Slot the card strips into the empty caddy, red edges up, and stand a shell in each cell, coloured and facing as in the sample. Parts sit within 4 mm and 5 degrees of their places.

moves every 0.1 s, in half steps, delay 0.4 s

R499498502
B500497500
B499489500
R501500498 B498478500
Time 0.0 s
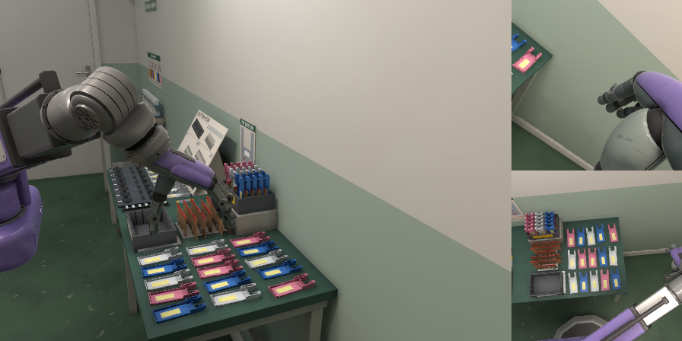C519 R479572399500600500592500540093t515490622i521603619m504605623r487605619l472601598e436531398

B497467501
B496457501
B495449501
B494441501
B494437501
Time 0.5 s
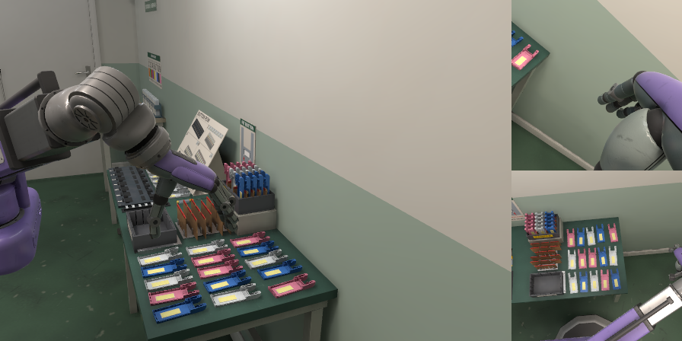C519 R480571393500600500592500540093t515490622i521603619m504605623r487605619l472601598e438530394

B494433501
B494432501
B494432501
B494434501
B494437501
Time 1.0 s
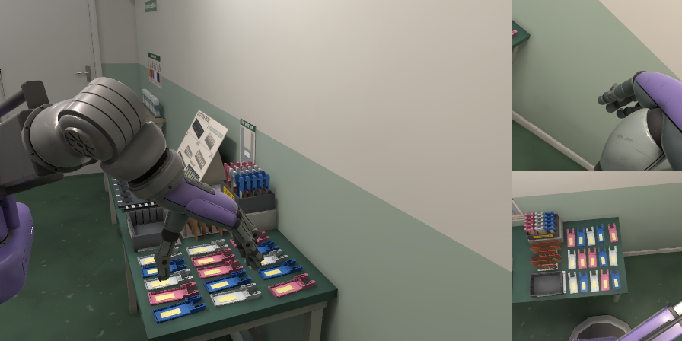C519 R490572365500600500591500540093t515490622i521603619m504605623r487605619l472601598e447530368

B494444501
B495453501
B496461501
B498471500
B499483500
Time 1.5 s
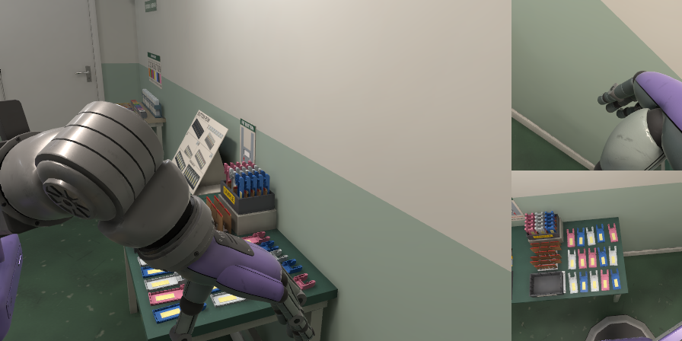C519 R502572333500600500591500541093t515490622i521603619m504605623r487605619l472601598e458530336

hold
hold
hold
hold
hold
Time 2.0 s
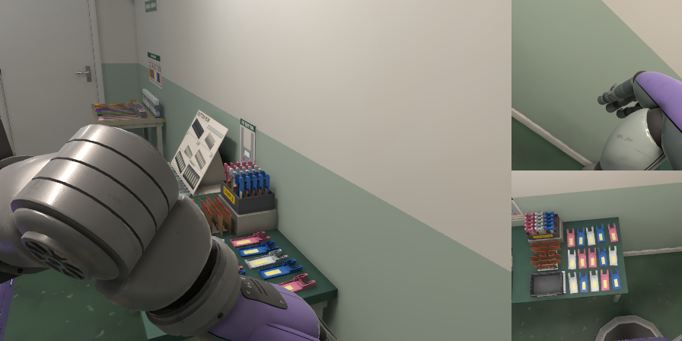C519 R507572319500600500591500541093t515490622i521603619m504605623r487605619l472601598e464530319

hold
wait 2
Ri501500500r500490503l500497501
Ri502500500m501500500r500466500l501481506
Ri502500500m502500500r502439482l505454501
Rm502500500r504441460l509440479
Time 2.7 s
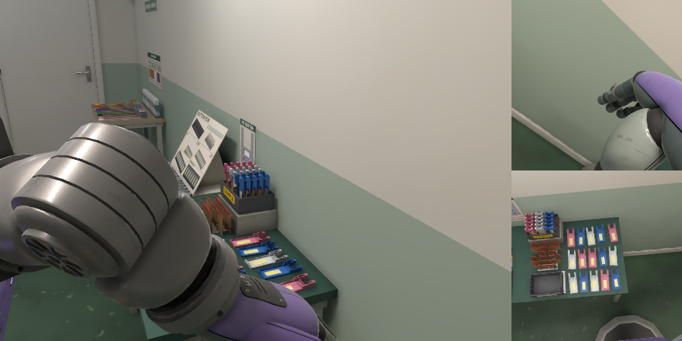C519 R507572319500600500591500541093t515490622i521603619m504605623r487605619l472601598e464530318

Rr504467465l509454468
Rr502489480l506479476
Rr500498492
R499498502t500501500m500499500r501498493l501499494
R497468510t500504500i500497501m500496500
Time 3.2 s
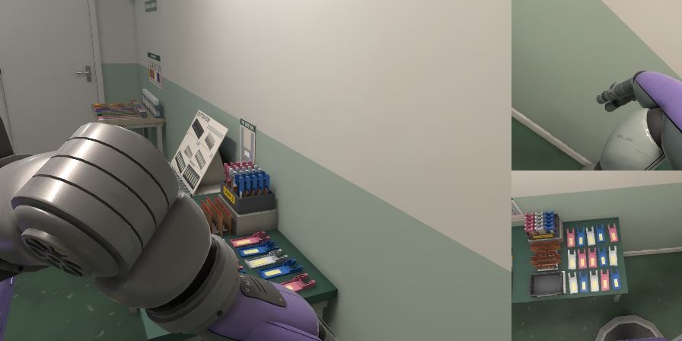C519 R506572319500600500591500541093t515490622i523603619m506605623r491537594l478544592e464530318

R494426525t500508500i500494502m500493500
R492392536t500510500i500491503m500490500
R491382537t500510500i500492502m500489500l501500500
R490386542t500510500i500491502m500489500
R487392552t500511500i500491501m500489500
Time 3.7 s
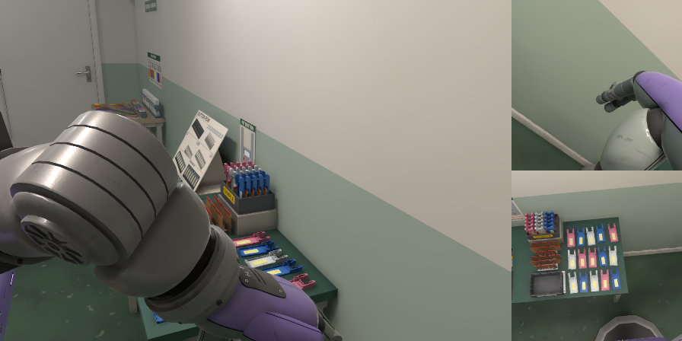C519 R506568320500600500591500541093t515493622i523602620m506602623r492532579l481532571e464529319

R482408573t500510500i500490501m500490500
R478432593t500507500i500490500m500490500
R475460607t500505500i500489500m500489500
R474482616t500505500i500490500m500489500
R473494618t500506500i500490500m500489500
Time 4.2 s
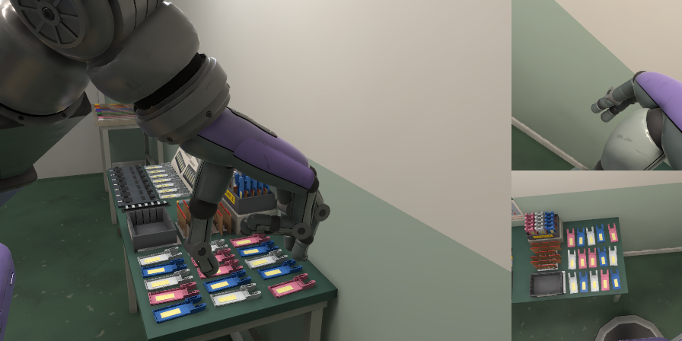C519 R504541331500600500591500541062t515509622i523587623m506585623r492532578l482532571e463507327

R472498622t500507500i500490500m500489500
R471500620t500507500i500490500m500494500
R471500620t500508500m500495500
R473500618t500509500i500495499m500496500
R474500619t500510500
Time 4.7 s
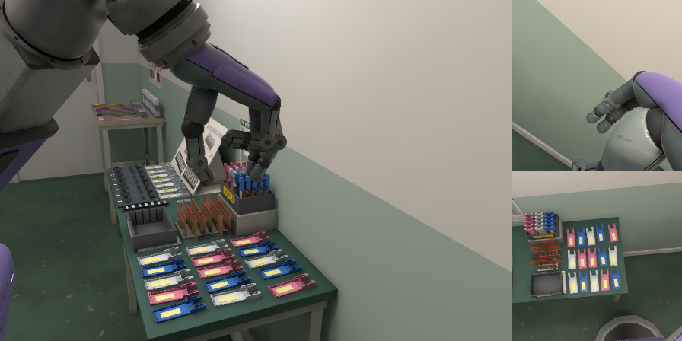C519 R498534354500600499591500541038t515518622i523572623m506570623r492532578l482532571e457500348

R473500621t500506500
R473498618t500501499i500502500
R473498618t500504498i500500501m500498499r500499498l501500498
R473500618t500502500i500502501m501500500r499500500l501500500
R473500618t500499500i500499500m500501500l500500501
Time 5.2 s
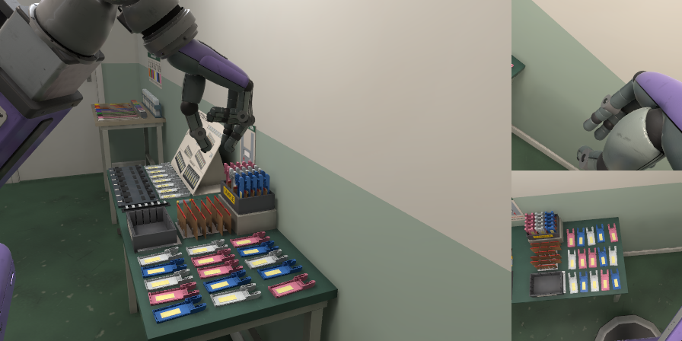C519 R491534386500600499591500541013t515532622i523561622m506560623r492532578l482532571e450501373

R474500616t500503499m500499499r500500499l501500500
R473498618t500501500m500501500r500500499l500500501
R473500618t500502500m500499500l501500500
R473498621t500502500m500499500r500499497l501500498
R474500619r500499496l501499497
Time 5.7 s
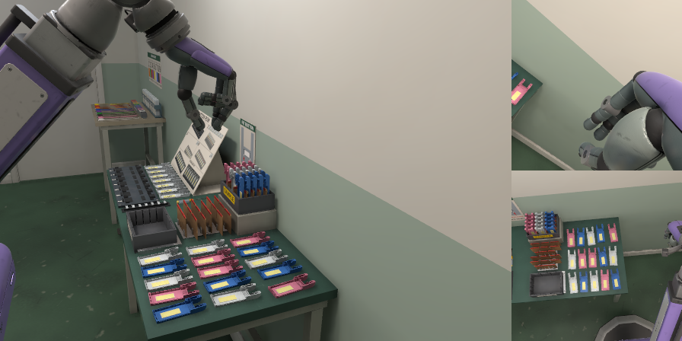C519 R484534415500600499591500541011t515534622i523562623m506560623r491531578l482532570e444502396

R474500616t500502499r500499496l501499496
R474500616t499498501i500499500m500502501r500501502l500501502
R473498618r500501503l500501502
R474498616
R473500618l500501502
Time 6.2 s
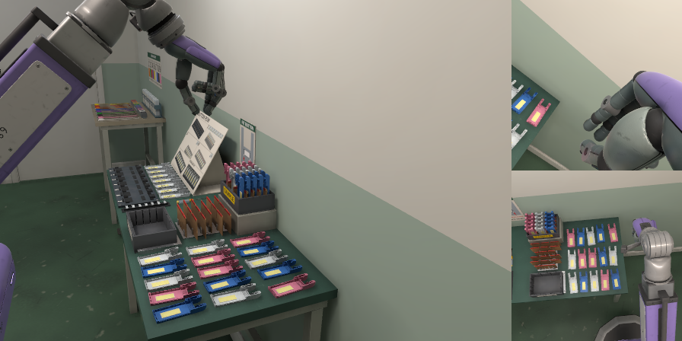C519 R477534444500600499591500541007t516537621i523561622m506558622r491531575l482531568e438502419

R474500616
R473500618
R474500616
R474498616
R474498616502502501500
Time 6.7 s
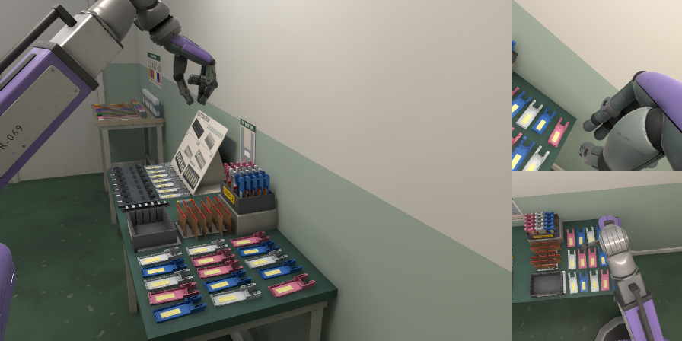C519 R471534473500600499591500541010t515535622i523560622m506560623r491532578l482532570e434501443

R475498617
R474500616
R475504615
R473512614
R477534604
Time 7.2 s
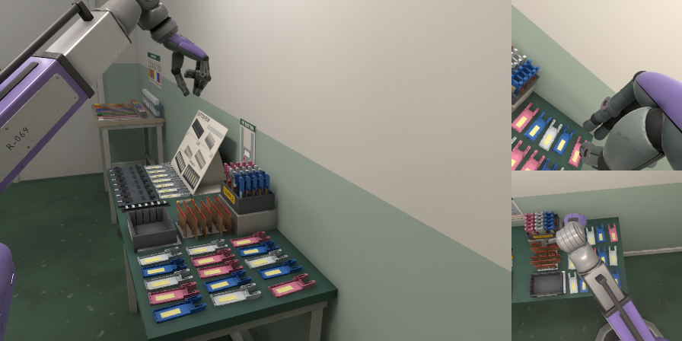C519 R464534502500600499592501540010t515535622i523560622m506560623r491532578l482533570e429499468

R481562589
R485588566
R489606546
R492614531
R494616525
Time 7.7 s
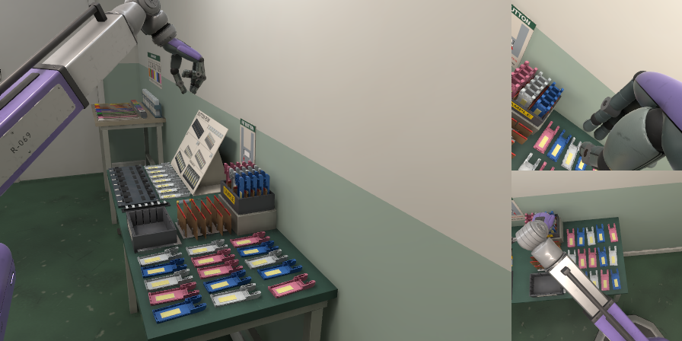C519 R458537528500600499592501540010t515535622i523560622m506560623r491532578l482533570e425500494

R494618525
R493616527
R493618527
R493616527
R494614525
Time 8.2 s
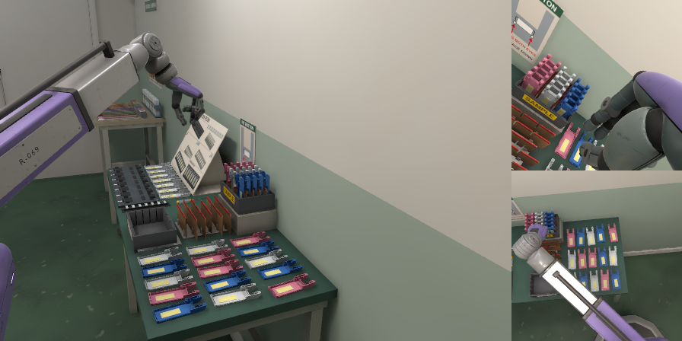C519 R455562540500600499592501540010t515535622i523560622m506560623r491532578l482533570e422521504

R493616527
R493616527501500498500
R493616527
R493614527
R493614527
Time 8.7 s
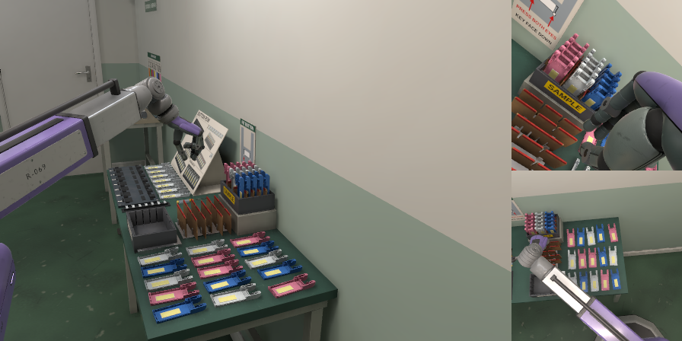C519 R453594548500600499592501540010t515535622i523560622m506560623r491532578l482533570e421546510

R495592521
R495564514
R497530505
hold
hold
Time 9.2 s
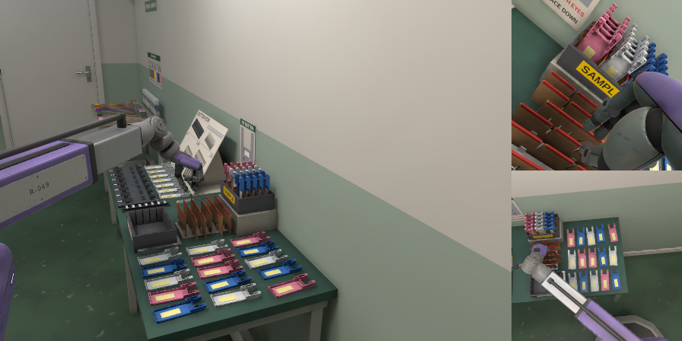C519 R452620555500600500592500540010t515535622i523560622m506560623r491532578l482533570e419570516

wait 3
R501496496
hold
hold
R500496497
hold
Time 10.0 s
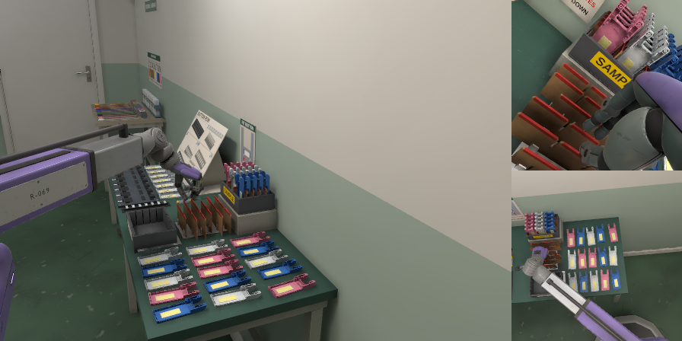C519 R451629557500600500592500540010t515535622i523560622m506560623r491532578l482533570e419578518

hold
R499526492
R500552486
R500556486
R500536493
R500520497
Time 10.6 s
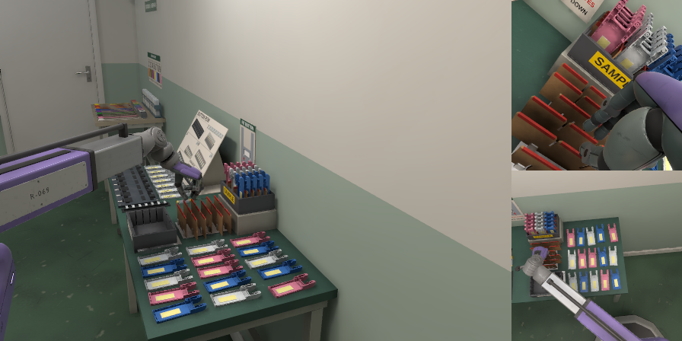C519 R451628556500600500592500540010t515535622i523560622m506560623r491532578l482533570e419577518

R500510500
R500504500
R500500497
Rt500502500i500499500m500497500
R500498497t500506500i500496499m500494500
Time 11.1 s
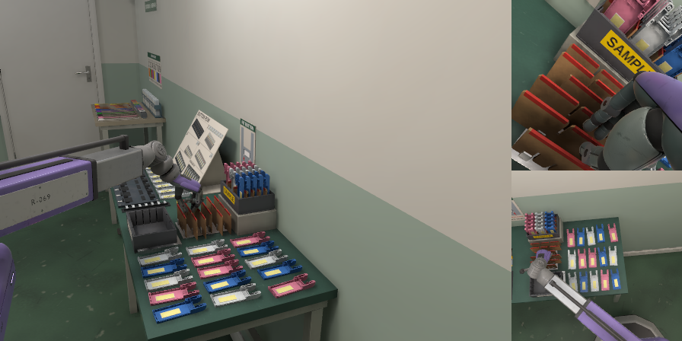C519 R451639555500600500592500540010t515535622i523560622m506560623r491532578l482533570e419586516

Rm500494500
Rt500505499i500497499m500494499
Rt500500499m500498500
Ri500503501m500499499
hold
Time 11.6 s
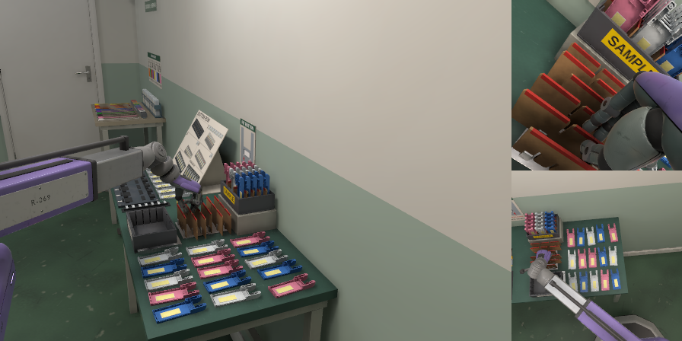C519 R451639555500600500592500540003t515539622i523557622m506556623r491532578l482533570e419587516

hold
Ri500498499
Rt501500500i500496499
Ri500499500
Ri500503501
Ri500501500
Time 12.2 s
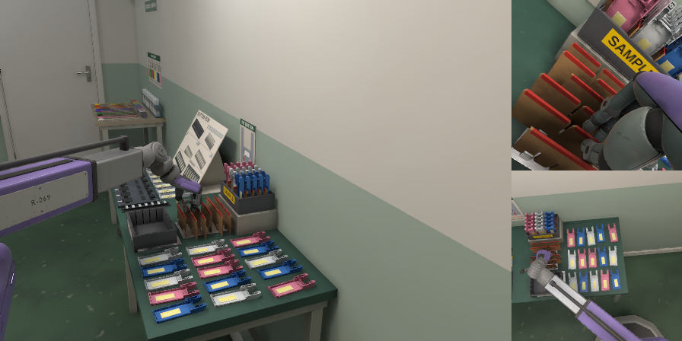C519 R451639555500600500592500540003t515538622i523559622m506555623r491532578l482533570e419587516

Ri500497499
Ri500497499
Rt500495500i500505501m500508500
Rt499494500m500509499
Rt500496500m500506500
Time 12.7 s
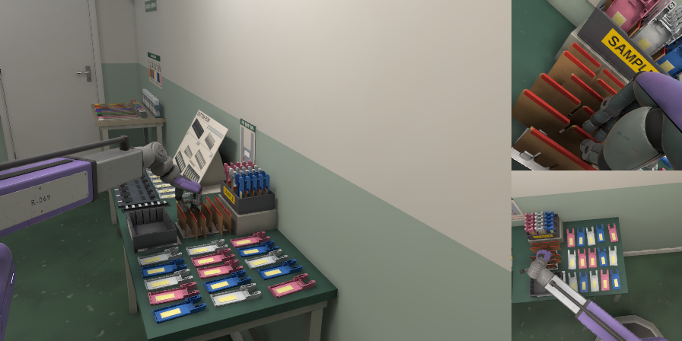C519 R451639555500600500592500540003t515538622i523557622m506555623r491532578l482533570e419587516

Rt500499500m500501500
hold
hold
hold
hold
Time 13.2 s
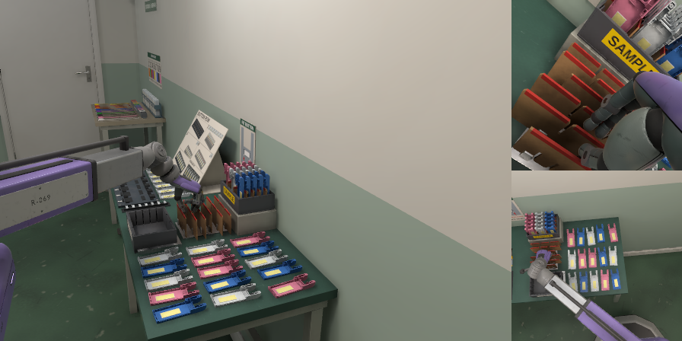C519 R451639555500600500592500540013t515533622i523561622m507562623r491532578l482533570e419587516

Rt500504500m500497500
Rt500505500i500498500m500495500
Rt500505500m500495500
Rt500504500m500495500
Rt500504500i500497499m500495500
Rt500504500i500496499m500495500
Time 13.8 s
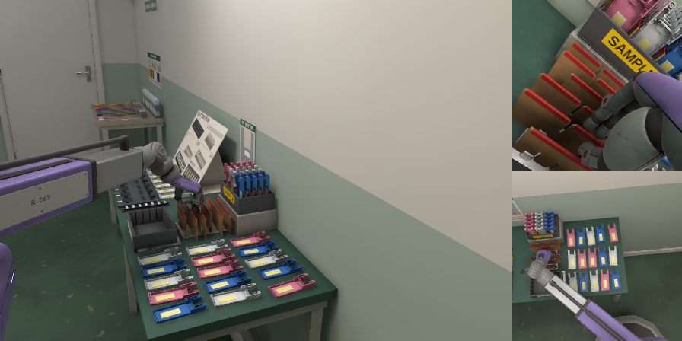C519 R451639555500600500592500540010t515535622i523561622m506560623r491532578l482533570e419587516

Rt500499500i500498500m500500499
Ri500502500m500501499
Ri500501500
Ri500497499
Ri500497499
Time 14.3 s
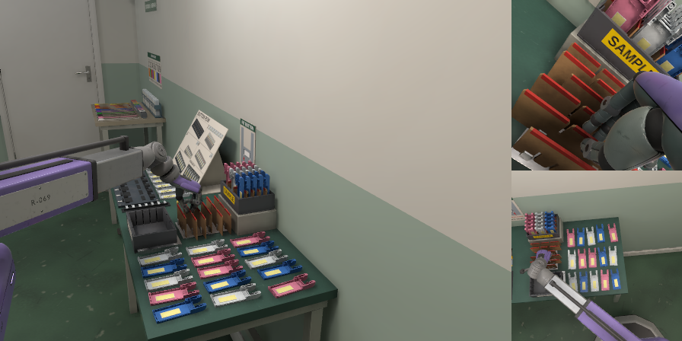C519 R451639555500600500592500540001t515539623i523557621m507554624r491532578l482533570e419587516

Ri500502501
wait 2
Ri500498500
Ri500496499
Ri500496499
Ri500496499
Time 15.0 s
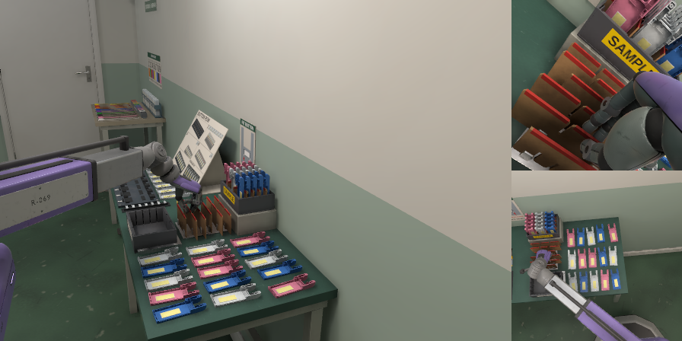C519 R451639555500600500592500540004t515538622i523559622m507556623r491532578l482533570e419587516

Rt500502499i500501500
Rt500506498i500499500m499498499r500499497l501499499
Rr500499496l501499497
Rt500504499r500499496l501499496
Rm500498499r500499496l501499497
Rm500497499r500499496l501500497
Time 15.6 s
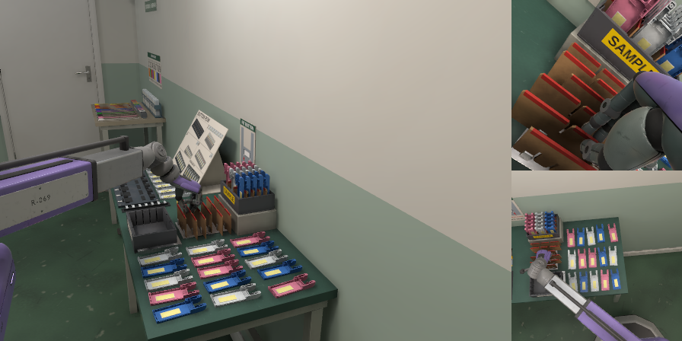C519 R451639555500600500592500540002t515538622i524554621m507555623r491532578l482533570e419587516

Rr500499496
R500492497
R500466497
R500436497
R501416498
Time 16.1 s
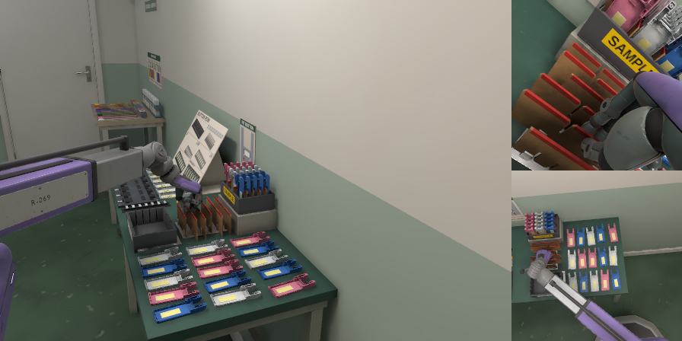C519 R451639555500600500592500540000t515540622i524555621m506555622r492530573l482531565e419587516

R498416496
R486422492
R466432486
R440458474
R421486463
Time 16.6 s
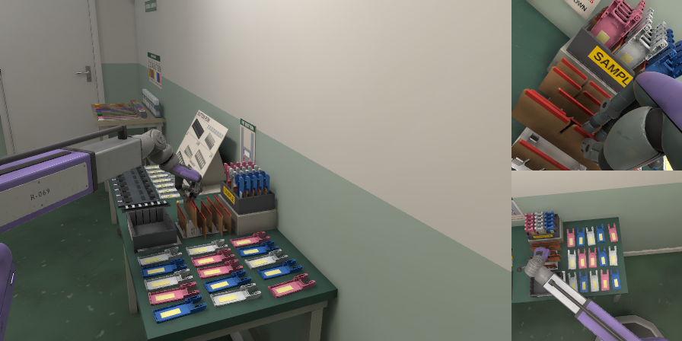C519 R451627554500600500592500540000t515540622i524555621m506555622r492530571l482531564e419578516

R411502459
R415506461
R443504474
hold
hold
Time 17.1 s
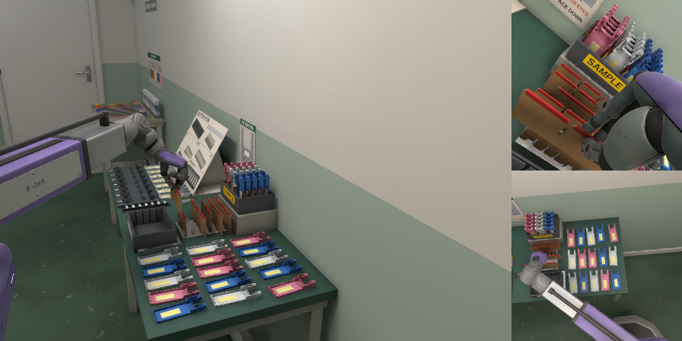C519 R441617550500600500592500540000t515540622i524555621m506555622r492530571l482531564e410568511

Rt501504499i499498500m500498500
hold
R500502500497500500500
R500512503493498500500
R500522503491496499500
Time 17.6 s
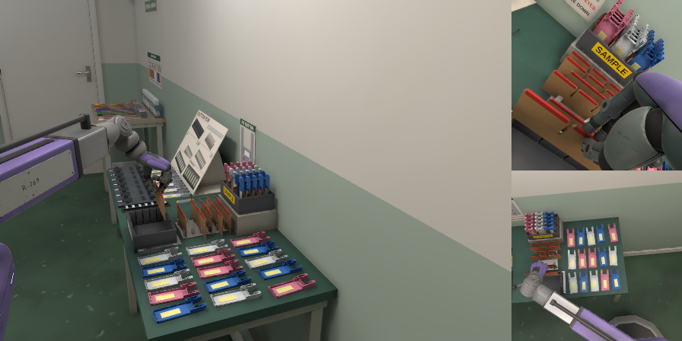C519 R430618545501600500592499540000t515540622i524555621m506554622r492530571l482531564e400569506

R500524500
R501520498
hold
hold
R500498497
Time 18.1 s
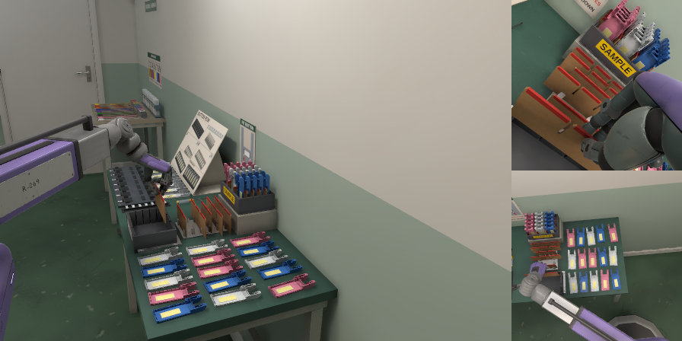C519 R430621546501600496591501541000t515540622i523555621m506554623r492530571l482531564e400570508

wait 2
R500498500497500498500
R500496500491500496500
hold
R498498499
hold
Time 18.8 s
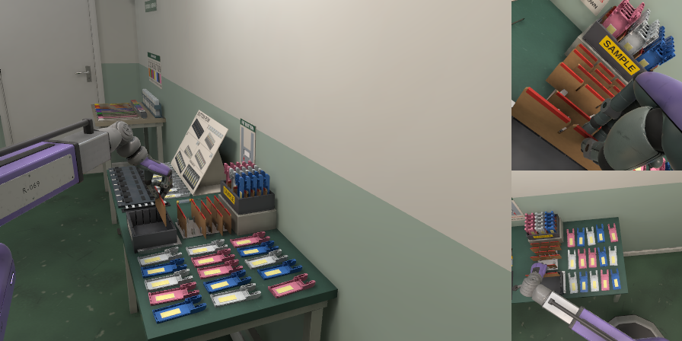C519 R430623546501600495591501541000t515540622i523555621m506554623r492530571l482531564e400573508

hold
Rt500503498m500498498
hold
hold
R501502498
R501506498503498500500
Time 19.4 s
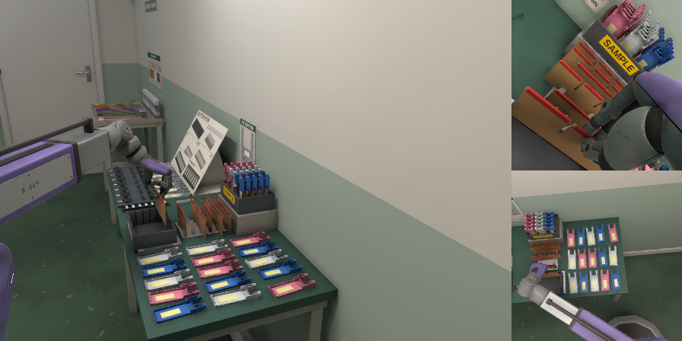C519 R430623546503600491591501541000t515540622i523555621m506554623r492530571l482531564e399573510

R501512498
R500514497
R499514502500500500500
R498510503
R498506503
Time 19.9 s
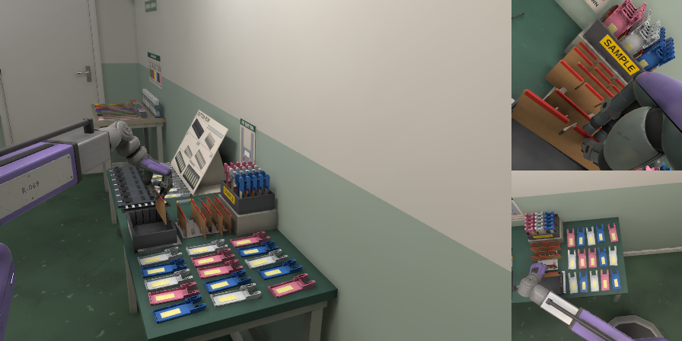C519 R430623546503600491591501541000t515539621i523554621m506554622r492530571l482531564e399573510

R498504499502500501500
R501504496503500502500
R503506492506500502500
R503510492508500503500
R502510494508500503500
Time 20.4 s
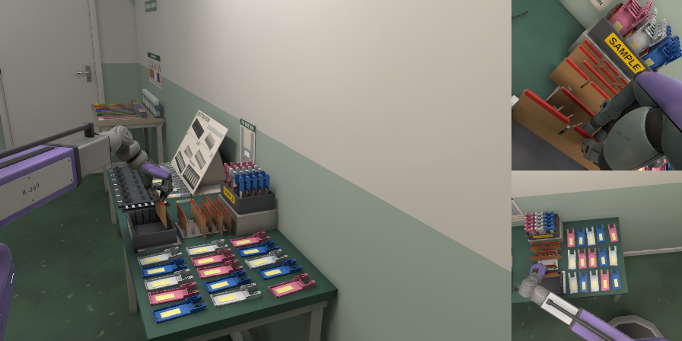C519 R429627547503600492591500542000t515539621i523554621m506554622r492530571l482531564e399576510

R501506496
hold
hold
R502482497
R502466497
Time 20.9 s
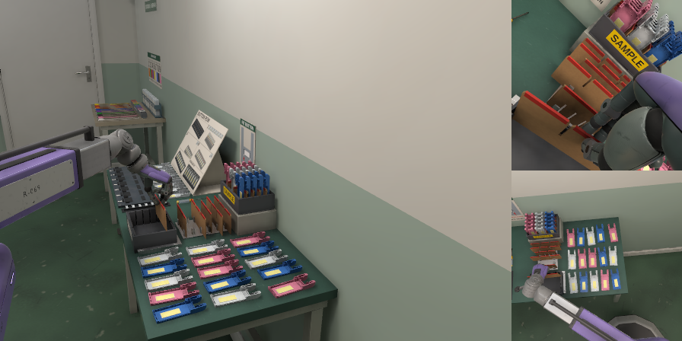C519 R429629546501600497591500542000t515539621i523554621m506554622r492530571l482531564e400578508

R501456498
R498458499
R500472497
hold
R501496498
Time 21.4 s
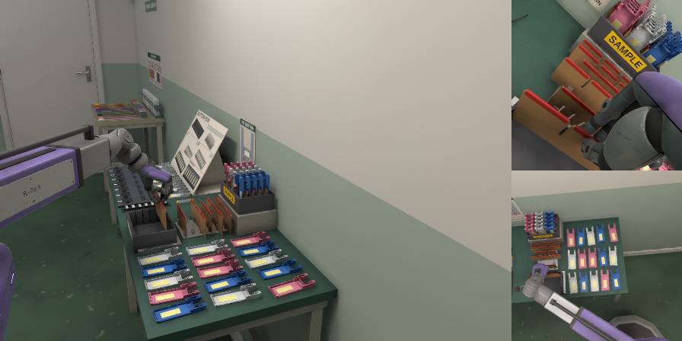C519 R430627546501600497591500542000t515539621i523554621m506554622r492530571l482531564e400576507

hold
hold
R501510498
R501522498
R501526498502500501500
R501520498
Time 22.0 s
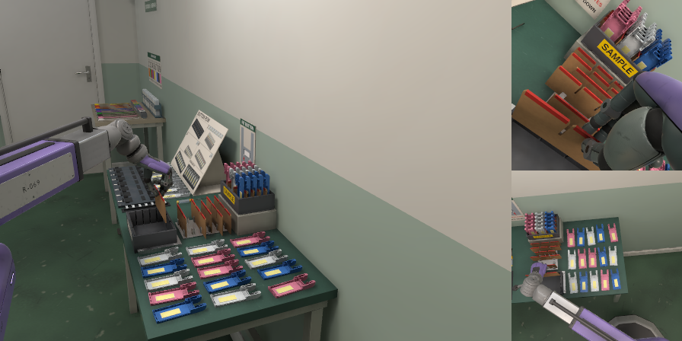C519 R430621546501600497591500542000t515539621i523554621m506554622r492530571l482531564e400571507

R500514500
R498508503
R498506503
R500504500503500500500
R501506496504500501500
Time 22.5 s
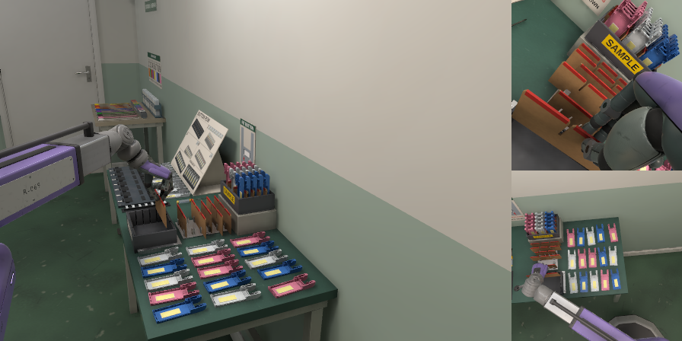C519 R430625546500600498591501542000t515539621i523554621m506554622r492530571l482531564e400575507

R502506494506500502500t500504499m500499500
R503510492506500502500
R502510494508500503500
hold
R501502496
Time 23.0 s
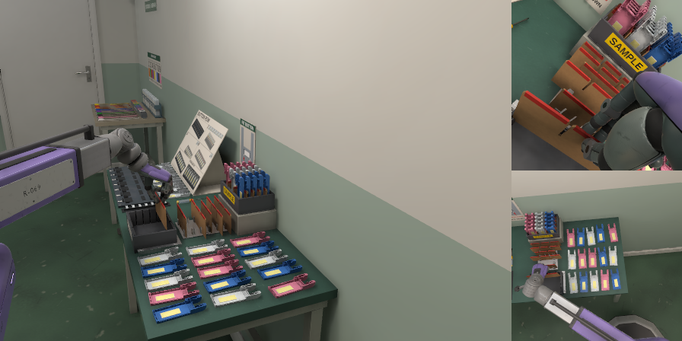C519 R430628546500600499591500542000t515539621i523554621m506554622r492530571l482531564e400577507

hold
R501498498
hold
hold
R501514496
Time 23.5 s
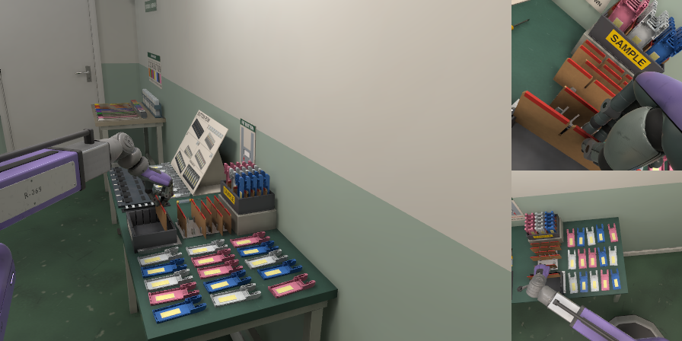C519 R430630546499600503591500542000t515539622i523554621m506554622r492530571l482531564e401579504

R500530493504502498500
R501540496
R500538497
R501528498
R500518497t500503500
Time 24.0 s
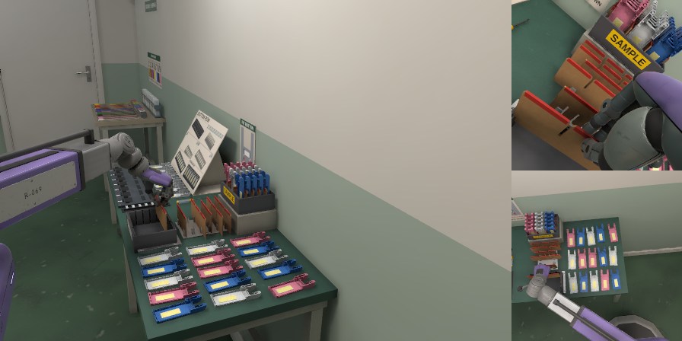C519 R430631546499600503591500542000t515539622i523554621m506554622r492530571l482531564e401579504

R500508497t500501500i500499500m500499500
Rt500500499i500501500m500501500r500500501
Rt500499499r500500501
R501498498m500501500r500500499
Rt500499500i500501500m500502500r500500499
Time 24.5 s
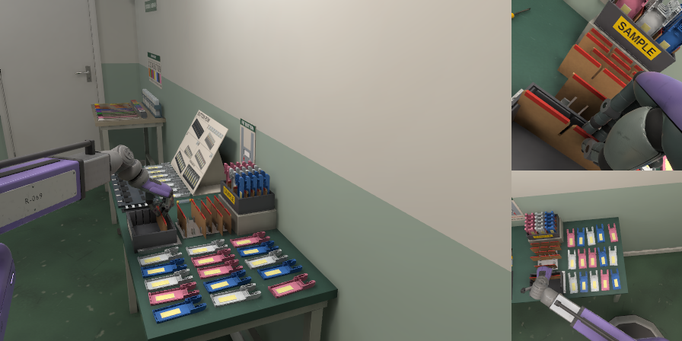C519 R430639545500600505591498541000t515539622i523554621m506554622r492530571l482531564e401587503

Rt500497500i500503501m500503500
Ri500504501m500503500r500500501l500500501
Rm500503500r500501503l500500502
hold
Rr499501503l500501502
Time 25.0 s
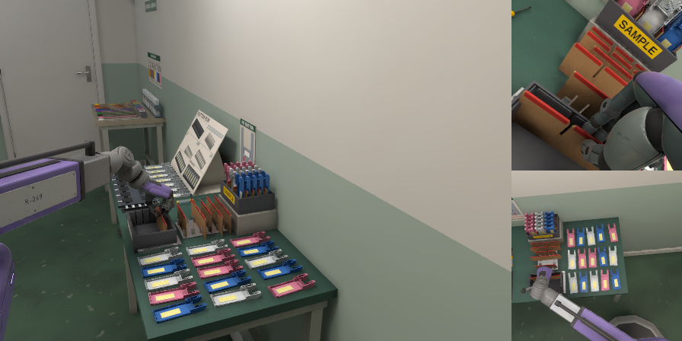C519 R430639545500600505591498541003t515538621i523555621m506556623r492530572l483531564e401587503

Rr499501503l500501505
hold
hold
R510472503
R526450509
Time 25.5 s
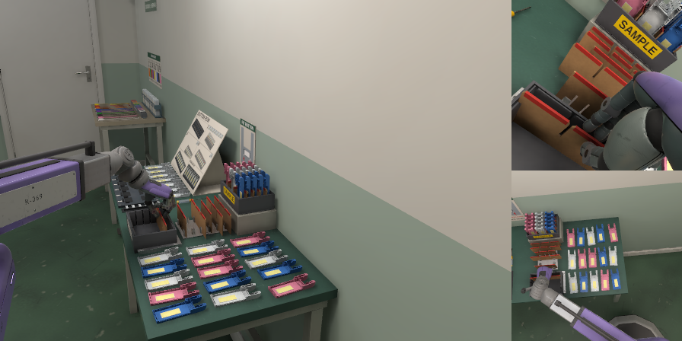C519 R430639545500600505591498541009t514535621i523559622m506560623r492530575l482531565e401587503

R559452524497500500500
R590474539496502499500
R610492549493502500500
R610496546494502498500
R585498536
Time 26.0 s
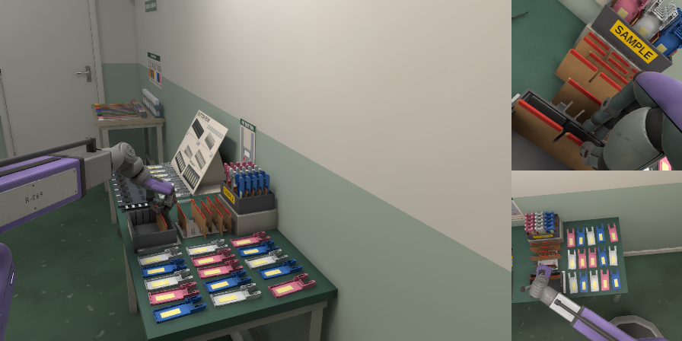C519 R432635546500600505591498541009t514535621i523559622m506560623r491531578l482532569e402583504

R554498521498502499500
R524498507
hold
hold
R498498499
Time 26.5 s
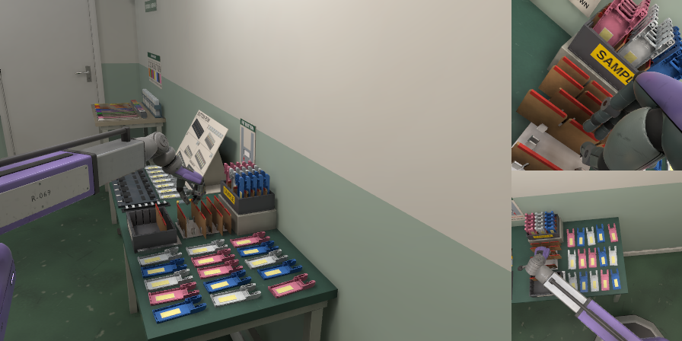C519 R455632556499600500592501540009t514535621i523559622m506560623r491532578l482532569e422580518

hold
hold
R501512498
R500526497
R500532497
R498528499
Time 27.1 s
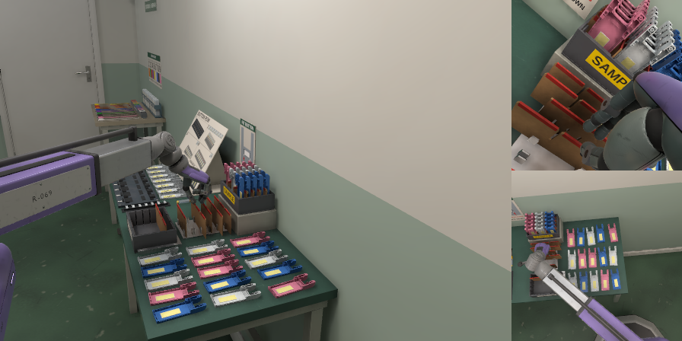C519 R458632557500600499592500540009t514535621i523559622m506560623r491532578l482532569e425580519

R500520500
R500512500
R500504497
hold
hold
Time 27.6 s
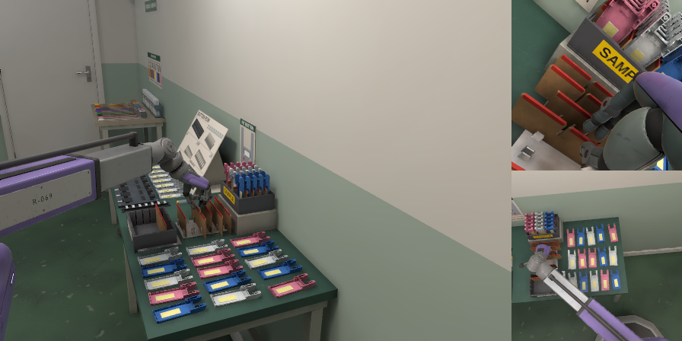C519 R458638557500600499592500539009t514535621i523559622m506560623r491532578l482532569e425585519

Rt501502500i501497499m500497500
Rt501504501i501496499m500496500
Ri500498500m500496501
Rt500504500i500502500m500496500
Rt500505500i500501500m500495500
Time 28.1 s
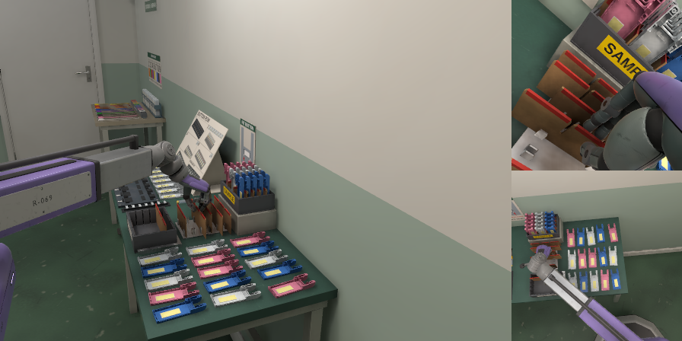C519 R458639557500600500592500540009t514535621i523559622m506560623r491532578l482532569e425587520

Rt500503500i500497499m500497500
Rt500500499m500499499
Rt500499499i500503501
hold
Ri500503501
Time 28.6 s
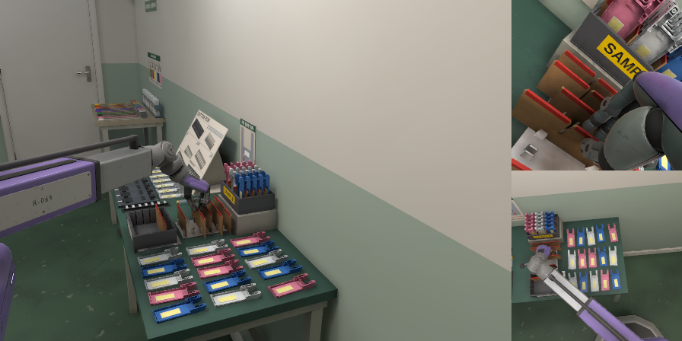C519 R458639557500600500592500540001t515540623i524557622m507555624r491532578l482532569e425587520

Ri500497499
Ri500495499
hold
Ri500497499
Rt500502499i499500500
Rt500505498i499499500m499498499r500499497l500500499
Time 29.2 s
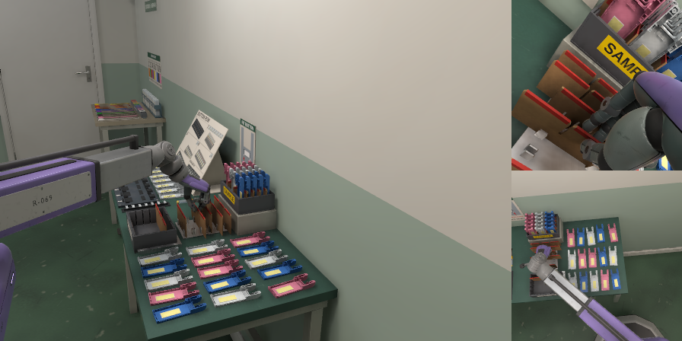C519 R458639557500600500592500540003t515538622i524558622m507555623r491532578l482532569e425587520

Rr500499496l501499497
Rl501499496
Rr501499496
Rr501499496l501500498
Rr500499496
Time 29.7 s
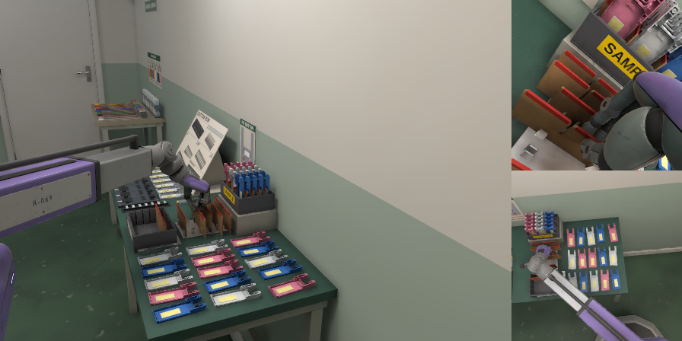C519 R458639557500600500592500540001t515539622i523555621m506555623r491531578l482532569e425587520

R500492497t501503499
R500464497
R501432498
R501412498
R495412497
R478422489
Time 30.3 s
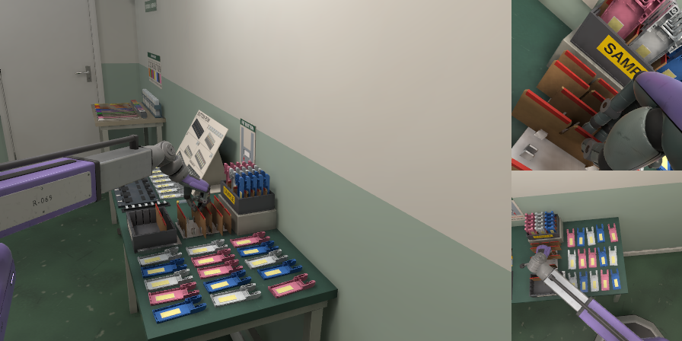C519 R458639557500600500592500540000t515539621i523554621m506554623r492530572l483531564e425587519

R458436480
R433462470
R416488460
R404502456
R404504456
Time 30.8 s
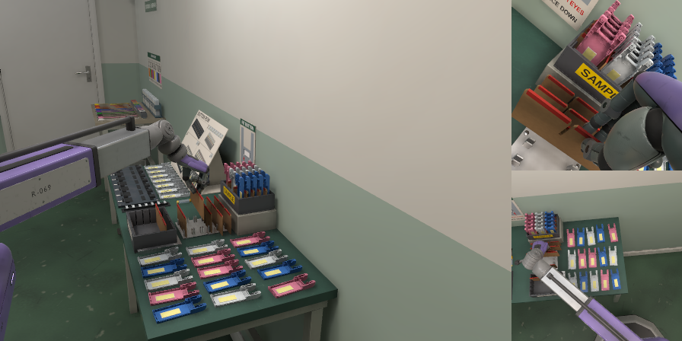C519 R457623557500600500592500540000t515539621i523554621m506554623r492530572l483531564e424571519

R404504456500500500500
R410502458
R439502472
hold
R497500498
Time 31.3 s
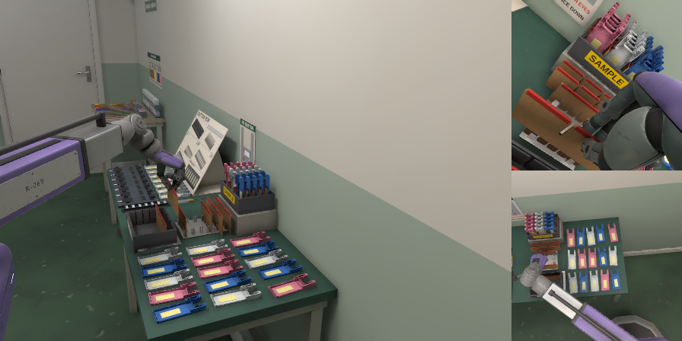C519 R437618548500600500592500539000t515539621i523554621m506554623r492530572l483531564e406568509

hold
Rt499503499m500498499r500500498
R502502501498498499500
R502514504493496495500
R501522506491494496500
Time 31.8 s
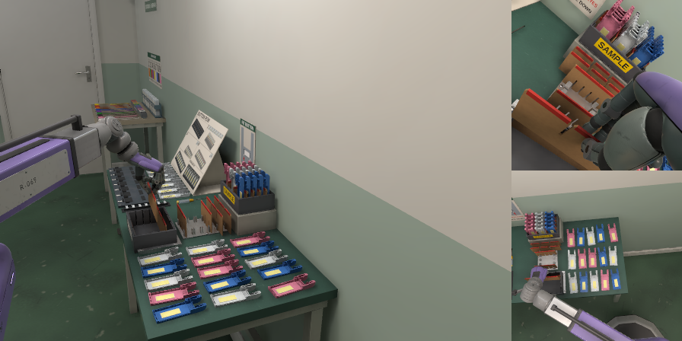C519 R424618543501600500592499539000t515539621i523554621m506554623r492530572l483531564e395569503

R499526502
R498520499
R500510497
hold
hold
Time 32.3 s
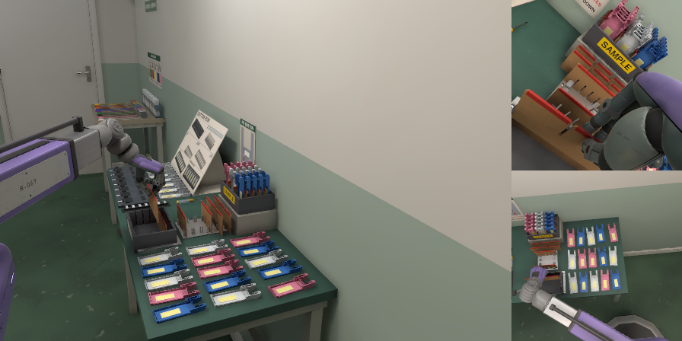C519 R425621544502600496591499542000t514539621i523554621m506554622r492530572l483531563e395571505

R501502498503502500500
R501506498
R501512498
R498516499
R499514502
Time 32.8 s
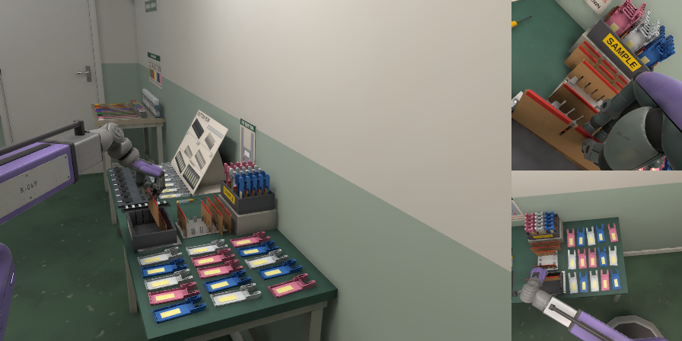C519 R424624544502600496591500542000t514539621i523554621m506554622r492530572l483531563e395573506

R497508505
R498504503
R500504500502500501500
R502506497504500501500
R502508494506500502500
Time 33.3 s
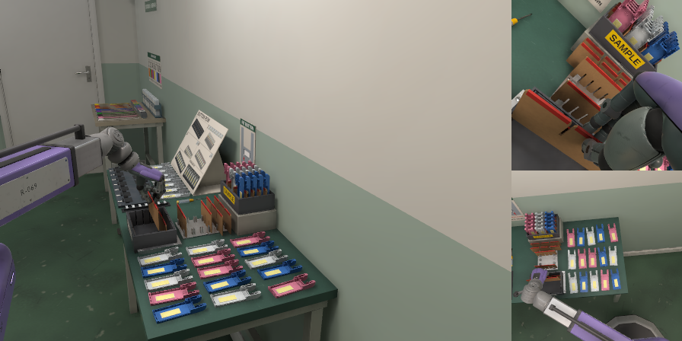C519 R424627544503600496591499541000t514539621i523554621m506554622r492530572l483531563e395576506

R503510492508500503500
R503510492508500503500
R502506494
hold
Rt501503499i500498499
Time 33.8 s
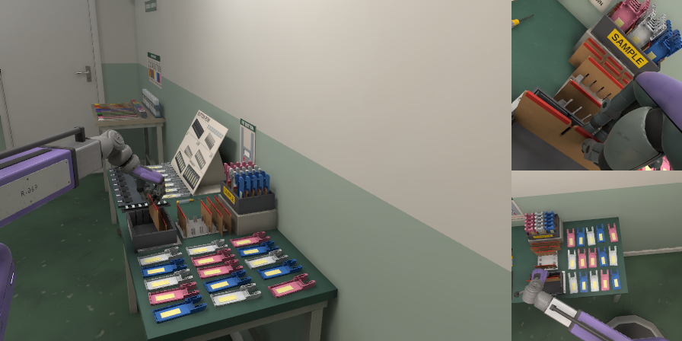C519 R424629544502600499591499541000t514539621i523554621m506554622r492530572l483531563e395578505

hold
hold
R502514497503500502500
R502530494505500503500
R502540494
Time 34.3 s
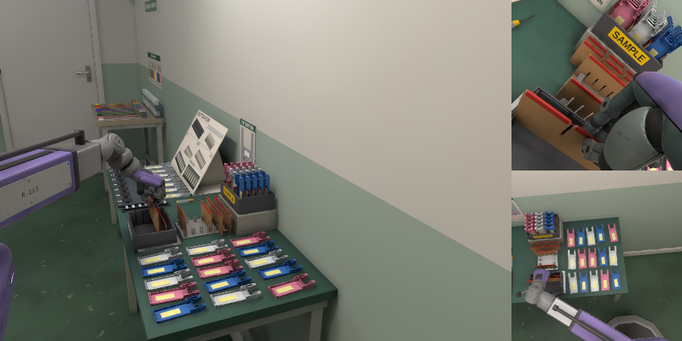C519 R424630544501600502591499541000t515539621i524554621m506554622r492530572l483531563e396579503

R501538496
R501530498
R501520498t500502500m500499500
R500508497t500501500i500499500r500500499
Rt500500499i500501500m500501500r500500501l500500501
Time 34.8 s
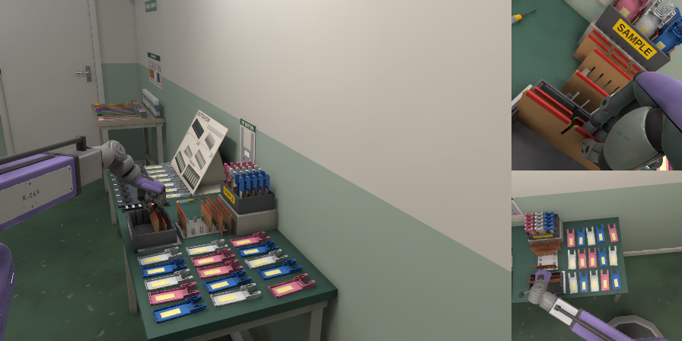C519 R425636543499600504591499541000t515539621i524554621m506554622r492530572l483531563e396583502

Rt500499500r499500500l499500500
R497496498t500499500i500501500r500500499l501500500
Rr500500499l501500500
hold
hold
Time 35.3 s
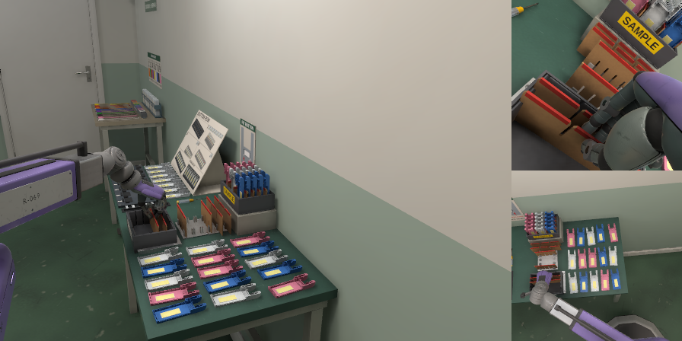C519 R424640543499600504591499541001t515538621i524555621m506555623r492530572l483531564e396587501

Rt500499500m500501500
Rt500498500i500501500m500502500
hold
hold
Rt500498500i500504501m500503500r500500502l500500502
Ri500506501m500504500r500501503
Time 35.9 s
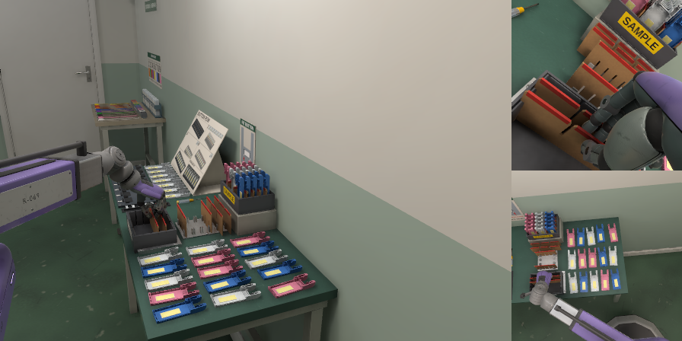C519 R424639543499600504591499541004t514537622i524556621m506556623r492530572l483531563e396587501

Rt501498500i500505501r500501503l500500502
Ri500502501r500501503l500501502
Ri500500501m500503501l500501502
Ri500498500l500501504
Rm501503501
Rm501504501
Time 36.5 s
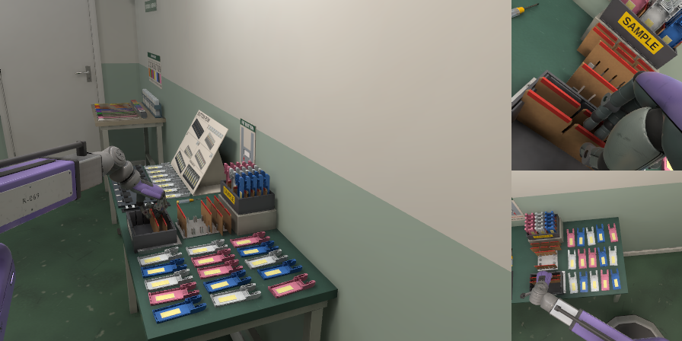C519 R424639543499600504591499541011t514534622i524562622m506560622r492530575l483531565e396587501

R503500500
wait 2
Rm500505502
Rm500506502
hold
R507486500t500501500m500502501r500500501l500501502
R515464503t500504499i499501500m500501500r500500499l500500501
R538454515m500499500r500499496l500500498
R568466529t500503499m500499500l501499497
R594484540498500499500r500499496l501499497
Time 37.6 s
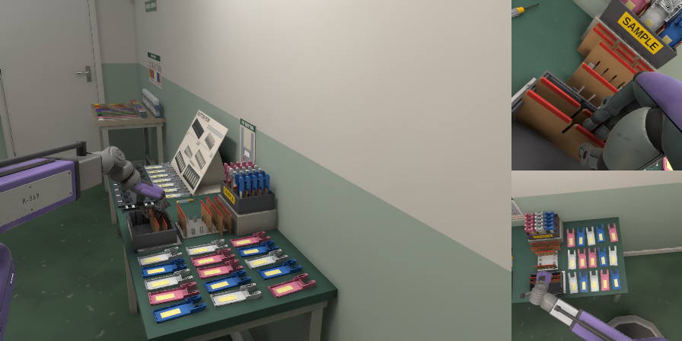C519 R424639543499600504591499541011t515534622i524560622m506560622r492531577l482532569e396587501

R606494544t500498501i501502501m500501501r499501503l500501503
R606496544498502499500i501499500m500500501
R608496542498502499500t500502500i501500500m500499500r500500501l500501503
R606496544497502498500t500499501m500499500r500500501l500501502
R606496544t500499500i500501500r500500499l500500501
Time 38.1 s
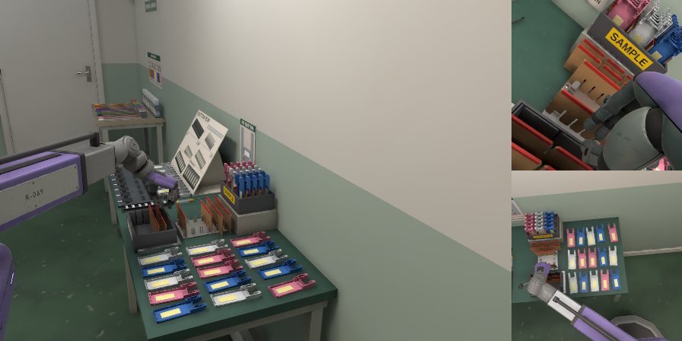C519 R436632548499600503591499541008t515537621i523561622m506560622r492530575l483531567e406581507

R593498539i500498500m500501500r500501500
R566498525t500499500r500500499
R532498513
R512496504500502500500
hold
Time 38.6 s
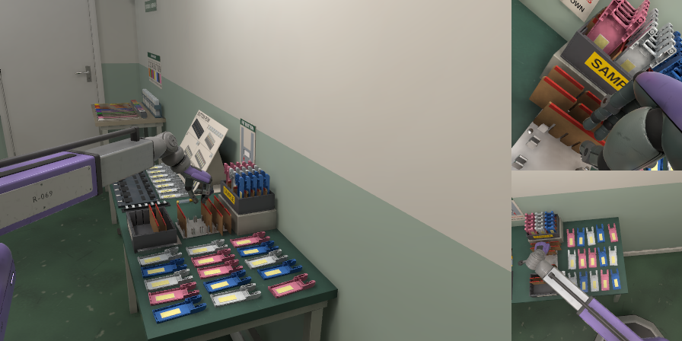C519 R462632559500600500592500540009t515536622i524562623m506560623r491531578l482532570e428580521

hold
R500498497
hold
hold
R498512499
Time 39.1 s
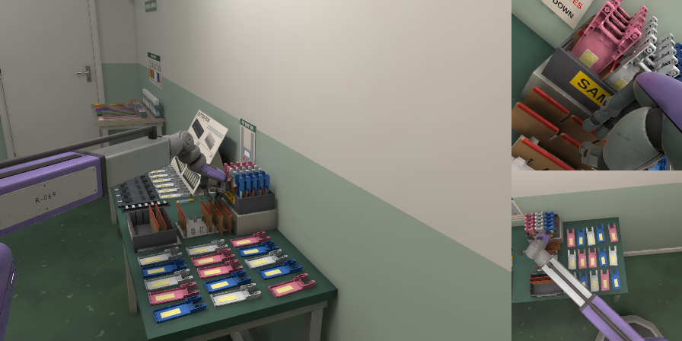C519 R471632563499600500592501539010t515535622i524560622m506561623r491532578l482532570e437580525

R498528499
R498532499
R500526497
R500518497
R500512497
hold
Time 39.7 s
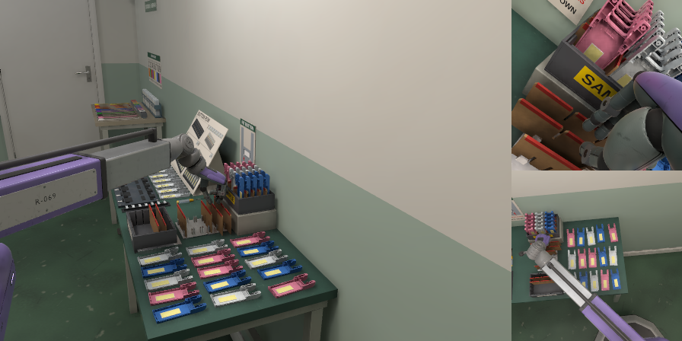C519 R471636563500600500592500539010t515535622i524560622m506561623r491532578l482532570e436583525

hold
Rt500501500i500498499m500498500
Rt500504500i500495499m500495500
Rt500504500i500498500
Rt500504500i500502500m500495500
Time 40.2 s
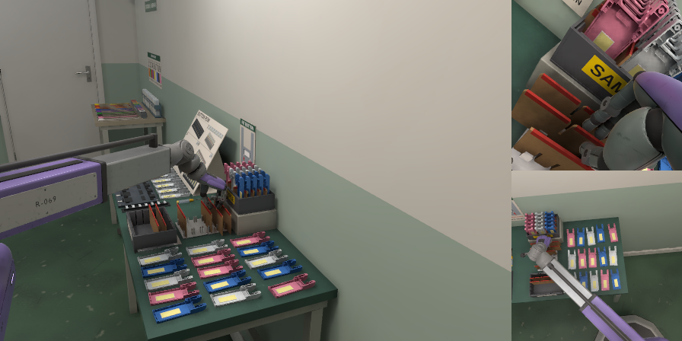C519 R471639563500600500592500539010t515535622i524560622m506561623r491532578l482532570e436587525

Rt500504500i499500500m500495500
Rt500504500i500496499
Rt500499500m500500499
Ri500496499
Rt500506498i499500500m500496498l501500500
Rt501508497m500495499r500499496l501500497
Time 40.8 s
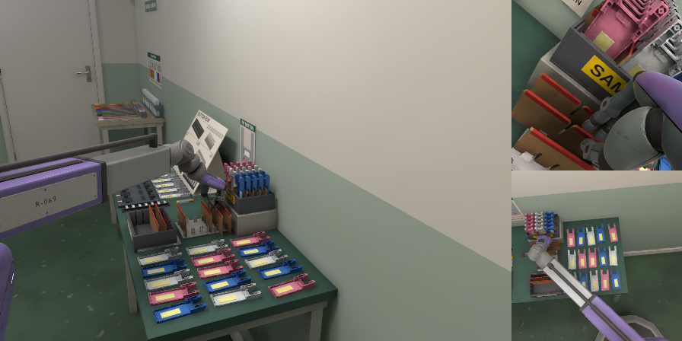C519 R471639563500600500592500539002t515539622i524558622m506555623r491532578l482532570e436587525

Rt501507498l501499497
Ri500499500r500499496l501499497
Rr500499496l501500497
Rr500499496
hold
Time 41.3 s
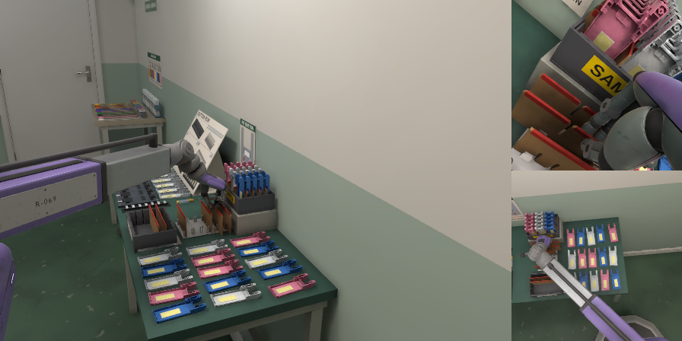C519 R471639563500600500592500539000t515540622i523555621m507554623r491531577l482532569e436587525

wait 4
R498498499
hold
hold
R500498497t500505498m499495498r500500498l501500500
hold
R500478497
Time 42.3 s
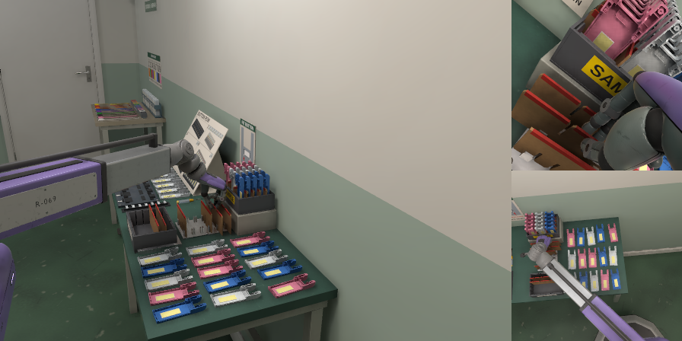C519 R471639563500600500592500539000t515540622i524555621m507554623r492530572l482531564e436587525

R500442497
R500410497
R498400496
R480410491
R447434477
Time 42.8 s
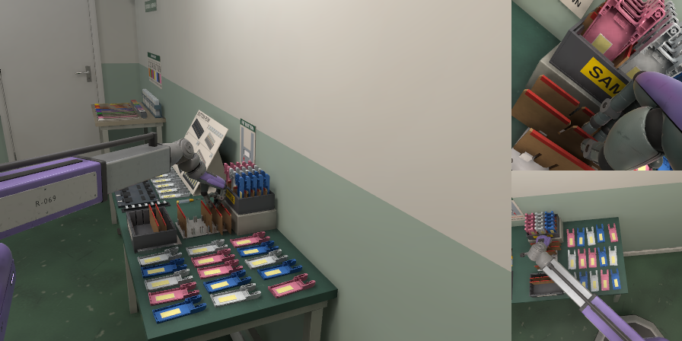C519 R471637563500600500592500539000t515539622i524554621m506553623r492530571l483531564e436586525

R416464463
R399486453
R393498451
R391502450498500499500
R391502450
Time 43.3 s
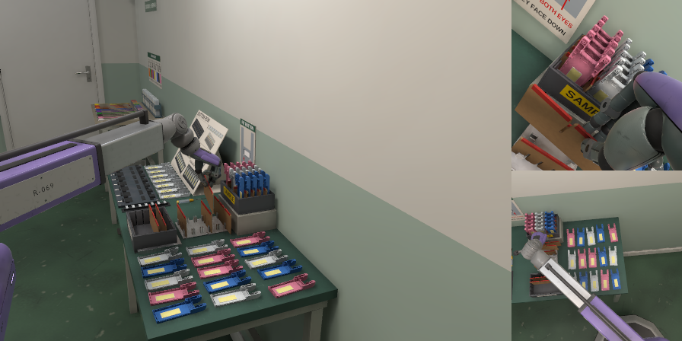C519 R466618562500600500592500539000t515539622i524555621m506552623r492530571l483531564e433569523

R390502451
R388504450
R388504450
R411504459
R453500476
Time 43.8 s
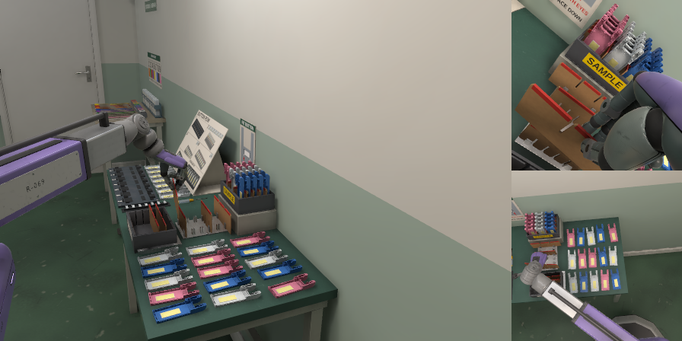C519 R439617549501600500592499539000t515539622i524555621m506552623r492530571l483531564e410568511

R486500492
hold
hold
R502504501497492500500
R502508504494484498500
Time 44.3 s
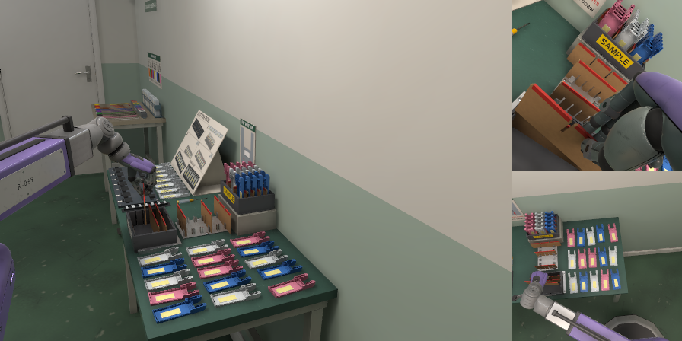C519 R419618540501600500592499539000t515539622i524555621m506552623r492530571l483531564e391569501

R502512504491480496500
R502512504491482496500
R502516501494488498500
R500518500
R500514497
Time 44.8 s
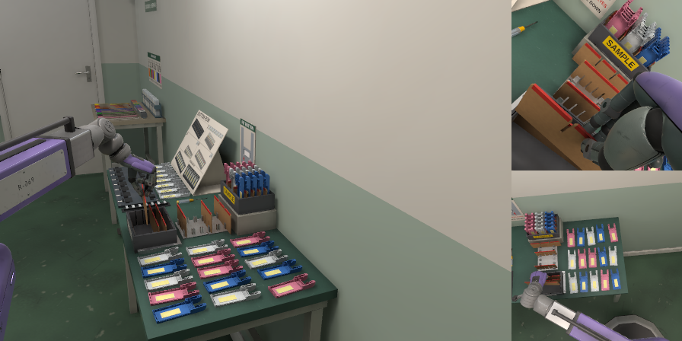C519 R419619541501600498590500544000t515539622i524555621m506552623r492530571l483531564e391570501

hold
hold
hold
R501500498
R501506498
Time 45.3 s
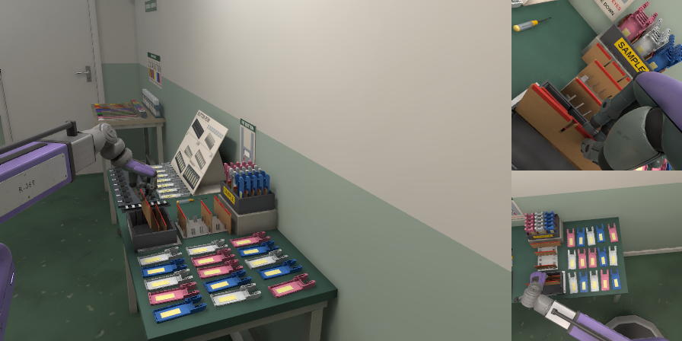C519 R419623541503600493586501551000t515539622i524555621m506552623r492530571l483531564e392573502

R501512498
R501516498
R499514502
R498510503
R498506503
R500504500502500501500
R502504497504500501500
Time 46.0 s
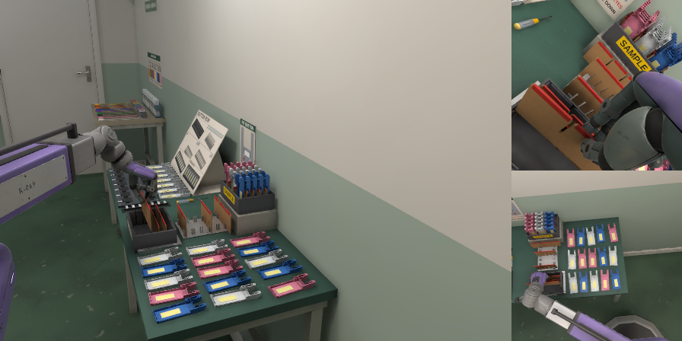C519 R419626541503600494586501551000t515539622i524555621m506552623r492530571l483531564e392575502

R502506494506500502500
R503510492508500503500
R503510492508500503500
hold
R500502497
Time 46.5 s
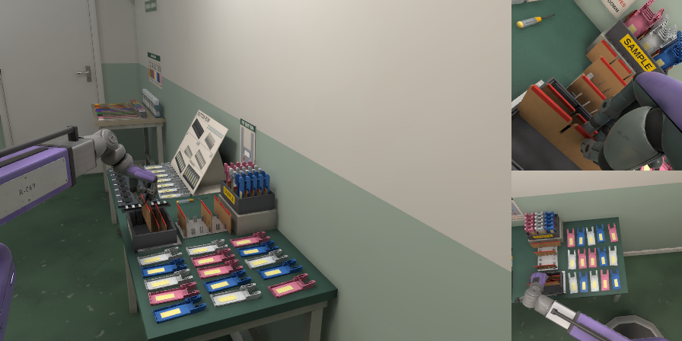C519 R419628542503600494586501551000t515539622i524555621m506552623r492530571l483531564e392577502

hold
hold
hold
R502512497503500502500
R502528494505500503500
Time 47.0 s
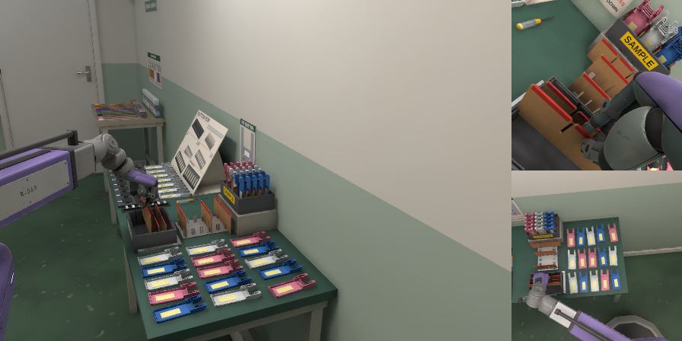C519 R419630541501600499586500551000t515539622i524555621m506552623r492530571l483531564e393579499

R502538494
R501538496
R501530498
R501520498t500504499m500497499
Rt500501500i500499500m500499500r500500499
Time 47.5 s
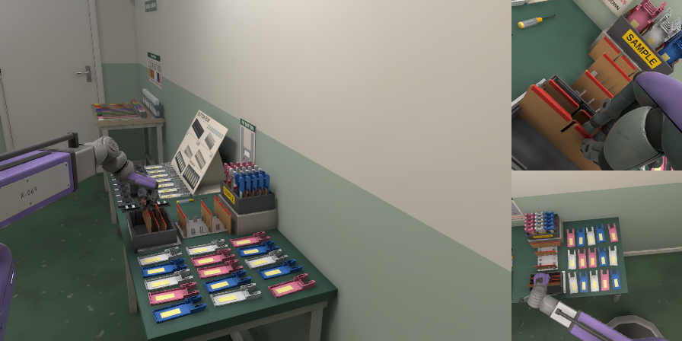C519 R419632541500600500586500551000t515539622i524555621m506552623r492530571l483531564e393581498

R500500497t500499500i500501500m500501500r500500501l499500500
Rr499500500l499500500
Ri500501500r500500499l501500500
Rt500499500i500502501m500501500r500500499l501500500
Rt500497500i500503501m500503500
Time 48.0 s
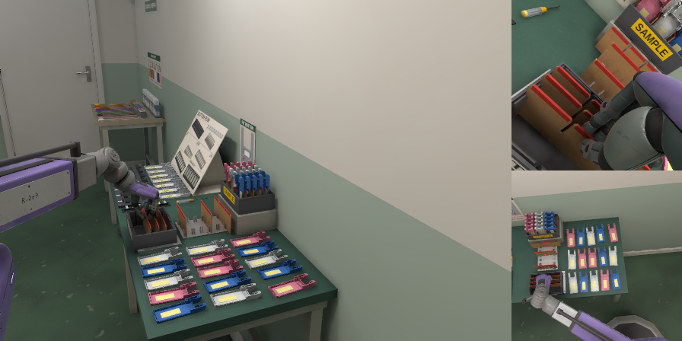C519 R420639541500600501586500551000t515539622i524555621m506552623r492530571l483531564e393586498

Rt500496500i500504501m500504500
Rt500498500m500506500r500501503l500501502
Rl500500504
Rr500501503l500500504
Rm500504501l500500502
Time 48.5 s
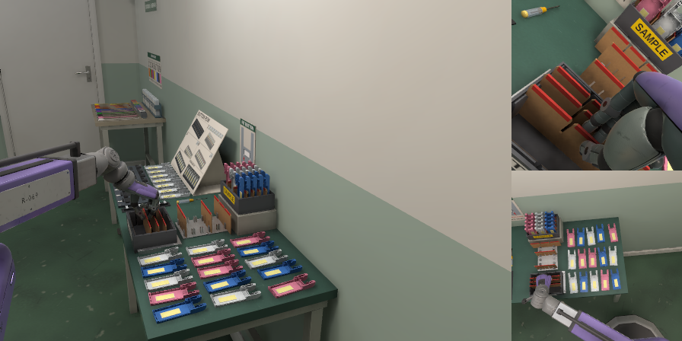C519 R419639541500600501586500551006t515536622i524558622m506555623r492530571l482531563e393586498

Rm500505501l500501501
R500498497
Rm500505501
Rm500505502
hold
Rm500505502
hold
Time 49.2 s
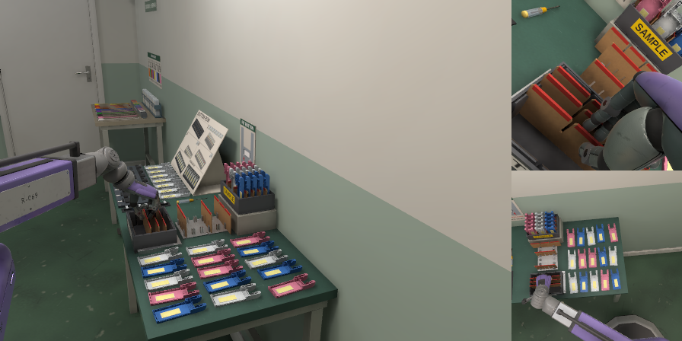C519 R419639541500600501586500551010t515535622i524560622m506558622r492531575l482532567e393586498

hold
R509476501501500498500
R520456507503500495500
R549458520505502489500m501504501
R577480533508506481500m500499500r500500501l501500501
R595496538511508478500m500497499r500500502l500500502
R597500539512508476500m500496499
R601500540513508475500l500501502
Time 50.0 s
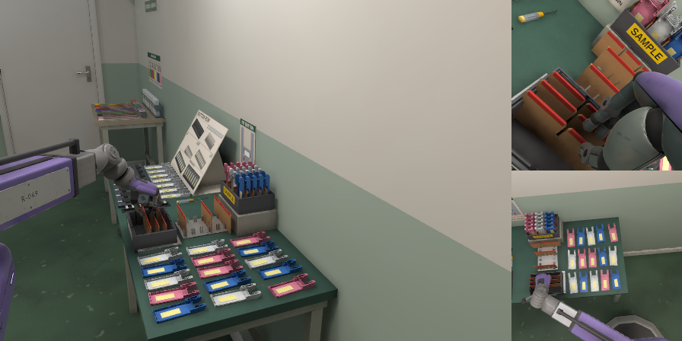C519 R421635541501600502586498551012t515535622i524560622m506563624r492531575l482532567e394583498

R600500542514508473500
R599502541514508473500r499500501
R599502541515508472500
R599504541514506473500
R595504538512506476500
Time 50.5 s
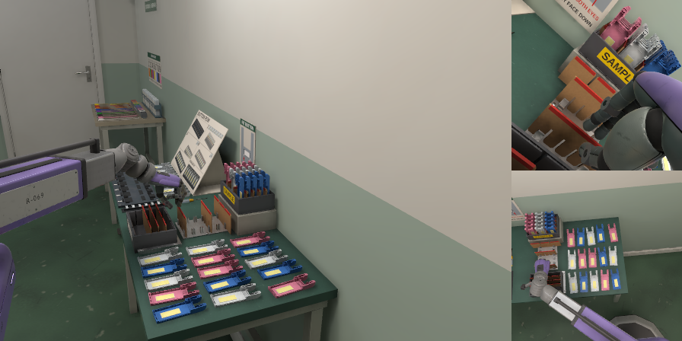C519 R442633551518598509587480546011t515535622i524560622m506560623r492531577l482532569e405586506

R574502530509504484500
R546502518505504489500
R521502508
R507500500
R501498498501500498500
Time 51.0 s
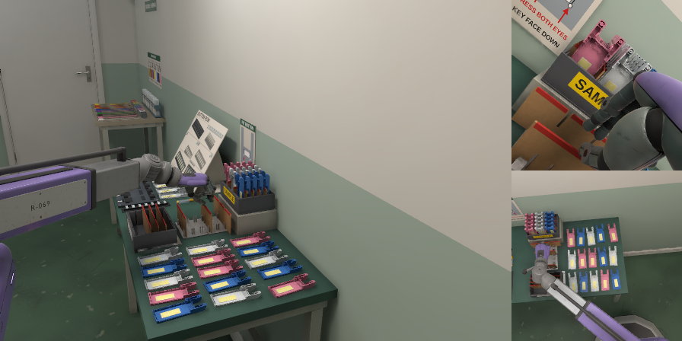C519 R467633561538591517583458538010t515535623i524560622m506560623r491531578l482533570e418595515

hold
R500498497
R503504500
R509518501
R512526504
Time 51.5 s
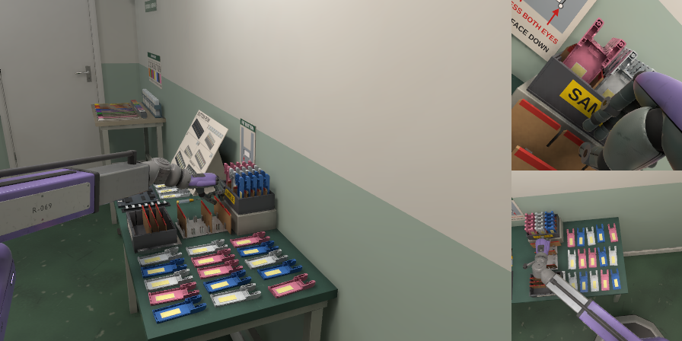C519 R473634564543589518581454535010t515535623i524560622m506560623r491531578l482533570e422598518

R512526504
R510520503
R509514501
R504506501
hold
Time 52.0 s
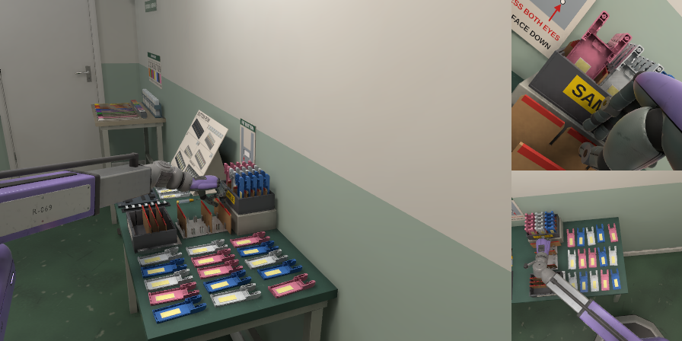C519 R475637565543588518581453535010t515535623i524560622m506560623r491531578l482533570e423601519

hold
Rt500503500i500498500m500498500
Rt500506499i500495499m500495500
Rt500506500m500495500
R500498497t500505500i500495499m500495500
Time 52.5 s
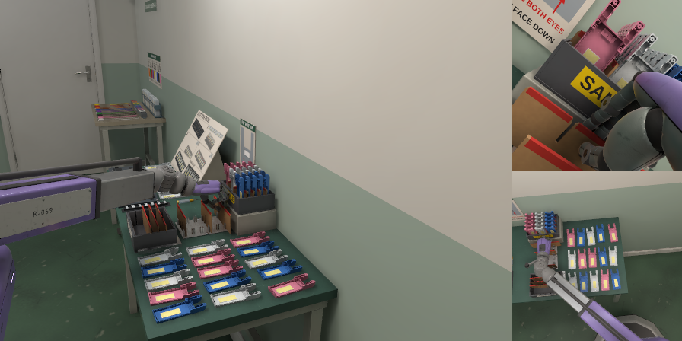C519 R476640566543588518581453535010t515535623i524560622m506559623r491531578l482533570e425604520

Rt500502499i500499500m500499500
Rt501505497i499498499m500498498r501499497l501499498
Rr501499496l501499497
Rt501506498i499496499m500497499r500499496l501499496
Rr500499496l501500497
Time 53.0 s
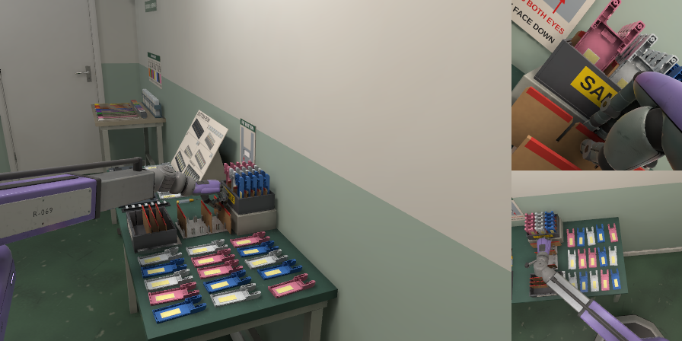C519 R476640566543588518581453535002t515539623i524556622m507555623r491531578l482533570e425604520

hold
Rt500506498i500497499m499497499r500500497l501500498
hold
R500492497r500500497
R498480496
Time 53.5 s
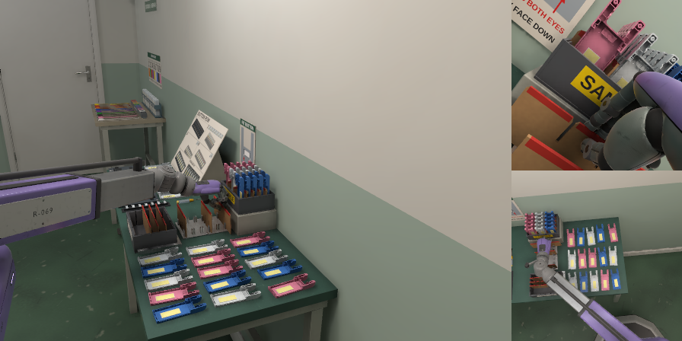C519 R476640566543588518581453535001t515539622i524556621m507555623r492530574l482531566e425604520

R493466495499500504500
R491454496497500510500
R487440494492500519500
R484424491488500528500
R475416487485500536500
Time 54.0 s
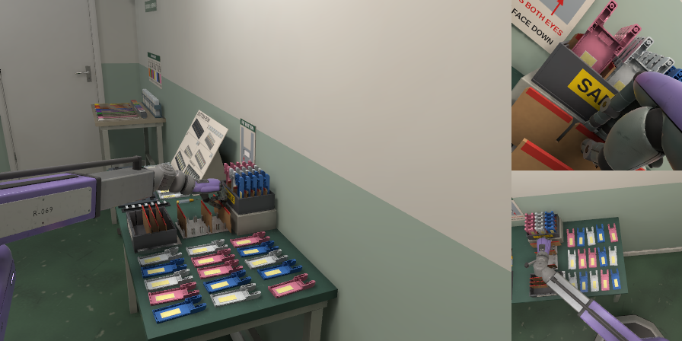C519 R476638565543588518581453535001t515539622i524555621m506554623r492530571l483531563e425603520

R467418484484500540500
R449436476486500534500
R422462464491500523500
R400486454494500513500
R391498450496500509500
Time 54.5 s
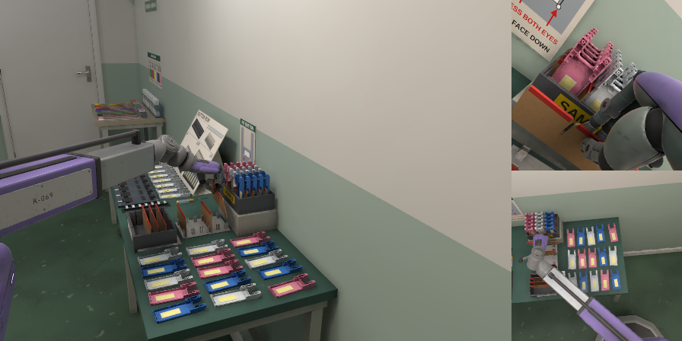C519 R471623563524597510589474538000t515540622i524555621m506554623r492530571l483531563e426583520

R388504447497500508500
R389504448497500508500
R387504449494500508500
R388504450494500508500
R388504450496500509500
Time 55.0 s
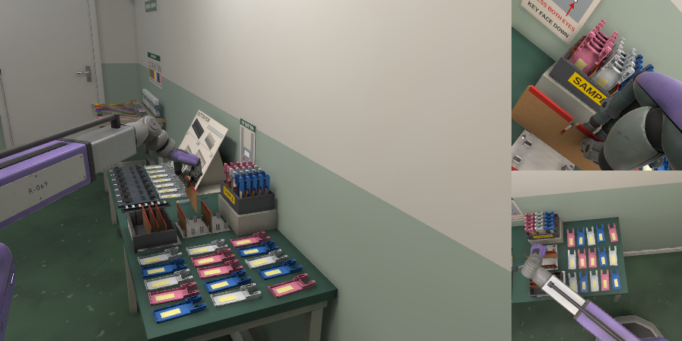C519 R450617554509600504591490539000t515540622i524555621m506554623r492530571l483531563e416570514

R389504448496500509500
R412502457
R451502475
hold
hold
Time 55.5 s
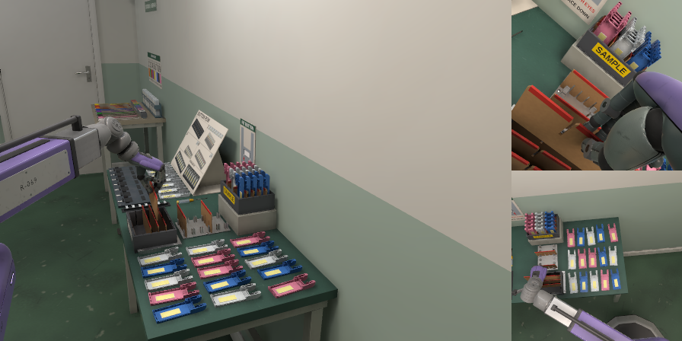C519 R423618542503600502592497540000t515540622i524555621m506554623r492530571l483531563e395569503

R501498498499500502500
hold
hold
R499510502498496489500
R497522505496492478500
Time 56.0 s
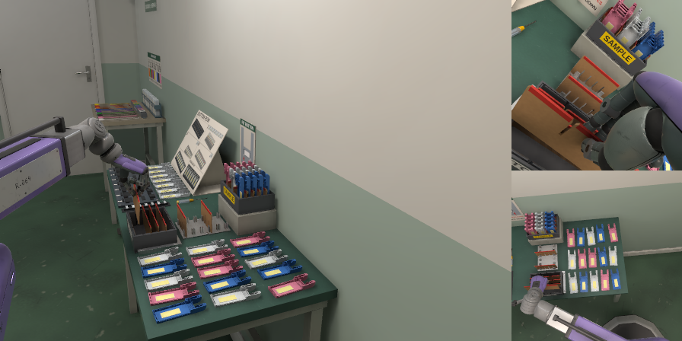C519 R414618538501600500592499540000t515540622i524555621m506554623r492530571l483531563e387569498

R497530505497492480500
R500528500
R501518498
R500506497500500500500
hold
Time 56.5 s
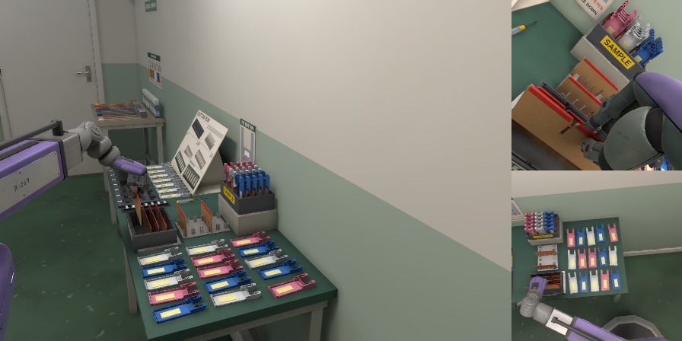C519 R414620539507600499590494542000t515540622i524555621m506554623r492530571l483531563e384572499

hold
R501498498
hold
hold
R503498500
hold
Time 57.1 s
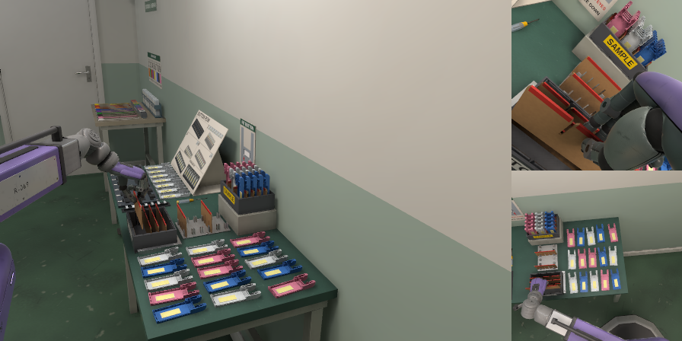C519 R414624539511599498589491544000t515540622i524555621m506554623r492530571l483531563e383576499

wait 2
R500502497
R500506497
R500512497
R501516498
R499514502
R499510504
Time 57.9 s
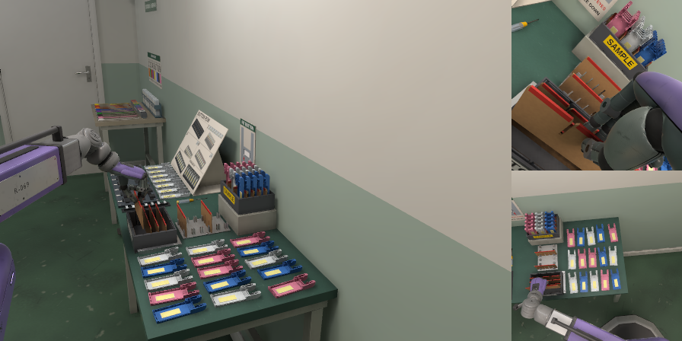C519 R414624539511599498589491544000t515540622i524555621m506554623r492530571l483531563e383576499

R498506503
R500506500
R501506496504500501500
R502506494506500502500
R503508492508500503500
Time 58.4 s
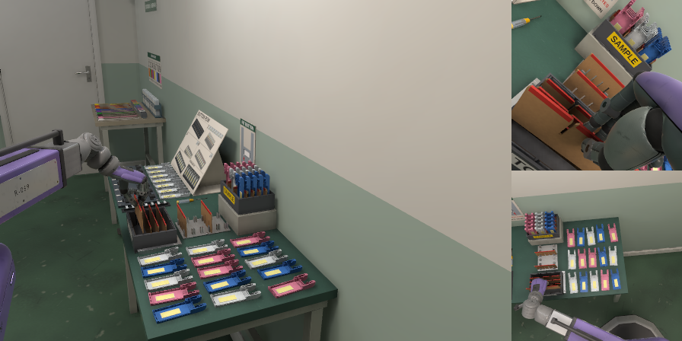C519 R414628540511599498589491544000t515540622i524555621m506554623r492530571l483531563e383579500

R503510495508500503500
hold
R502502497
hold
hold
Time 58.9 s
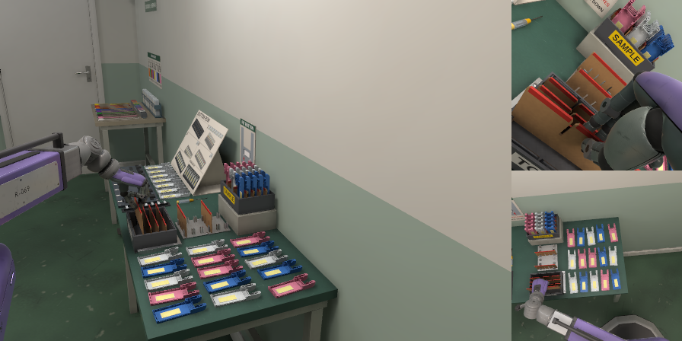C519 R414629539510599500590491544000t515540622i524555621m506554623r492530571l483531563e383581498

hold
R501514496502500501500
R502528494506500502500
R502538494
R501538496
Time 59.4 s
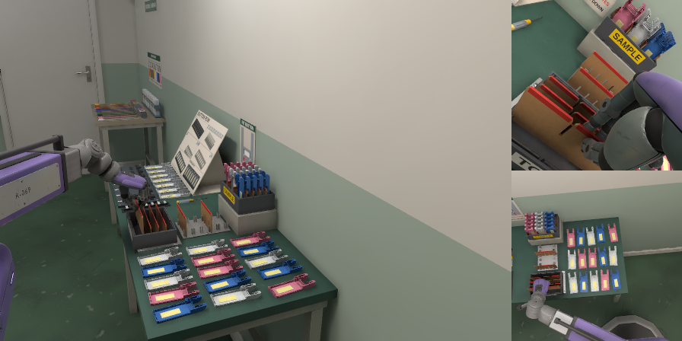C519 R414631539509600503590491543000t515540622i524555621m506554623r492530571l483531563e384582497

R500530497
R500518500t501504499i499499500
R500508497t500501500i500499500m500499500r500500499
R500502497t500499500i501500500m500501500r500500501
Ri500501500r499500500
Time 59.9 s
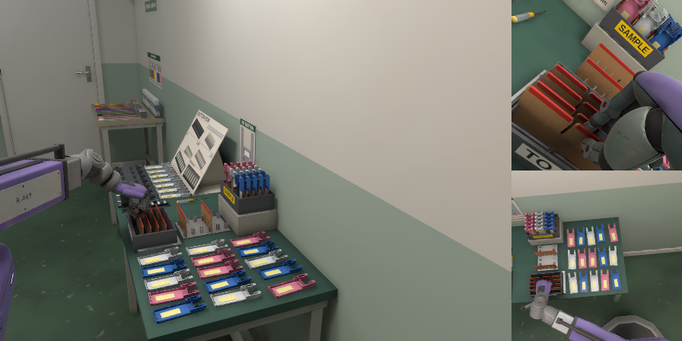C519 R414638538508599506590490543000t515540622i524555621m506554623r492530571l483531563e384587495

Rt500499500m500501500r500500499
Ri500502501m500502500r500500499
Rt500497500i500503501m500503500
Ri500504501m500505500r500500501l500500502
Rr500500502
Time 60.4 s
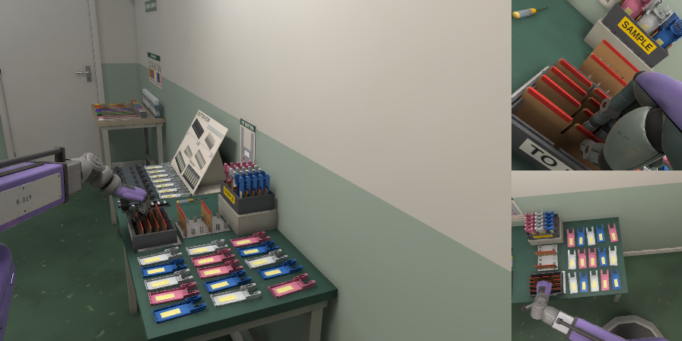C519 R414640538508599506590490543002t515538622i524556621m506555623r492530572l483531563e384589495

Rm500504500l500500502
Rm500504501l500500502
R501498498
R500498497m500504501
hold
hold
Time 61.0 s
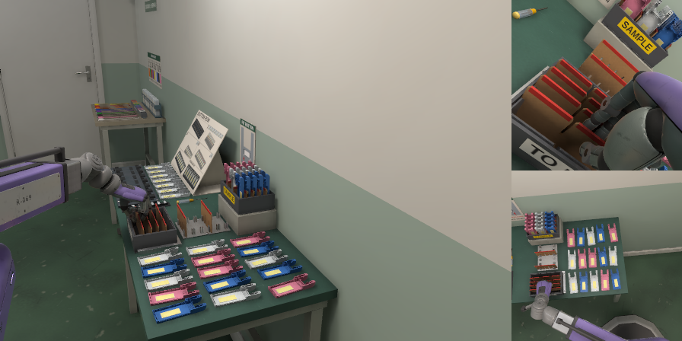C519 R414640538508599506590490543009t515535622i524560622m506559622r492530574l482531566e384589495

Rm500503501
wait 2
R501470498m500503502
R501444498
R501450498m500500501r500501501l500501501
Rm500498499r500501502l500501502
Rr499501503l500501502
Rm500498499l500501503
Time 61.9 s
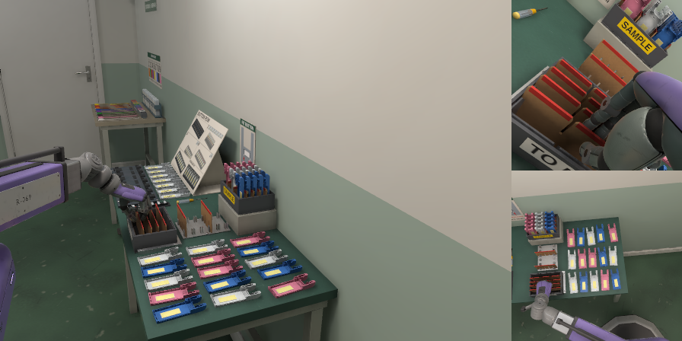C519 R414639538508599506590490543010t515535622i524560622m506562623r492530574l482531566e384588495

hold
Rt500499500i500502500
Rt500489502i499513501m500494496
Rt500474503i498528501m499484485
Rt500463501i495535497m500479473
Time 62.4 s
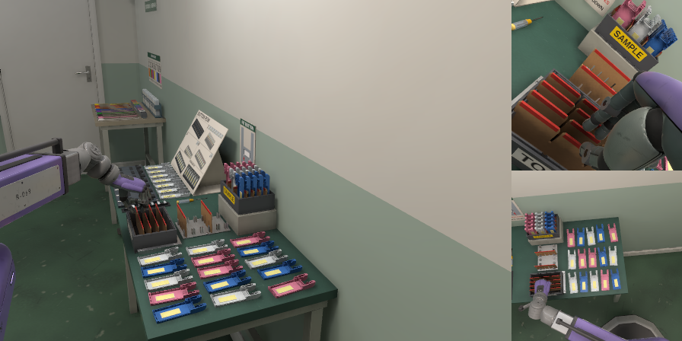C519 R414632538508600506590490543010t515535622i524560622m506560623r491531578l482532569e384583495

Rt501470498i493529494m500484474l500500501
Rt500479497m501494481
Rm501498490
Ri499502499l501500501
Rt500499499m500499498
R520496507499500502500t500504500i499497501
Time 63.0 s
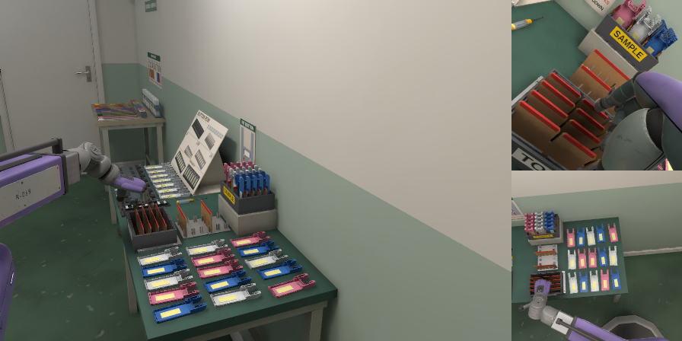C519 R414632538508599506590490543053t515500624i519597621m505538597r491531578l482532569e384583495

R555496522498500503500t500507500i499493502
R587494537498502503500t500509500i499491503
R600496542498502503500t500510500i500490503
R600496542498502503500t500511500i500490502
R599498541497502505500t500511500i500490502
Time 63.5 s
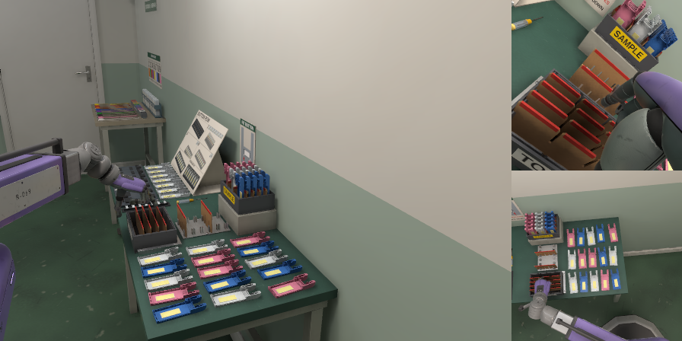C519 R415632539508600505590490543063t515491622i516603619m506536587r491531578l482532570e385583495

R599498541497504505500t500509500i500490501
R600498542t500507500i500490501
R600496542499502504500t500506500i500489500
R599496541499502504500t500505500i500490500
R584498533498502503500t500505500
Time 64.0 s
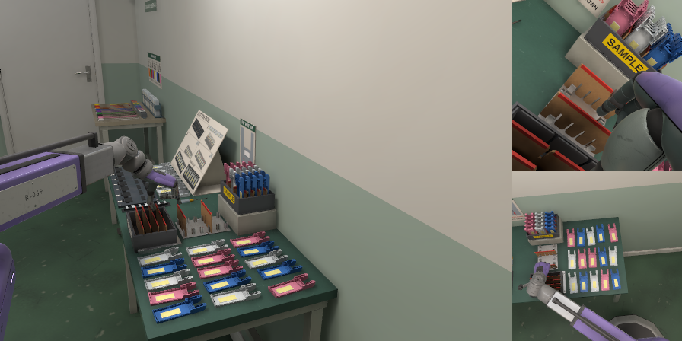C519 R437632548504600502591495542039t515507622i515587622m506536587r491531578l482532570e405581507

R558498522499502502500t500507500i499493500
R532498510t500507500i500493500
R512496504t500508499i500494499
Rt500508499i501495499
Rt500510500
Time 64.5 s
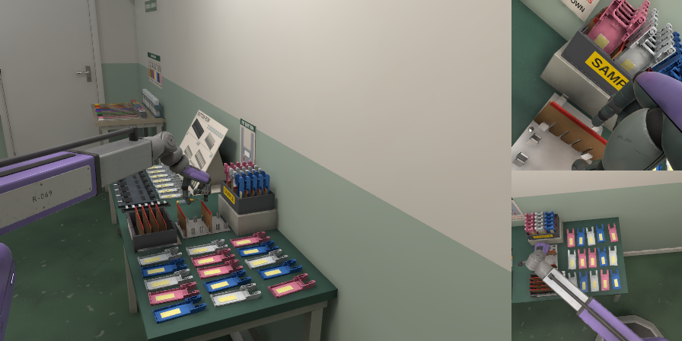C519 R460632559500600500592500540022t515517622i515572623m506536587r491531578l482532570e427580520

R500498497t500503500i500501500
Rt500504500i499503501
hold
Ri500501500
R497498498i500497500
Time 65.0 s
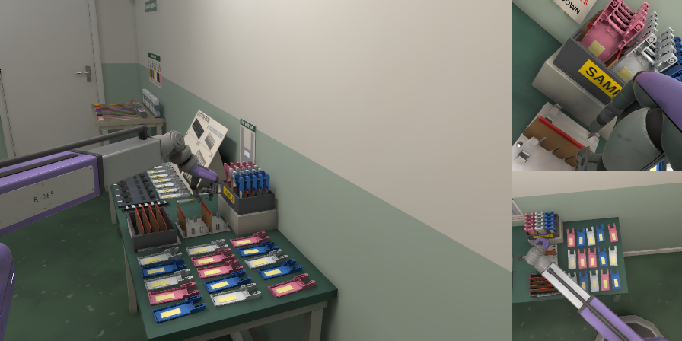C519 R464632560500600500592500540005t515529622i516563622m506536587r491531578l482532570e431580523

hold
Ri500499500
Ri500501500
Rt500505499i500496500m500500498r500500498l500500499
R500500497t500501500i500498500m500500499r501500500l500500501
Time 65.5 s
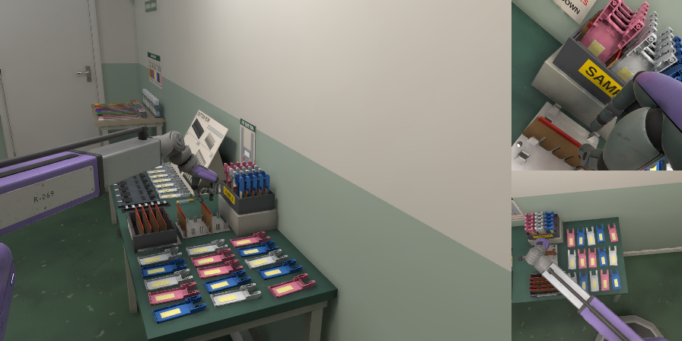C519 R464632560500600500592500540002t515533622i515565622m506536587r491531578l482532570e430580522

R500512497t500503499i500496499r500500499l500500501
R500526497t500498500i500501500m500500501r500500501
R501530498i500501500
R501526498t500498501
R500518497r500500499
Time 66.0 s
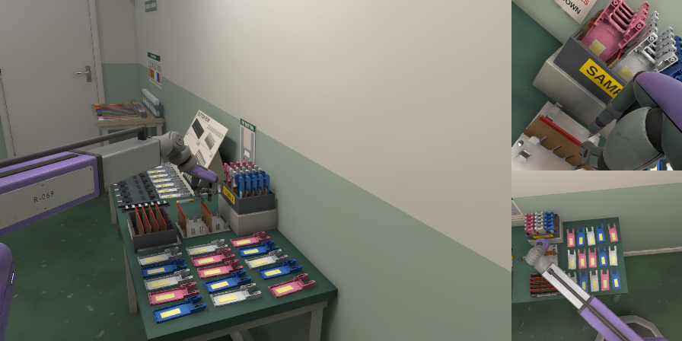C519 R464632560500600500592500540000t515535622i516561622m506536586r491531578l482532570e430580522

R500512497
hold
hold
R500498497t500502500i499506501
Rt500506500i499502501
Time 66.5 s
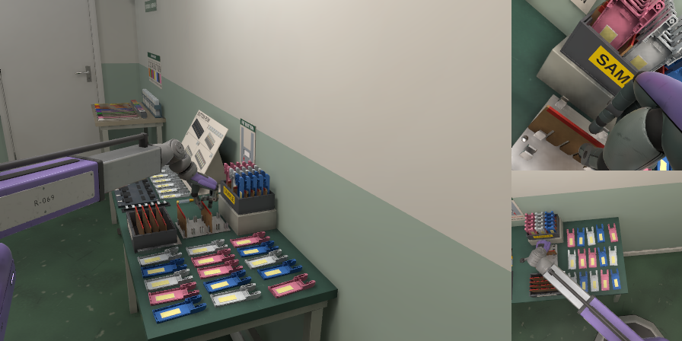C519 R464638560500600500592500540000t515534622i516562622m506536587r491531579l482532570e430586522

hold
Rt500505500i501496500
Rt500505500i501495500
Ri501495499
Rt500505499i501495499
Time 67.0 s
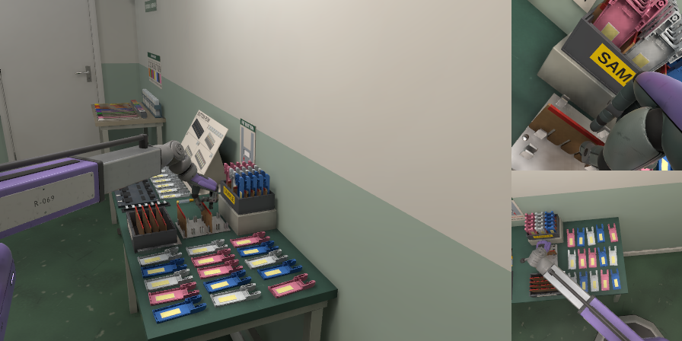C519 R464639560500600500592500540000t515537622i515565623m506536587r491531578l482532570e430587522

hold
Ri500499500
Ri500498500
hold
Ri500496499
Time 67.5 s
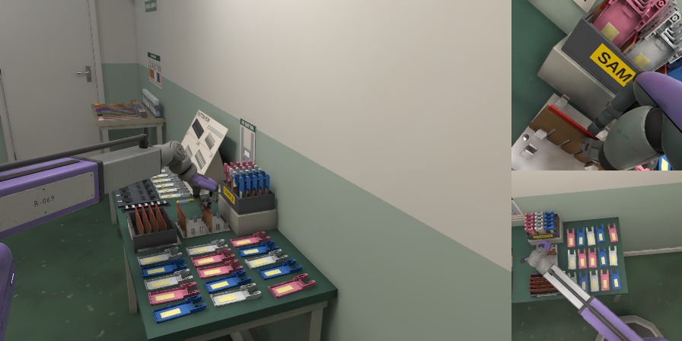C519 R464639560500600500592500540000t515540623i517558621m506537587r491531578l482532570e430587522

Ri500498500
Rt500507497i500496499m500498497r500499497l501500498
Rm500498496r500499496l501500497
Rm501498496r500499496l501499496
Rm501498496r500499496l501500497
Rm500498496r500499496l501500497
Rm500498496r500499496
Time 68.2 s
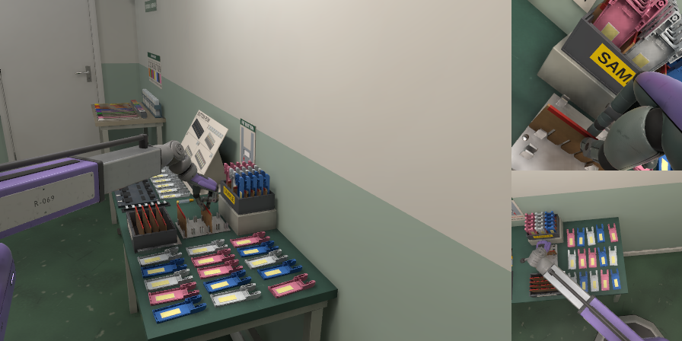C519 R464639560500600500592500540000t516541623i517555621m506537587r491531578l482532570e430587522

hold
R498476499m500498496r500500498
R498440499
R500408497
R500396497m501498496
R498410496500494500500
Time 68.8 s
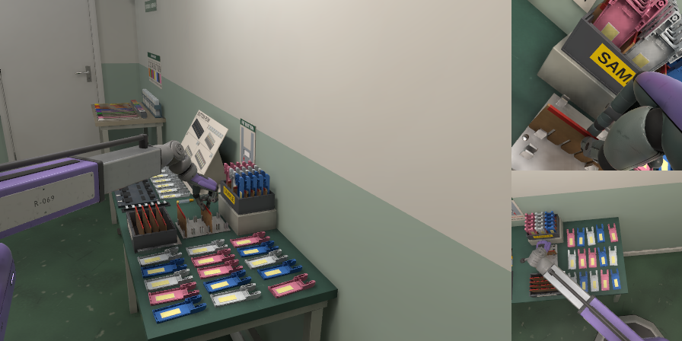C519 R464639560500600500592500540000t516541622i517555621m506536584r492529571l482531564e430587522

R491434496500480500500
R484464491500468500500
R475484490500460500500
R469494488500458500500
R466498488500458500500
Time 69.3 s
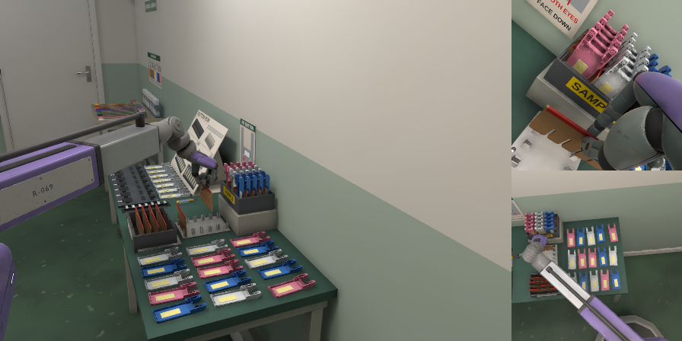C519 R464619560500600500591500542000t516541622i517555621m507535582r492530571l482531563e430571522

R463500486502458501500
R459500485502456501500
R454498485502456501500
R453498486500458500500
R452498485500458500500
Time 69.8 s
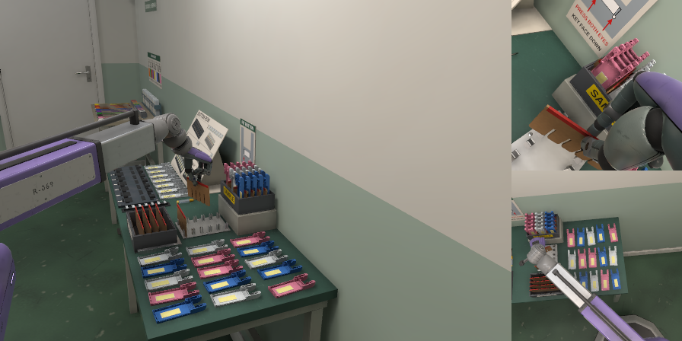C519 R457616558500600499572500569000t516541622i517555621m507535582r492530571l482531563e429567514

R452500485500458503500
R453500486500456503500
R453500486500458503500
R453498486500458500500
R452498485500456500500
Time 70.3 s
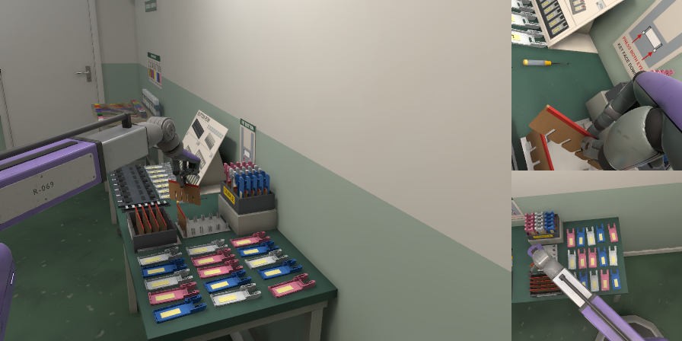C519 R446617555501600500542500591000t516541622i517555621m507535582r492530571l482531563e427567506

R452498485500456503500
R452500485500456503500
R452500485499458502500
R452500485499458502500
R452500485499458502500
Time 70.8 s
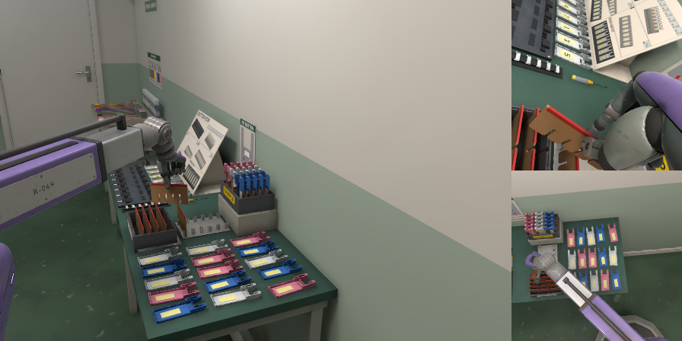C519 R434617552501600500507500600000t516541622i517555621m507535582r492530571l482531563e425568501

R453500486499456502500
R461498489499466502500
R479498492500480503500
hold
hold
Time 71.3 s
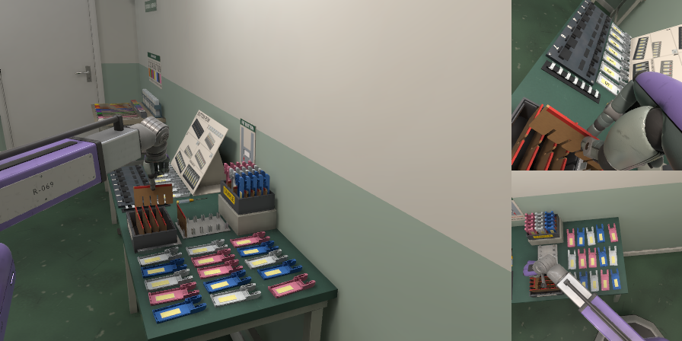C519 R423617549501600500472500596000t516541622i517555621m507535582r492530571l482531563e424568500

hold
R506502502490504507500
R512506504481506513500
R512508504485506511500
R506508499
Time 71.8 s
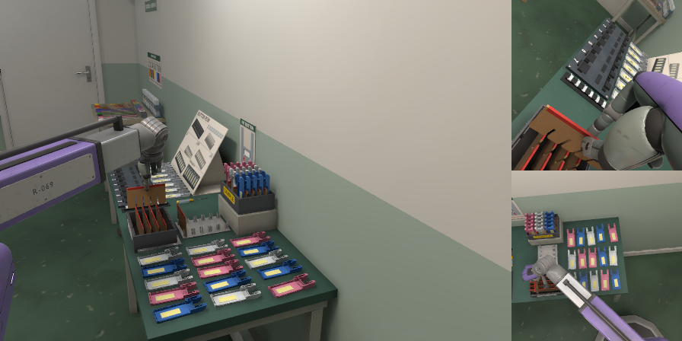C519 R419617548500600500460500592000t516541622i517555621m507535582r492530571l482531563e423568500

R500504497
R498500499500500500500
hold
hold
hold
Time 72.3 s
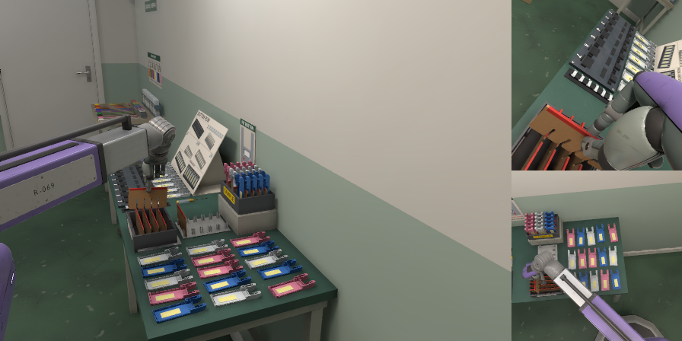C519 R420619548493599492463505593000t516541622i517555621m507535582r492530571l482531563e427569505

R501500496
R501502496
R500508497
R501516498t499506498i501496499m500499497
R501520498
R501518498
R500510497
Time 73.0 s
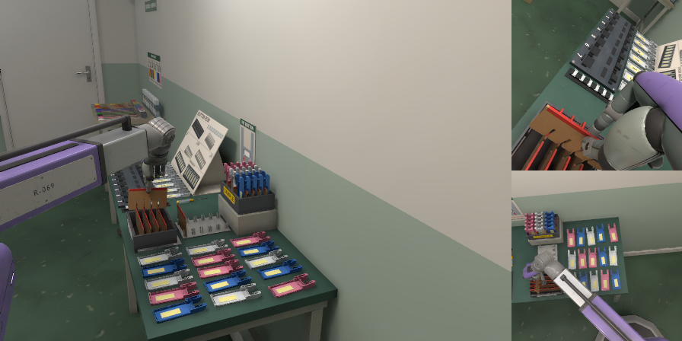C519 R420619548493599492463505593000t516541622i517555621m507535582r492530571l482531563e427569505

hold
hold
hold
R498500499497506500500
R500504500493514500500
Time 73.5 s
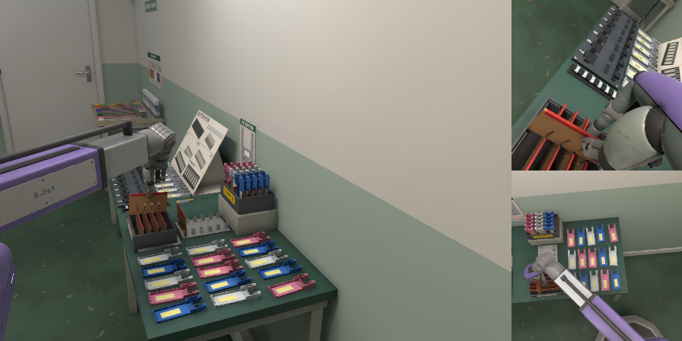C519 R420623548493599492463505593000t515541622i517555621m506535581r492530571l482531563e427573505

R500508500
R501510498
R504510498
R506508499
R503506500501500498500
R500504497
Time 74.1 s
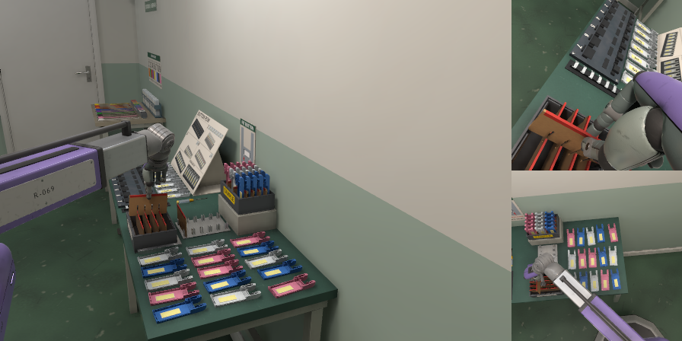C519 R420625548493599489469508595000t515541622i517555621m506535581r492530571l482531563e426573506

R496504495503500495500
R495506494503500492500
R492508494504500491500
R493510495504500491500
R495506497
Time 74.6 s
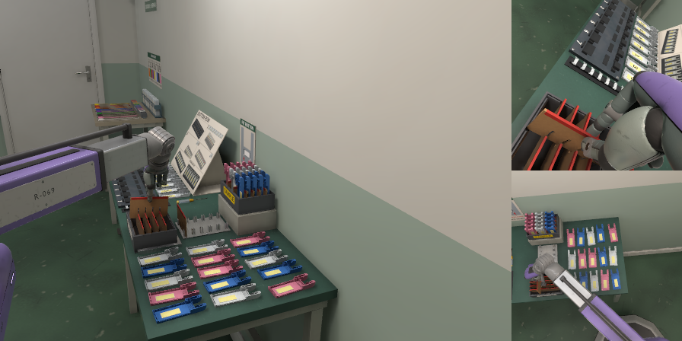C519 R421627549494599489469508595000t515541622i517555621m506535581r492530571l482531563e426575506

hold
hold
hold
R497502498501502496500
R495508497500502493500
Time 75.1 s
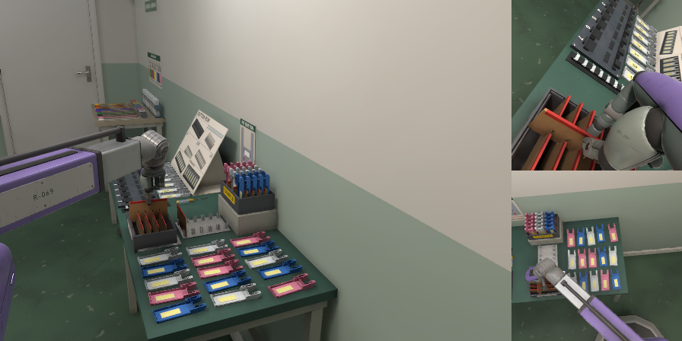C519 R420629548500600492469508595000t515541622i517555621m506535581r492530571l482531563e422577503

R495512497
R500514497500500497500
R500522497
R500530497
R501530498
R501524498
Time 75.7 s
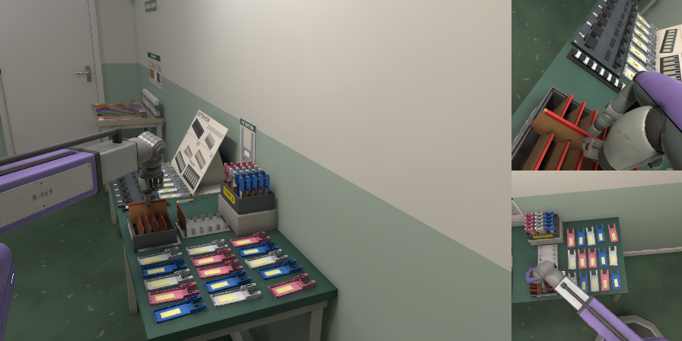C519 R419631548503600492470509595000t515541622i517555621m506535581r492530571l482531563e420578503

R500518497
R500510497t500505498i500498499
R501504498t500502500i500499500m500500499
Rt500499500i501500500m500500501r500501500
Ri500501500m500499500r500500501
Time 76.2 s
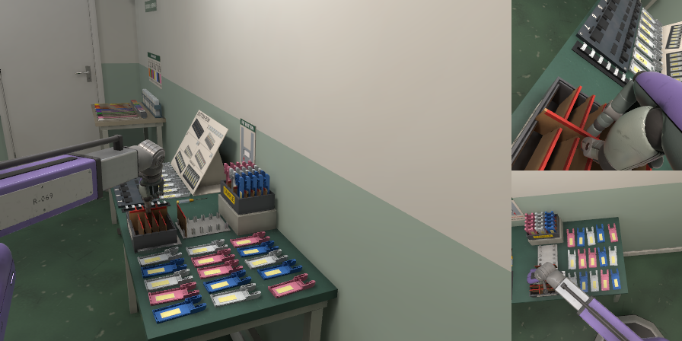C519 R419637548503600492470509595000t515541622i517555621m506535581r492530571l482531563e420583503

Rt500499499m500500499r500499500
Rt500499500m500500499r500500499
Rt500497500i500503501r500500499
Rt500494500i499506501m500500502r500501501l500500502
Rt500494500i499506501m500501504r500501503
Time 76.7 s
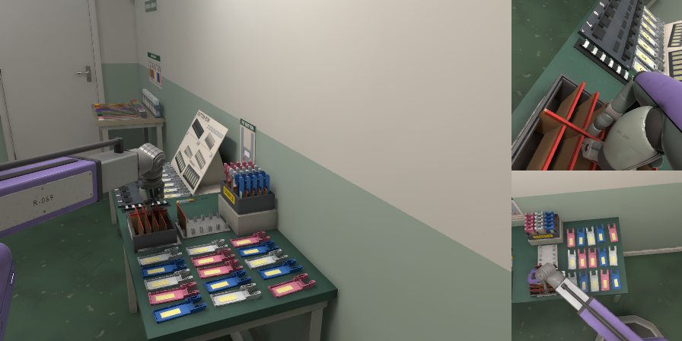C519 R419639548503600492470509595000t516539622i517556621m506535581r492530572l483531564e420585503

Rm500501505l500500502
Rr499501503l500501502
Rm500501502r499501503l500501502
Rl500501502
Rm500500501r500500502l500501502
Rt499500500l500500502
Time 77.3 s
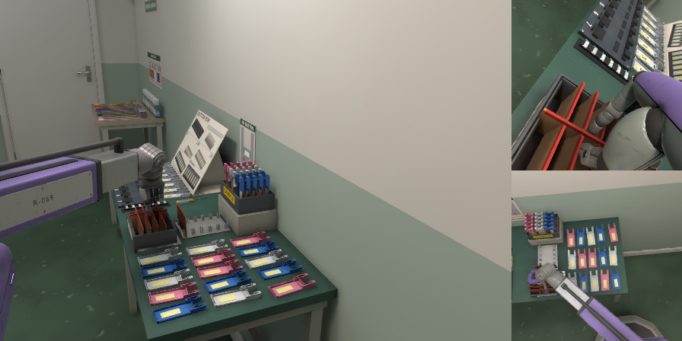C519 R419639548503600492470509595001t516533622i516562622m506536584r492531574l482531565e420584503

Rl500500503
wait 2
R503474500500502500500t500501500i499499500
R506454499500508500500
R513458499502520501500i500499500
R517478500502532501500
R523490502503540500500
R528494502503542500500
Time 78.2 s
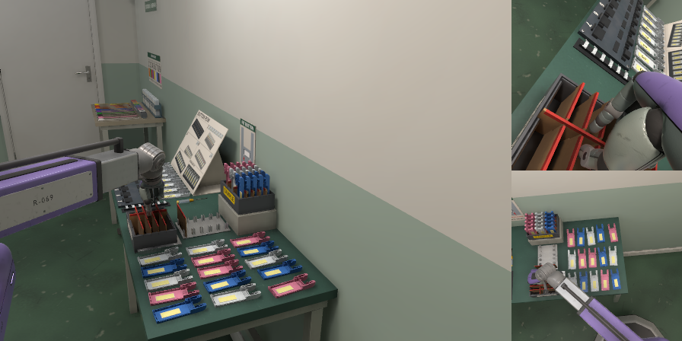C519 R419638548503600492471509595002t515533622i516563622m506536587r491531578l482532570e420583503

R530494502503542500500
R532496503503540500500
R529496504504540498500
R523498502502542497500
R520498499502542497500
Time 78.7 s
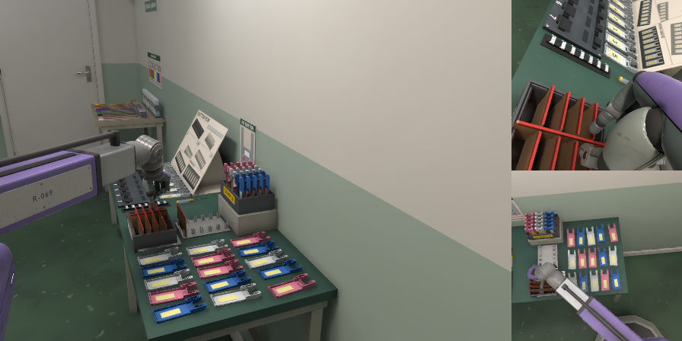C519 R424632549501600493496507600001t515533622i516562622m506536587r491531578l482532570e419579501

R519498501502542497500
R522498501502540497500
R522498501502540497500
R523498502501542498500
R523498502503542500500
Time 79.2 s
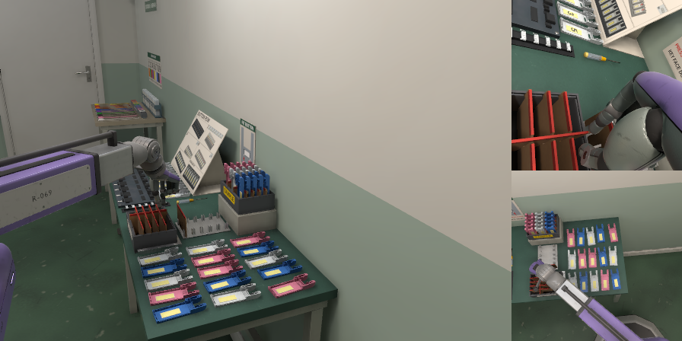C519 R430632549499600494527506596001t515533622i516562622m506536587r491531578l482532570e417579501

R525496503502542497500
R524498500502540497500
R523498502502540497500
R523498502502540497500
R525498503502542497500
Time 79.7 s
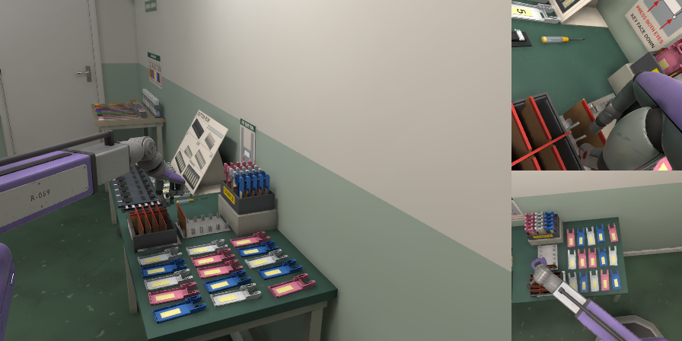C519 R436632550498600497561504579001t515533622i516562622m506536587r491531578l482532570e414579504

R526498501501540498500
R519498501501530498500
R512496501501520498500
hold
R501498498
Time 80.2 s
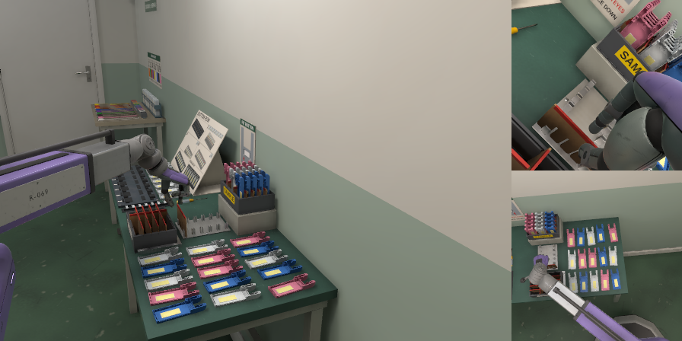C519 R442632551500600499584501554001t515533622i516562622m506536587r491531578l482532570e413580510

hold
hold
hold
R500514497
R501528496
R501534496
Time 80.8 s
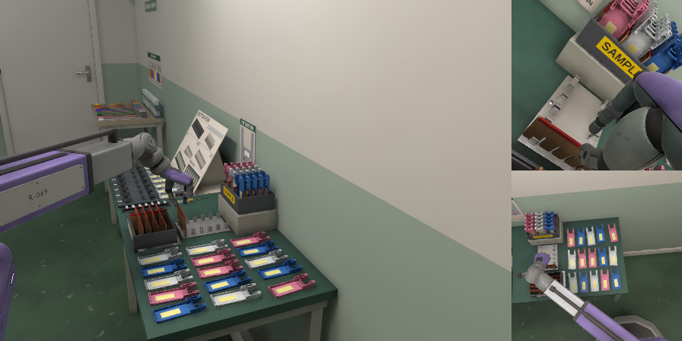C519 R445632552500600500592500540001t515533622i516562622m506536587r491531578l482532570e413580513

R500528497
R500518500
R500510500
R500504497
hold
hold
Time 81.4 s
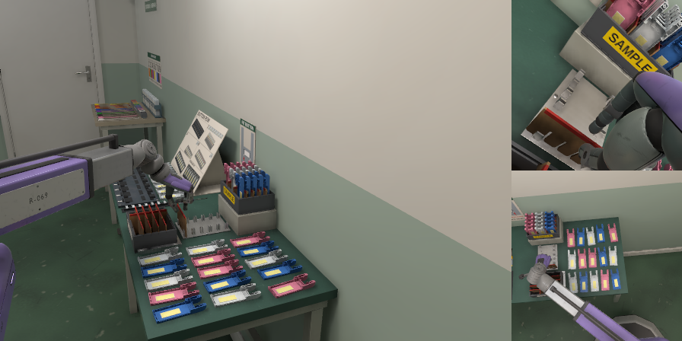C519 R445638552500600500592500540001t515533622i516562622m506536587r491531578l482532570e413585513

R501498498t500504500i500497500
Rt500505500i501495499
Rt500506500
Rt500505500i501496499
Rt500505500
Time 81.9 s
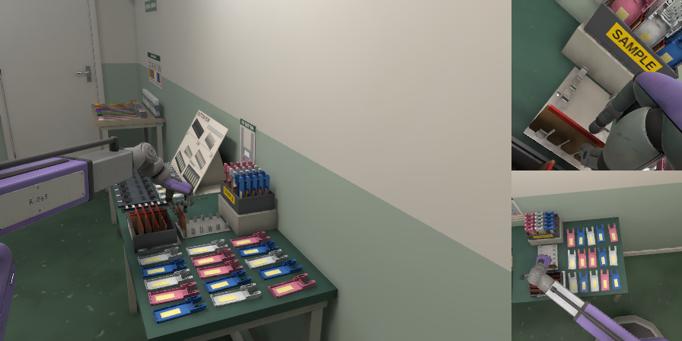C519 R445639552500600500592500540000t515533622i516562622m506536587r491531578l482532570e413587513

Rt500505500i500499500
Rt500505499
Ri500499500
Ri500496499
Rt500506497i500497499m500499499r500500499
Rt500508497i500497499m500498496r500499496l501500498
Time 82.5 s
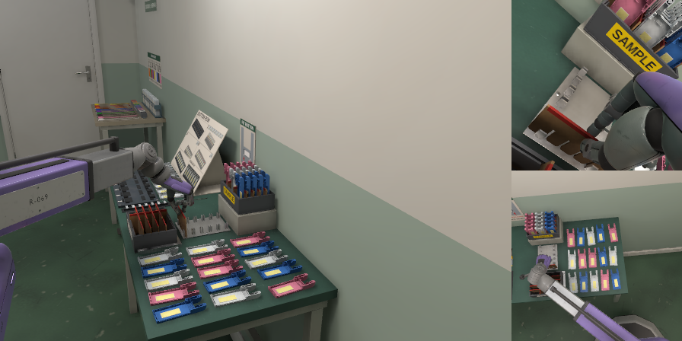C519 R445639552500600500592500540000t515539623i517556621m506537587r491531578l482532570e413587513

Rt500509497l501499496
Ri501496499m500498496r500499496
Rt500507498m500498496r500499496l501500497
Rr500499496l501500498
Rm501498496r500499496
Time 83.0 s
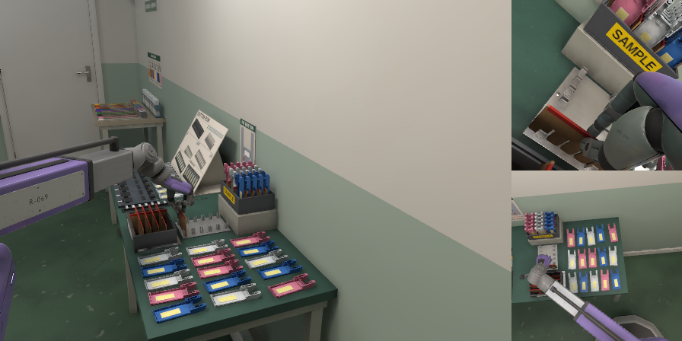C519 R445639552500600500592500540000t516540623i517555621m506537586r491531578l482532569e413587513

hold
R500492497
R500462497t500508497m500498496r500500498l501500500
R500428497
R500406500
R498406499
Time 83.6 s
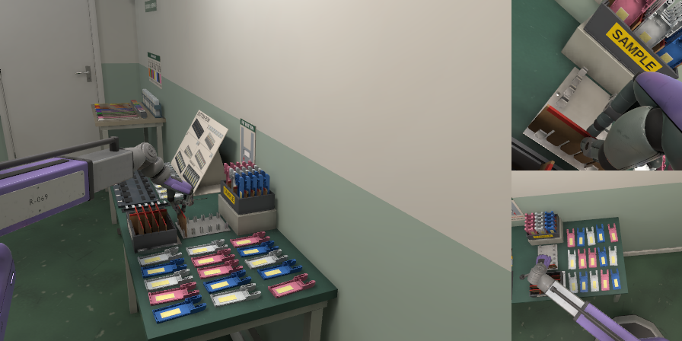C519 R445639552500600500592500540000t516541623i517555621m506536584r492529572l483531564e413587513

R493424493500490500500
R488448486500480500500
R486472485500470500500
R486484488500464500500
R485492487500462500500
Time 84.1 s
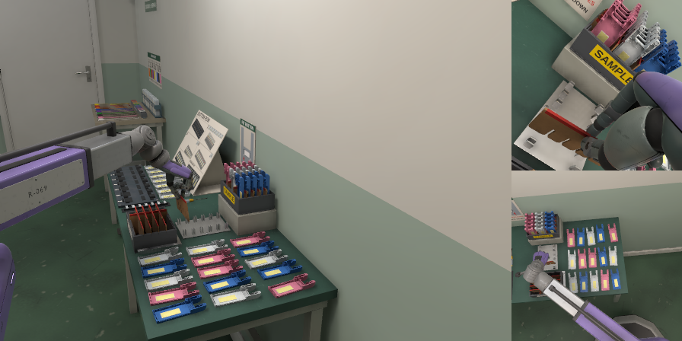C519 R445624552500600500592500540000t516541623i517555621m506535582r492529571l483531563e413574513

R484496484502460501500
R484498484502460501500
R483498483502460501500
R483498483500460500500t500507498m500498497
R483498483499460502500
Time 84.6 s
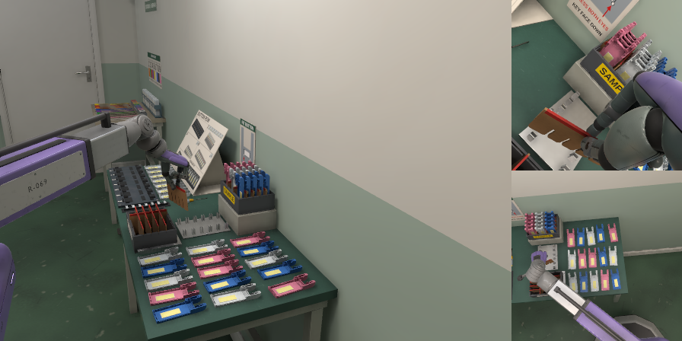C519 R441616549501600500580500561000t516541623i517555621m506535582r492529571l483531563e413568505

R483500483499460502500
R483500483502460501500
R483500483502460501500
R483498483502460501500
R482498484499460502500
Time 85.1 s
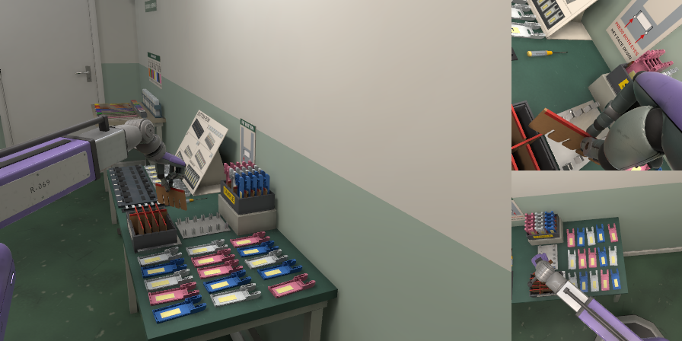C519 R437616546501600500555500583000t516541623i517554621m506535581r492529571l483531563e416568497

R483498483500460500500
R483498483500460500500
R483500483500460500500
R482500484499460502500
R483500483499462502500
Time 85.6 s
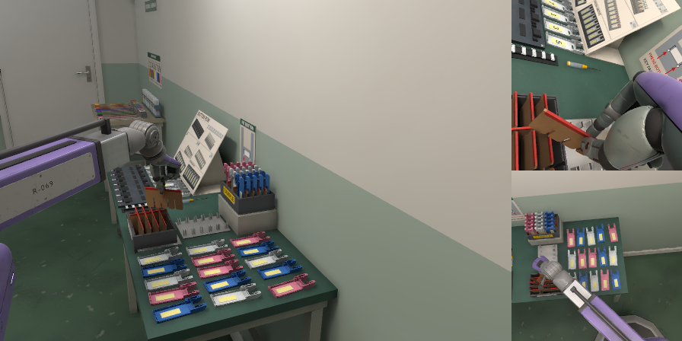C519 R433617542500600500524500597000t516541623i517554621m506535581r492529571l483531563e420568491

R483498483500462503500
R483498483500460503500
R483498483500460500500
R484500484500462500500
R490498490499476502500
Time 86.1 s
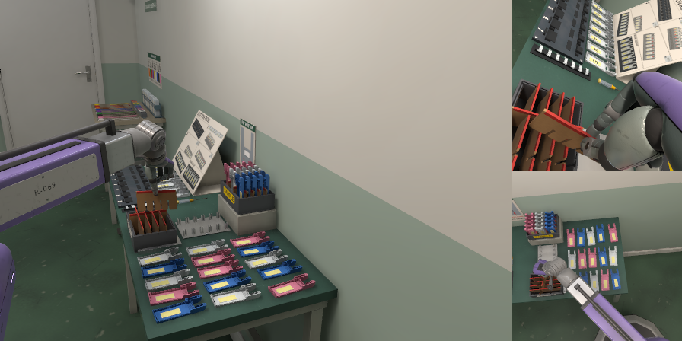C519 R428617538501600500491500600000t516541623i517554621m506535581r492529571l483531563e423568488

R496498495
hold
R500498497500500500500
hold
R503500500497502500500
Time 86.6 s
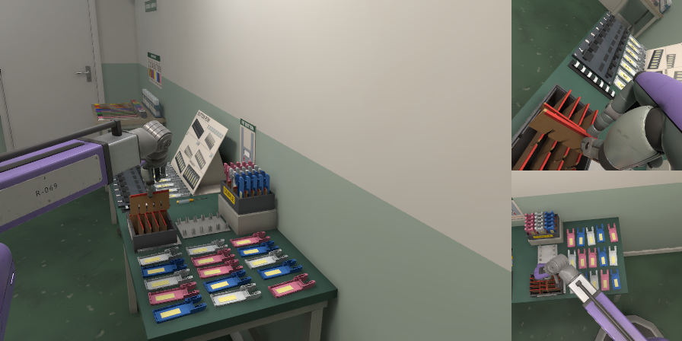C519 R425617535501600500462500593000t516541623i517554621m506535581r492529571l483531563e427568488

R506502502488508504500
R507502505480512503500
R507502505477514505500
R506504502480512503500
R504506501
R501504498
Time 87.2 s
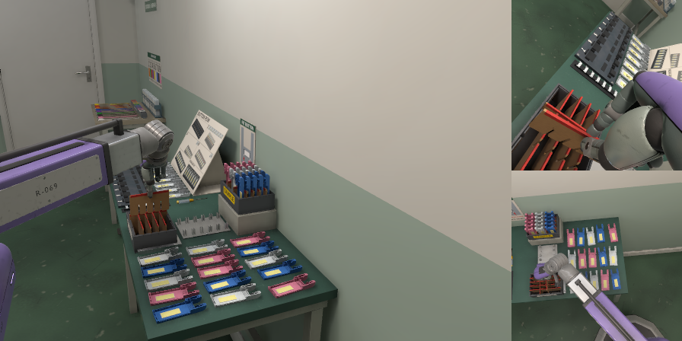C519 R425617535499600497462503593000t516541623i517554621m506535581r492529571l483531563e428568490

R500502497
Rt501508497i500497499
hold
hold
hold
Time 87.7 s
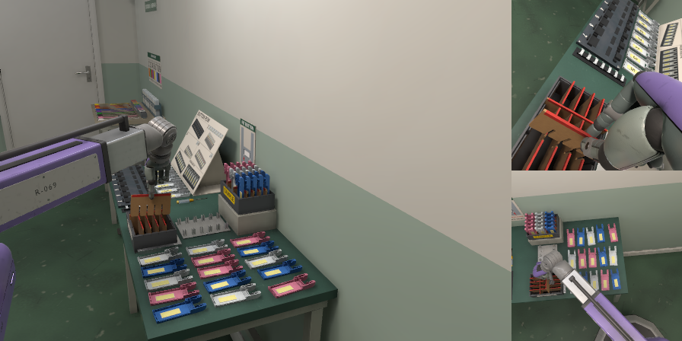C519 R426619536496599484469514594000t516541623i517554621m506535581r492529571l483531563e429567496

R501500498500498500500
R501508498
R500516497
R500520497
R500518497
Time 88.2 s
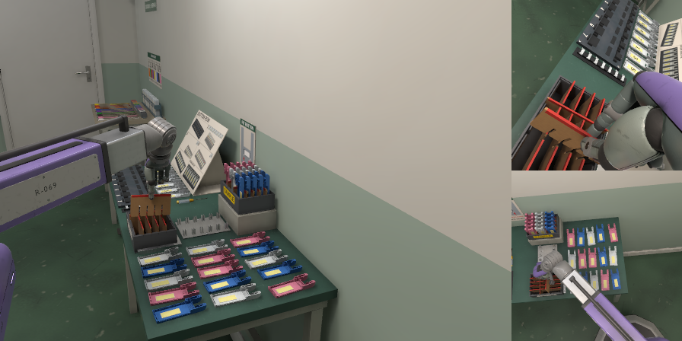C519 R426619536496599484469514594000t516541623i517554621m506534581r492529571l483531563e429567496

hold
R500504497
hold
hold
hold
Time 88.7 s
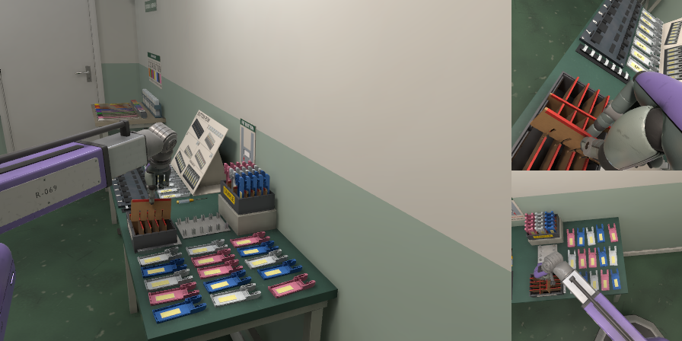C519 R426623536496599484468514594000t516541623i517554621m506534581r492529571l483531563e429570496

R501500498499498502500
R501504498500494503500
R501508498
R500510497
R503510500
R504508501
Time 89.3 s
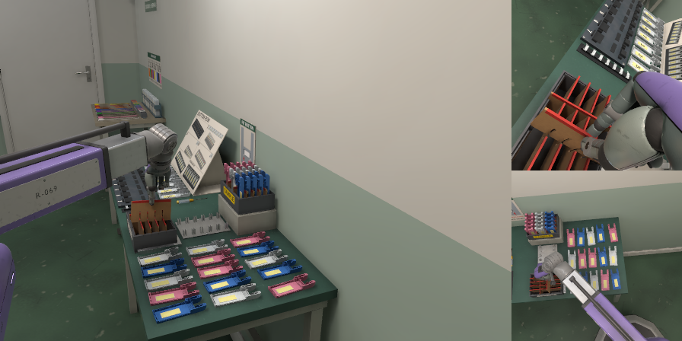C519 R426624536496599484468514594000t516541623i517554621m506534581r492529571l483531563e429571496

hold
R500504497500500497500
R496506495502500494500
R493508495503500492500
R492508494504500491500
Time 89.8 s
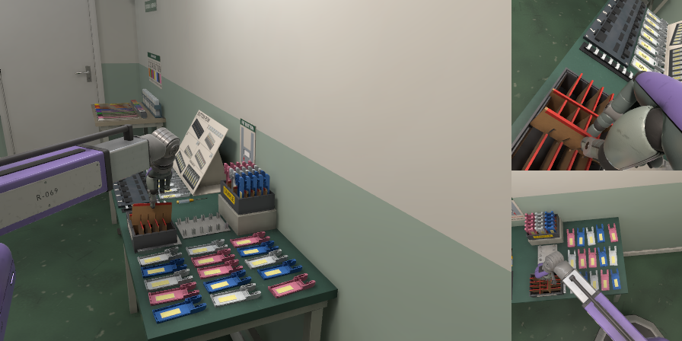C519 R426626536495599484466513593000t516541623i517554621m506534581r492529571l483531563e430573497

R493508495504500491500
R495506497
hold
hold
hold
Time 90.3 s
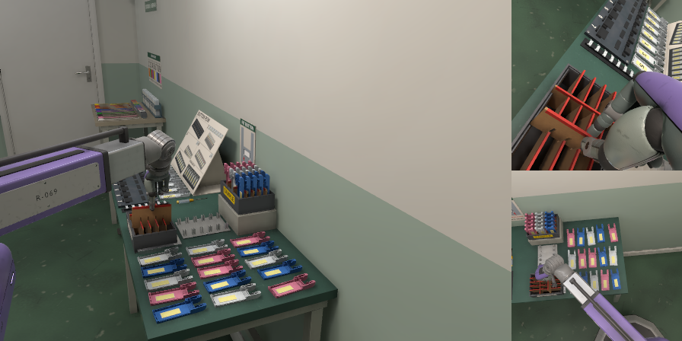C519 R426628535501599486466514593000t516541623i517554621m506534581r492529571l483531563e428575495

R498502496501500498500
R496508495500498497500
R495512497
R498514499
R500522497
R500530497
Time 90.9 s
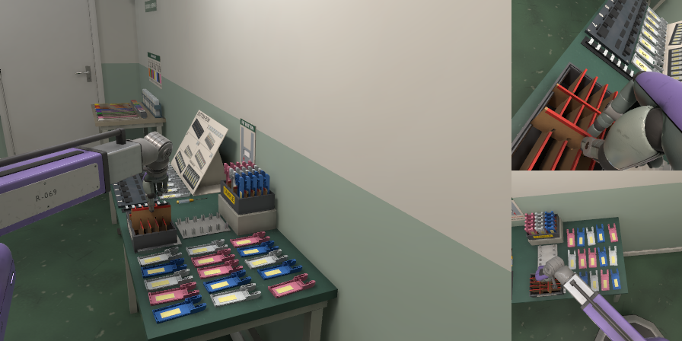C519 R425629535503599487467513593000t516541623i517554621m506534581r492529571l483531563e426576494

R500530497
R501524498
R501516498
R501512498t500505498i501498499
Rt500502500i500499500m500500499r500500499
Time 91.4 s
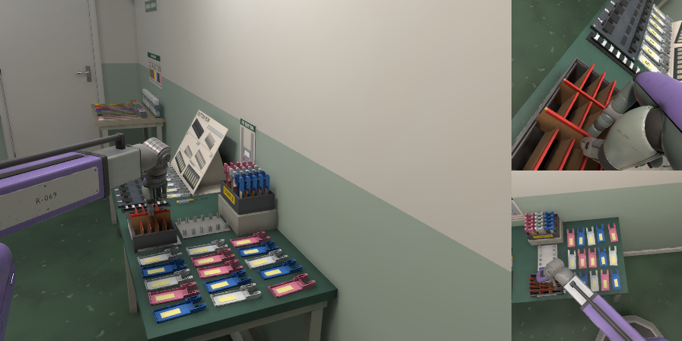C519 R425634535504599486466514593000t516541623i517554621m506534580r492529571l483531563e425580494

R500500497t500499500i500499500m500500501r500500501l501500500
Ri499500500m500499500r499500500l499500500
Rt500499499i500501500m500499500r500500499l499500500
Ri500501500m500500499r500500499l501500500
Rt500497500i500503501l501500500
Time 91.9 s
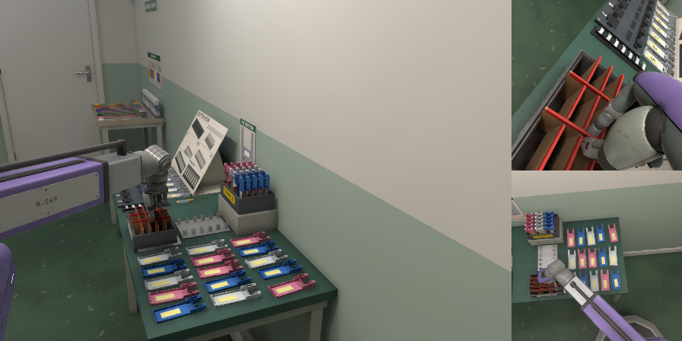C519 R425639535504599486466514593000t516540623i517555621m506535580r492529571l483531563e425583495

Rt500494500i499506501m500501502r500500502l500500502
Rt500493500i499506501m500501504r500501503
Rt499496500m500501505r500501503l500501502
Rt499498499r500501503l500501502
Rm500501502r500501503l500501505
Rl500501505
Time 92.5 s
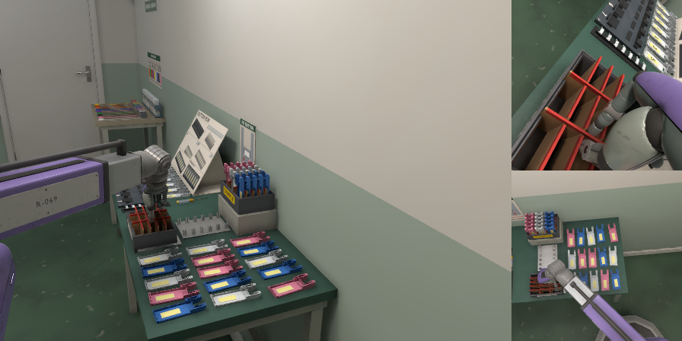C519 R425639535504599486466514593000t516536623i516559622m506535581r492529572l483531563e425583494

Rr500501502
Rm500500501
hold
Rl500500501
hold
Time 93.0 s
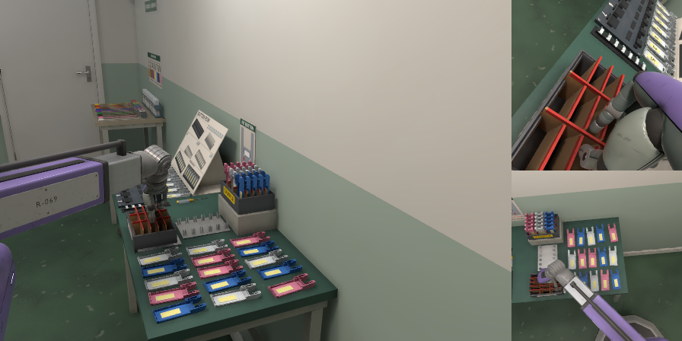C519 R425639535504599486466514593002t515532622i516563622m506536586r492531577l482532569e425583494

R502486494i500501500
R508462486503500500500
R522454462
R540470430504498501500
R554490406503496502500
R560502398503496502500
R560504398503496502500
R562508399504496501500
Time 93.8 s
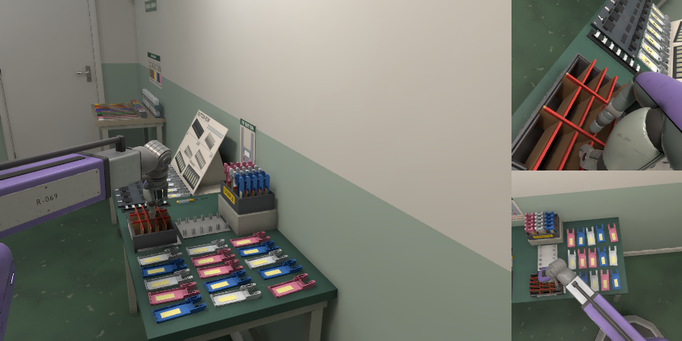C519 R426634532504599488466513593003t515532622i516564622m506536587r492532578l482532570e426579491

R560510398503496500500
R559514400502496501500
R560518398502496501500
R561520401503496502500
R562518399504494501500
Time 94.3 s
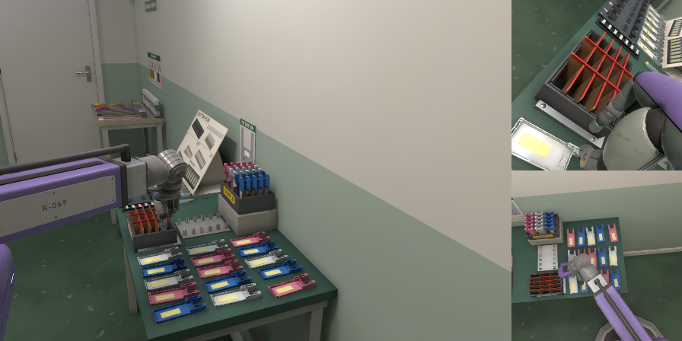C519 R440633509503600492463508592003t515532622i516564622m506536587r492532578l482532570e438580469

R562518399
R560518398502496501500
R560520398502496501500
R562520399503496502500
R561520401503496502500
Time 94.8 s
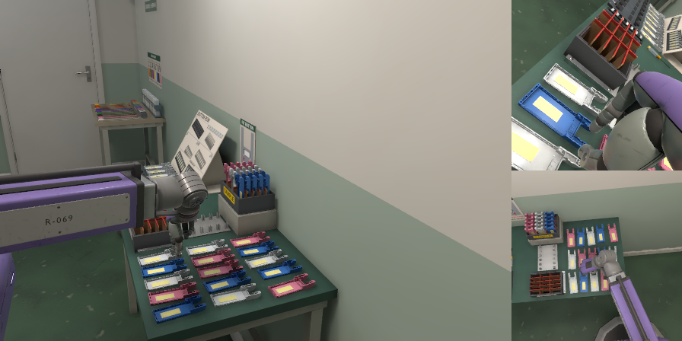C519 R455638485502600496460504591003t515532622i516564622m506536587r492532578l482532570e449584448

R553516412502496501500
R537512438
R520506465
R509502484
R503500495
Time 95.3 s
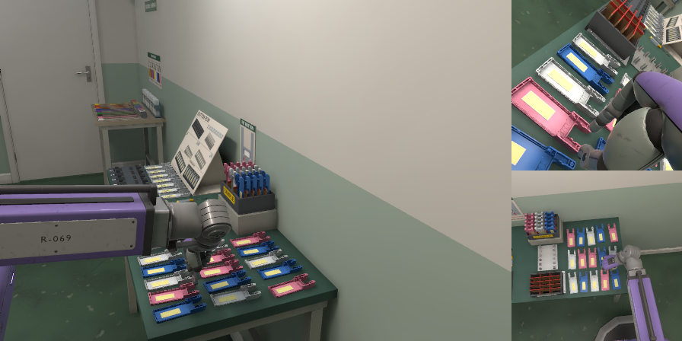C519 R470642462500600500457500590003t515532622i516564622m506536587r492532578l482532570e462589428

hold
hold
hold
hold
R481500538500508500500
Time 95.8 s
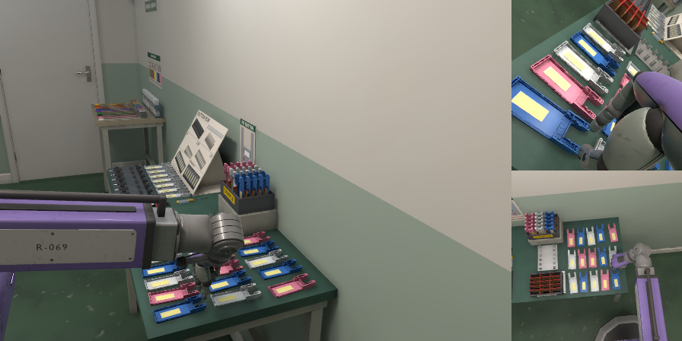C519 R475644453500600500456500590003t515532622i516564622m506536587r492532578l482532570e467590421

R466500572500516500500
R462498574502516501500
R476498547503512500500
R488498521
R495498507
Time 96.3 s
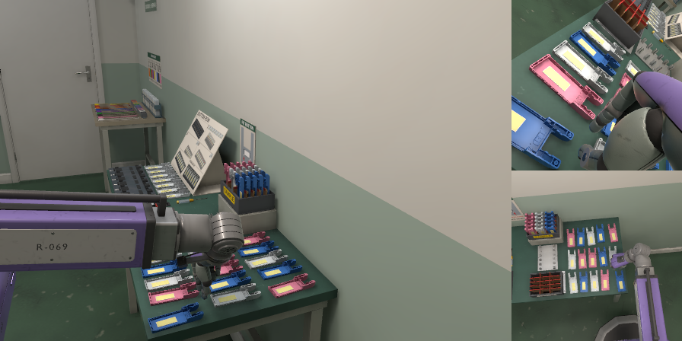C519 R474644455500600500457500590003t515532622i516564622m506536587r492532578l482532570e466590423

hold
hold
R501518496
R502536494
R503544495500502500500
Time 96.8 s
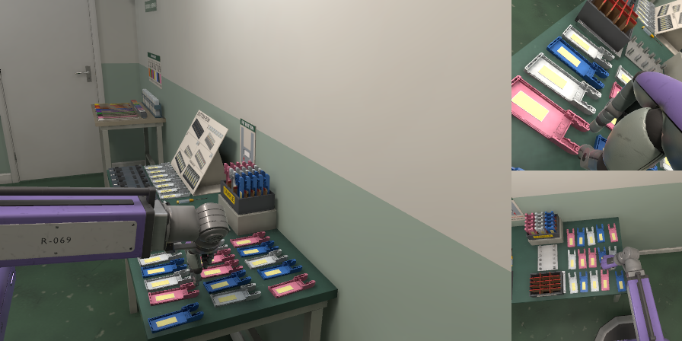C519 R469644466500600500465500594003t515532622i516564622m506536587r492532578l482532570e460590430

R501538498t500501501i500498500
R500526500t500503499i500497499m500500499r500499499
R498518499t501506498i501493499m500499496r500499496l501500497
R500508497t500502500i500499500m501500500r500500499l500501500
Rt500504499i500497499m500499499r500499498l501500499
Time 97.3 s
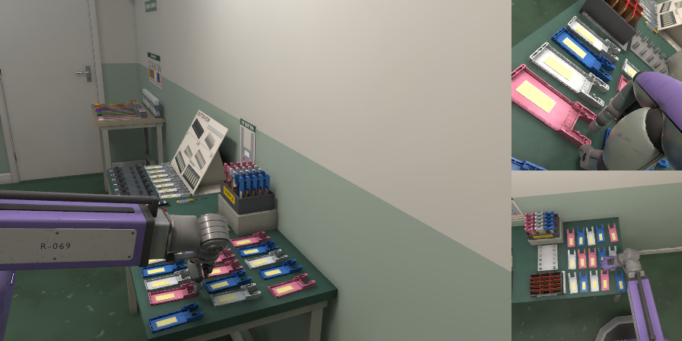C519 R469651465500600500466500594003t515532622i516564622m506536587r492532578l482532570e460595429

Rm500499496r500499496l501499497
Rt500505499i500496499m500498496
Rm500498496r500499496l501499496
Rt500503499m500499496r500499496l501500497
Rm500499496r500499496l501500497
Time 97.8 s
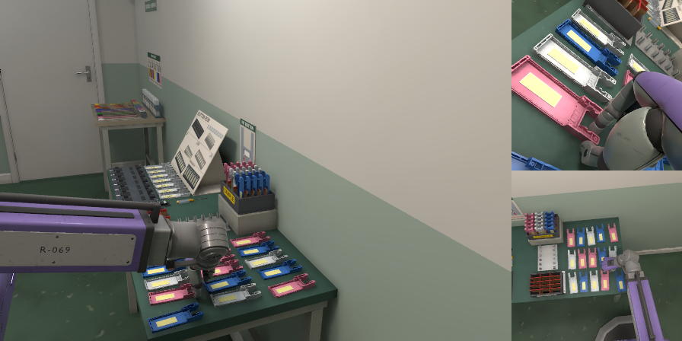C519 R469654465500600500466500594000t515536621i516559621m506535585r492531576l482532569e460598429

Ri501496499m500499497r500499496
Rm500500497
Rr499500497
R500496500
R500476500
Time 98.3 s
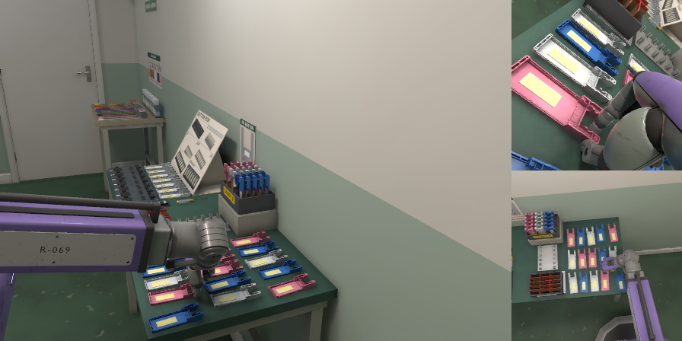C519 R469654465500600500466500594000t515537621i516559622m506533578r492529571l483531563e460598429

R501456506
R505448535504498491500
R510454569508498481500
R514460594510496475500
R517464603511496474500
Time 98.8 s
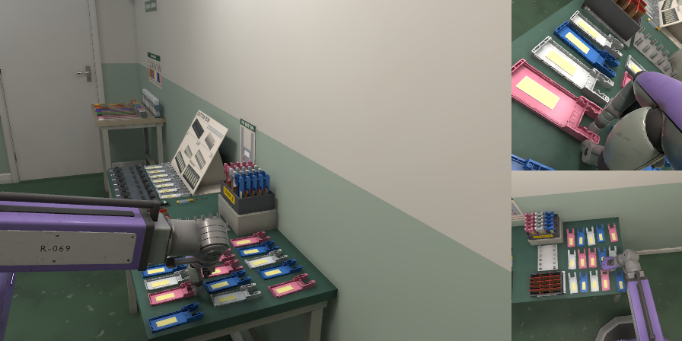C519 R469652466500600500466500594000t515537621i517558621m506533576r492529569l483531561e460597430

R517466610512496472500
R518466609514498470500t501504499l501500500
R517466608514498470500
R517466608514498470500
R513468610514496470500
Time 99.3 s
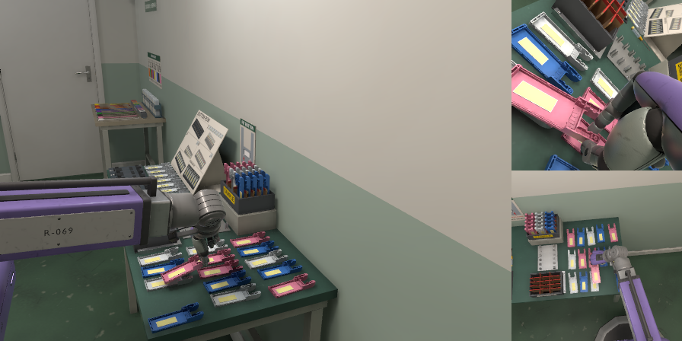C519 R473641485516598506463500593000t515537621i517558621m506533575r492529569l483531561e458588441

R506472609514496470500
R492480612511498478500
R479486613506500487500
R466492611503500495500
R456496606
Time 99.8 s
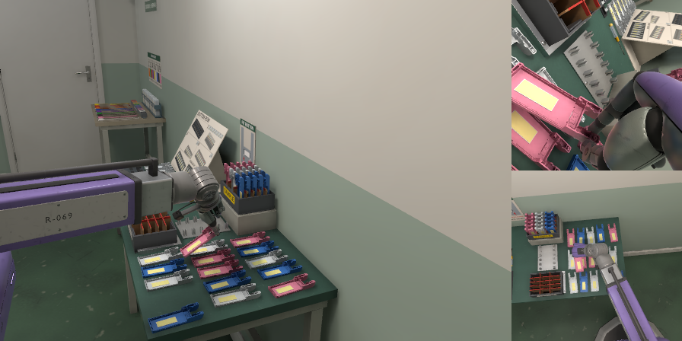C519 R477633512539591516461500592000t515537621i517558621m506533576r492529568l483531561e454584460

R448500608
R448502605
R448502605
R448502601
R444502583
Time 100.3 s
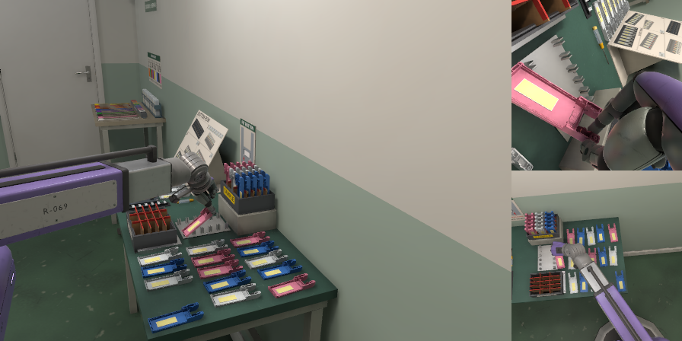C519 R471631539546587519461501592000t515537621i517558621m506533576r492529568l483531561e448583483

R443496560499498504500
R451478527496500517500
R462460502490500527500
R468452487486500534500
R468452482485498536500
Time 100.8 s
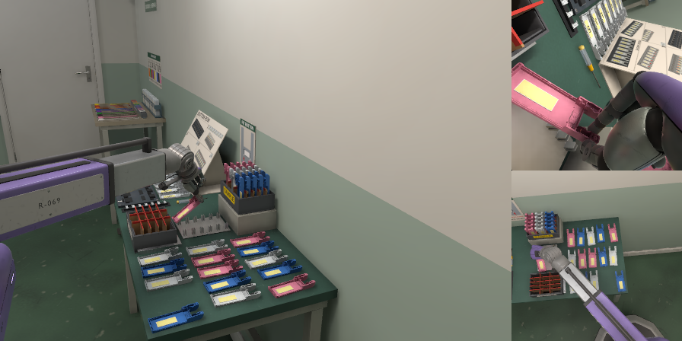C519 R457632563546587519461501592000t515537621i517558621m506533576r492529568l483531561e438584505

R467458481485500536500
R465464480486500537500
R464472482486500537500
R467476484485500536500t502504499i500497499
R467482484483500537500
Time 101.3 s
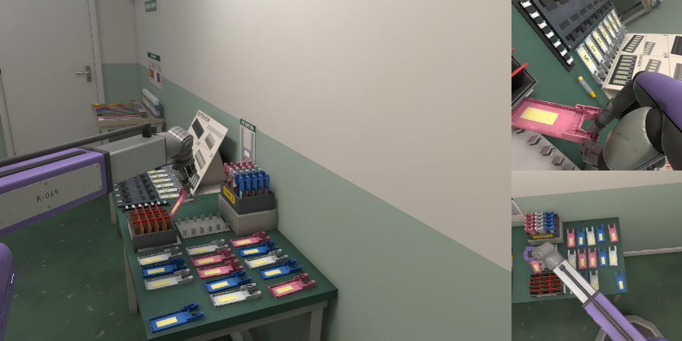C519 R447624563524596510460500592000t515537621i517558621m506533576r492529568l483531561e437575511

R470486484483500537500
R473490486486500537500
R478492487487500532500
R489484492496500509500
R495472497507500483500
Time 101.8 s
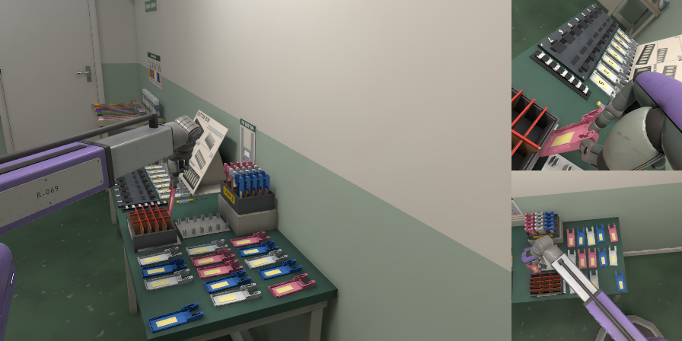C519 R438618559495600498460500592000t517537621i516559621m506533576r492529568l483531561e442569513

R495450497515500469500
R489440492516500467500
R464456482509500477500t499503499
R435480474
R418496467
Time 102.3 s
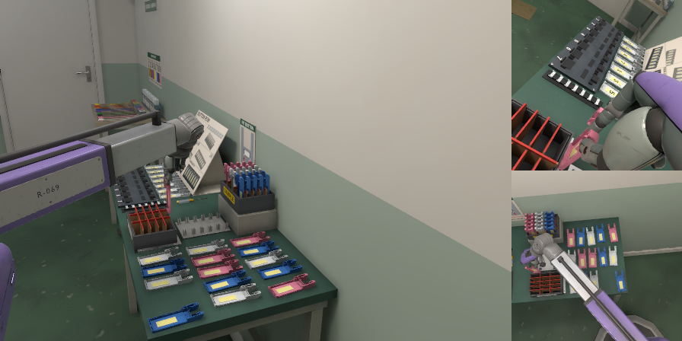C519 R434614557488599494460500592000t517538621i516559621m506533576r492529568l483531561e444567514

R413500463
R415500461
R419500465
R437500475
R461500482
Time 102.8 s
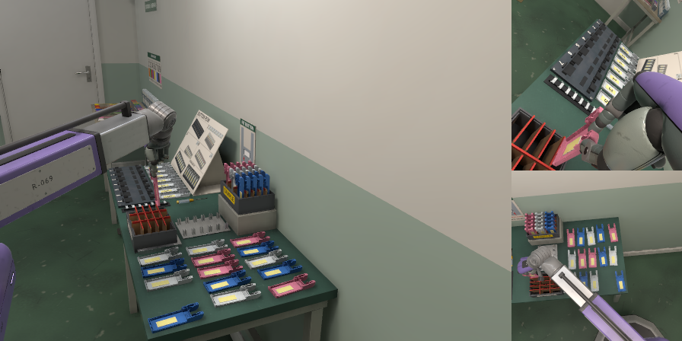C519 R422607552501600500461500592000t516537621i516559621m506533576r492529568l483531561e428560506

R483498490
hold
hold
hold
R501500498500504507500
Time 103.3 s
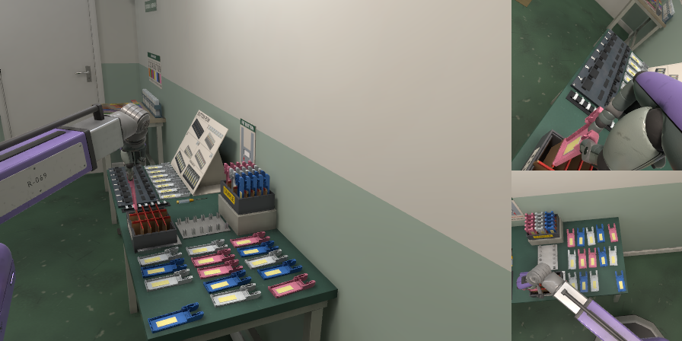C519 R407608546501600500461500592000t516537621i516559621m506533576r492529568l483531561e413560498

R504500498499508512500
R504504498
R502508497
R500512497
R501512498
R501508498
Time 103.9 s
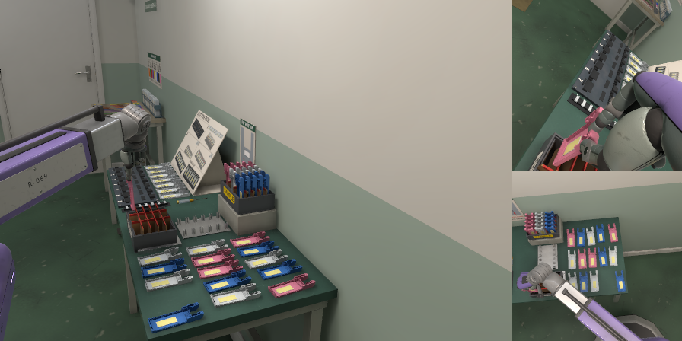C519 R407608546496600499463499593000t516537621i516559621m506533576r492529568l483531561e414561498

hold
hold
hold
R500528497
R501556496
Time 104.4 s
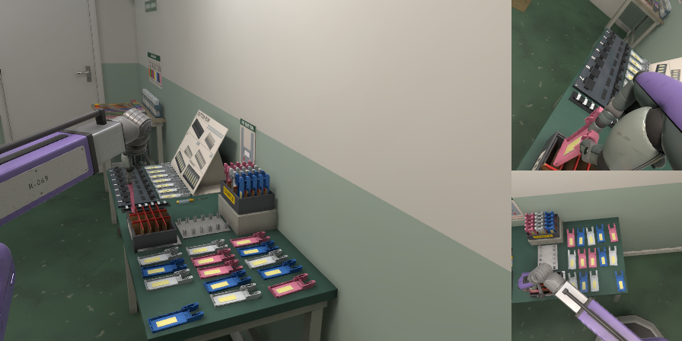C519 R407611546495600499464499593000t516537621i516559621m506533576r492529568l483531561e414563498

R501572496
R501564496
R501546496
R501528498
R501516498
R501508498
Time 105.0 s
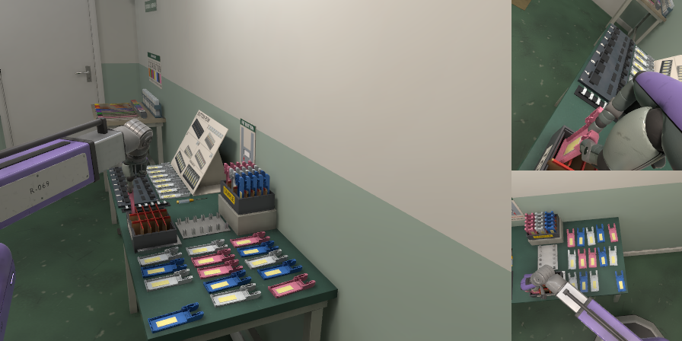C519 R407620545495600499464499593000t516537621i516559621m506533576r492529568l483531561e414571497

R500502497
hold
hold
R501500498
hold
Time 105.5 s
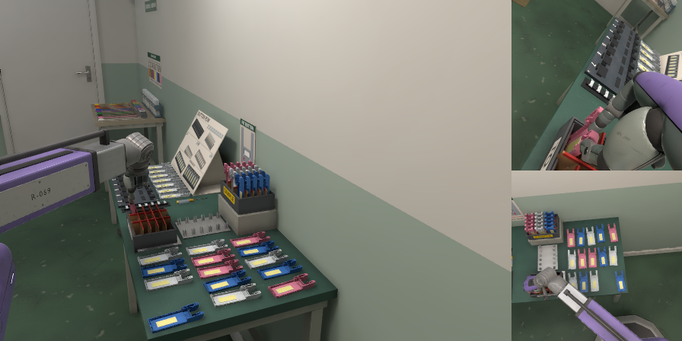C519 R407628545495600499464499593000t516537621i516559621m506533576r492529568l483531561e414577497

R500500497502502501500t499503499
R500500497
hold
hold
hold
hold
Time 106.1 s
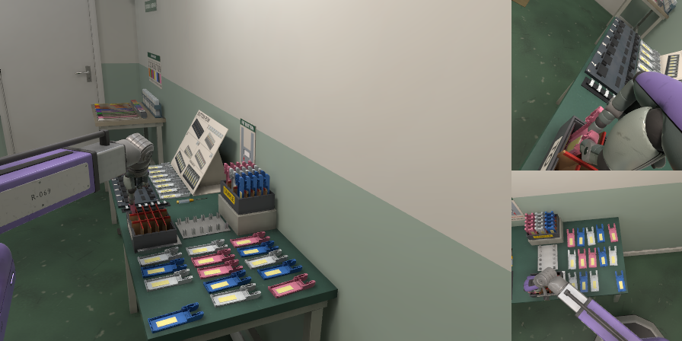C519 R407628545495600500464499593000t516537621i516559621m506533576r492529568l483531561e414578497

R501500498t500501500i500499500r500500499l501500500
Rt500499500i500501500r500500499l499500500
Rr499500500l500500501
R498500499t500499500i500501500r500500501l501500500
Rt500499500i500501500r500500501l501500500
Rt500499500i500501500r500500499
Rr500500499
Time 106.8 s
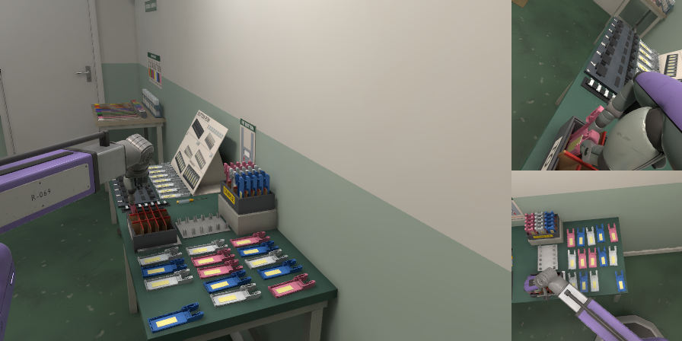C519 R407628545495600500465498594000t515537621i516560621m506533576r492529568l482531561e414578497

Rt500495500i499504501m500501504r500501503l500500504
Rt500494500i499506501m500502507r500500504l500500505
Rt500494500i499506501m500502507r500500505l501500505
Rt500497501m500501506r500501503l501500504
Ri500501500m500501504r500501503l500501502
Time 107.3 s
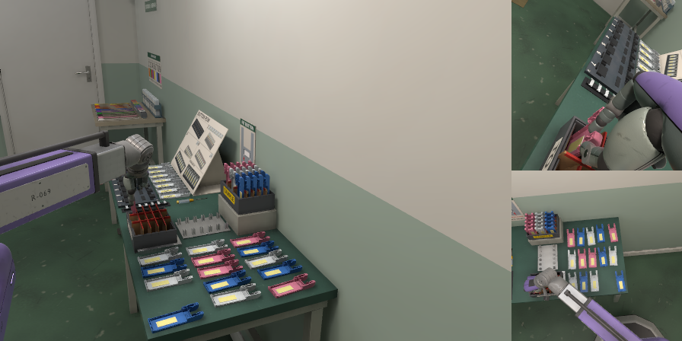C519 R407628545495600500465498594000t515535621i516561621m506533576r492529569l482531561e414578497

Rl500501502
Rm500501502r499501502l500501502
Rr499501502l500501502
Rl500501502
Rl500501502
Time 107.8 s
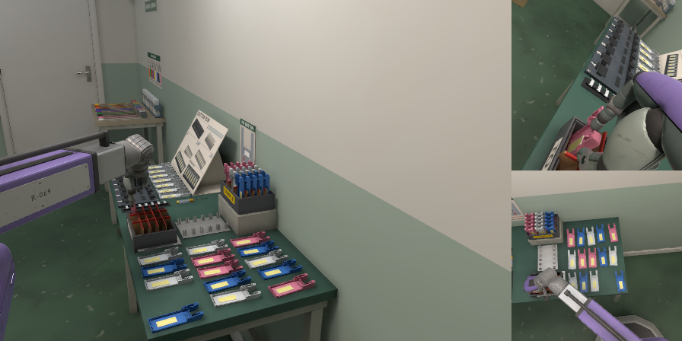C519 R407628545495600500465498594007t515529622i515567623m506536585r492530576l482531567e414578497

R502484497t500503500i499501501
R503458495i500500501
R521446481i500498500
R552458458498498499500t500503499i500498500
R580480436498498499500t501507498i501494499m500499498r500499498l501500499
R591494427t500500499i500499500m499500500r500500499l500500501
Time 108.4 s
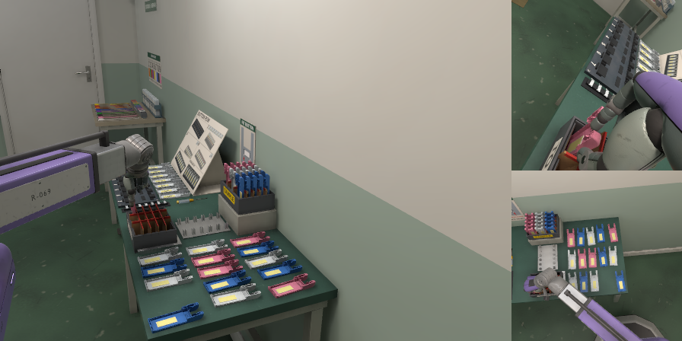C519 R407628545495600500465498594007t515529622i515567623m506536587r491531578l482532570e414578497

R593500424501500498500t500497501i500499500m500500501
R593502424
R593506424
R595512425
R595518425498500496500
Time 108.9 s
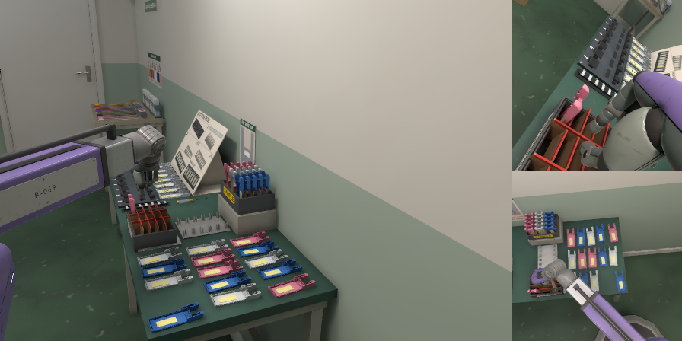C519 R418620537495600500464499593000t516535621i516563622m506536586r491531578l482532569e424571488

R592522426
R592526426
R591528427
R591530427
R591530427500498497500
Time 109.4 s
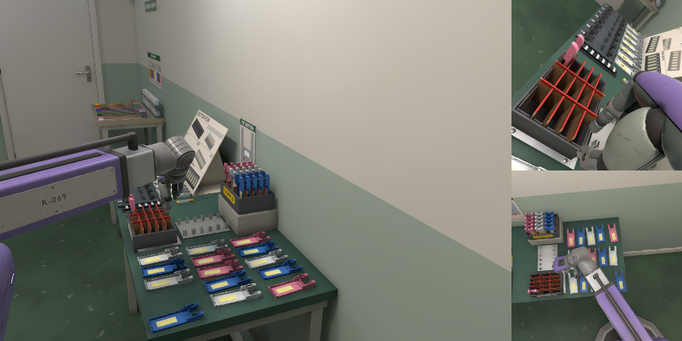C519 R443622517496600501464498593003t515531622i516563622m506536587r491531578l482532570e442573473

R592530426
R591530427
R592528426
R592530426500500497500
R588528428
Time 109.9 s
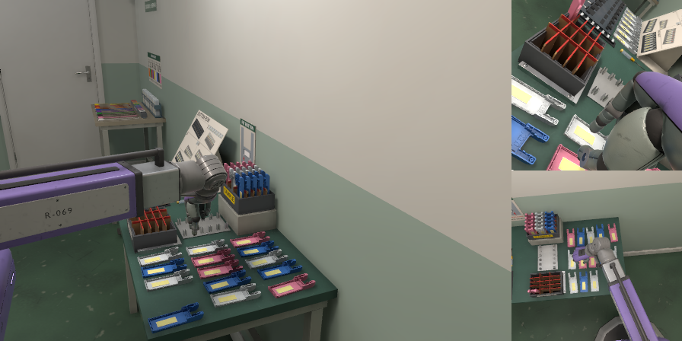C519 R465630500497600500464499593004t515531622i516563622m506536587r491531578l482532570e460579459

R589528426498500496500
R588528428
R591530427
R578526438
R554516455
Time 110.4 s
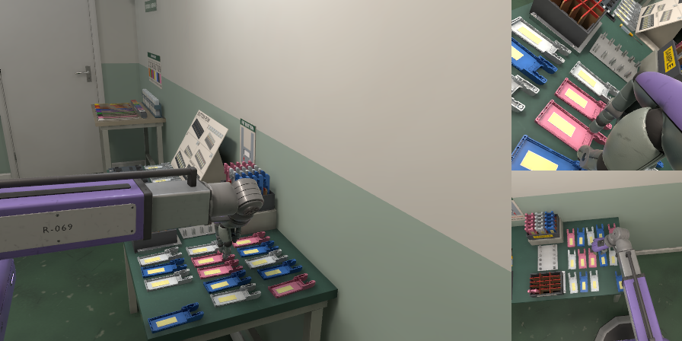C519 R487637482499600501463499593004t515531622i516563622m506536587r491531578l482532570e480585445

R527508475
R511502488
hold
hold
hold
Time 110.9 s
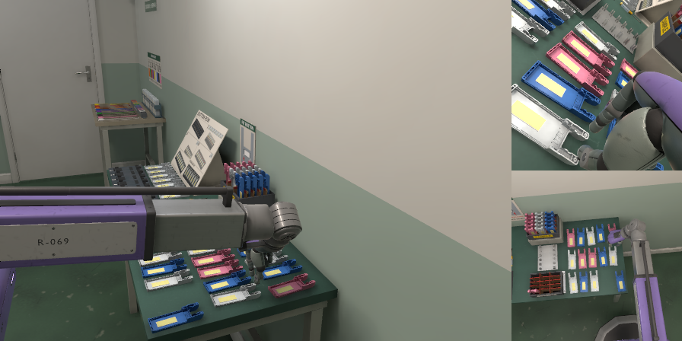C519 R507644467499600500463500593004t515531622i516563622m506536587r491531578l482532570e497590434

hold
hold
R497498500
hold
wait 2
R500518497
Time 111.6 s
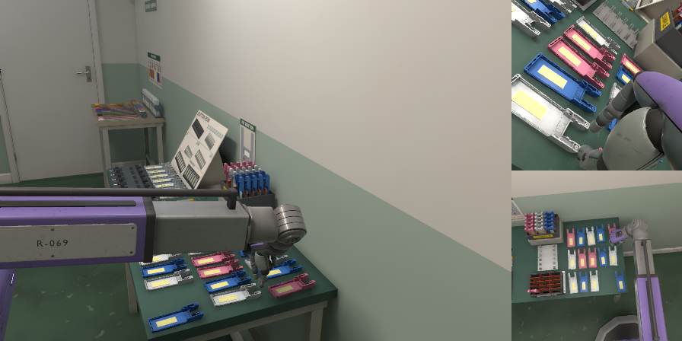C519 R508644466500600500463500593004t515531622i516563622m506536587r491531578l482532570e499591433

R499536494
R501544496
R500536497501500498500t500503500i500498500
R500528497t500505498i500496499m500500499l501500500
R500518497t500508498i501494499m500499496r501499496l501500497
Rt500501500i500501500m500501500r501500500l500501501
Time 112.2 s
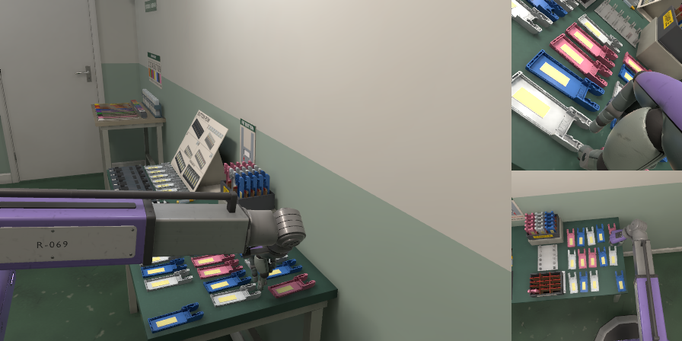C519 R508648466500600500463500593004t515531622i516563622m506536587r491531578l482532570e498594433

R498502499t500498501i500502500m500500501r500500501l500501502
Rt500499500i500499500
Rt501504499i501494499m500499498r500499497l501500499
Ri501494499m500498496r500499496l501499496
Rt500499501i499507501m500501501r499500500l500500501
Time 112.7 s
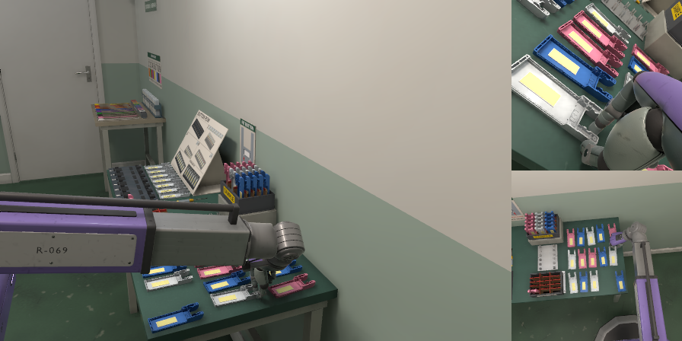C519 R508654466500600500463500593000t515536621i516560622m506536585r492531577l482532568e499599433

Rt500503499i500498499m500501501r500500501l500500501
Rt500505498i501494498m500499497r500500497l501500499
Ri501492498r500499496l502499496
Ri501495499m500498496r500499496
Rm500499496r500499496l501499496
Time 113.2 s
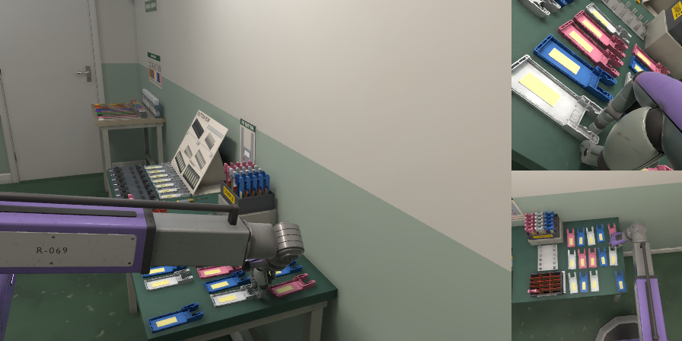C519 R508654466500600500463500593000t516536621i517558621m506535584r492531576l482532568e498599433

Rt500505499m500499496r500499496l501500497
Rm500499496r500499496
hold
Rm500500498r500500497l501500499
hold
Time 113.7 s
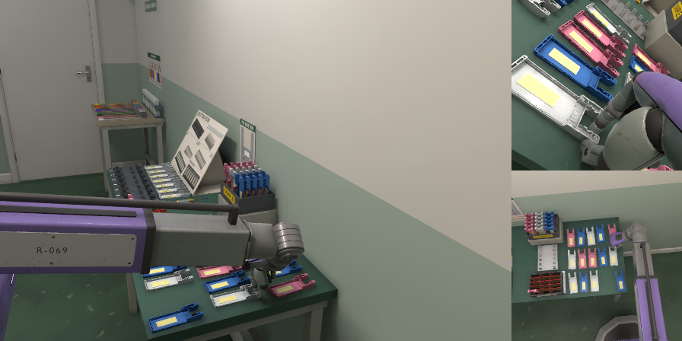C519 R508654466500600500463500593000t515537621i517558621m507534581r491530574l483531565e498599433

R498486499
R497464500
R489446519502500494500
R471442551506500485500
R455448581510498475500
R446452594514498470500
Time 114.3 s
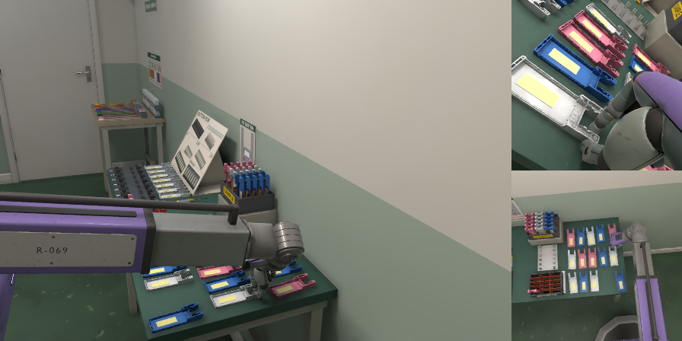C519 R508654466500600500463500593000t515537622i517558621m507533576r492529569l483531561e498599433

R445456598515498469500
R444456600515498469500t502505498r500500498
R443458602513498468500
R441464603514498466500
R441472603512498472500
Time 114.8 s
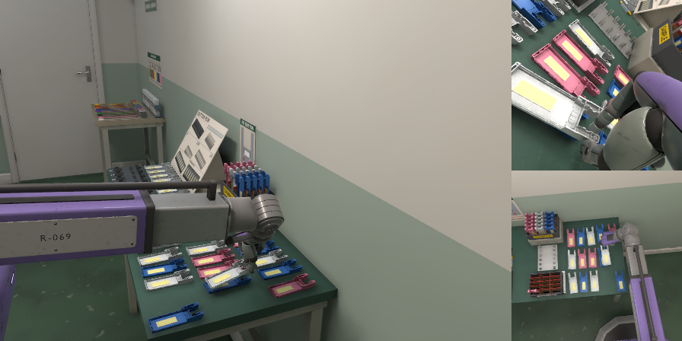C519 R502643477511599504462501593000t515537622i517558621m507533576r492529569l483531561e486588441

R442480606510498483500
R444488607506498492500
R444496607505500496500
R442500609503500495500
R441502608503500495500
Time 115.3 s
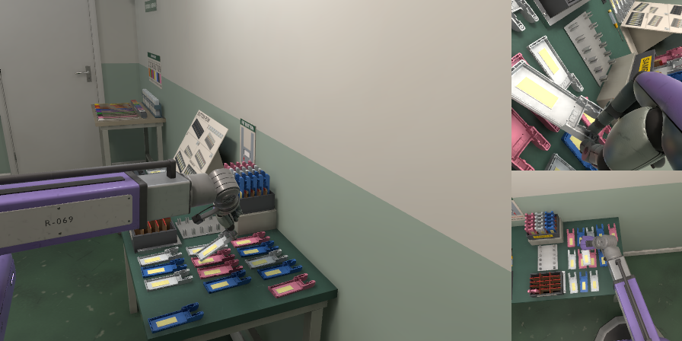C519 R488632505539591515461501592000t516537621i517558621m507533576r492529569l483531561e463583457

R442502609503498495500
R442502606505498496500
R440502595
R437502575503500500500
R443490545497500508500
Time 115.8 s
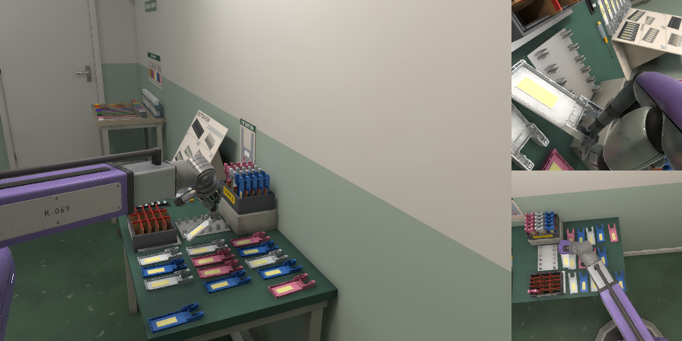C519 R475631531544588517461501592000t516537621i517558621m507533576r492529569l483531561e451583479

R455470515493500520500
R465452495488500531500
R469452485487500535500
R467456484485500536500
R467462481485500536500
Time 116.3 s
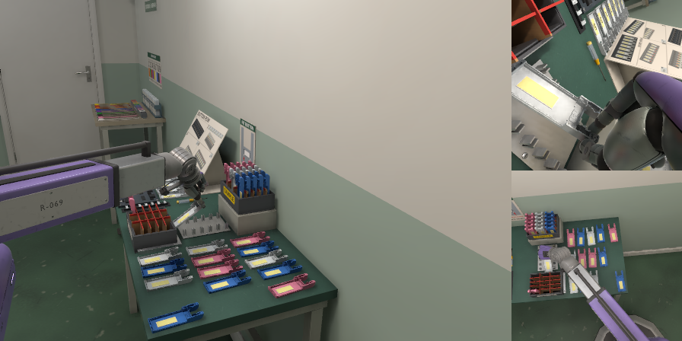C519 R460632552544588518460501592000t516537621i517558621m507533576r492529569l483531561e439584497

R466468483485500536500
R466474483485500536500
R466480483485500536500
R468484482486500537500
R472488485486500537500
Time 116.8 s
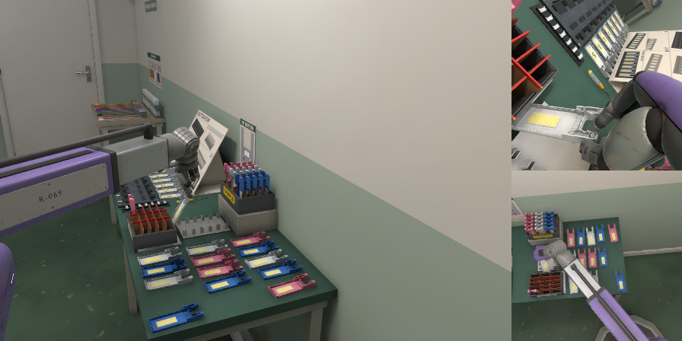C519 R451622549519598508460500592000t516538621i517558622m507533576r492529569l483531561e443572499

R475492487485500536500
R483488490491500520500
R492478494503500495500
R496462495510500475500
R495444497513500468500
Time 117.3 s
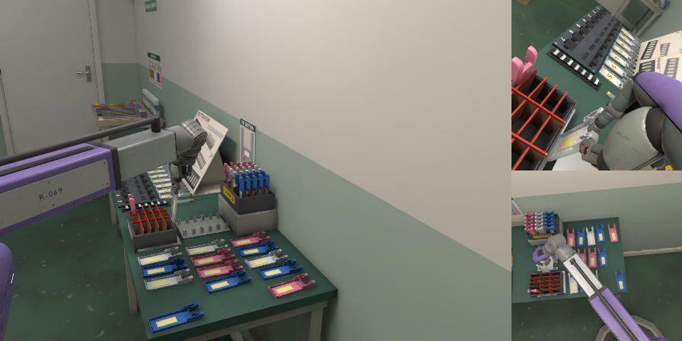C519 R442618545493600497461500592000t516538621i517558622m507533576r492529569l483531561e447569502

R478446489511500474500
R447466477
R426490467
R415500464
R415502464
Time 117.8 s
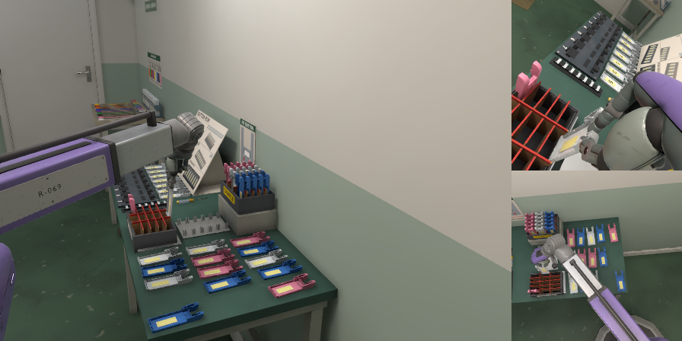C519 R439611544494600497461501592000t516538621i517558622m507533576r492529569l483531561e444563500

R413502463
R427500468
R449500479
R474498489
R490498493
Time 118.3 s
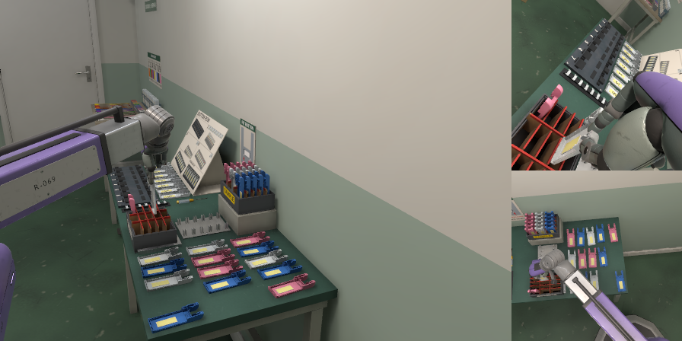C519 R423608538501600500461500592000t516538621i517558622m507533576r492529569l483531561e426560491

R498498496
hold
hold
hold
hold
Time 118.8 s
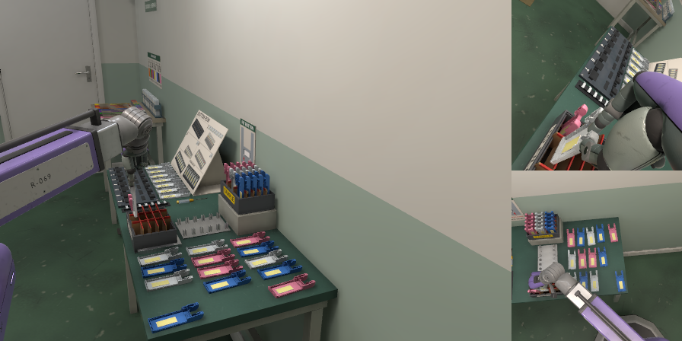C519 R412608533500600500461500592000t516538621i517558622m507533576r492529569l483531561e416561486

R502498497
Rt499504499
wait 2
R500500497500502500500
R500500497500504500500
R500504497500504500500
R500508497t501505498
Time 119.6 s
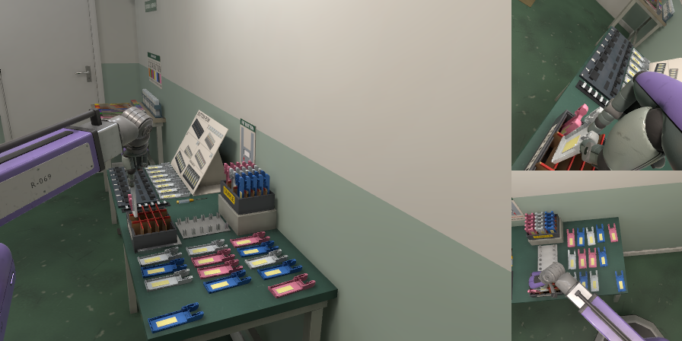C519 R412608533500600500461500592000t515537621i517558621m507533576r492529569l483531561e417561486

R501512498
R501512498
R501508498
hold
hold
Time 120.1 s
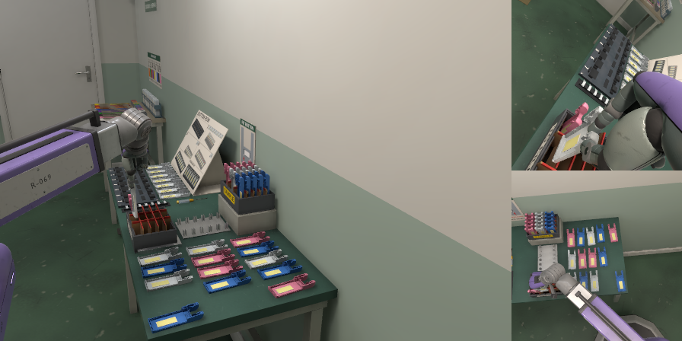C519 R412609533500600500463500593000t515537622i517558621m507533576r492529569l483531561e416562485

hold
R500528497500506500500
R500556497500512500500
R501572496
R501566496
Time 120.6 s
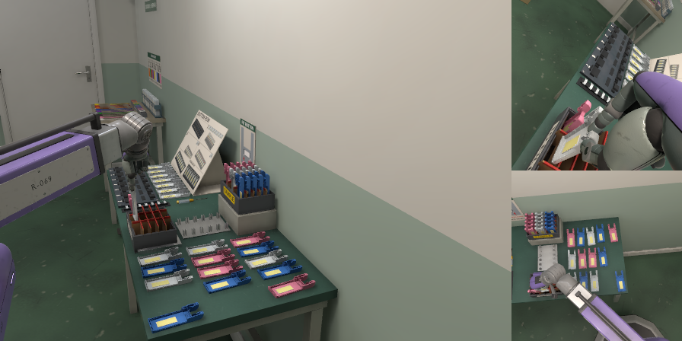C519 R412611533500600500463500593000t515538621i517558621m507533576r492529569l483531561e416563485

R501548496
R500530497
R500516497
R501508498
hold
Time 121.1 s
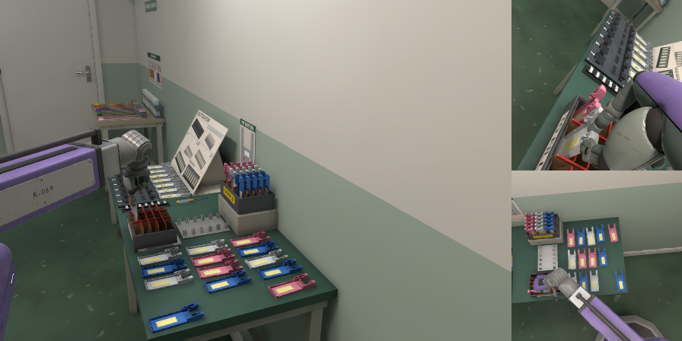C519 R412623533500600499468500595000t516538621i517558621m507533576r492529569l483531561e415573484

hold
R500500497
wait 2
Rt501502499i500498499r500500499
R501502498t500499500i500499500r500500499l499500500
Ri500501500r499500500l499500500
Rr499500500l501500500
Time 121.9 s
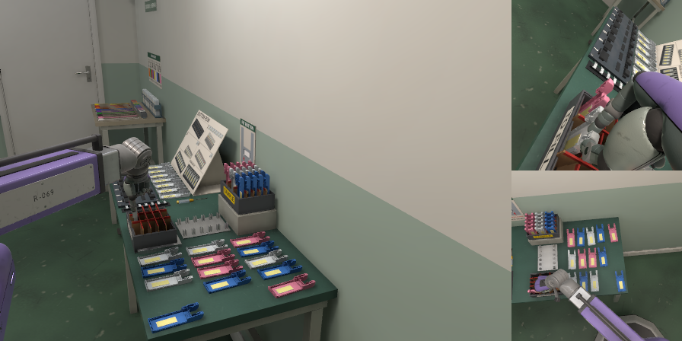C519 R412628532500600500467500595000t516538621i517558621m507533576r492529569l483531561e415577484

Rt500499500i500501500r501500500l501500500
Ri500501500r501500500
Rt500497500i500502500
Rt500497500i500502500m500500502r499500501l500500502
Rt500497500i499502500m500501506r499500503l500501506
Rt500497501i499502501m500502507r499501506
Ri499502501m500502507r499502506l500501506
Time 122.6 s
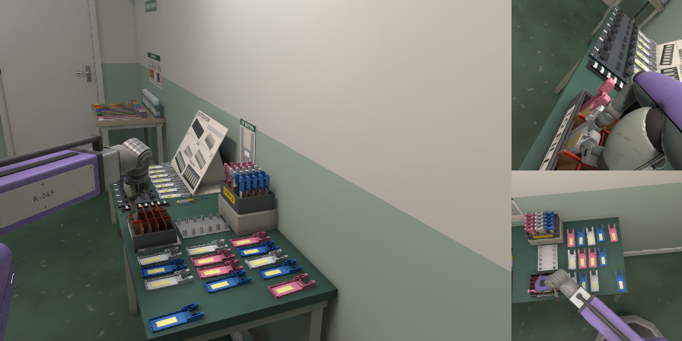C519 R412628532500600500467500595000t515536621i516560622m507533576r492529569l483530561e415577484

Rm500501503r500501503l500501505
Rm500501503r500501502l500501502
Rl500501502
Rm500501502r500500501l500501502
hold
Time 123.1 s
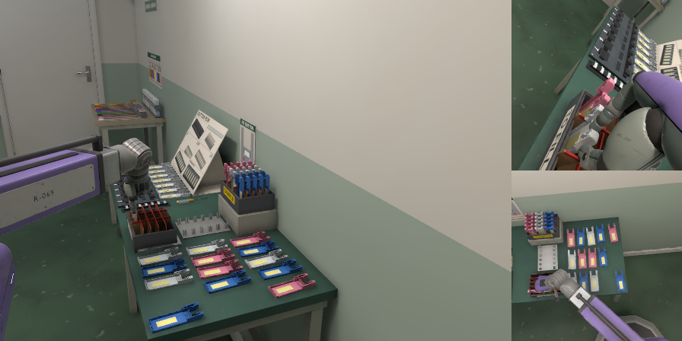C519 R412628532500600500467500595003t515531622i516564622m507535583r491530575l482531567e415577484

R500494497t500501500
R501472498
R509450494
R539452476
R571470455500498500500
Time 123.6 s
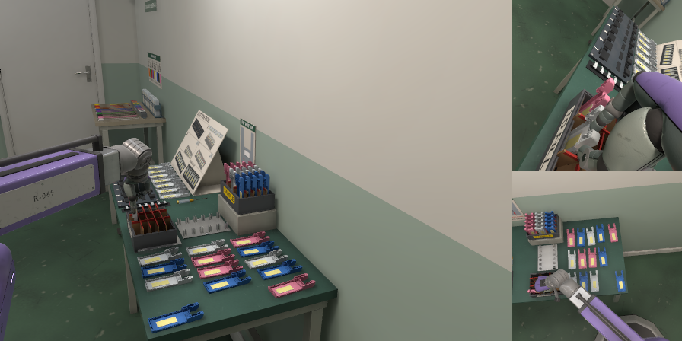C519 R412628532500600500467500595004t515531622i515564622m507536586r491531578l482532570e415577484

R595488442502496501500
R601498441500496500500
R602508440500496500500
R603514438498496499500
R601520441498496499500
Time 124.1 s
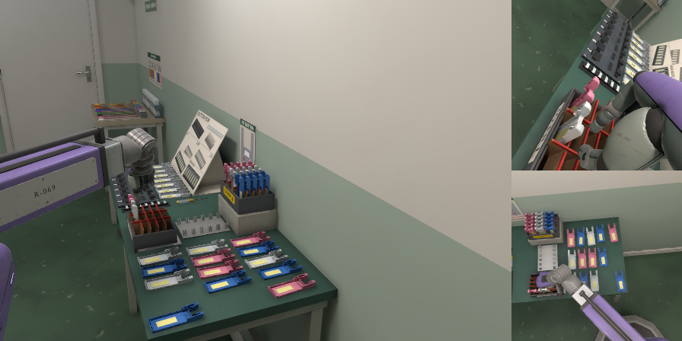C519 R419621528500600500467500594003t515532622i515564622m507536586r491531579l482532570e421571481

R599524443498496499500
R598530442498494499500
R596534441
R598536442500496500500
R598536442500496500500
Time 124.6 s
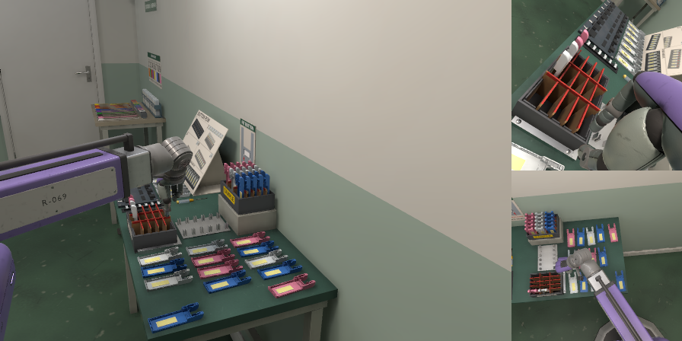C519 R441622516500600500464499593003t515532622i515564622m507536586r491531579l482532570e441573470

R595536442498496499500
R595536442498496499500
R596536441498496499500
R596534441498496499500
R598534442500496497500
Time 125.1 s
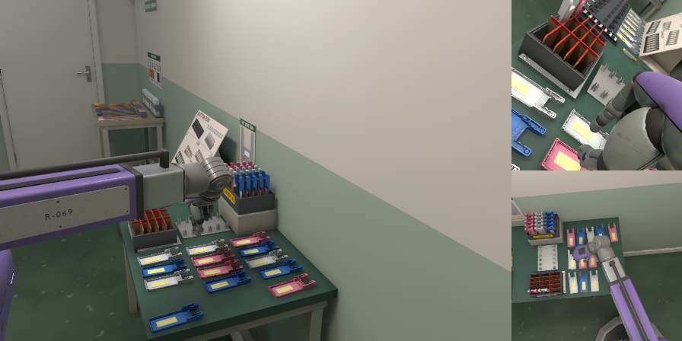C519 R467631501499600501460499592003t515532622i515564622m507536586r491531579l482532570e463580460

R593534446500496497500
R570526457
R545516471500498500500
R518506486
hold
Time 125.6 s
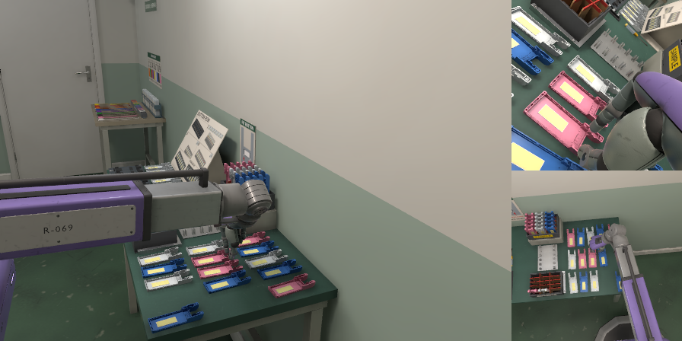C519 R489639488499600500457500590003t515532622i515564622m507536586r491531579l482532570e485588451

R498498499
hold
hold
hold
hold
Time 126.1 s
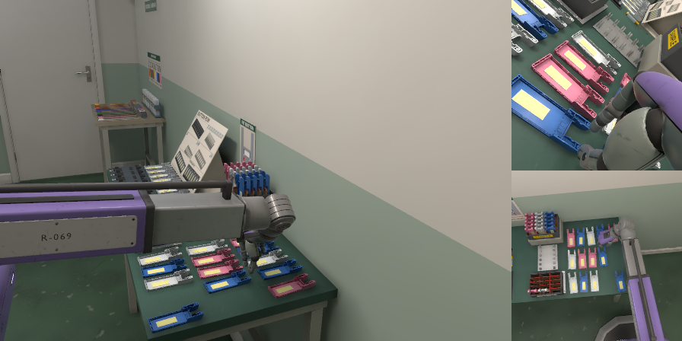C519 R501645481499600500455499589003t515532622i515564622m507536586r491531579l482532570e495591446

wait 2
R500516497
R500534497
R500542497500502500500
R500536497t500502500i500498500
R500526497t500504499i500497500r500500499
R498518499t500507498i501494499m500499496r500499496l501499497
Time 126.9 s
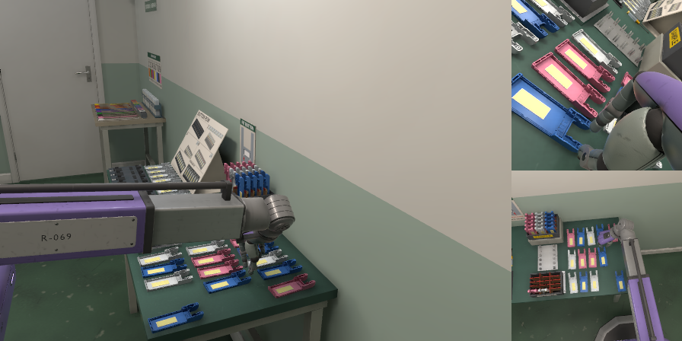C519 R501647481500600500455500590003t515532622i515564622m507536586r491531579l482532570e495592447

R498508499t500501500i500499500m499500500r500500499l500500501
Rm500500501
Rt500497501
Rt500501500i501496499
Rt500504500
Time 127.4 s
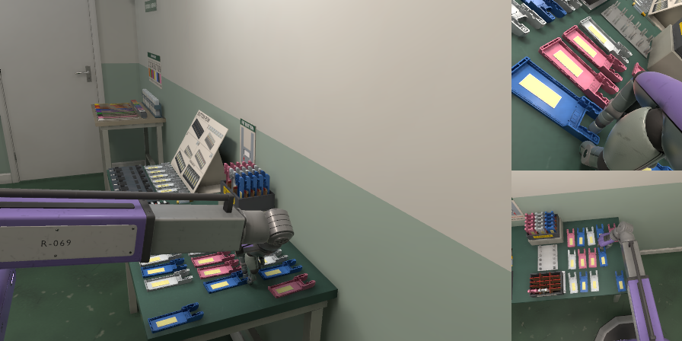C519 R501654481500600500456500590000t515536621i516561622m507536586r491531577l482532569e495599446

Rt500505500
Rt500501499i499502500
Rt500505498i500497500m500499498r500499497l501500498
Rm500498496r500499496l502499496
Ri501495499m500498496r500499496
Rt501505499i501494499m500498496r500499496l501499496
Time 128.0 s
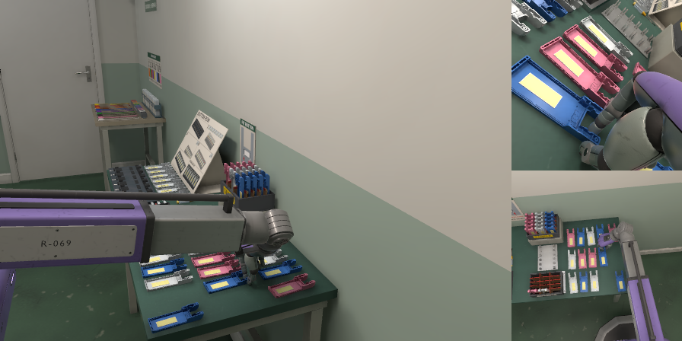C519 R501654481500600500456500590000t515536622i517558621m507536586r491531578l481532571e495599446

Rm500498496r500499496l501500497
Rt501506498m500499496r500499496l501500497
Rt500507498m500499496r500499496l501500497
R500494497
R498476499m500500497r500500497
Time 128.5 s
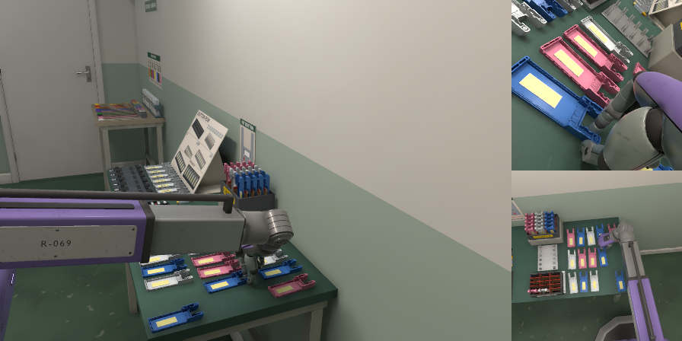C519 R501654481500600500456500590000t515537622i517558622m507534582r492530574l483531566e495600447

R497454505500500497500
R481442526505500486500
R467440550510502475500
R455442571516504467500
R450444580518504464500
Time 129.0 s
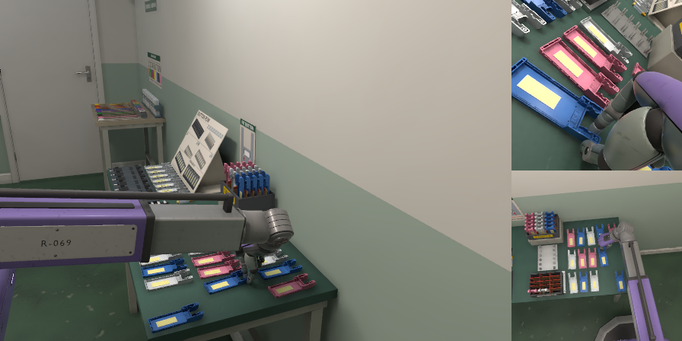C519 R501654481500600500456500590000t515537622i517558621m507533578r492529570l483531562e495598446

R448450583519504462500
R445454584518504461500
R445464588515504469500
R444472593512502476500
R442486599509502484500
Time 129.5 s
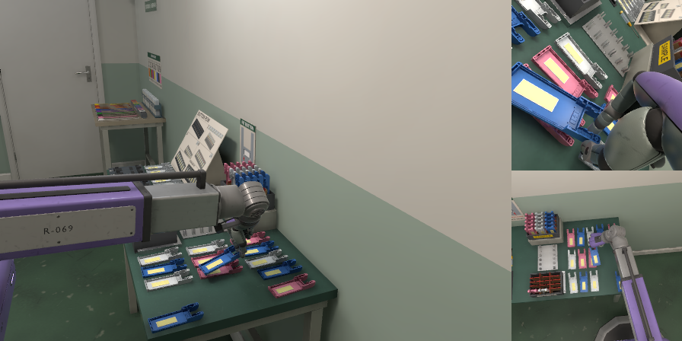C519 R496641492516598507458501591000t514537622i517558621m507533576r492529569l483531561e479587453

R440496602507500490500t502507498r500500498
R439502604505500493500
R438504601503500495500
R437502582
R437498558502498501500
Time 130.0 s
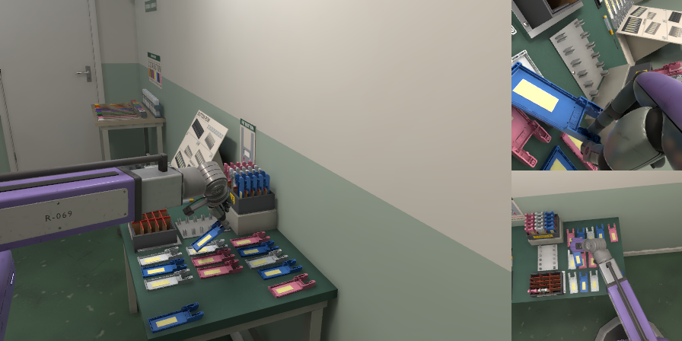C519 R482631516542589517461501592000t514537622i517558621m507533576r492529569l483531561e457583466

R446480528498498513500
R459462503491500526500
R466450488487500532500
R468452482485500536500
R466460483485500536500
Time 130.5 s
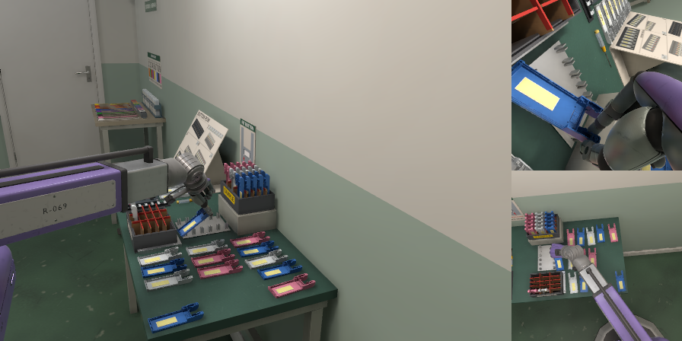C519 R467632538545588518461501592000t515537622i517558621m507533576r492529568l483531561e444584484

R466466483486500537500
R466472483485500536500
R466476483485500536500
R467482484485500536500
R472486485486500537500
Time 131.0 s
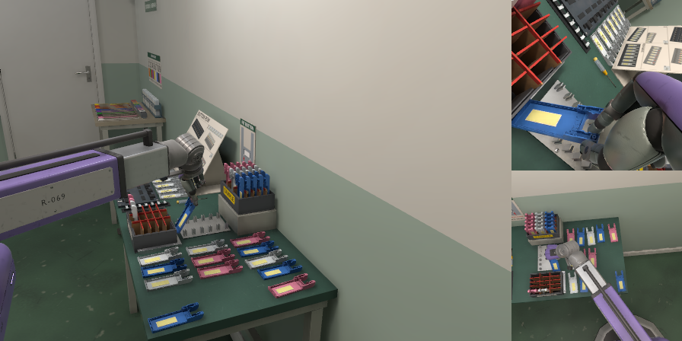C519 R457623536522597509461500592000t515537622i517558621m507533576r492529568l483531561e446573487

R473490486486500537500
R478492487487500532500
R486484492496500509500
R495472497507500483500
R497452498514500470500
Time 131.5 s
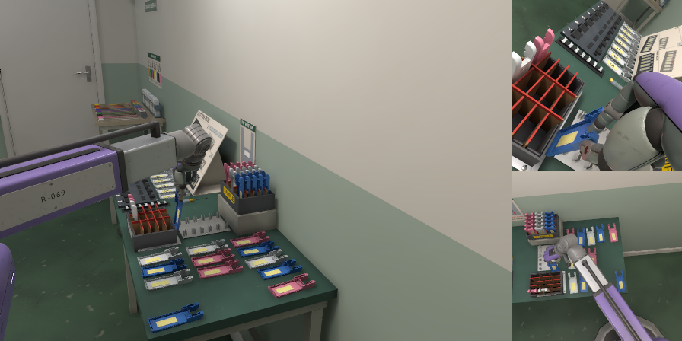C519 R448618533493600497461500592000t515537622i517558621m507533576r492529568l483531561e450569490

R490442493514500470500
R464456482509500480500
R435480471
R417496465
R415502464
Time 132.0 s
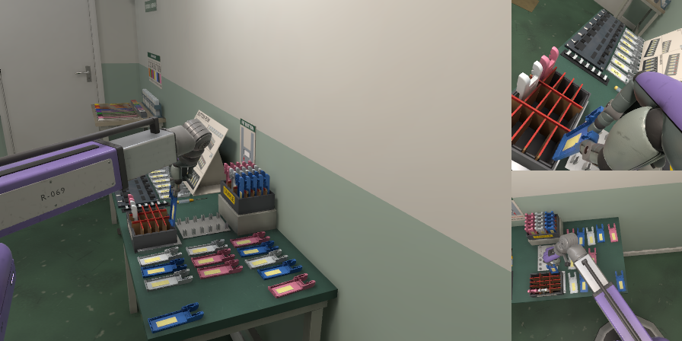C519 R445613531491600496461500592000t515537622i517558621m507533576r492529568l483531561e449565489

R415502464
R418500467
R436500472
R459500481
R483500490
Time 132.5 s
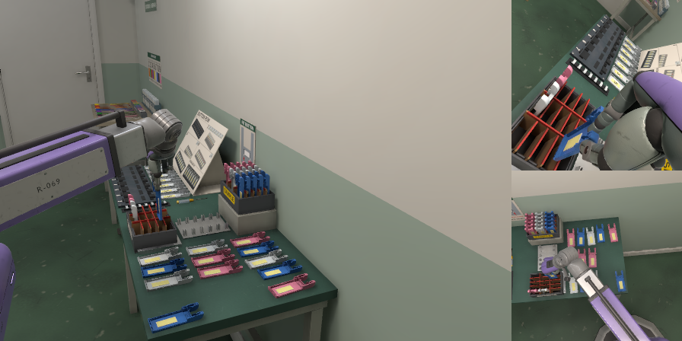C519 R431608526500600500461500592000t515537622i517558621m507533576r492529568l483531561e432561480

R495498497
hold
hold
hold
R500498500494504498500
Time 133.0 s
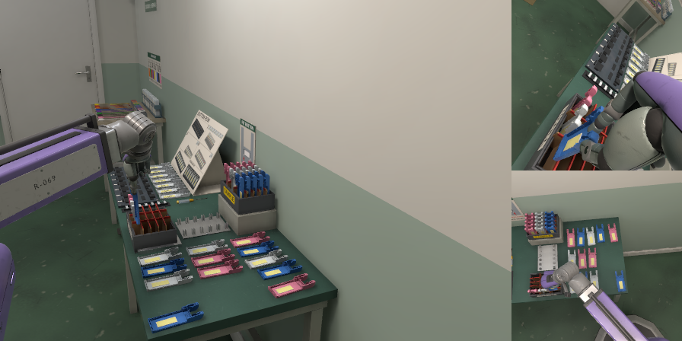C519 R417608520500600500461500592000t515537622i517558621m507533576r492529568l483531561e420561474

R500498500490508497500
R500502500491508499500
R501508498
R501512498
R501514498
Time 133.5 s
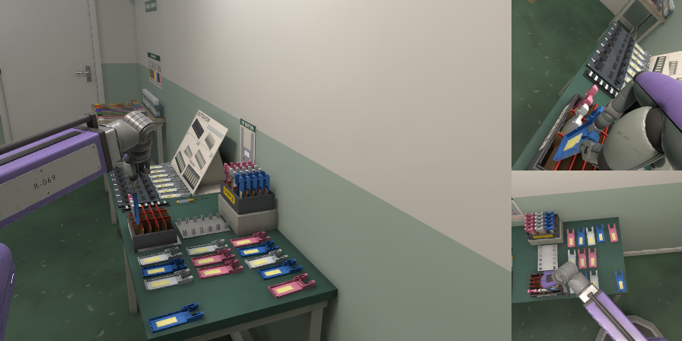C519 R417608520501600498462502593000t515537622i517558621m507533576r492529568l483531561e420561474

hold
hold
R500498497
hold
hold
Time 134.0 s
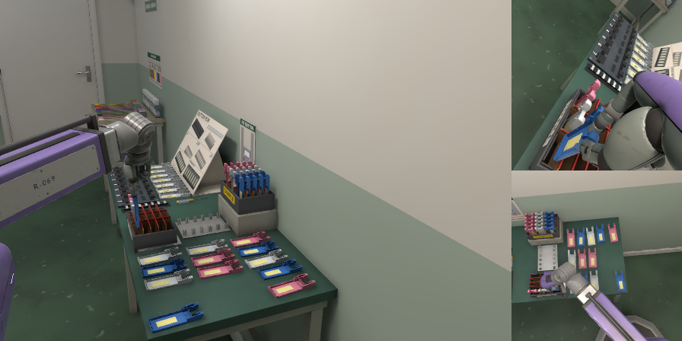C519 R417611520501600495465505593000t515537622i517558621m507533576r492529568l483531561e419562476

R501528498
R502556497
R503572495
R502564494
R501548496
R500530497
R501516498
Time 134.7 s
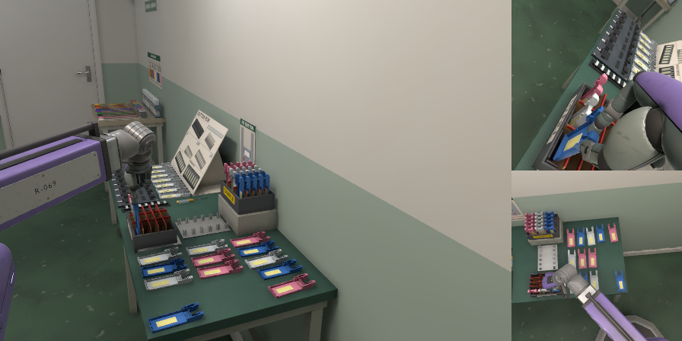C519 R418618520501600495465505593000t515537622i517558621m507533576r492529568l483531561e419567476

R500510497
hold
hold
hold
R500500500
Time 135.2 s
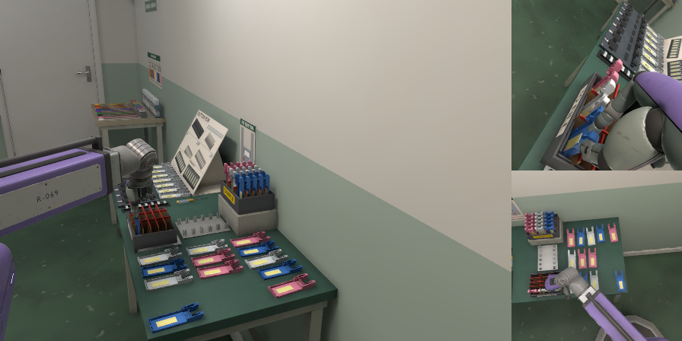C519 R418628520501600495465505593000t515537622i517558621m507533576r492529568l483531561e419575475

hold
R501500498
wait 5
R501502498
hold
hold
hold
R501500498
Rt501506498i500497499
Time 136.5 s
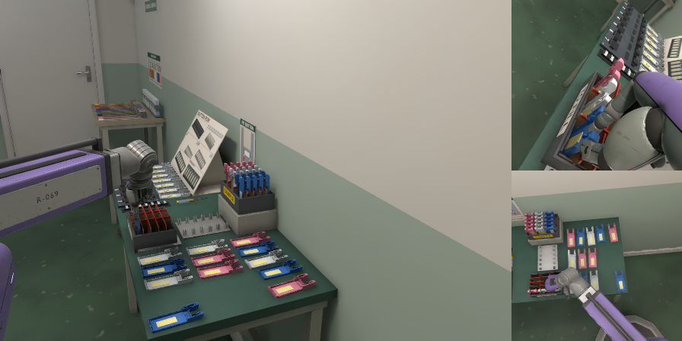C519 R418628520501600495465505593000t515537622i517558621m507533576r492529568l483531561e419576475

Rt500502500i500499500r500500499
Rt500499500i500501500r500500499
Rr499500500
R500500497i500501500r499500500
Rt500499500i500501500r500500499
Rt500497500i499503501r500500499
Rt500494500i499505501m500501503r500500503l500500502
Rt500496500m500502507r499501506l500500504
Rm500502508r499502506l500500505
Rm500502506r499502505l500500505
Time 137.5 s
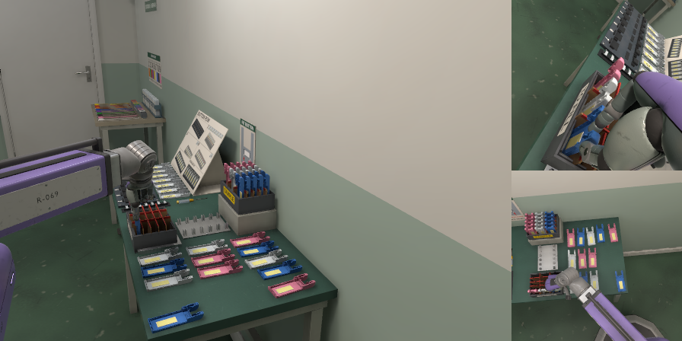C519 R418628520501600495465505593000t515536622i516560622m507533576r492529569l483531561e419576475

Rm500502504r500501503
Rr500500502l500501502
Rr500500501l500501502
Rl500501502
Rl500501502
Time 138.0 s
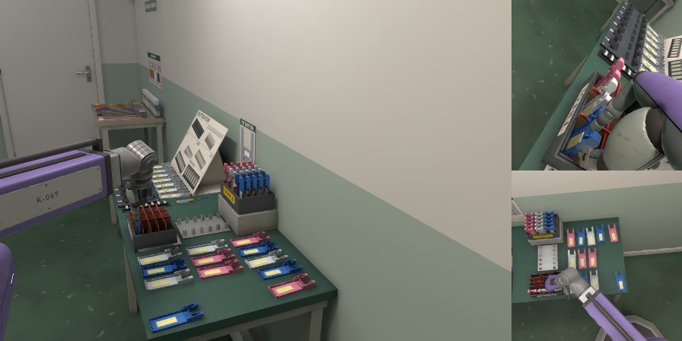C519 R418628520501600495465505593004t515531622i515564623m507535585r491531576l482530567e419576475

Rl500501502
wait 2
R502472497i500499500
R512446494
R546448484
R582472470
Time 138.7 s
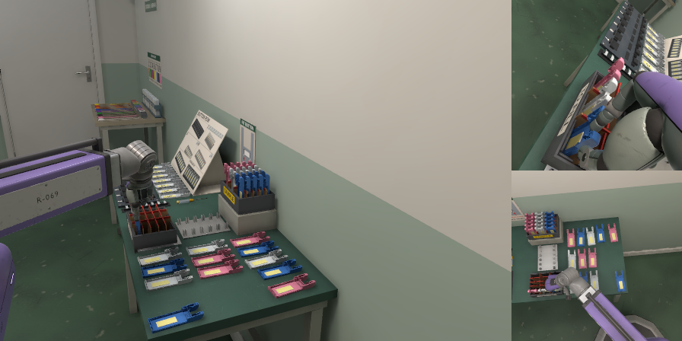C519 R418628520501600495465505593004t515531622i515564623m507536586r491531578l482532570e419576475

R608494462
R615506459502500501500
R614518461
R613528462503500500500
R608536462
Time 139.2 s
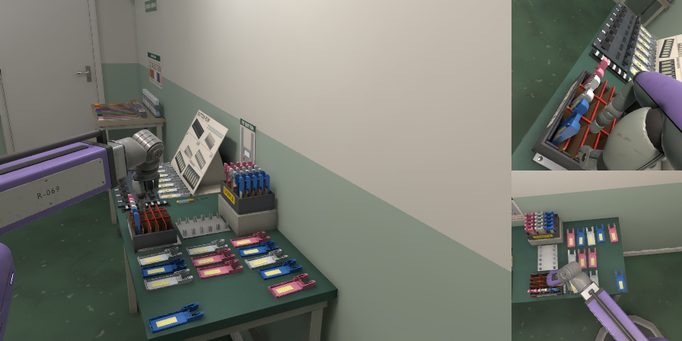C519 R426621517501600495465505593004t515531622i516564622m507536586r491531578l482532570e426570473

R608542462
R607544460501500498500
R608544462
R605544462
R605546462501500498500
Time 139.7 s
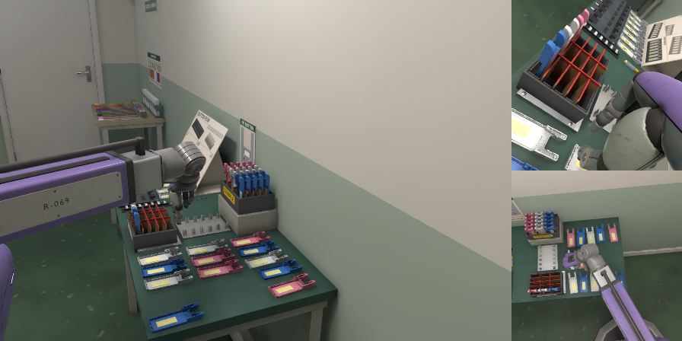C519 R450625509500600497464503593004t515531622i516564622m507536586r491531578l482532570e449575467

R607546460
R603542463503502500500
R579532472
R548518480
R521506491
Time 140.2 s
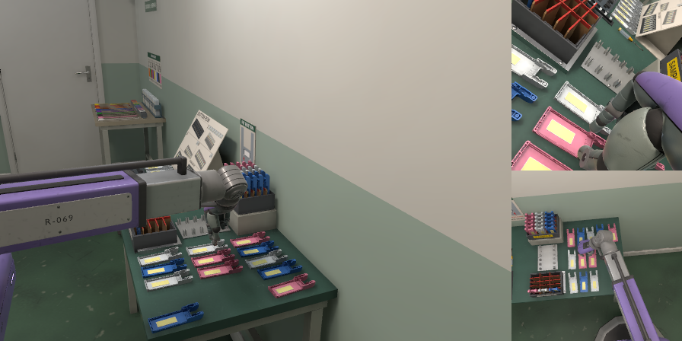C519 R476636500500600498464502593004t515531622i516564622m507536586r491531578l482532570e472584461

hold
hold
R497498498
hold
hold
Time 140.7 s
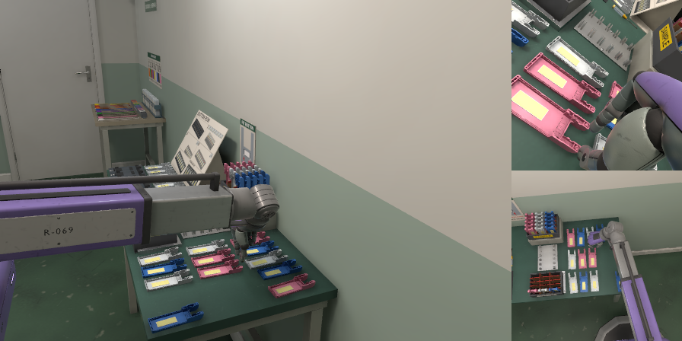C519 R496644494500600500465500594004t515531622i516564622m507536586r491531578l482532570e488591456

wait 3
R500516497
R500534497
R500544497
R500536497t500503500i500498500
R498526496t500505498i500496499r500500499
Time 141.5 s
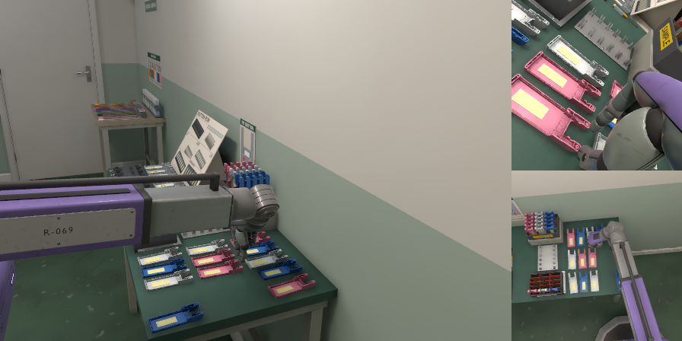C519 R496644494500600499465501594004t515531622i516564622m507536586r491531578l482532570e487591456

R500516497t501507498i501494499m500498496r500499496l501500497
R498508499t500501499i500499500m500500501r500500499l500500501
Rt500504499i500497499m500499499r500500498l501500499
Rt500497501i500502500m500501502r500500501l500501502
Rr500500501
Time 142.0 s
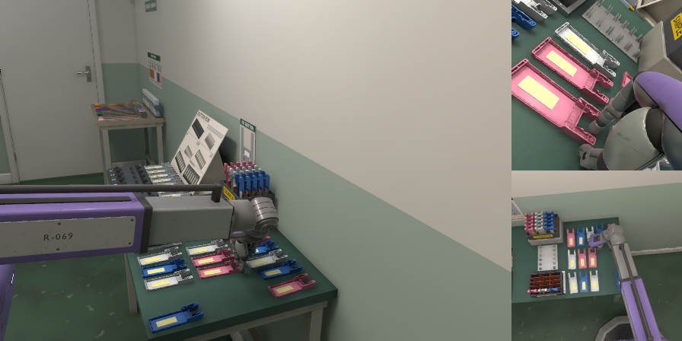C519 R496652494500600499465501594002t515532622i516563622m507536586r491531578l482532570e488598456

Rt500501500i500498500r500500499l500500501
Rt500505498i500494499m500498496r500499496l501499497
Rt500501500i499508501m500500501r500501500l500500501
Ri500501500r500500501
Rt500504499i501495499m499500500r500500499l501500501
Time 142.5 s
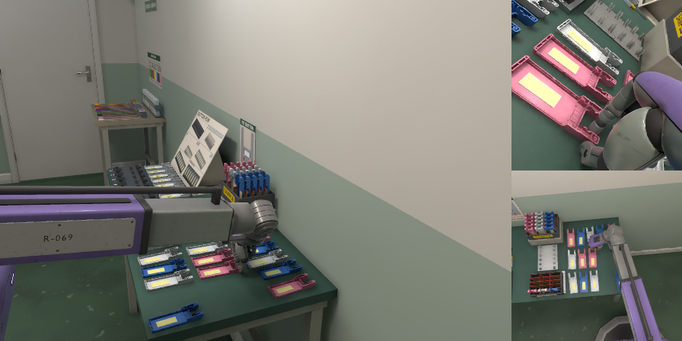C519 R495654494500600499465501594000t515534622i516561622m507536586r491531578l482532569e488599456

Rm500498496r500499496l501499497
Rt500498501i499508501m500500501r500500501l500501501
Rt500505499i499502500m500501501r500500501l500501502
Rt500508498i500497499m500500498r500499497l501500499
Ri501494499m500498496l502499496
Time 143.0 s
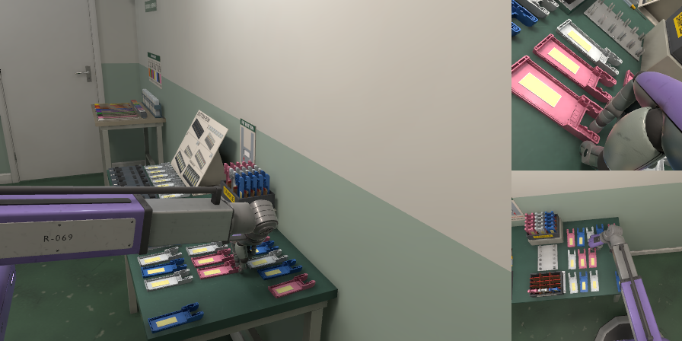C519 R495654494500600499465501594000t515536621i516560622m506536586r491531577l482532570e488599456

Rm500498496r500499496
Rm500498496r500499496l501500496
Rm500498496r500499496l501500497
Rt500506499m500499496r500499496l501500497
R500494497t501506499m501499496r500500497
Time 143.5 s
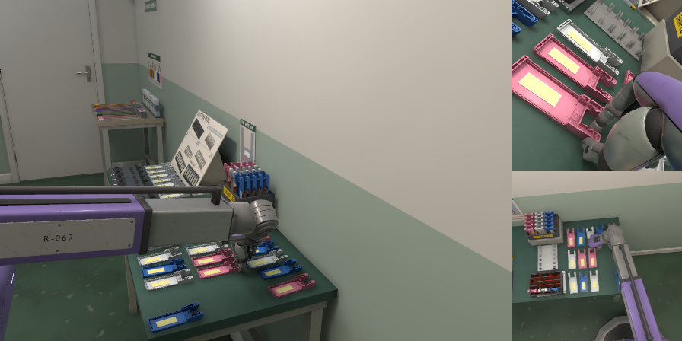C519 R495654494500600499465501594000t515540621i516561622m506535584r492530575l482531567e488599456

R498476499
R497456505501500498500t501507498i501495499m500499496r500500497
R482442529505498489500
R467442557509498477500
R453446580513496468500
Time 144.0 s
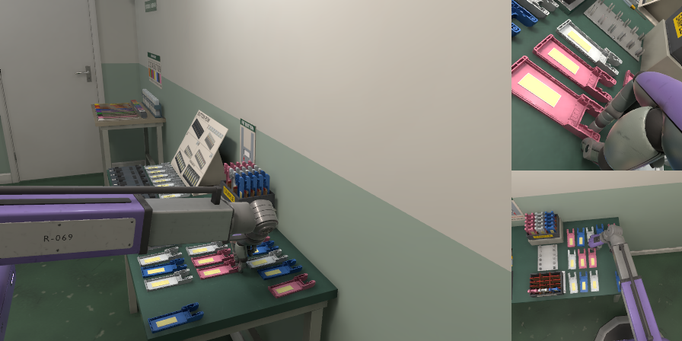C519 R495654494500600499465501594000t515540622i516561622m507534579r492529570l483531562e488599456

R447450588515496464500
R444450593515496464500
R444452593515496464500
R444462595515496469500
R445470598512496472500
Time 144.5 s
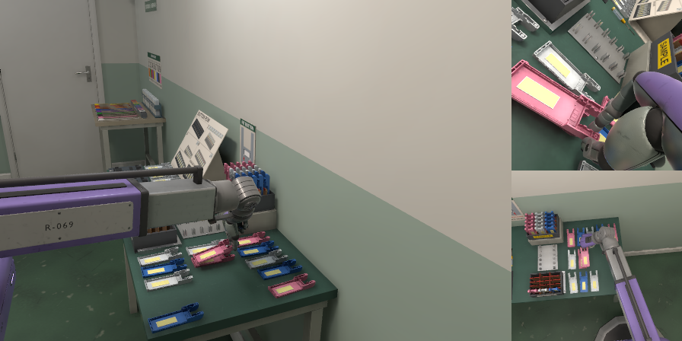C519 R490641506515599505463501593000t516540622i517561622m506533576r492529569l483531561e478589462

R443480602509498480500
R443490602
R443498602505500493500
R443502604
R444502603503500495500
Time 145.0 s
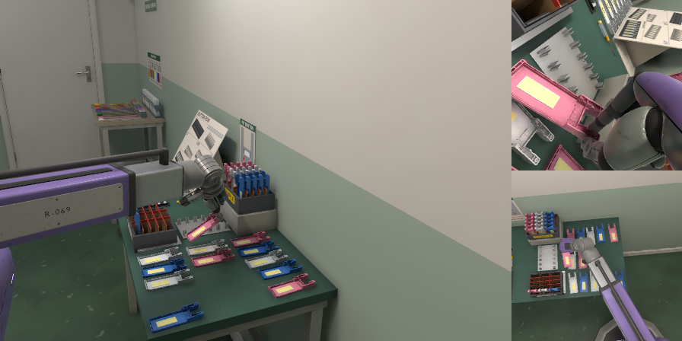C519 R477632530540590516461501592000t516540622i517561622m506533576r492529569l483531561e456583477

R442502599505498496500
R439502582
R438498556502500501500
R450480526495500514500
R460460501490500525500
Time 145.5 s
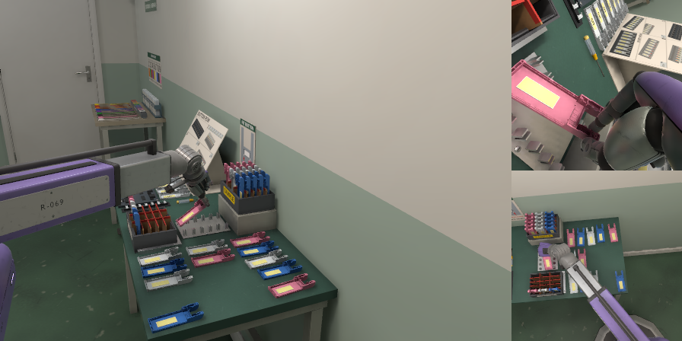C519 R464632555545588518461501592000t516540622i517561622m506533576r492529569l483531561e443583498

R468452487487500532500
R468452482487500535500
R468460482486500537500
R467464481485500536500
R466472483485500536500
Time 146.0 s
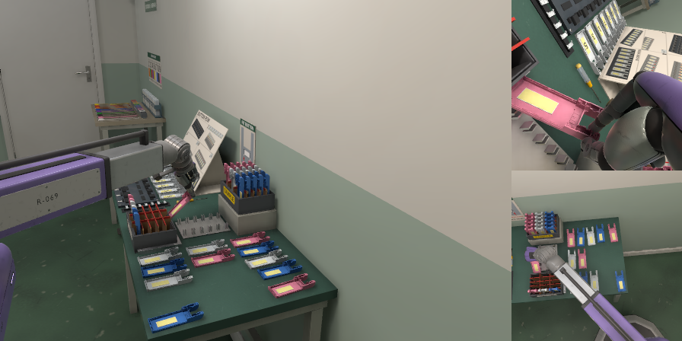C519 R451628564536592515461501592000t516540622i517561622m506533576r492529569l483531561e435580510

R466474483485500536500
R467482484485500536500
R470486484485500536500
R473492486486500537500
R479492488487500532500
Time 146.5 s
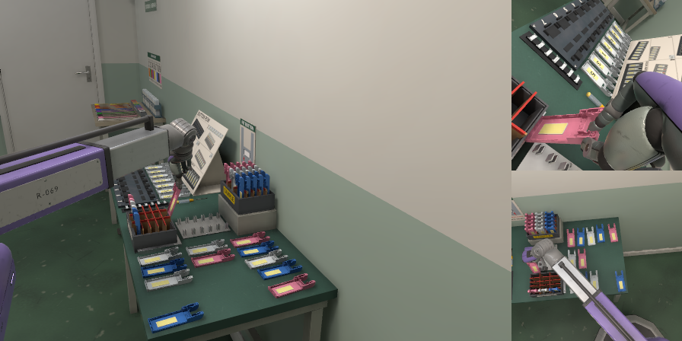C519 R442620560511599504461500592000t516540622i517561622m506533576r492529569l483531561e439570512

R487484491496500509500
R495470494507500483500
R495450497514498470500
R490440493514498470500t501507497i500496499
R468456487508500481500
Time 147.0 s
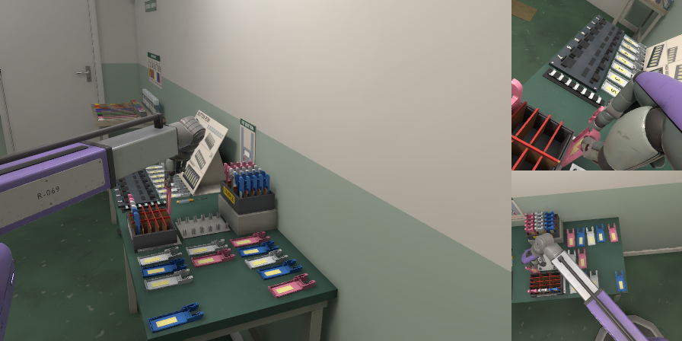C519 R434617557481598492461500592000t516540622i517561622m506533576r492529569l483531561e445569514

R447480477504500491500
R434498473
R430500470
R432500471
R434500473
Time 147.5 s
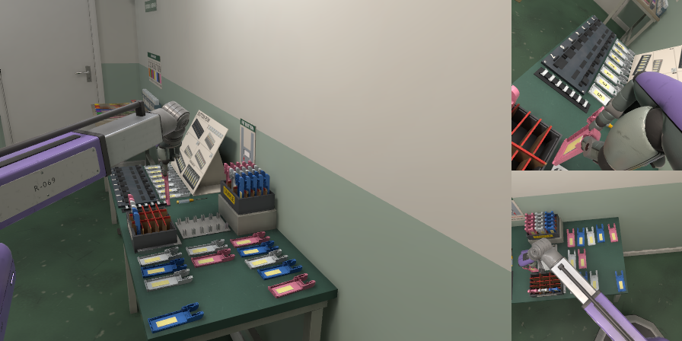C519 R431607555500600500461500592000t516541621i516562622m506533576r492529569l483531561e436560509

R451500480
R469500485
R486498492
hold
hold
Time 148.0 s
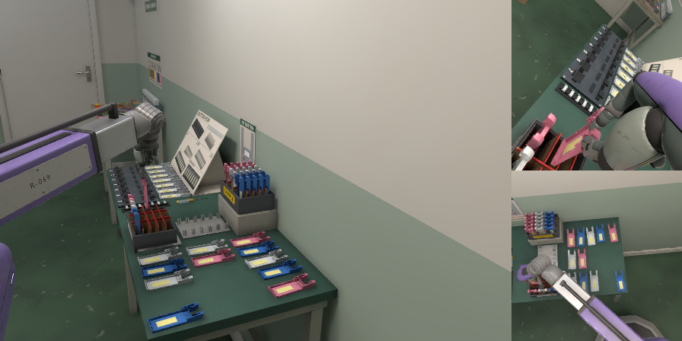C519 R414608549501600500460500592000t516541621i516562622m506533576r492529569l483531561e421560502

hold
R503498492505498503500
R504498488509494504500
R504504488509494504500
R502508494
R501514498
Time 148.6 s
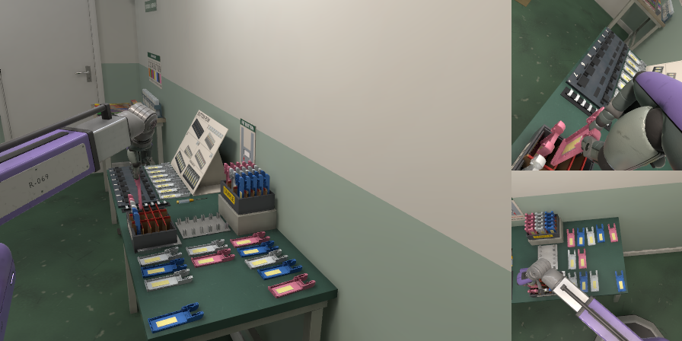C519 R412608548500600500460500592000t516541621i516562622m506533576r492529569l483531561e417560500

R500514500
hold
R500502497
hold
hold
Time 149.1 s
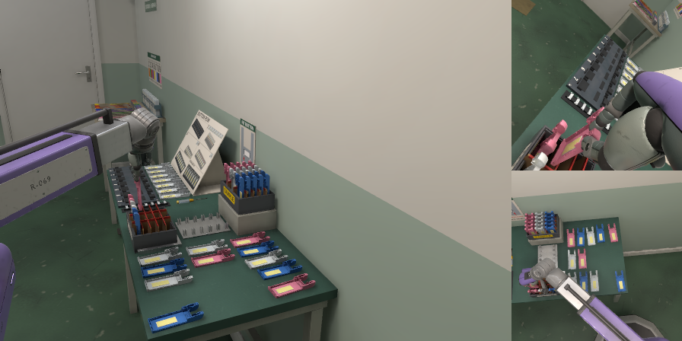C519 R412610547498600505458495590000t516541621i516562622m506533576r492529569l483531561e419563497

hold
R501526496
R501554496t500506498i501494499
R501572496
R502566497
R501548496
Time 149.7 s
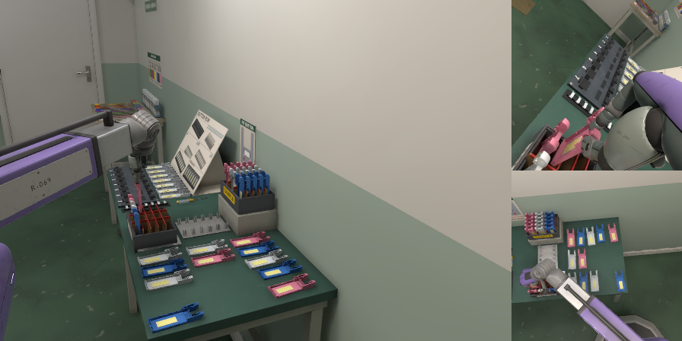C519 R412611547498600505458495590000t516541621i516562622m506533576r492529569l483531561e419564497

R501530496
R500516497
R501510498
hold
hold
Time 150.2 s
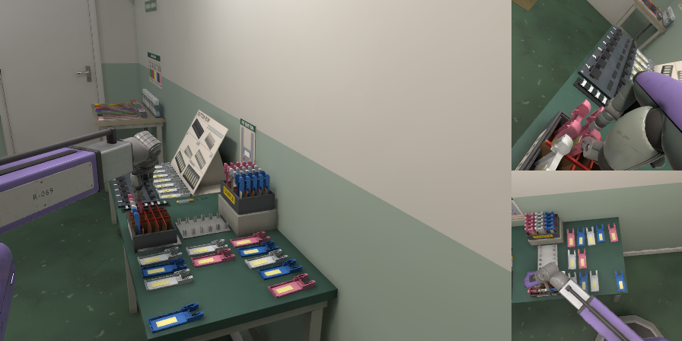C519 R412626546498600505458495590000t516541622i516561622m506533576r492529569l483531561e419576497

hold
R498498499
R498500499t500505498i500497499
Rt500502500i500499500r500500499
Rt500499500i500501500r500500499
Rr499500500
Rt500499500i500501500r499500500
Rt500499500i500501500r500500499
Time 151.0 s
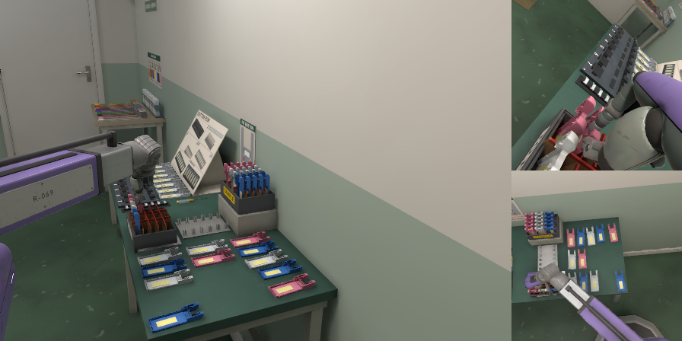C519 R412628546498600505458495590000t516541622i516561622m506533576r492529569l483531561e419578497

Rt500497500i499503501r500500499
Rt500496500i499504501
Rt500494500i500503500m500501503r500501503l500500502
Rt500495500i500501500m500502505l500501506
Rt500496500i500499500m500502506r500501503
Rm500502505r499501503l500501506
Rr499501503l500500504
R501500498i500499500m500501505r499501503l500500504
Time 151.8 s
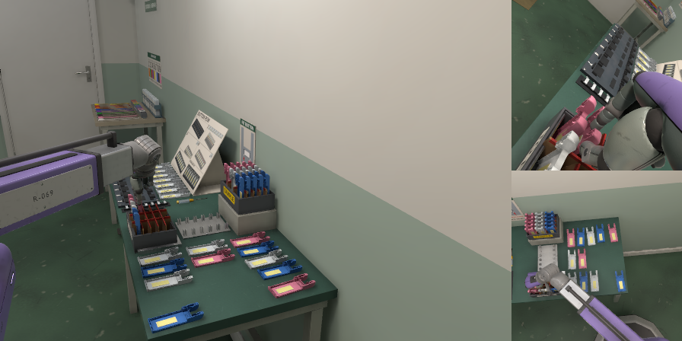C519 R412628546498600505458495590000t515535622i515566623m506533576r492529570l483531561e419578497

Rr500500502l500501502
Rr500500501l500501502
hold
hold
R501468496i500499500
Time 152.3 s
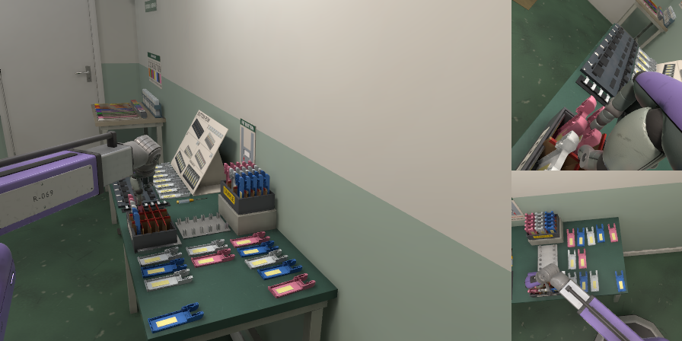C519 R412628546498600505458495590004t515531622i515565623m506536584r491531577l482531569e419579497

R506444487
R529446459498502499500
R554472428
R570494408497502500500
R573506400
R572518402
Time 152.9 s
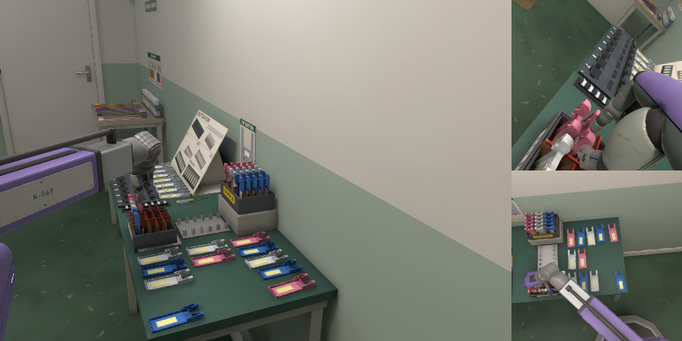C519 R413623546498600505458495590003t515531622i516564622m506536587r491531578l482532570e419575496

R572528402497500498500
R570538405
R570544405497502498500
R570546408496502499500
R570546408
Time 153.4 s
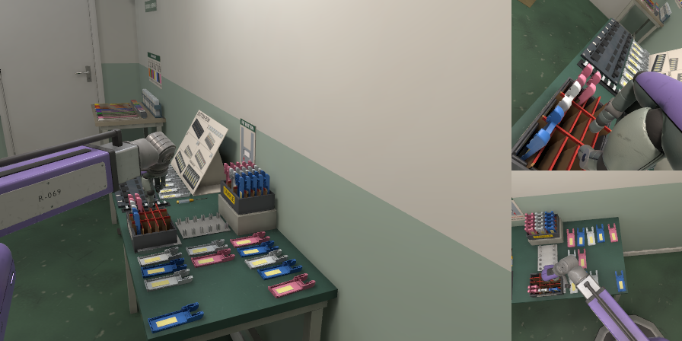C519 R428622526498600504459496591003t515531622i516564622m506536587r491531578l482532570e431573478

R569546409497500498500
R569546407
R569546407497502498500
R566544410
R553534429
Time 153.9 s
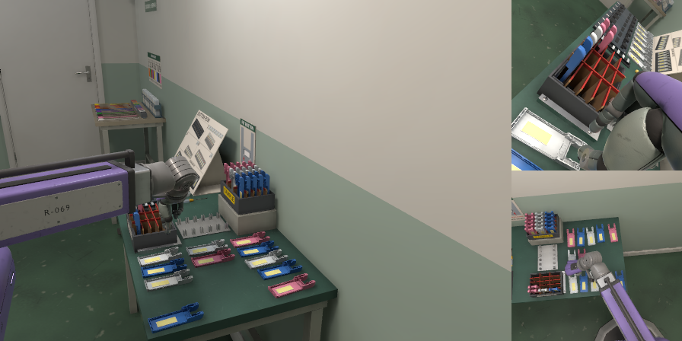C519 R445632503498600502460497591003t515531622i516564622m506536587r491531578l482532570e443581460

R534522456497500498500
R515510479
hold
hold
hold
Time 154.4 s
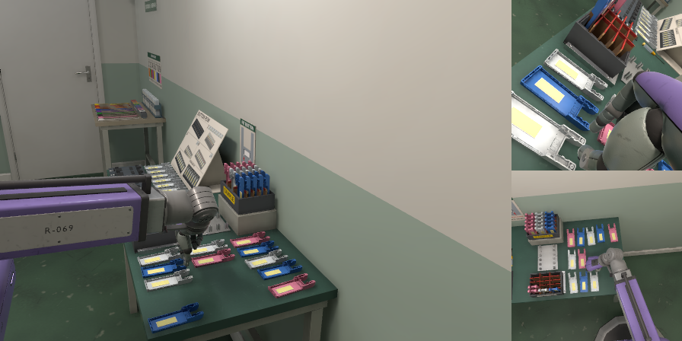C519 R460643483499600501461499592003t515531622i516564622m506536587r491531578l482532570e455589444

R501518498
R503538500
R503546500
R503538500t500501500i500498500
R501526498t500502500
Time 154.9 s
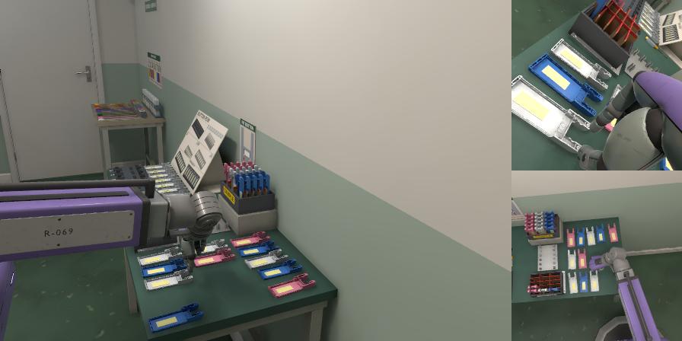C519 R462644480500600500460500592003t515531622i516564622m506536587r491531578l482532570e456590442

R501518498t500506499i501494499m500499497r500499497l501500498
R500508497500498500500t500502500i500499500m500501500r500500499l500500501
Ri500501500m500501501r500500501
Rr500500501
Rt500500501i500498500
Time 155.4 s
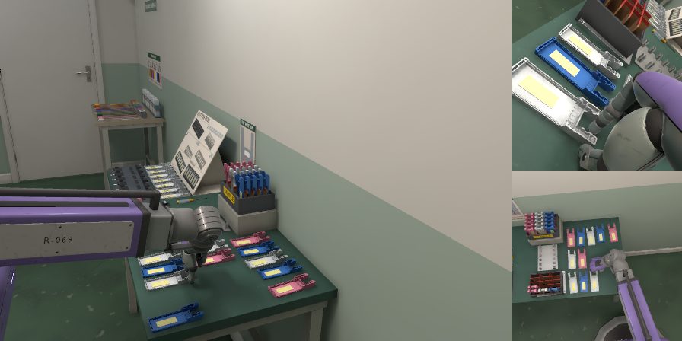C519 R463653480500600500460500592001t515533622i516562622m506536587r491531578l482532570e457597443

Rt500504500i501495499
Rt500505500
Rt500505500i501496499
Rt500503498m500499499r500500499l501500500
Rt501506497i501494498m500498496r500499496l501500497
Rl502499496
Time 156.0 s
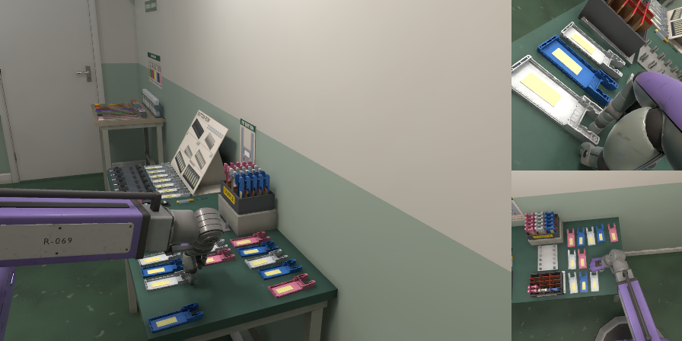C519 R463654480500600500460500591000t515535622i516559622m506537587r491531579l481532571e457598443

Ri500495499m500498496r500499496l502499496
Rm500498496r500499496l502499496
Rm500498496r500499496
Rt501505499m500499496r500499496l501500498
Rr500499496l500501498
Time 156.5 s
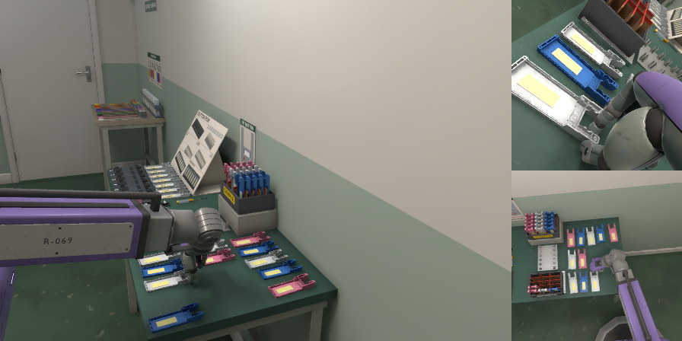C519 R463654480500600500460500591000t515537622i517558621m506535584r491530576l482531568e457598443

R500488500t501506498m500500497
R500468500
R506450516502500494500m500500498r500500497
R516448543507500483500
R526452570513502475500
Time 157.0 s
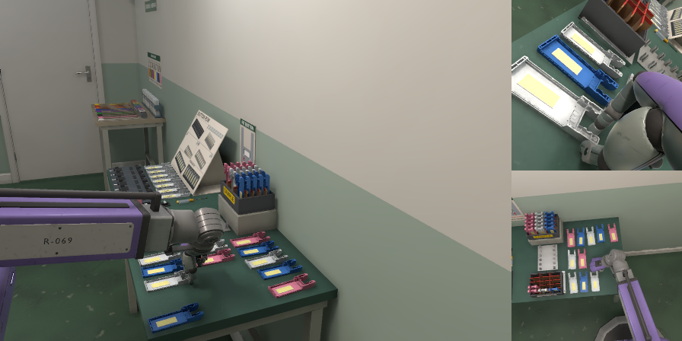C519 R463654480500600500460500591000t515536622i516557621m506533578r492529572l483530563e457598443

R532454586515502469500
R536458592516500467500
R536458594515500464500
R535462596515500464500
R530462600517500463500
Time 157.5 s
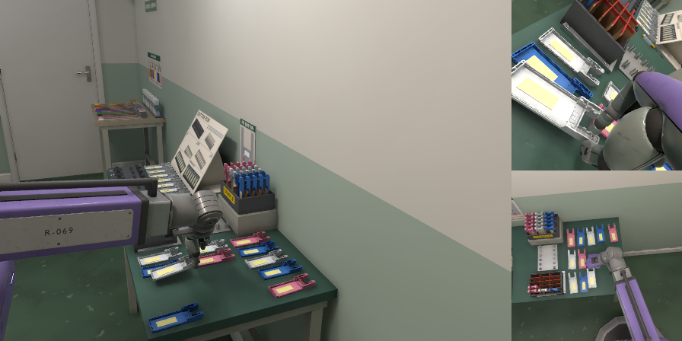C519 R466644488509600503460501592000t515537622i516557621m506533576r492529569l483531561e456590447

R519468602516500467500
R502476604512500476500
R482484608508500486500
R465494608
R453500604
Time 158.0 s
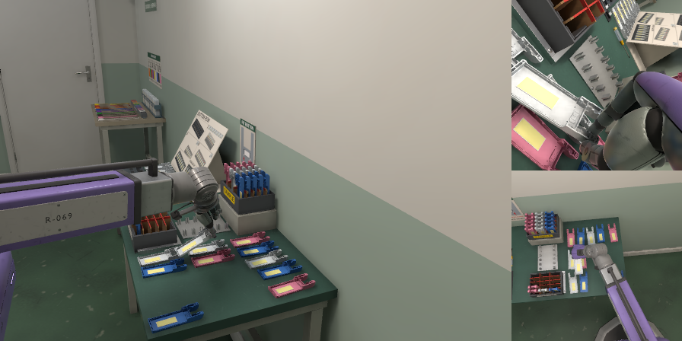C519 R475635512536592514460501592000t515537622i516557621m506533576r492529569l483531561e453584463

R450502602
R446502589502500501500
R442502572500500503500
R445490539497500510500
R456470510492500521500
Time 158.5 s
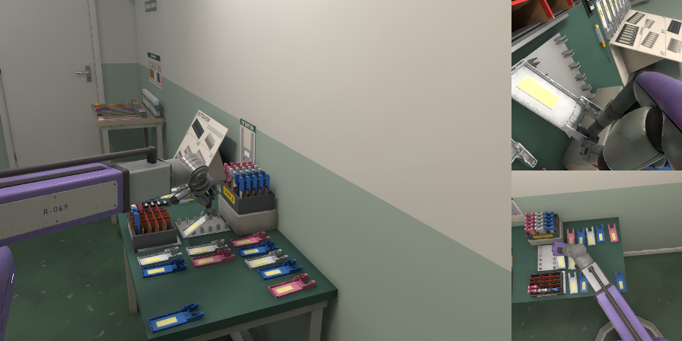C519 R471632538546587519461501592000t515537622i516557621m506533576r492529569l483531561e447584484

R466454493490500532500
R469450485487500535500
R468456482486500534500
R464460482485500536500
R464468482486500537500
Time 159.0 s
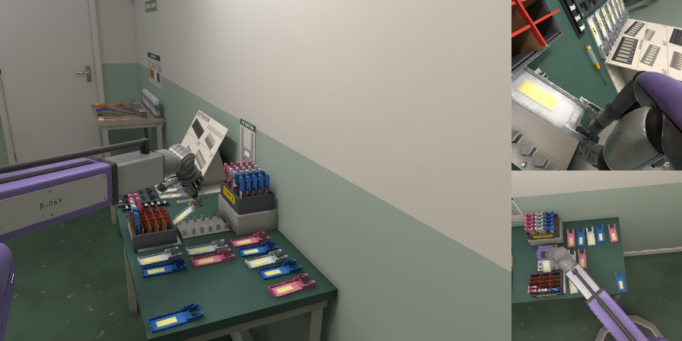C519 R459631552543589517461501592000t515537622i516557621m506533576r492529569l483531561e439582498

R466474483486500537500
R467480484485500536500
R467484484485498536500
R472488485485500536500
R476492485485500536500
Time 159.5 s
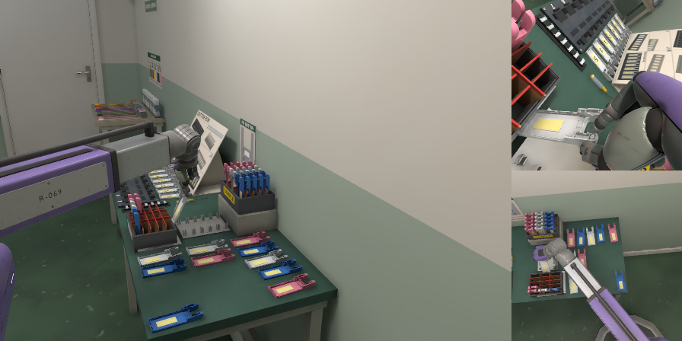C519 R449621548514599505461500592000t515537622i516557621m506533576r492529569l483531561e443571500

R483490490492500521500
R492480494503500495500
R495462497510500475500
R495442497513500468500
R480444491510500475500
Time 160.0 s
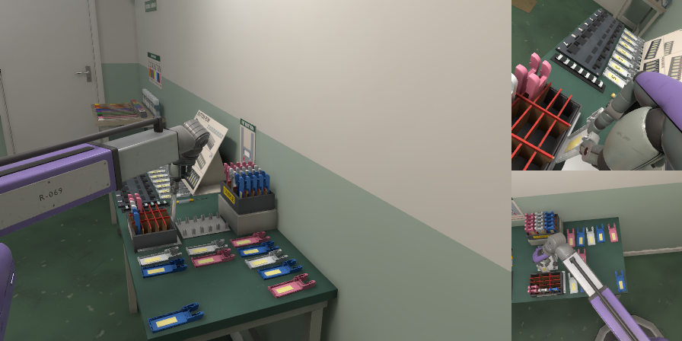C519 R441618545488599494461501592000t515537622i516557621m506533576r492529569l483531561e449569502

R457468482506500487500
R440492474
R432500471
R430500470
R432500471
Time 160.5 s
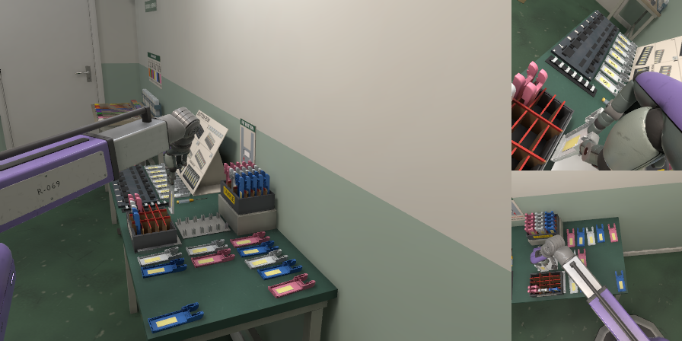C519 R439608544498600499461500592000t515537622i516557621m506533576r492529569l483531561e441561499

R441500476
R459500481
R476500488
hold
hold
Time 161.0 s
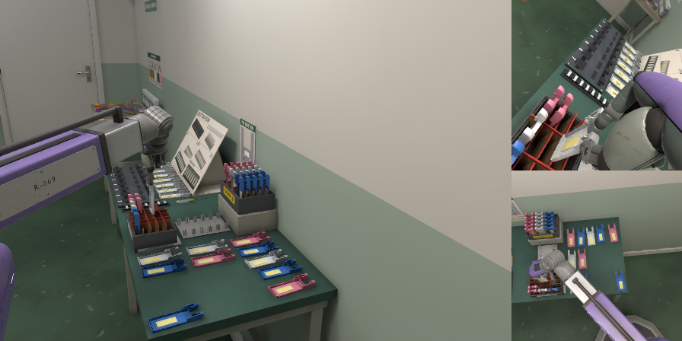C519 R423608538500600500461500592000t515537622i516557621m506533576r492529569l483531561e426560491

hold
hold
hold
R501498498
hold
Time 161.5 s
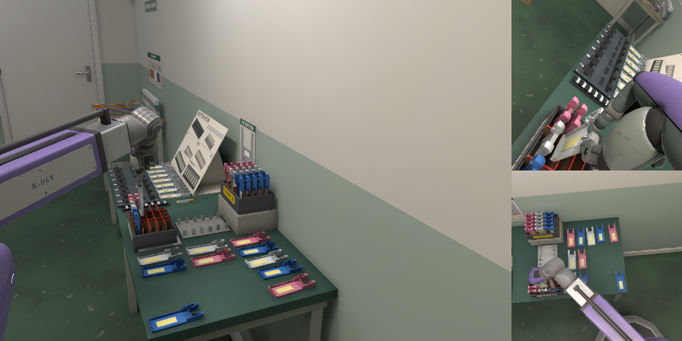C519 R417608535500600500461500592000t515537622i516557621m506533576r492529569l483531561e421561488

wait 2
R500498497499504494500
R497498498496506492500
R497502498496506492500
R498508499
R500512497
R500514497
hold
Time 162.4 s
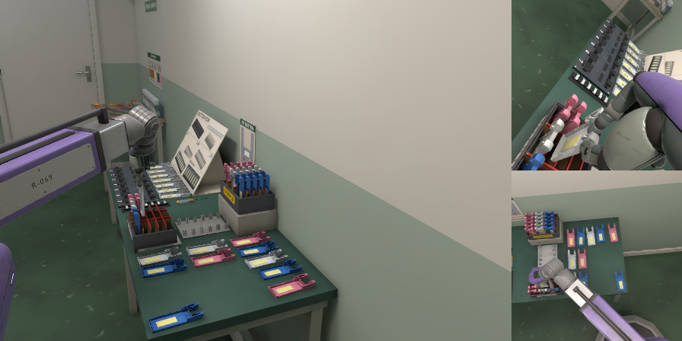C519 R417608535503600498463503593000t515537622i516557621m506533576r492529569l483531561e420560489

hold
R501498498
hold
hold
R500526497
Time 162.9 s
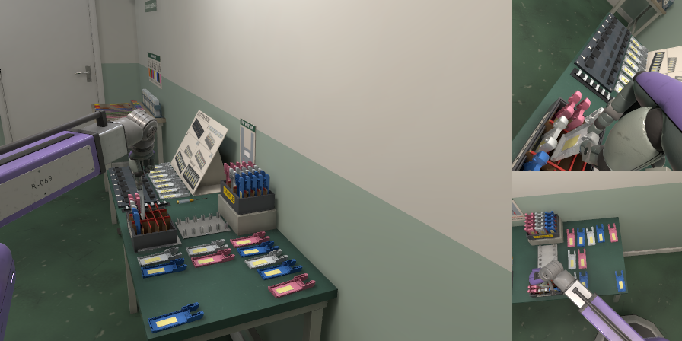C519 R417611535504600497464504593000t515537622i516557621m506533576r492529569l483531561e419562489

R501556496
R501572496
R501566496
R501546496
R500528497
R501516498
R501510498
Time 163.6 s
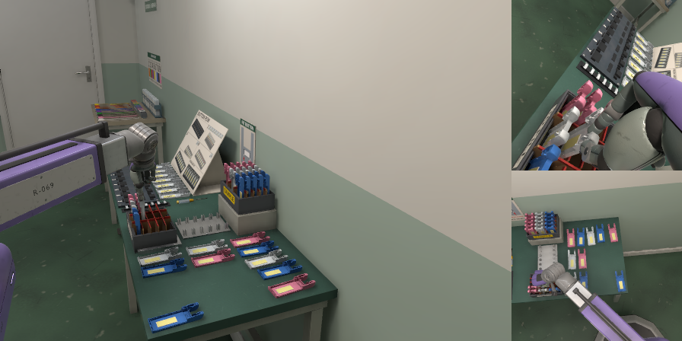C519 R417622535504600497464504593000t515537622i516557621m506533576r492529569l483531561e419569489

R501504498
R500500497
hold
hold
hold
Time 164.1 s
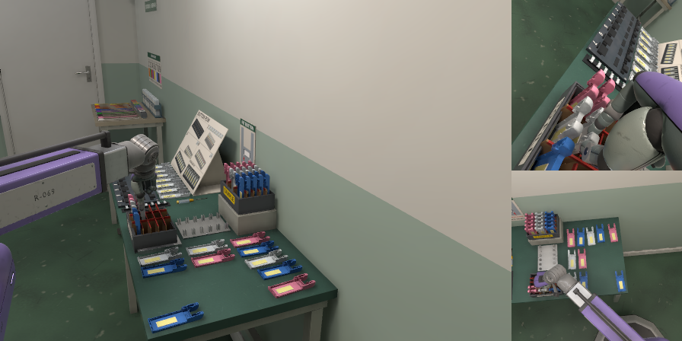C519 R418628535504600497464504593000t515537622i516557621m506533576r492529569l483531561e419576488

Rt500503499i500498499r500500499
R500500497t500500501i500501500r500499500l501500500
Rt500499500r499500500l500500499
R500500500r500500499l499500500
R500500500t500499499i500501500l500500501
Rt500498500
Rt500495500i499505501m500500501r500500501
Ri499505501m500501503r500501503l500500502
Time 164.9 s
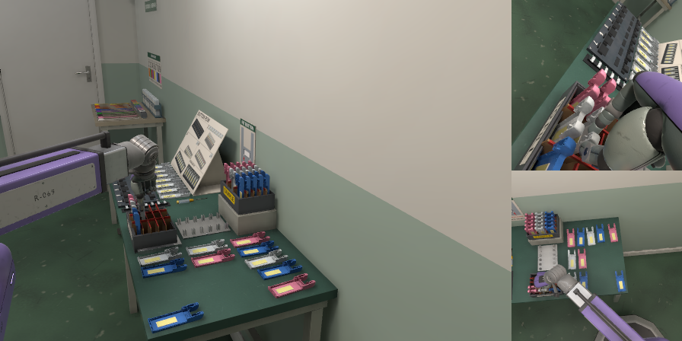C519 R417628535504600497464504593000t515536623i516559621m506533576r492528569l483531561e419576488

Rt500498500i499504501l500501504
Rm500501503r500501503l500501507
Rm500501503r500501503l500501506
Rm500501503r499501503
Rm500502507r499501503l500501503
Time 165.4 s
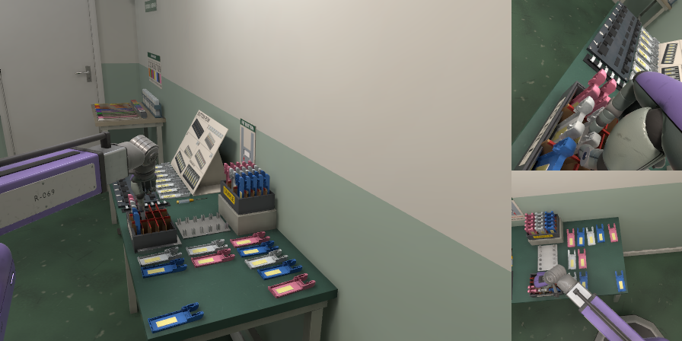C519 R417628535504600497464504593001t515531622i516562622m507533577r492529570l482531562e419576488

R502484497i500499500r500501503
R502456497
R524446490503498500500
R559460478l500500501
R594482468502498497500
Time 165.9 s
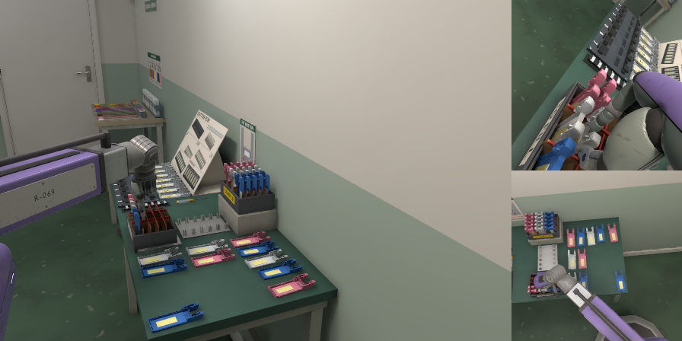C519 R417628535504600497464504593003t515531622i515564623m507535581r491531576l482532568e419576488

R608494462
R613498462502498497500
R611502461502498497500
R611506461
R611512461501500496500
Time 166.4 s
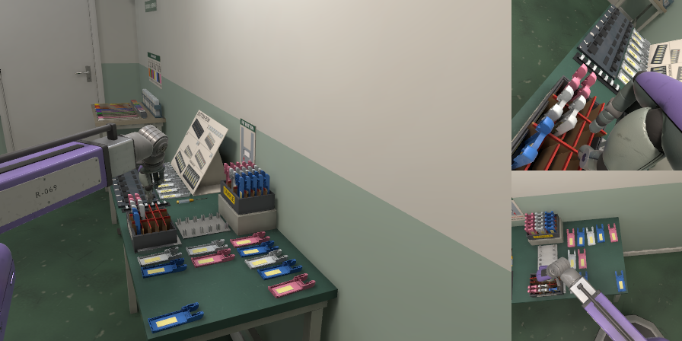C519 R427620532505600499463503593004t515531622i516563622m507536586r492532578l482532570e427570485

R610516463502498494500
R607522463
R608526462501498496500
R607528463502500497500
R607528463503500495500
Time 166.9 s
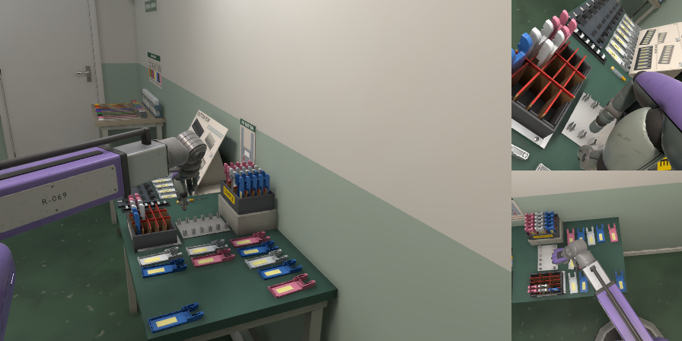C519 R454621523507600501462502593004t515531622i516563622m507536586r492532578l482532570e449571479

R608528462503498495500
R607528463
R605530462501498496500
R607530463502500494500
R605528462
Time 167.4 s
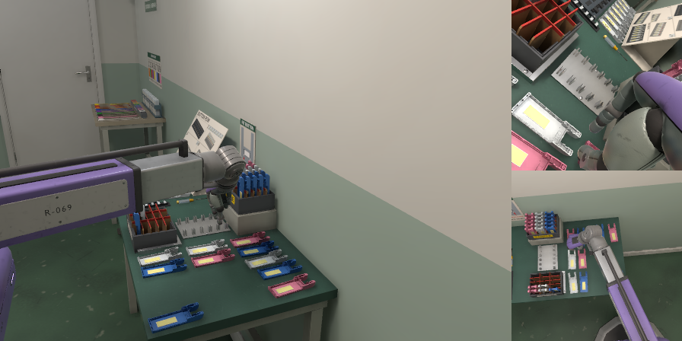C519 R481628515510599503461501592004t515531622i516563622m507536586r492532578l482532570e471577472

R607528463502498497500
R608528462502498497500
R608528462502498494500
R607528460502500494500
R589524468
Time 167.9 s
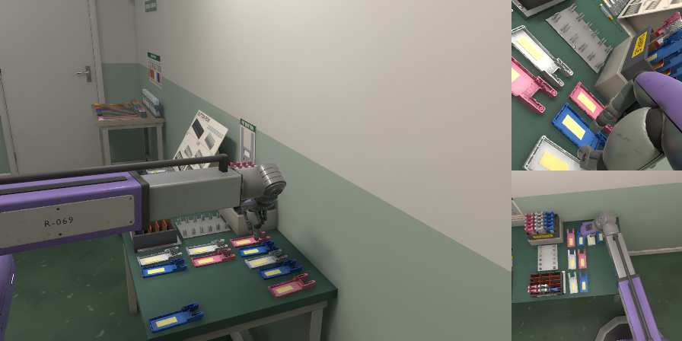C519 R507636506513599505460500592004t515531622i516563622m507536586r492532578l482532570e494583466

R562516478502500497500
R534506487
hold
hold
hold
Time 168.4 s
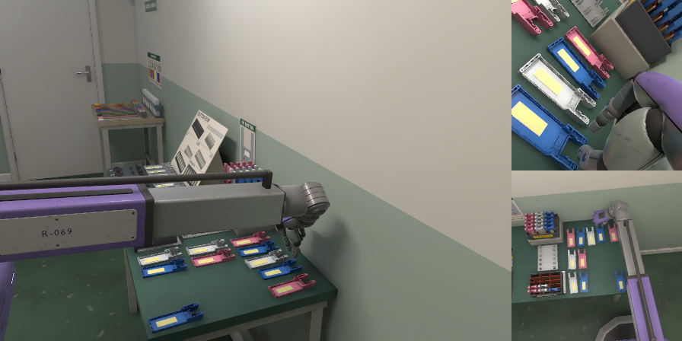C519 R531642498515599507459500591004t515531622i516563622m507536586r492532578l482532570e518590459

R498498499
hold
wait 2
R497496498
hold
hold
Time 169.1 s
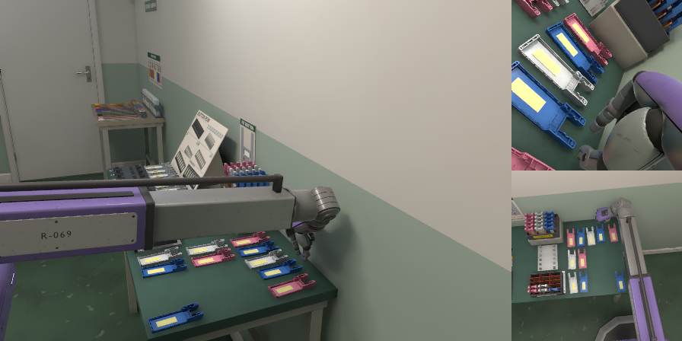C519 R537644496516598507458500591004t515531622i516563622m507536586r492532578l482532570e522591458

R498498499
R498502499
R498518499
R498534496
R498540496
R498536496t500502500i500498500
R498528499t500503499i500497499r500500499l501500500
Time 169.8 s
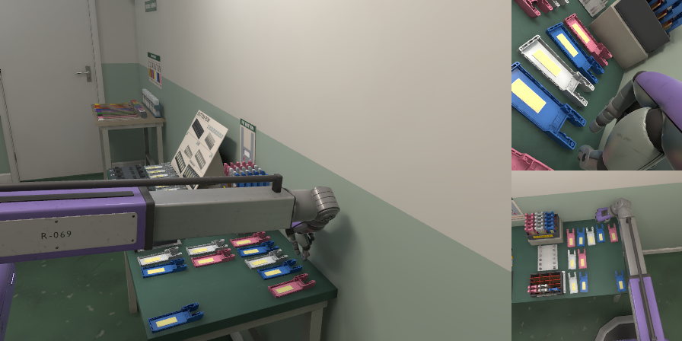C519 R537644496516598507458500591004t515531622i516563622m507536586r492532578l482532570e521592458

R498516499t501506498i501494499m500499496r500499496l501499497
R498506499t500501500i500501500m499500500r499500500l501500500
Rt500503500i500498500m500500499r500499499l501500500
Rt500504499i500497499m500499497r500499496l501500497
Rm501498496r500499496l501499496
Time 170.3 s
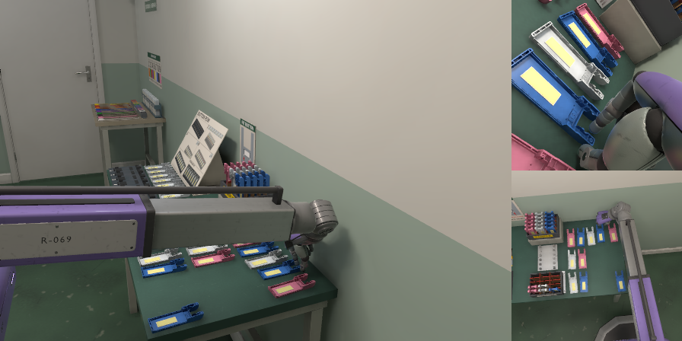C519 R537653496516598507458500591001t515533622i516562622m507536587r492532578l482532570e521599458

Rt500504499i500496499m500498496r500499496l501499496
Rm500499496r500499496l501500497
Rm500499496r500499496l501500497
Rm500499496r500499496
Rt500504499r500500496
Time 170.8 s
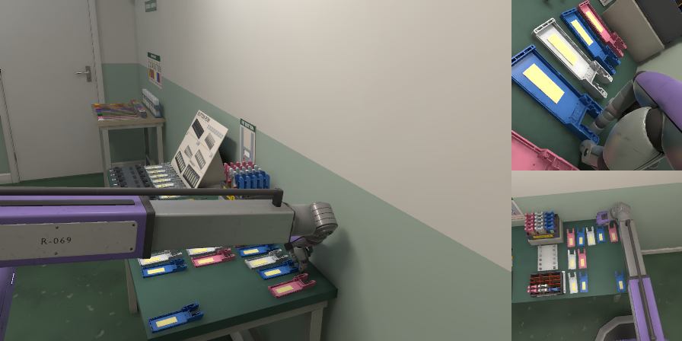C519 R537654496516598507458500591000t516537621i516559621m506535583r492530575l482532567e521600458

Rm500500498l501500499
R498494499
R497476498
R490456500
R462446512504500491500
R427452527507502483500
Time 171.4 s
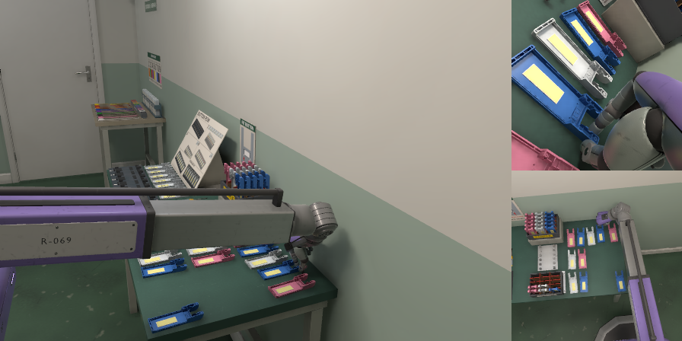C519 R537654496516598507458500591000t515537621i516558622m507533576r492529569l483531562e521600458

R400462537509502477500
R391466540510502475500
R389468542513500475500
R389468542513500475500
R389470542513500475500
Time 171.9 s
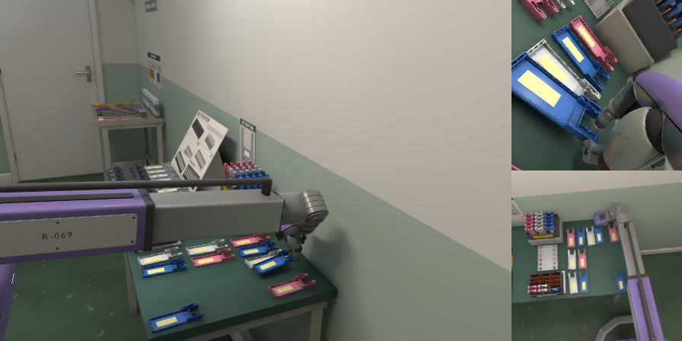C519 R533647498519598509459500591000t515537621i516559622m507533576r492529569l483531561e512593459

R387470542511500474500
R388470543511500474500
R392470546513500475500
R399476553511500478500
R404482567510500483500
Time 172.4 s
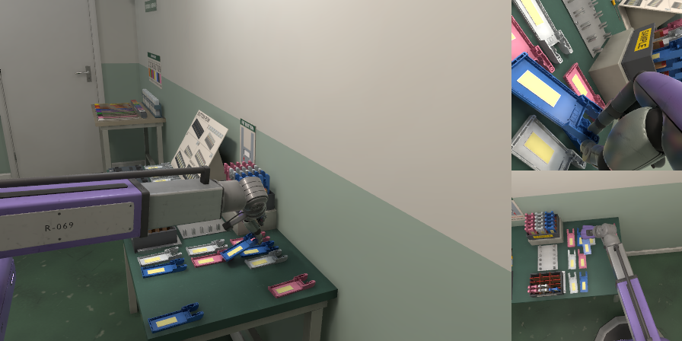C519 R505638510541589518460500592000t515537621i516559622m507533576r492529569l483531561e478589462

R419492583505500489500
R430498592
R436502580500500503500
R438498556500500507500
R450482526494498518500
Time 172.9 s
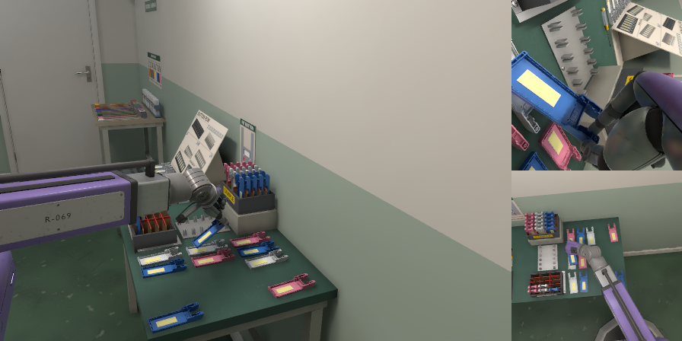C519 R480632523558578524461501592000t515537621i516559622m507533576r492529569l483531561e448587468

R464466502490498527500
R474456489486500534500
R473456486483500537500
R473460486485500538500t502504499i501496499
R472464485485500538500
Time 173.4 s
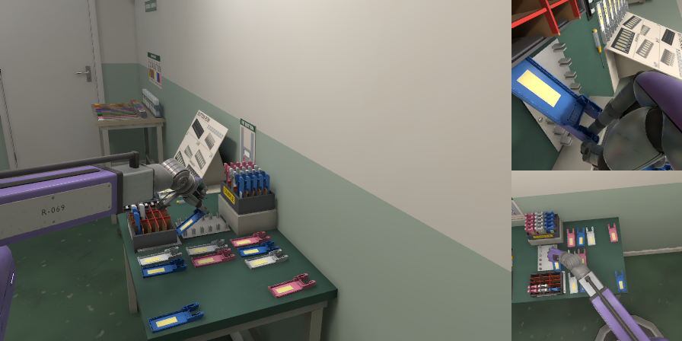C519 R464631539556580523461500592000t515537621i516559622m507533576r492529569l483531561e436586482

R473468483485500538500
R473474483482500539500
R473478486482500539500
R473482486485500538500
R473486486485500538500
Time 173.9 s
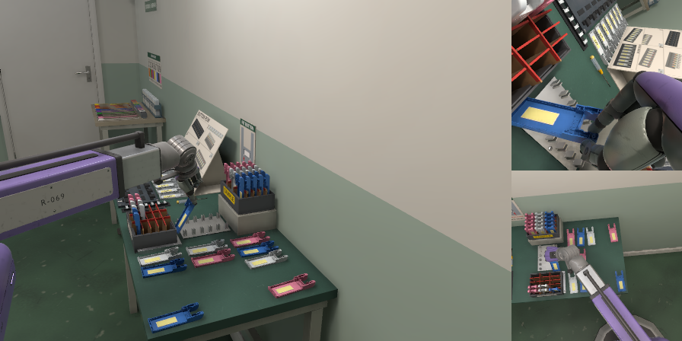C519 R457623537533593514461500592000t516537621i516558621m507533576r492529569l483531561e441574485

R476490485485500538500
R481492489483498537500
R485492490486498534500
R490484493496500509500
R496472495506500485500
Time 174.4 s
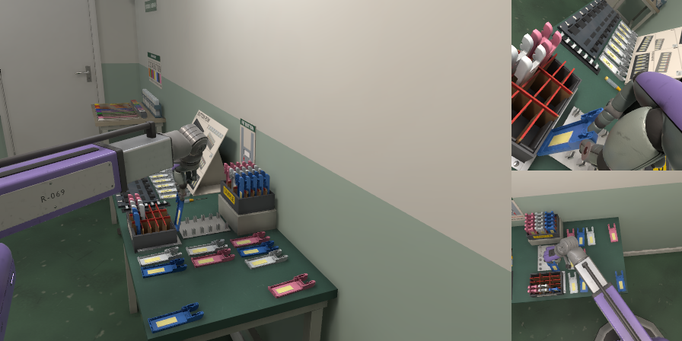C519 R449618533503600501461500592000t516537621i517558621m507533576r492529569l483531561e448569489

R495452497514500470500
R490440493515500469500
R469456485511500478500
R447480477
R434496473
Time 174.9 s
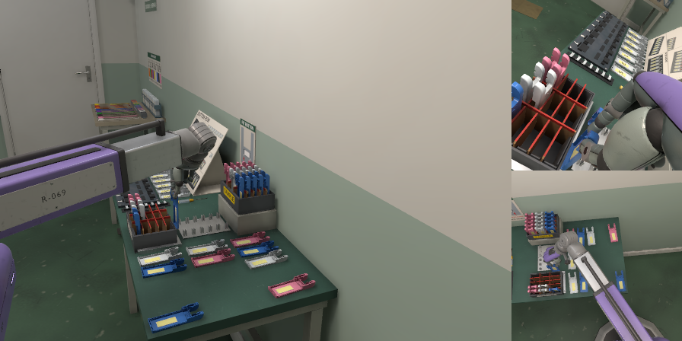C519 R445615531485599493460501592000t516537621i517558621m507533576r492529569l483531561e451567490

R430500470
R430502470
R434502473
R449500479
R467500484
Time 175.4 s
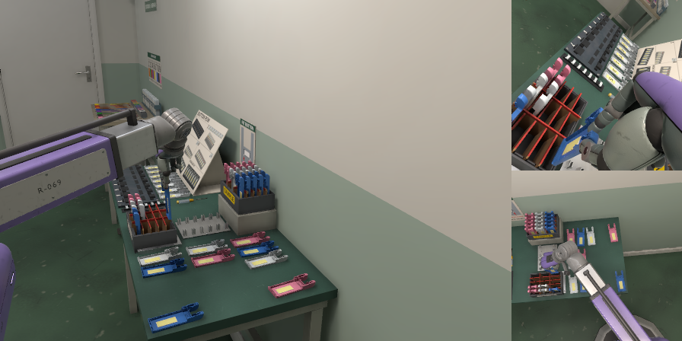C519 R437607528500600500460500592000t516537621i517558621m507533576r492529569l483531561e437560483

R486498492
Rt499504498
R500498497
hold
hold
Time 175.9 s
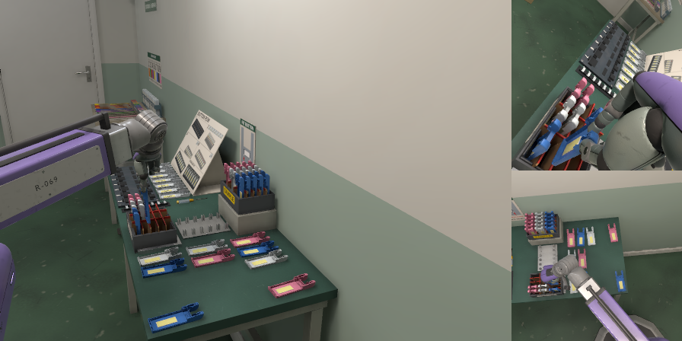C519 R423608523500600500461500592000t516537621i517558621m507533576r492529569l483531561e425561477

hold
hold
R501498498
hold
hold
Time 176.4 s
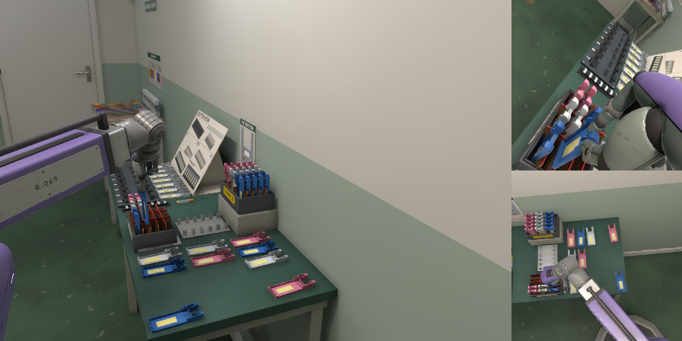C519 R423608522500600500460500592000t515537621i517558621m507533576r492529569l483531561e425561476

hold
R500498497500506503500t501504499i500496499
R501498496504512505500
R501498496505516506500
R501500498505514506500
R501504498504510505500
R501508498
R500512497
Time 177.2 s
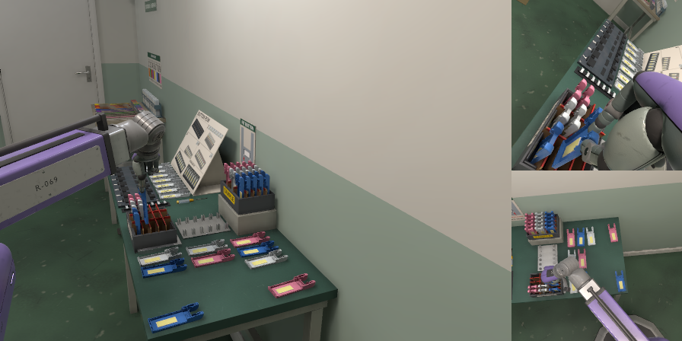C519 R423608522498600501465498594000t516537621i516558621m507533576r492529569l483531561e425561476

R500512497
R500508497
hold
hold
hold
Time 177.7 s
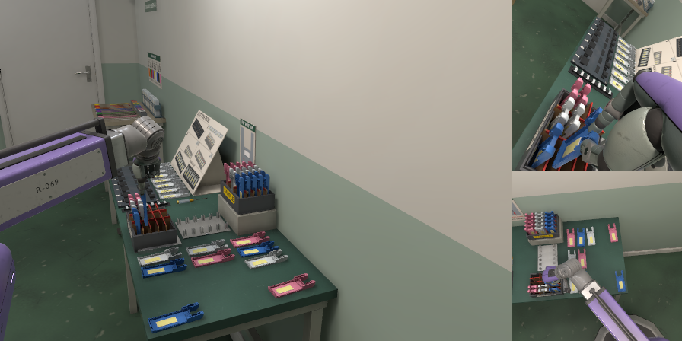C519 R423610522495600503470495595000t516537621i516558622m507533576r492529569l483531561e424564474

R501528498498496499500
R502556497497494500500
R502572497497494500500
R501564496
R501546496
R501528496
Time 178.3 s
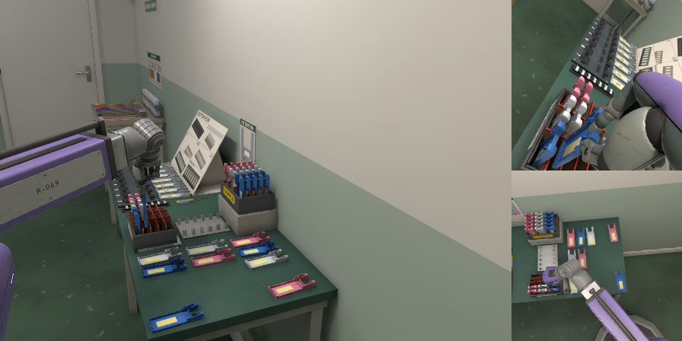C519 R423612522496600503470496595000t516537621i516558622m507533576r492529569l483531561e424565474

R500516497
R500510497
R500506497
hold
hold
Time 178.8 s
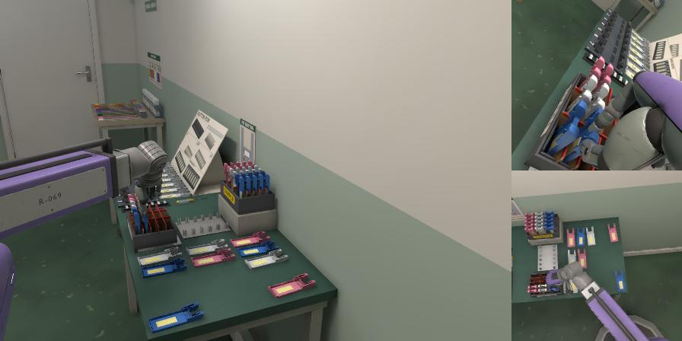C519 R423626522495600502467497594000t516537621i516558622m507533576r492529569l483531561e425577474

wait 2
R500500500t501503499i500497499
Rt500501500i500499500r500500499
Rt500499500i500501500r500500501l501500500
Rr499500500l499500500
Rt500499500i500501500r500500499l499500500
Rt500499500i500501500r500500499l501500500
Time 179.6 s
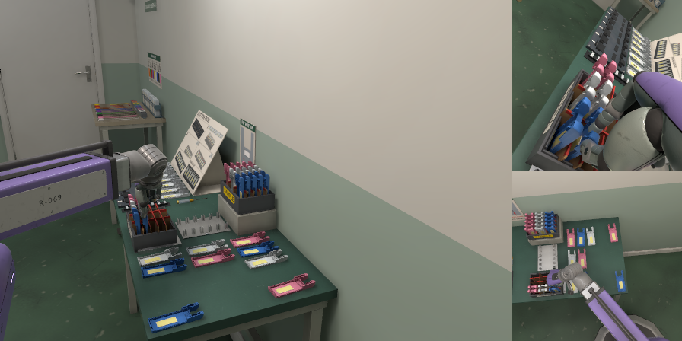C519 R423628522495600502467497594000t516537621i516558621m507533576r492529569l483531561e425578474

Rt500497500i499502501l501500500
R500500497t500498500
Rt500497500i500502500m500501504r500501503l500500504
Ri500502500m500500506r500500505l500500505
Rt500498500m500502508r499500505l500500505
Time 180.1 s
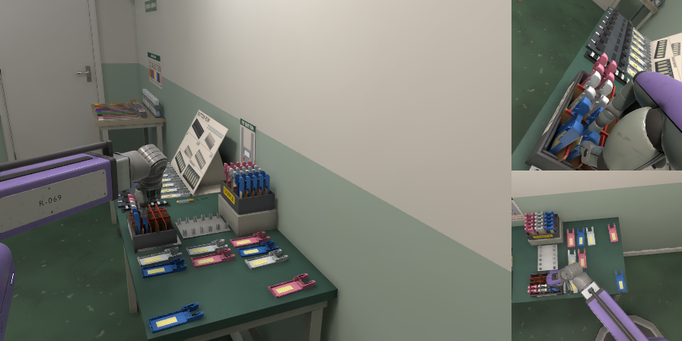C519 R423628522495600502467497594000t515535621i516560622m507533576r492529569l483531561e425578474

Ri500502500m500502507r499500504l500500504
Rt500499501m500502505r500501503l500501502
Rr500501502l500501502
Rm500501501r500501502l500501502
Rl500501504
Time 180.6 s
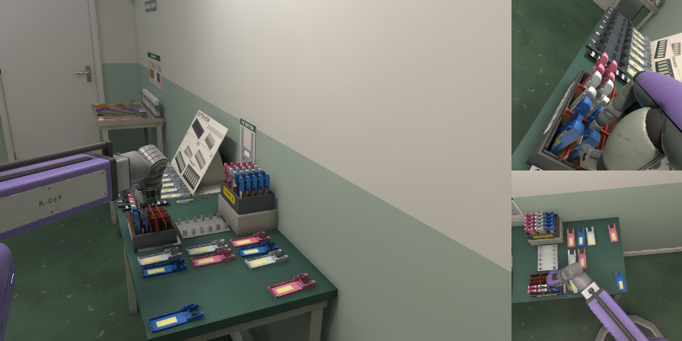C519 R423628522495600502467497594002t515532621i516563622m507534583r492530574l482530566e425578474

R501484498i500499500l500501503
R504456498
R527446492
R565460485500498500500
R598486479498496499500
R612506477500496497500
R612522477500496497500
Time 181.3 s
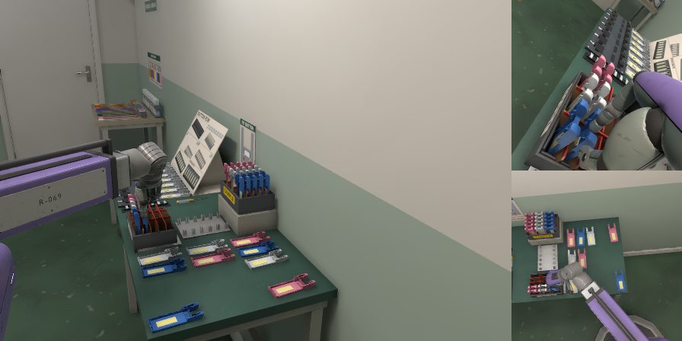C519 R423627522495600502467497594004t515531622i516564622m507536587r491531578l482532570e425576474

R611534476500496497500
R609544474498496496500
R605548476
R604550478498498496500
R602552477500496497500
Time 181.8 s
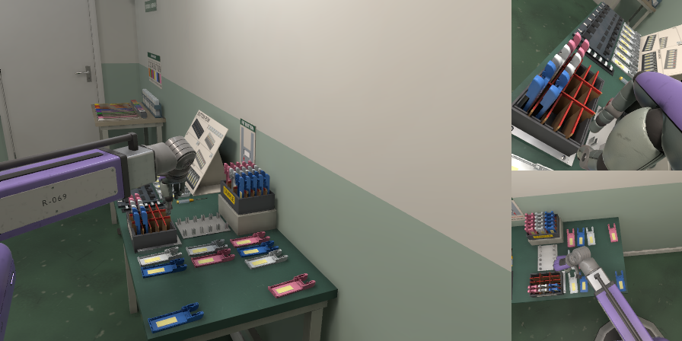C519 R442622518496600502465497594004t515531622i516563622m507536587r491531578l482532570e444573473

R605552476500496497500
R603552475498496496500
R588544479
R562532485500498497500
R533514492
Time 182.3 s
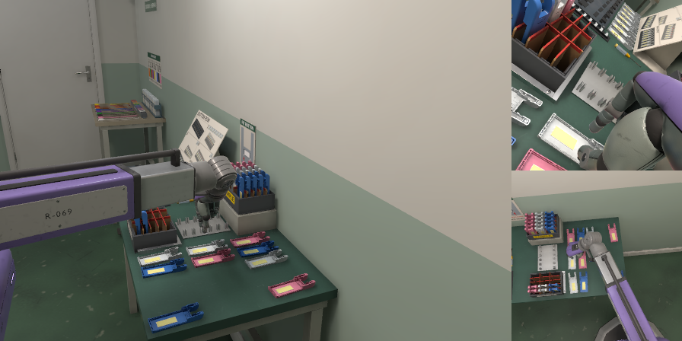C519 R470634513498600501462499593004t515531622i516563622m507536587r491531578l482532570e467583471

R513504495
hold
hold
hold
hold
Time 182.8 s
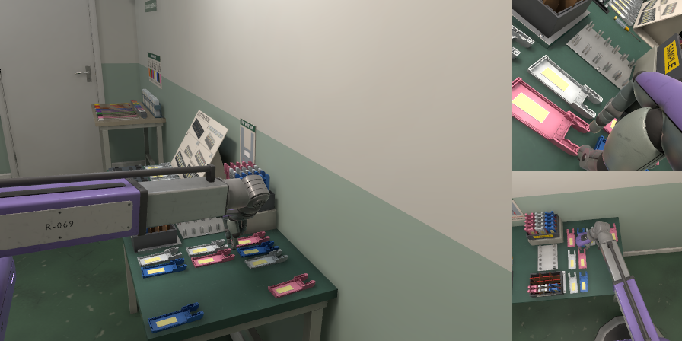C519 R489644509499600500460500592004t515531622i516563622m507536587r491531578l482532570e484591470

R500516497
R498534496
R500542497501502498500
R500536497t500503500i500498500
R500526497t500505498i500496499m500500499r500500499l501500500
R500518497t500502500i500499500m499500500l500501500
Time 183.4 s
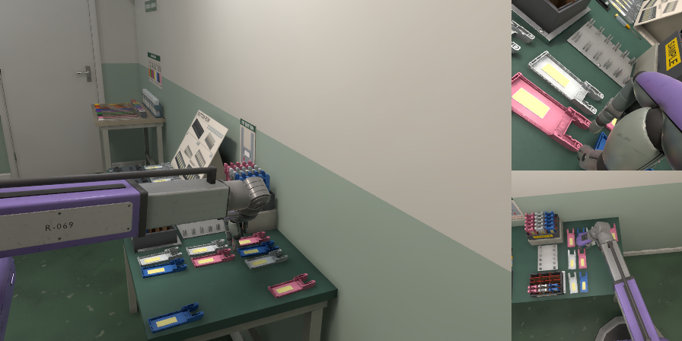C519 R489646509500600500460500592004t515531622i516563622m507536587r491531578l482532570e484592470

Rt500503499i500497499
Rt500504499i500495499m500499496r500499496l501500497
R498498499i501496499m501498496l501499496
Rt500499500i499508501m500500501r500500501l500500502
Rt500503499i499504501m500500502r500500501l500500502
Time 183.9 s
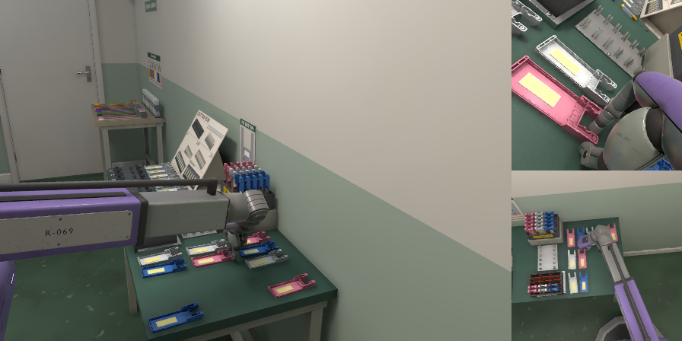C519 R489654509500600500461500592000t515534622i516561622m506536586r491531578l482532570e484599469

R500498497t500504499i499501500m500499498r500500497l501500499
Ri500498500m500498496r500499496l501499496
Ri500498500m500498496r500499496l501499496
Rm500499496r500499496l501500496
Rt500504499i500496499m501499496r500499496l501500497
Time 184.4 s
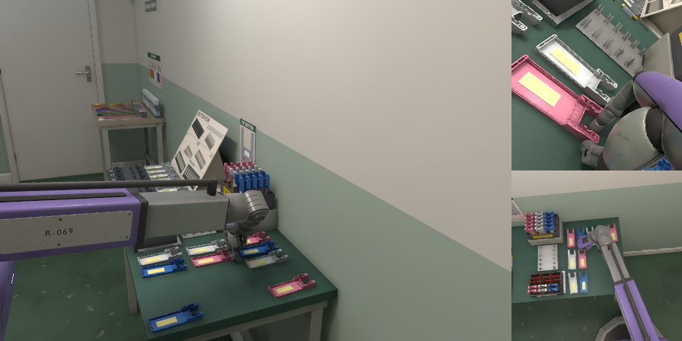C519 R489654509500600500461500592000t515537621i516563622m506535585r492531577l482532569e484599470

R500494497r500499496
R498476499t500504499m500500497r500500497
R496454502501500498500m500500497r500500497
R484440523504500488500l501500500
R469442547509500477500
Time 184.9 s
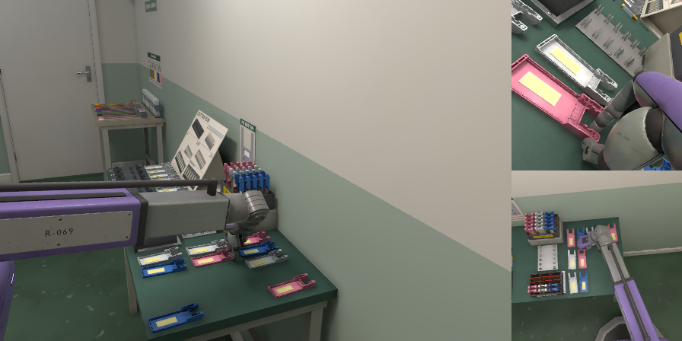C519 R489654509500600500461500592000t515539620i516561622m507533579r492529571l483531562e484599469

R458444566513500468500r500500498
R452446574515498464500
R450448580518498461500
R449454582517500463500
R447462585515500469500
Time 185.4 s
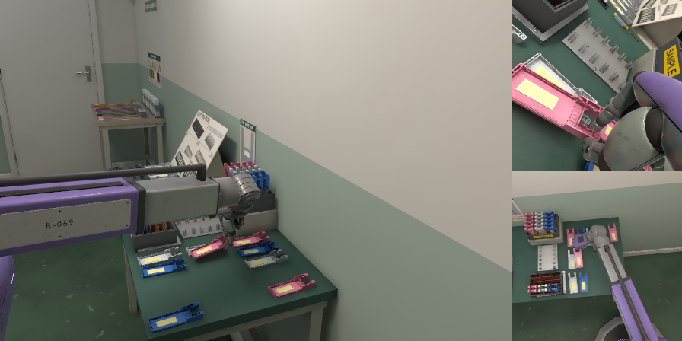C519 R487645513508600503461501592000t515540620i516561622m507533576r492529569l483531561e478591472

R445472588512500476500
R443486594509500484500
R441494600507500490500
R440500602506500492500
R442504596505500493500
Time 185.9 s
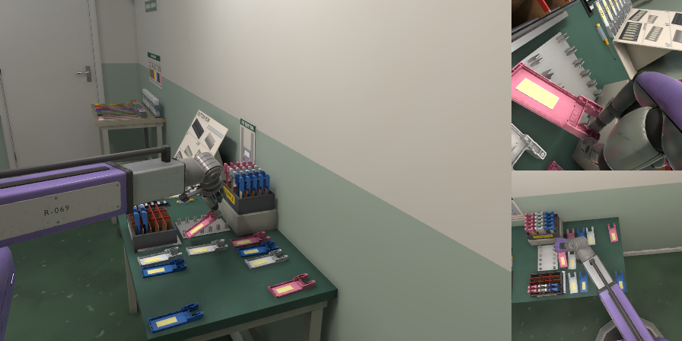C519 R475632535538591515461501592000t515540620i516561622m507533576r492529569l483531561e456583483

R437504578
R436498555500498503500
R445480525495498514500
R460460501490500525500
R470452486487500532500
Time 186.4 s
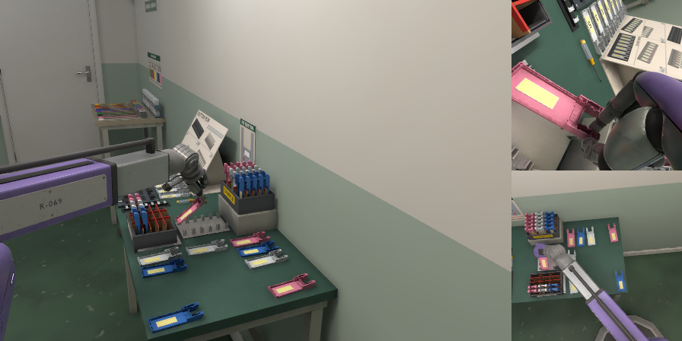C519 R461632560545587519461501592000t515540620i516561622m507533576r492529569l483531561e441584502

R470452484487500535500
R466460483486500537500
R464464482485500536500
R464470482485500536500
R467476481485500536500
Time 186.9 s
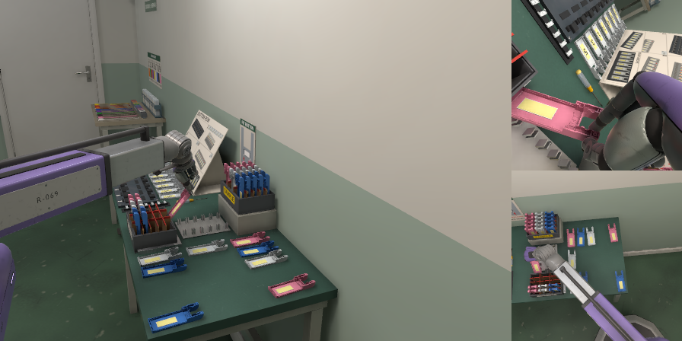C519 R450627564533593514461501592000t515540620i516561622m507533576r492529569l483531561e436577510

R468482482483500537500
R470486484485500536500
R473490486485500536500
R476492488487500532500
R489484492496500509500t501504499
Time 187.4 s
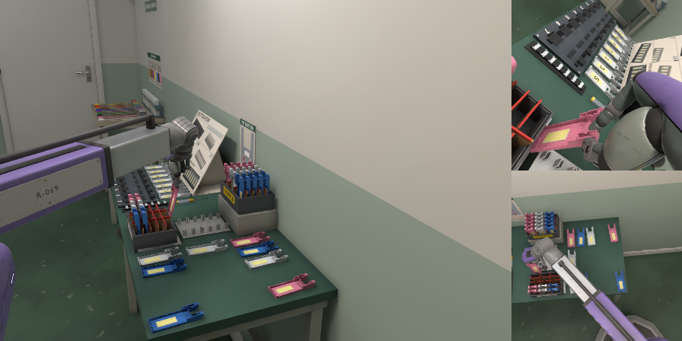C519 R440619559503600501461500592000t515540620i516561622m507533576r492529569l483531561e440569512

R496472495507500483500
R496452495514500470500
R489440495514500470500
R466454486508500481500
R443480477
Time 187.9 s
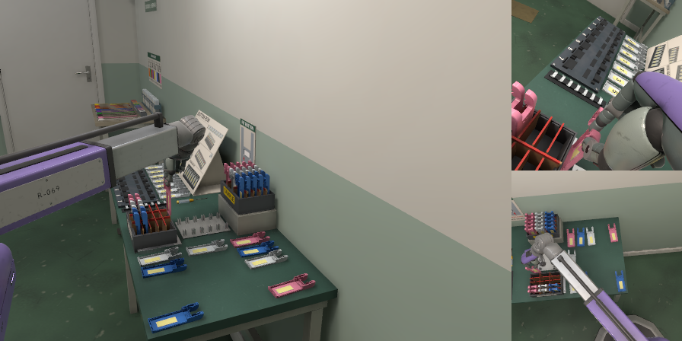C519 R434616557484598492461501592000t515540621i516561622m507533576r492529569l483531561e445569514

R428498471
R426502470
R443500477
R464500485
R484498491
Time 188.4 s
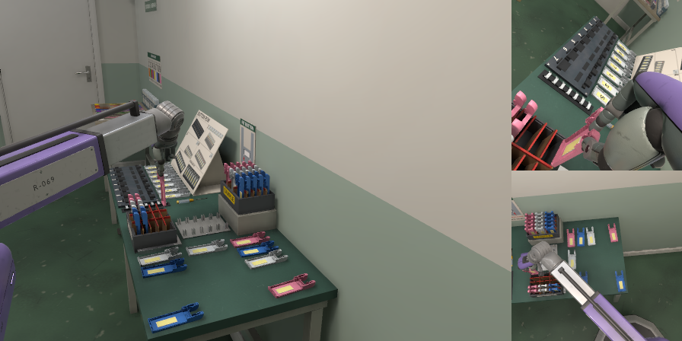C519 R427608554500600500461500592000t515540621i516561622m507533576r492529569l483531561e432560508

hold
hold
hold
R501498496505500503500
R503498492510500507500
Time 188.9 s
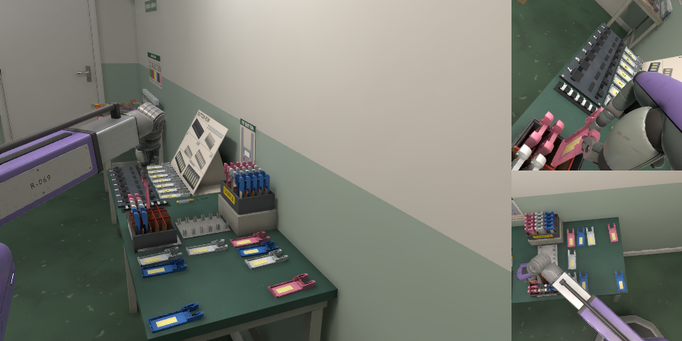C519 R417608550500600500461500592000t515540621i516561622m507533576r492529569l483531561e422560503

R503502492
R502508494505500503500
R500514497
R500514497
R501508498
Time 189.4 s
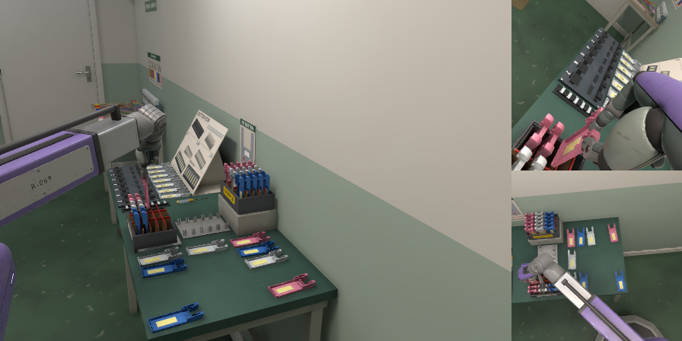C519 R417608550497600503461496592000t515540621i516561622m507533576r492529569l483531561e423561501

hold
hold
R500498497
hold
R500514497
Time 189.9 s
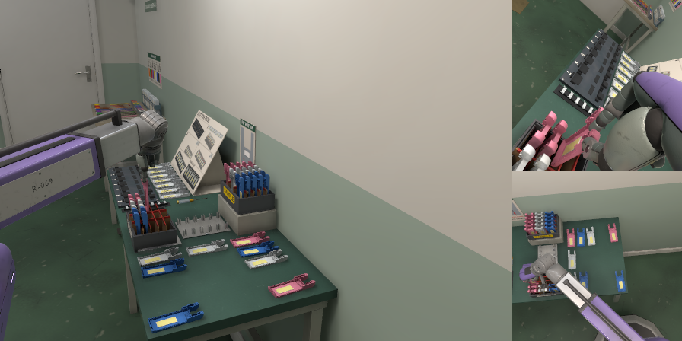C519 R417611549496600504461495592000t515540621i516561622m507533576r492529569l483531561e423564500

R501542496
R501564496
R502570494
R502556497
R502538497
R500522497
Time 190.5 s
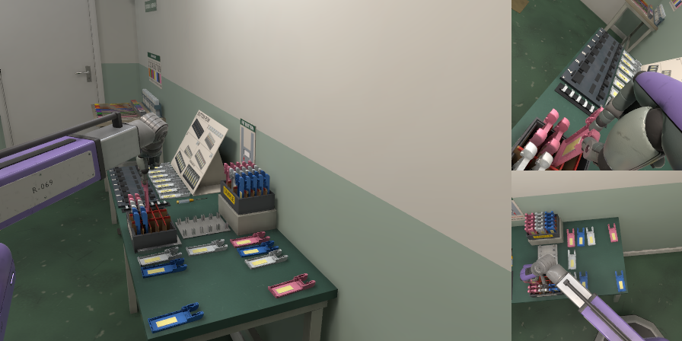C519 R417614549496600504461495592000t515540621i516561622m507533576r492529569l483531561e423567500

R500512497
R500506497
R500502497
hold
hold
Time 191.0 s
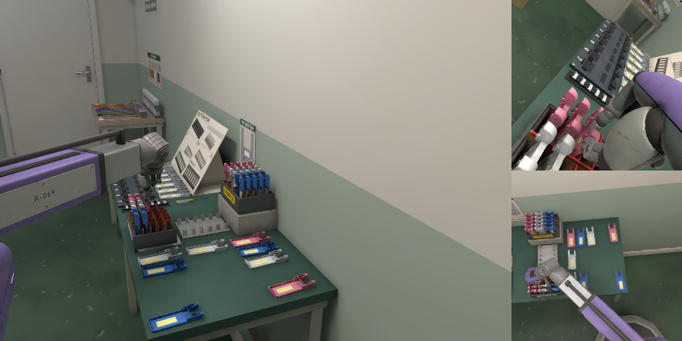C519 R417626549496600504461495592000t515540621i516561622m507533576r492529569l483531561e424578499

R500500500t501502500i500498500r500500499
Rt500499500i500499500r500500499
Ri500501500r499500500
R500500497r499500500
Rt500499500i500501500r500500499
Ri500501500r500500499
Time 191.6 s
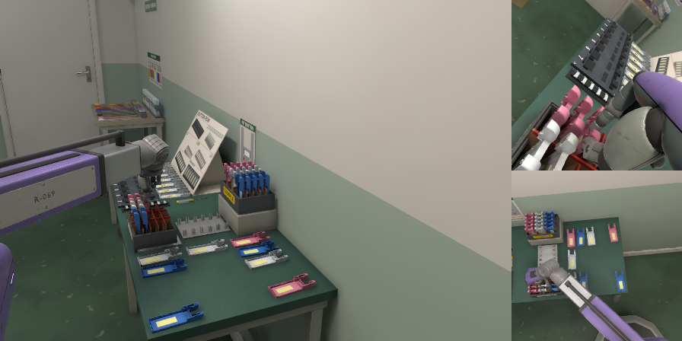C519 R417628549496600504461495592000t516540621i516562622m507533576r492529569l483531561e423578499

Ri500501500
Rt500497500i500502500m500501503r500500502l500500502
Rt500492500i500504500m500502507r500501503
Rt500492501m499502508r500500504l500500502
Rm499502507r499501503l500500502
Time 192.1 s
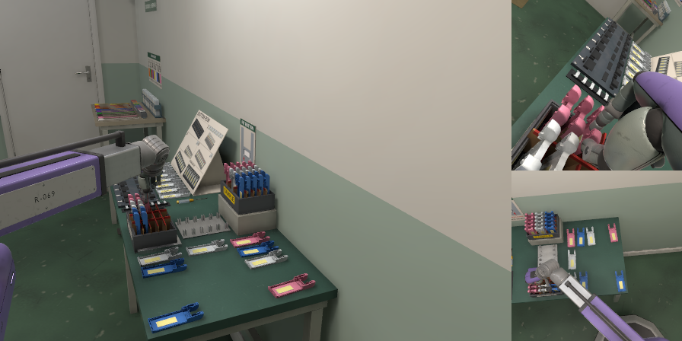C519 R417628549496600504461495592000t515538621i516563622m507533576r492529570l483531561e423579499

Rt499496501i499502501m500501503r499502505l499502507
Rm500501502l499502507
Rt500498500i499500500
Ri500499500
Rm500500501
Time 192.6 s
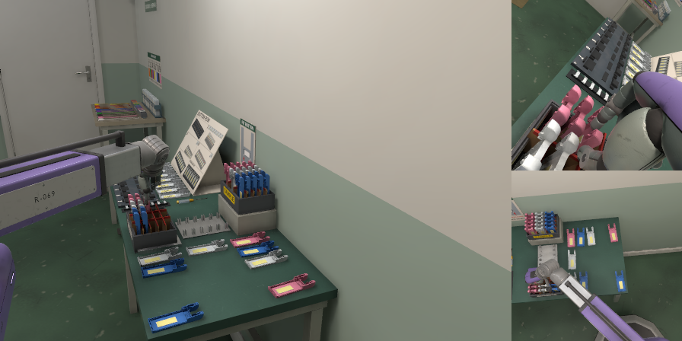C519 R417628549496600504461495592005t515531622i516567622m506535584r492529574l483531564e423579499

hold
hold
hold
hold
hold
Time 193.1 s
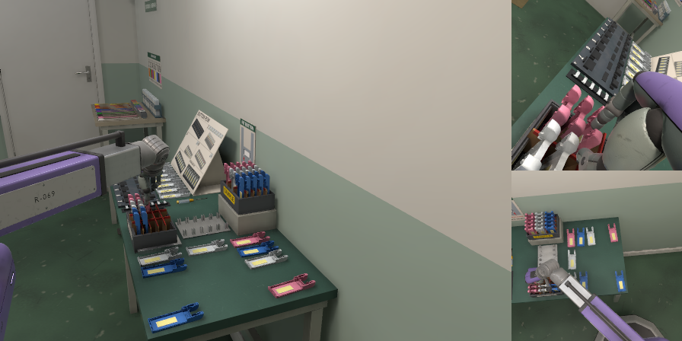C519 R417628549496600504461495592009t515528622i515568623m506536586r491532578l482532570e423579499

R502470497t500501500i500498500
R511446495
R544446482501500498500t501506499i501494499m500500499r500499498l501500500
R581470469501500496500t500501500i500498500m500501500r500499500l500500501
R605490459502500494500m500500501
R612496457502498494500t500503499i500497500m500499499r500500499l501500500
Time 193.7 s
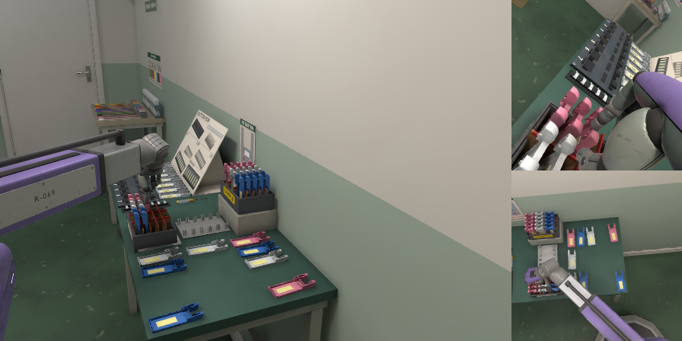C519 R418625549496600504461495592008t515528622i515566623m506536587r491532578l482532570e423578499

R612502457500498493500t499500500i500501500m500499500r500500499l500500501
R612506457499498494500t500503500i500497500
R612514457499498494500t500500501i500502500m500501501
R611518458500498493500i500501500
R608524459500498493500t500499500
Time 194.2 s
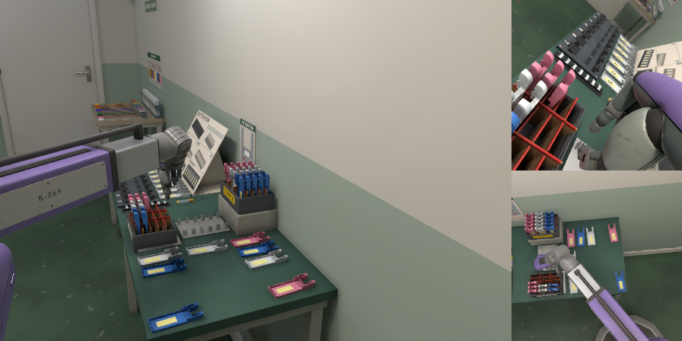C519 R439620541500600506460495591002t515532621i516562622m506536586r491531578l482532570e438572494

R608528459500500493500
R608532459500500493500
R608532459500498493500
R609532457500498493500
R606532458500498493500
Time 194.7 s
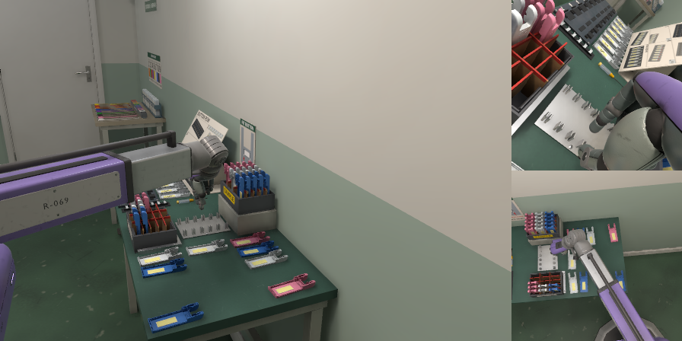C519 R466625531504600506458496591003t515532622i516563622m506537587r491531578l481532570e460574487

R606532458500500493500
R608530459502500494500
R608530459502500494500
R608530459500498493500
R606530458500498493500
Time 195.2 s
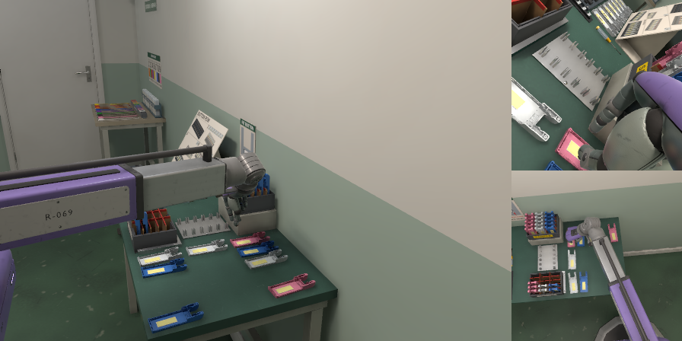C519 R492633522509599507457498590003t515532622i516563622m506537587r491531578l481532570e481581480

R602530460500498493500
R578522467
R549514479501500496500
R521504491
R506500495
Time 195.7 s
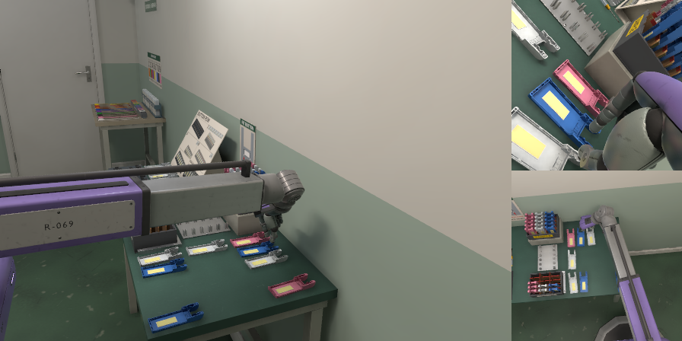C519 R519641513514599508456499590003t515532622i516563622m506537587r491531578l481532570e504588473

hold
hold
hold
hold
R498496499
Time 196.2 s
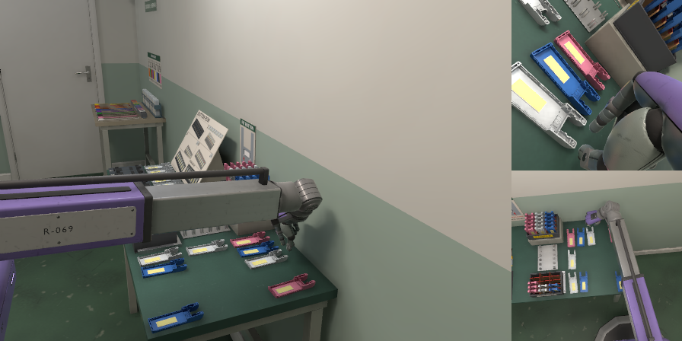C519 R528644509516598508455500590003t515532622i516563622m506537587r491531578l481532570e514591469

hold
R497494498
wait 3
R498520499
R500540500
R500546500499498502500
R500536497t500501500i499504500
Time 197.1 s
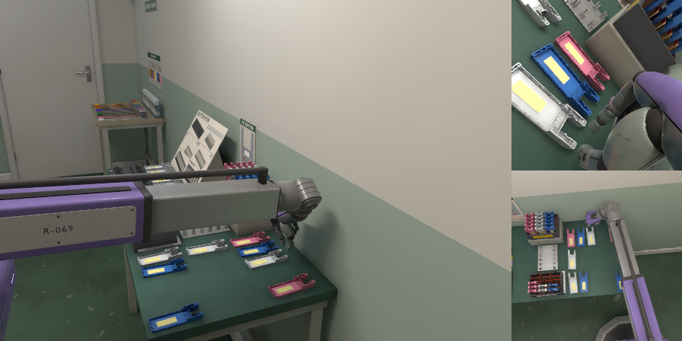C519 R528644509516598508456500590003t515532622i516563622m506537587r491531578l481532570e514591469

R498526496500500500500t500502500i500501500
R500516497
Ri500501500
Ri500501500
hold
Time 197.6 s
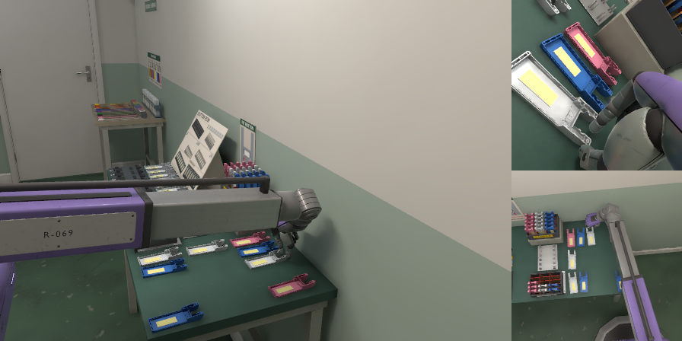C519 R528651509515599508455500589003t515532622i516564622m506537587r491531578l481532570e515598470

Rt500504500i500501500
hold
Rt500504500
Rt500503500i500501500
Rt500503500i500506501
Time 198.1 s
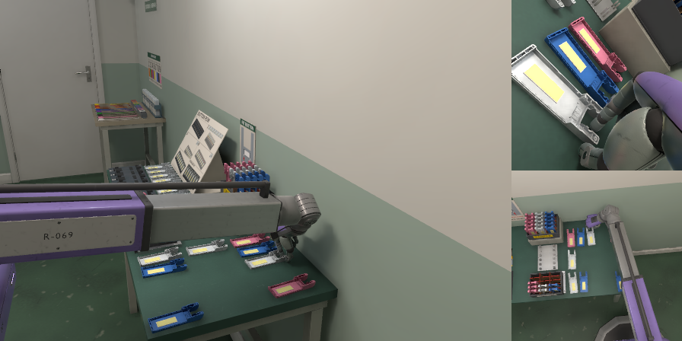C519 R528654509515599508455500589002t515534622i516566622m506537587r491531578l481532570e514600470

Rt500503500
Rt500503500
Rt499504500
hold
Rt500501499i500495499m500499499
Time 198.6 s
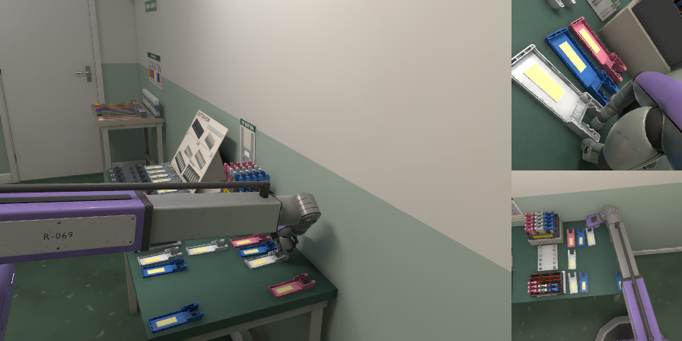C519 R528654509515599508455500589000t515539622i516568623m506537587r491531578l481532570e514600470

Rt500504498i500491499m500498496r500499497l501500498
Rr500499496l502500497
Rm500498496r500499496l502499496
Rt499498500i499504500m500500501r500501502l500501502
Rt500500499i500502500m500500501
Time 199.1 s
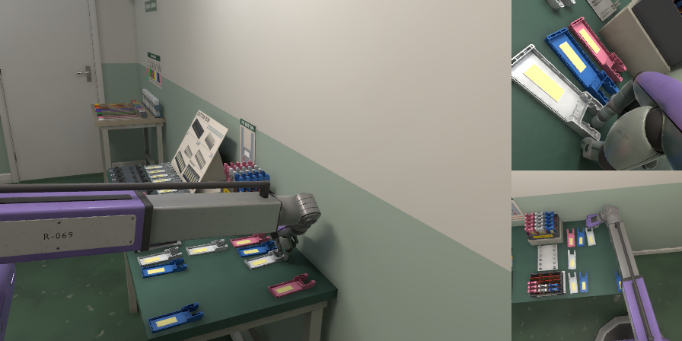C519 R528654509515599508455500589000t515540622i516569623m506537587r491531578l481532570e514600470

Rt500504498i500497500m500499498r500500499l501500501
Rm500498496r500499496l501499496
Rm500498496l501499496
Rt500504499m500498496r500499496l501499496
Rt500505499i501497499m501498496r500499496l501500497
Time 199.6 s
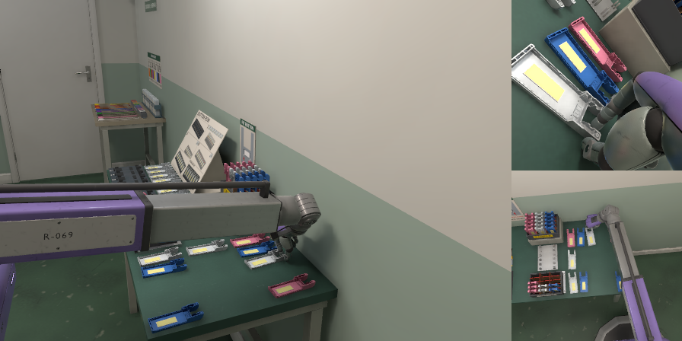C519 R528654509515599508455500589000t516540621i515567622m506537586r491531578l482532569e514600470

Rm501498496r500499496l501500497
R498494499t500505499m500498496r500499496
R497476498i500497500
R488456499501500498500m500499496r500500497
R459444505505502489500m501499496
R424448514509502480500i500496499m501499496
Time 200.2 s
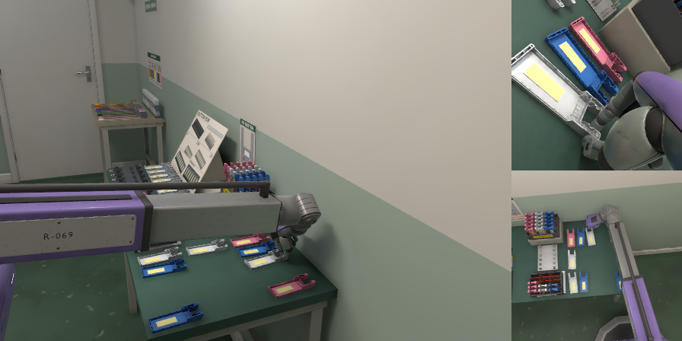C519 R528654509515599508455500589000t516542621i516564622m506535583r492530572l483531563e514600470

R396454519512504472500t499506498i500495499m500499496r500500498
R385460521515504469500
R382460521516504467500
R382462521516502467500i501495499m500498497
R385462524515502469500
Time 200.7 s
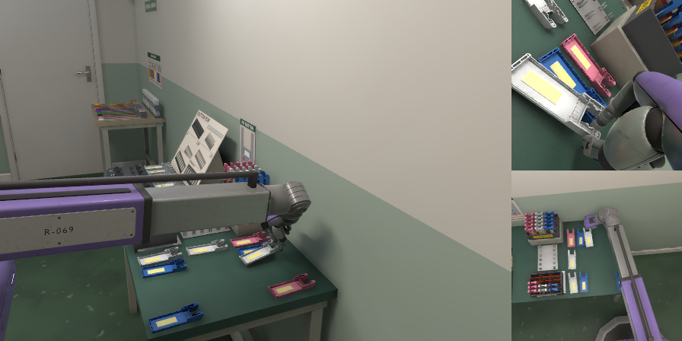C519 R521645511522597510456500590000t516542621i515564622m507535580r492529569l483531561e504592469

R386466529515502469500
R394472545513502475500
R404480562511502481500
R421490584
R434496596503500495500
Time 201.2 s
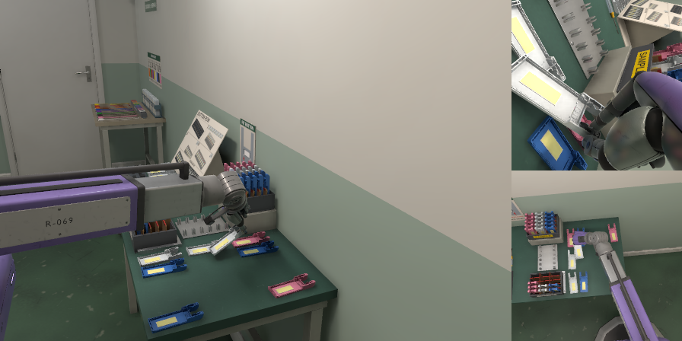C519 R497637516545587520459501591000t516543621i516564622m506534577r492529569l483531561e466588466

R443500604
R444502603
R441502583500500503500
R440498560498500506500
R451480527494500518500
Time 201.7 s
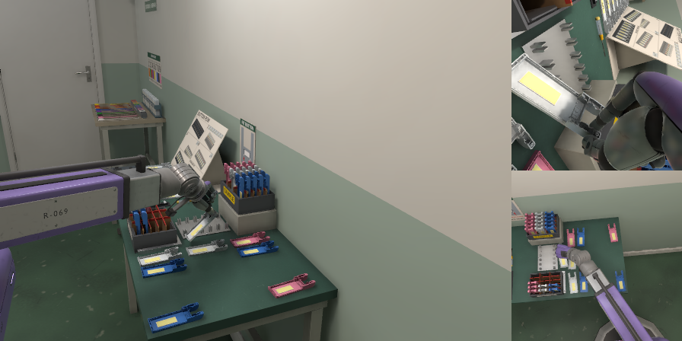C519 R474632531559577525461500592000t516543621i516564622m506534577r492529569l483531561e442588477

R466464503489498529500
R476456488487500535500
R476456485485500536500
R473460486483500537500t501506498i500496500
R472464485485500538500
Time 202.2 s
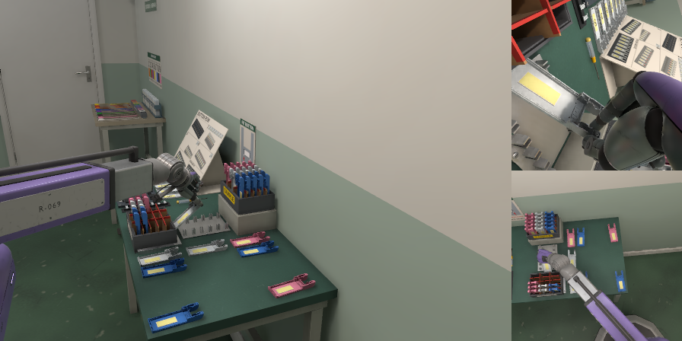C519 R460632552558578524461501592000t516543621i516564622m506534577r492529569l483531561e432586494

R470470484485500538500
R470474484485500538500
R472478485483498537500
R474482484483500537500
R476486485483500537500
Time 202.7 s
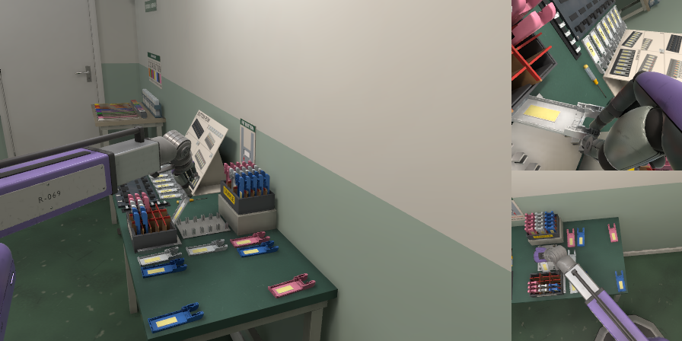C519 R451622549530594513461500592000t516543621i515564622m506534577r492529569l483531561e438574497

R478488487485500538500
R478492489485500538500
R483494490487500532500t500507497
R490486493496500509500
R498472496507500483500
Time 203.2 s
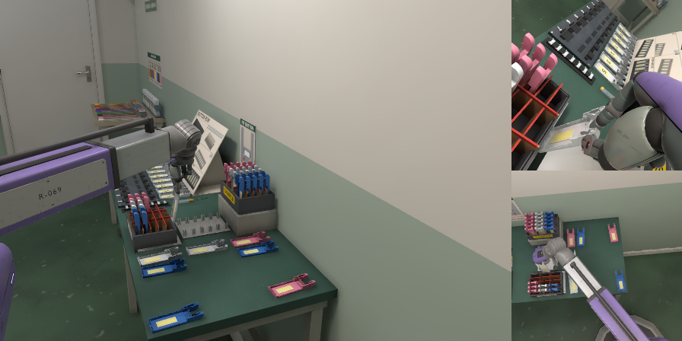C519 R443618546501600500461501592000t516543622i516564622m506533576r492529569l483531561e444569500

R496450495514500470500
R490440493514500470500
R466456486508500481500
R443482477
R428498471
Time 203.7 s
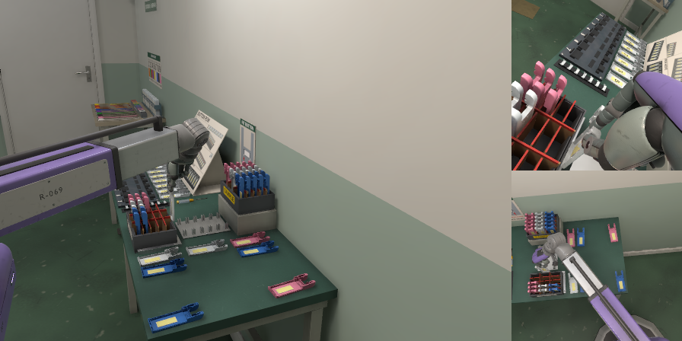C519 R439616544484598493461501592000t516543621i516564622m506533576r492529569l483531561e447567502

R428502471
R443500477
R464500485
R486498492
R495498497
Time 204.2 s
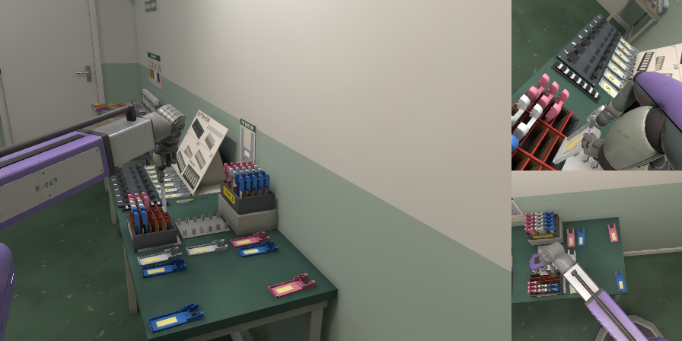C519 R431608541500600500461500592000t516543621i516564622m506533576r492529569l483531561e433560494

hold
hold
R502498494500498503500
R503498492502496504500
R504498491503496507500
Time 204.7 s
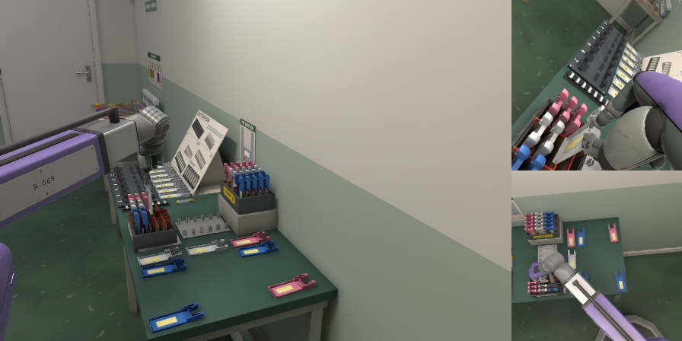C519 R422608538500600500461500592000t516543621i516564622m506533576r492529569l483531561e426560491

R504500491504498505500
R503504492
R501508496502500501500
R500512497
R500512497
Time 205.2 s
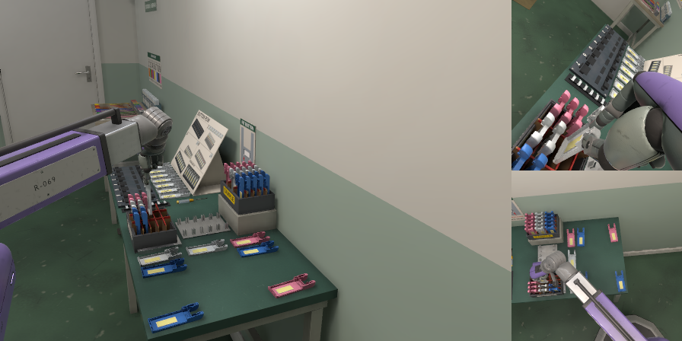C519 R423608537497600501459498591000t516543621i516564622m506533576r492529569l483531561e427561490

R500508497
hold
hold
hold
R500528497
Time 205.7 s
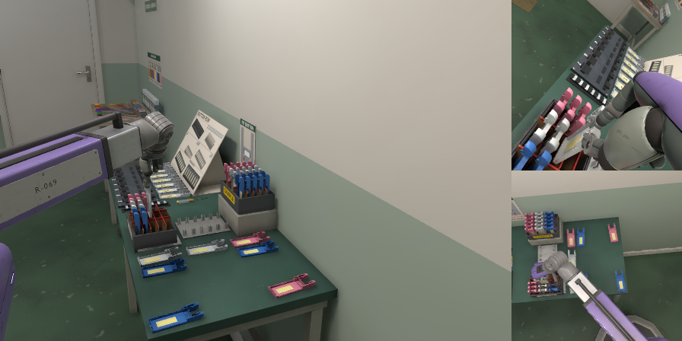C519 R423610536496600502459497591000t516543621i516564622m506533576r492529569l483531561e428563489

R501556496
R501572496
R502566494
R501548496
R501530498
R501516498
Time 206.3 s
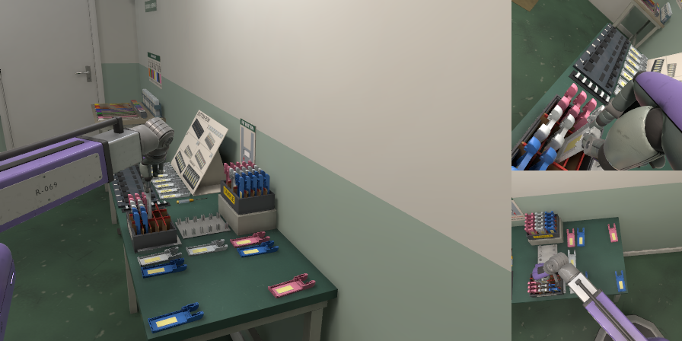C519 R423616536496600502459497591000t516543621i516564622m506533576r492529569l483531561e428568489

R500510497
R500504497
hold
Rt499507498i501495499
hold
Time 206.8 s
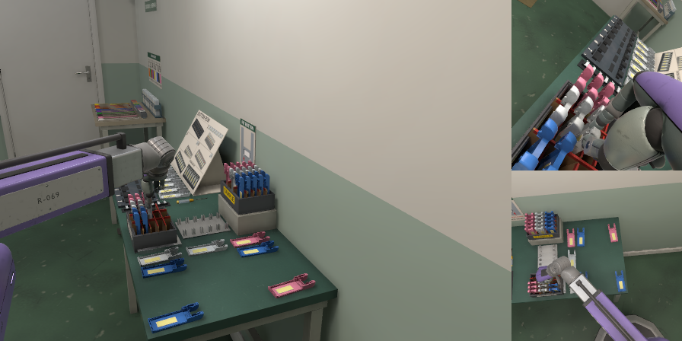C519 R423627536496600502459497591000t516543621i516564622m506533576r492529569l483531561e428577489

hold
hold
hold
R501502498
hold
hold
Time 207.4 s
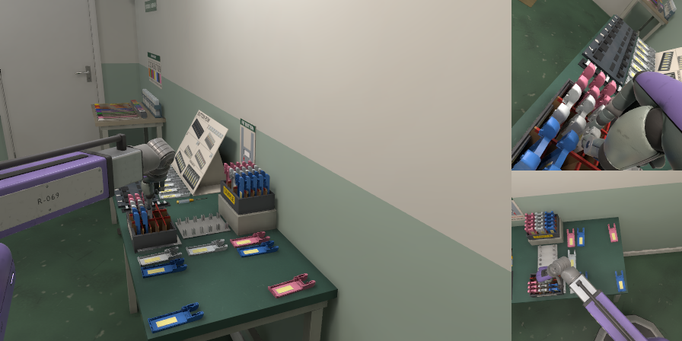C519 R423628536496600502459497591000t516543622i516564622m506533576r492529569l483531561e428578489

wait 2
Rt499505498i500496499
Rt500502500i500499500m500500499r500500499
Rt500499500i500501500m499500500r500500501l500500501
Rm500499500r499500500l500500499
R500498497500502500500t500499500i500501500m501500500r500500499l500500499
Rr500500499l501500500
Rt500499500i500502500l500500501
R501498498
Rt499495499i500502500m500501503r500501503l500500503
Rt499492500r500500504l501500505
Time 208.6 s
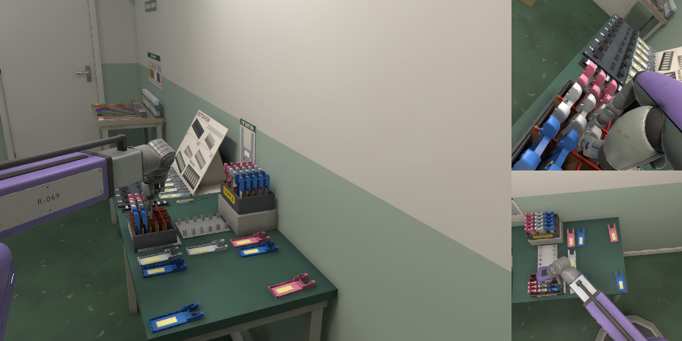C519 R423628536496600502459497591000t516542622i516565622m506533577r492529569l482531561e428578489

Rt499491500m500501503r500500505l501500505
Ri499500500m500501503r500500504l500500504
Rm500501503r499501503
Ri500499500m500501503l500501502
Ri500498500m500501503r500501502l500501502
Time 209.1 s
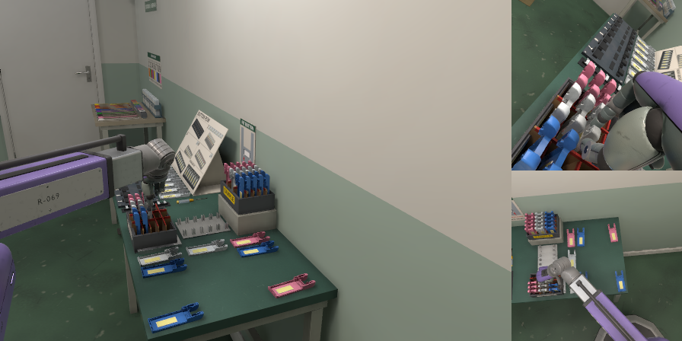C519 R423628536496600502460497591000t516537622i516567622m507535579r492530572l483530563e428578488

Ri500497500l500501502
Rm499500502r500501501l500501502
Rm499500503l500501502
hold
hold
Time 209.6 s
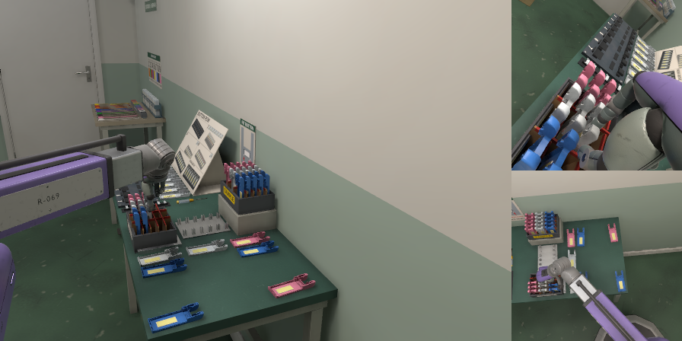C519 R423628536496600502460497591005t515531622i515567623m507536583r491530577l482531568e428578488

hold
R501472498t500502500i500497500
R510448497t500507498i501492499m501499497r500499496l501500498
R540448492t499500500i500499500m501500500r500500499l500501501
R578468487t500498500i500503500
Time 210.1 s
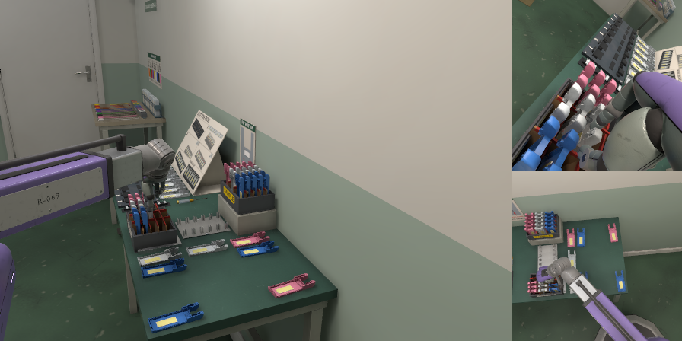C519 R423628536496600502460497591004t515531622i515565623m506536587r491532579l482532570e428578488

R605488484498502499500t500497501r500500501
R612498484i500502500l500500501
R613506482m499500500
R613512482500502497500
R613518482
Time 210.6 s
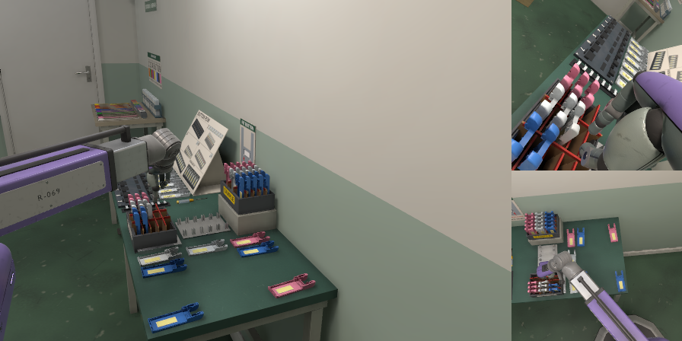C519 R430620535496600502460497591001t515533621i516562622m507536586r491532578l482532570e434572488

R610524483500502497500i500498500
R610530483500502497500
R608534483i500499500
R606536482500502497500i500501500
R606536482
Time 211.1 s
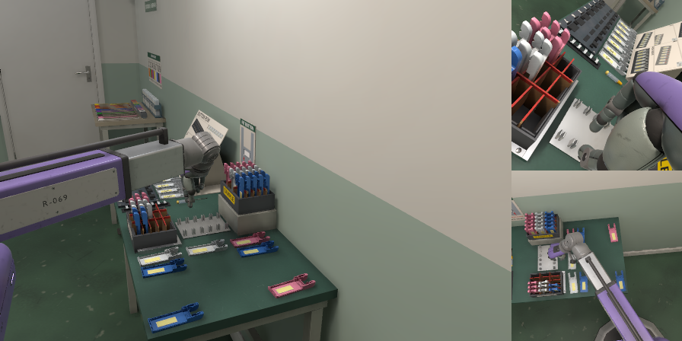C519 R455622531497600501461498592003t515532622i516564622m506536587r491531579l482532570e457573487

R605536484500504497500
R608534483
R605534484
R606536482500502497500
R606536482
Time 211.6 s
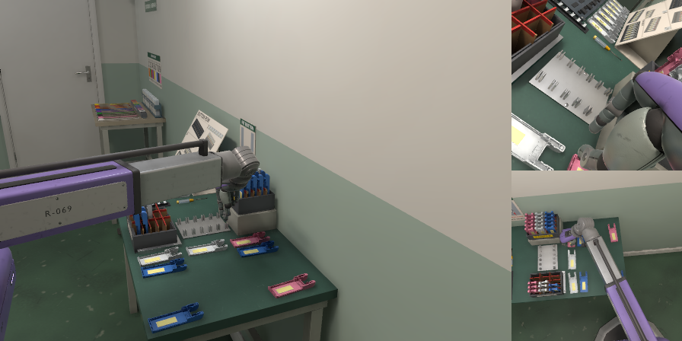C519 R484631527498600501462499592003t515532622i516563622m506536587r491531579l482532570e481580485

R603532483500502497500i500499500
R578524487
R549514490i499500500
R521504495i500501500
Ri500501500
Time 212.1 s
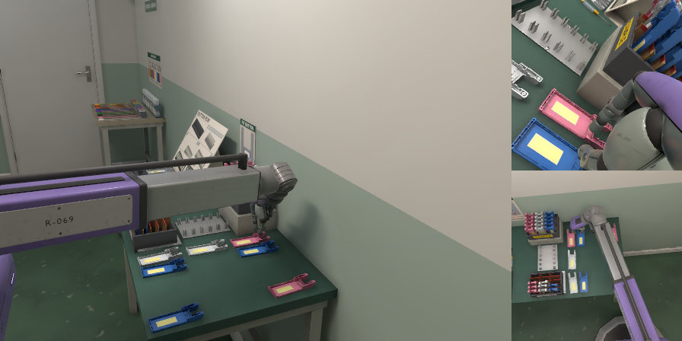C519 R510640524499600500464499593003t515532622i516563622m506536587r491531579l482532570e504588484

hold
hold
R500498497i500499500
hold
R480482501i500500501
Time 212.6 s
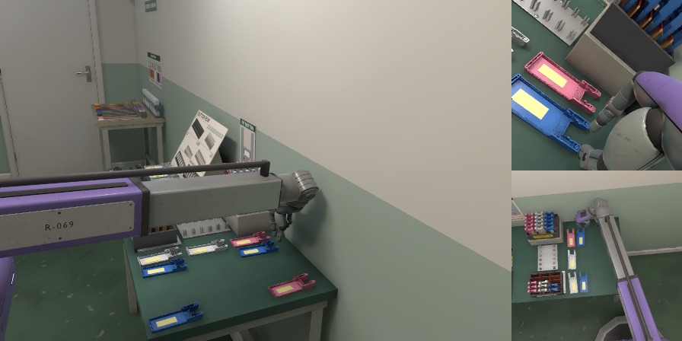C519 R522644522500600500464500593003t515532622i516563622m506536587r491531579l482532570e515591483

R448454505498498499500
R420430509498494499500
R409420511500494500500
R406422512502494501500
R403426512502494501500
R398436513499492502500
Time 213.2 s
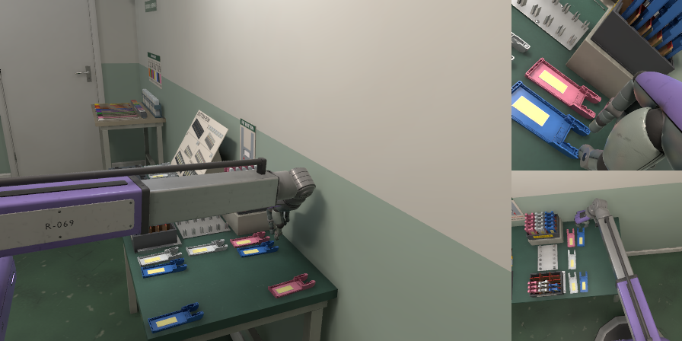C519 R518641523500600500464500593003t515532622i516563622m506536587r491531579l482532570e511589484

R392448514499492502500
R388466513499492502500
R386480515502494501500
R384490515502494501500
R379496515502494501500
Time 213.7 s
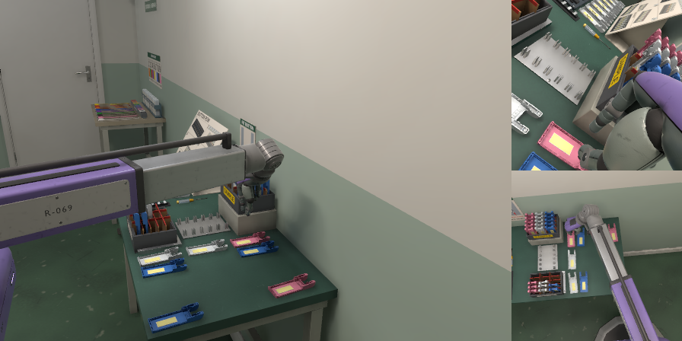C519 R495624526501600500459500591003t515532622i516564622m506536587r491531579l482532570e491573486

R379498515500494500500
R382498514499494502500
R381498516499492502500
R384498515
R382498514502494501500
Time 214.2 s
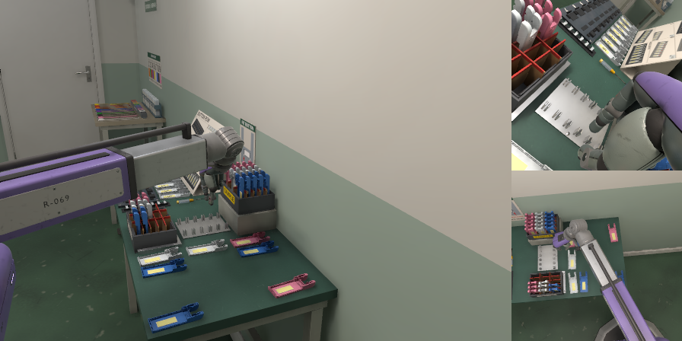C519 R467619530501600500454500589003t515532622i516564622m506536587r491531579l482532570e466569489

R382498514502494501500
R399498511502494501500
R427498509
R460498504
R486498500500498503500
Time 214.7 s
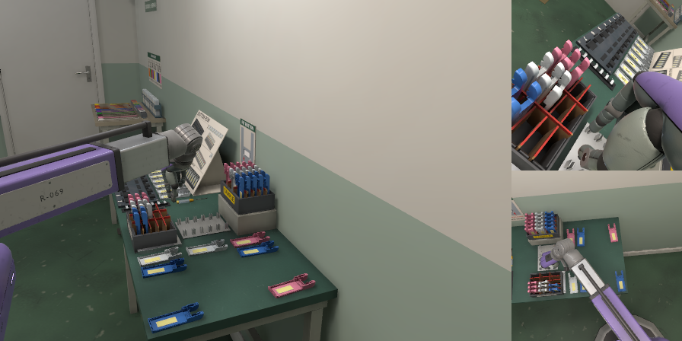C519 R439619534501600499450501586003t515532622i516564622m506536587r491531579l482532570e442569491

R497498498
hold
R501498498500500500500
R501500498
R500514497
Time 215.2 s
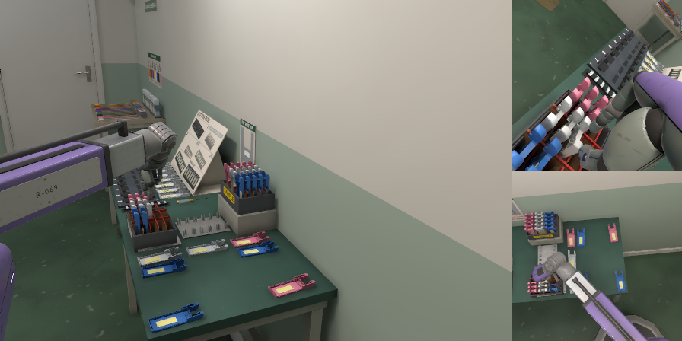C519 R423619537500600500447500585003t515532622i516564622m506536587r491531579l482532570e429570492

R500530497
R500536497
R501532498
R501524498
R501516498
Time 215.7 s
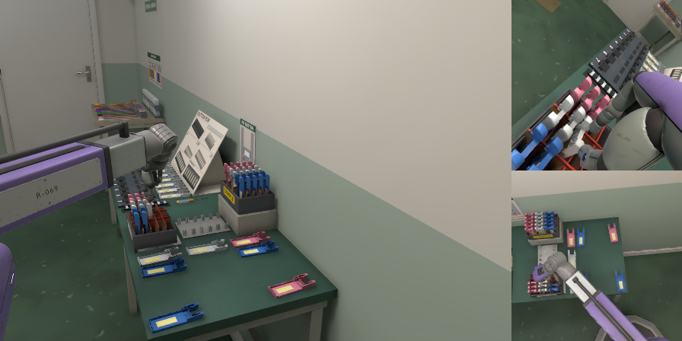C519 R423621536500600500447500585003t515532622i516564622m506536587r491531579l482532570e429570493

hold
R500500497
hold
Rt500504500i500497499
Rt500505500i500495499
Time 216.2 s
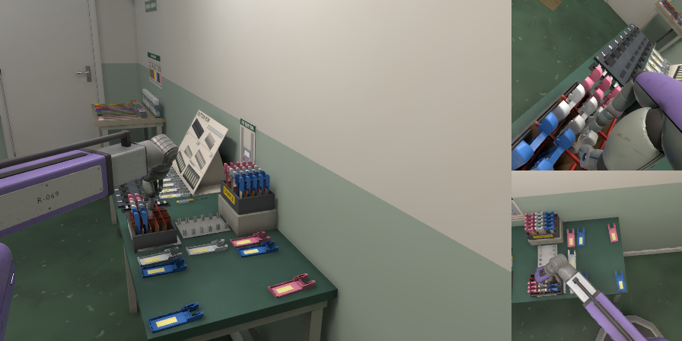C519 R423628537500600500447500585003t515532622i516564622m506536587r491531579l482532570e429577493

Rt500505500i500499500
Rt500504500i500503501
Rt500504500i500502500
Rt500504500i500497499
Rt500504500i500499500
Rt500501499i499507501
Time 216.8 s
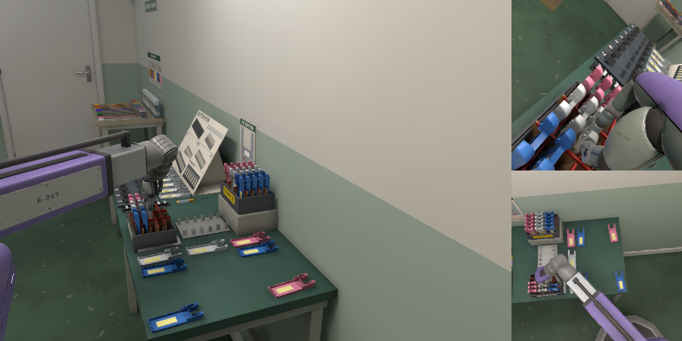C519 R423628536500600500447500585000t515537622i516561622m506536587r491531579l482532570e429577493

Rt500505497i500502500m501499498r500499498l501500499
Rt500508497i500497499m501498496r500499496l501499496
Rm500498496r500499496l502499496
Rm500498496r500499496l501499496
Rm500498496r500499496l501499496
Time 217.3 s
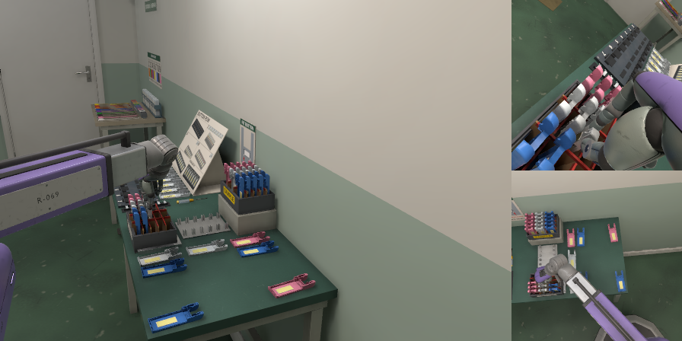C519 R423628536500600500447500585000t515540622i515565623m506536587r491531578l482532570e429577493

Rm500498496r500499496l501500497
Rm500498496r500499496l501500498
Rm500498496r500499496l500500498
R500492497m501498496
R498488499501502498500m501498496r500500497
R498484499501508498500m500499496
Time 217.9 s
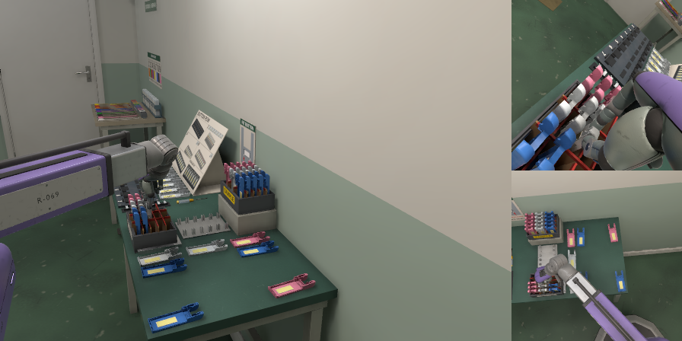C519 R423628536500600500447500585000t516542621i516564622m506536583r492529571l483531563e429577493

R498484499500516500500m500499496
R498484499500522500500
R498480499500522500500m500499496
R498464496500514500500
R500442497
R500430500m501498497
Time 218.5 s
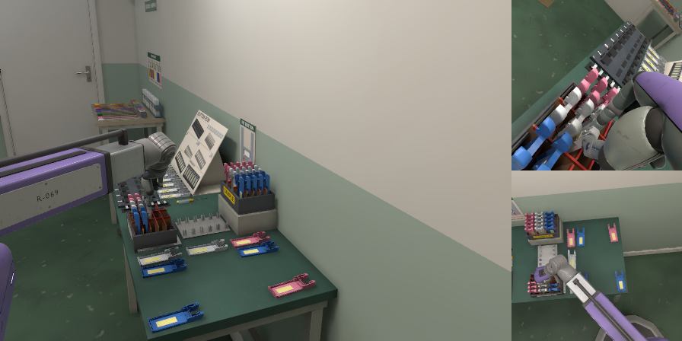C519 R423625537500600500451500587000t516542621i516564622m506535581r492529569l483531561e428575492

R500432500
R500446500
R501464498
R501484498
hold
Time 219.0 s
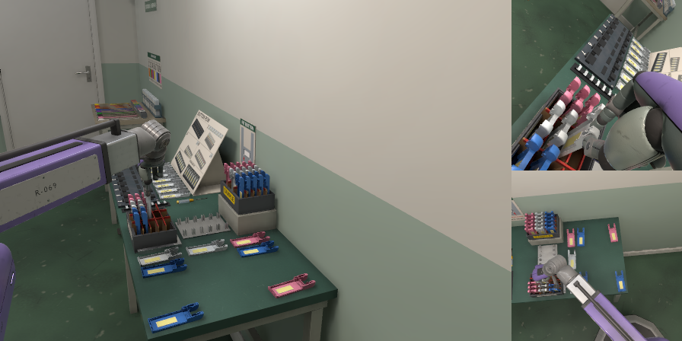C519 R423617537500600500461501592000t516543621i516564622m506535578r492529569l483531561e426567490

R500498497
hold
hold
R501498496
R503498495498500499500
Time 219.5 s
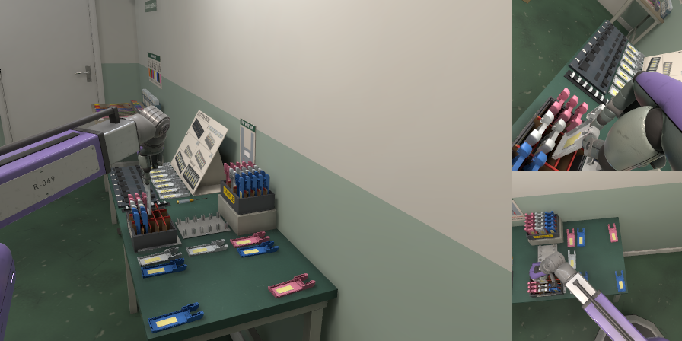C519 R423608537500600499460501592000t516543621i516564622m507534577r492529569l483531561e426560490

R503502495
R502508497
R501512496
R500512497
R500508497
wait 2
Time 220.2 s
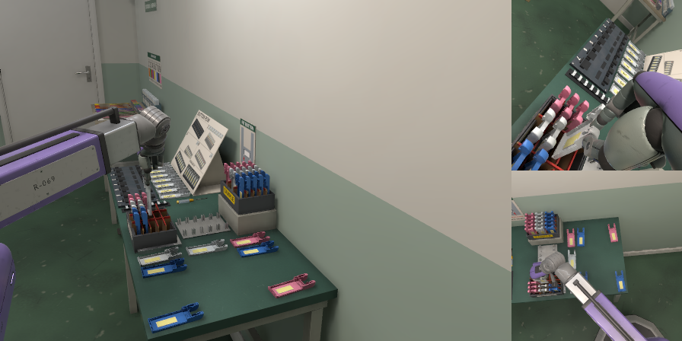C519 R423609536501600499460502592000t516543621i516564622m507534577r492529569l483531561e426561490

R501498498
hold
R501514498
R501542496
R501564496
R501568496
R502556497
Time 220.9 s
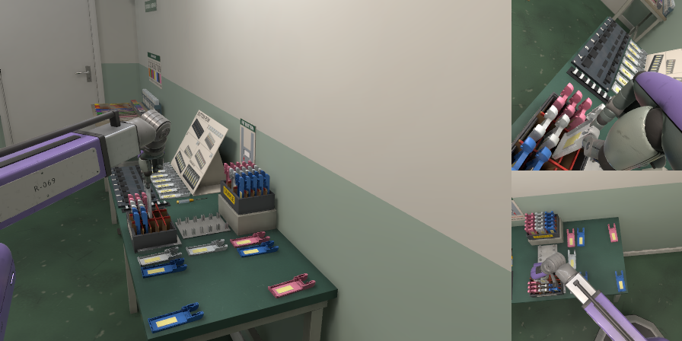C519 R423611536501600499460502592000t516543621i516564622m507534577r492529569l483531561e426563490

R501538496
R500522497
R500514497
hold
R501502498
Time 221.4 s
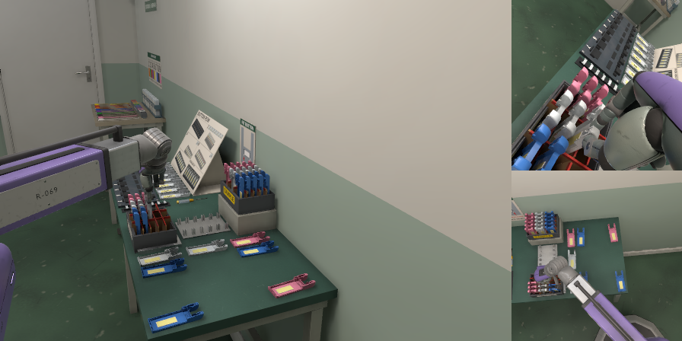C519 R423624536501600499460502592000t516543621i516564622m507534577r492529569l483531561e426573490

hold
hold
hold
Rt500503499i500498500m500499499
Rt500501500i500499500m500500501r500500501
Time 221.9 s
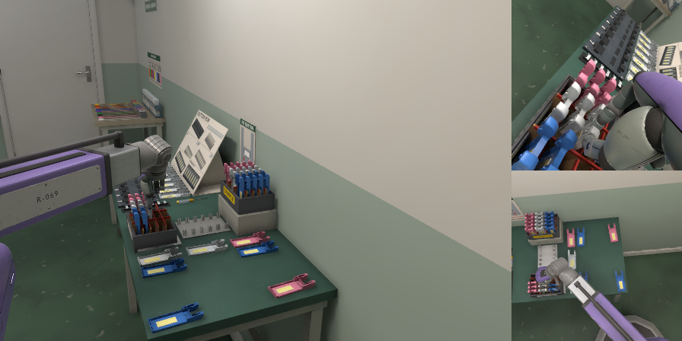C519 R424628536501600499460502592000t516543621i516564622m507534577r492529569l483531561e426577490

Rt500499500i500501500m500500499r500500501
Rt500499500m500500499r500500499
Rt500499500i500501500m500500499r500500499
Rt500499500i500501500
hold
Rt500496500i500503500m500500502r500501502l500500502
Rt499492500i499504500m500501503r500501503l500501506
Rt499490500m500501503
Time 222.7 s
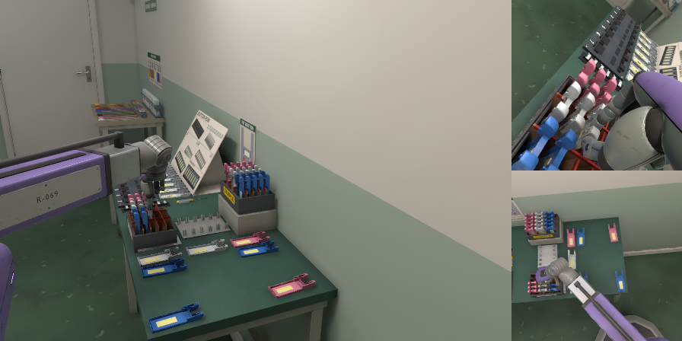C519 R424628536501600499460502592000t516541621i516565622m507534577r492529569l483531561e426577490

Ri500502501m500501503r499501503l500501506
Ri500500501m500501503r499501503
Ri500499500m499501503r499501503
Ri500498500m499501505r500500502l500501502
Ri500498500m500500502r500500502l500501502
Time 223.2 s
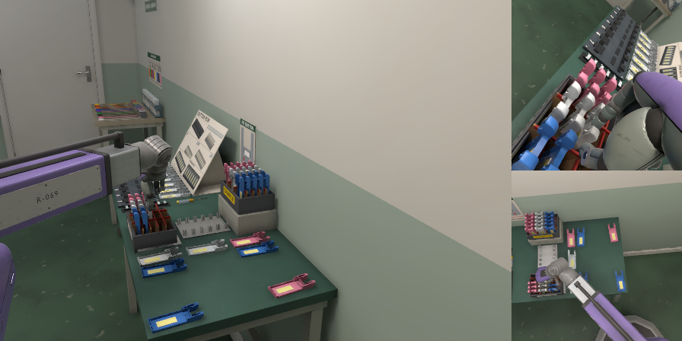C519 R424628536501600499460502592005t515532621i515569622m507535580r492530573l482531566e426577490

Ri500498500m500500502
Ri500498500m500500501
R500494497i500498500
R501472498i500498500m500500501
R508450499t501505499i501493499m500499499r500500498l501500499
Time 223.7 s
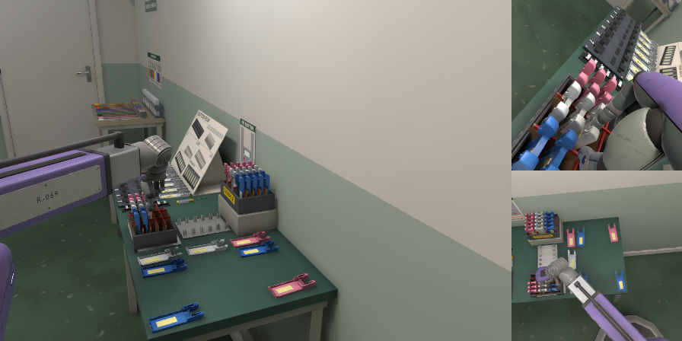C519 R424628536501600499460502592007t515530621i515567623m506536585r491531578l482532570e426577490

R542452493t500502501i500498500m500500501r500500499l501500501
R576470486500502500500t500502500i500497500m500500501l501500501
R603488483t500499501i500502501l500500501
R612498481500502500500
R613506482500502500500
R613512482
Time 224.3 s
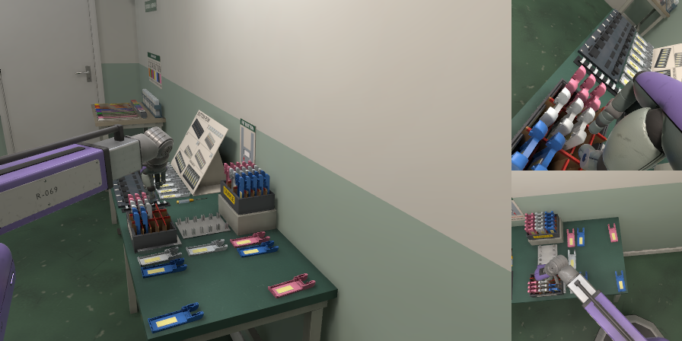C519 R426621536501600499460502592001t515532621i516562622m506536586r491531578l482532570e428571490

R612520481
R609524482501502498500
R608530483
R606532482501502498500
R606536482500502500500
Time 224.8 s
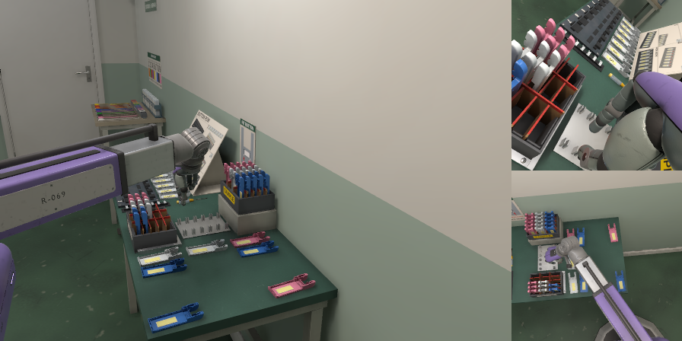C519 R450621532500600499462501592003t515531622i516563622m506536587r491531578l482532570e451571488

R606534482
R606534482500502500500
R606536482501502498500
R606534482501502498500
R606534482501502498500
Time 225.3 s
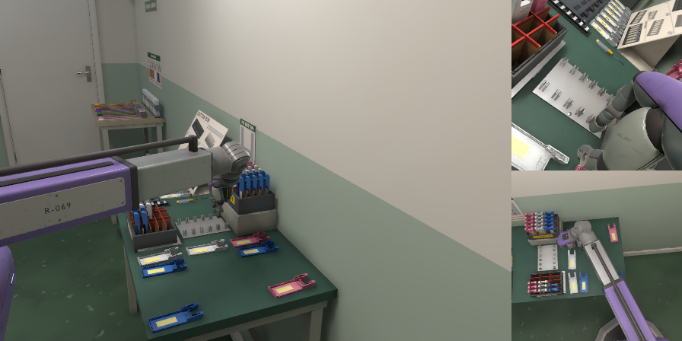C519 R479629528500600500463500593003t515531622i516563622m506536587r491531578l482532570e475578486

R606534482
R602534484501502498500
R578524487
R550516489
R520506492
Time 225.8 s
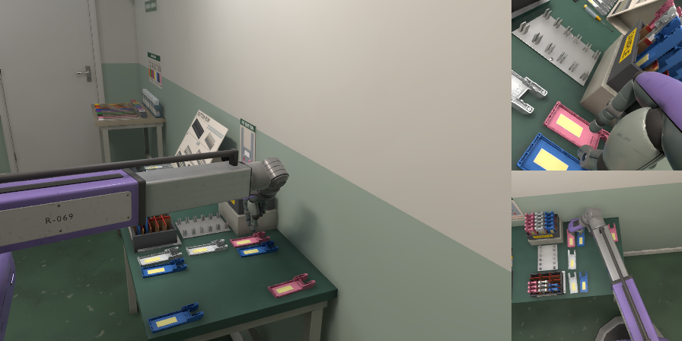C519 R505638524500600500464500593003t515531622i516563622m506536587r491531578l482532570e499586484

R505500496
hold
R498496499500502500500
hold
hold
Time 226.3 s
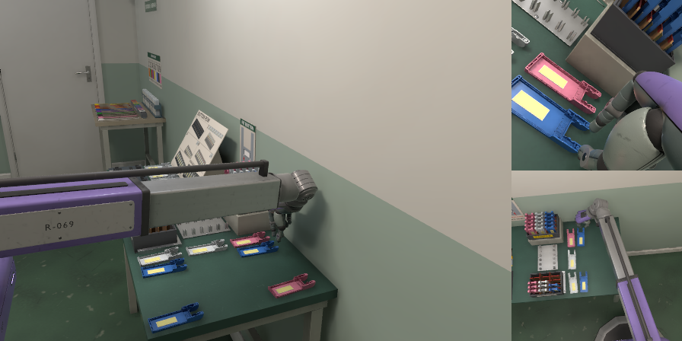C519 R522644522500600500465500594003t515531622i516563622m506536587r491531578l482532570e514591483

R500498497
R500508497
R500526497
R500540497
R500540497
R500532497t500503499i500498499
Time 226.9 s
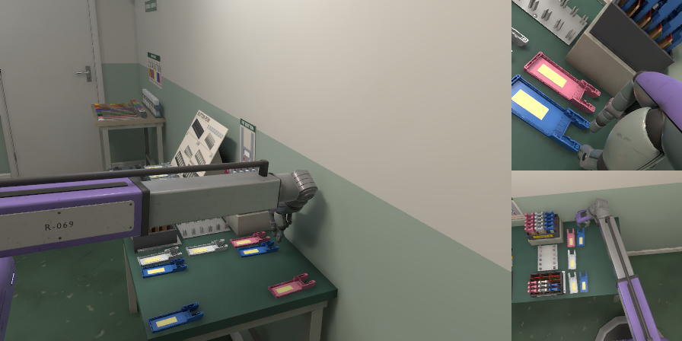C519 R522644522500600500466500594003t515531622i516563622m506536587r491531578l482532570e514591483

R498520499t501507498i501494499m500499497r500499497l501500498
R498510499t500501499i500501500m500500499r500500499l501501501
Rt500503499i500498500m500500498r500500498l501500499
R500500497t500504499i500496499m500499496r500499496l501500497
Rt500500501i500499500m500501501r500500501l500500501
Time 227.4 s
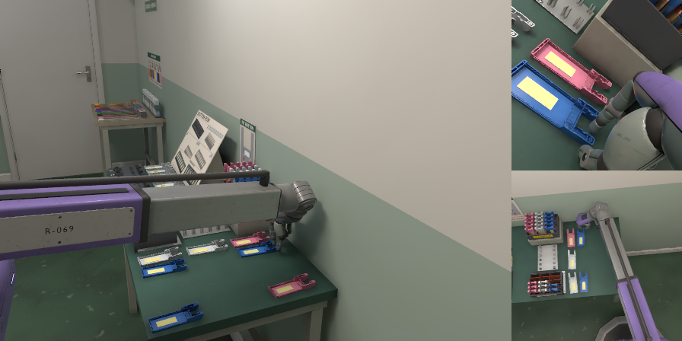C519 R522652522500600500466500594002t515532622i516563622m506536587r491531578l482532570e514599483

Rt500497501m500501503
Rt500501500i501496499m500500502r500500501l500500502
Rt500504499i501493499m500498496r500499496l501500497
Rl502499496
Rt500505499m500498496r500499496l502499496
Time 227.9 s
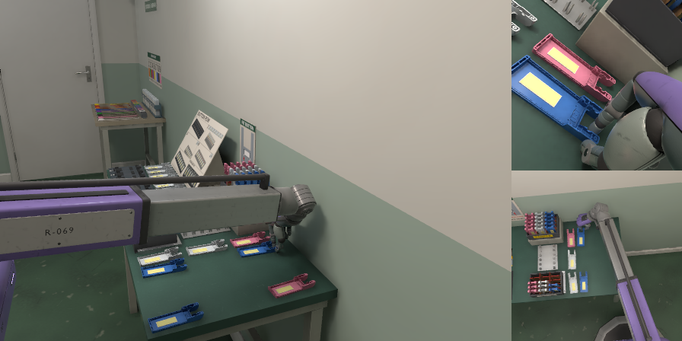C519 R522654522500600500466500594000t515537621i516559622m506535584r492531576l482532568e514600483

Rt500506499i500495499m500499496r500499496l501500496
Rm501499496r500499496
Rt501507498i501495499m501499496r500499496l501500498
Rm500500497r500500496l501500499
hold
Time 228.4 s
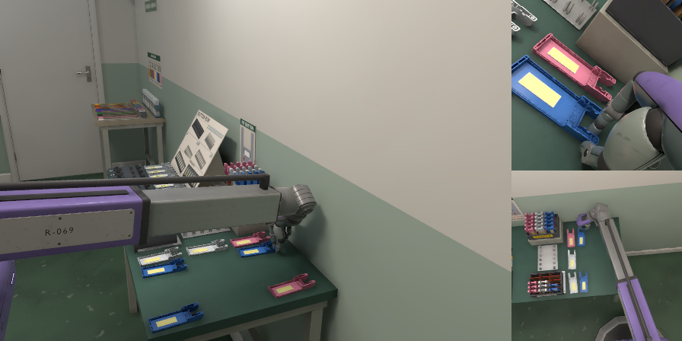C519 R522654522500600500466500594000t515536621i517557621m506534582r492530574l483531566e514600483

hold
hold
hold
R498496496
hold
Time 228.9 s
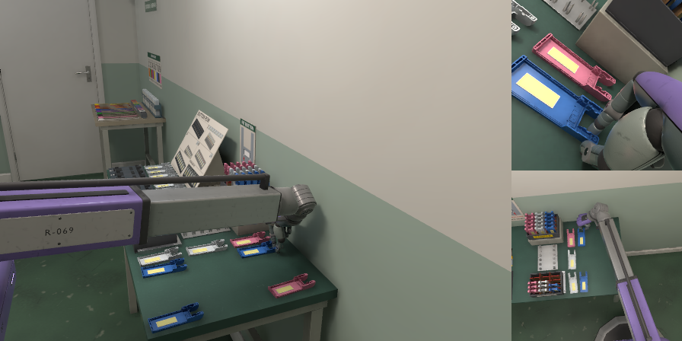C519 R522654522500600500466500594000t515536622i517557621m507533576r492529569l483531561e514600483

hold
R498496499
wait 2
R500476497
R494456498500498497500
R468444497503498490500
R437448495507498480500
R410452492511498474500
R398456491515496469500
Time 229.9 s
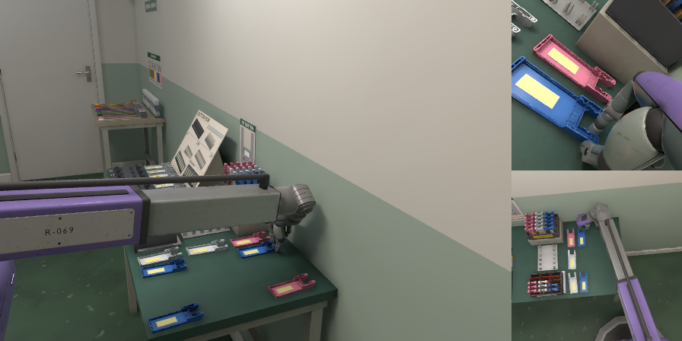C519 R522654522500600500466500594000t515536622i517557621m507533576r492529569l483531561e514599483

R391458491514496466500
R390460493514496466500
R392462497514496466500
R396464502513494468500
R404472520510496473500
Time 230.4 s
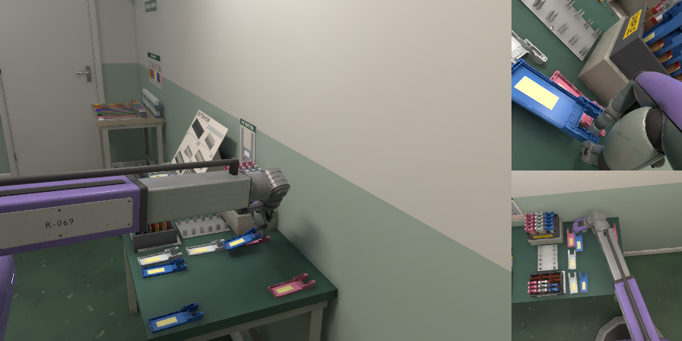C519 R508641521516598506464500593000t515536622i517557621m507533576r492529569l483531561e493589478

R412480541507498480500
R426490566505498489500
R436498580
R442502572500500503500
R442498550498500506500
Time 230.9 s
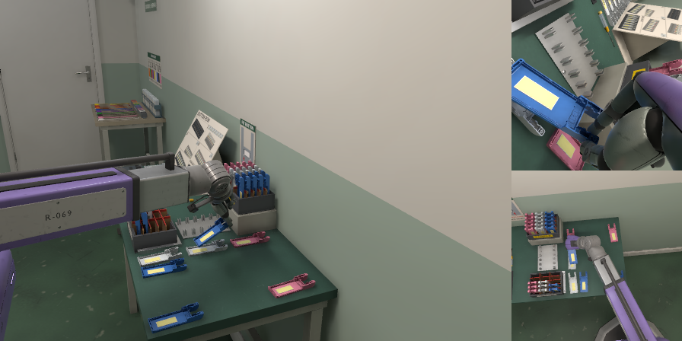C519 R485633522540590517461500592000t515536622i517557621m507533576r492529569l483531561e458584472

R449480520496500517500
R462460498491500526500t502507498m500500499r500500498
R468450487487500532500
R468452482485500536500
R466460483485500536500
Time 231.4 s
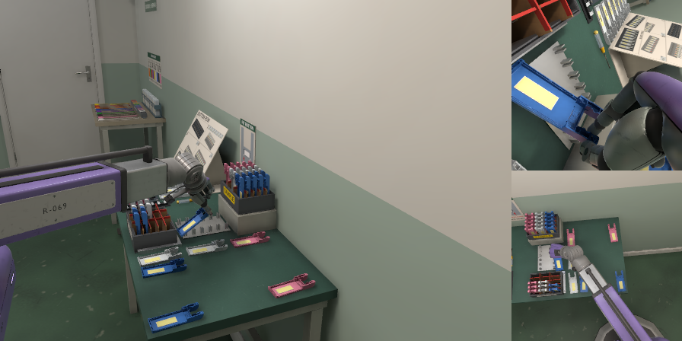C519 R467632539545587519461501592000t515536622i517557621m507533576r492529569l483531561e444584484

R464464482485500536500
R464472482485500536500
R467476481486500537500
R468482482486500537500
R470486484485500536500
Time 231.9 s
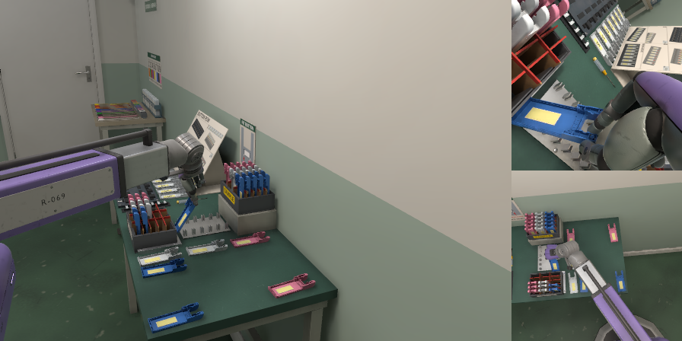C519 R457623537523597509461500592000t516537622i517557621m507533575r492529569l483531561e446573487

R473490486486500534500
R476492488488498531500
R487484491497498508500
R495472497507500483500
R496452495514500470500
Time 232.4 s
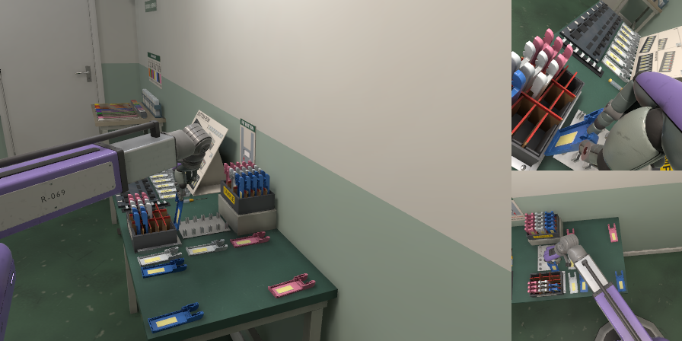C519 R449618533497600499461500592000t516537622i517557621m507533575r492529569l483531561e450569490

R489440495511500474500
R469456485507500483500
R443482477
R426498470
R428502471
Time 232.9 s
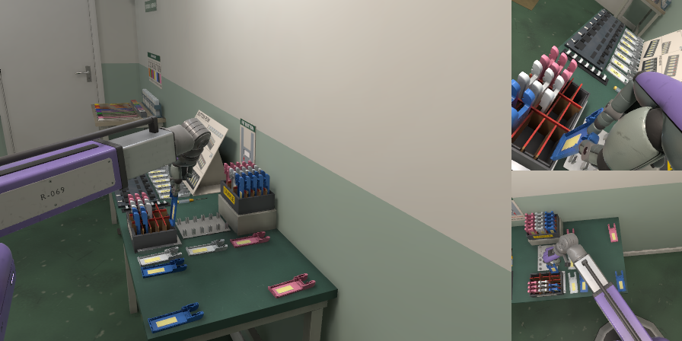C519 R445613531493600497460500592000t516537622i517557621m507533575r492529569l483531561e448565488

R443500477t500507497
R464500485
R484498491
hold
hold
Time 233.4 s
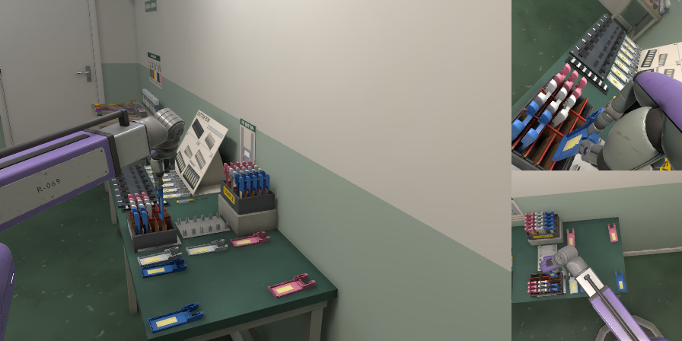C519 R432608526501600500460500592000t516537622i517557621m507533575r492529569l483531561e433560481

hold
hold
hold
R501500498
hold
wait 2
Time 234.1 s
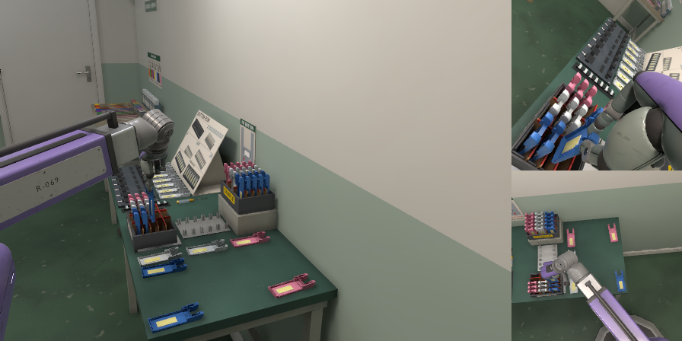C519 R428608525500600500460500592000t516537622i517557621m507533575r492529569l483531561e429560479

R498498499500504497500
R497500500498508496500
R497504500500508497500
R498508499
R500512497
R500512497
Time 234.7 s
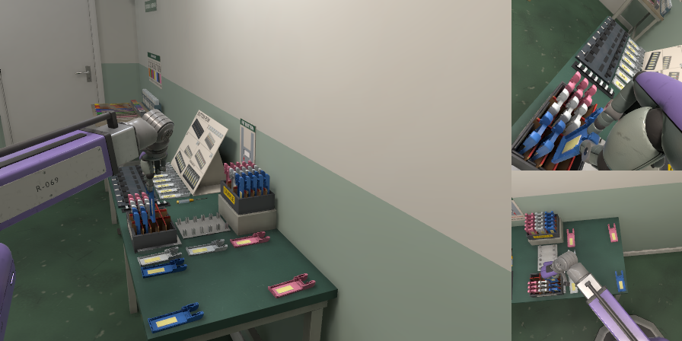C519 R428608525501600499462501592000t516537622i517557621m507533575r492529569l483531561e429561479

hold
hold
hold
R502528497
R501558496
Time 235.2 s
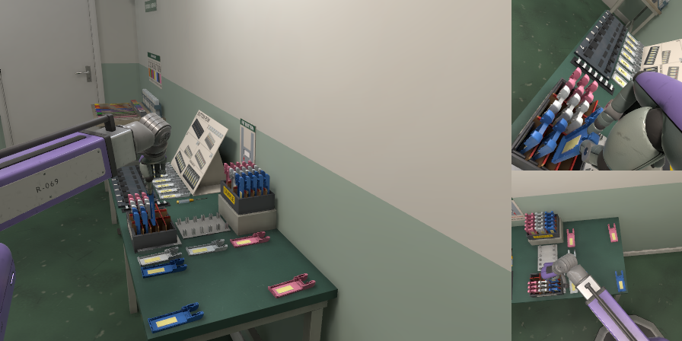C519 R427611525502600499464502593000t516537622i517557621m507533575r492529569l483531561e427562479

R501572496
R501564496
R502548497
R502530497
R500516497
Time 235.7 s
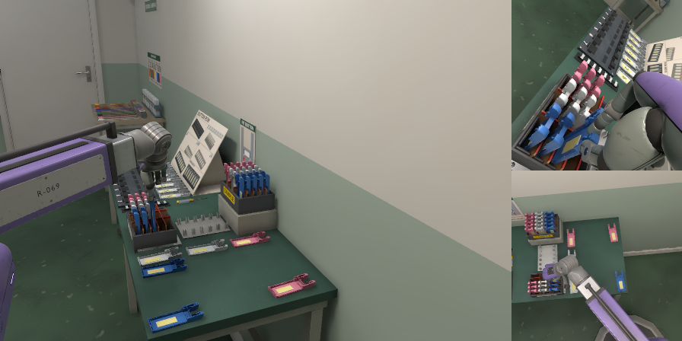C519 R428618525502600499464502593000t516537622i517557621m507533575r492529569l483531561e428567479

R500510497
hold
hold
hold
R501500498498500499500
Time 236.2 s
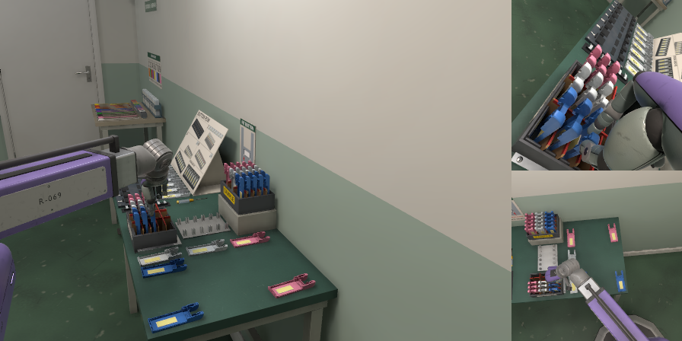C519 R428627524502600499464501593000t516537622i517557621m507533575r492529569l483531561e428576478

Rt500505498i500497499
R498500499t500502500i500499500r500500499
R498500499t500499500i500501500r500499500l501500500
Rr499500500l499500500
Ri500501500r500500499l499500500
Rt500499500i500501500l500500501
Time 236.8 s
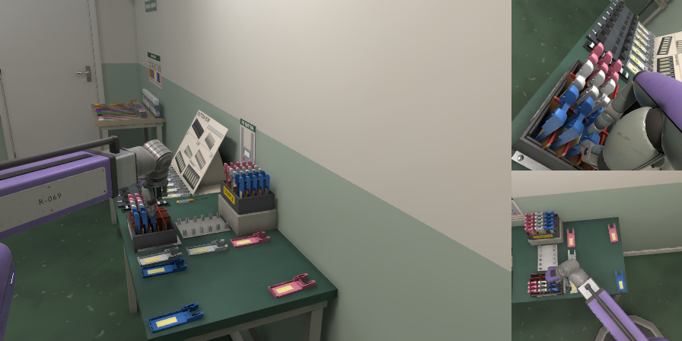C519 R428628524502600498464502593000t516536622i517557621m507533575r492529569l483531561e428577479

Rt500497500i499503501l501500500
Rt500494500i499506501m500501504r500501503l501501502
Rt500496500m500502507r499502504l500501504
Rt500499500m500502508r499502505l499501504
Rm500502507l500501506
Rr500501503l500500505
R500500497r500500502l500500504
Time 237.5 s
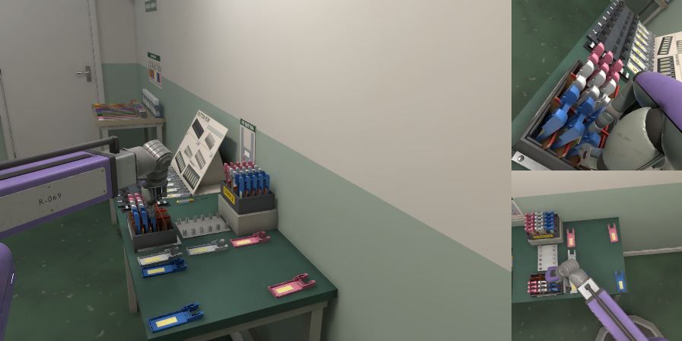C519 R428628525502600498464502593000t515532622i516561622m507534576r492529570l483531561e427577479

Rm500500501r500500502l500501502
Rl500501502
R501498498
hold
hold
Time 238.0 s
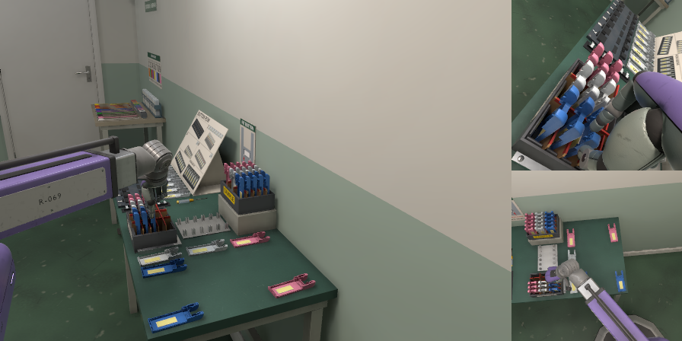C519 R428628525502600498464502593004t515531622i516564623m507536586r491532576l482532569e427577479

hold
R501472498i500499500
R508448499
R542448503501500498500
R579470510502500497500
R606490514502498497500
R613500514503498495500
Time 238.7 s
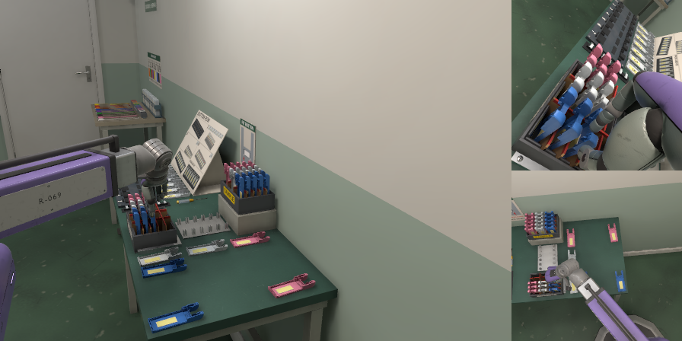C519 R428626525502600498464502593004t515531622i516564622m507536586r491532578l482532570e427576479

R614510512503498495500
R611518513503498492500
R611526513503498492500
R608532513503500492500
R607536512503500495500
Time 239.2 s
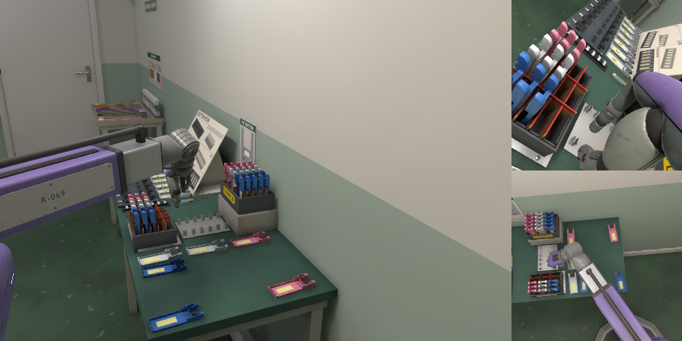C519 R446621527504600500463502593004t515531622i516564622m507536586r491532578l482532570e443570482

R605540511503498495500
R605538511505498493500
R605538511503500492500
R604538513503500492500
R606538514503498492500
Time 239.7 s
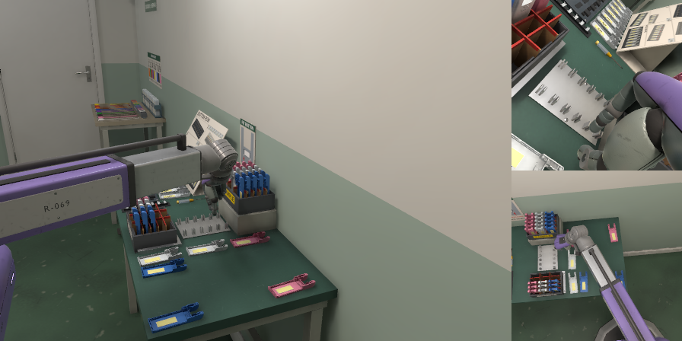C519 R475629531509600502462501593004t515531622i516564622m507536586r491532578l482532570e465576487

R607540512
R601538510503498495500
R576526507503500495500
R548516505
R519506501
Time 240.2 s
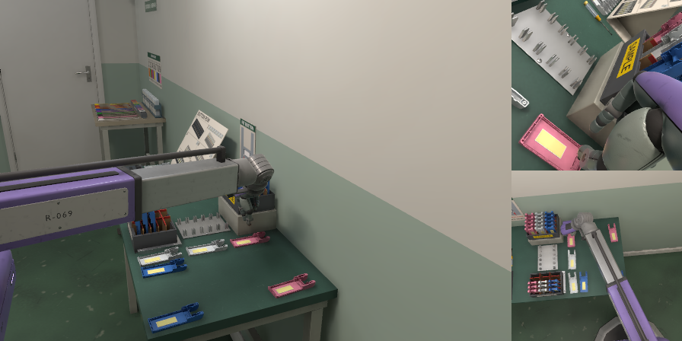C519 R502639535514599505461501592004t515531622i516564622m507536586r491532578l482532570e488585491

R506500499
R500496497501500498500
R500496497
hold
R500508497
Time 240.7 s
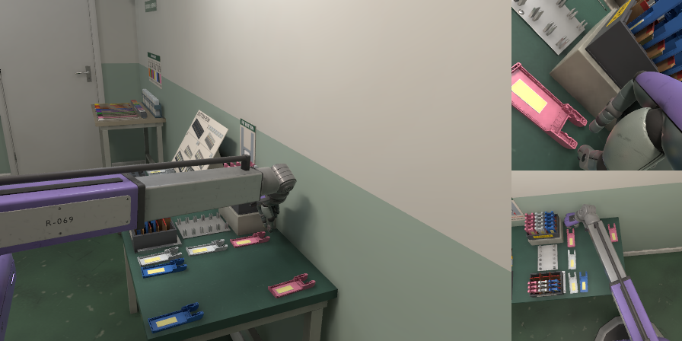C519 R516644537515599506460500592004t515531622i516564622m507536586r491532578l482532570e503591494

R498526496
R497540498
R498538499
R500530497t500503500i500498500
R500520497t500504499i501495499m500500499r500499499l501500500
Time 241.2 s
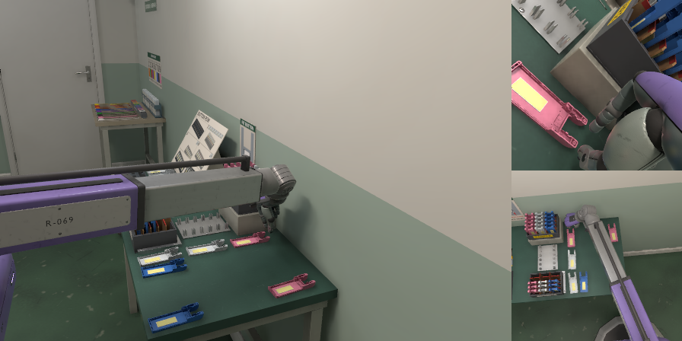C519 R516645537516598507460500592004t515531622i516564622m507536586r491532578l482532570e503592493

R500512497t500501500i500499500m500500501r500499500l500500501
Rt500501500i500499500m500500501
Rt500504499i500496499m500499498r500499497l501500499
Rt499501501i500499500m500501500r500500499l501500500
Rt500503501i501497500m500501501
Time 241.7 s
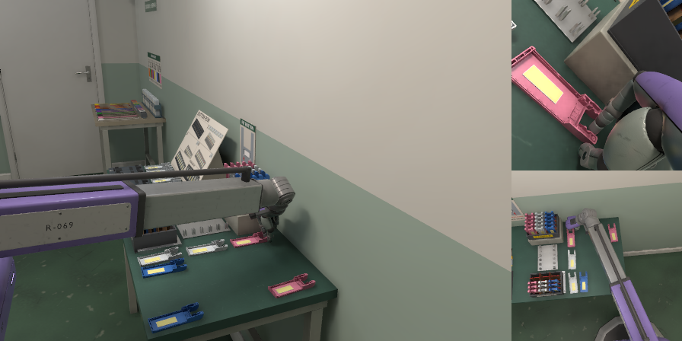C519 R515654537516598507460500592000t515534621i516560622m507536586r491531578l482532570e503599493

Rt500499500i500501500
Rt501506498i501494499m500499498r500500498l501500499
Rm500498496r500499496l501499497
Rt501506498m500498496r500499496l501499496
Rt500507498i500495498m500498496r500499496l501499496
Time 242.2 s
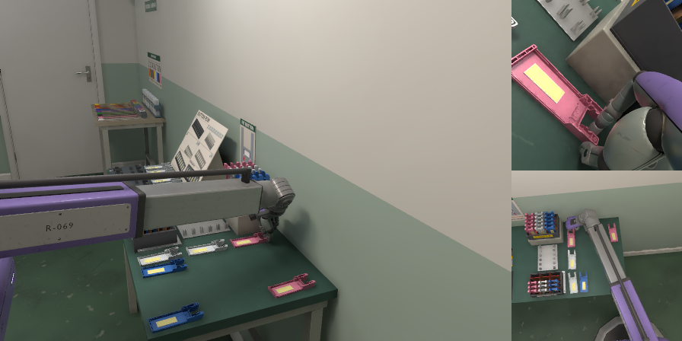C519 R516654537516598507460500592000t515536622i517559622m507537587r492531578l482532570e503600493

Rm500498496r500499496l501500497
Rm500499496r500499496l501500497
Rt501505499i501494499m500499496r500499496
R498486499
R497466498m500500497r500500497l501500499
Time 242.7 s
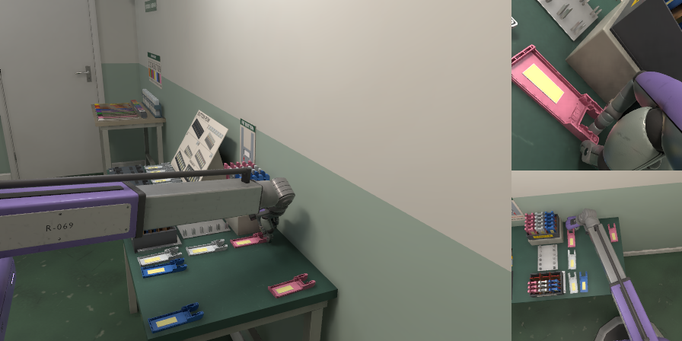C519 R516654537516598507460500592000t515537621i516558621m507534582r492530573l483531565e503600493

R483450490502500494500
R455444478507500483500
R426448467511500474500t501507498r500500498
R409452460513500468500
R404456456514500466500
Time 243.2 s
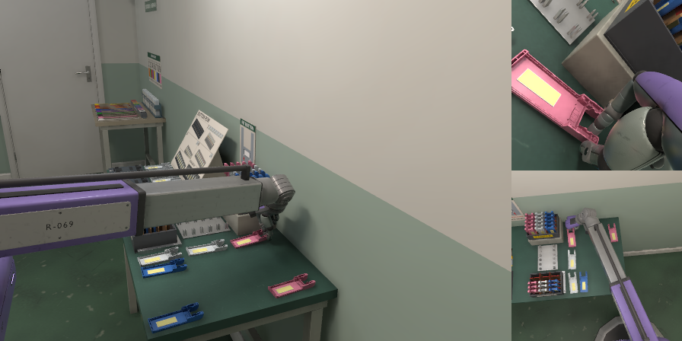C519 R515651537516598507460500592000t515536622i517557621m507533576r492529569l483531562e502598493

R400458454515500464500
R400460461517500463500
R405464472517500463500
R412472499514498470500
R419480531507498483500
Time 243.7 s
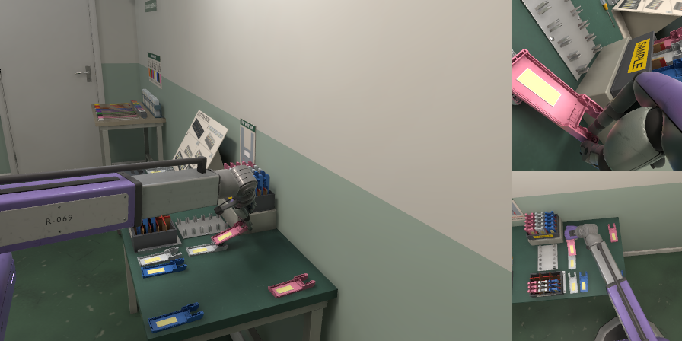C519 R497639529539591516461500592000t515537622i517557621m507533576r492529569l483531561e477589481

R428488564503500492500
R439494586
R448500598
R451502600
R452502598
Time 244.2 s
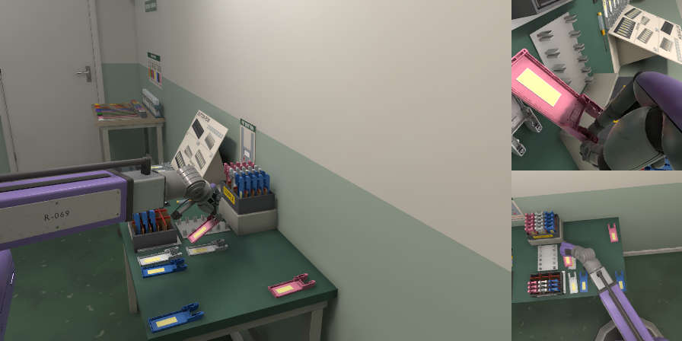C519 R476632529559577525460500592000t515537622i517557621m507533576r492529569l483531561e446588471

R451500600
R449500589
R444500568500498503500
R449488537497498510500
R460470511491500523500
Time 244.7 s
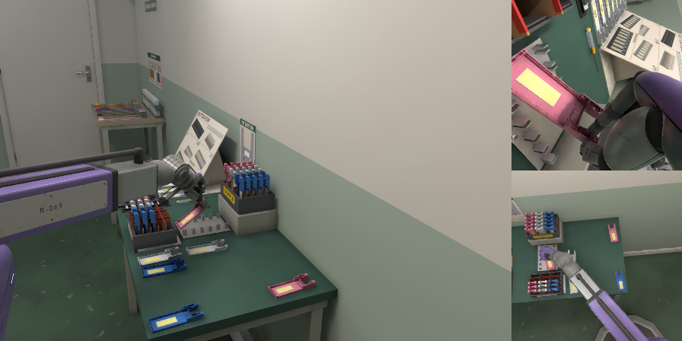C519 R464632553559577525461501592000t515537622i517557621m507533576r492529569l483531561e436588492

R470458494487500532500
R475456487486500537500
R473458486486500537500
R472462485485500536500t502507497i500496499
R470468484483500537500
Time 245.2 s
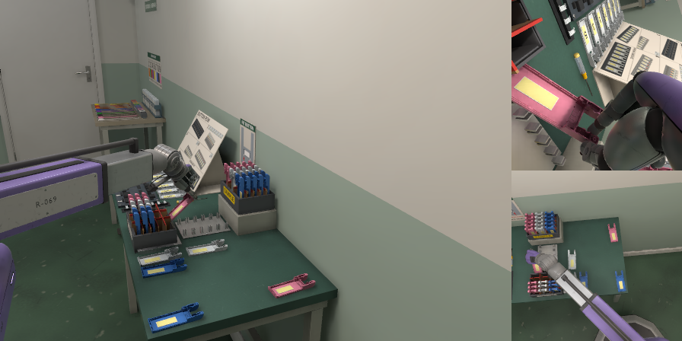C519 R452630565552583522461501592000t515537622i517557621m507533576r492529569l483531561e429585506

R470472484483500537500
R472476485485500538500
R473480486485500538500
R473484486485500538500
R475488487483498537500
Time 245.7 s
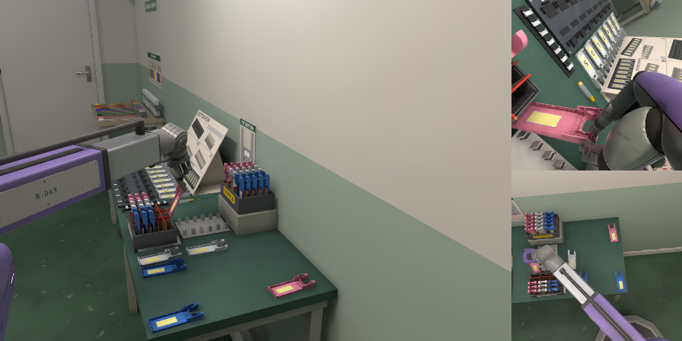C519 R444621561525596510461501592000t516537622i516557621m507533576r492529569l483531561e434573509

R476492488483498537500
R481494489485500536500
R487490491
R495478497502500497500
R497462498512500476500
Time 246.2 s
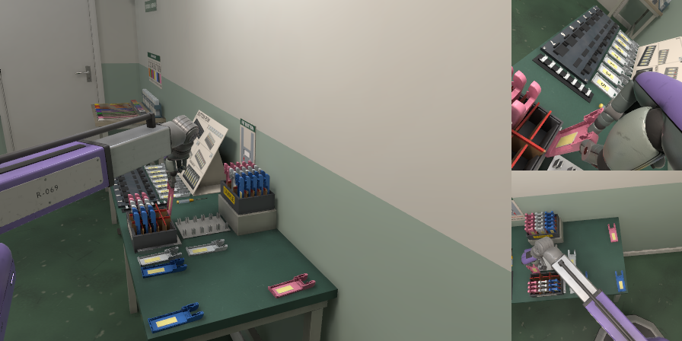C519 R436618558495600497460500592000t516537622i516557621m507533576r492529569l483531561e441569512

R495442497515500469500
R476446488510500475500
R445468478
R431494473t500507498
R442502478
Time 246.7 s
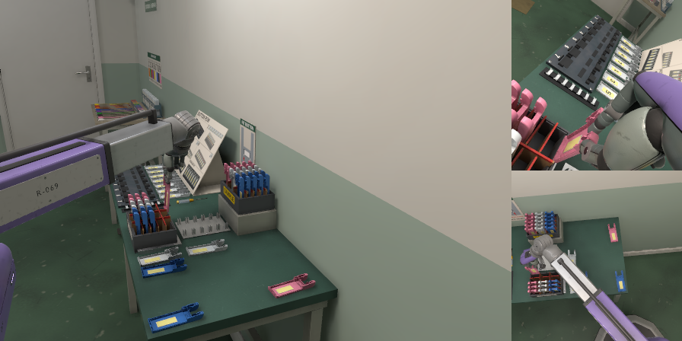C519 R434613557492600497460500592000t516537622i516557621m507533576r492529569l483531561e442566513

R470500486
R487498494
hold
hold
hold
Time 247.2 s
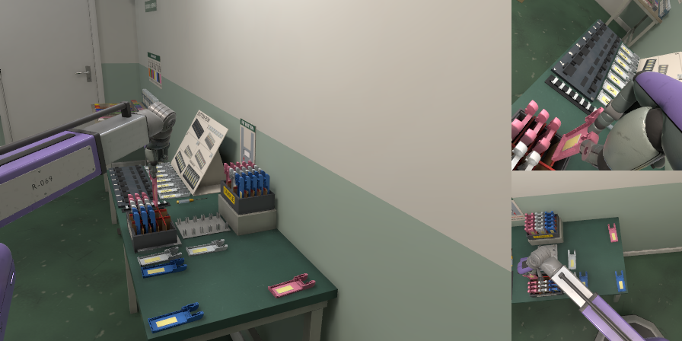C519 R424608553500600500460500592000t516537622i516557621m507533576r492529569l483531561e428560506

R501498498497504498500
R500500500493508495500
R500502500493506495500
R501508498
R500512497
R500512497
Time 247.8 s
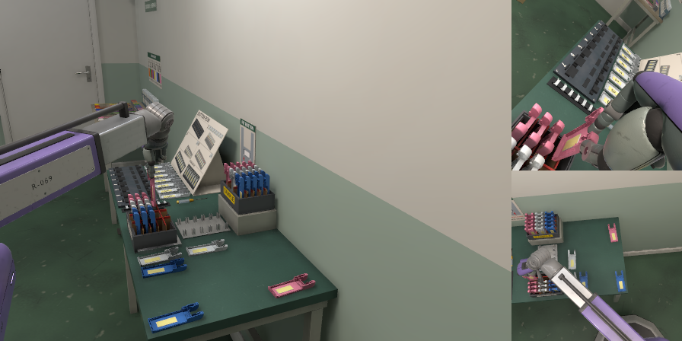C519 R422608552500600499461501592000t516537622i516557621m507533576r492529569l483531561e426560506

R500508497
hold
hold
hold
R500528497
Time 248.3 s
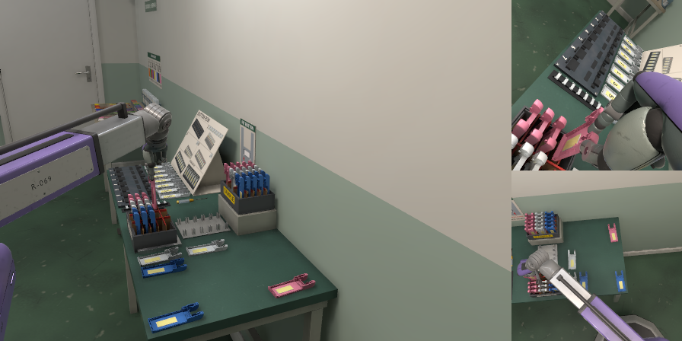C519 R422610553502600496464505593000t516537622i516557621m507533576r492529569l483531561e425561507

R500556497
R500572497
R501564496
R501546496
R501530496
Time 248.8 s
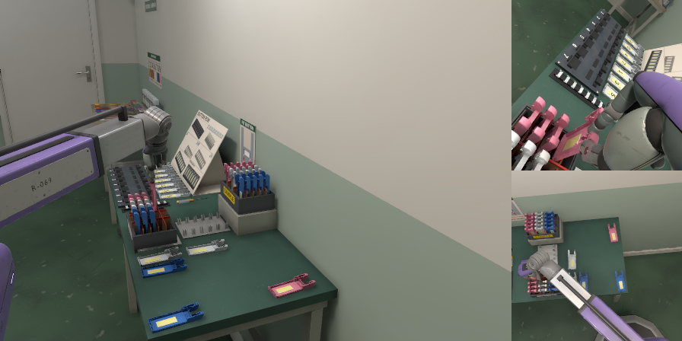C519 R422614552502600496464505593000t516537622i516557621m507533576r492529569l483531561e425563507

R501516498
R501512498
hold
R500500497t499507498i501495499
hold
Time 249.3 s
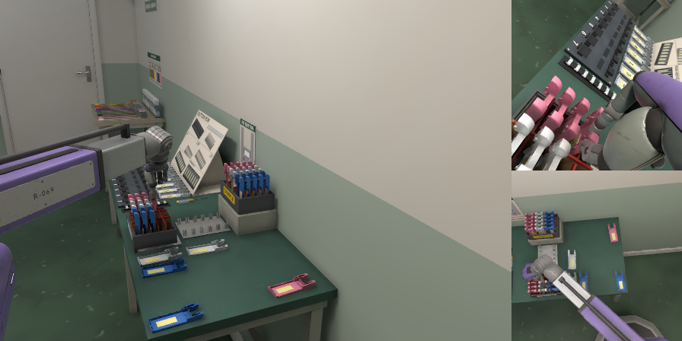C519 R422627552502600496463505593000t516537622i516557621m507533576r492529569l483531561e425575506

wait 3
Rt500505498i500496499
Rt500502500i500499500r500500499
Rt500499500i500501500r500499500
Rr499500500
Ri500501500r500500499
Rt500499500i500501500r500500499
Rt500497500i500503501
Rt500494500i499505501m500501503r500501502l500500502
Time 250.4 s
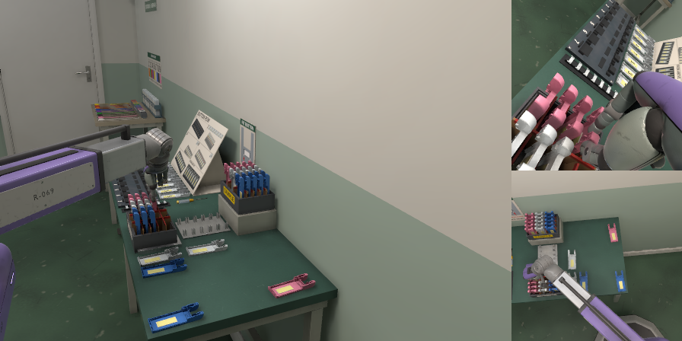C519 R422628552502600496464505593000t515537622i516558621m507533576r492529569l483531561e425576506

Rt500496500m500502507r499502505l499501504
Rm500502508r499502506l499501505
Rm500502507r499500504l500501505
Rr500501503l500501502
Rr500501503l500501502
Rm500500501l500501504
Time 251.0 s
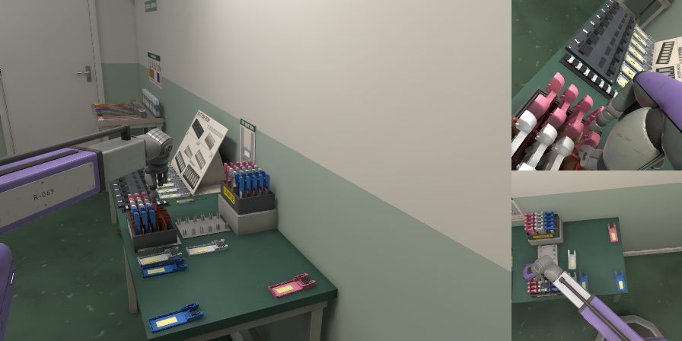C519 R422628552502600496464505593001t515532622i516563622m507534578r492529570l483531562e425576506

hold
Rl500500502
hold
hold
hold
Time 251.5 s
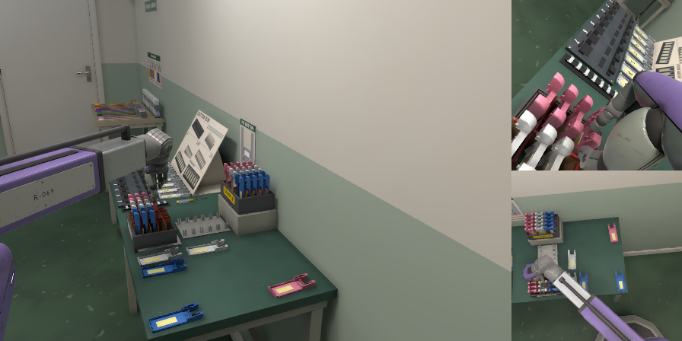C519 R422628552502600496464505593004t515531622i515564622m507536586r492531578l482532569e425576506

hold
hold
R501472498t500501500
R509446494
R541448477
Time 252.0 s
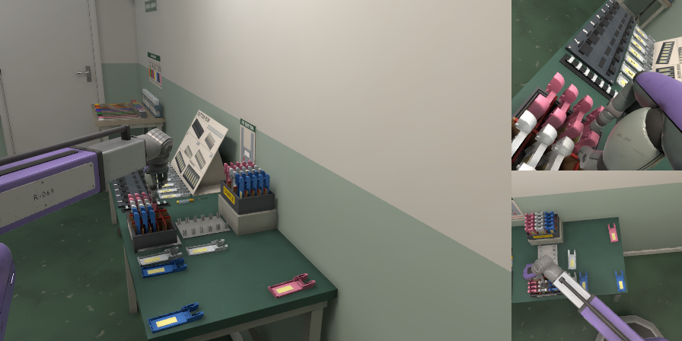C519 R422628552502600496464505593004t515531622i515564622m507536586r491532578l482532570e425576506

R575472460502500501500i500499500
R599498447
R604514446502500501500
R604530446
R600540449502500501500
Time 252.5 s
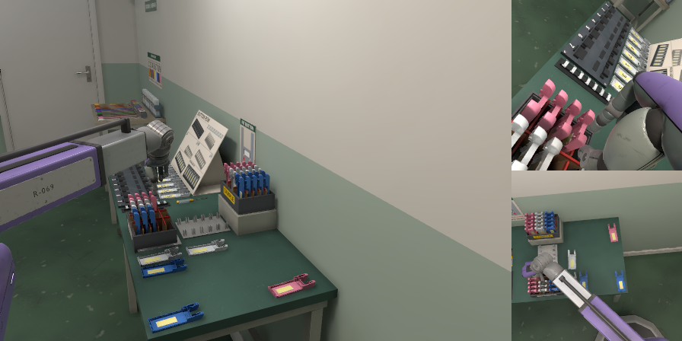C519 R423622552503600496464505593003t515531622i515564622m507536586r491532578l482532570e427570505

R596546451
R595550450503500500500
R595552450
R598552449
R596550451500500500500
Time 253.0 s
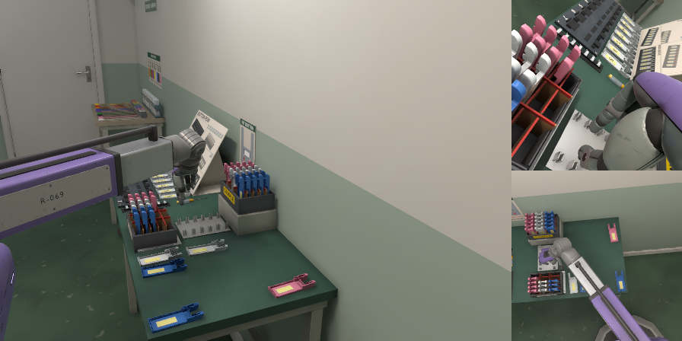C519 R449625539501600498463503593003t515532622i516563622m507536586r491532578l482532570e448574495

R590550453502500501500
R571538462
R545524475
R519508487
hold
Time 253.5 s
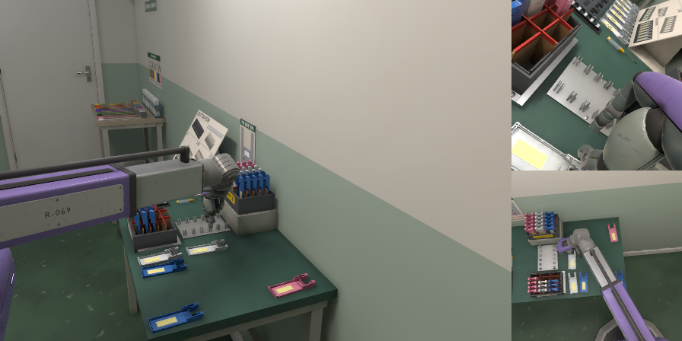C519 R473638527501600499463501593003t515532622i516563622m507536586r491532578l482532570e469586485

hold
hold
hold
hold
hold
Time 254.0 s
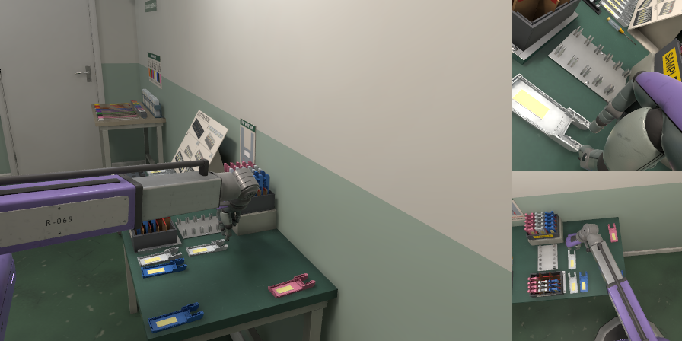C519 R483644522500600500463500593003t515532622i516563622m507536586r491532578l482532570e478591481

R498496499
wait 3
R500518497
R501536498
R501544498
R500536497t500502500i500498500
R500526497t501505498i501496499r500499499
R500518497t500502500i500499500
Rt500503499i500498499r500500499
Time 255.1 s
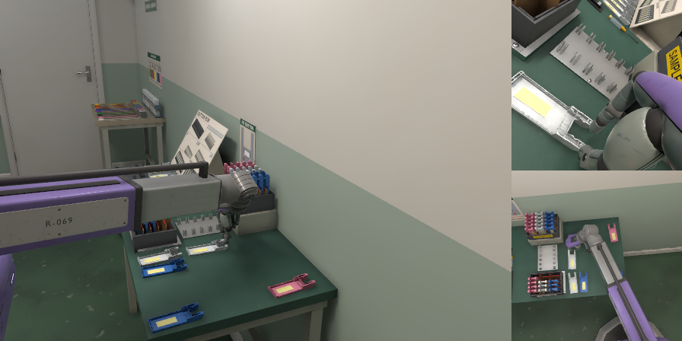C519 R483647522500600500463500593003t515532622i516563622m507536586r491532578l482532570e478594481

Rt500504499i500495499m500499496r500499496l501500497
R500498497i501495499m500498496l502499496
Rt500498501i499509502m500501501r500500501l500500501
Rt500502500i499505501m500501502r500500501l500500502
Rt501508499i500498500m500499498r500500497l500500499
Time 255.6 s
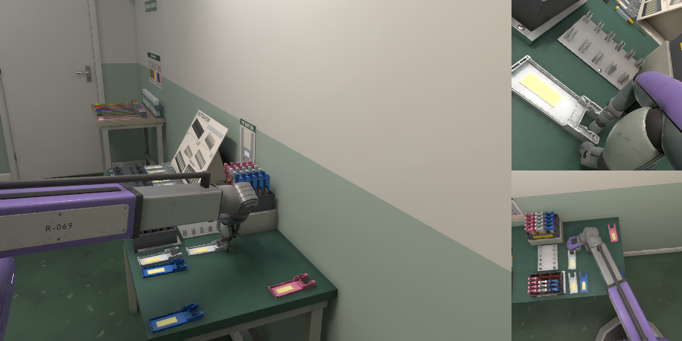C519 R483654522500600500463500593000t515535622i516561622m507536586r492531578l482532570e478599481

Rm500498496r500499496l501499496
Rt500498501i500499500m500501502r500501502l500501503
Rt500501499i501497499r500501503l500501504
Rt500504498i501494499m500500499r500500499l501501500
Rm500498496r500499496l501499496
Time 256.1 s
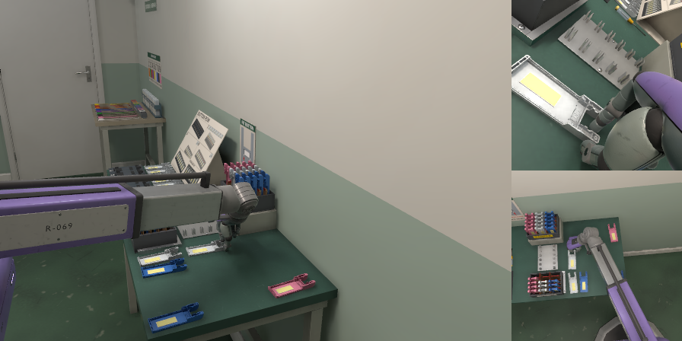C519 R483654522500600500463500593000t515538621i516563622m507535585r492531576l482532568e478599481

Rr500499496
Rt500505499m500498496r500499496l501499496
Rm500499496r500499496
Rm500499496r500499496l501500498
hold
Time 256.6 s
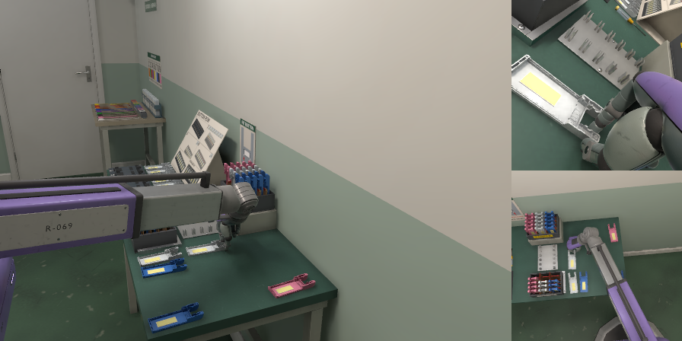C519 R483654522500600500463500593000t516539621i516560622m507536584r492531576l482532568e478599481

R498494499m500499497r500500497l501501499
R498476499
R497456500501500498500
R490444510504500491500
R482446522509498480500
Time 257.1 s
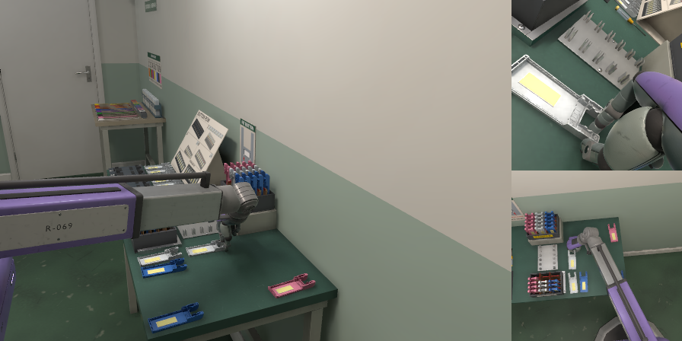C519 R483654522500600500463500593000t516539622i516559622m507533578r492529571l483531562e478599481

R474446530514498470500
R471450534514498466500
R468450538515498464500
R468456541515496464500
R465462546514496466500
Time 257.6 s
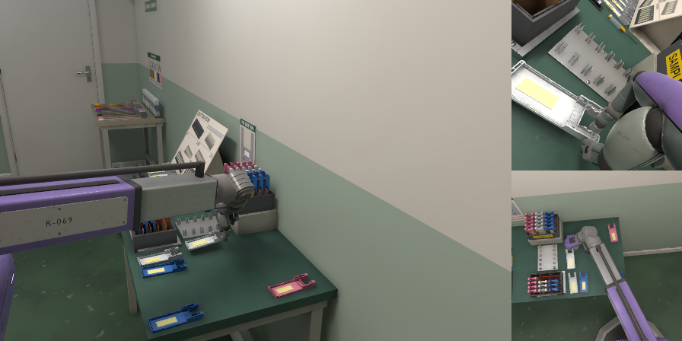C519 R482645525506600502463500593000t515539622i516559622m507533576r492530569l483531561e474591482

R459468554514498470500
R447480571511500478500t501506498m500500499r499500498
R439490579508500486500
R436498570504500491500
R435498547501500498500
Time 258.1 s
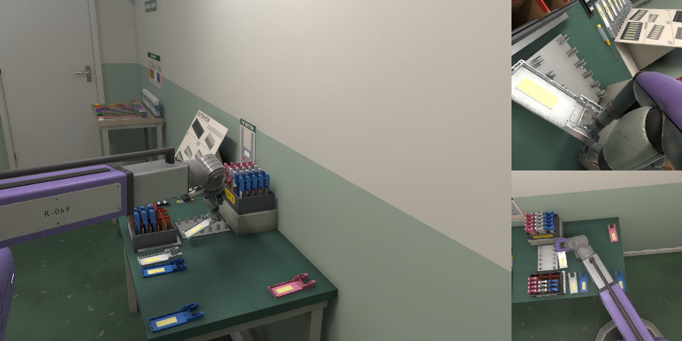C519 R475634535534593514461500592000t515539622i516559622m507533576r492530569l483531561e456584484

R444482519496500512500
R460460498490498525500
R470450486487500532500
R470452484486500534500
R467460481486500537500
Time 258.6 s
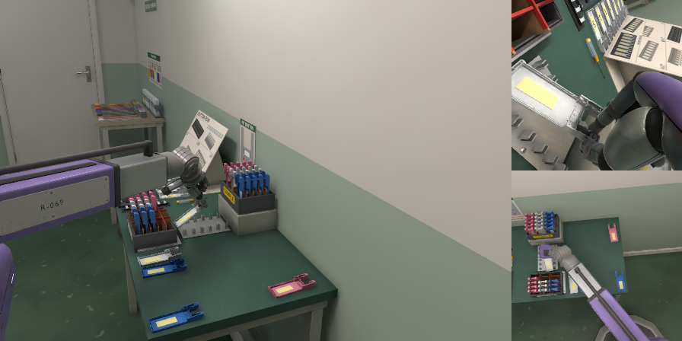C519 R462632551545588518461501592000t515539622i516559622m507533576r492530569l483531561e440584496

R465464480486500537500
R464470482485500536500
R466476483485500536500
R467482484485498536500
R470486484486500537500
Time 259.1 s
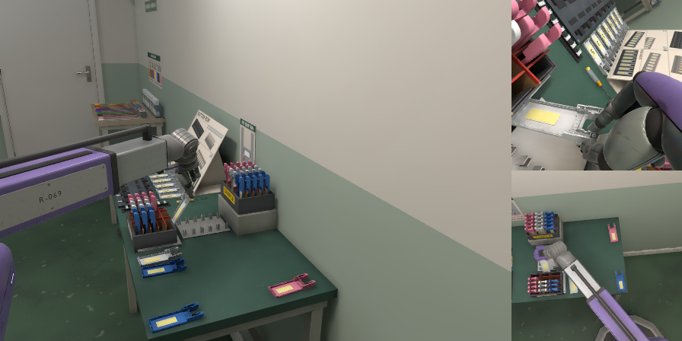C519 R452623550522597509461500592000t515539622i516559622m507533576r492530569l483531561e442573499

R473490486485500536500
R478492487488500531500
R487484491496500509500
R496470495507500483500
R495450497514500470500
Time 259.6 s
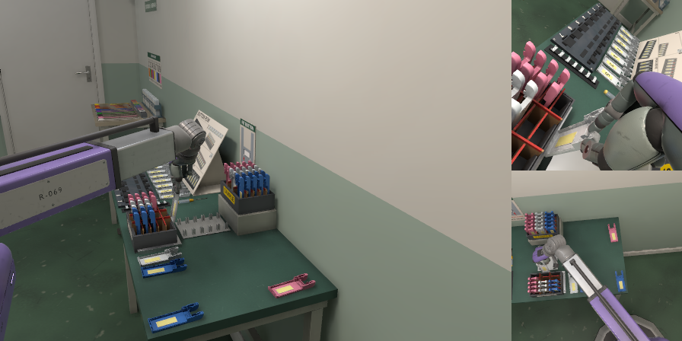C519 R442618545494600497460500592000t515539622i516559622m507533576r492530569l483531561e446569501

R489440495512500472500
R460458484508500481500t502506498r500500498
R434482475
R434500473
R457500482
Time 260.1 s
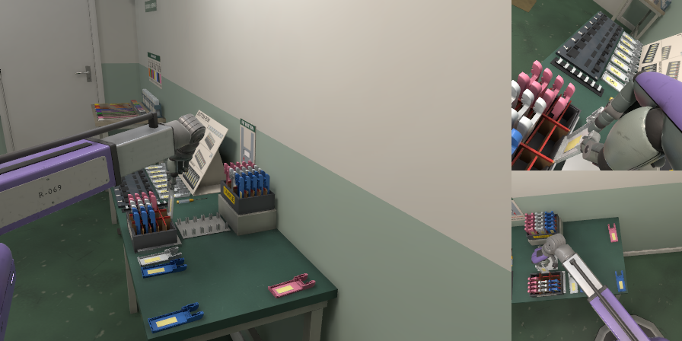C519 R439612544492600497461500592000t515539622i516559622m507533576r492530569l483531561e444564500

R481500492
hold
hold
R500498497
hold
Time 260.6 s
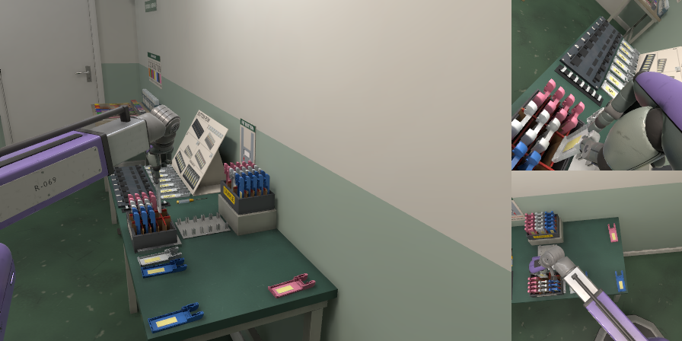C519 R428608540501600500461500592000t516539622i516559622m507533575r492530569l483531561e431560493

R501498496500498500500
R501498496498496499500
R499502494496496499500
R500506497
R500510497500498500500
R500512497
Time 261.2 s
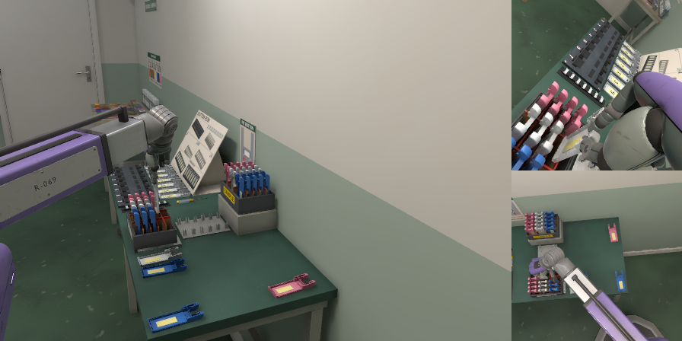C519 R428608540500600500460500592000t516539622i516559622m507533575r492530569l483531561e430560493

R500510497
hold
hold
R500500497
hold
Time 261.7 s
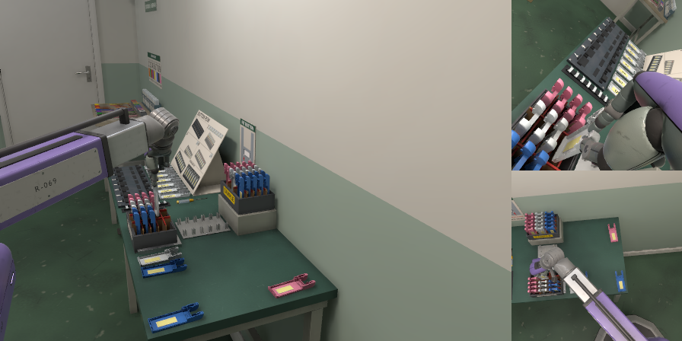C519 R427610539501600499458501591000t516539622i516559622m507533575r492530569l483531561e430562494

hold
hold
R500526497
R500556497
R501572496
R502566497
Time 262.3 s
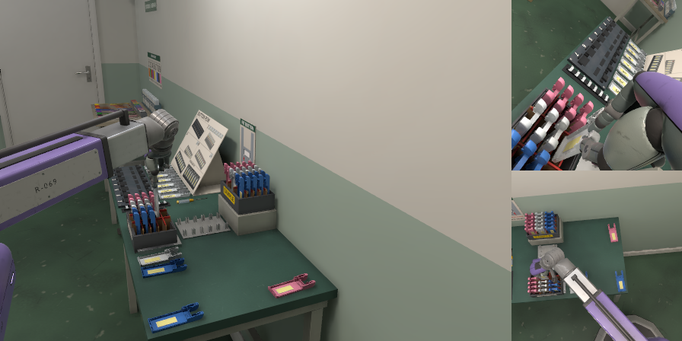C519 R427611539501600499458501591000t516539622i516559622m507533575r492530569l483531561e430563494

R501548496
R500528497
R500516497
R501510498
hold
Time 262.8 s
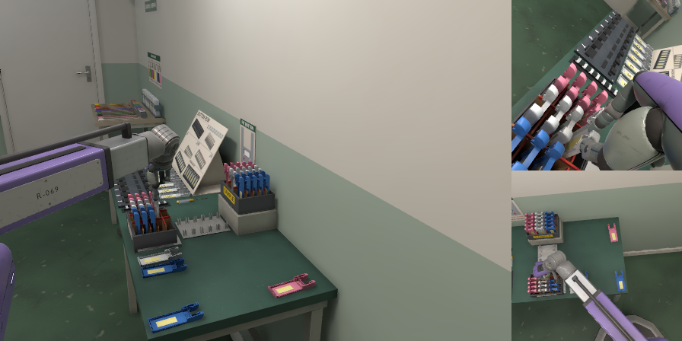C519 R428623539501600499458501591000t516539622i516559622m507533575r492530569l483531561e431572494

R500500497
Rt500507497
hold
hold
hold
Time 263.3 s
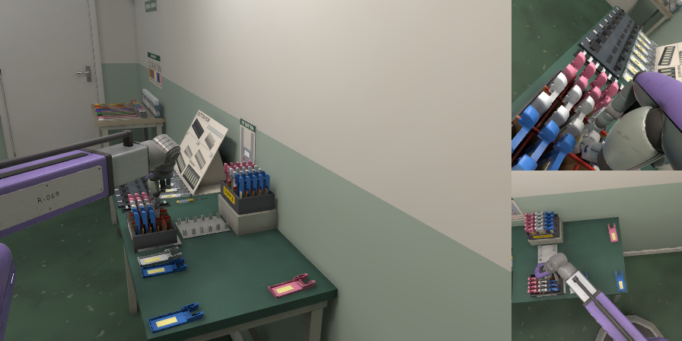C519 R428628539501600499458501591000t516539622i516559622m507533575r492530569l483531561e431577493

hold
R501500498498500499500t500504498i500497499
Rt500502500i500499500r500500499l500500501
Rt500499500i500501500r500501500l500501500
Rr499500500l501500500
Rt500499500i500501500r500499500l501500500
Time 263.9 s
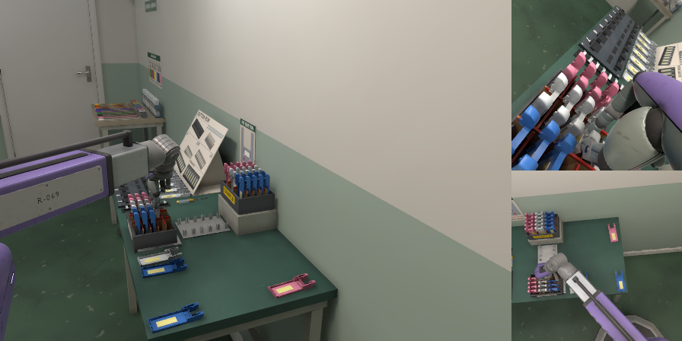C519 R428628539501600499458501591000t516539621i516559622m507533575r492530569l483531561e431577493

Rt500499500i500501500r500499500
Rt500497500i499503501r500500499
Rt500495500i499504501m500501504r500501502l500500502
Rt500495500i500503500m500502507r500501503l499501504
Ri500501500m500501503r500502504l499501507
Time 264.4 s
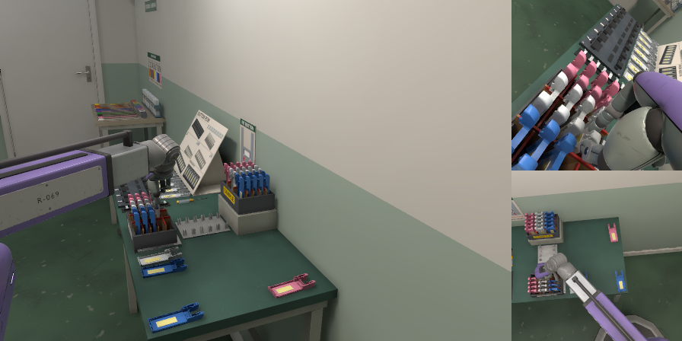C519 R428628539501600498458502591000t515537622i516561622m507533575r492529569l483531561e430577494

Rm500501503r500501503
R498500499m500501503r499501503
Rr499500502l500501502
Rm500501503r500500502
Rm500501504r500500502l500500502
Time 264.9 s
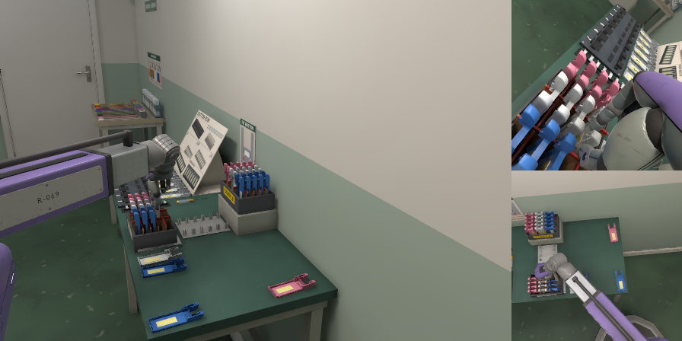C519 R428628539501600498458502591002t515532622i516564622m507534581r492531573l482532566e430577494

hold
hold
Rl501500501
Rt500499500l501500501
R502482497t500500501i500501500
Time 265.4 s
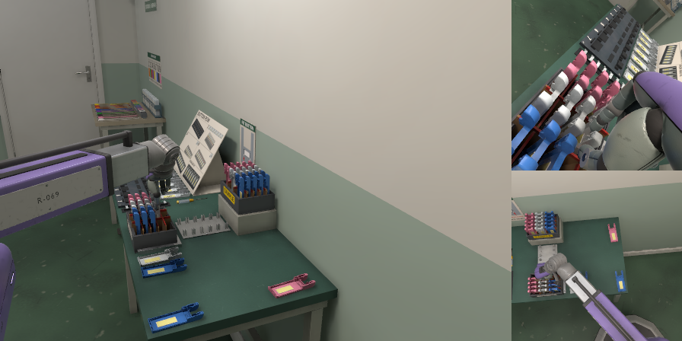C519 R428628539501600498458502591003t515532622i516564622m507536586r491531577l481532569e430577494

R503456495i500499500
R525446486t500501500i499500500
R559460466501500498500i500499500
R592480450502500497500t500503499i500501500m500500499
R605494442502498497500t501507497i501496499m500499497r500499497l501500498
R608500442502498497500t500499500i500500501m499500500r500500499l500500501
R606502440502498497500t499500500m500500501l500500501
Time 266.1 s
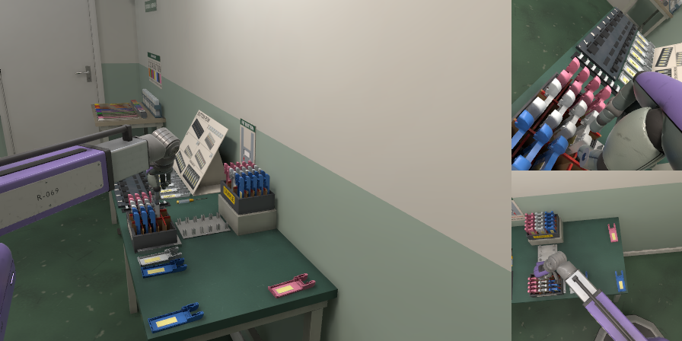C519 R429622538501600498458502591003t515531622i515564622m507536587r491531578l482532570e431572493

R606506440502498494500t500503499i500498499m500500499r500500498l501500499
R606510440502498494500t501510497i501490498m500498496r500499496l502499496
R608518442t500496501i500501500m500501501r500500501l500501501
R605522442501500496500
R605526442502500494500i499505501l500501502
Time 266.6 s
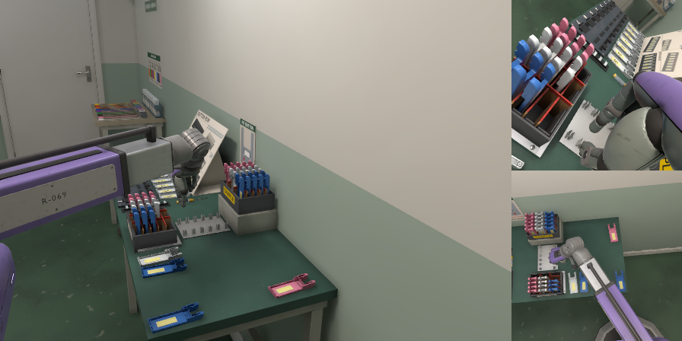C519 R451620527503600500457501590000t516535621i516563622m506536586r491531577l482532570e451570482

R602526443l501500501
R602528443503498495500
R602528443
R603528441502498494500
R602528443
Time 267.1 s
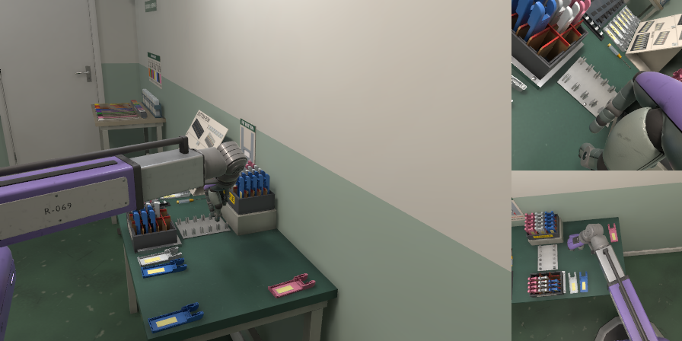C519 R477624513507600502456501590001t515533621i516563622m506536586r491531578l481532570e472574471

R602528443502498494500
R605528442
R603528441502500494500
R601528444502500494500
R601528444
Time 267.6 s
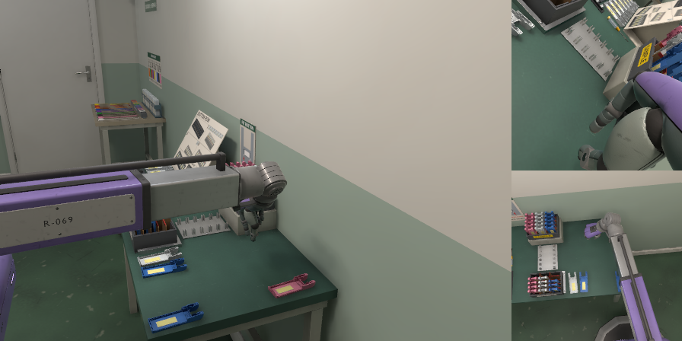C519 R504632499510599505455500589003t515531622i516564622m506537587r491531578l482532570e494581460

R602528443503498495500
R586524451
R561516462
R532508479500500497500
hold
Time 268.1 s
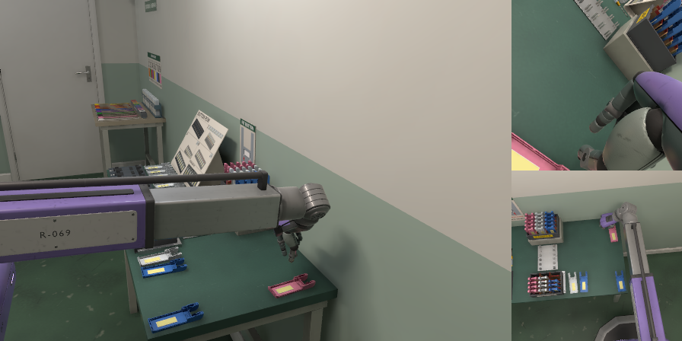C519 R530640485513599507454500589003t515531622i516564622m506537587r491531578l482532570e516587449

R502498497
hold
hold
R497518500
R497536500
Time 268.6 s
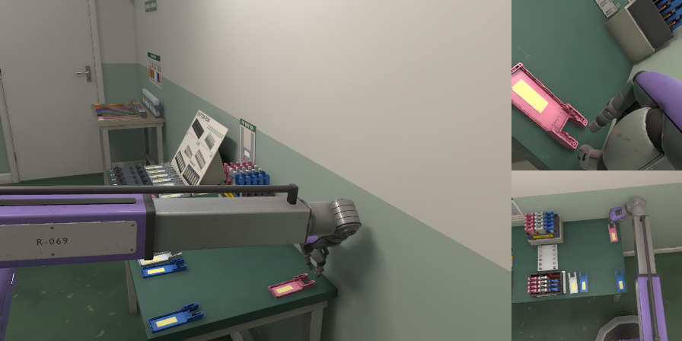C519 R544644478515599508453500588003t515531622i516563622m506537587r491531578l482532570e529591442

R497542500
R498536499t500502500i500498500
R498526499t500504499i500496499m500499499r500500499
R498518499t501507499i501494499m500498496r500499496l501500497
Rt500501500i500499500m499500500r500500499l500500501
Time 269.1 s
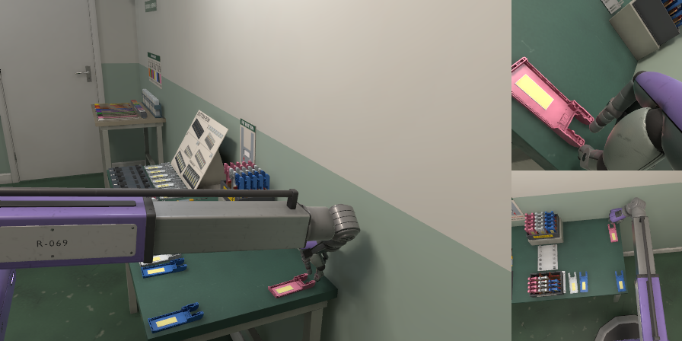C519 R544649478515599508453500589003t515531622i516563622m506537587r491531578l482532570e529594443

Rt500503499i500497499m500500499r500499498l501500500
Rt500498501i500503501m500501502r500500501l500501502
Rt499497501i500498500
Rt500502500m500500501l500500501
Rt501506498i501494499m500499496r500499496l501499497
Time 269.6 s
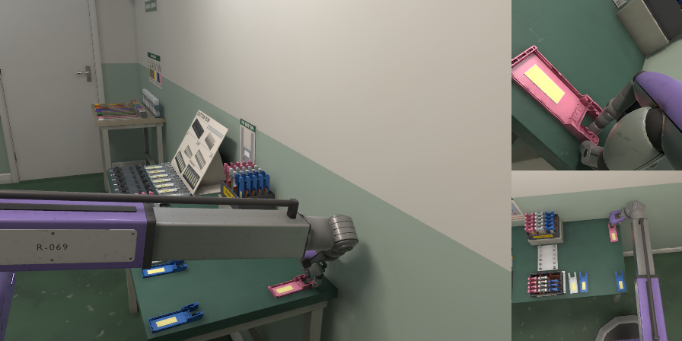C519 R544654478515598508454500589000t515535621i516559622m506536585r491531577l482532569e529600443

Rt500501500i500499500m500500501r499500500l500500501
Rt500502499i501497499m500500501
Rt500505498i501494498m500499498r500500498l501500499
Rm500498496r501499496l502499496
Rm500498496r501499496
Rm500498496r500499496l501499496
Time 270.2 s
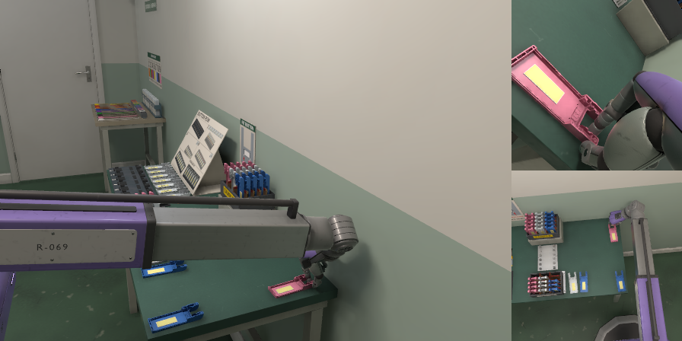C519 R544654478515598508454500589000t515536622i517558621m506536584r491531576l482532568e529600443

Rm501499496r500499496l501500497
Rt501505499m501499496r500499496
R500494497r500499496l501500498
R498476499m500500497
R492456501501502498500
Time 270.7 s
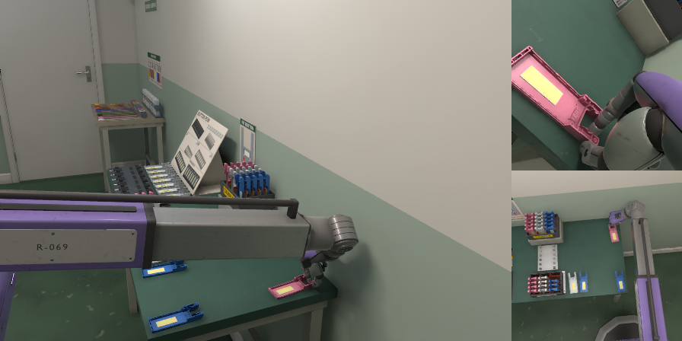C519 R544654478515598508454500589000t515536621i517557621m506533581r492530574l483531565e529600443

R464450519503502492500
R436458538506502487500
R413468553507502483500
R405472558509502480500
R401472560509502480500
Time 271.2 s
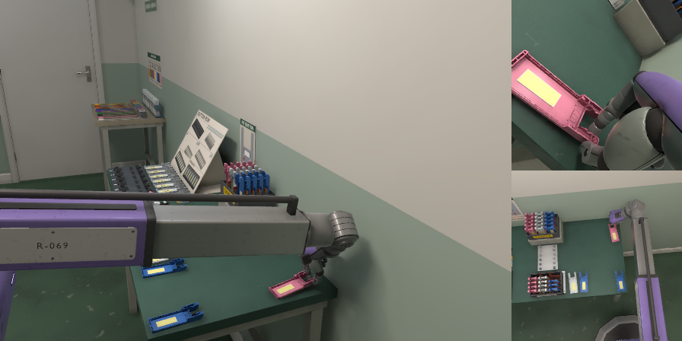C519 R543650478516598508454500589000t515536622i517557621m507533576r492529570l483530561e528597443

R401474560511502481500
R401474560511504481500
R401476560512504479500
R401474560511502478500
R402476558509502480500
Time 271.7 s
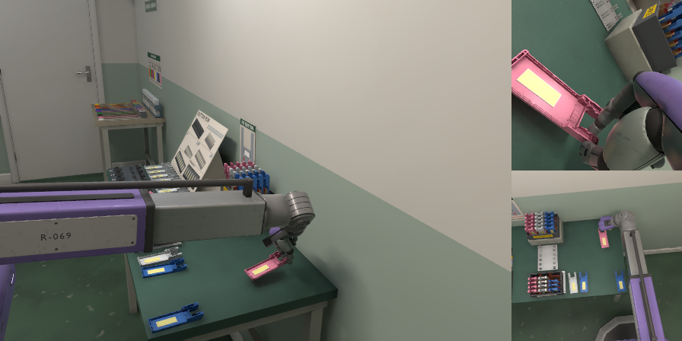C519 R525642491530595513456501590000t515536622i517557621m507533576r492529570l483530561e503590450

R401476560511502481500
R404476559511502481500
R406478563511502481500
R409480570509502480500t501506498i500496499r500501498
R419486580508502486500
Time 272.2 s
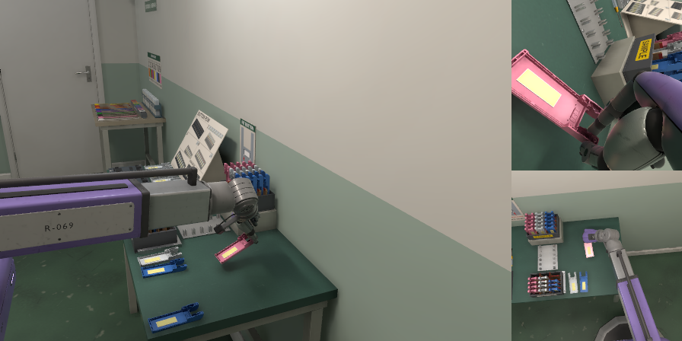C519 R501636506546587520458501591000t515536622i517557621m507533576r492529570l483530561e473588458

R429492589
R440496595
R447500599
R450500602
R450502605
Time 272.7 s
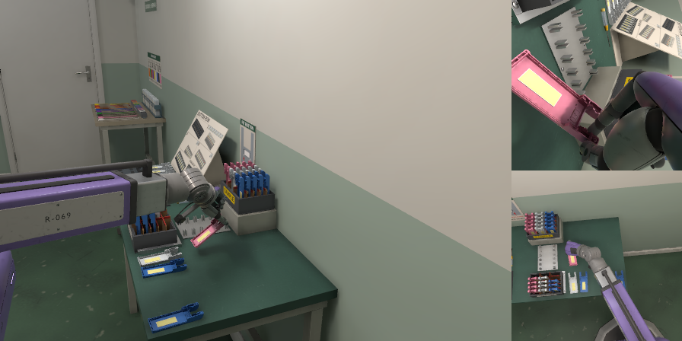C519 R480631523559577524461501592000t515536622i517557621m507533576r492529569l483530561e447587468

R450500602
R449500599
R446500579500498503500
R442496557498498506500
R453480525496500517500
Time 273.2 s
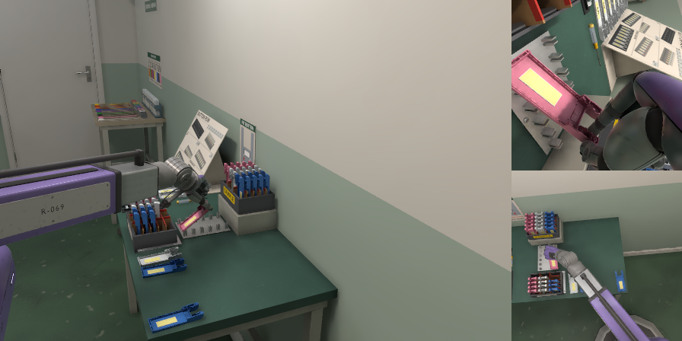C519 R466632548559577524461501592000t515536621i516557621m507533576r492530569l483530561e437588489

R466464503490500527500
R474456489487500535500
R475456487486500537500
R473460486483500537500
R472464485483500537500
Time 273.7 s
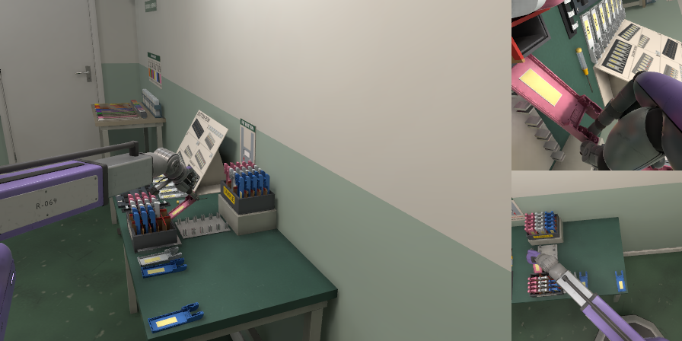C519 R453631565556580523461501592000t515536621i516557621m507533576r492530569l483530561e429586506

R472468485483500537500
R470474484485500538500
R472478485485500538500
R473482486485500538500
R476486485483500537500
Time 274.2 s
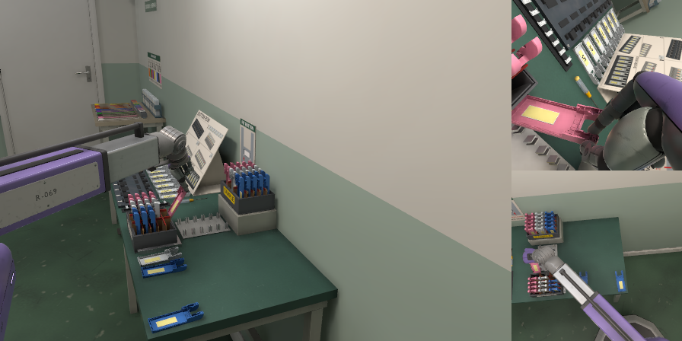C519 R446622562531594513461500592000t515536621i516557621m507533576r492530569l483530561e434574509

R478490487483498537500
R479494488485500536500
R483494490487500532500
R490484493496500509500
R498472496508500486500
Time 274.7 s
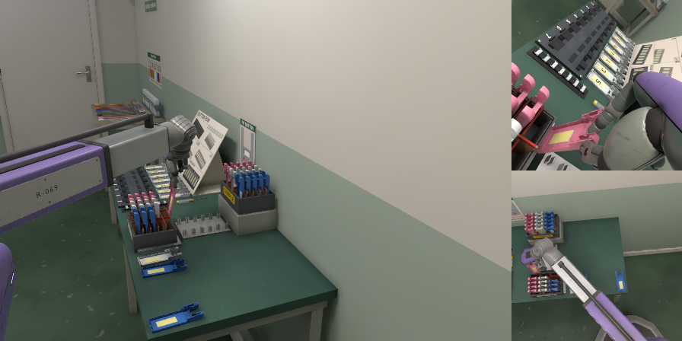C519 R438618559500600500461500592000t515536621i516557621m507533576r492530569l483530561e440569512

R497452498514500470500
R492440494514500470500
R475456490508500481500
R462482485
R463500486
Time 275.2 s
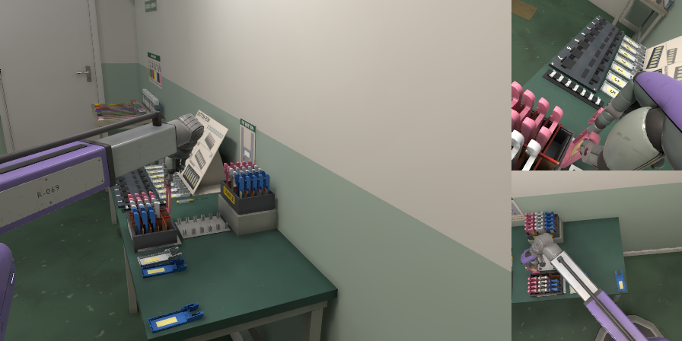C519 R434615557486599494461500592000t515536621i516557621m507533576r492530569l483530561e443567514

R474500491
hold
hold
R500498497
hold
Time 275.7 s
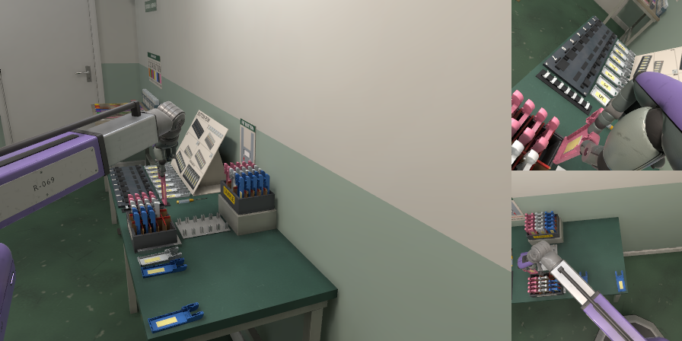C519 R429608555500600500461500592000t515536621i516557621m507533576r492530569l483530561e432560508

hold
R498498499497502500500
R498500499494506501500
R498502499494506501500
R501508498
R500510497
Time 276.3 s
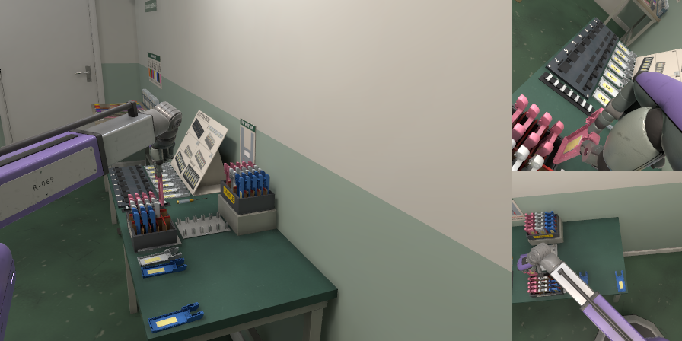C519 R427608555500600500461500592000t515536621i516557621m507533576r492530569l483530561e431560508

R500512497
R498508499
hold
hold
hold
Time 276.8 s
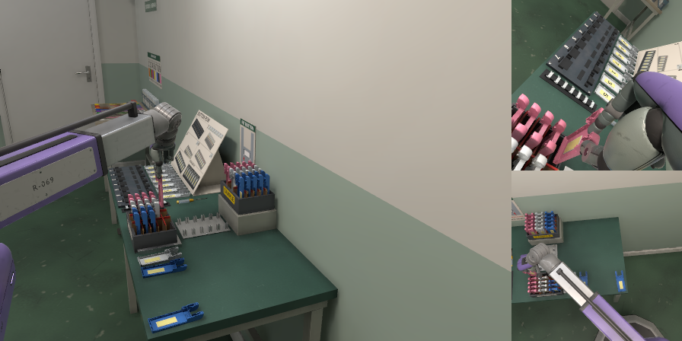C519 R427610555499600497464503593000t515536621i516557621m507533576r492530569l483530561e431561509

R501528496
R502556494
R502572494
R501564496
R501548496
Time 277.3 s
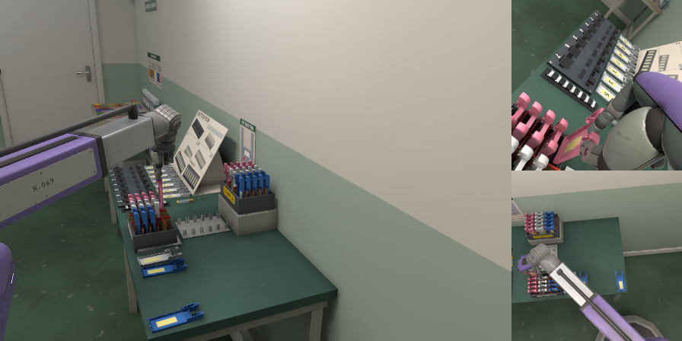C519 R427611555499600497464503593000t515536621i516557621m507533576r492530569l483530561e430562509

R500528497
R501516498
R501510498
hold
R500500497
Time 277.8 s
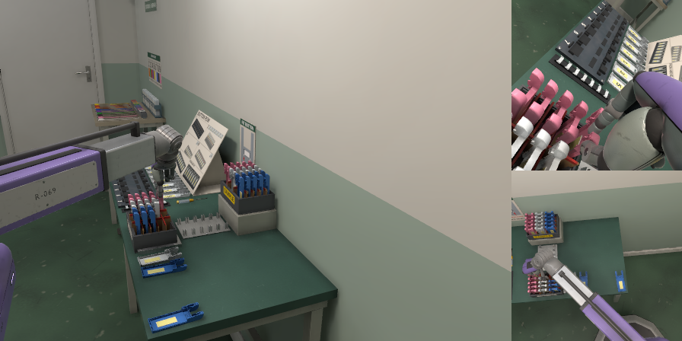C519 R427626555499600497463503593000t515536621i516557621m507533576r492530569l483530561e431574509

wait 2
Rt500502499i500497499
Rt500499500i500501500r500501500
Rr500500499
Rr500499500
Rt500499500i500501500r500499500
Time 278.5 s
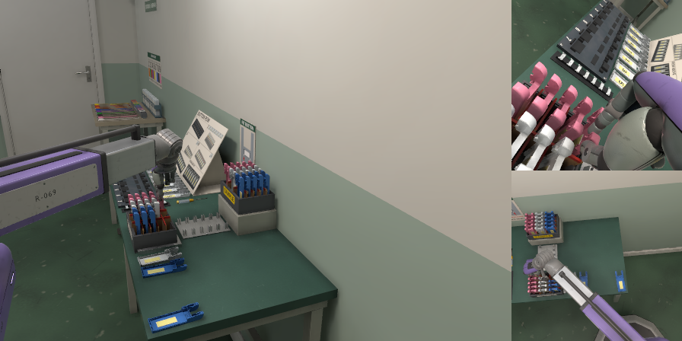C519 R427628555499600497464503593000t515536621i516557621m507533576r492530569l483530561e431577509

R500500497
Rt500497500i499502501r500500499
Rt500496501i499508502m499503511r499502508l499502509
Ri499505501
Rt500498500r499501503l499501504
Rr500501502l500501502
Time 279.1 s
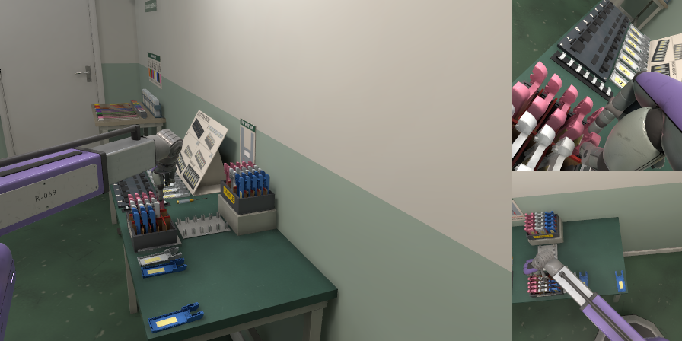C519 R427628554499600497464503593000t515534622i516559621m507533576r492529570l483530561e431577509

Rm500501501l500501502
Rr500500501
hold
hold
hold
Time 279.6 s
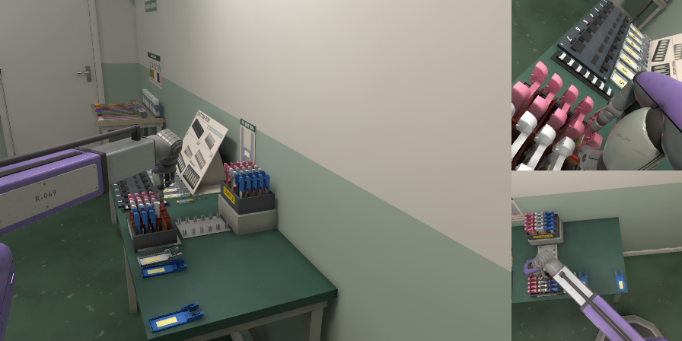C519 R427628554499600497464503593004t515531622i515565623m506536586r492531577l482532569e431577508

hold
hold
hold
hold
hold
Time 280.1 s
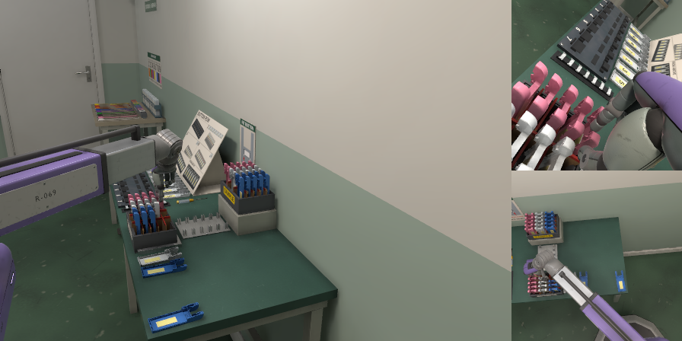C519 R427628554499600497464503593005t515531622i515565623m506536587r492531578l482533570e431577508

hold
hold
R500470497
R504446491t500503500i500497500
R520448458t501507498i501492499m500499497r500499497l501499498
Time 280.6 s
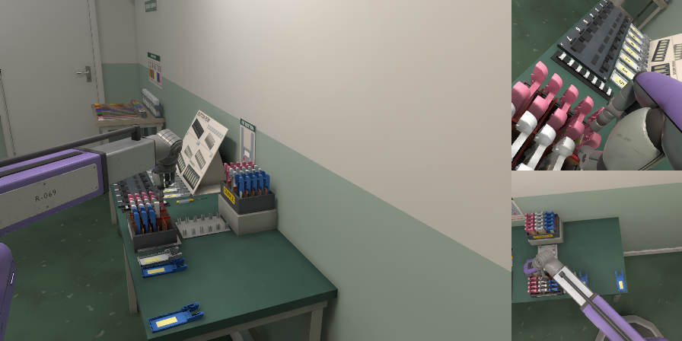C519 R427628554499600497464503593005t515531622i515565623m506536587r492531578l482533570e431577508

R537472421t500501500i500499500m500500499r500500499l500500501
R547496399t500498501m500500501
R549514393r500500501
R550530395501498498500i500502500m500500501
R549540397
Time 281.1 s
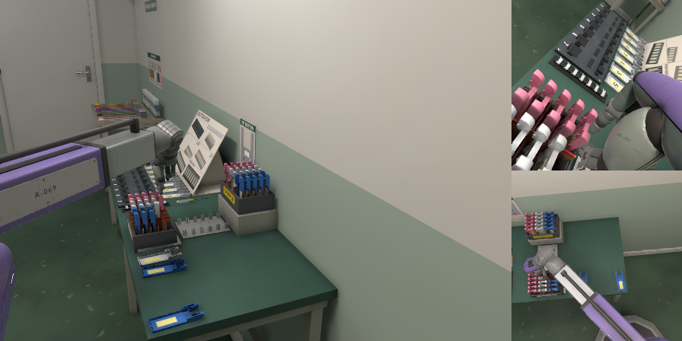C519 R430621550499600497464503593000t515535621i516560622m506536585r492531577l482532569e432571506

R546546400501500498500l501500500
R546552400
R548552402500500500500
R548552402
R547552403500500500500
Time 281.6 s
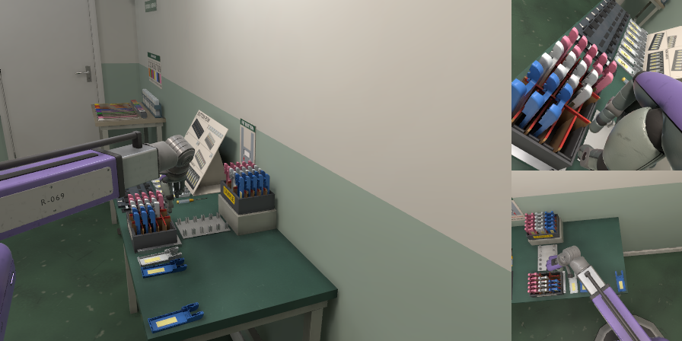C519 R441626525500600499463501593003t515532622i516564622m506536587r492531578l481532571e440574483

R543550408501500498500
R533538430
R521522453
R509510477
hold
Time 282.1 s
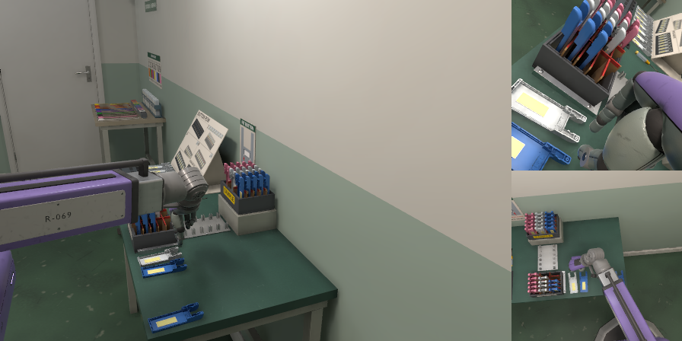C519 R453639502500600500463500593003t515532622i516564622m506536587r492531578l482532570e448585462

hold
hold
R501516498
R501536498
R501544498
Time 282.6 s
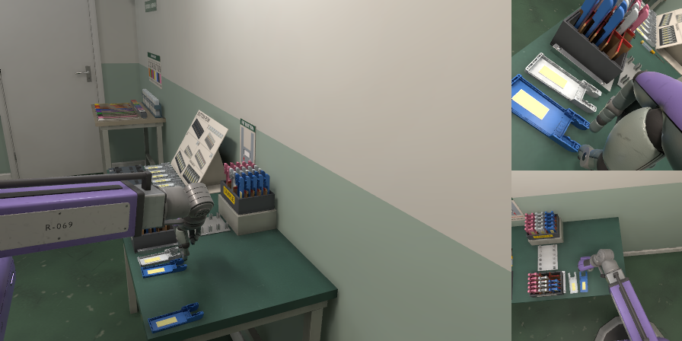C519 R457644494500600500463500593003t515532622i516564622m506536587r492531578l482532570e451590453

R501536498500502500500t500502500i499504501
R500526497i500501501
R500518497i500499500
Ri501496500
Rt500503499i500498500
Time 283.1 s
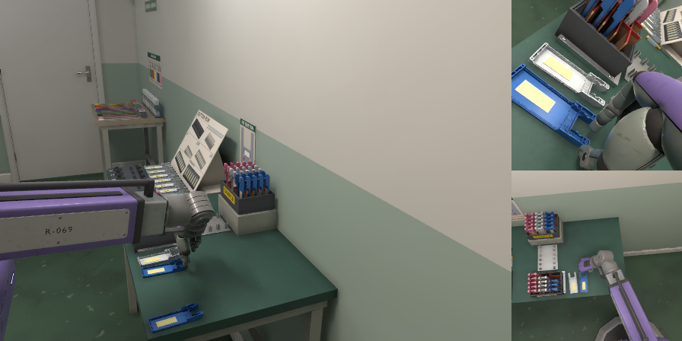C519 R457650494500600500463500593003t515532622i516564622m506536587r492531578l482532570e452594454

Rt500507498i500495499m500499496r500499497l501500497
Rt500503500i500498500m501500500r500500499l500500501
Rt500502500i501496499m500500501l500500501
Rt500498500i500501500
Rt500504498i500495499m500500498r500500498l501500499
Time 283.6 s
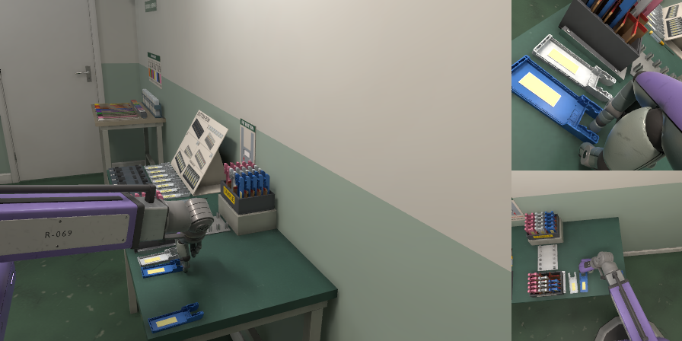C519 R457654494500600500464500593000t515535622i516563622m506536587r492531578l482532570e452598454

Rm500498496r500499496l502499497
Rm500498496r500499496l502499496
Rt501505499i501495499m500498496r500499496l501499496
Rt501506499m500498496r500499496l501500497
Rm500499496r500499496l501500497
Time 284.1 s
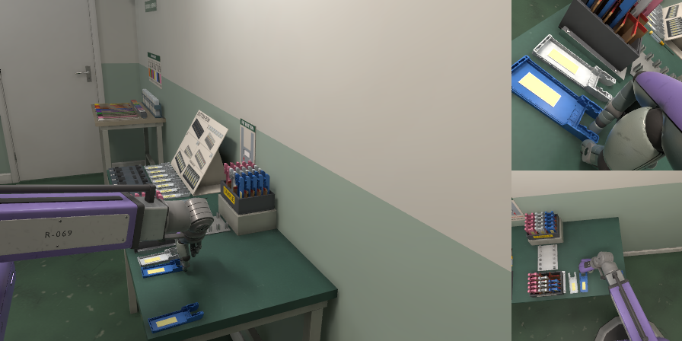C519 R457654494500600500464500593000t515538621i516560622m506536585r492531577l482532569e452598454

R500496497m500499496r500499496
R501476498l501500498
R505454503501500498500m500500497r500500497
R520442524505498486500
R536444545511498474500
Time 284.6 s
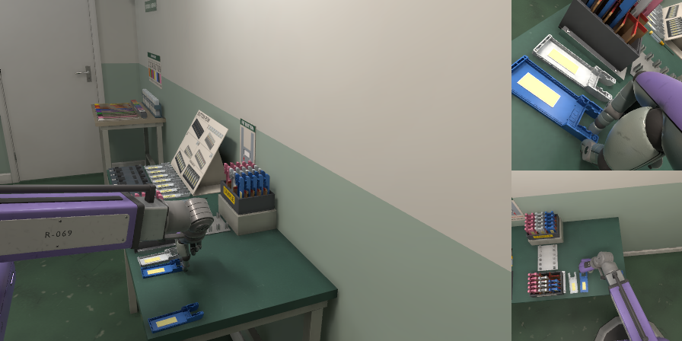C519 R457654494500600500464500593000t515538622i517559622m506533579r492529571l483531563e452598454

R551448563515496464500
R557452568517496463500
R558454571516496460500
R554456573517498458500
R540462578517498463500
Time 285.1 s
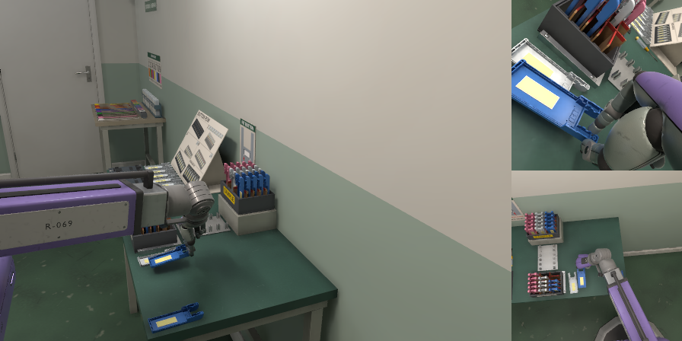C519 R462643500511599504463500593000t515538622i517559622m506533576r492529569l483531561e452590456

R523470585515498469500
R495482597509498480500
R467492602
R447500588
R439498562499500504500
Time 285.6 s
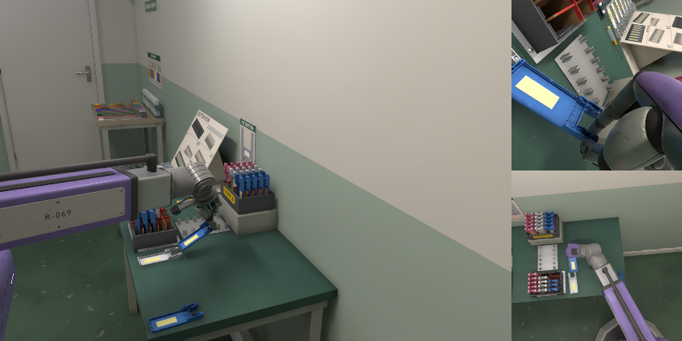C519 R475633519540590517461501592000t515538622i517559622m506533576r492529569l483531561e452584467

R448480529496500517500
R459460503490500527500
R468452487487500532500
R467454484486500534500
R466460483486500534500
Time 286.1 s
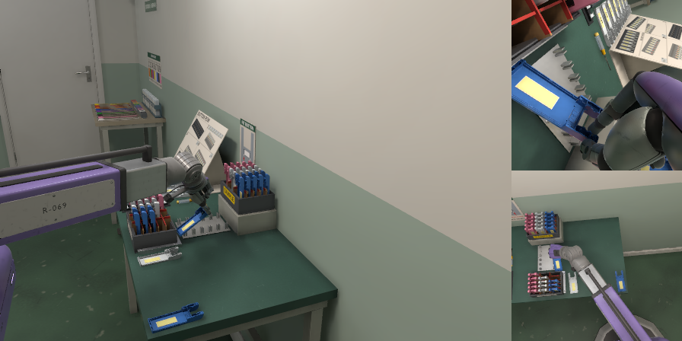C519 R466632539544588518460501592000t515538622i517559622m506533576r492529569l483531561e444584484

R464464482487500535500
R464472482486500534500
R466476483485500536500t501507498r499500498
R467484484485500536500
R470486484485500536500
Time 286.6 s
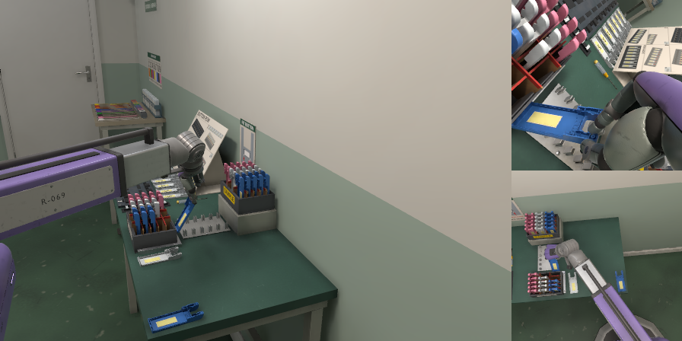C519 R456622536520598508460501592000t515538622i517559622m506533576r492529569l483531561e446573488

R473490486485500536500
R476492488487500532500
R486484492497500508500
R495472497507500483500
R496452495514500470500
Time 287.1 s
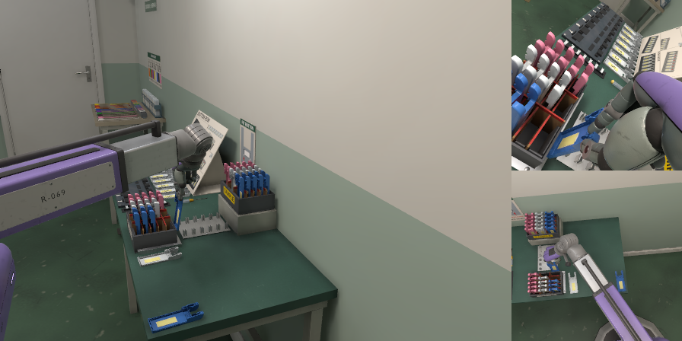C519 R447617532492600496460501592000t515538622i517559622m506533576r492529569l483530561e450569490

R490442493512500472500
R461456482
R434482475503500492500
R434500475
R457502482
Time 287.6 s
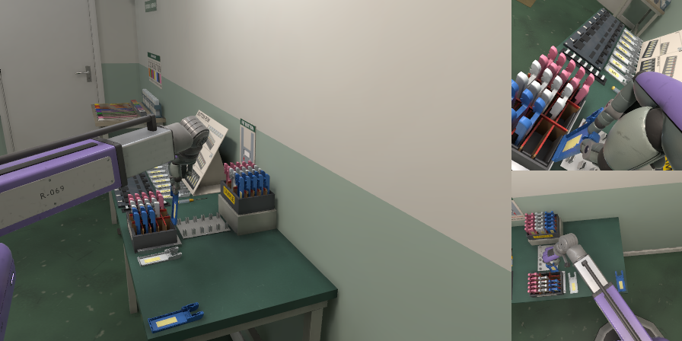C519 R445611531495600497460500592000t515538622i517559622m506533576r492529569l483530561e448565489

R480500491
hold
hold
hold
hold
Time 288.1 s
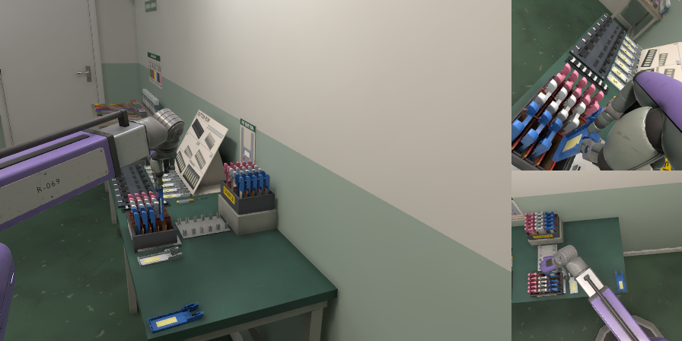C519 R434608527501600500461501592000t515538622i517559622m506533576r492529569l483530561e435560482

R498498496500502497500
R496500495498502496500
R495504497498502496500
R498508499
R500512497
R500512497
R500508497
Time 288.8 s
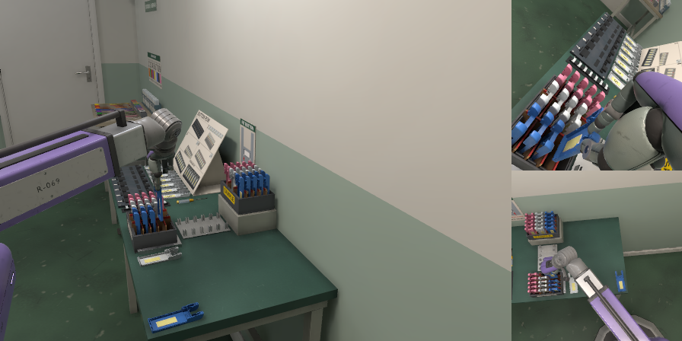C519 R433608527502600499461502592000t515538622i517559622m506533576r492529569l483530561e433560482

hold
hold
hold
R500526497
R501556496500502500500
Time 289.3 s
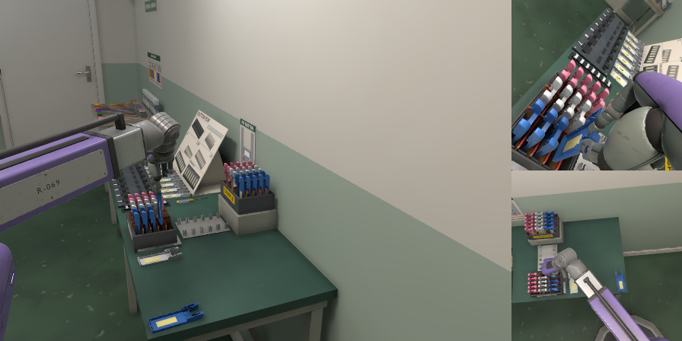C519 R433611527503600498462503592000t515538622i517559622m506533576r492529569l483530561e432562482

R501572496
R501564496
R501548496501500498500
R502530497
R501516498
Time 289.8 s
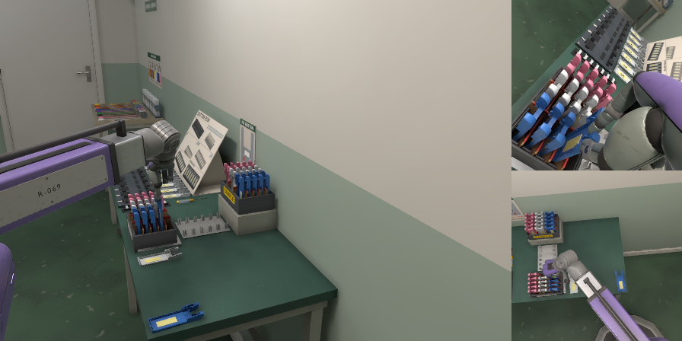C519 R433618527502600498462503593000t515538622i517559622m506533576r492529569l483530561e432567482

R501510498
hold
R500500497
hold
hold
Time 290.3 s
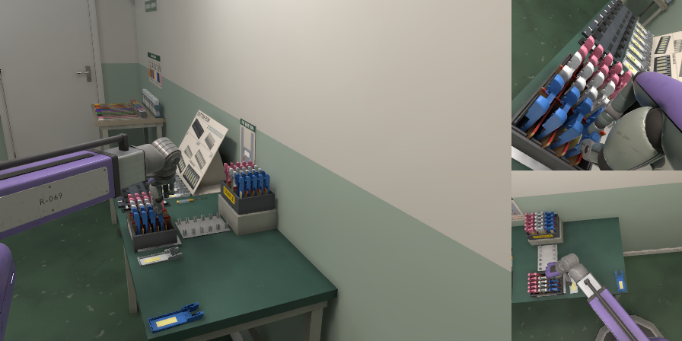C519 R433627526503600498462503593000t515538622i517559622m506533576r492529569l483530561e432576481

hold
hold
R501500498
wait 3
Rt500503499i500498500r500500499
R500502497t500499500i500499500r500500499l499500500
Ri500501500r499500500l499500500
Rr499500500l501500500
Rt500499500i500501500r500500501l501500500
Ri500502500r501500500
Rt500495500i499505501m500500501l501500501
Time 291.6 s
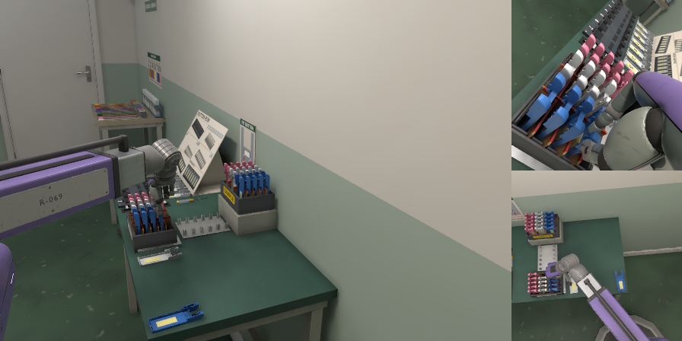C519 R433628526503600498462503593000t515538622i516559622m506533576r492529568l482530561e432576481

Rt500495500m500501505r500501503l500501502
Ri499502500m500502508r499501506l500500502
Rm500502507r499501506l500500505
Rr499501505l500502507
Rm500501503r500501503l500502507
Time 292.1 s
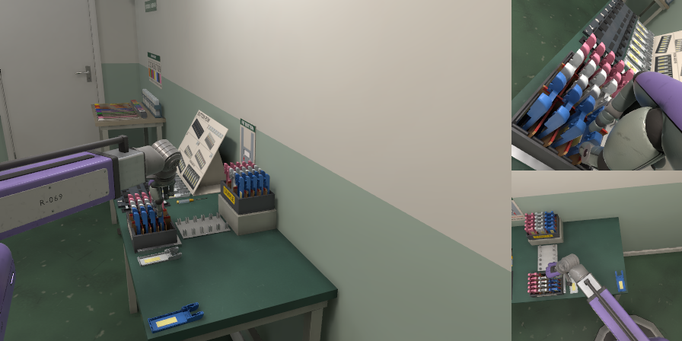C519 R433628526503600498462503593000t515534622i516563622m506533576r492529569l483530561e432577481

Rr500501502l500501503
Rm500501502l500500502
hold
hold
hold
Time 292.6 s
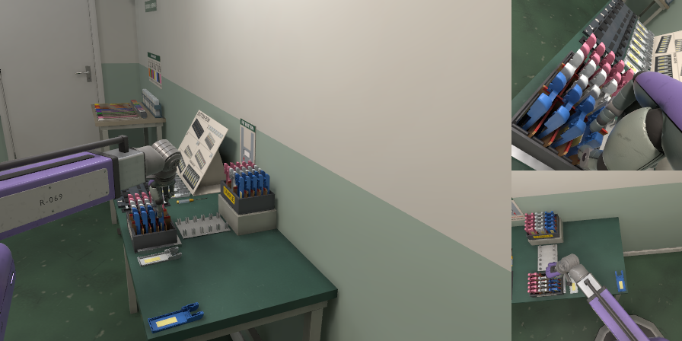C519 R433628526503600498462503593003t515531622i515564622m506535585r491531578l482532569e432577481

hold
R501472498i500503501
R506452492i500501500
R527464472500498500500i500499500
R548500450500496503500t500504499r500500499
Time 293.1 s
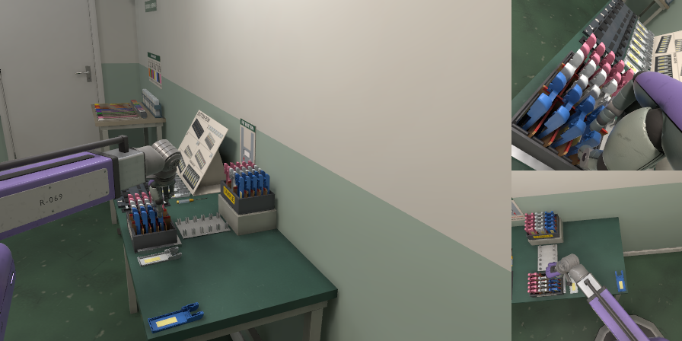C519 R433628526503600498462503593004t515531622i515564622m506536587r491531578l482532570e432577481

R558542443500494503500t500501500i500502500
R554570445502492504500t500499500i500499500
R550586450500492503500t500498500
R548586453500492503500
R535566464
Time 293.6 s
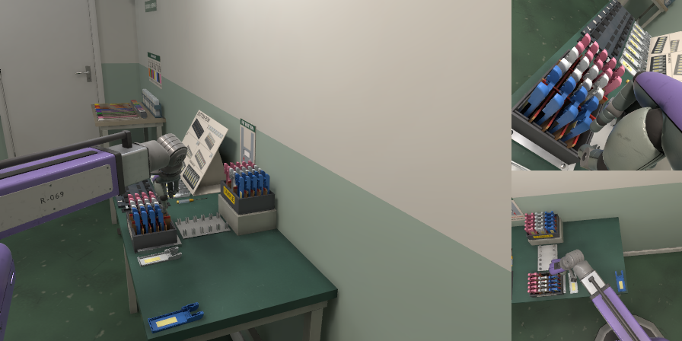C519 R439624520502600499461502592002t515533622i515565623m506536587r491531578l482532570e436573477

R522542476
R509518487
hold
hold
hold
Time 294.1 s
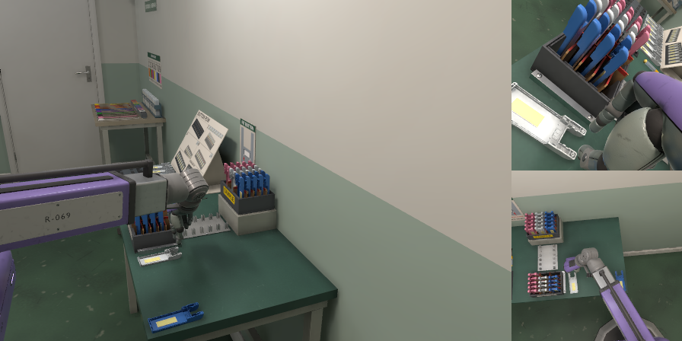C519 R450643510500600500456500590003t515531622i516564622m506536587r491531578l482532570e448588469

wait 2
R501518498500498500500
R501536498
R501544498
R501536498t500501500i500498500
R500526497t500502500i500497500
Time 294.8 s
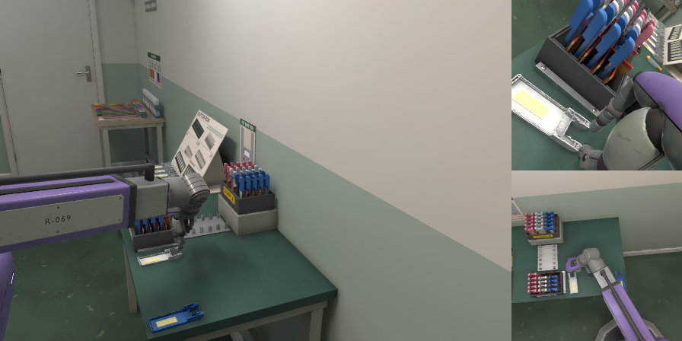C519 R450644509500600500456500590003t515531622i516564622m506536587r491531578l482532570e449590468

R500518497t501506499i501494499m500499497r500499496l501500498
R498508499t500500501i500499500m500500501r500500499l500501501
Rt500500501i500501500m500500501
Rr500500501
Rt500502500i500498500
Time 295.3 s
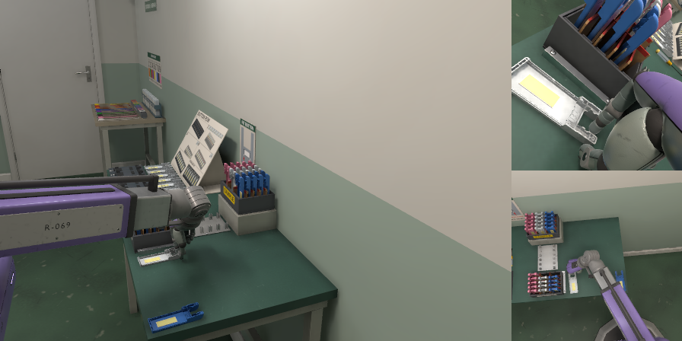C519 R451653509500600499455501589002t515532622i516562622m506536587r491531578l482532570e450597468

Rt500505499i501495499
Rt500506499
Rt500505500i501496499
Rt500504499m500500499r500500499l501500500
Rt501505497i501494498m500499496r500499496l501499497
Rm500498496l501499496
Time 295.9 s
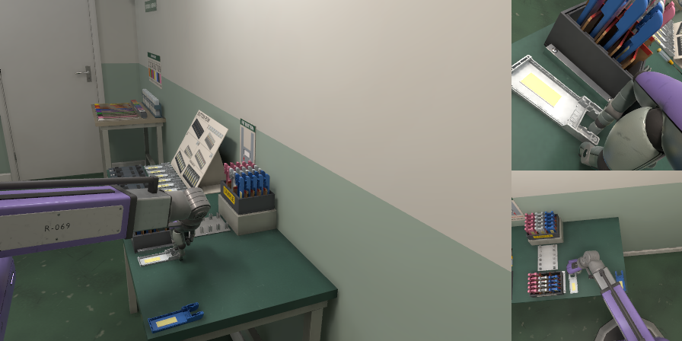C519 R450654509500600499455501589000t515535622i516559622m506536587r491531578l482533570e450598468

Rm500498496r500499496l501499496
Rt500506498i500495499m500498496r500499496l501499496
Rm500498496r500499496l501500496
Rm500499496r500499496
Rt501505499r500499496l501500498
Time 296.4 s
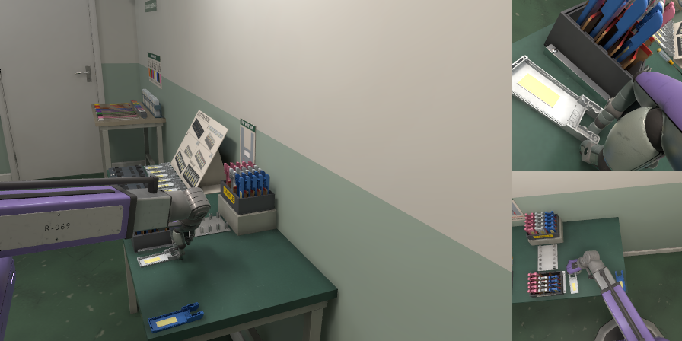C519 R450654509500600499455501589000t515537622i517557621m506535584r491531576l482532568e450598468

R501486498
R503464500t501506498m500500498r500500497
R515446503505500493500
R537442514511502481500
R557448521514504470500
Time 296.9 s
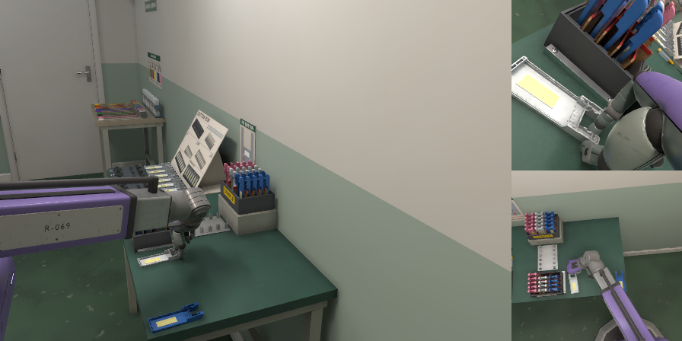C519 R450654509500600499455501589000t515536622i516557621m506533578r492529571l483531562e450598468

R569452527515504464500
R572452529518504461500
R571454531521504461500
R563458540519506462500
R547464551517504466500
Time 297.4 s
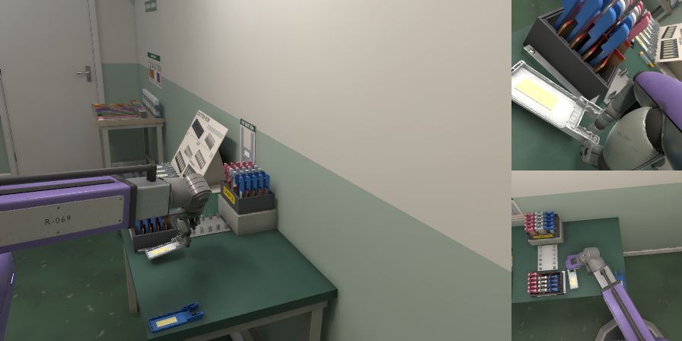C519 R455645511508600504456500590000t515536622i517557621m506533576r492529569l483531561e450590468

R521474571512504472500
R490486591
R464494607
R449500613
R442500599
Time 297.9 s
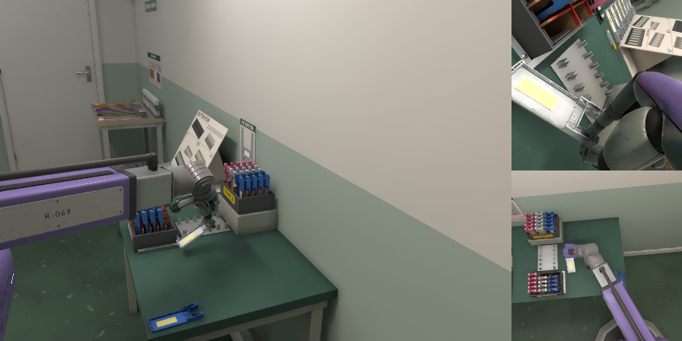C519 R474633522540590517459500591000t515536622i517557621m506533576r492529569l483531561e451584471

R436502577502500501500
R440490546497498510500
R452470515492498521500
R465454495488500531500
R467450484486500534500
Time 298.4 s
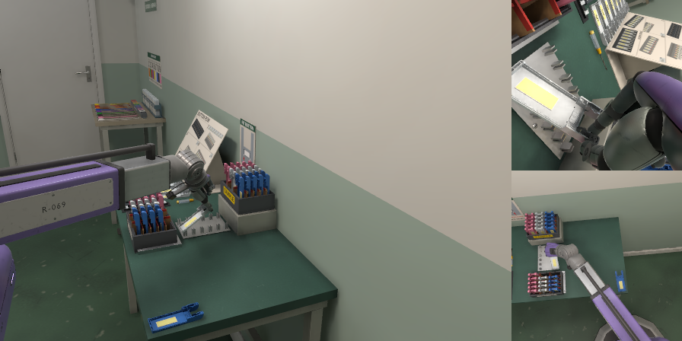C519 R467632546546587519461501592000t515536622i517557621m506533576r492529569l483531561e444584491

R468456482487500535500
R466462483486500537500
R464468482485500536500
R463474483485500536500
R466480483485500536500
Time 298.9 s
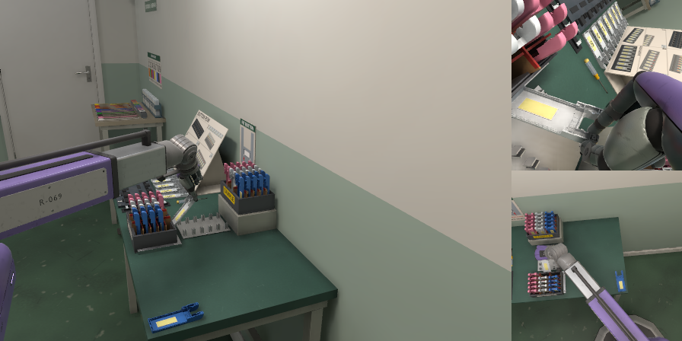C519 R455625551530594513460500592000t515537622i517557621m506533576r492529569l483531561e441576498

R467486484485500536500
R472488485485500536500
R475492487485500536500
R483488490492500521500t502506498m500500499r500500498
R492478494503500495500
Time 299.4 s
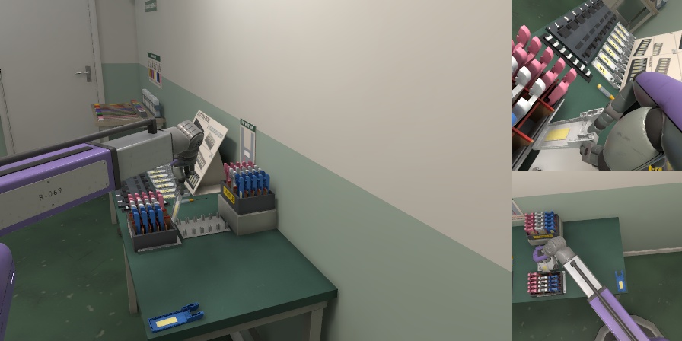C519 R445619546502600501460500592000t515537622i517557621m506533576r492529569l483531561e445569501

R496462495510500475500
R495442497513500468500
R483446493510500475500
R466468488
R462494485
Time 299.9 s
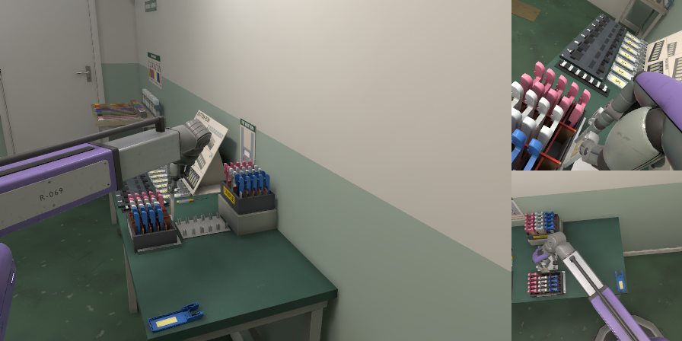C519 R440616544484598493461500592000t516536622i517557621m506533576r492529569l483531561e448568502

R469502488
R483500493
hold
R500498497
hold
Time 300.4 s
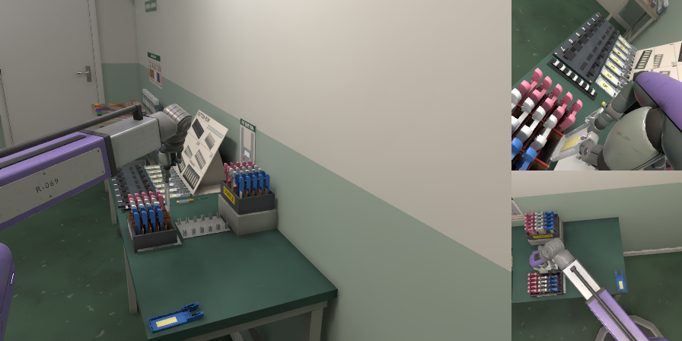C519 R436607543500600500461500592000t516536622i517557621m506533575r492529569l483531561e437560497

hold
R498498499498500496500
R497500500496500492500
R497504500
R500508500
R501512498
R500512497
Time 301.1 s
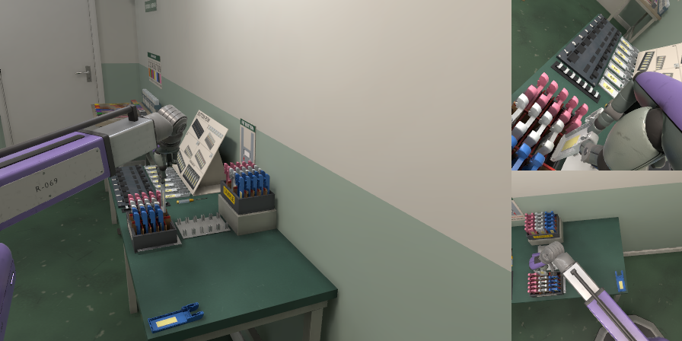C519 R433608542500600499461501592000t516536622i517557621m506533575r492529569l483531561e435560496

R500508497
hold
hold
hold
R500528497
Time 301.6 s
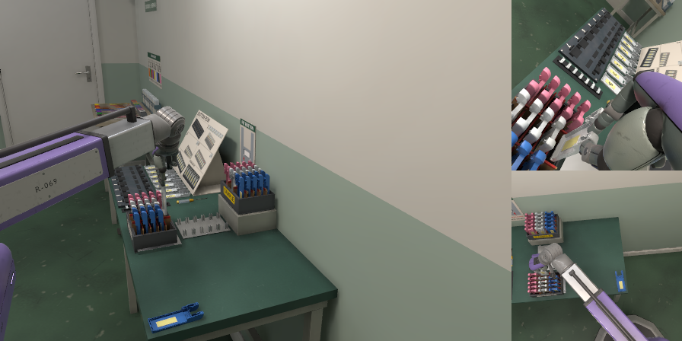C519 R433610542503600498461503592000t516536622i517557621m506533575r492529569l483531561e434562497

R501556496
R501572496
R501564496
R501548496
R501530496
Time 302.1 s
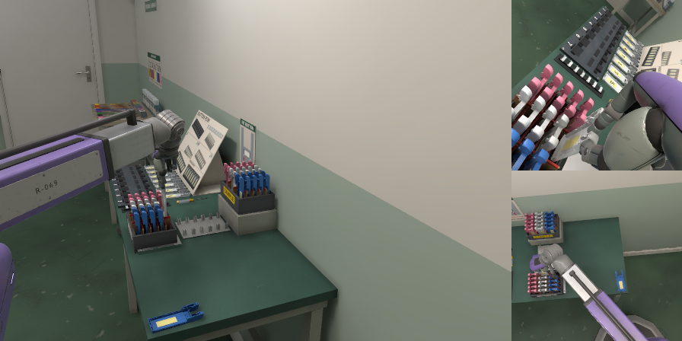C519 R433614542503600497461504592000t516536622i517557621m506533575r492529569l483531561e434563497

R501516498
R501510498
R498504499
hold
hold
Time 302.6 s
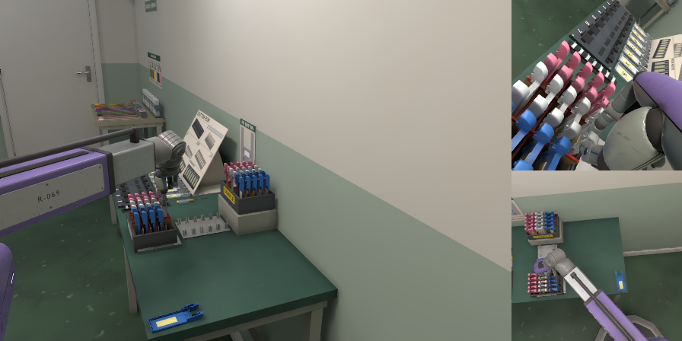C519 R433627542503600498461504592000t516536622i517557621m506533575r492529569l483531561e434575497

hold
R501500498t500504499i500497499
Rt500501500i500499500r500500499
Rt500499500i500501500r500499500l500499500
R500502497r499500500l499500500
Ri500501500r500501500l500501500
Rt500499500i500501500r500501500l501501500
Rt500497500i499503501l501500500
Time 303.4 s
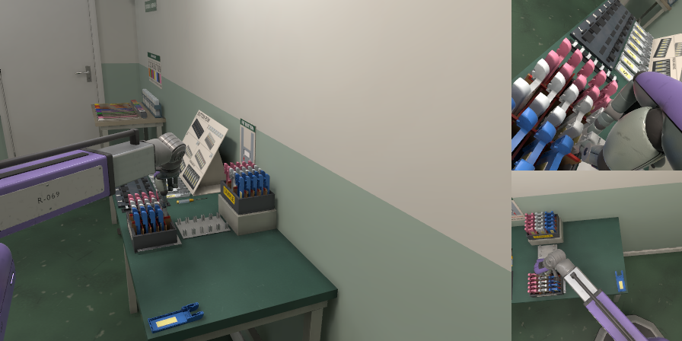C519 R433628542503600498461503592000t516536622i517557621m506533575r492529569l483531561e434576497

Rt500495500i499506501m500501504r500500502l500500503
Rm500502507r500501503l500500505
Rt500499500m500502508l500500504
Rm500502506r499501503
R501482498i500499500m500502504r499501503l500501502
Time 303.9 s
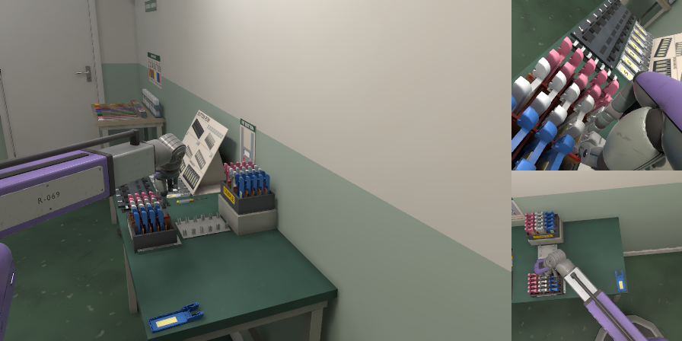C519 R433629542503600498461503592000t515534622i516559622m506533575r492530569l483531561e434577497

R501456496m500501503r500501503l500501502
R510446473r500501502l500501502
R526460435r500500502l500501502
R541480404500498500500r500500502l500501504
R547494389
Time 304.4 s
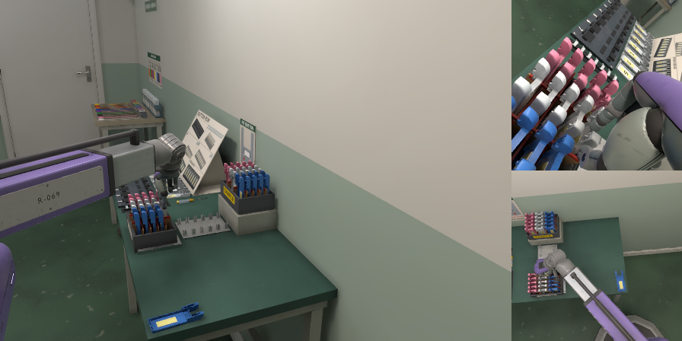C519 R433628542503600498461503592004t515531622i515564623m506535584r491531574l482531565e434576497

R547504386499498502500l500500502
R547510386499498502500l500500501
R547516389
R547522389500496500500
R547530389
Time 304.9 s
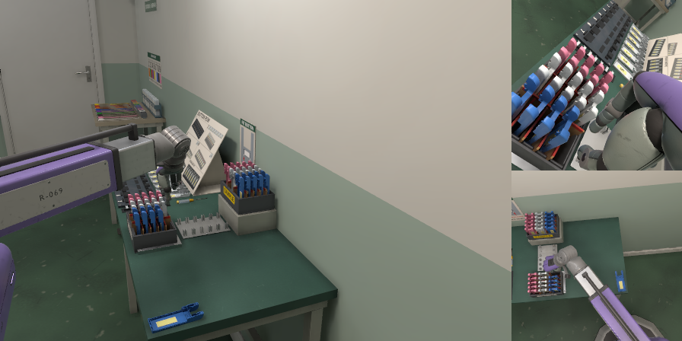C519 R438620529503600498460503592003t515531622i516563622m506536587r491532578l482532569e439570482

R546534390499498502500
R546536390499498502500
R546536390
R546536390500498500500
R546538393499498502500
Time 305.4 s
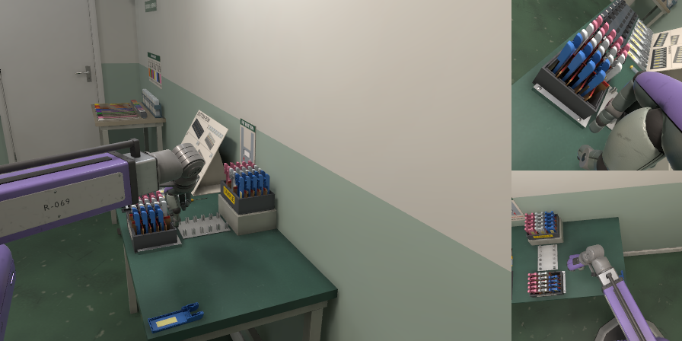C519 R451624500502600499458502591003t515531622i516563622m506536587r492532578l482532570e447574459

R546538393
R546538390497498500500
R546536390500496500500
R547538389
R540532406
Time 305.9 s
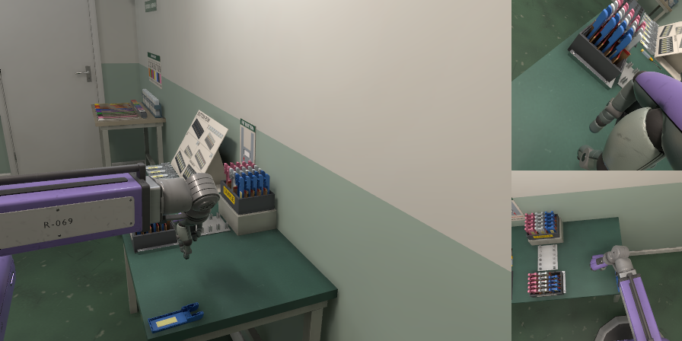C519 R461632477501600500457500590003t515531622i516563622m506536587r492532578l482532570e455581438

R527522434
R515512464
R507506483
hold
hold
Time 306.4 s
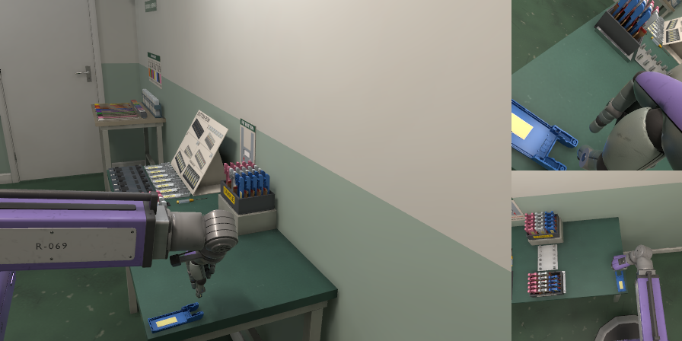C519 R472641451500600501455499590003t515531622i516563622m506536587r492532578l482532570e465588418

hold
R500518500
R500538500
R500546500
R500538500t499502500i500498500
R500526500t500504499i501497499
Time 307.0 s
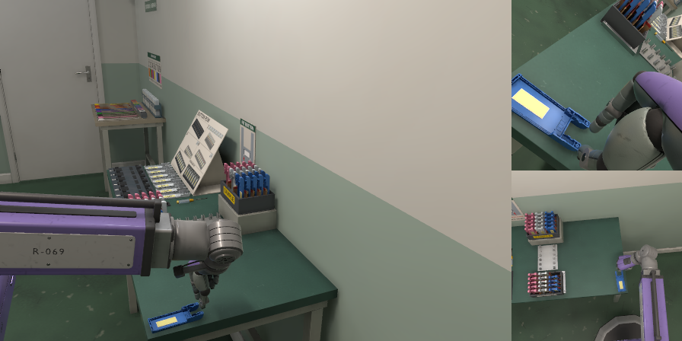C519 R475644445501600500455500589003t515531622i516563622m506536587r492532578l482532570e466590414

R498518499t500507498i501494499m500499496r500499496l501499497
R498508499t500501500i500501500m500501500r500499500l500500501
Rt500503499i500497499m500500499r500499498l501500500
Rt500504499i500496499m500499496r500499496l501500497
hold
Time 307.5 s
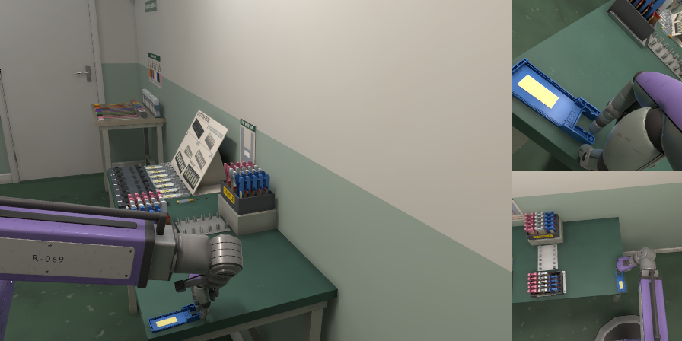C519 R475653445500600500455500589001t515533622i516561622m506536587r492532578l482532570e467597415

Rm500498496r500499496l501499496
Rm500499496r500499496l501499496
Ri501496499m500499496r500499496l501500497
Rm500499496r500499496l501500498
Rr500500497
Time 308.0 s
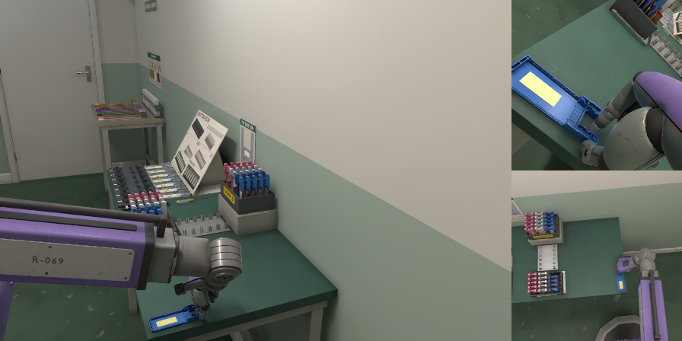C519 R475654445501600500455500589000t515537621i516559621m507535582r492530574l482532566e467598415

Rt501504499
R500496500r500500498
R500476500r500500498
R500456507
R501450540503500492500
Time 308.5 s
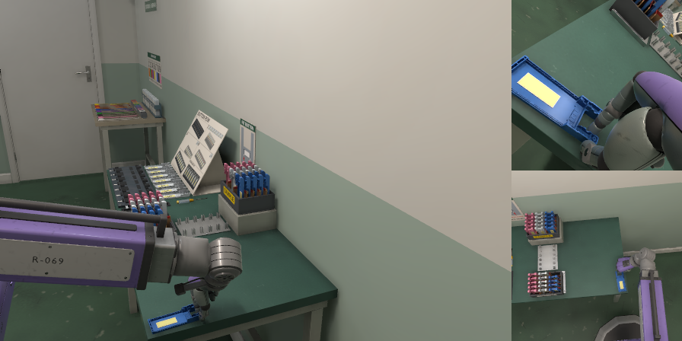C519 R475654445501600500455500589000t515537621i517558621m507533576r492529570l483531562e467598415

R502458577506502487500
R503468603508502481500
R506472612511502478500
R505474614511502478500
R504474616512502479500
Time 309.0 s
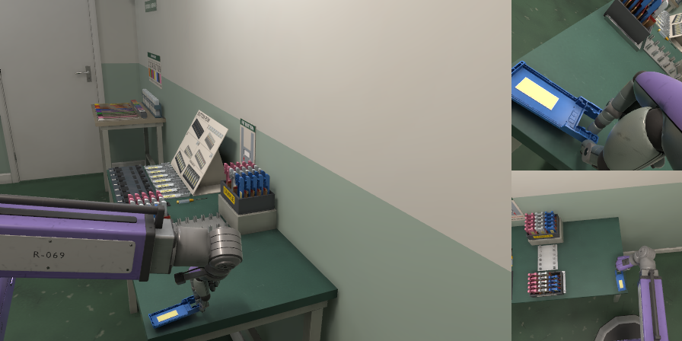C519 R475649446501600500455500589000t515537621i517558621m507533576r492529569l483531561e466592417

R504474616512502479500
R505474617513502478500
R505474617513504478500
R505474617513504478500
R504474616513502478500
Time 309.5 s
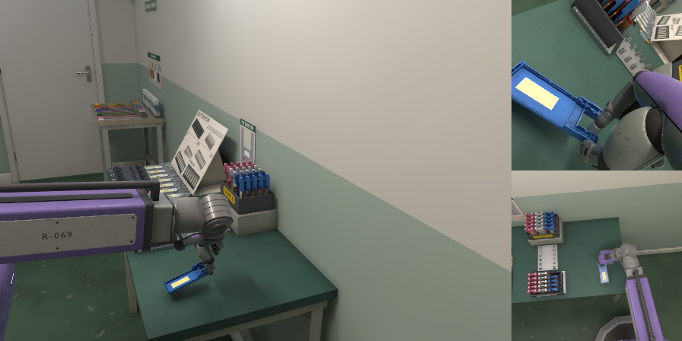C519 R477640475518598507457502590000t515537621i517558621m507533576r492529569l483531561e461587435

R502476614512502476500
R492482615509502480500
R481486617509502484500
R468492614507500490500
R455498608
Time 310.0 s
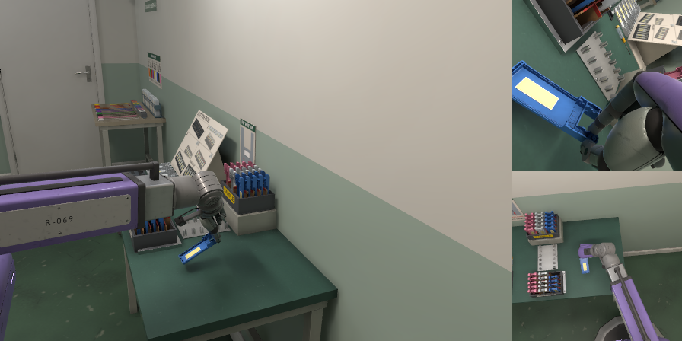C519 R478634504536592515459501591000t515537621i517558621m507533576r492529569l483531561e456584456

R443502587503500500500
R437500561501500506500
R448482529496500517500
R460462504490500525500
R468450487487500532500
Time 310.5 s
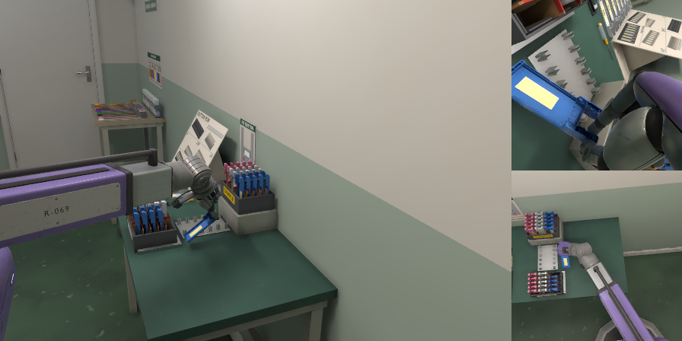C519 R474632531546587519460501592000t515537621i517558621m507533576r492529569l483531561e449584478

R467452484486500534500
R466458483486500537500
R466466483486500537500
R467472481485500536500
R466476483485500536500
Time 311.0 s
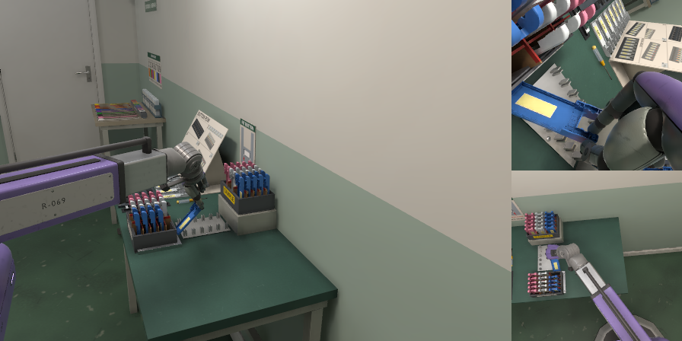C519 R461627538533593514461501592000t515537621i517558621m507533576r492529569l483531561e444578487

R467482484485500536500
R470488484485500536500
R474490484483500537500
R478492487487500532500
R486484492496498509500
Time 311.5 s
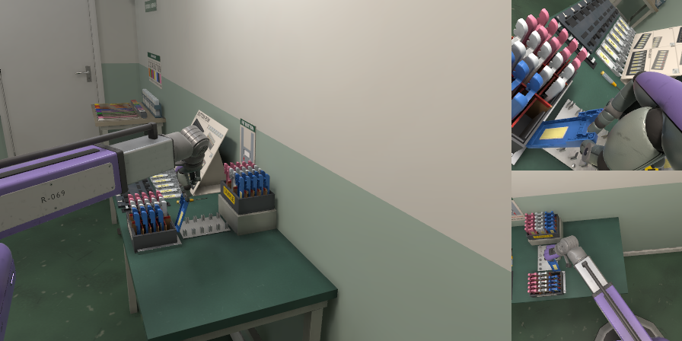C519 R452619534505600502460500592000t516537621i517558621m507533576r492529569l483531561e449569489

R495472497507498483500
R497450498514500470500
R492440494514500470500
R475458490509500480500
R463484486
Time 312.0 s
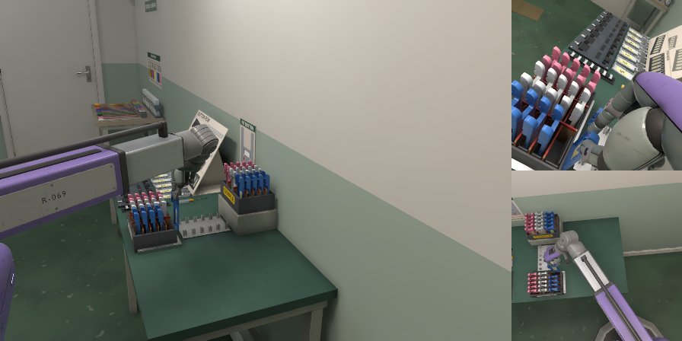C519 R445617531482598491460501592000t516537621i517558621m507533576r492529569l483531561e453569491

R463498486
R475500490
hold
R497500498
hold
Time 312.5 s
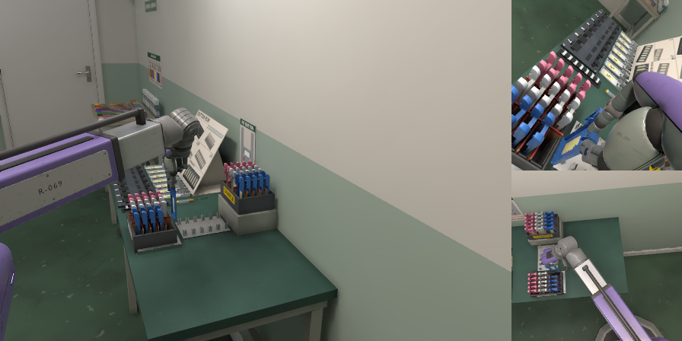C519 R442608530500600500460500592000t516537621i517558621m507533576r492529569l483531561e442560486

hold
R500498497
R500498497502502501500
R500498497503506502500
R501500496504506501500
R501504496
R500508497
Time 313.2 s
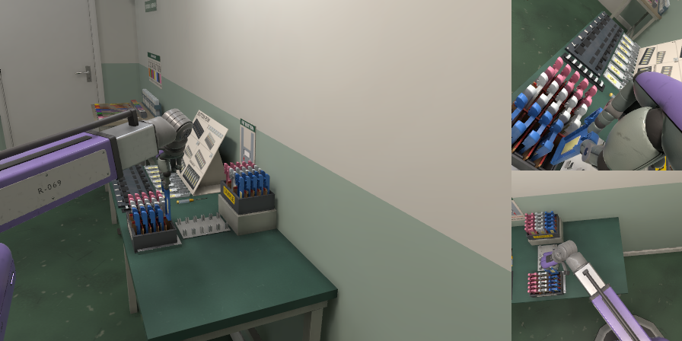C519 R439608529500600500460500592000t516537621i517558621m507533576r492529569l483531561e439561485

R498512499
R500512497
R500506497t502504499i500497500
hold
hold
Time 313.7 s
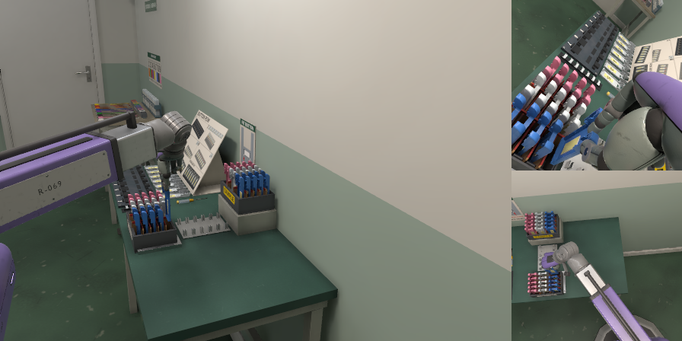C519 R439609529500600502463498593000t516537621i517558621m507533576r492529569l483531561e439562483

Rt500505499i500495499
hold
R500504497502494501500
R500512497504486501500t501506498i501495499
R501530496
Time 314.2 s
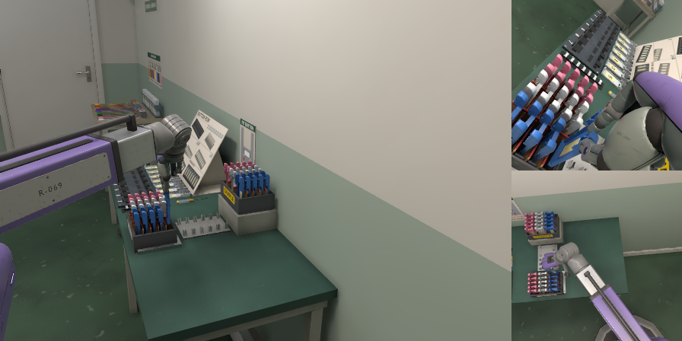C519 R438611529500600502463498593000t517537621i516559622m507533576r492529569l483531561e438563483

R501546496
R501560496
R501562496
R501548496
R500528497
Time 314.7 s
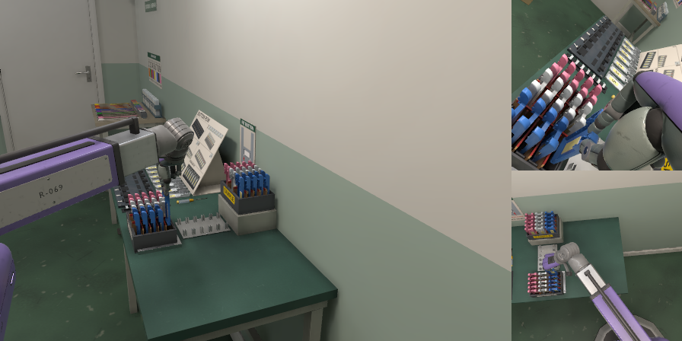C519 R438614529499600503457497590000t516537622i517558621m507533576r492529569l483531561e440566483

R500516497
R500510497t500506498
hold
hold
hold
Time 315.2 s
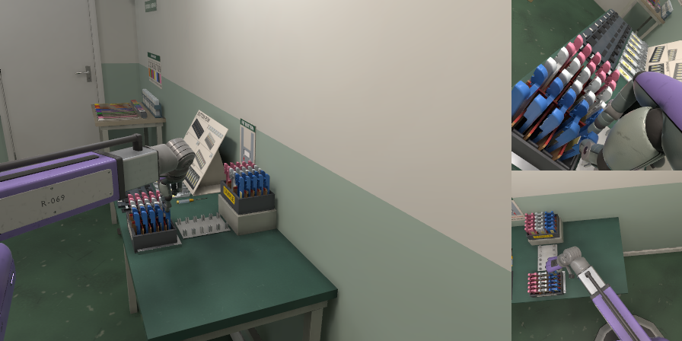C519 R439626529499600503457496590000t516537622i517558621m507533576r492529569l483531561e440576483

R500500500500498500500
Rt500505498i500496499
R500502497t500502500i500499500r500500499
R500502497t500499500i500501500r500500499
Rr499500500
Rt500499500i500501500r499500500
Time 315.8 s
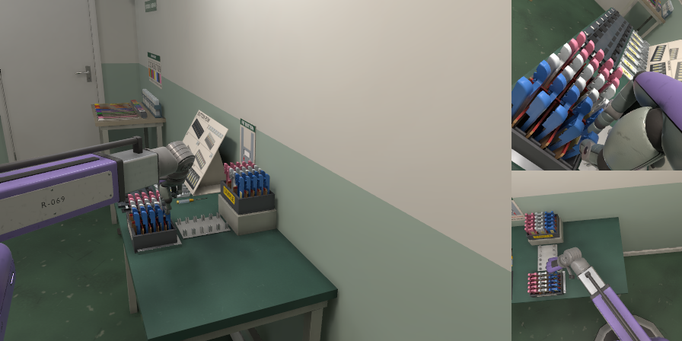C519 R439628529499600504457496590000t516537622i517558621m507533576r492529569l483531561e440578483

Rt500499500i500501500r500500499
Rt500497500i500503501r500500499
Rt500495500i499505501m500501503r500500502l500500502
Rm500502507r500501503l500500504
Rm500502508r499502506l500500505
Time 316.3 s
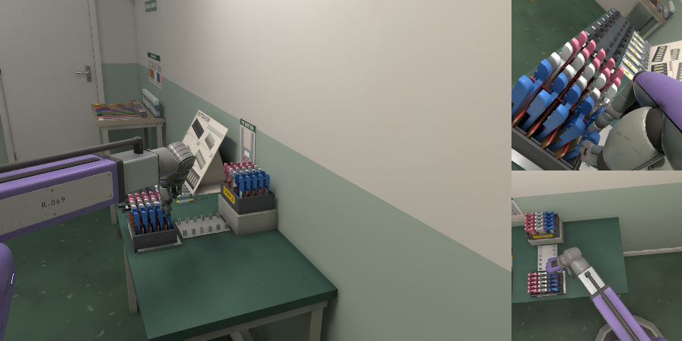C519 R438628529499600503456497590000t516536622i516559622m507533576r492529569l483531561e440578483

Rm500502507l500500504
Rt499500500
Rr500501502l500501502
Rr500500502l500501502
Rm500500501l500501502
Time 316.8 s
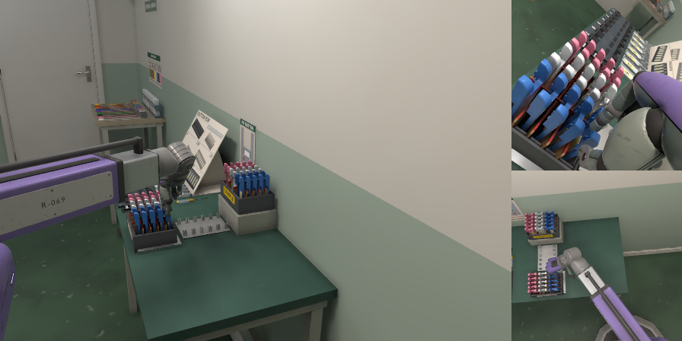C519 R438628529499600503456497590003t516531622i516564623m507535582r492530573l483530565e440578483

Rl500501502
Rl500501502
Rl500501502
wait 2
R500474497i500499500
R503450492
R515442469498502499500
R529454442
R540470420497504500500
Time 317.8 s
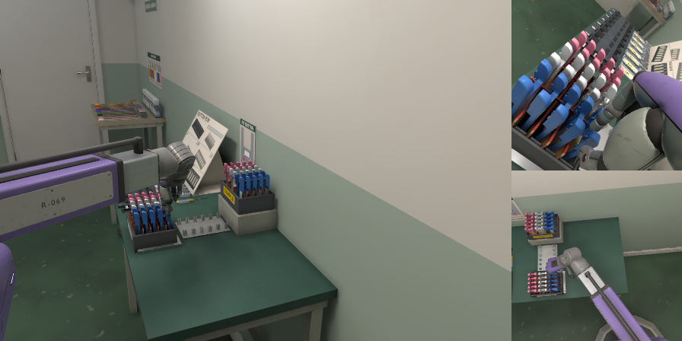C519 R438628529499600503456497590004t515531622i515565623m507536587r491531578l482532570e440578483

R546484410497504500500
R548494404496504499500
R549496407496504499500
R537498428
R524498453
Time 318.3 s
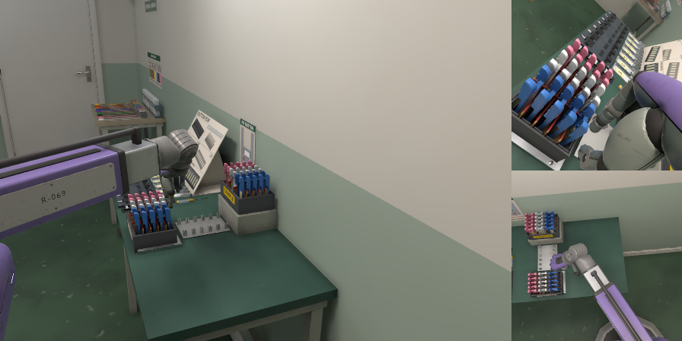C519 R443618520500600503458497591004t515531622i516564622m507536587r491531578l482532570e443569475

R511500478497500498500
hold
hold
hold
R500498497
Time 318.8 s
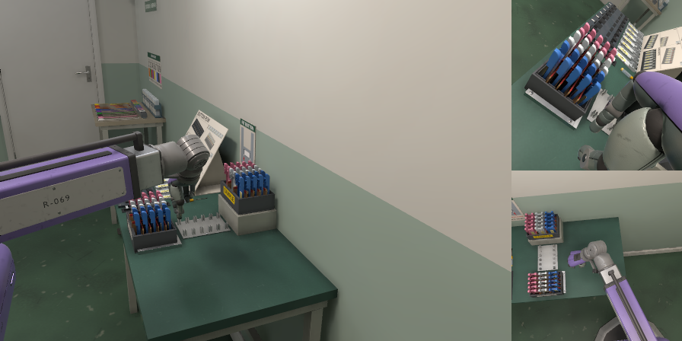C519 R453617502500600501460499592004t515531622i516564622m507536587r491531578l482532570e449569460

hold
hold
hold
hold
hold
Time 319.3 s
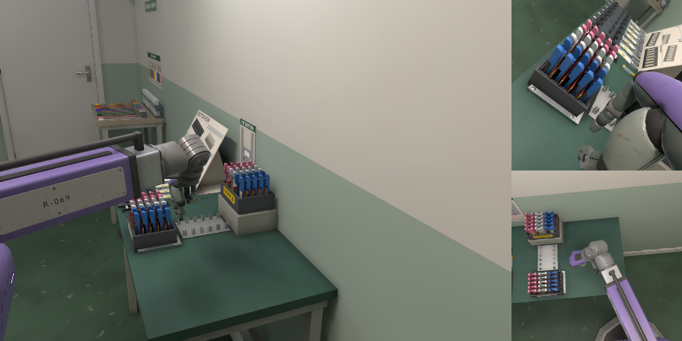C519 R453617501501600500460501592004t515531622i516564622m507536587r491531578l482532570e449568459

hold
hold
hold
hold
hold
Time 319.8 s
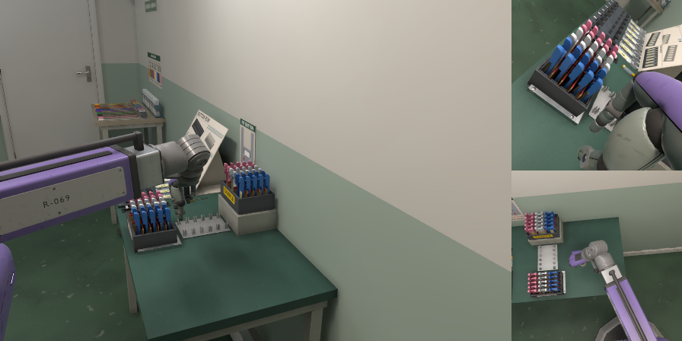C519 R453617501501600499460501592004t515531622i516564622m507536587r491531578l482532570e449568459

done
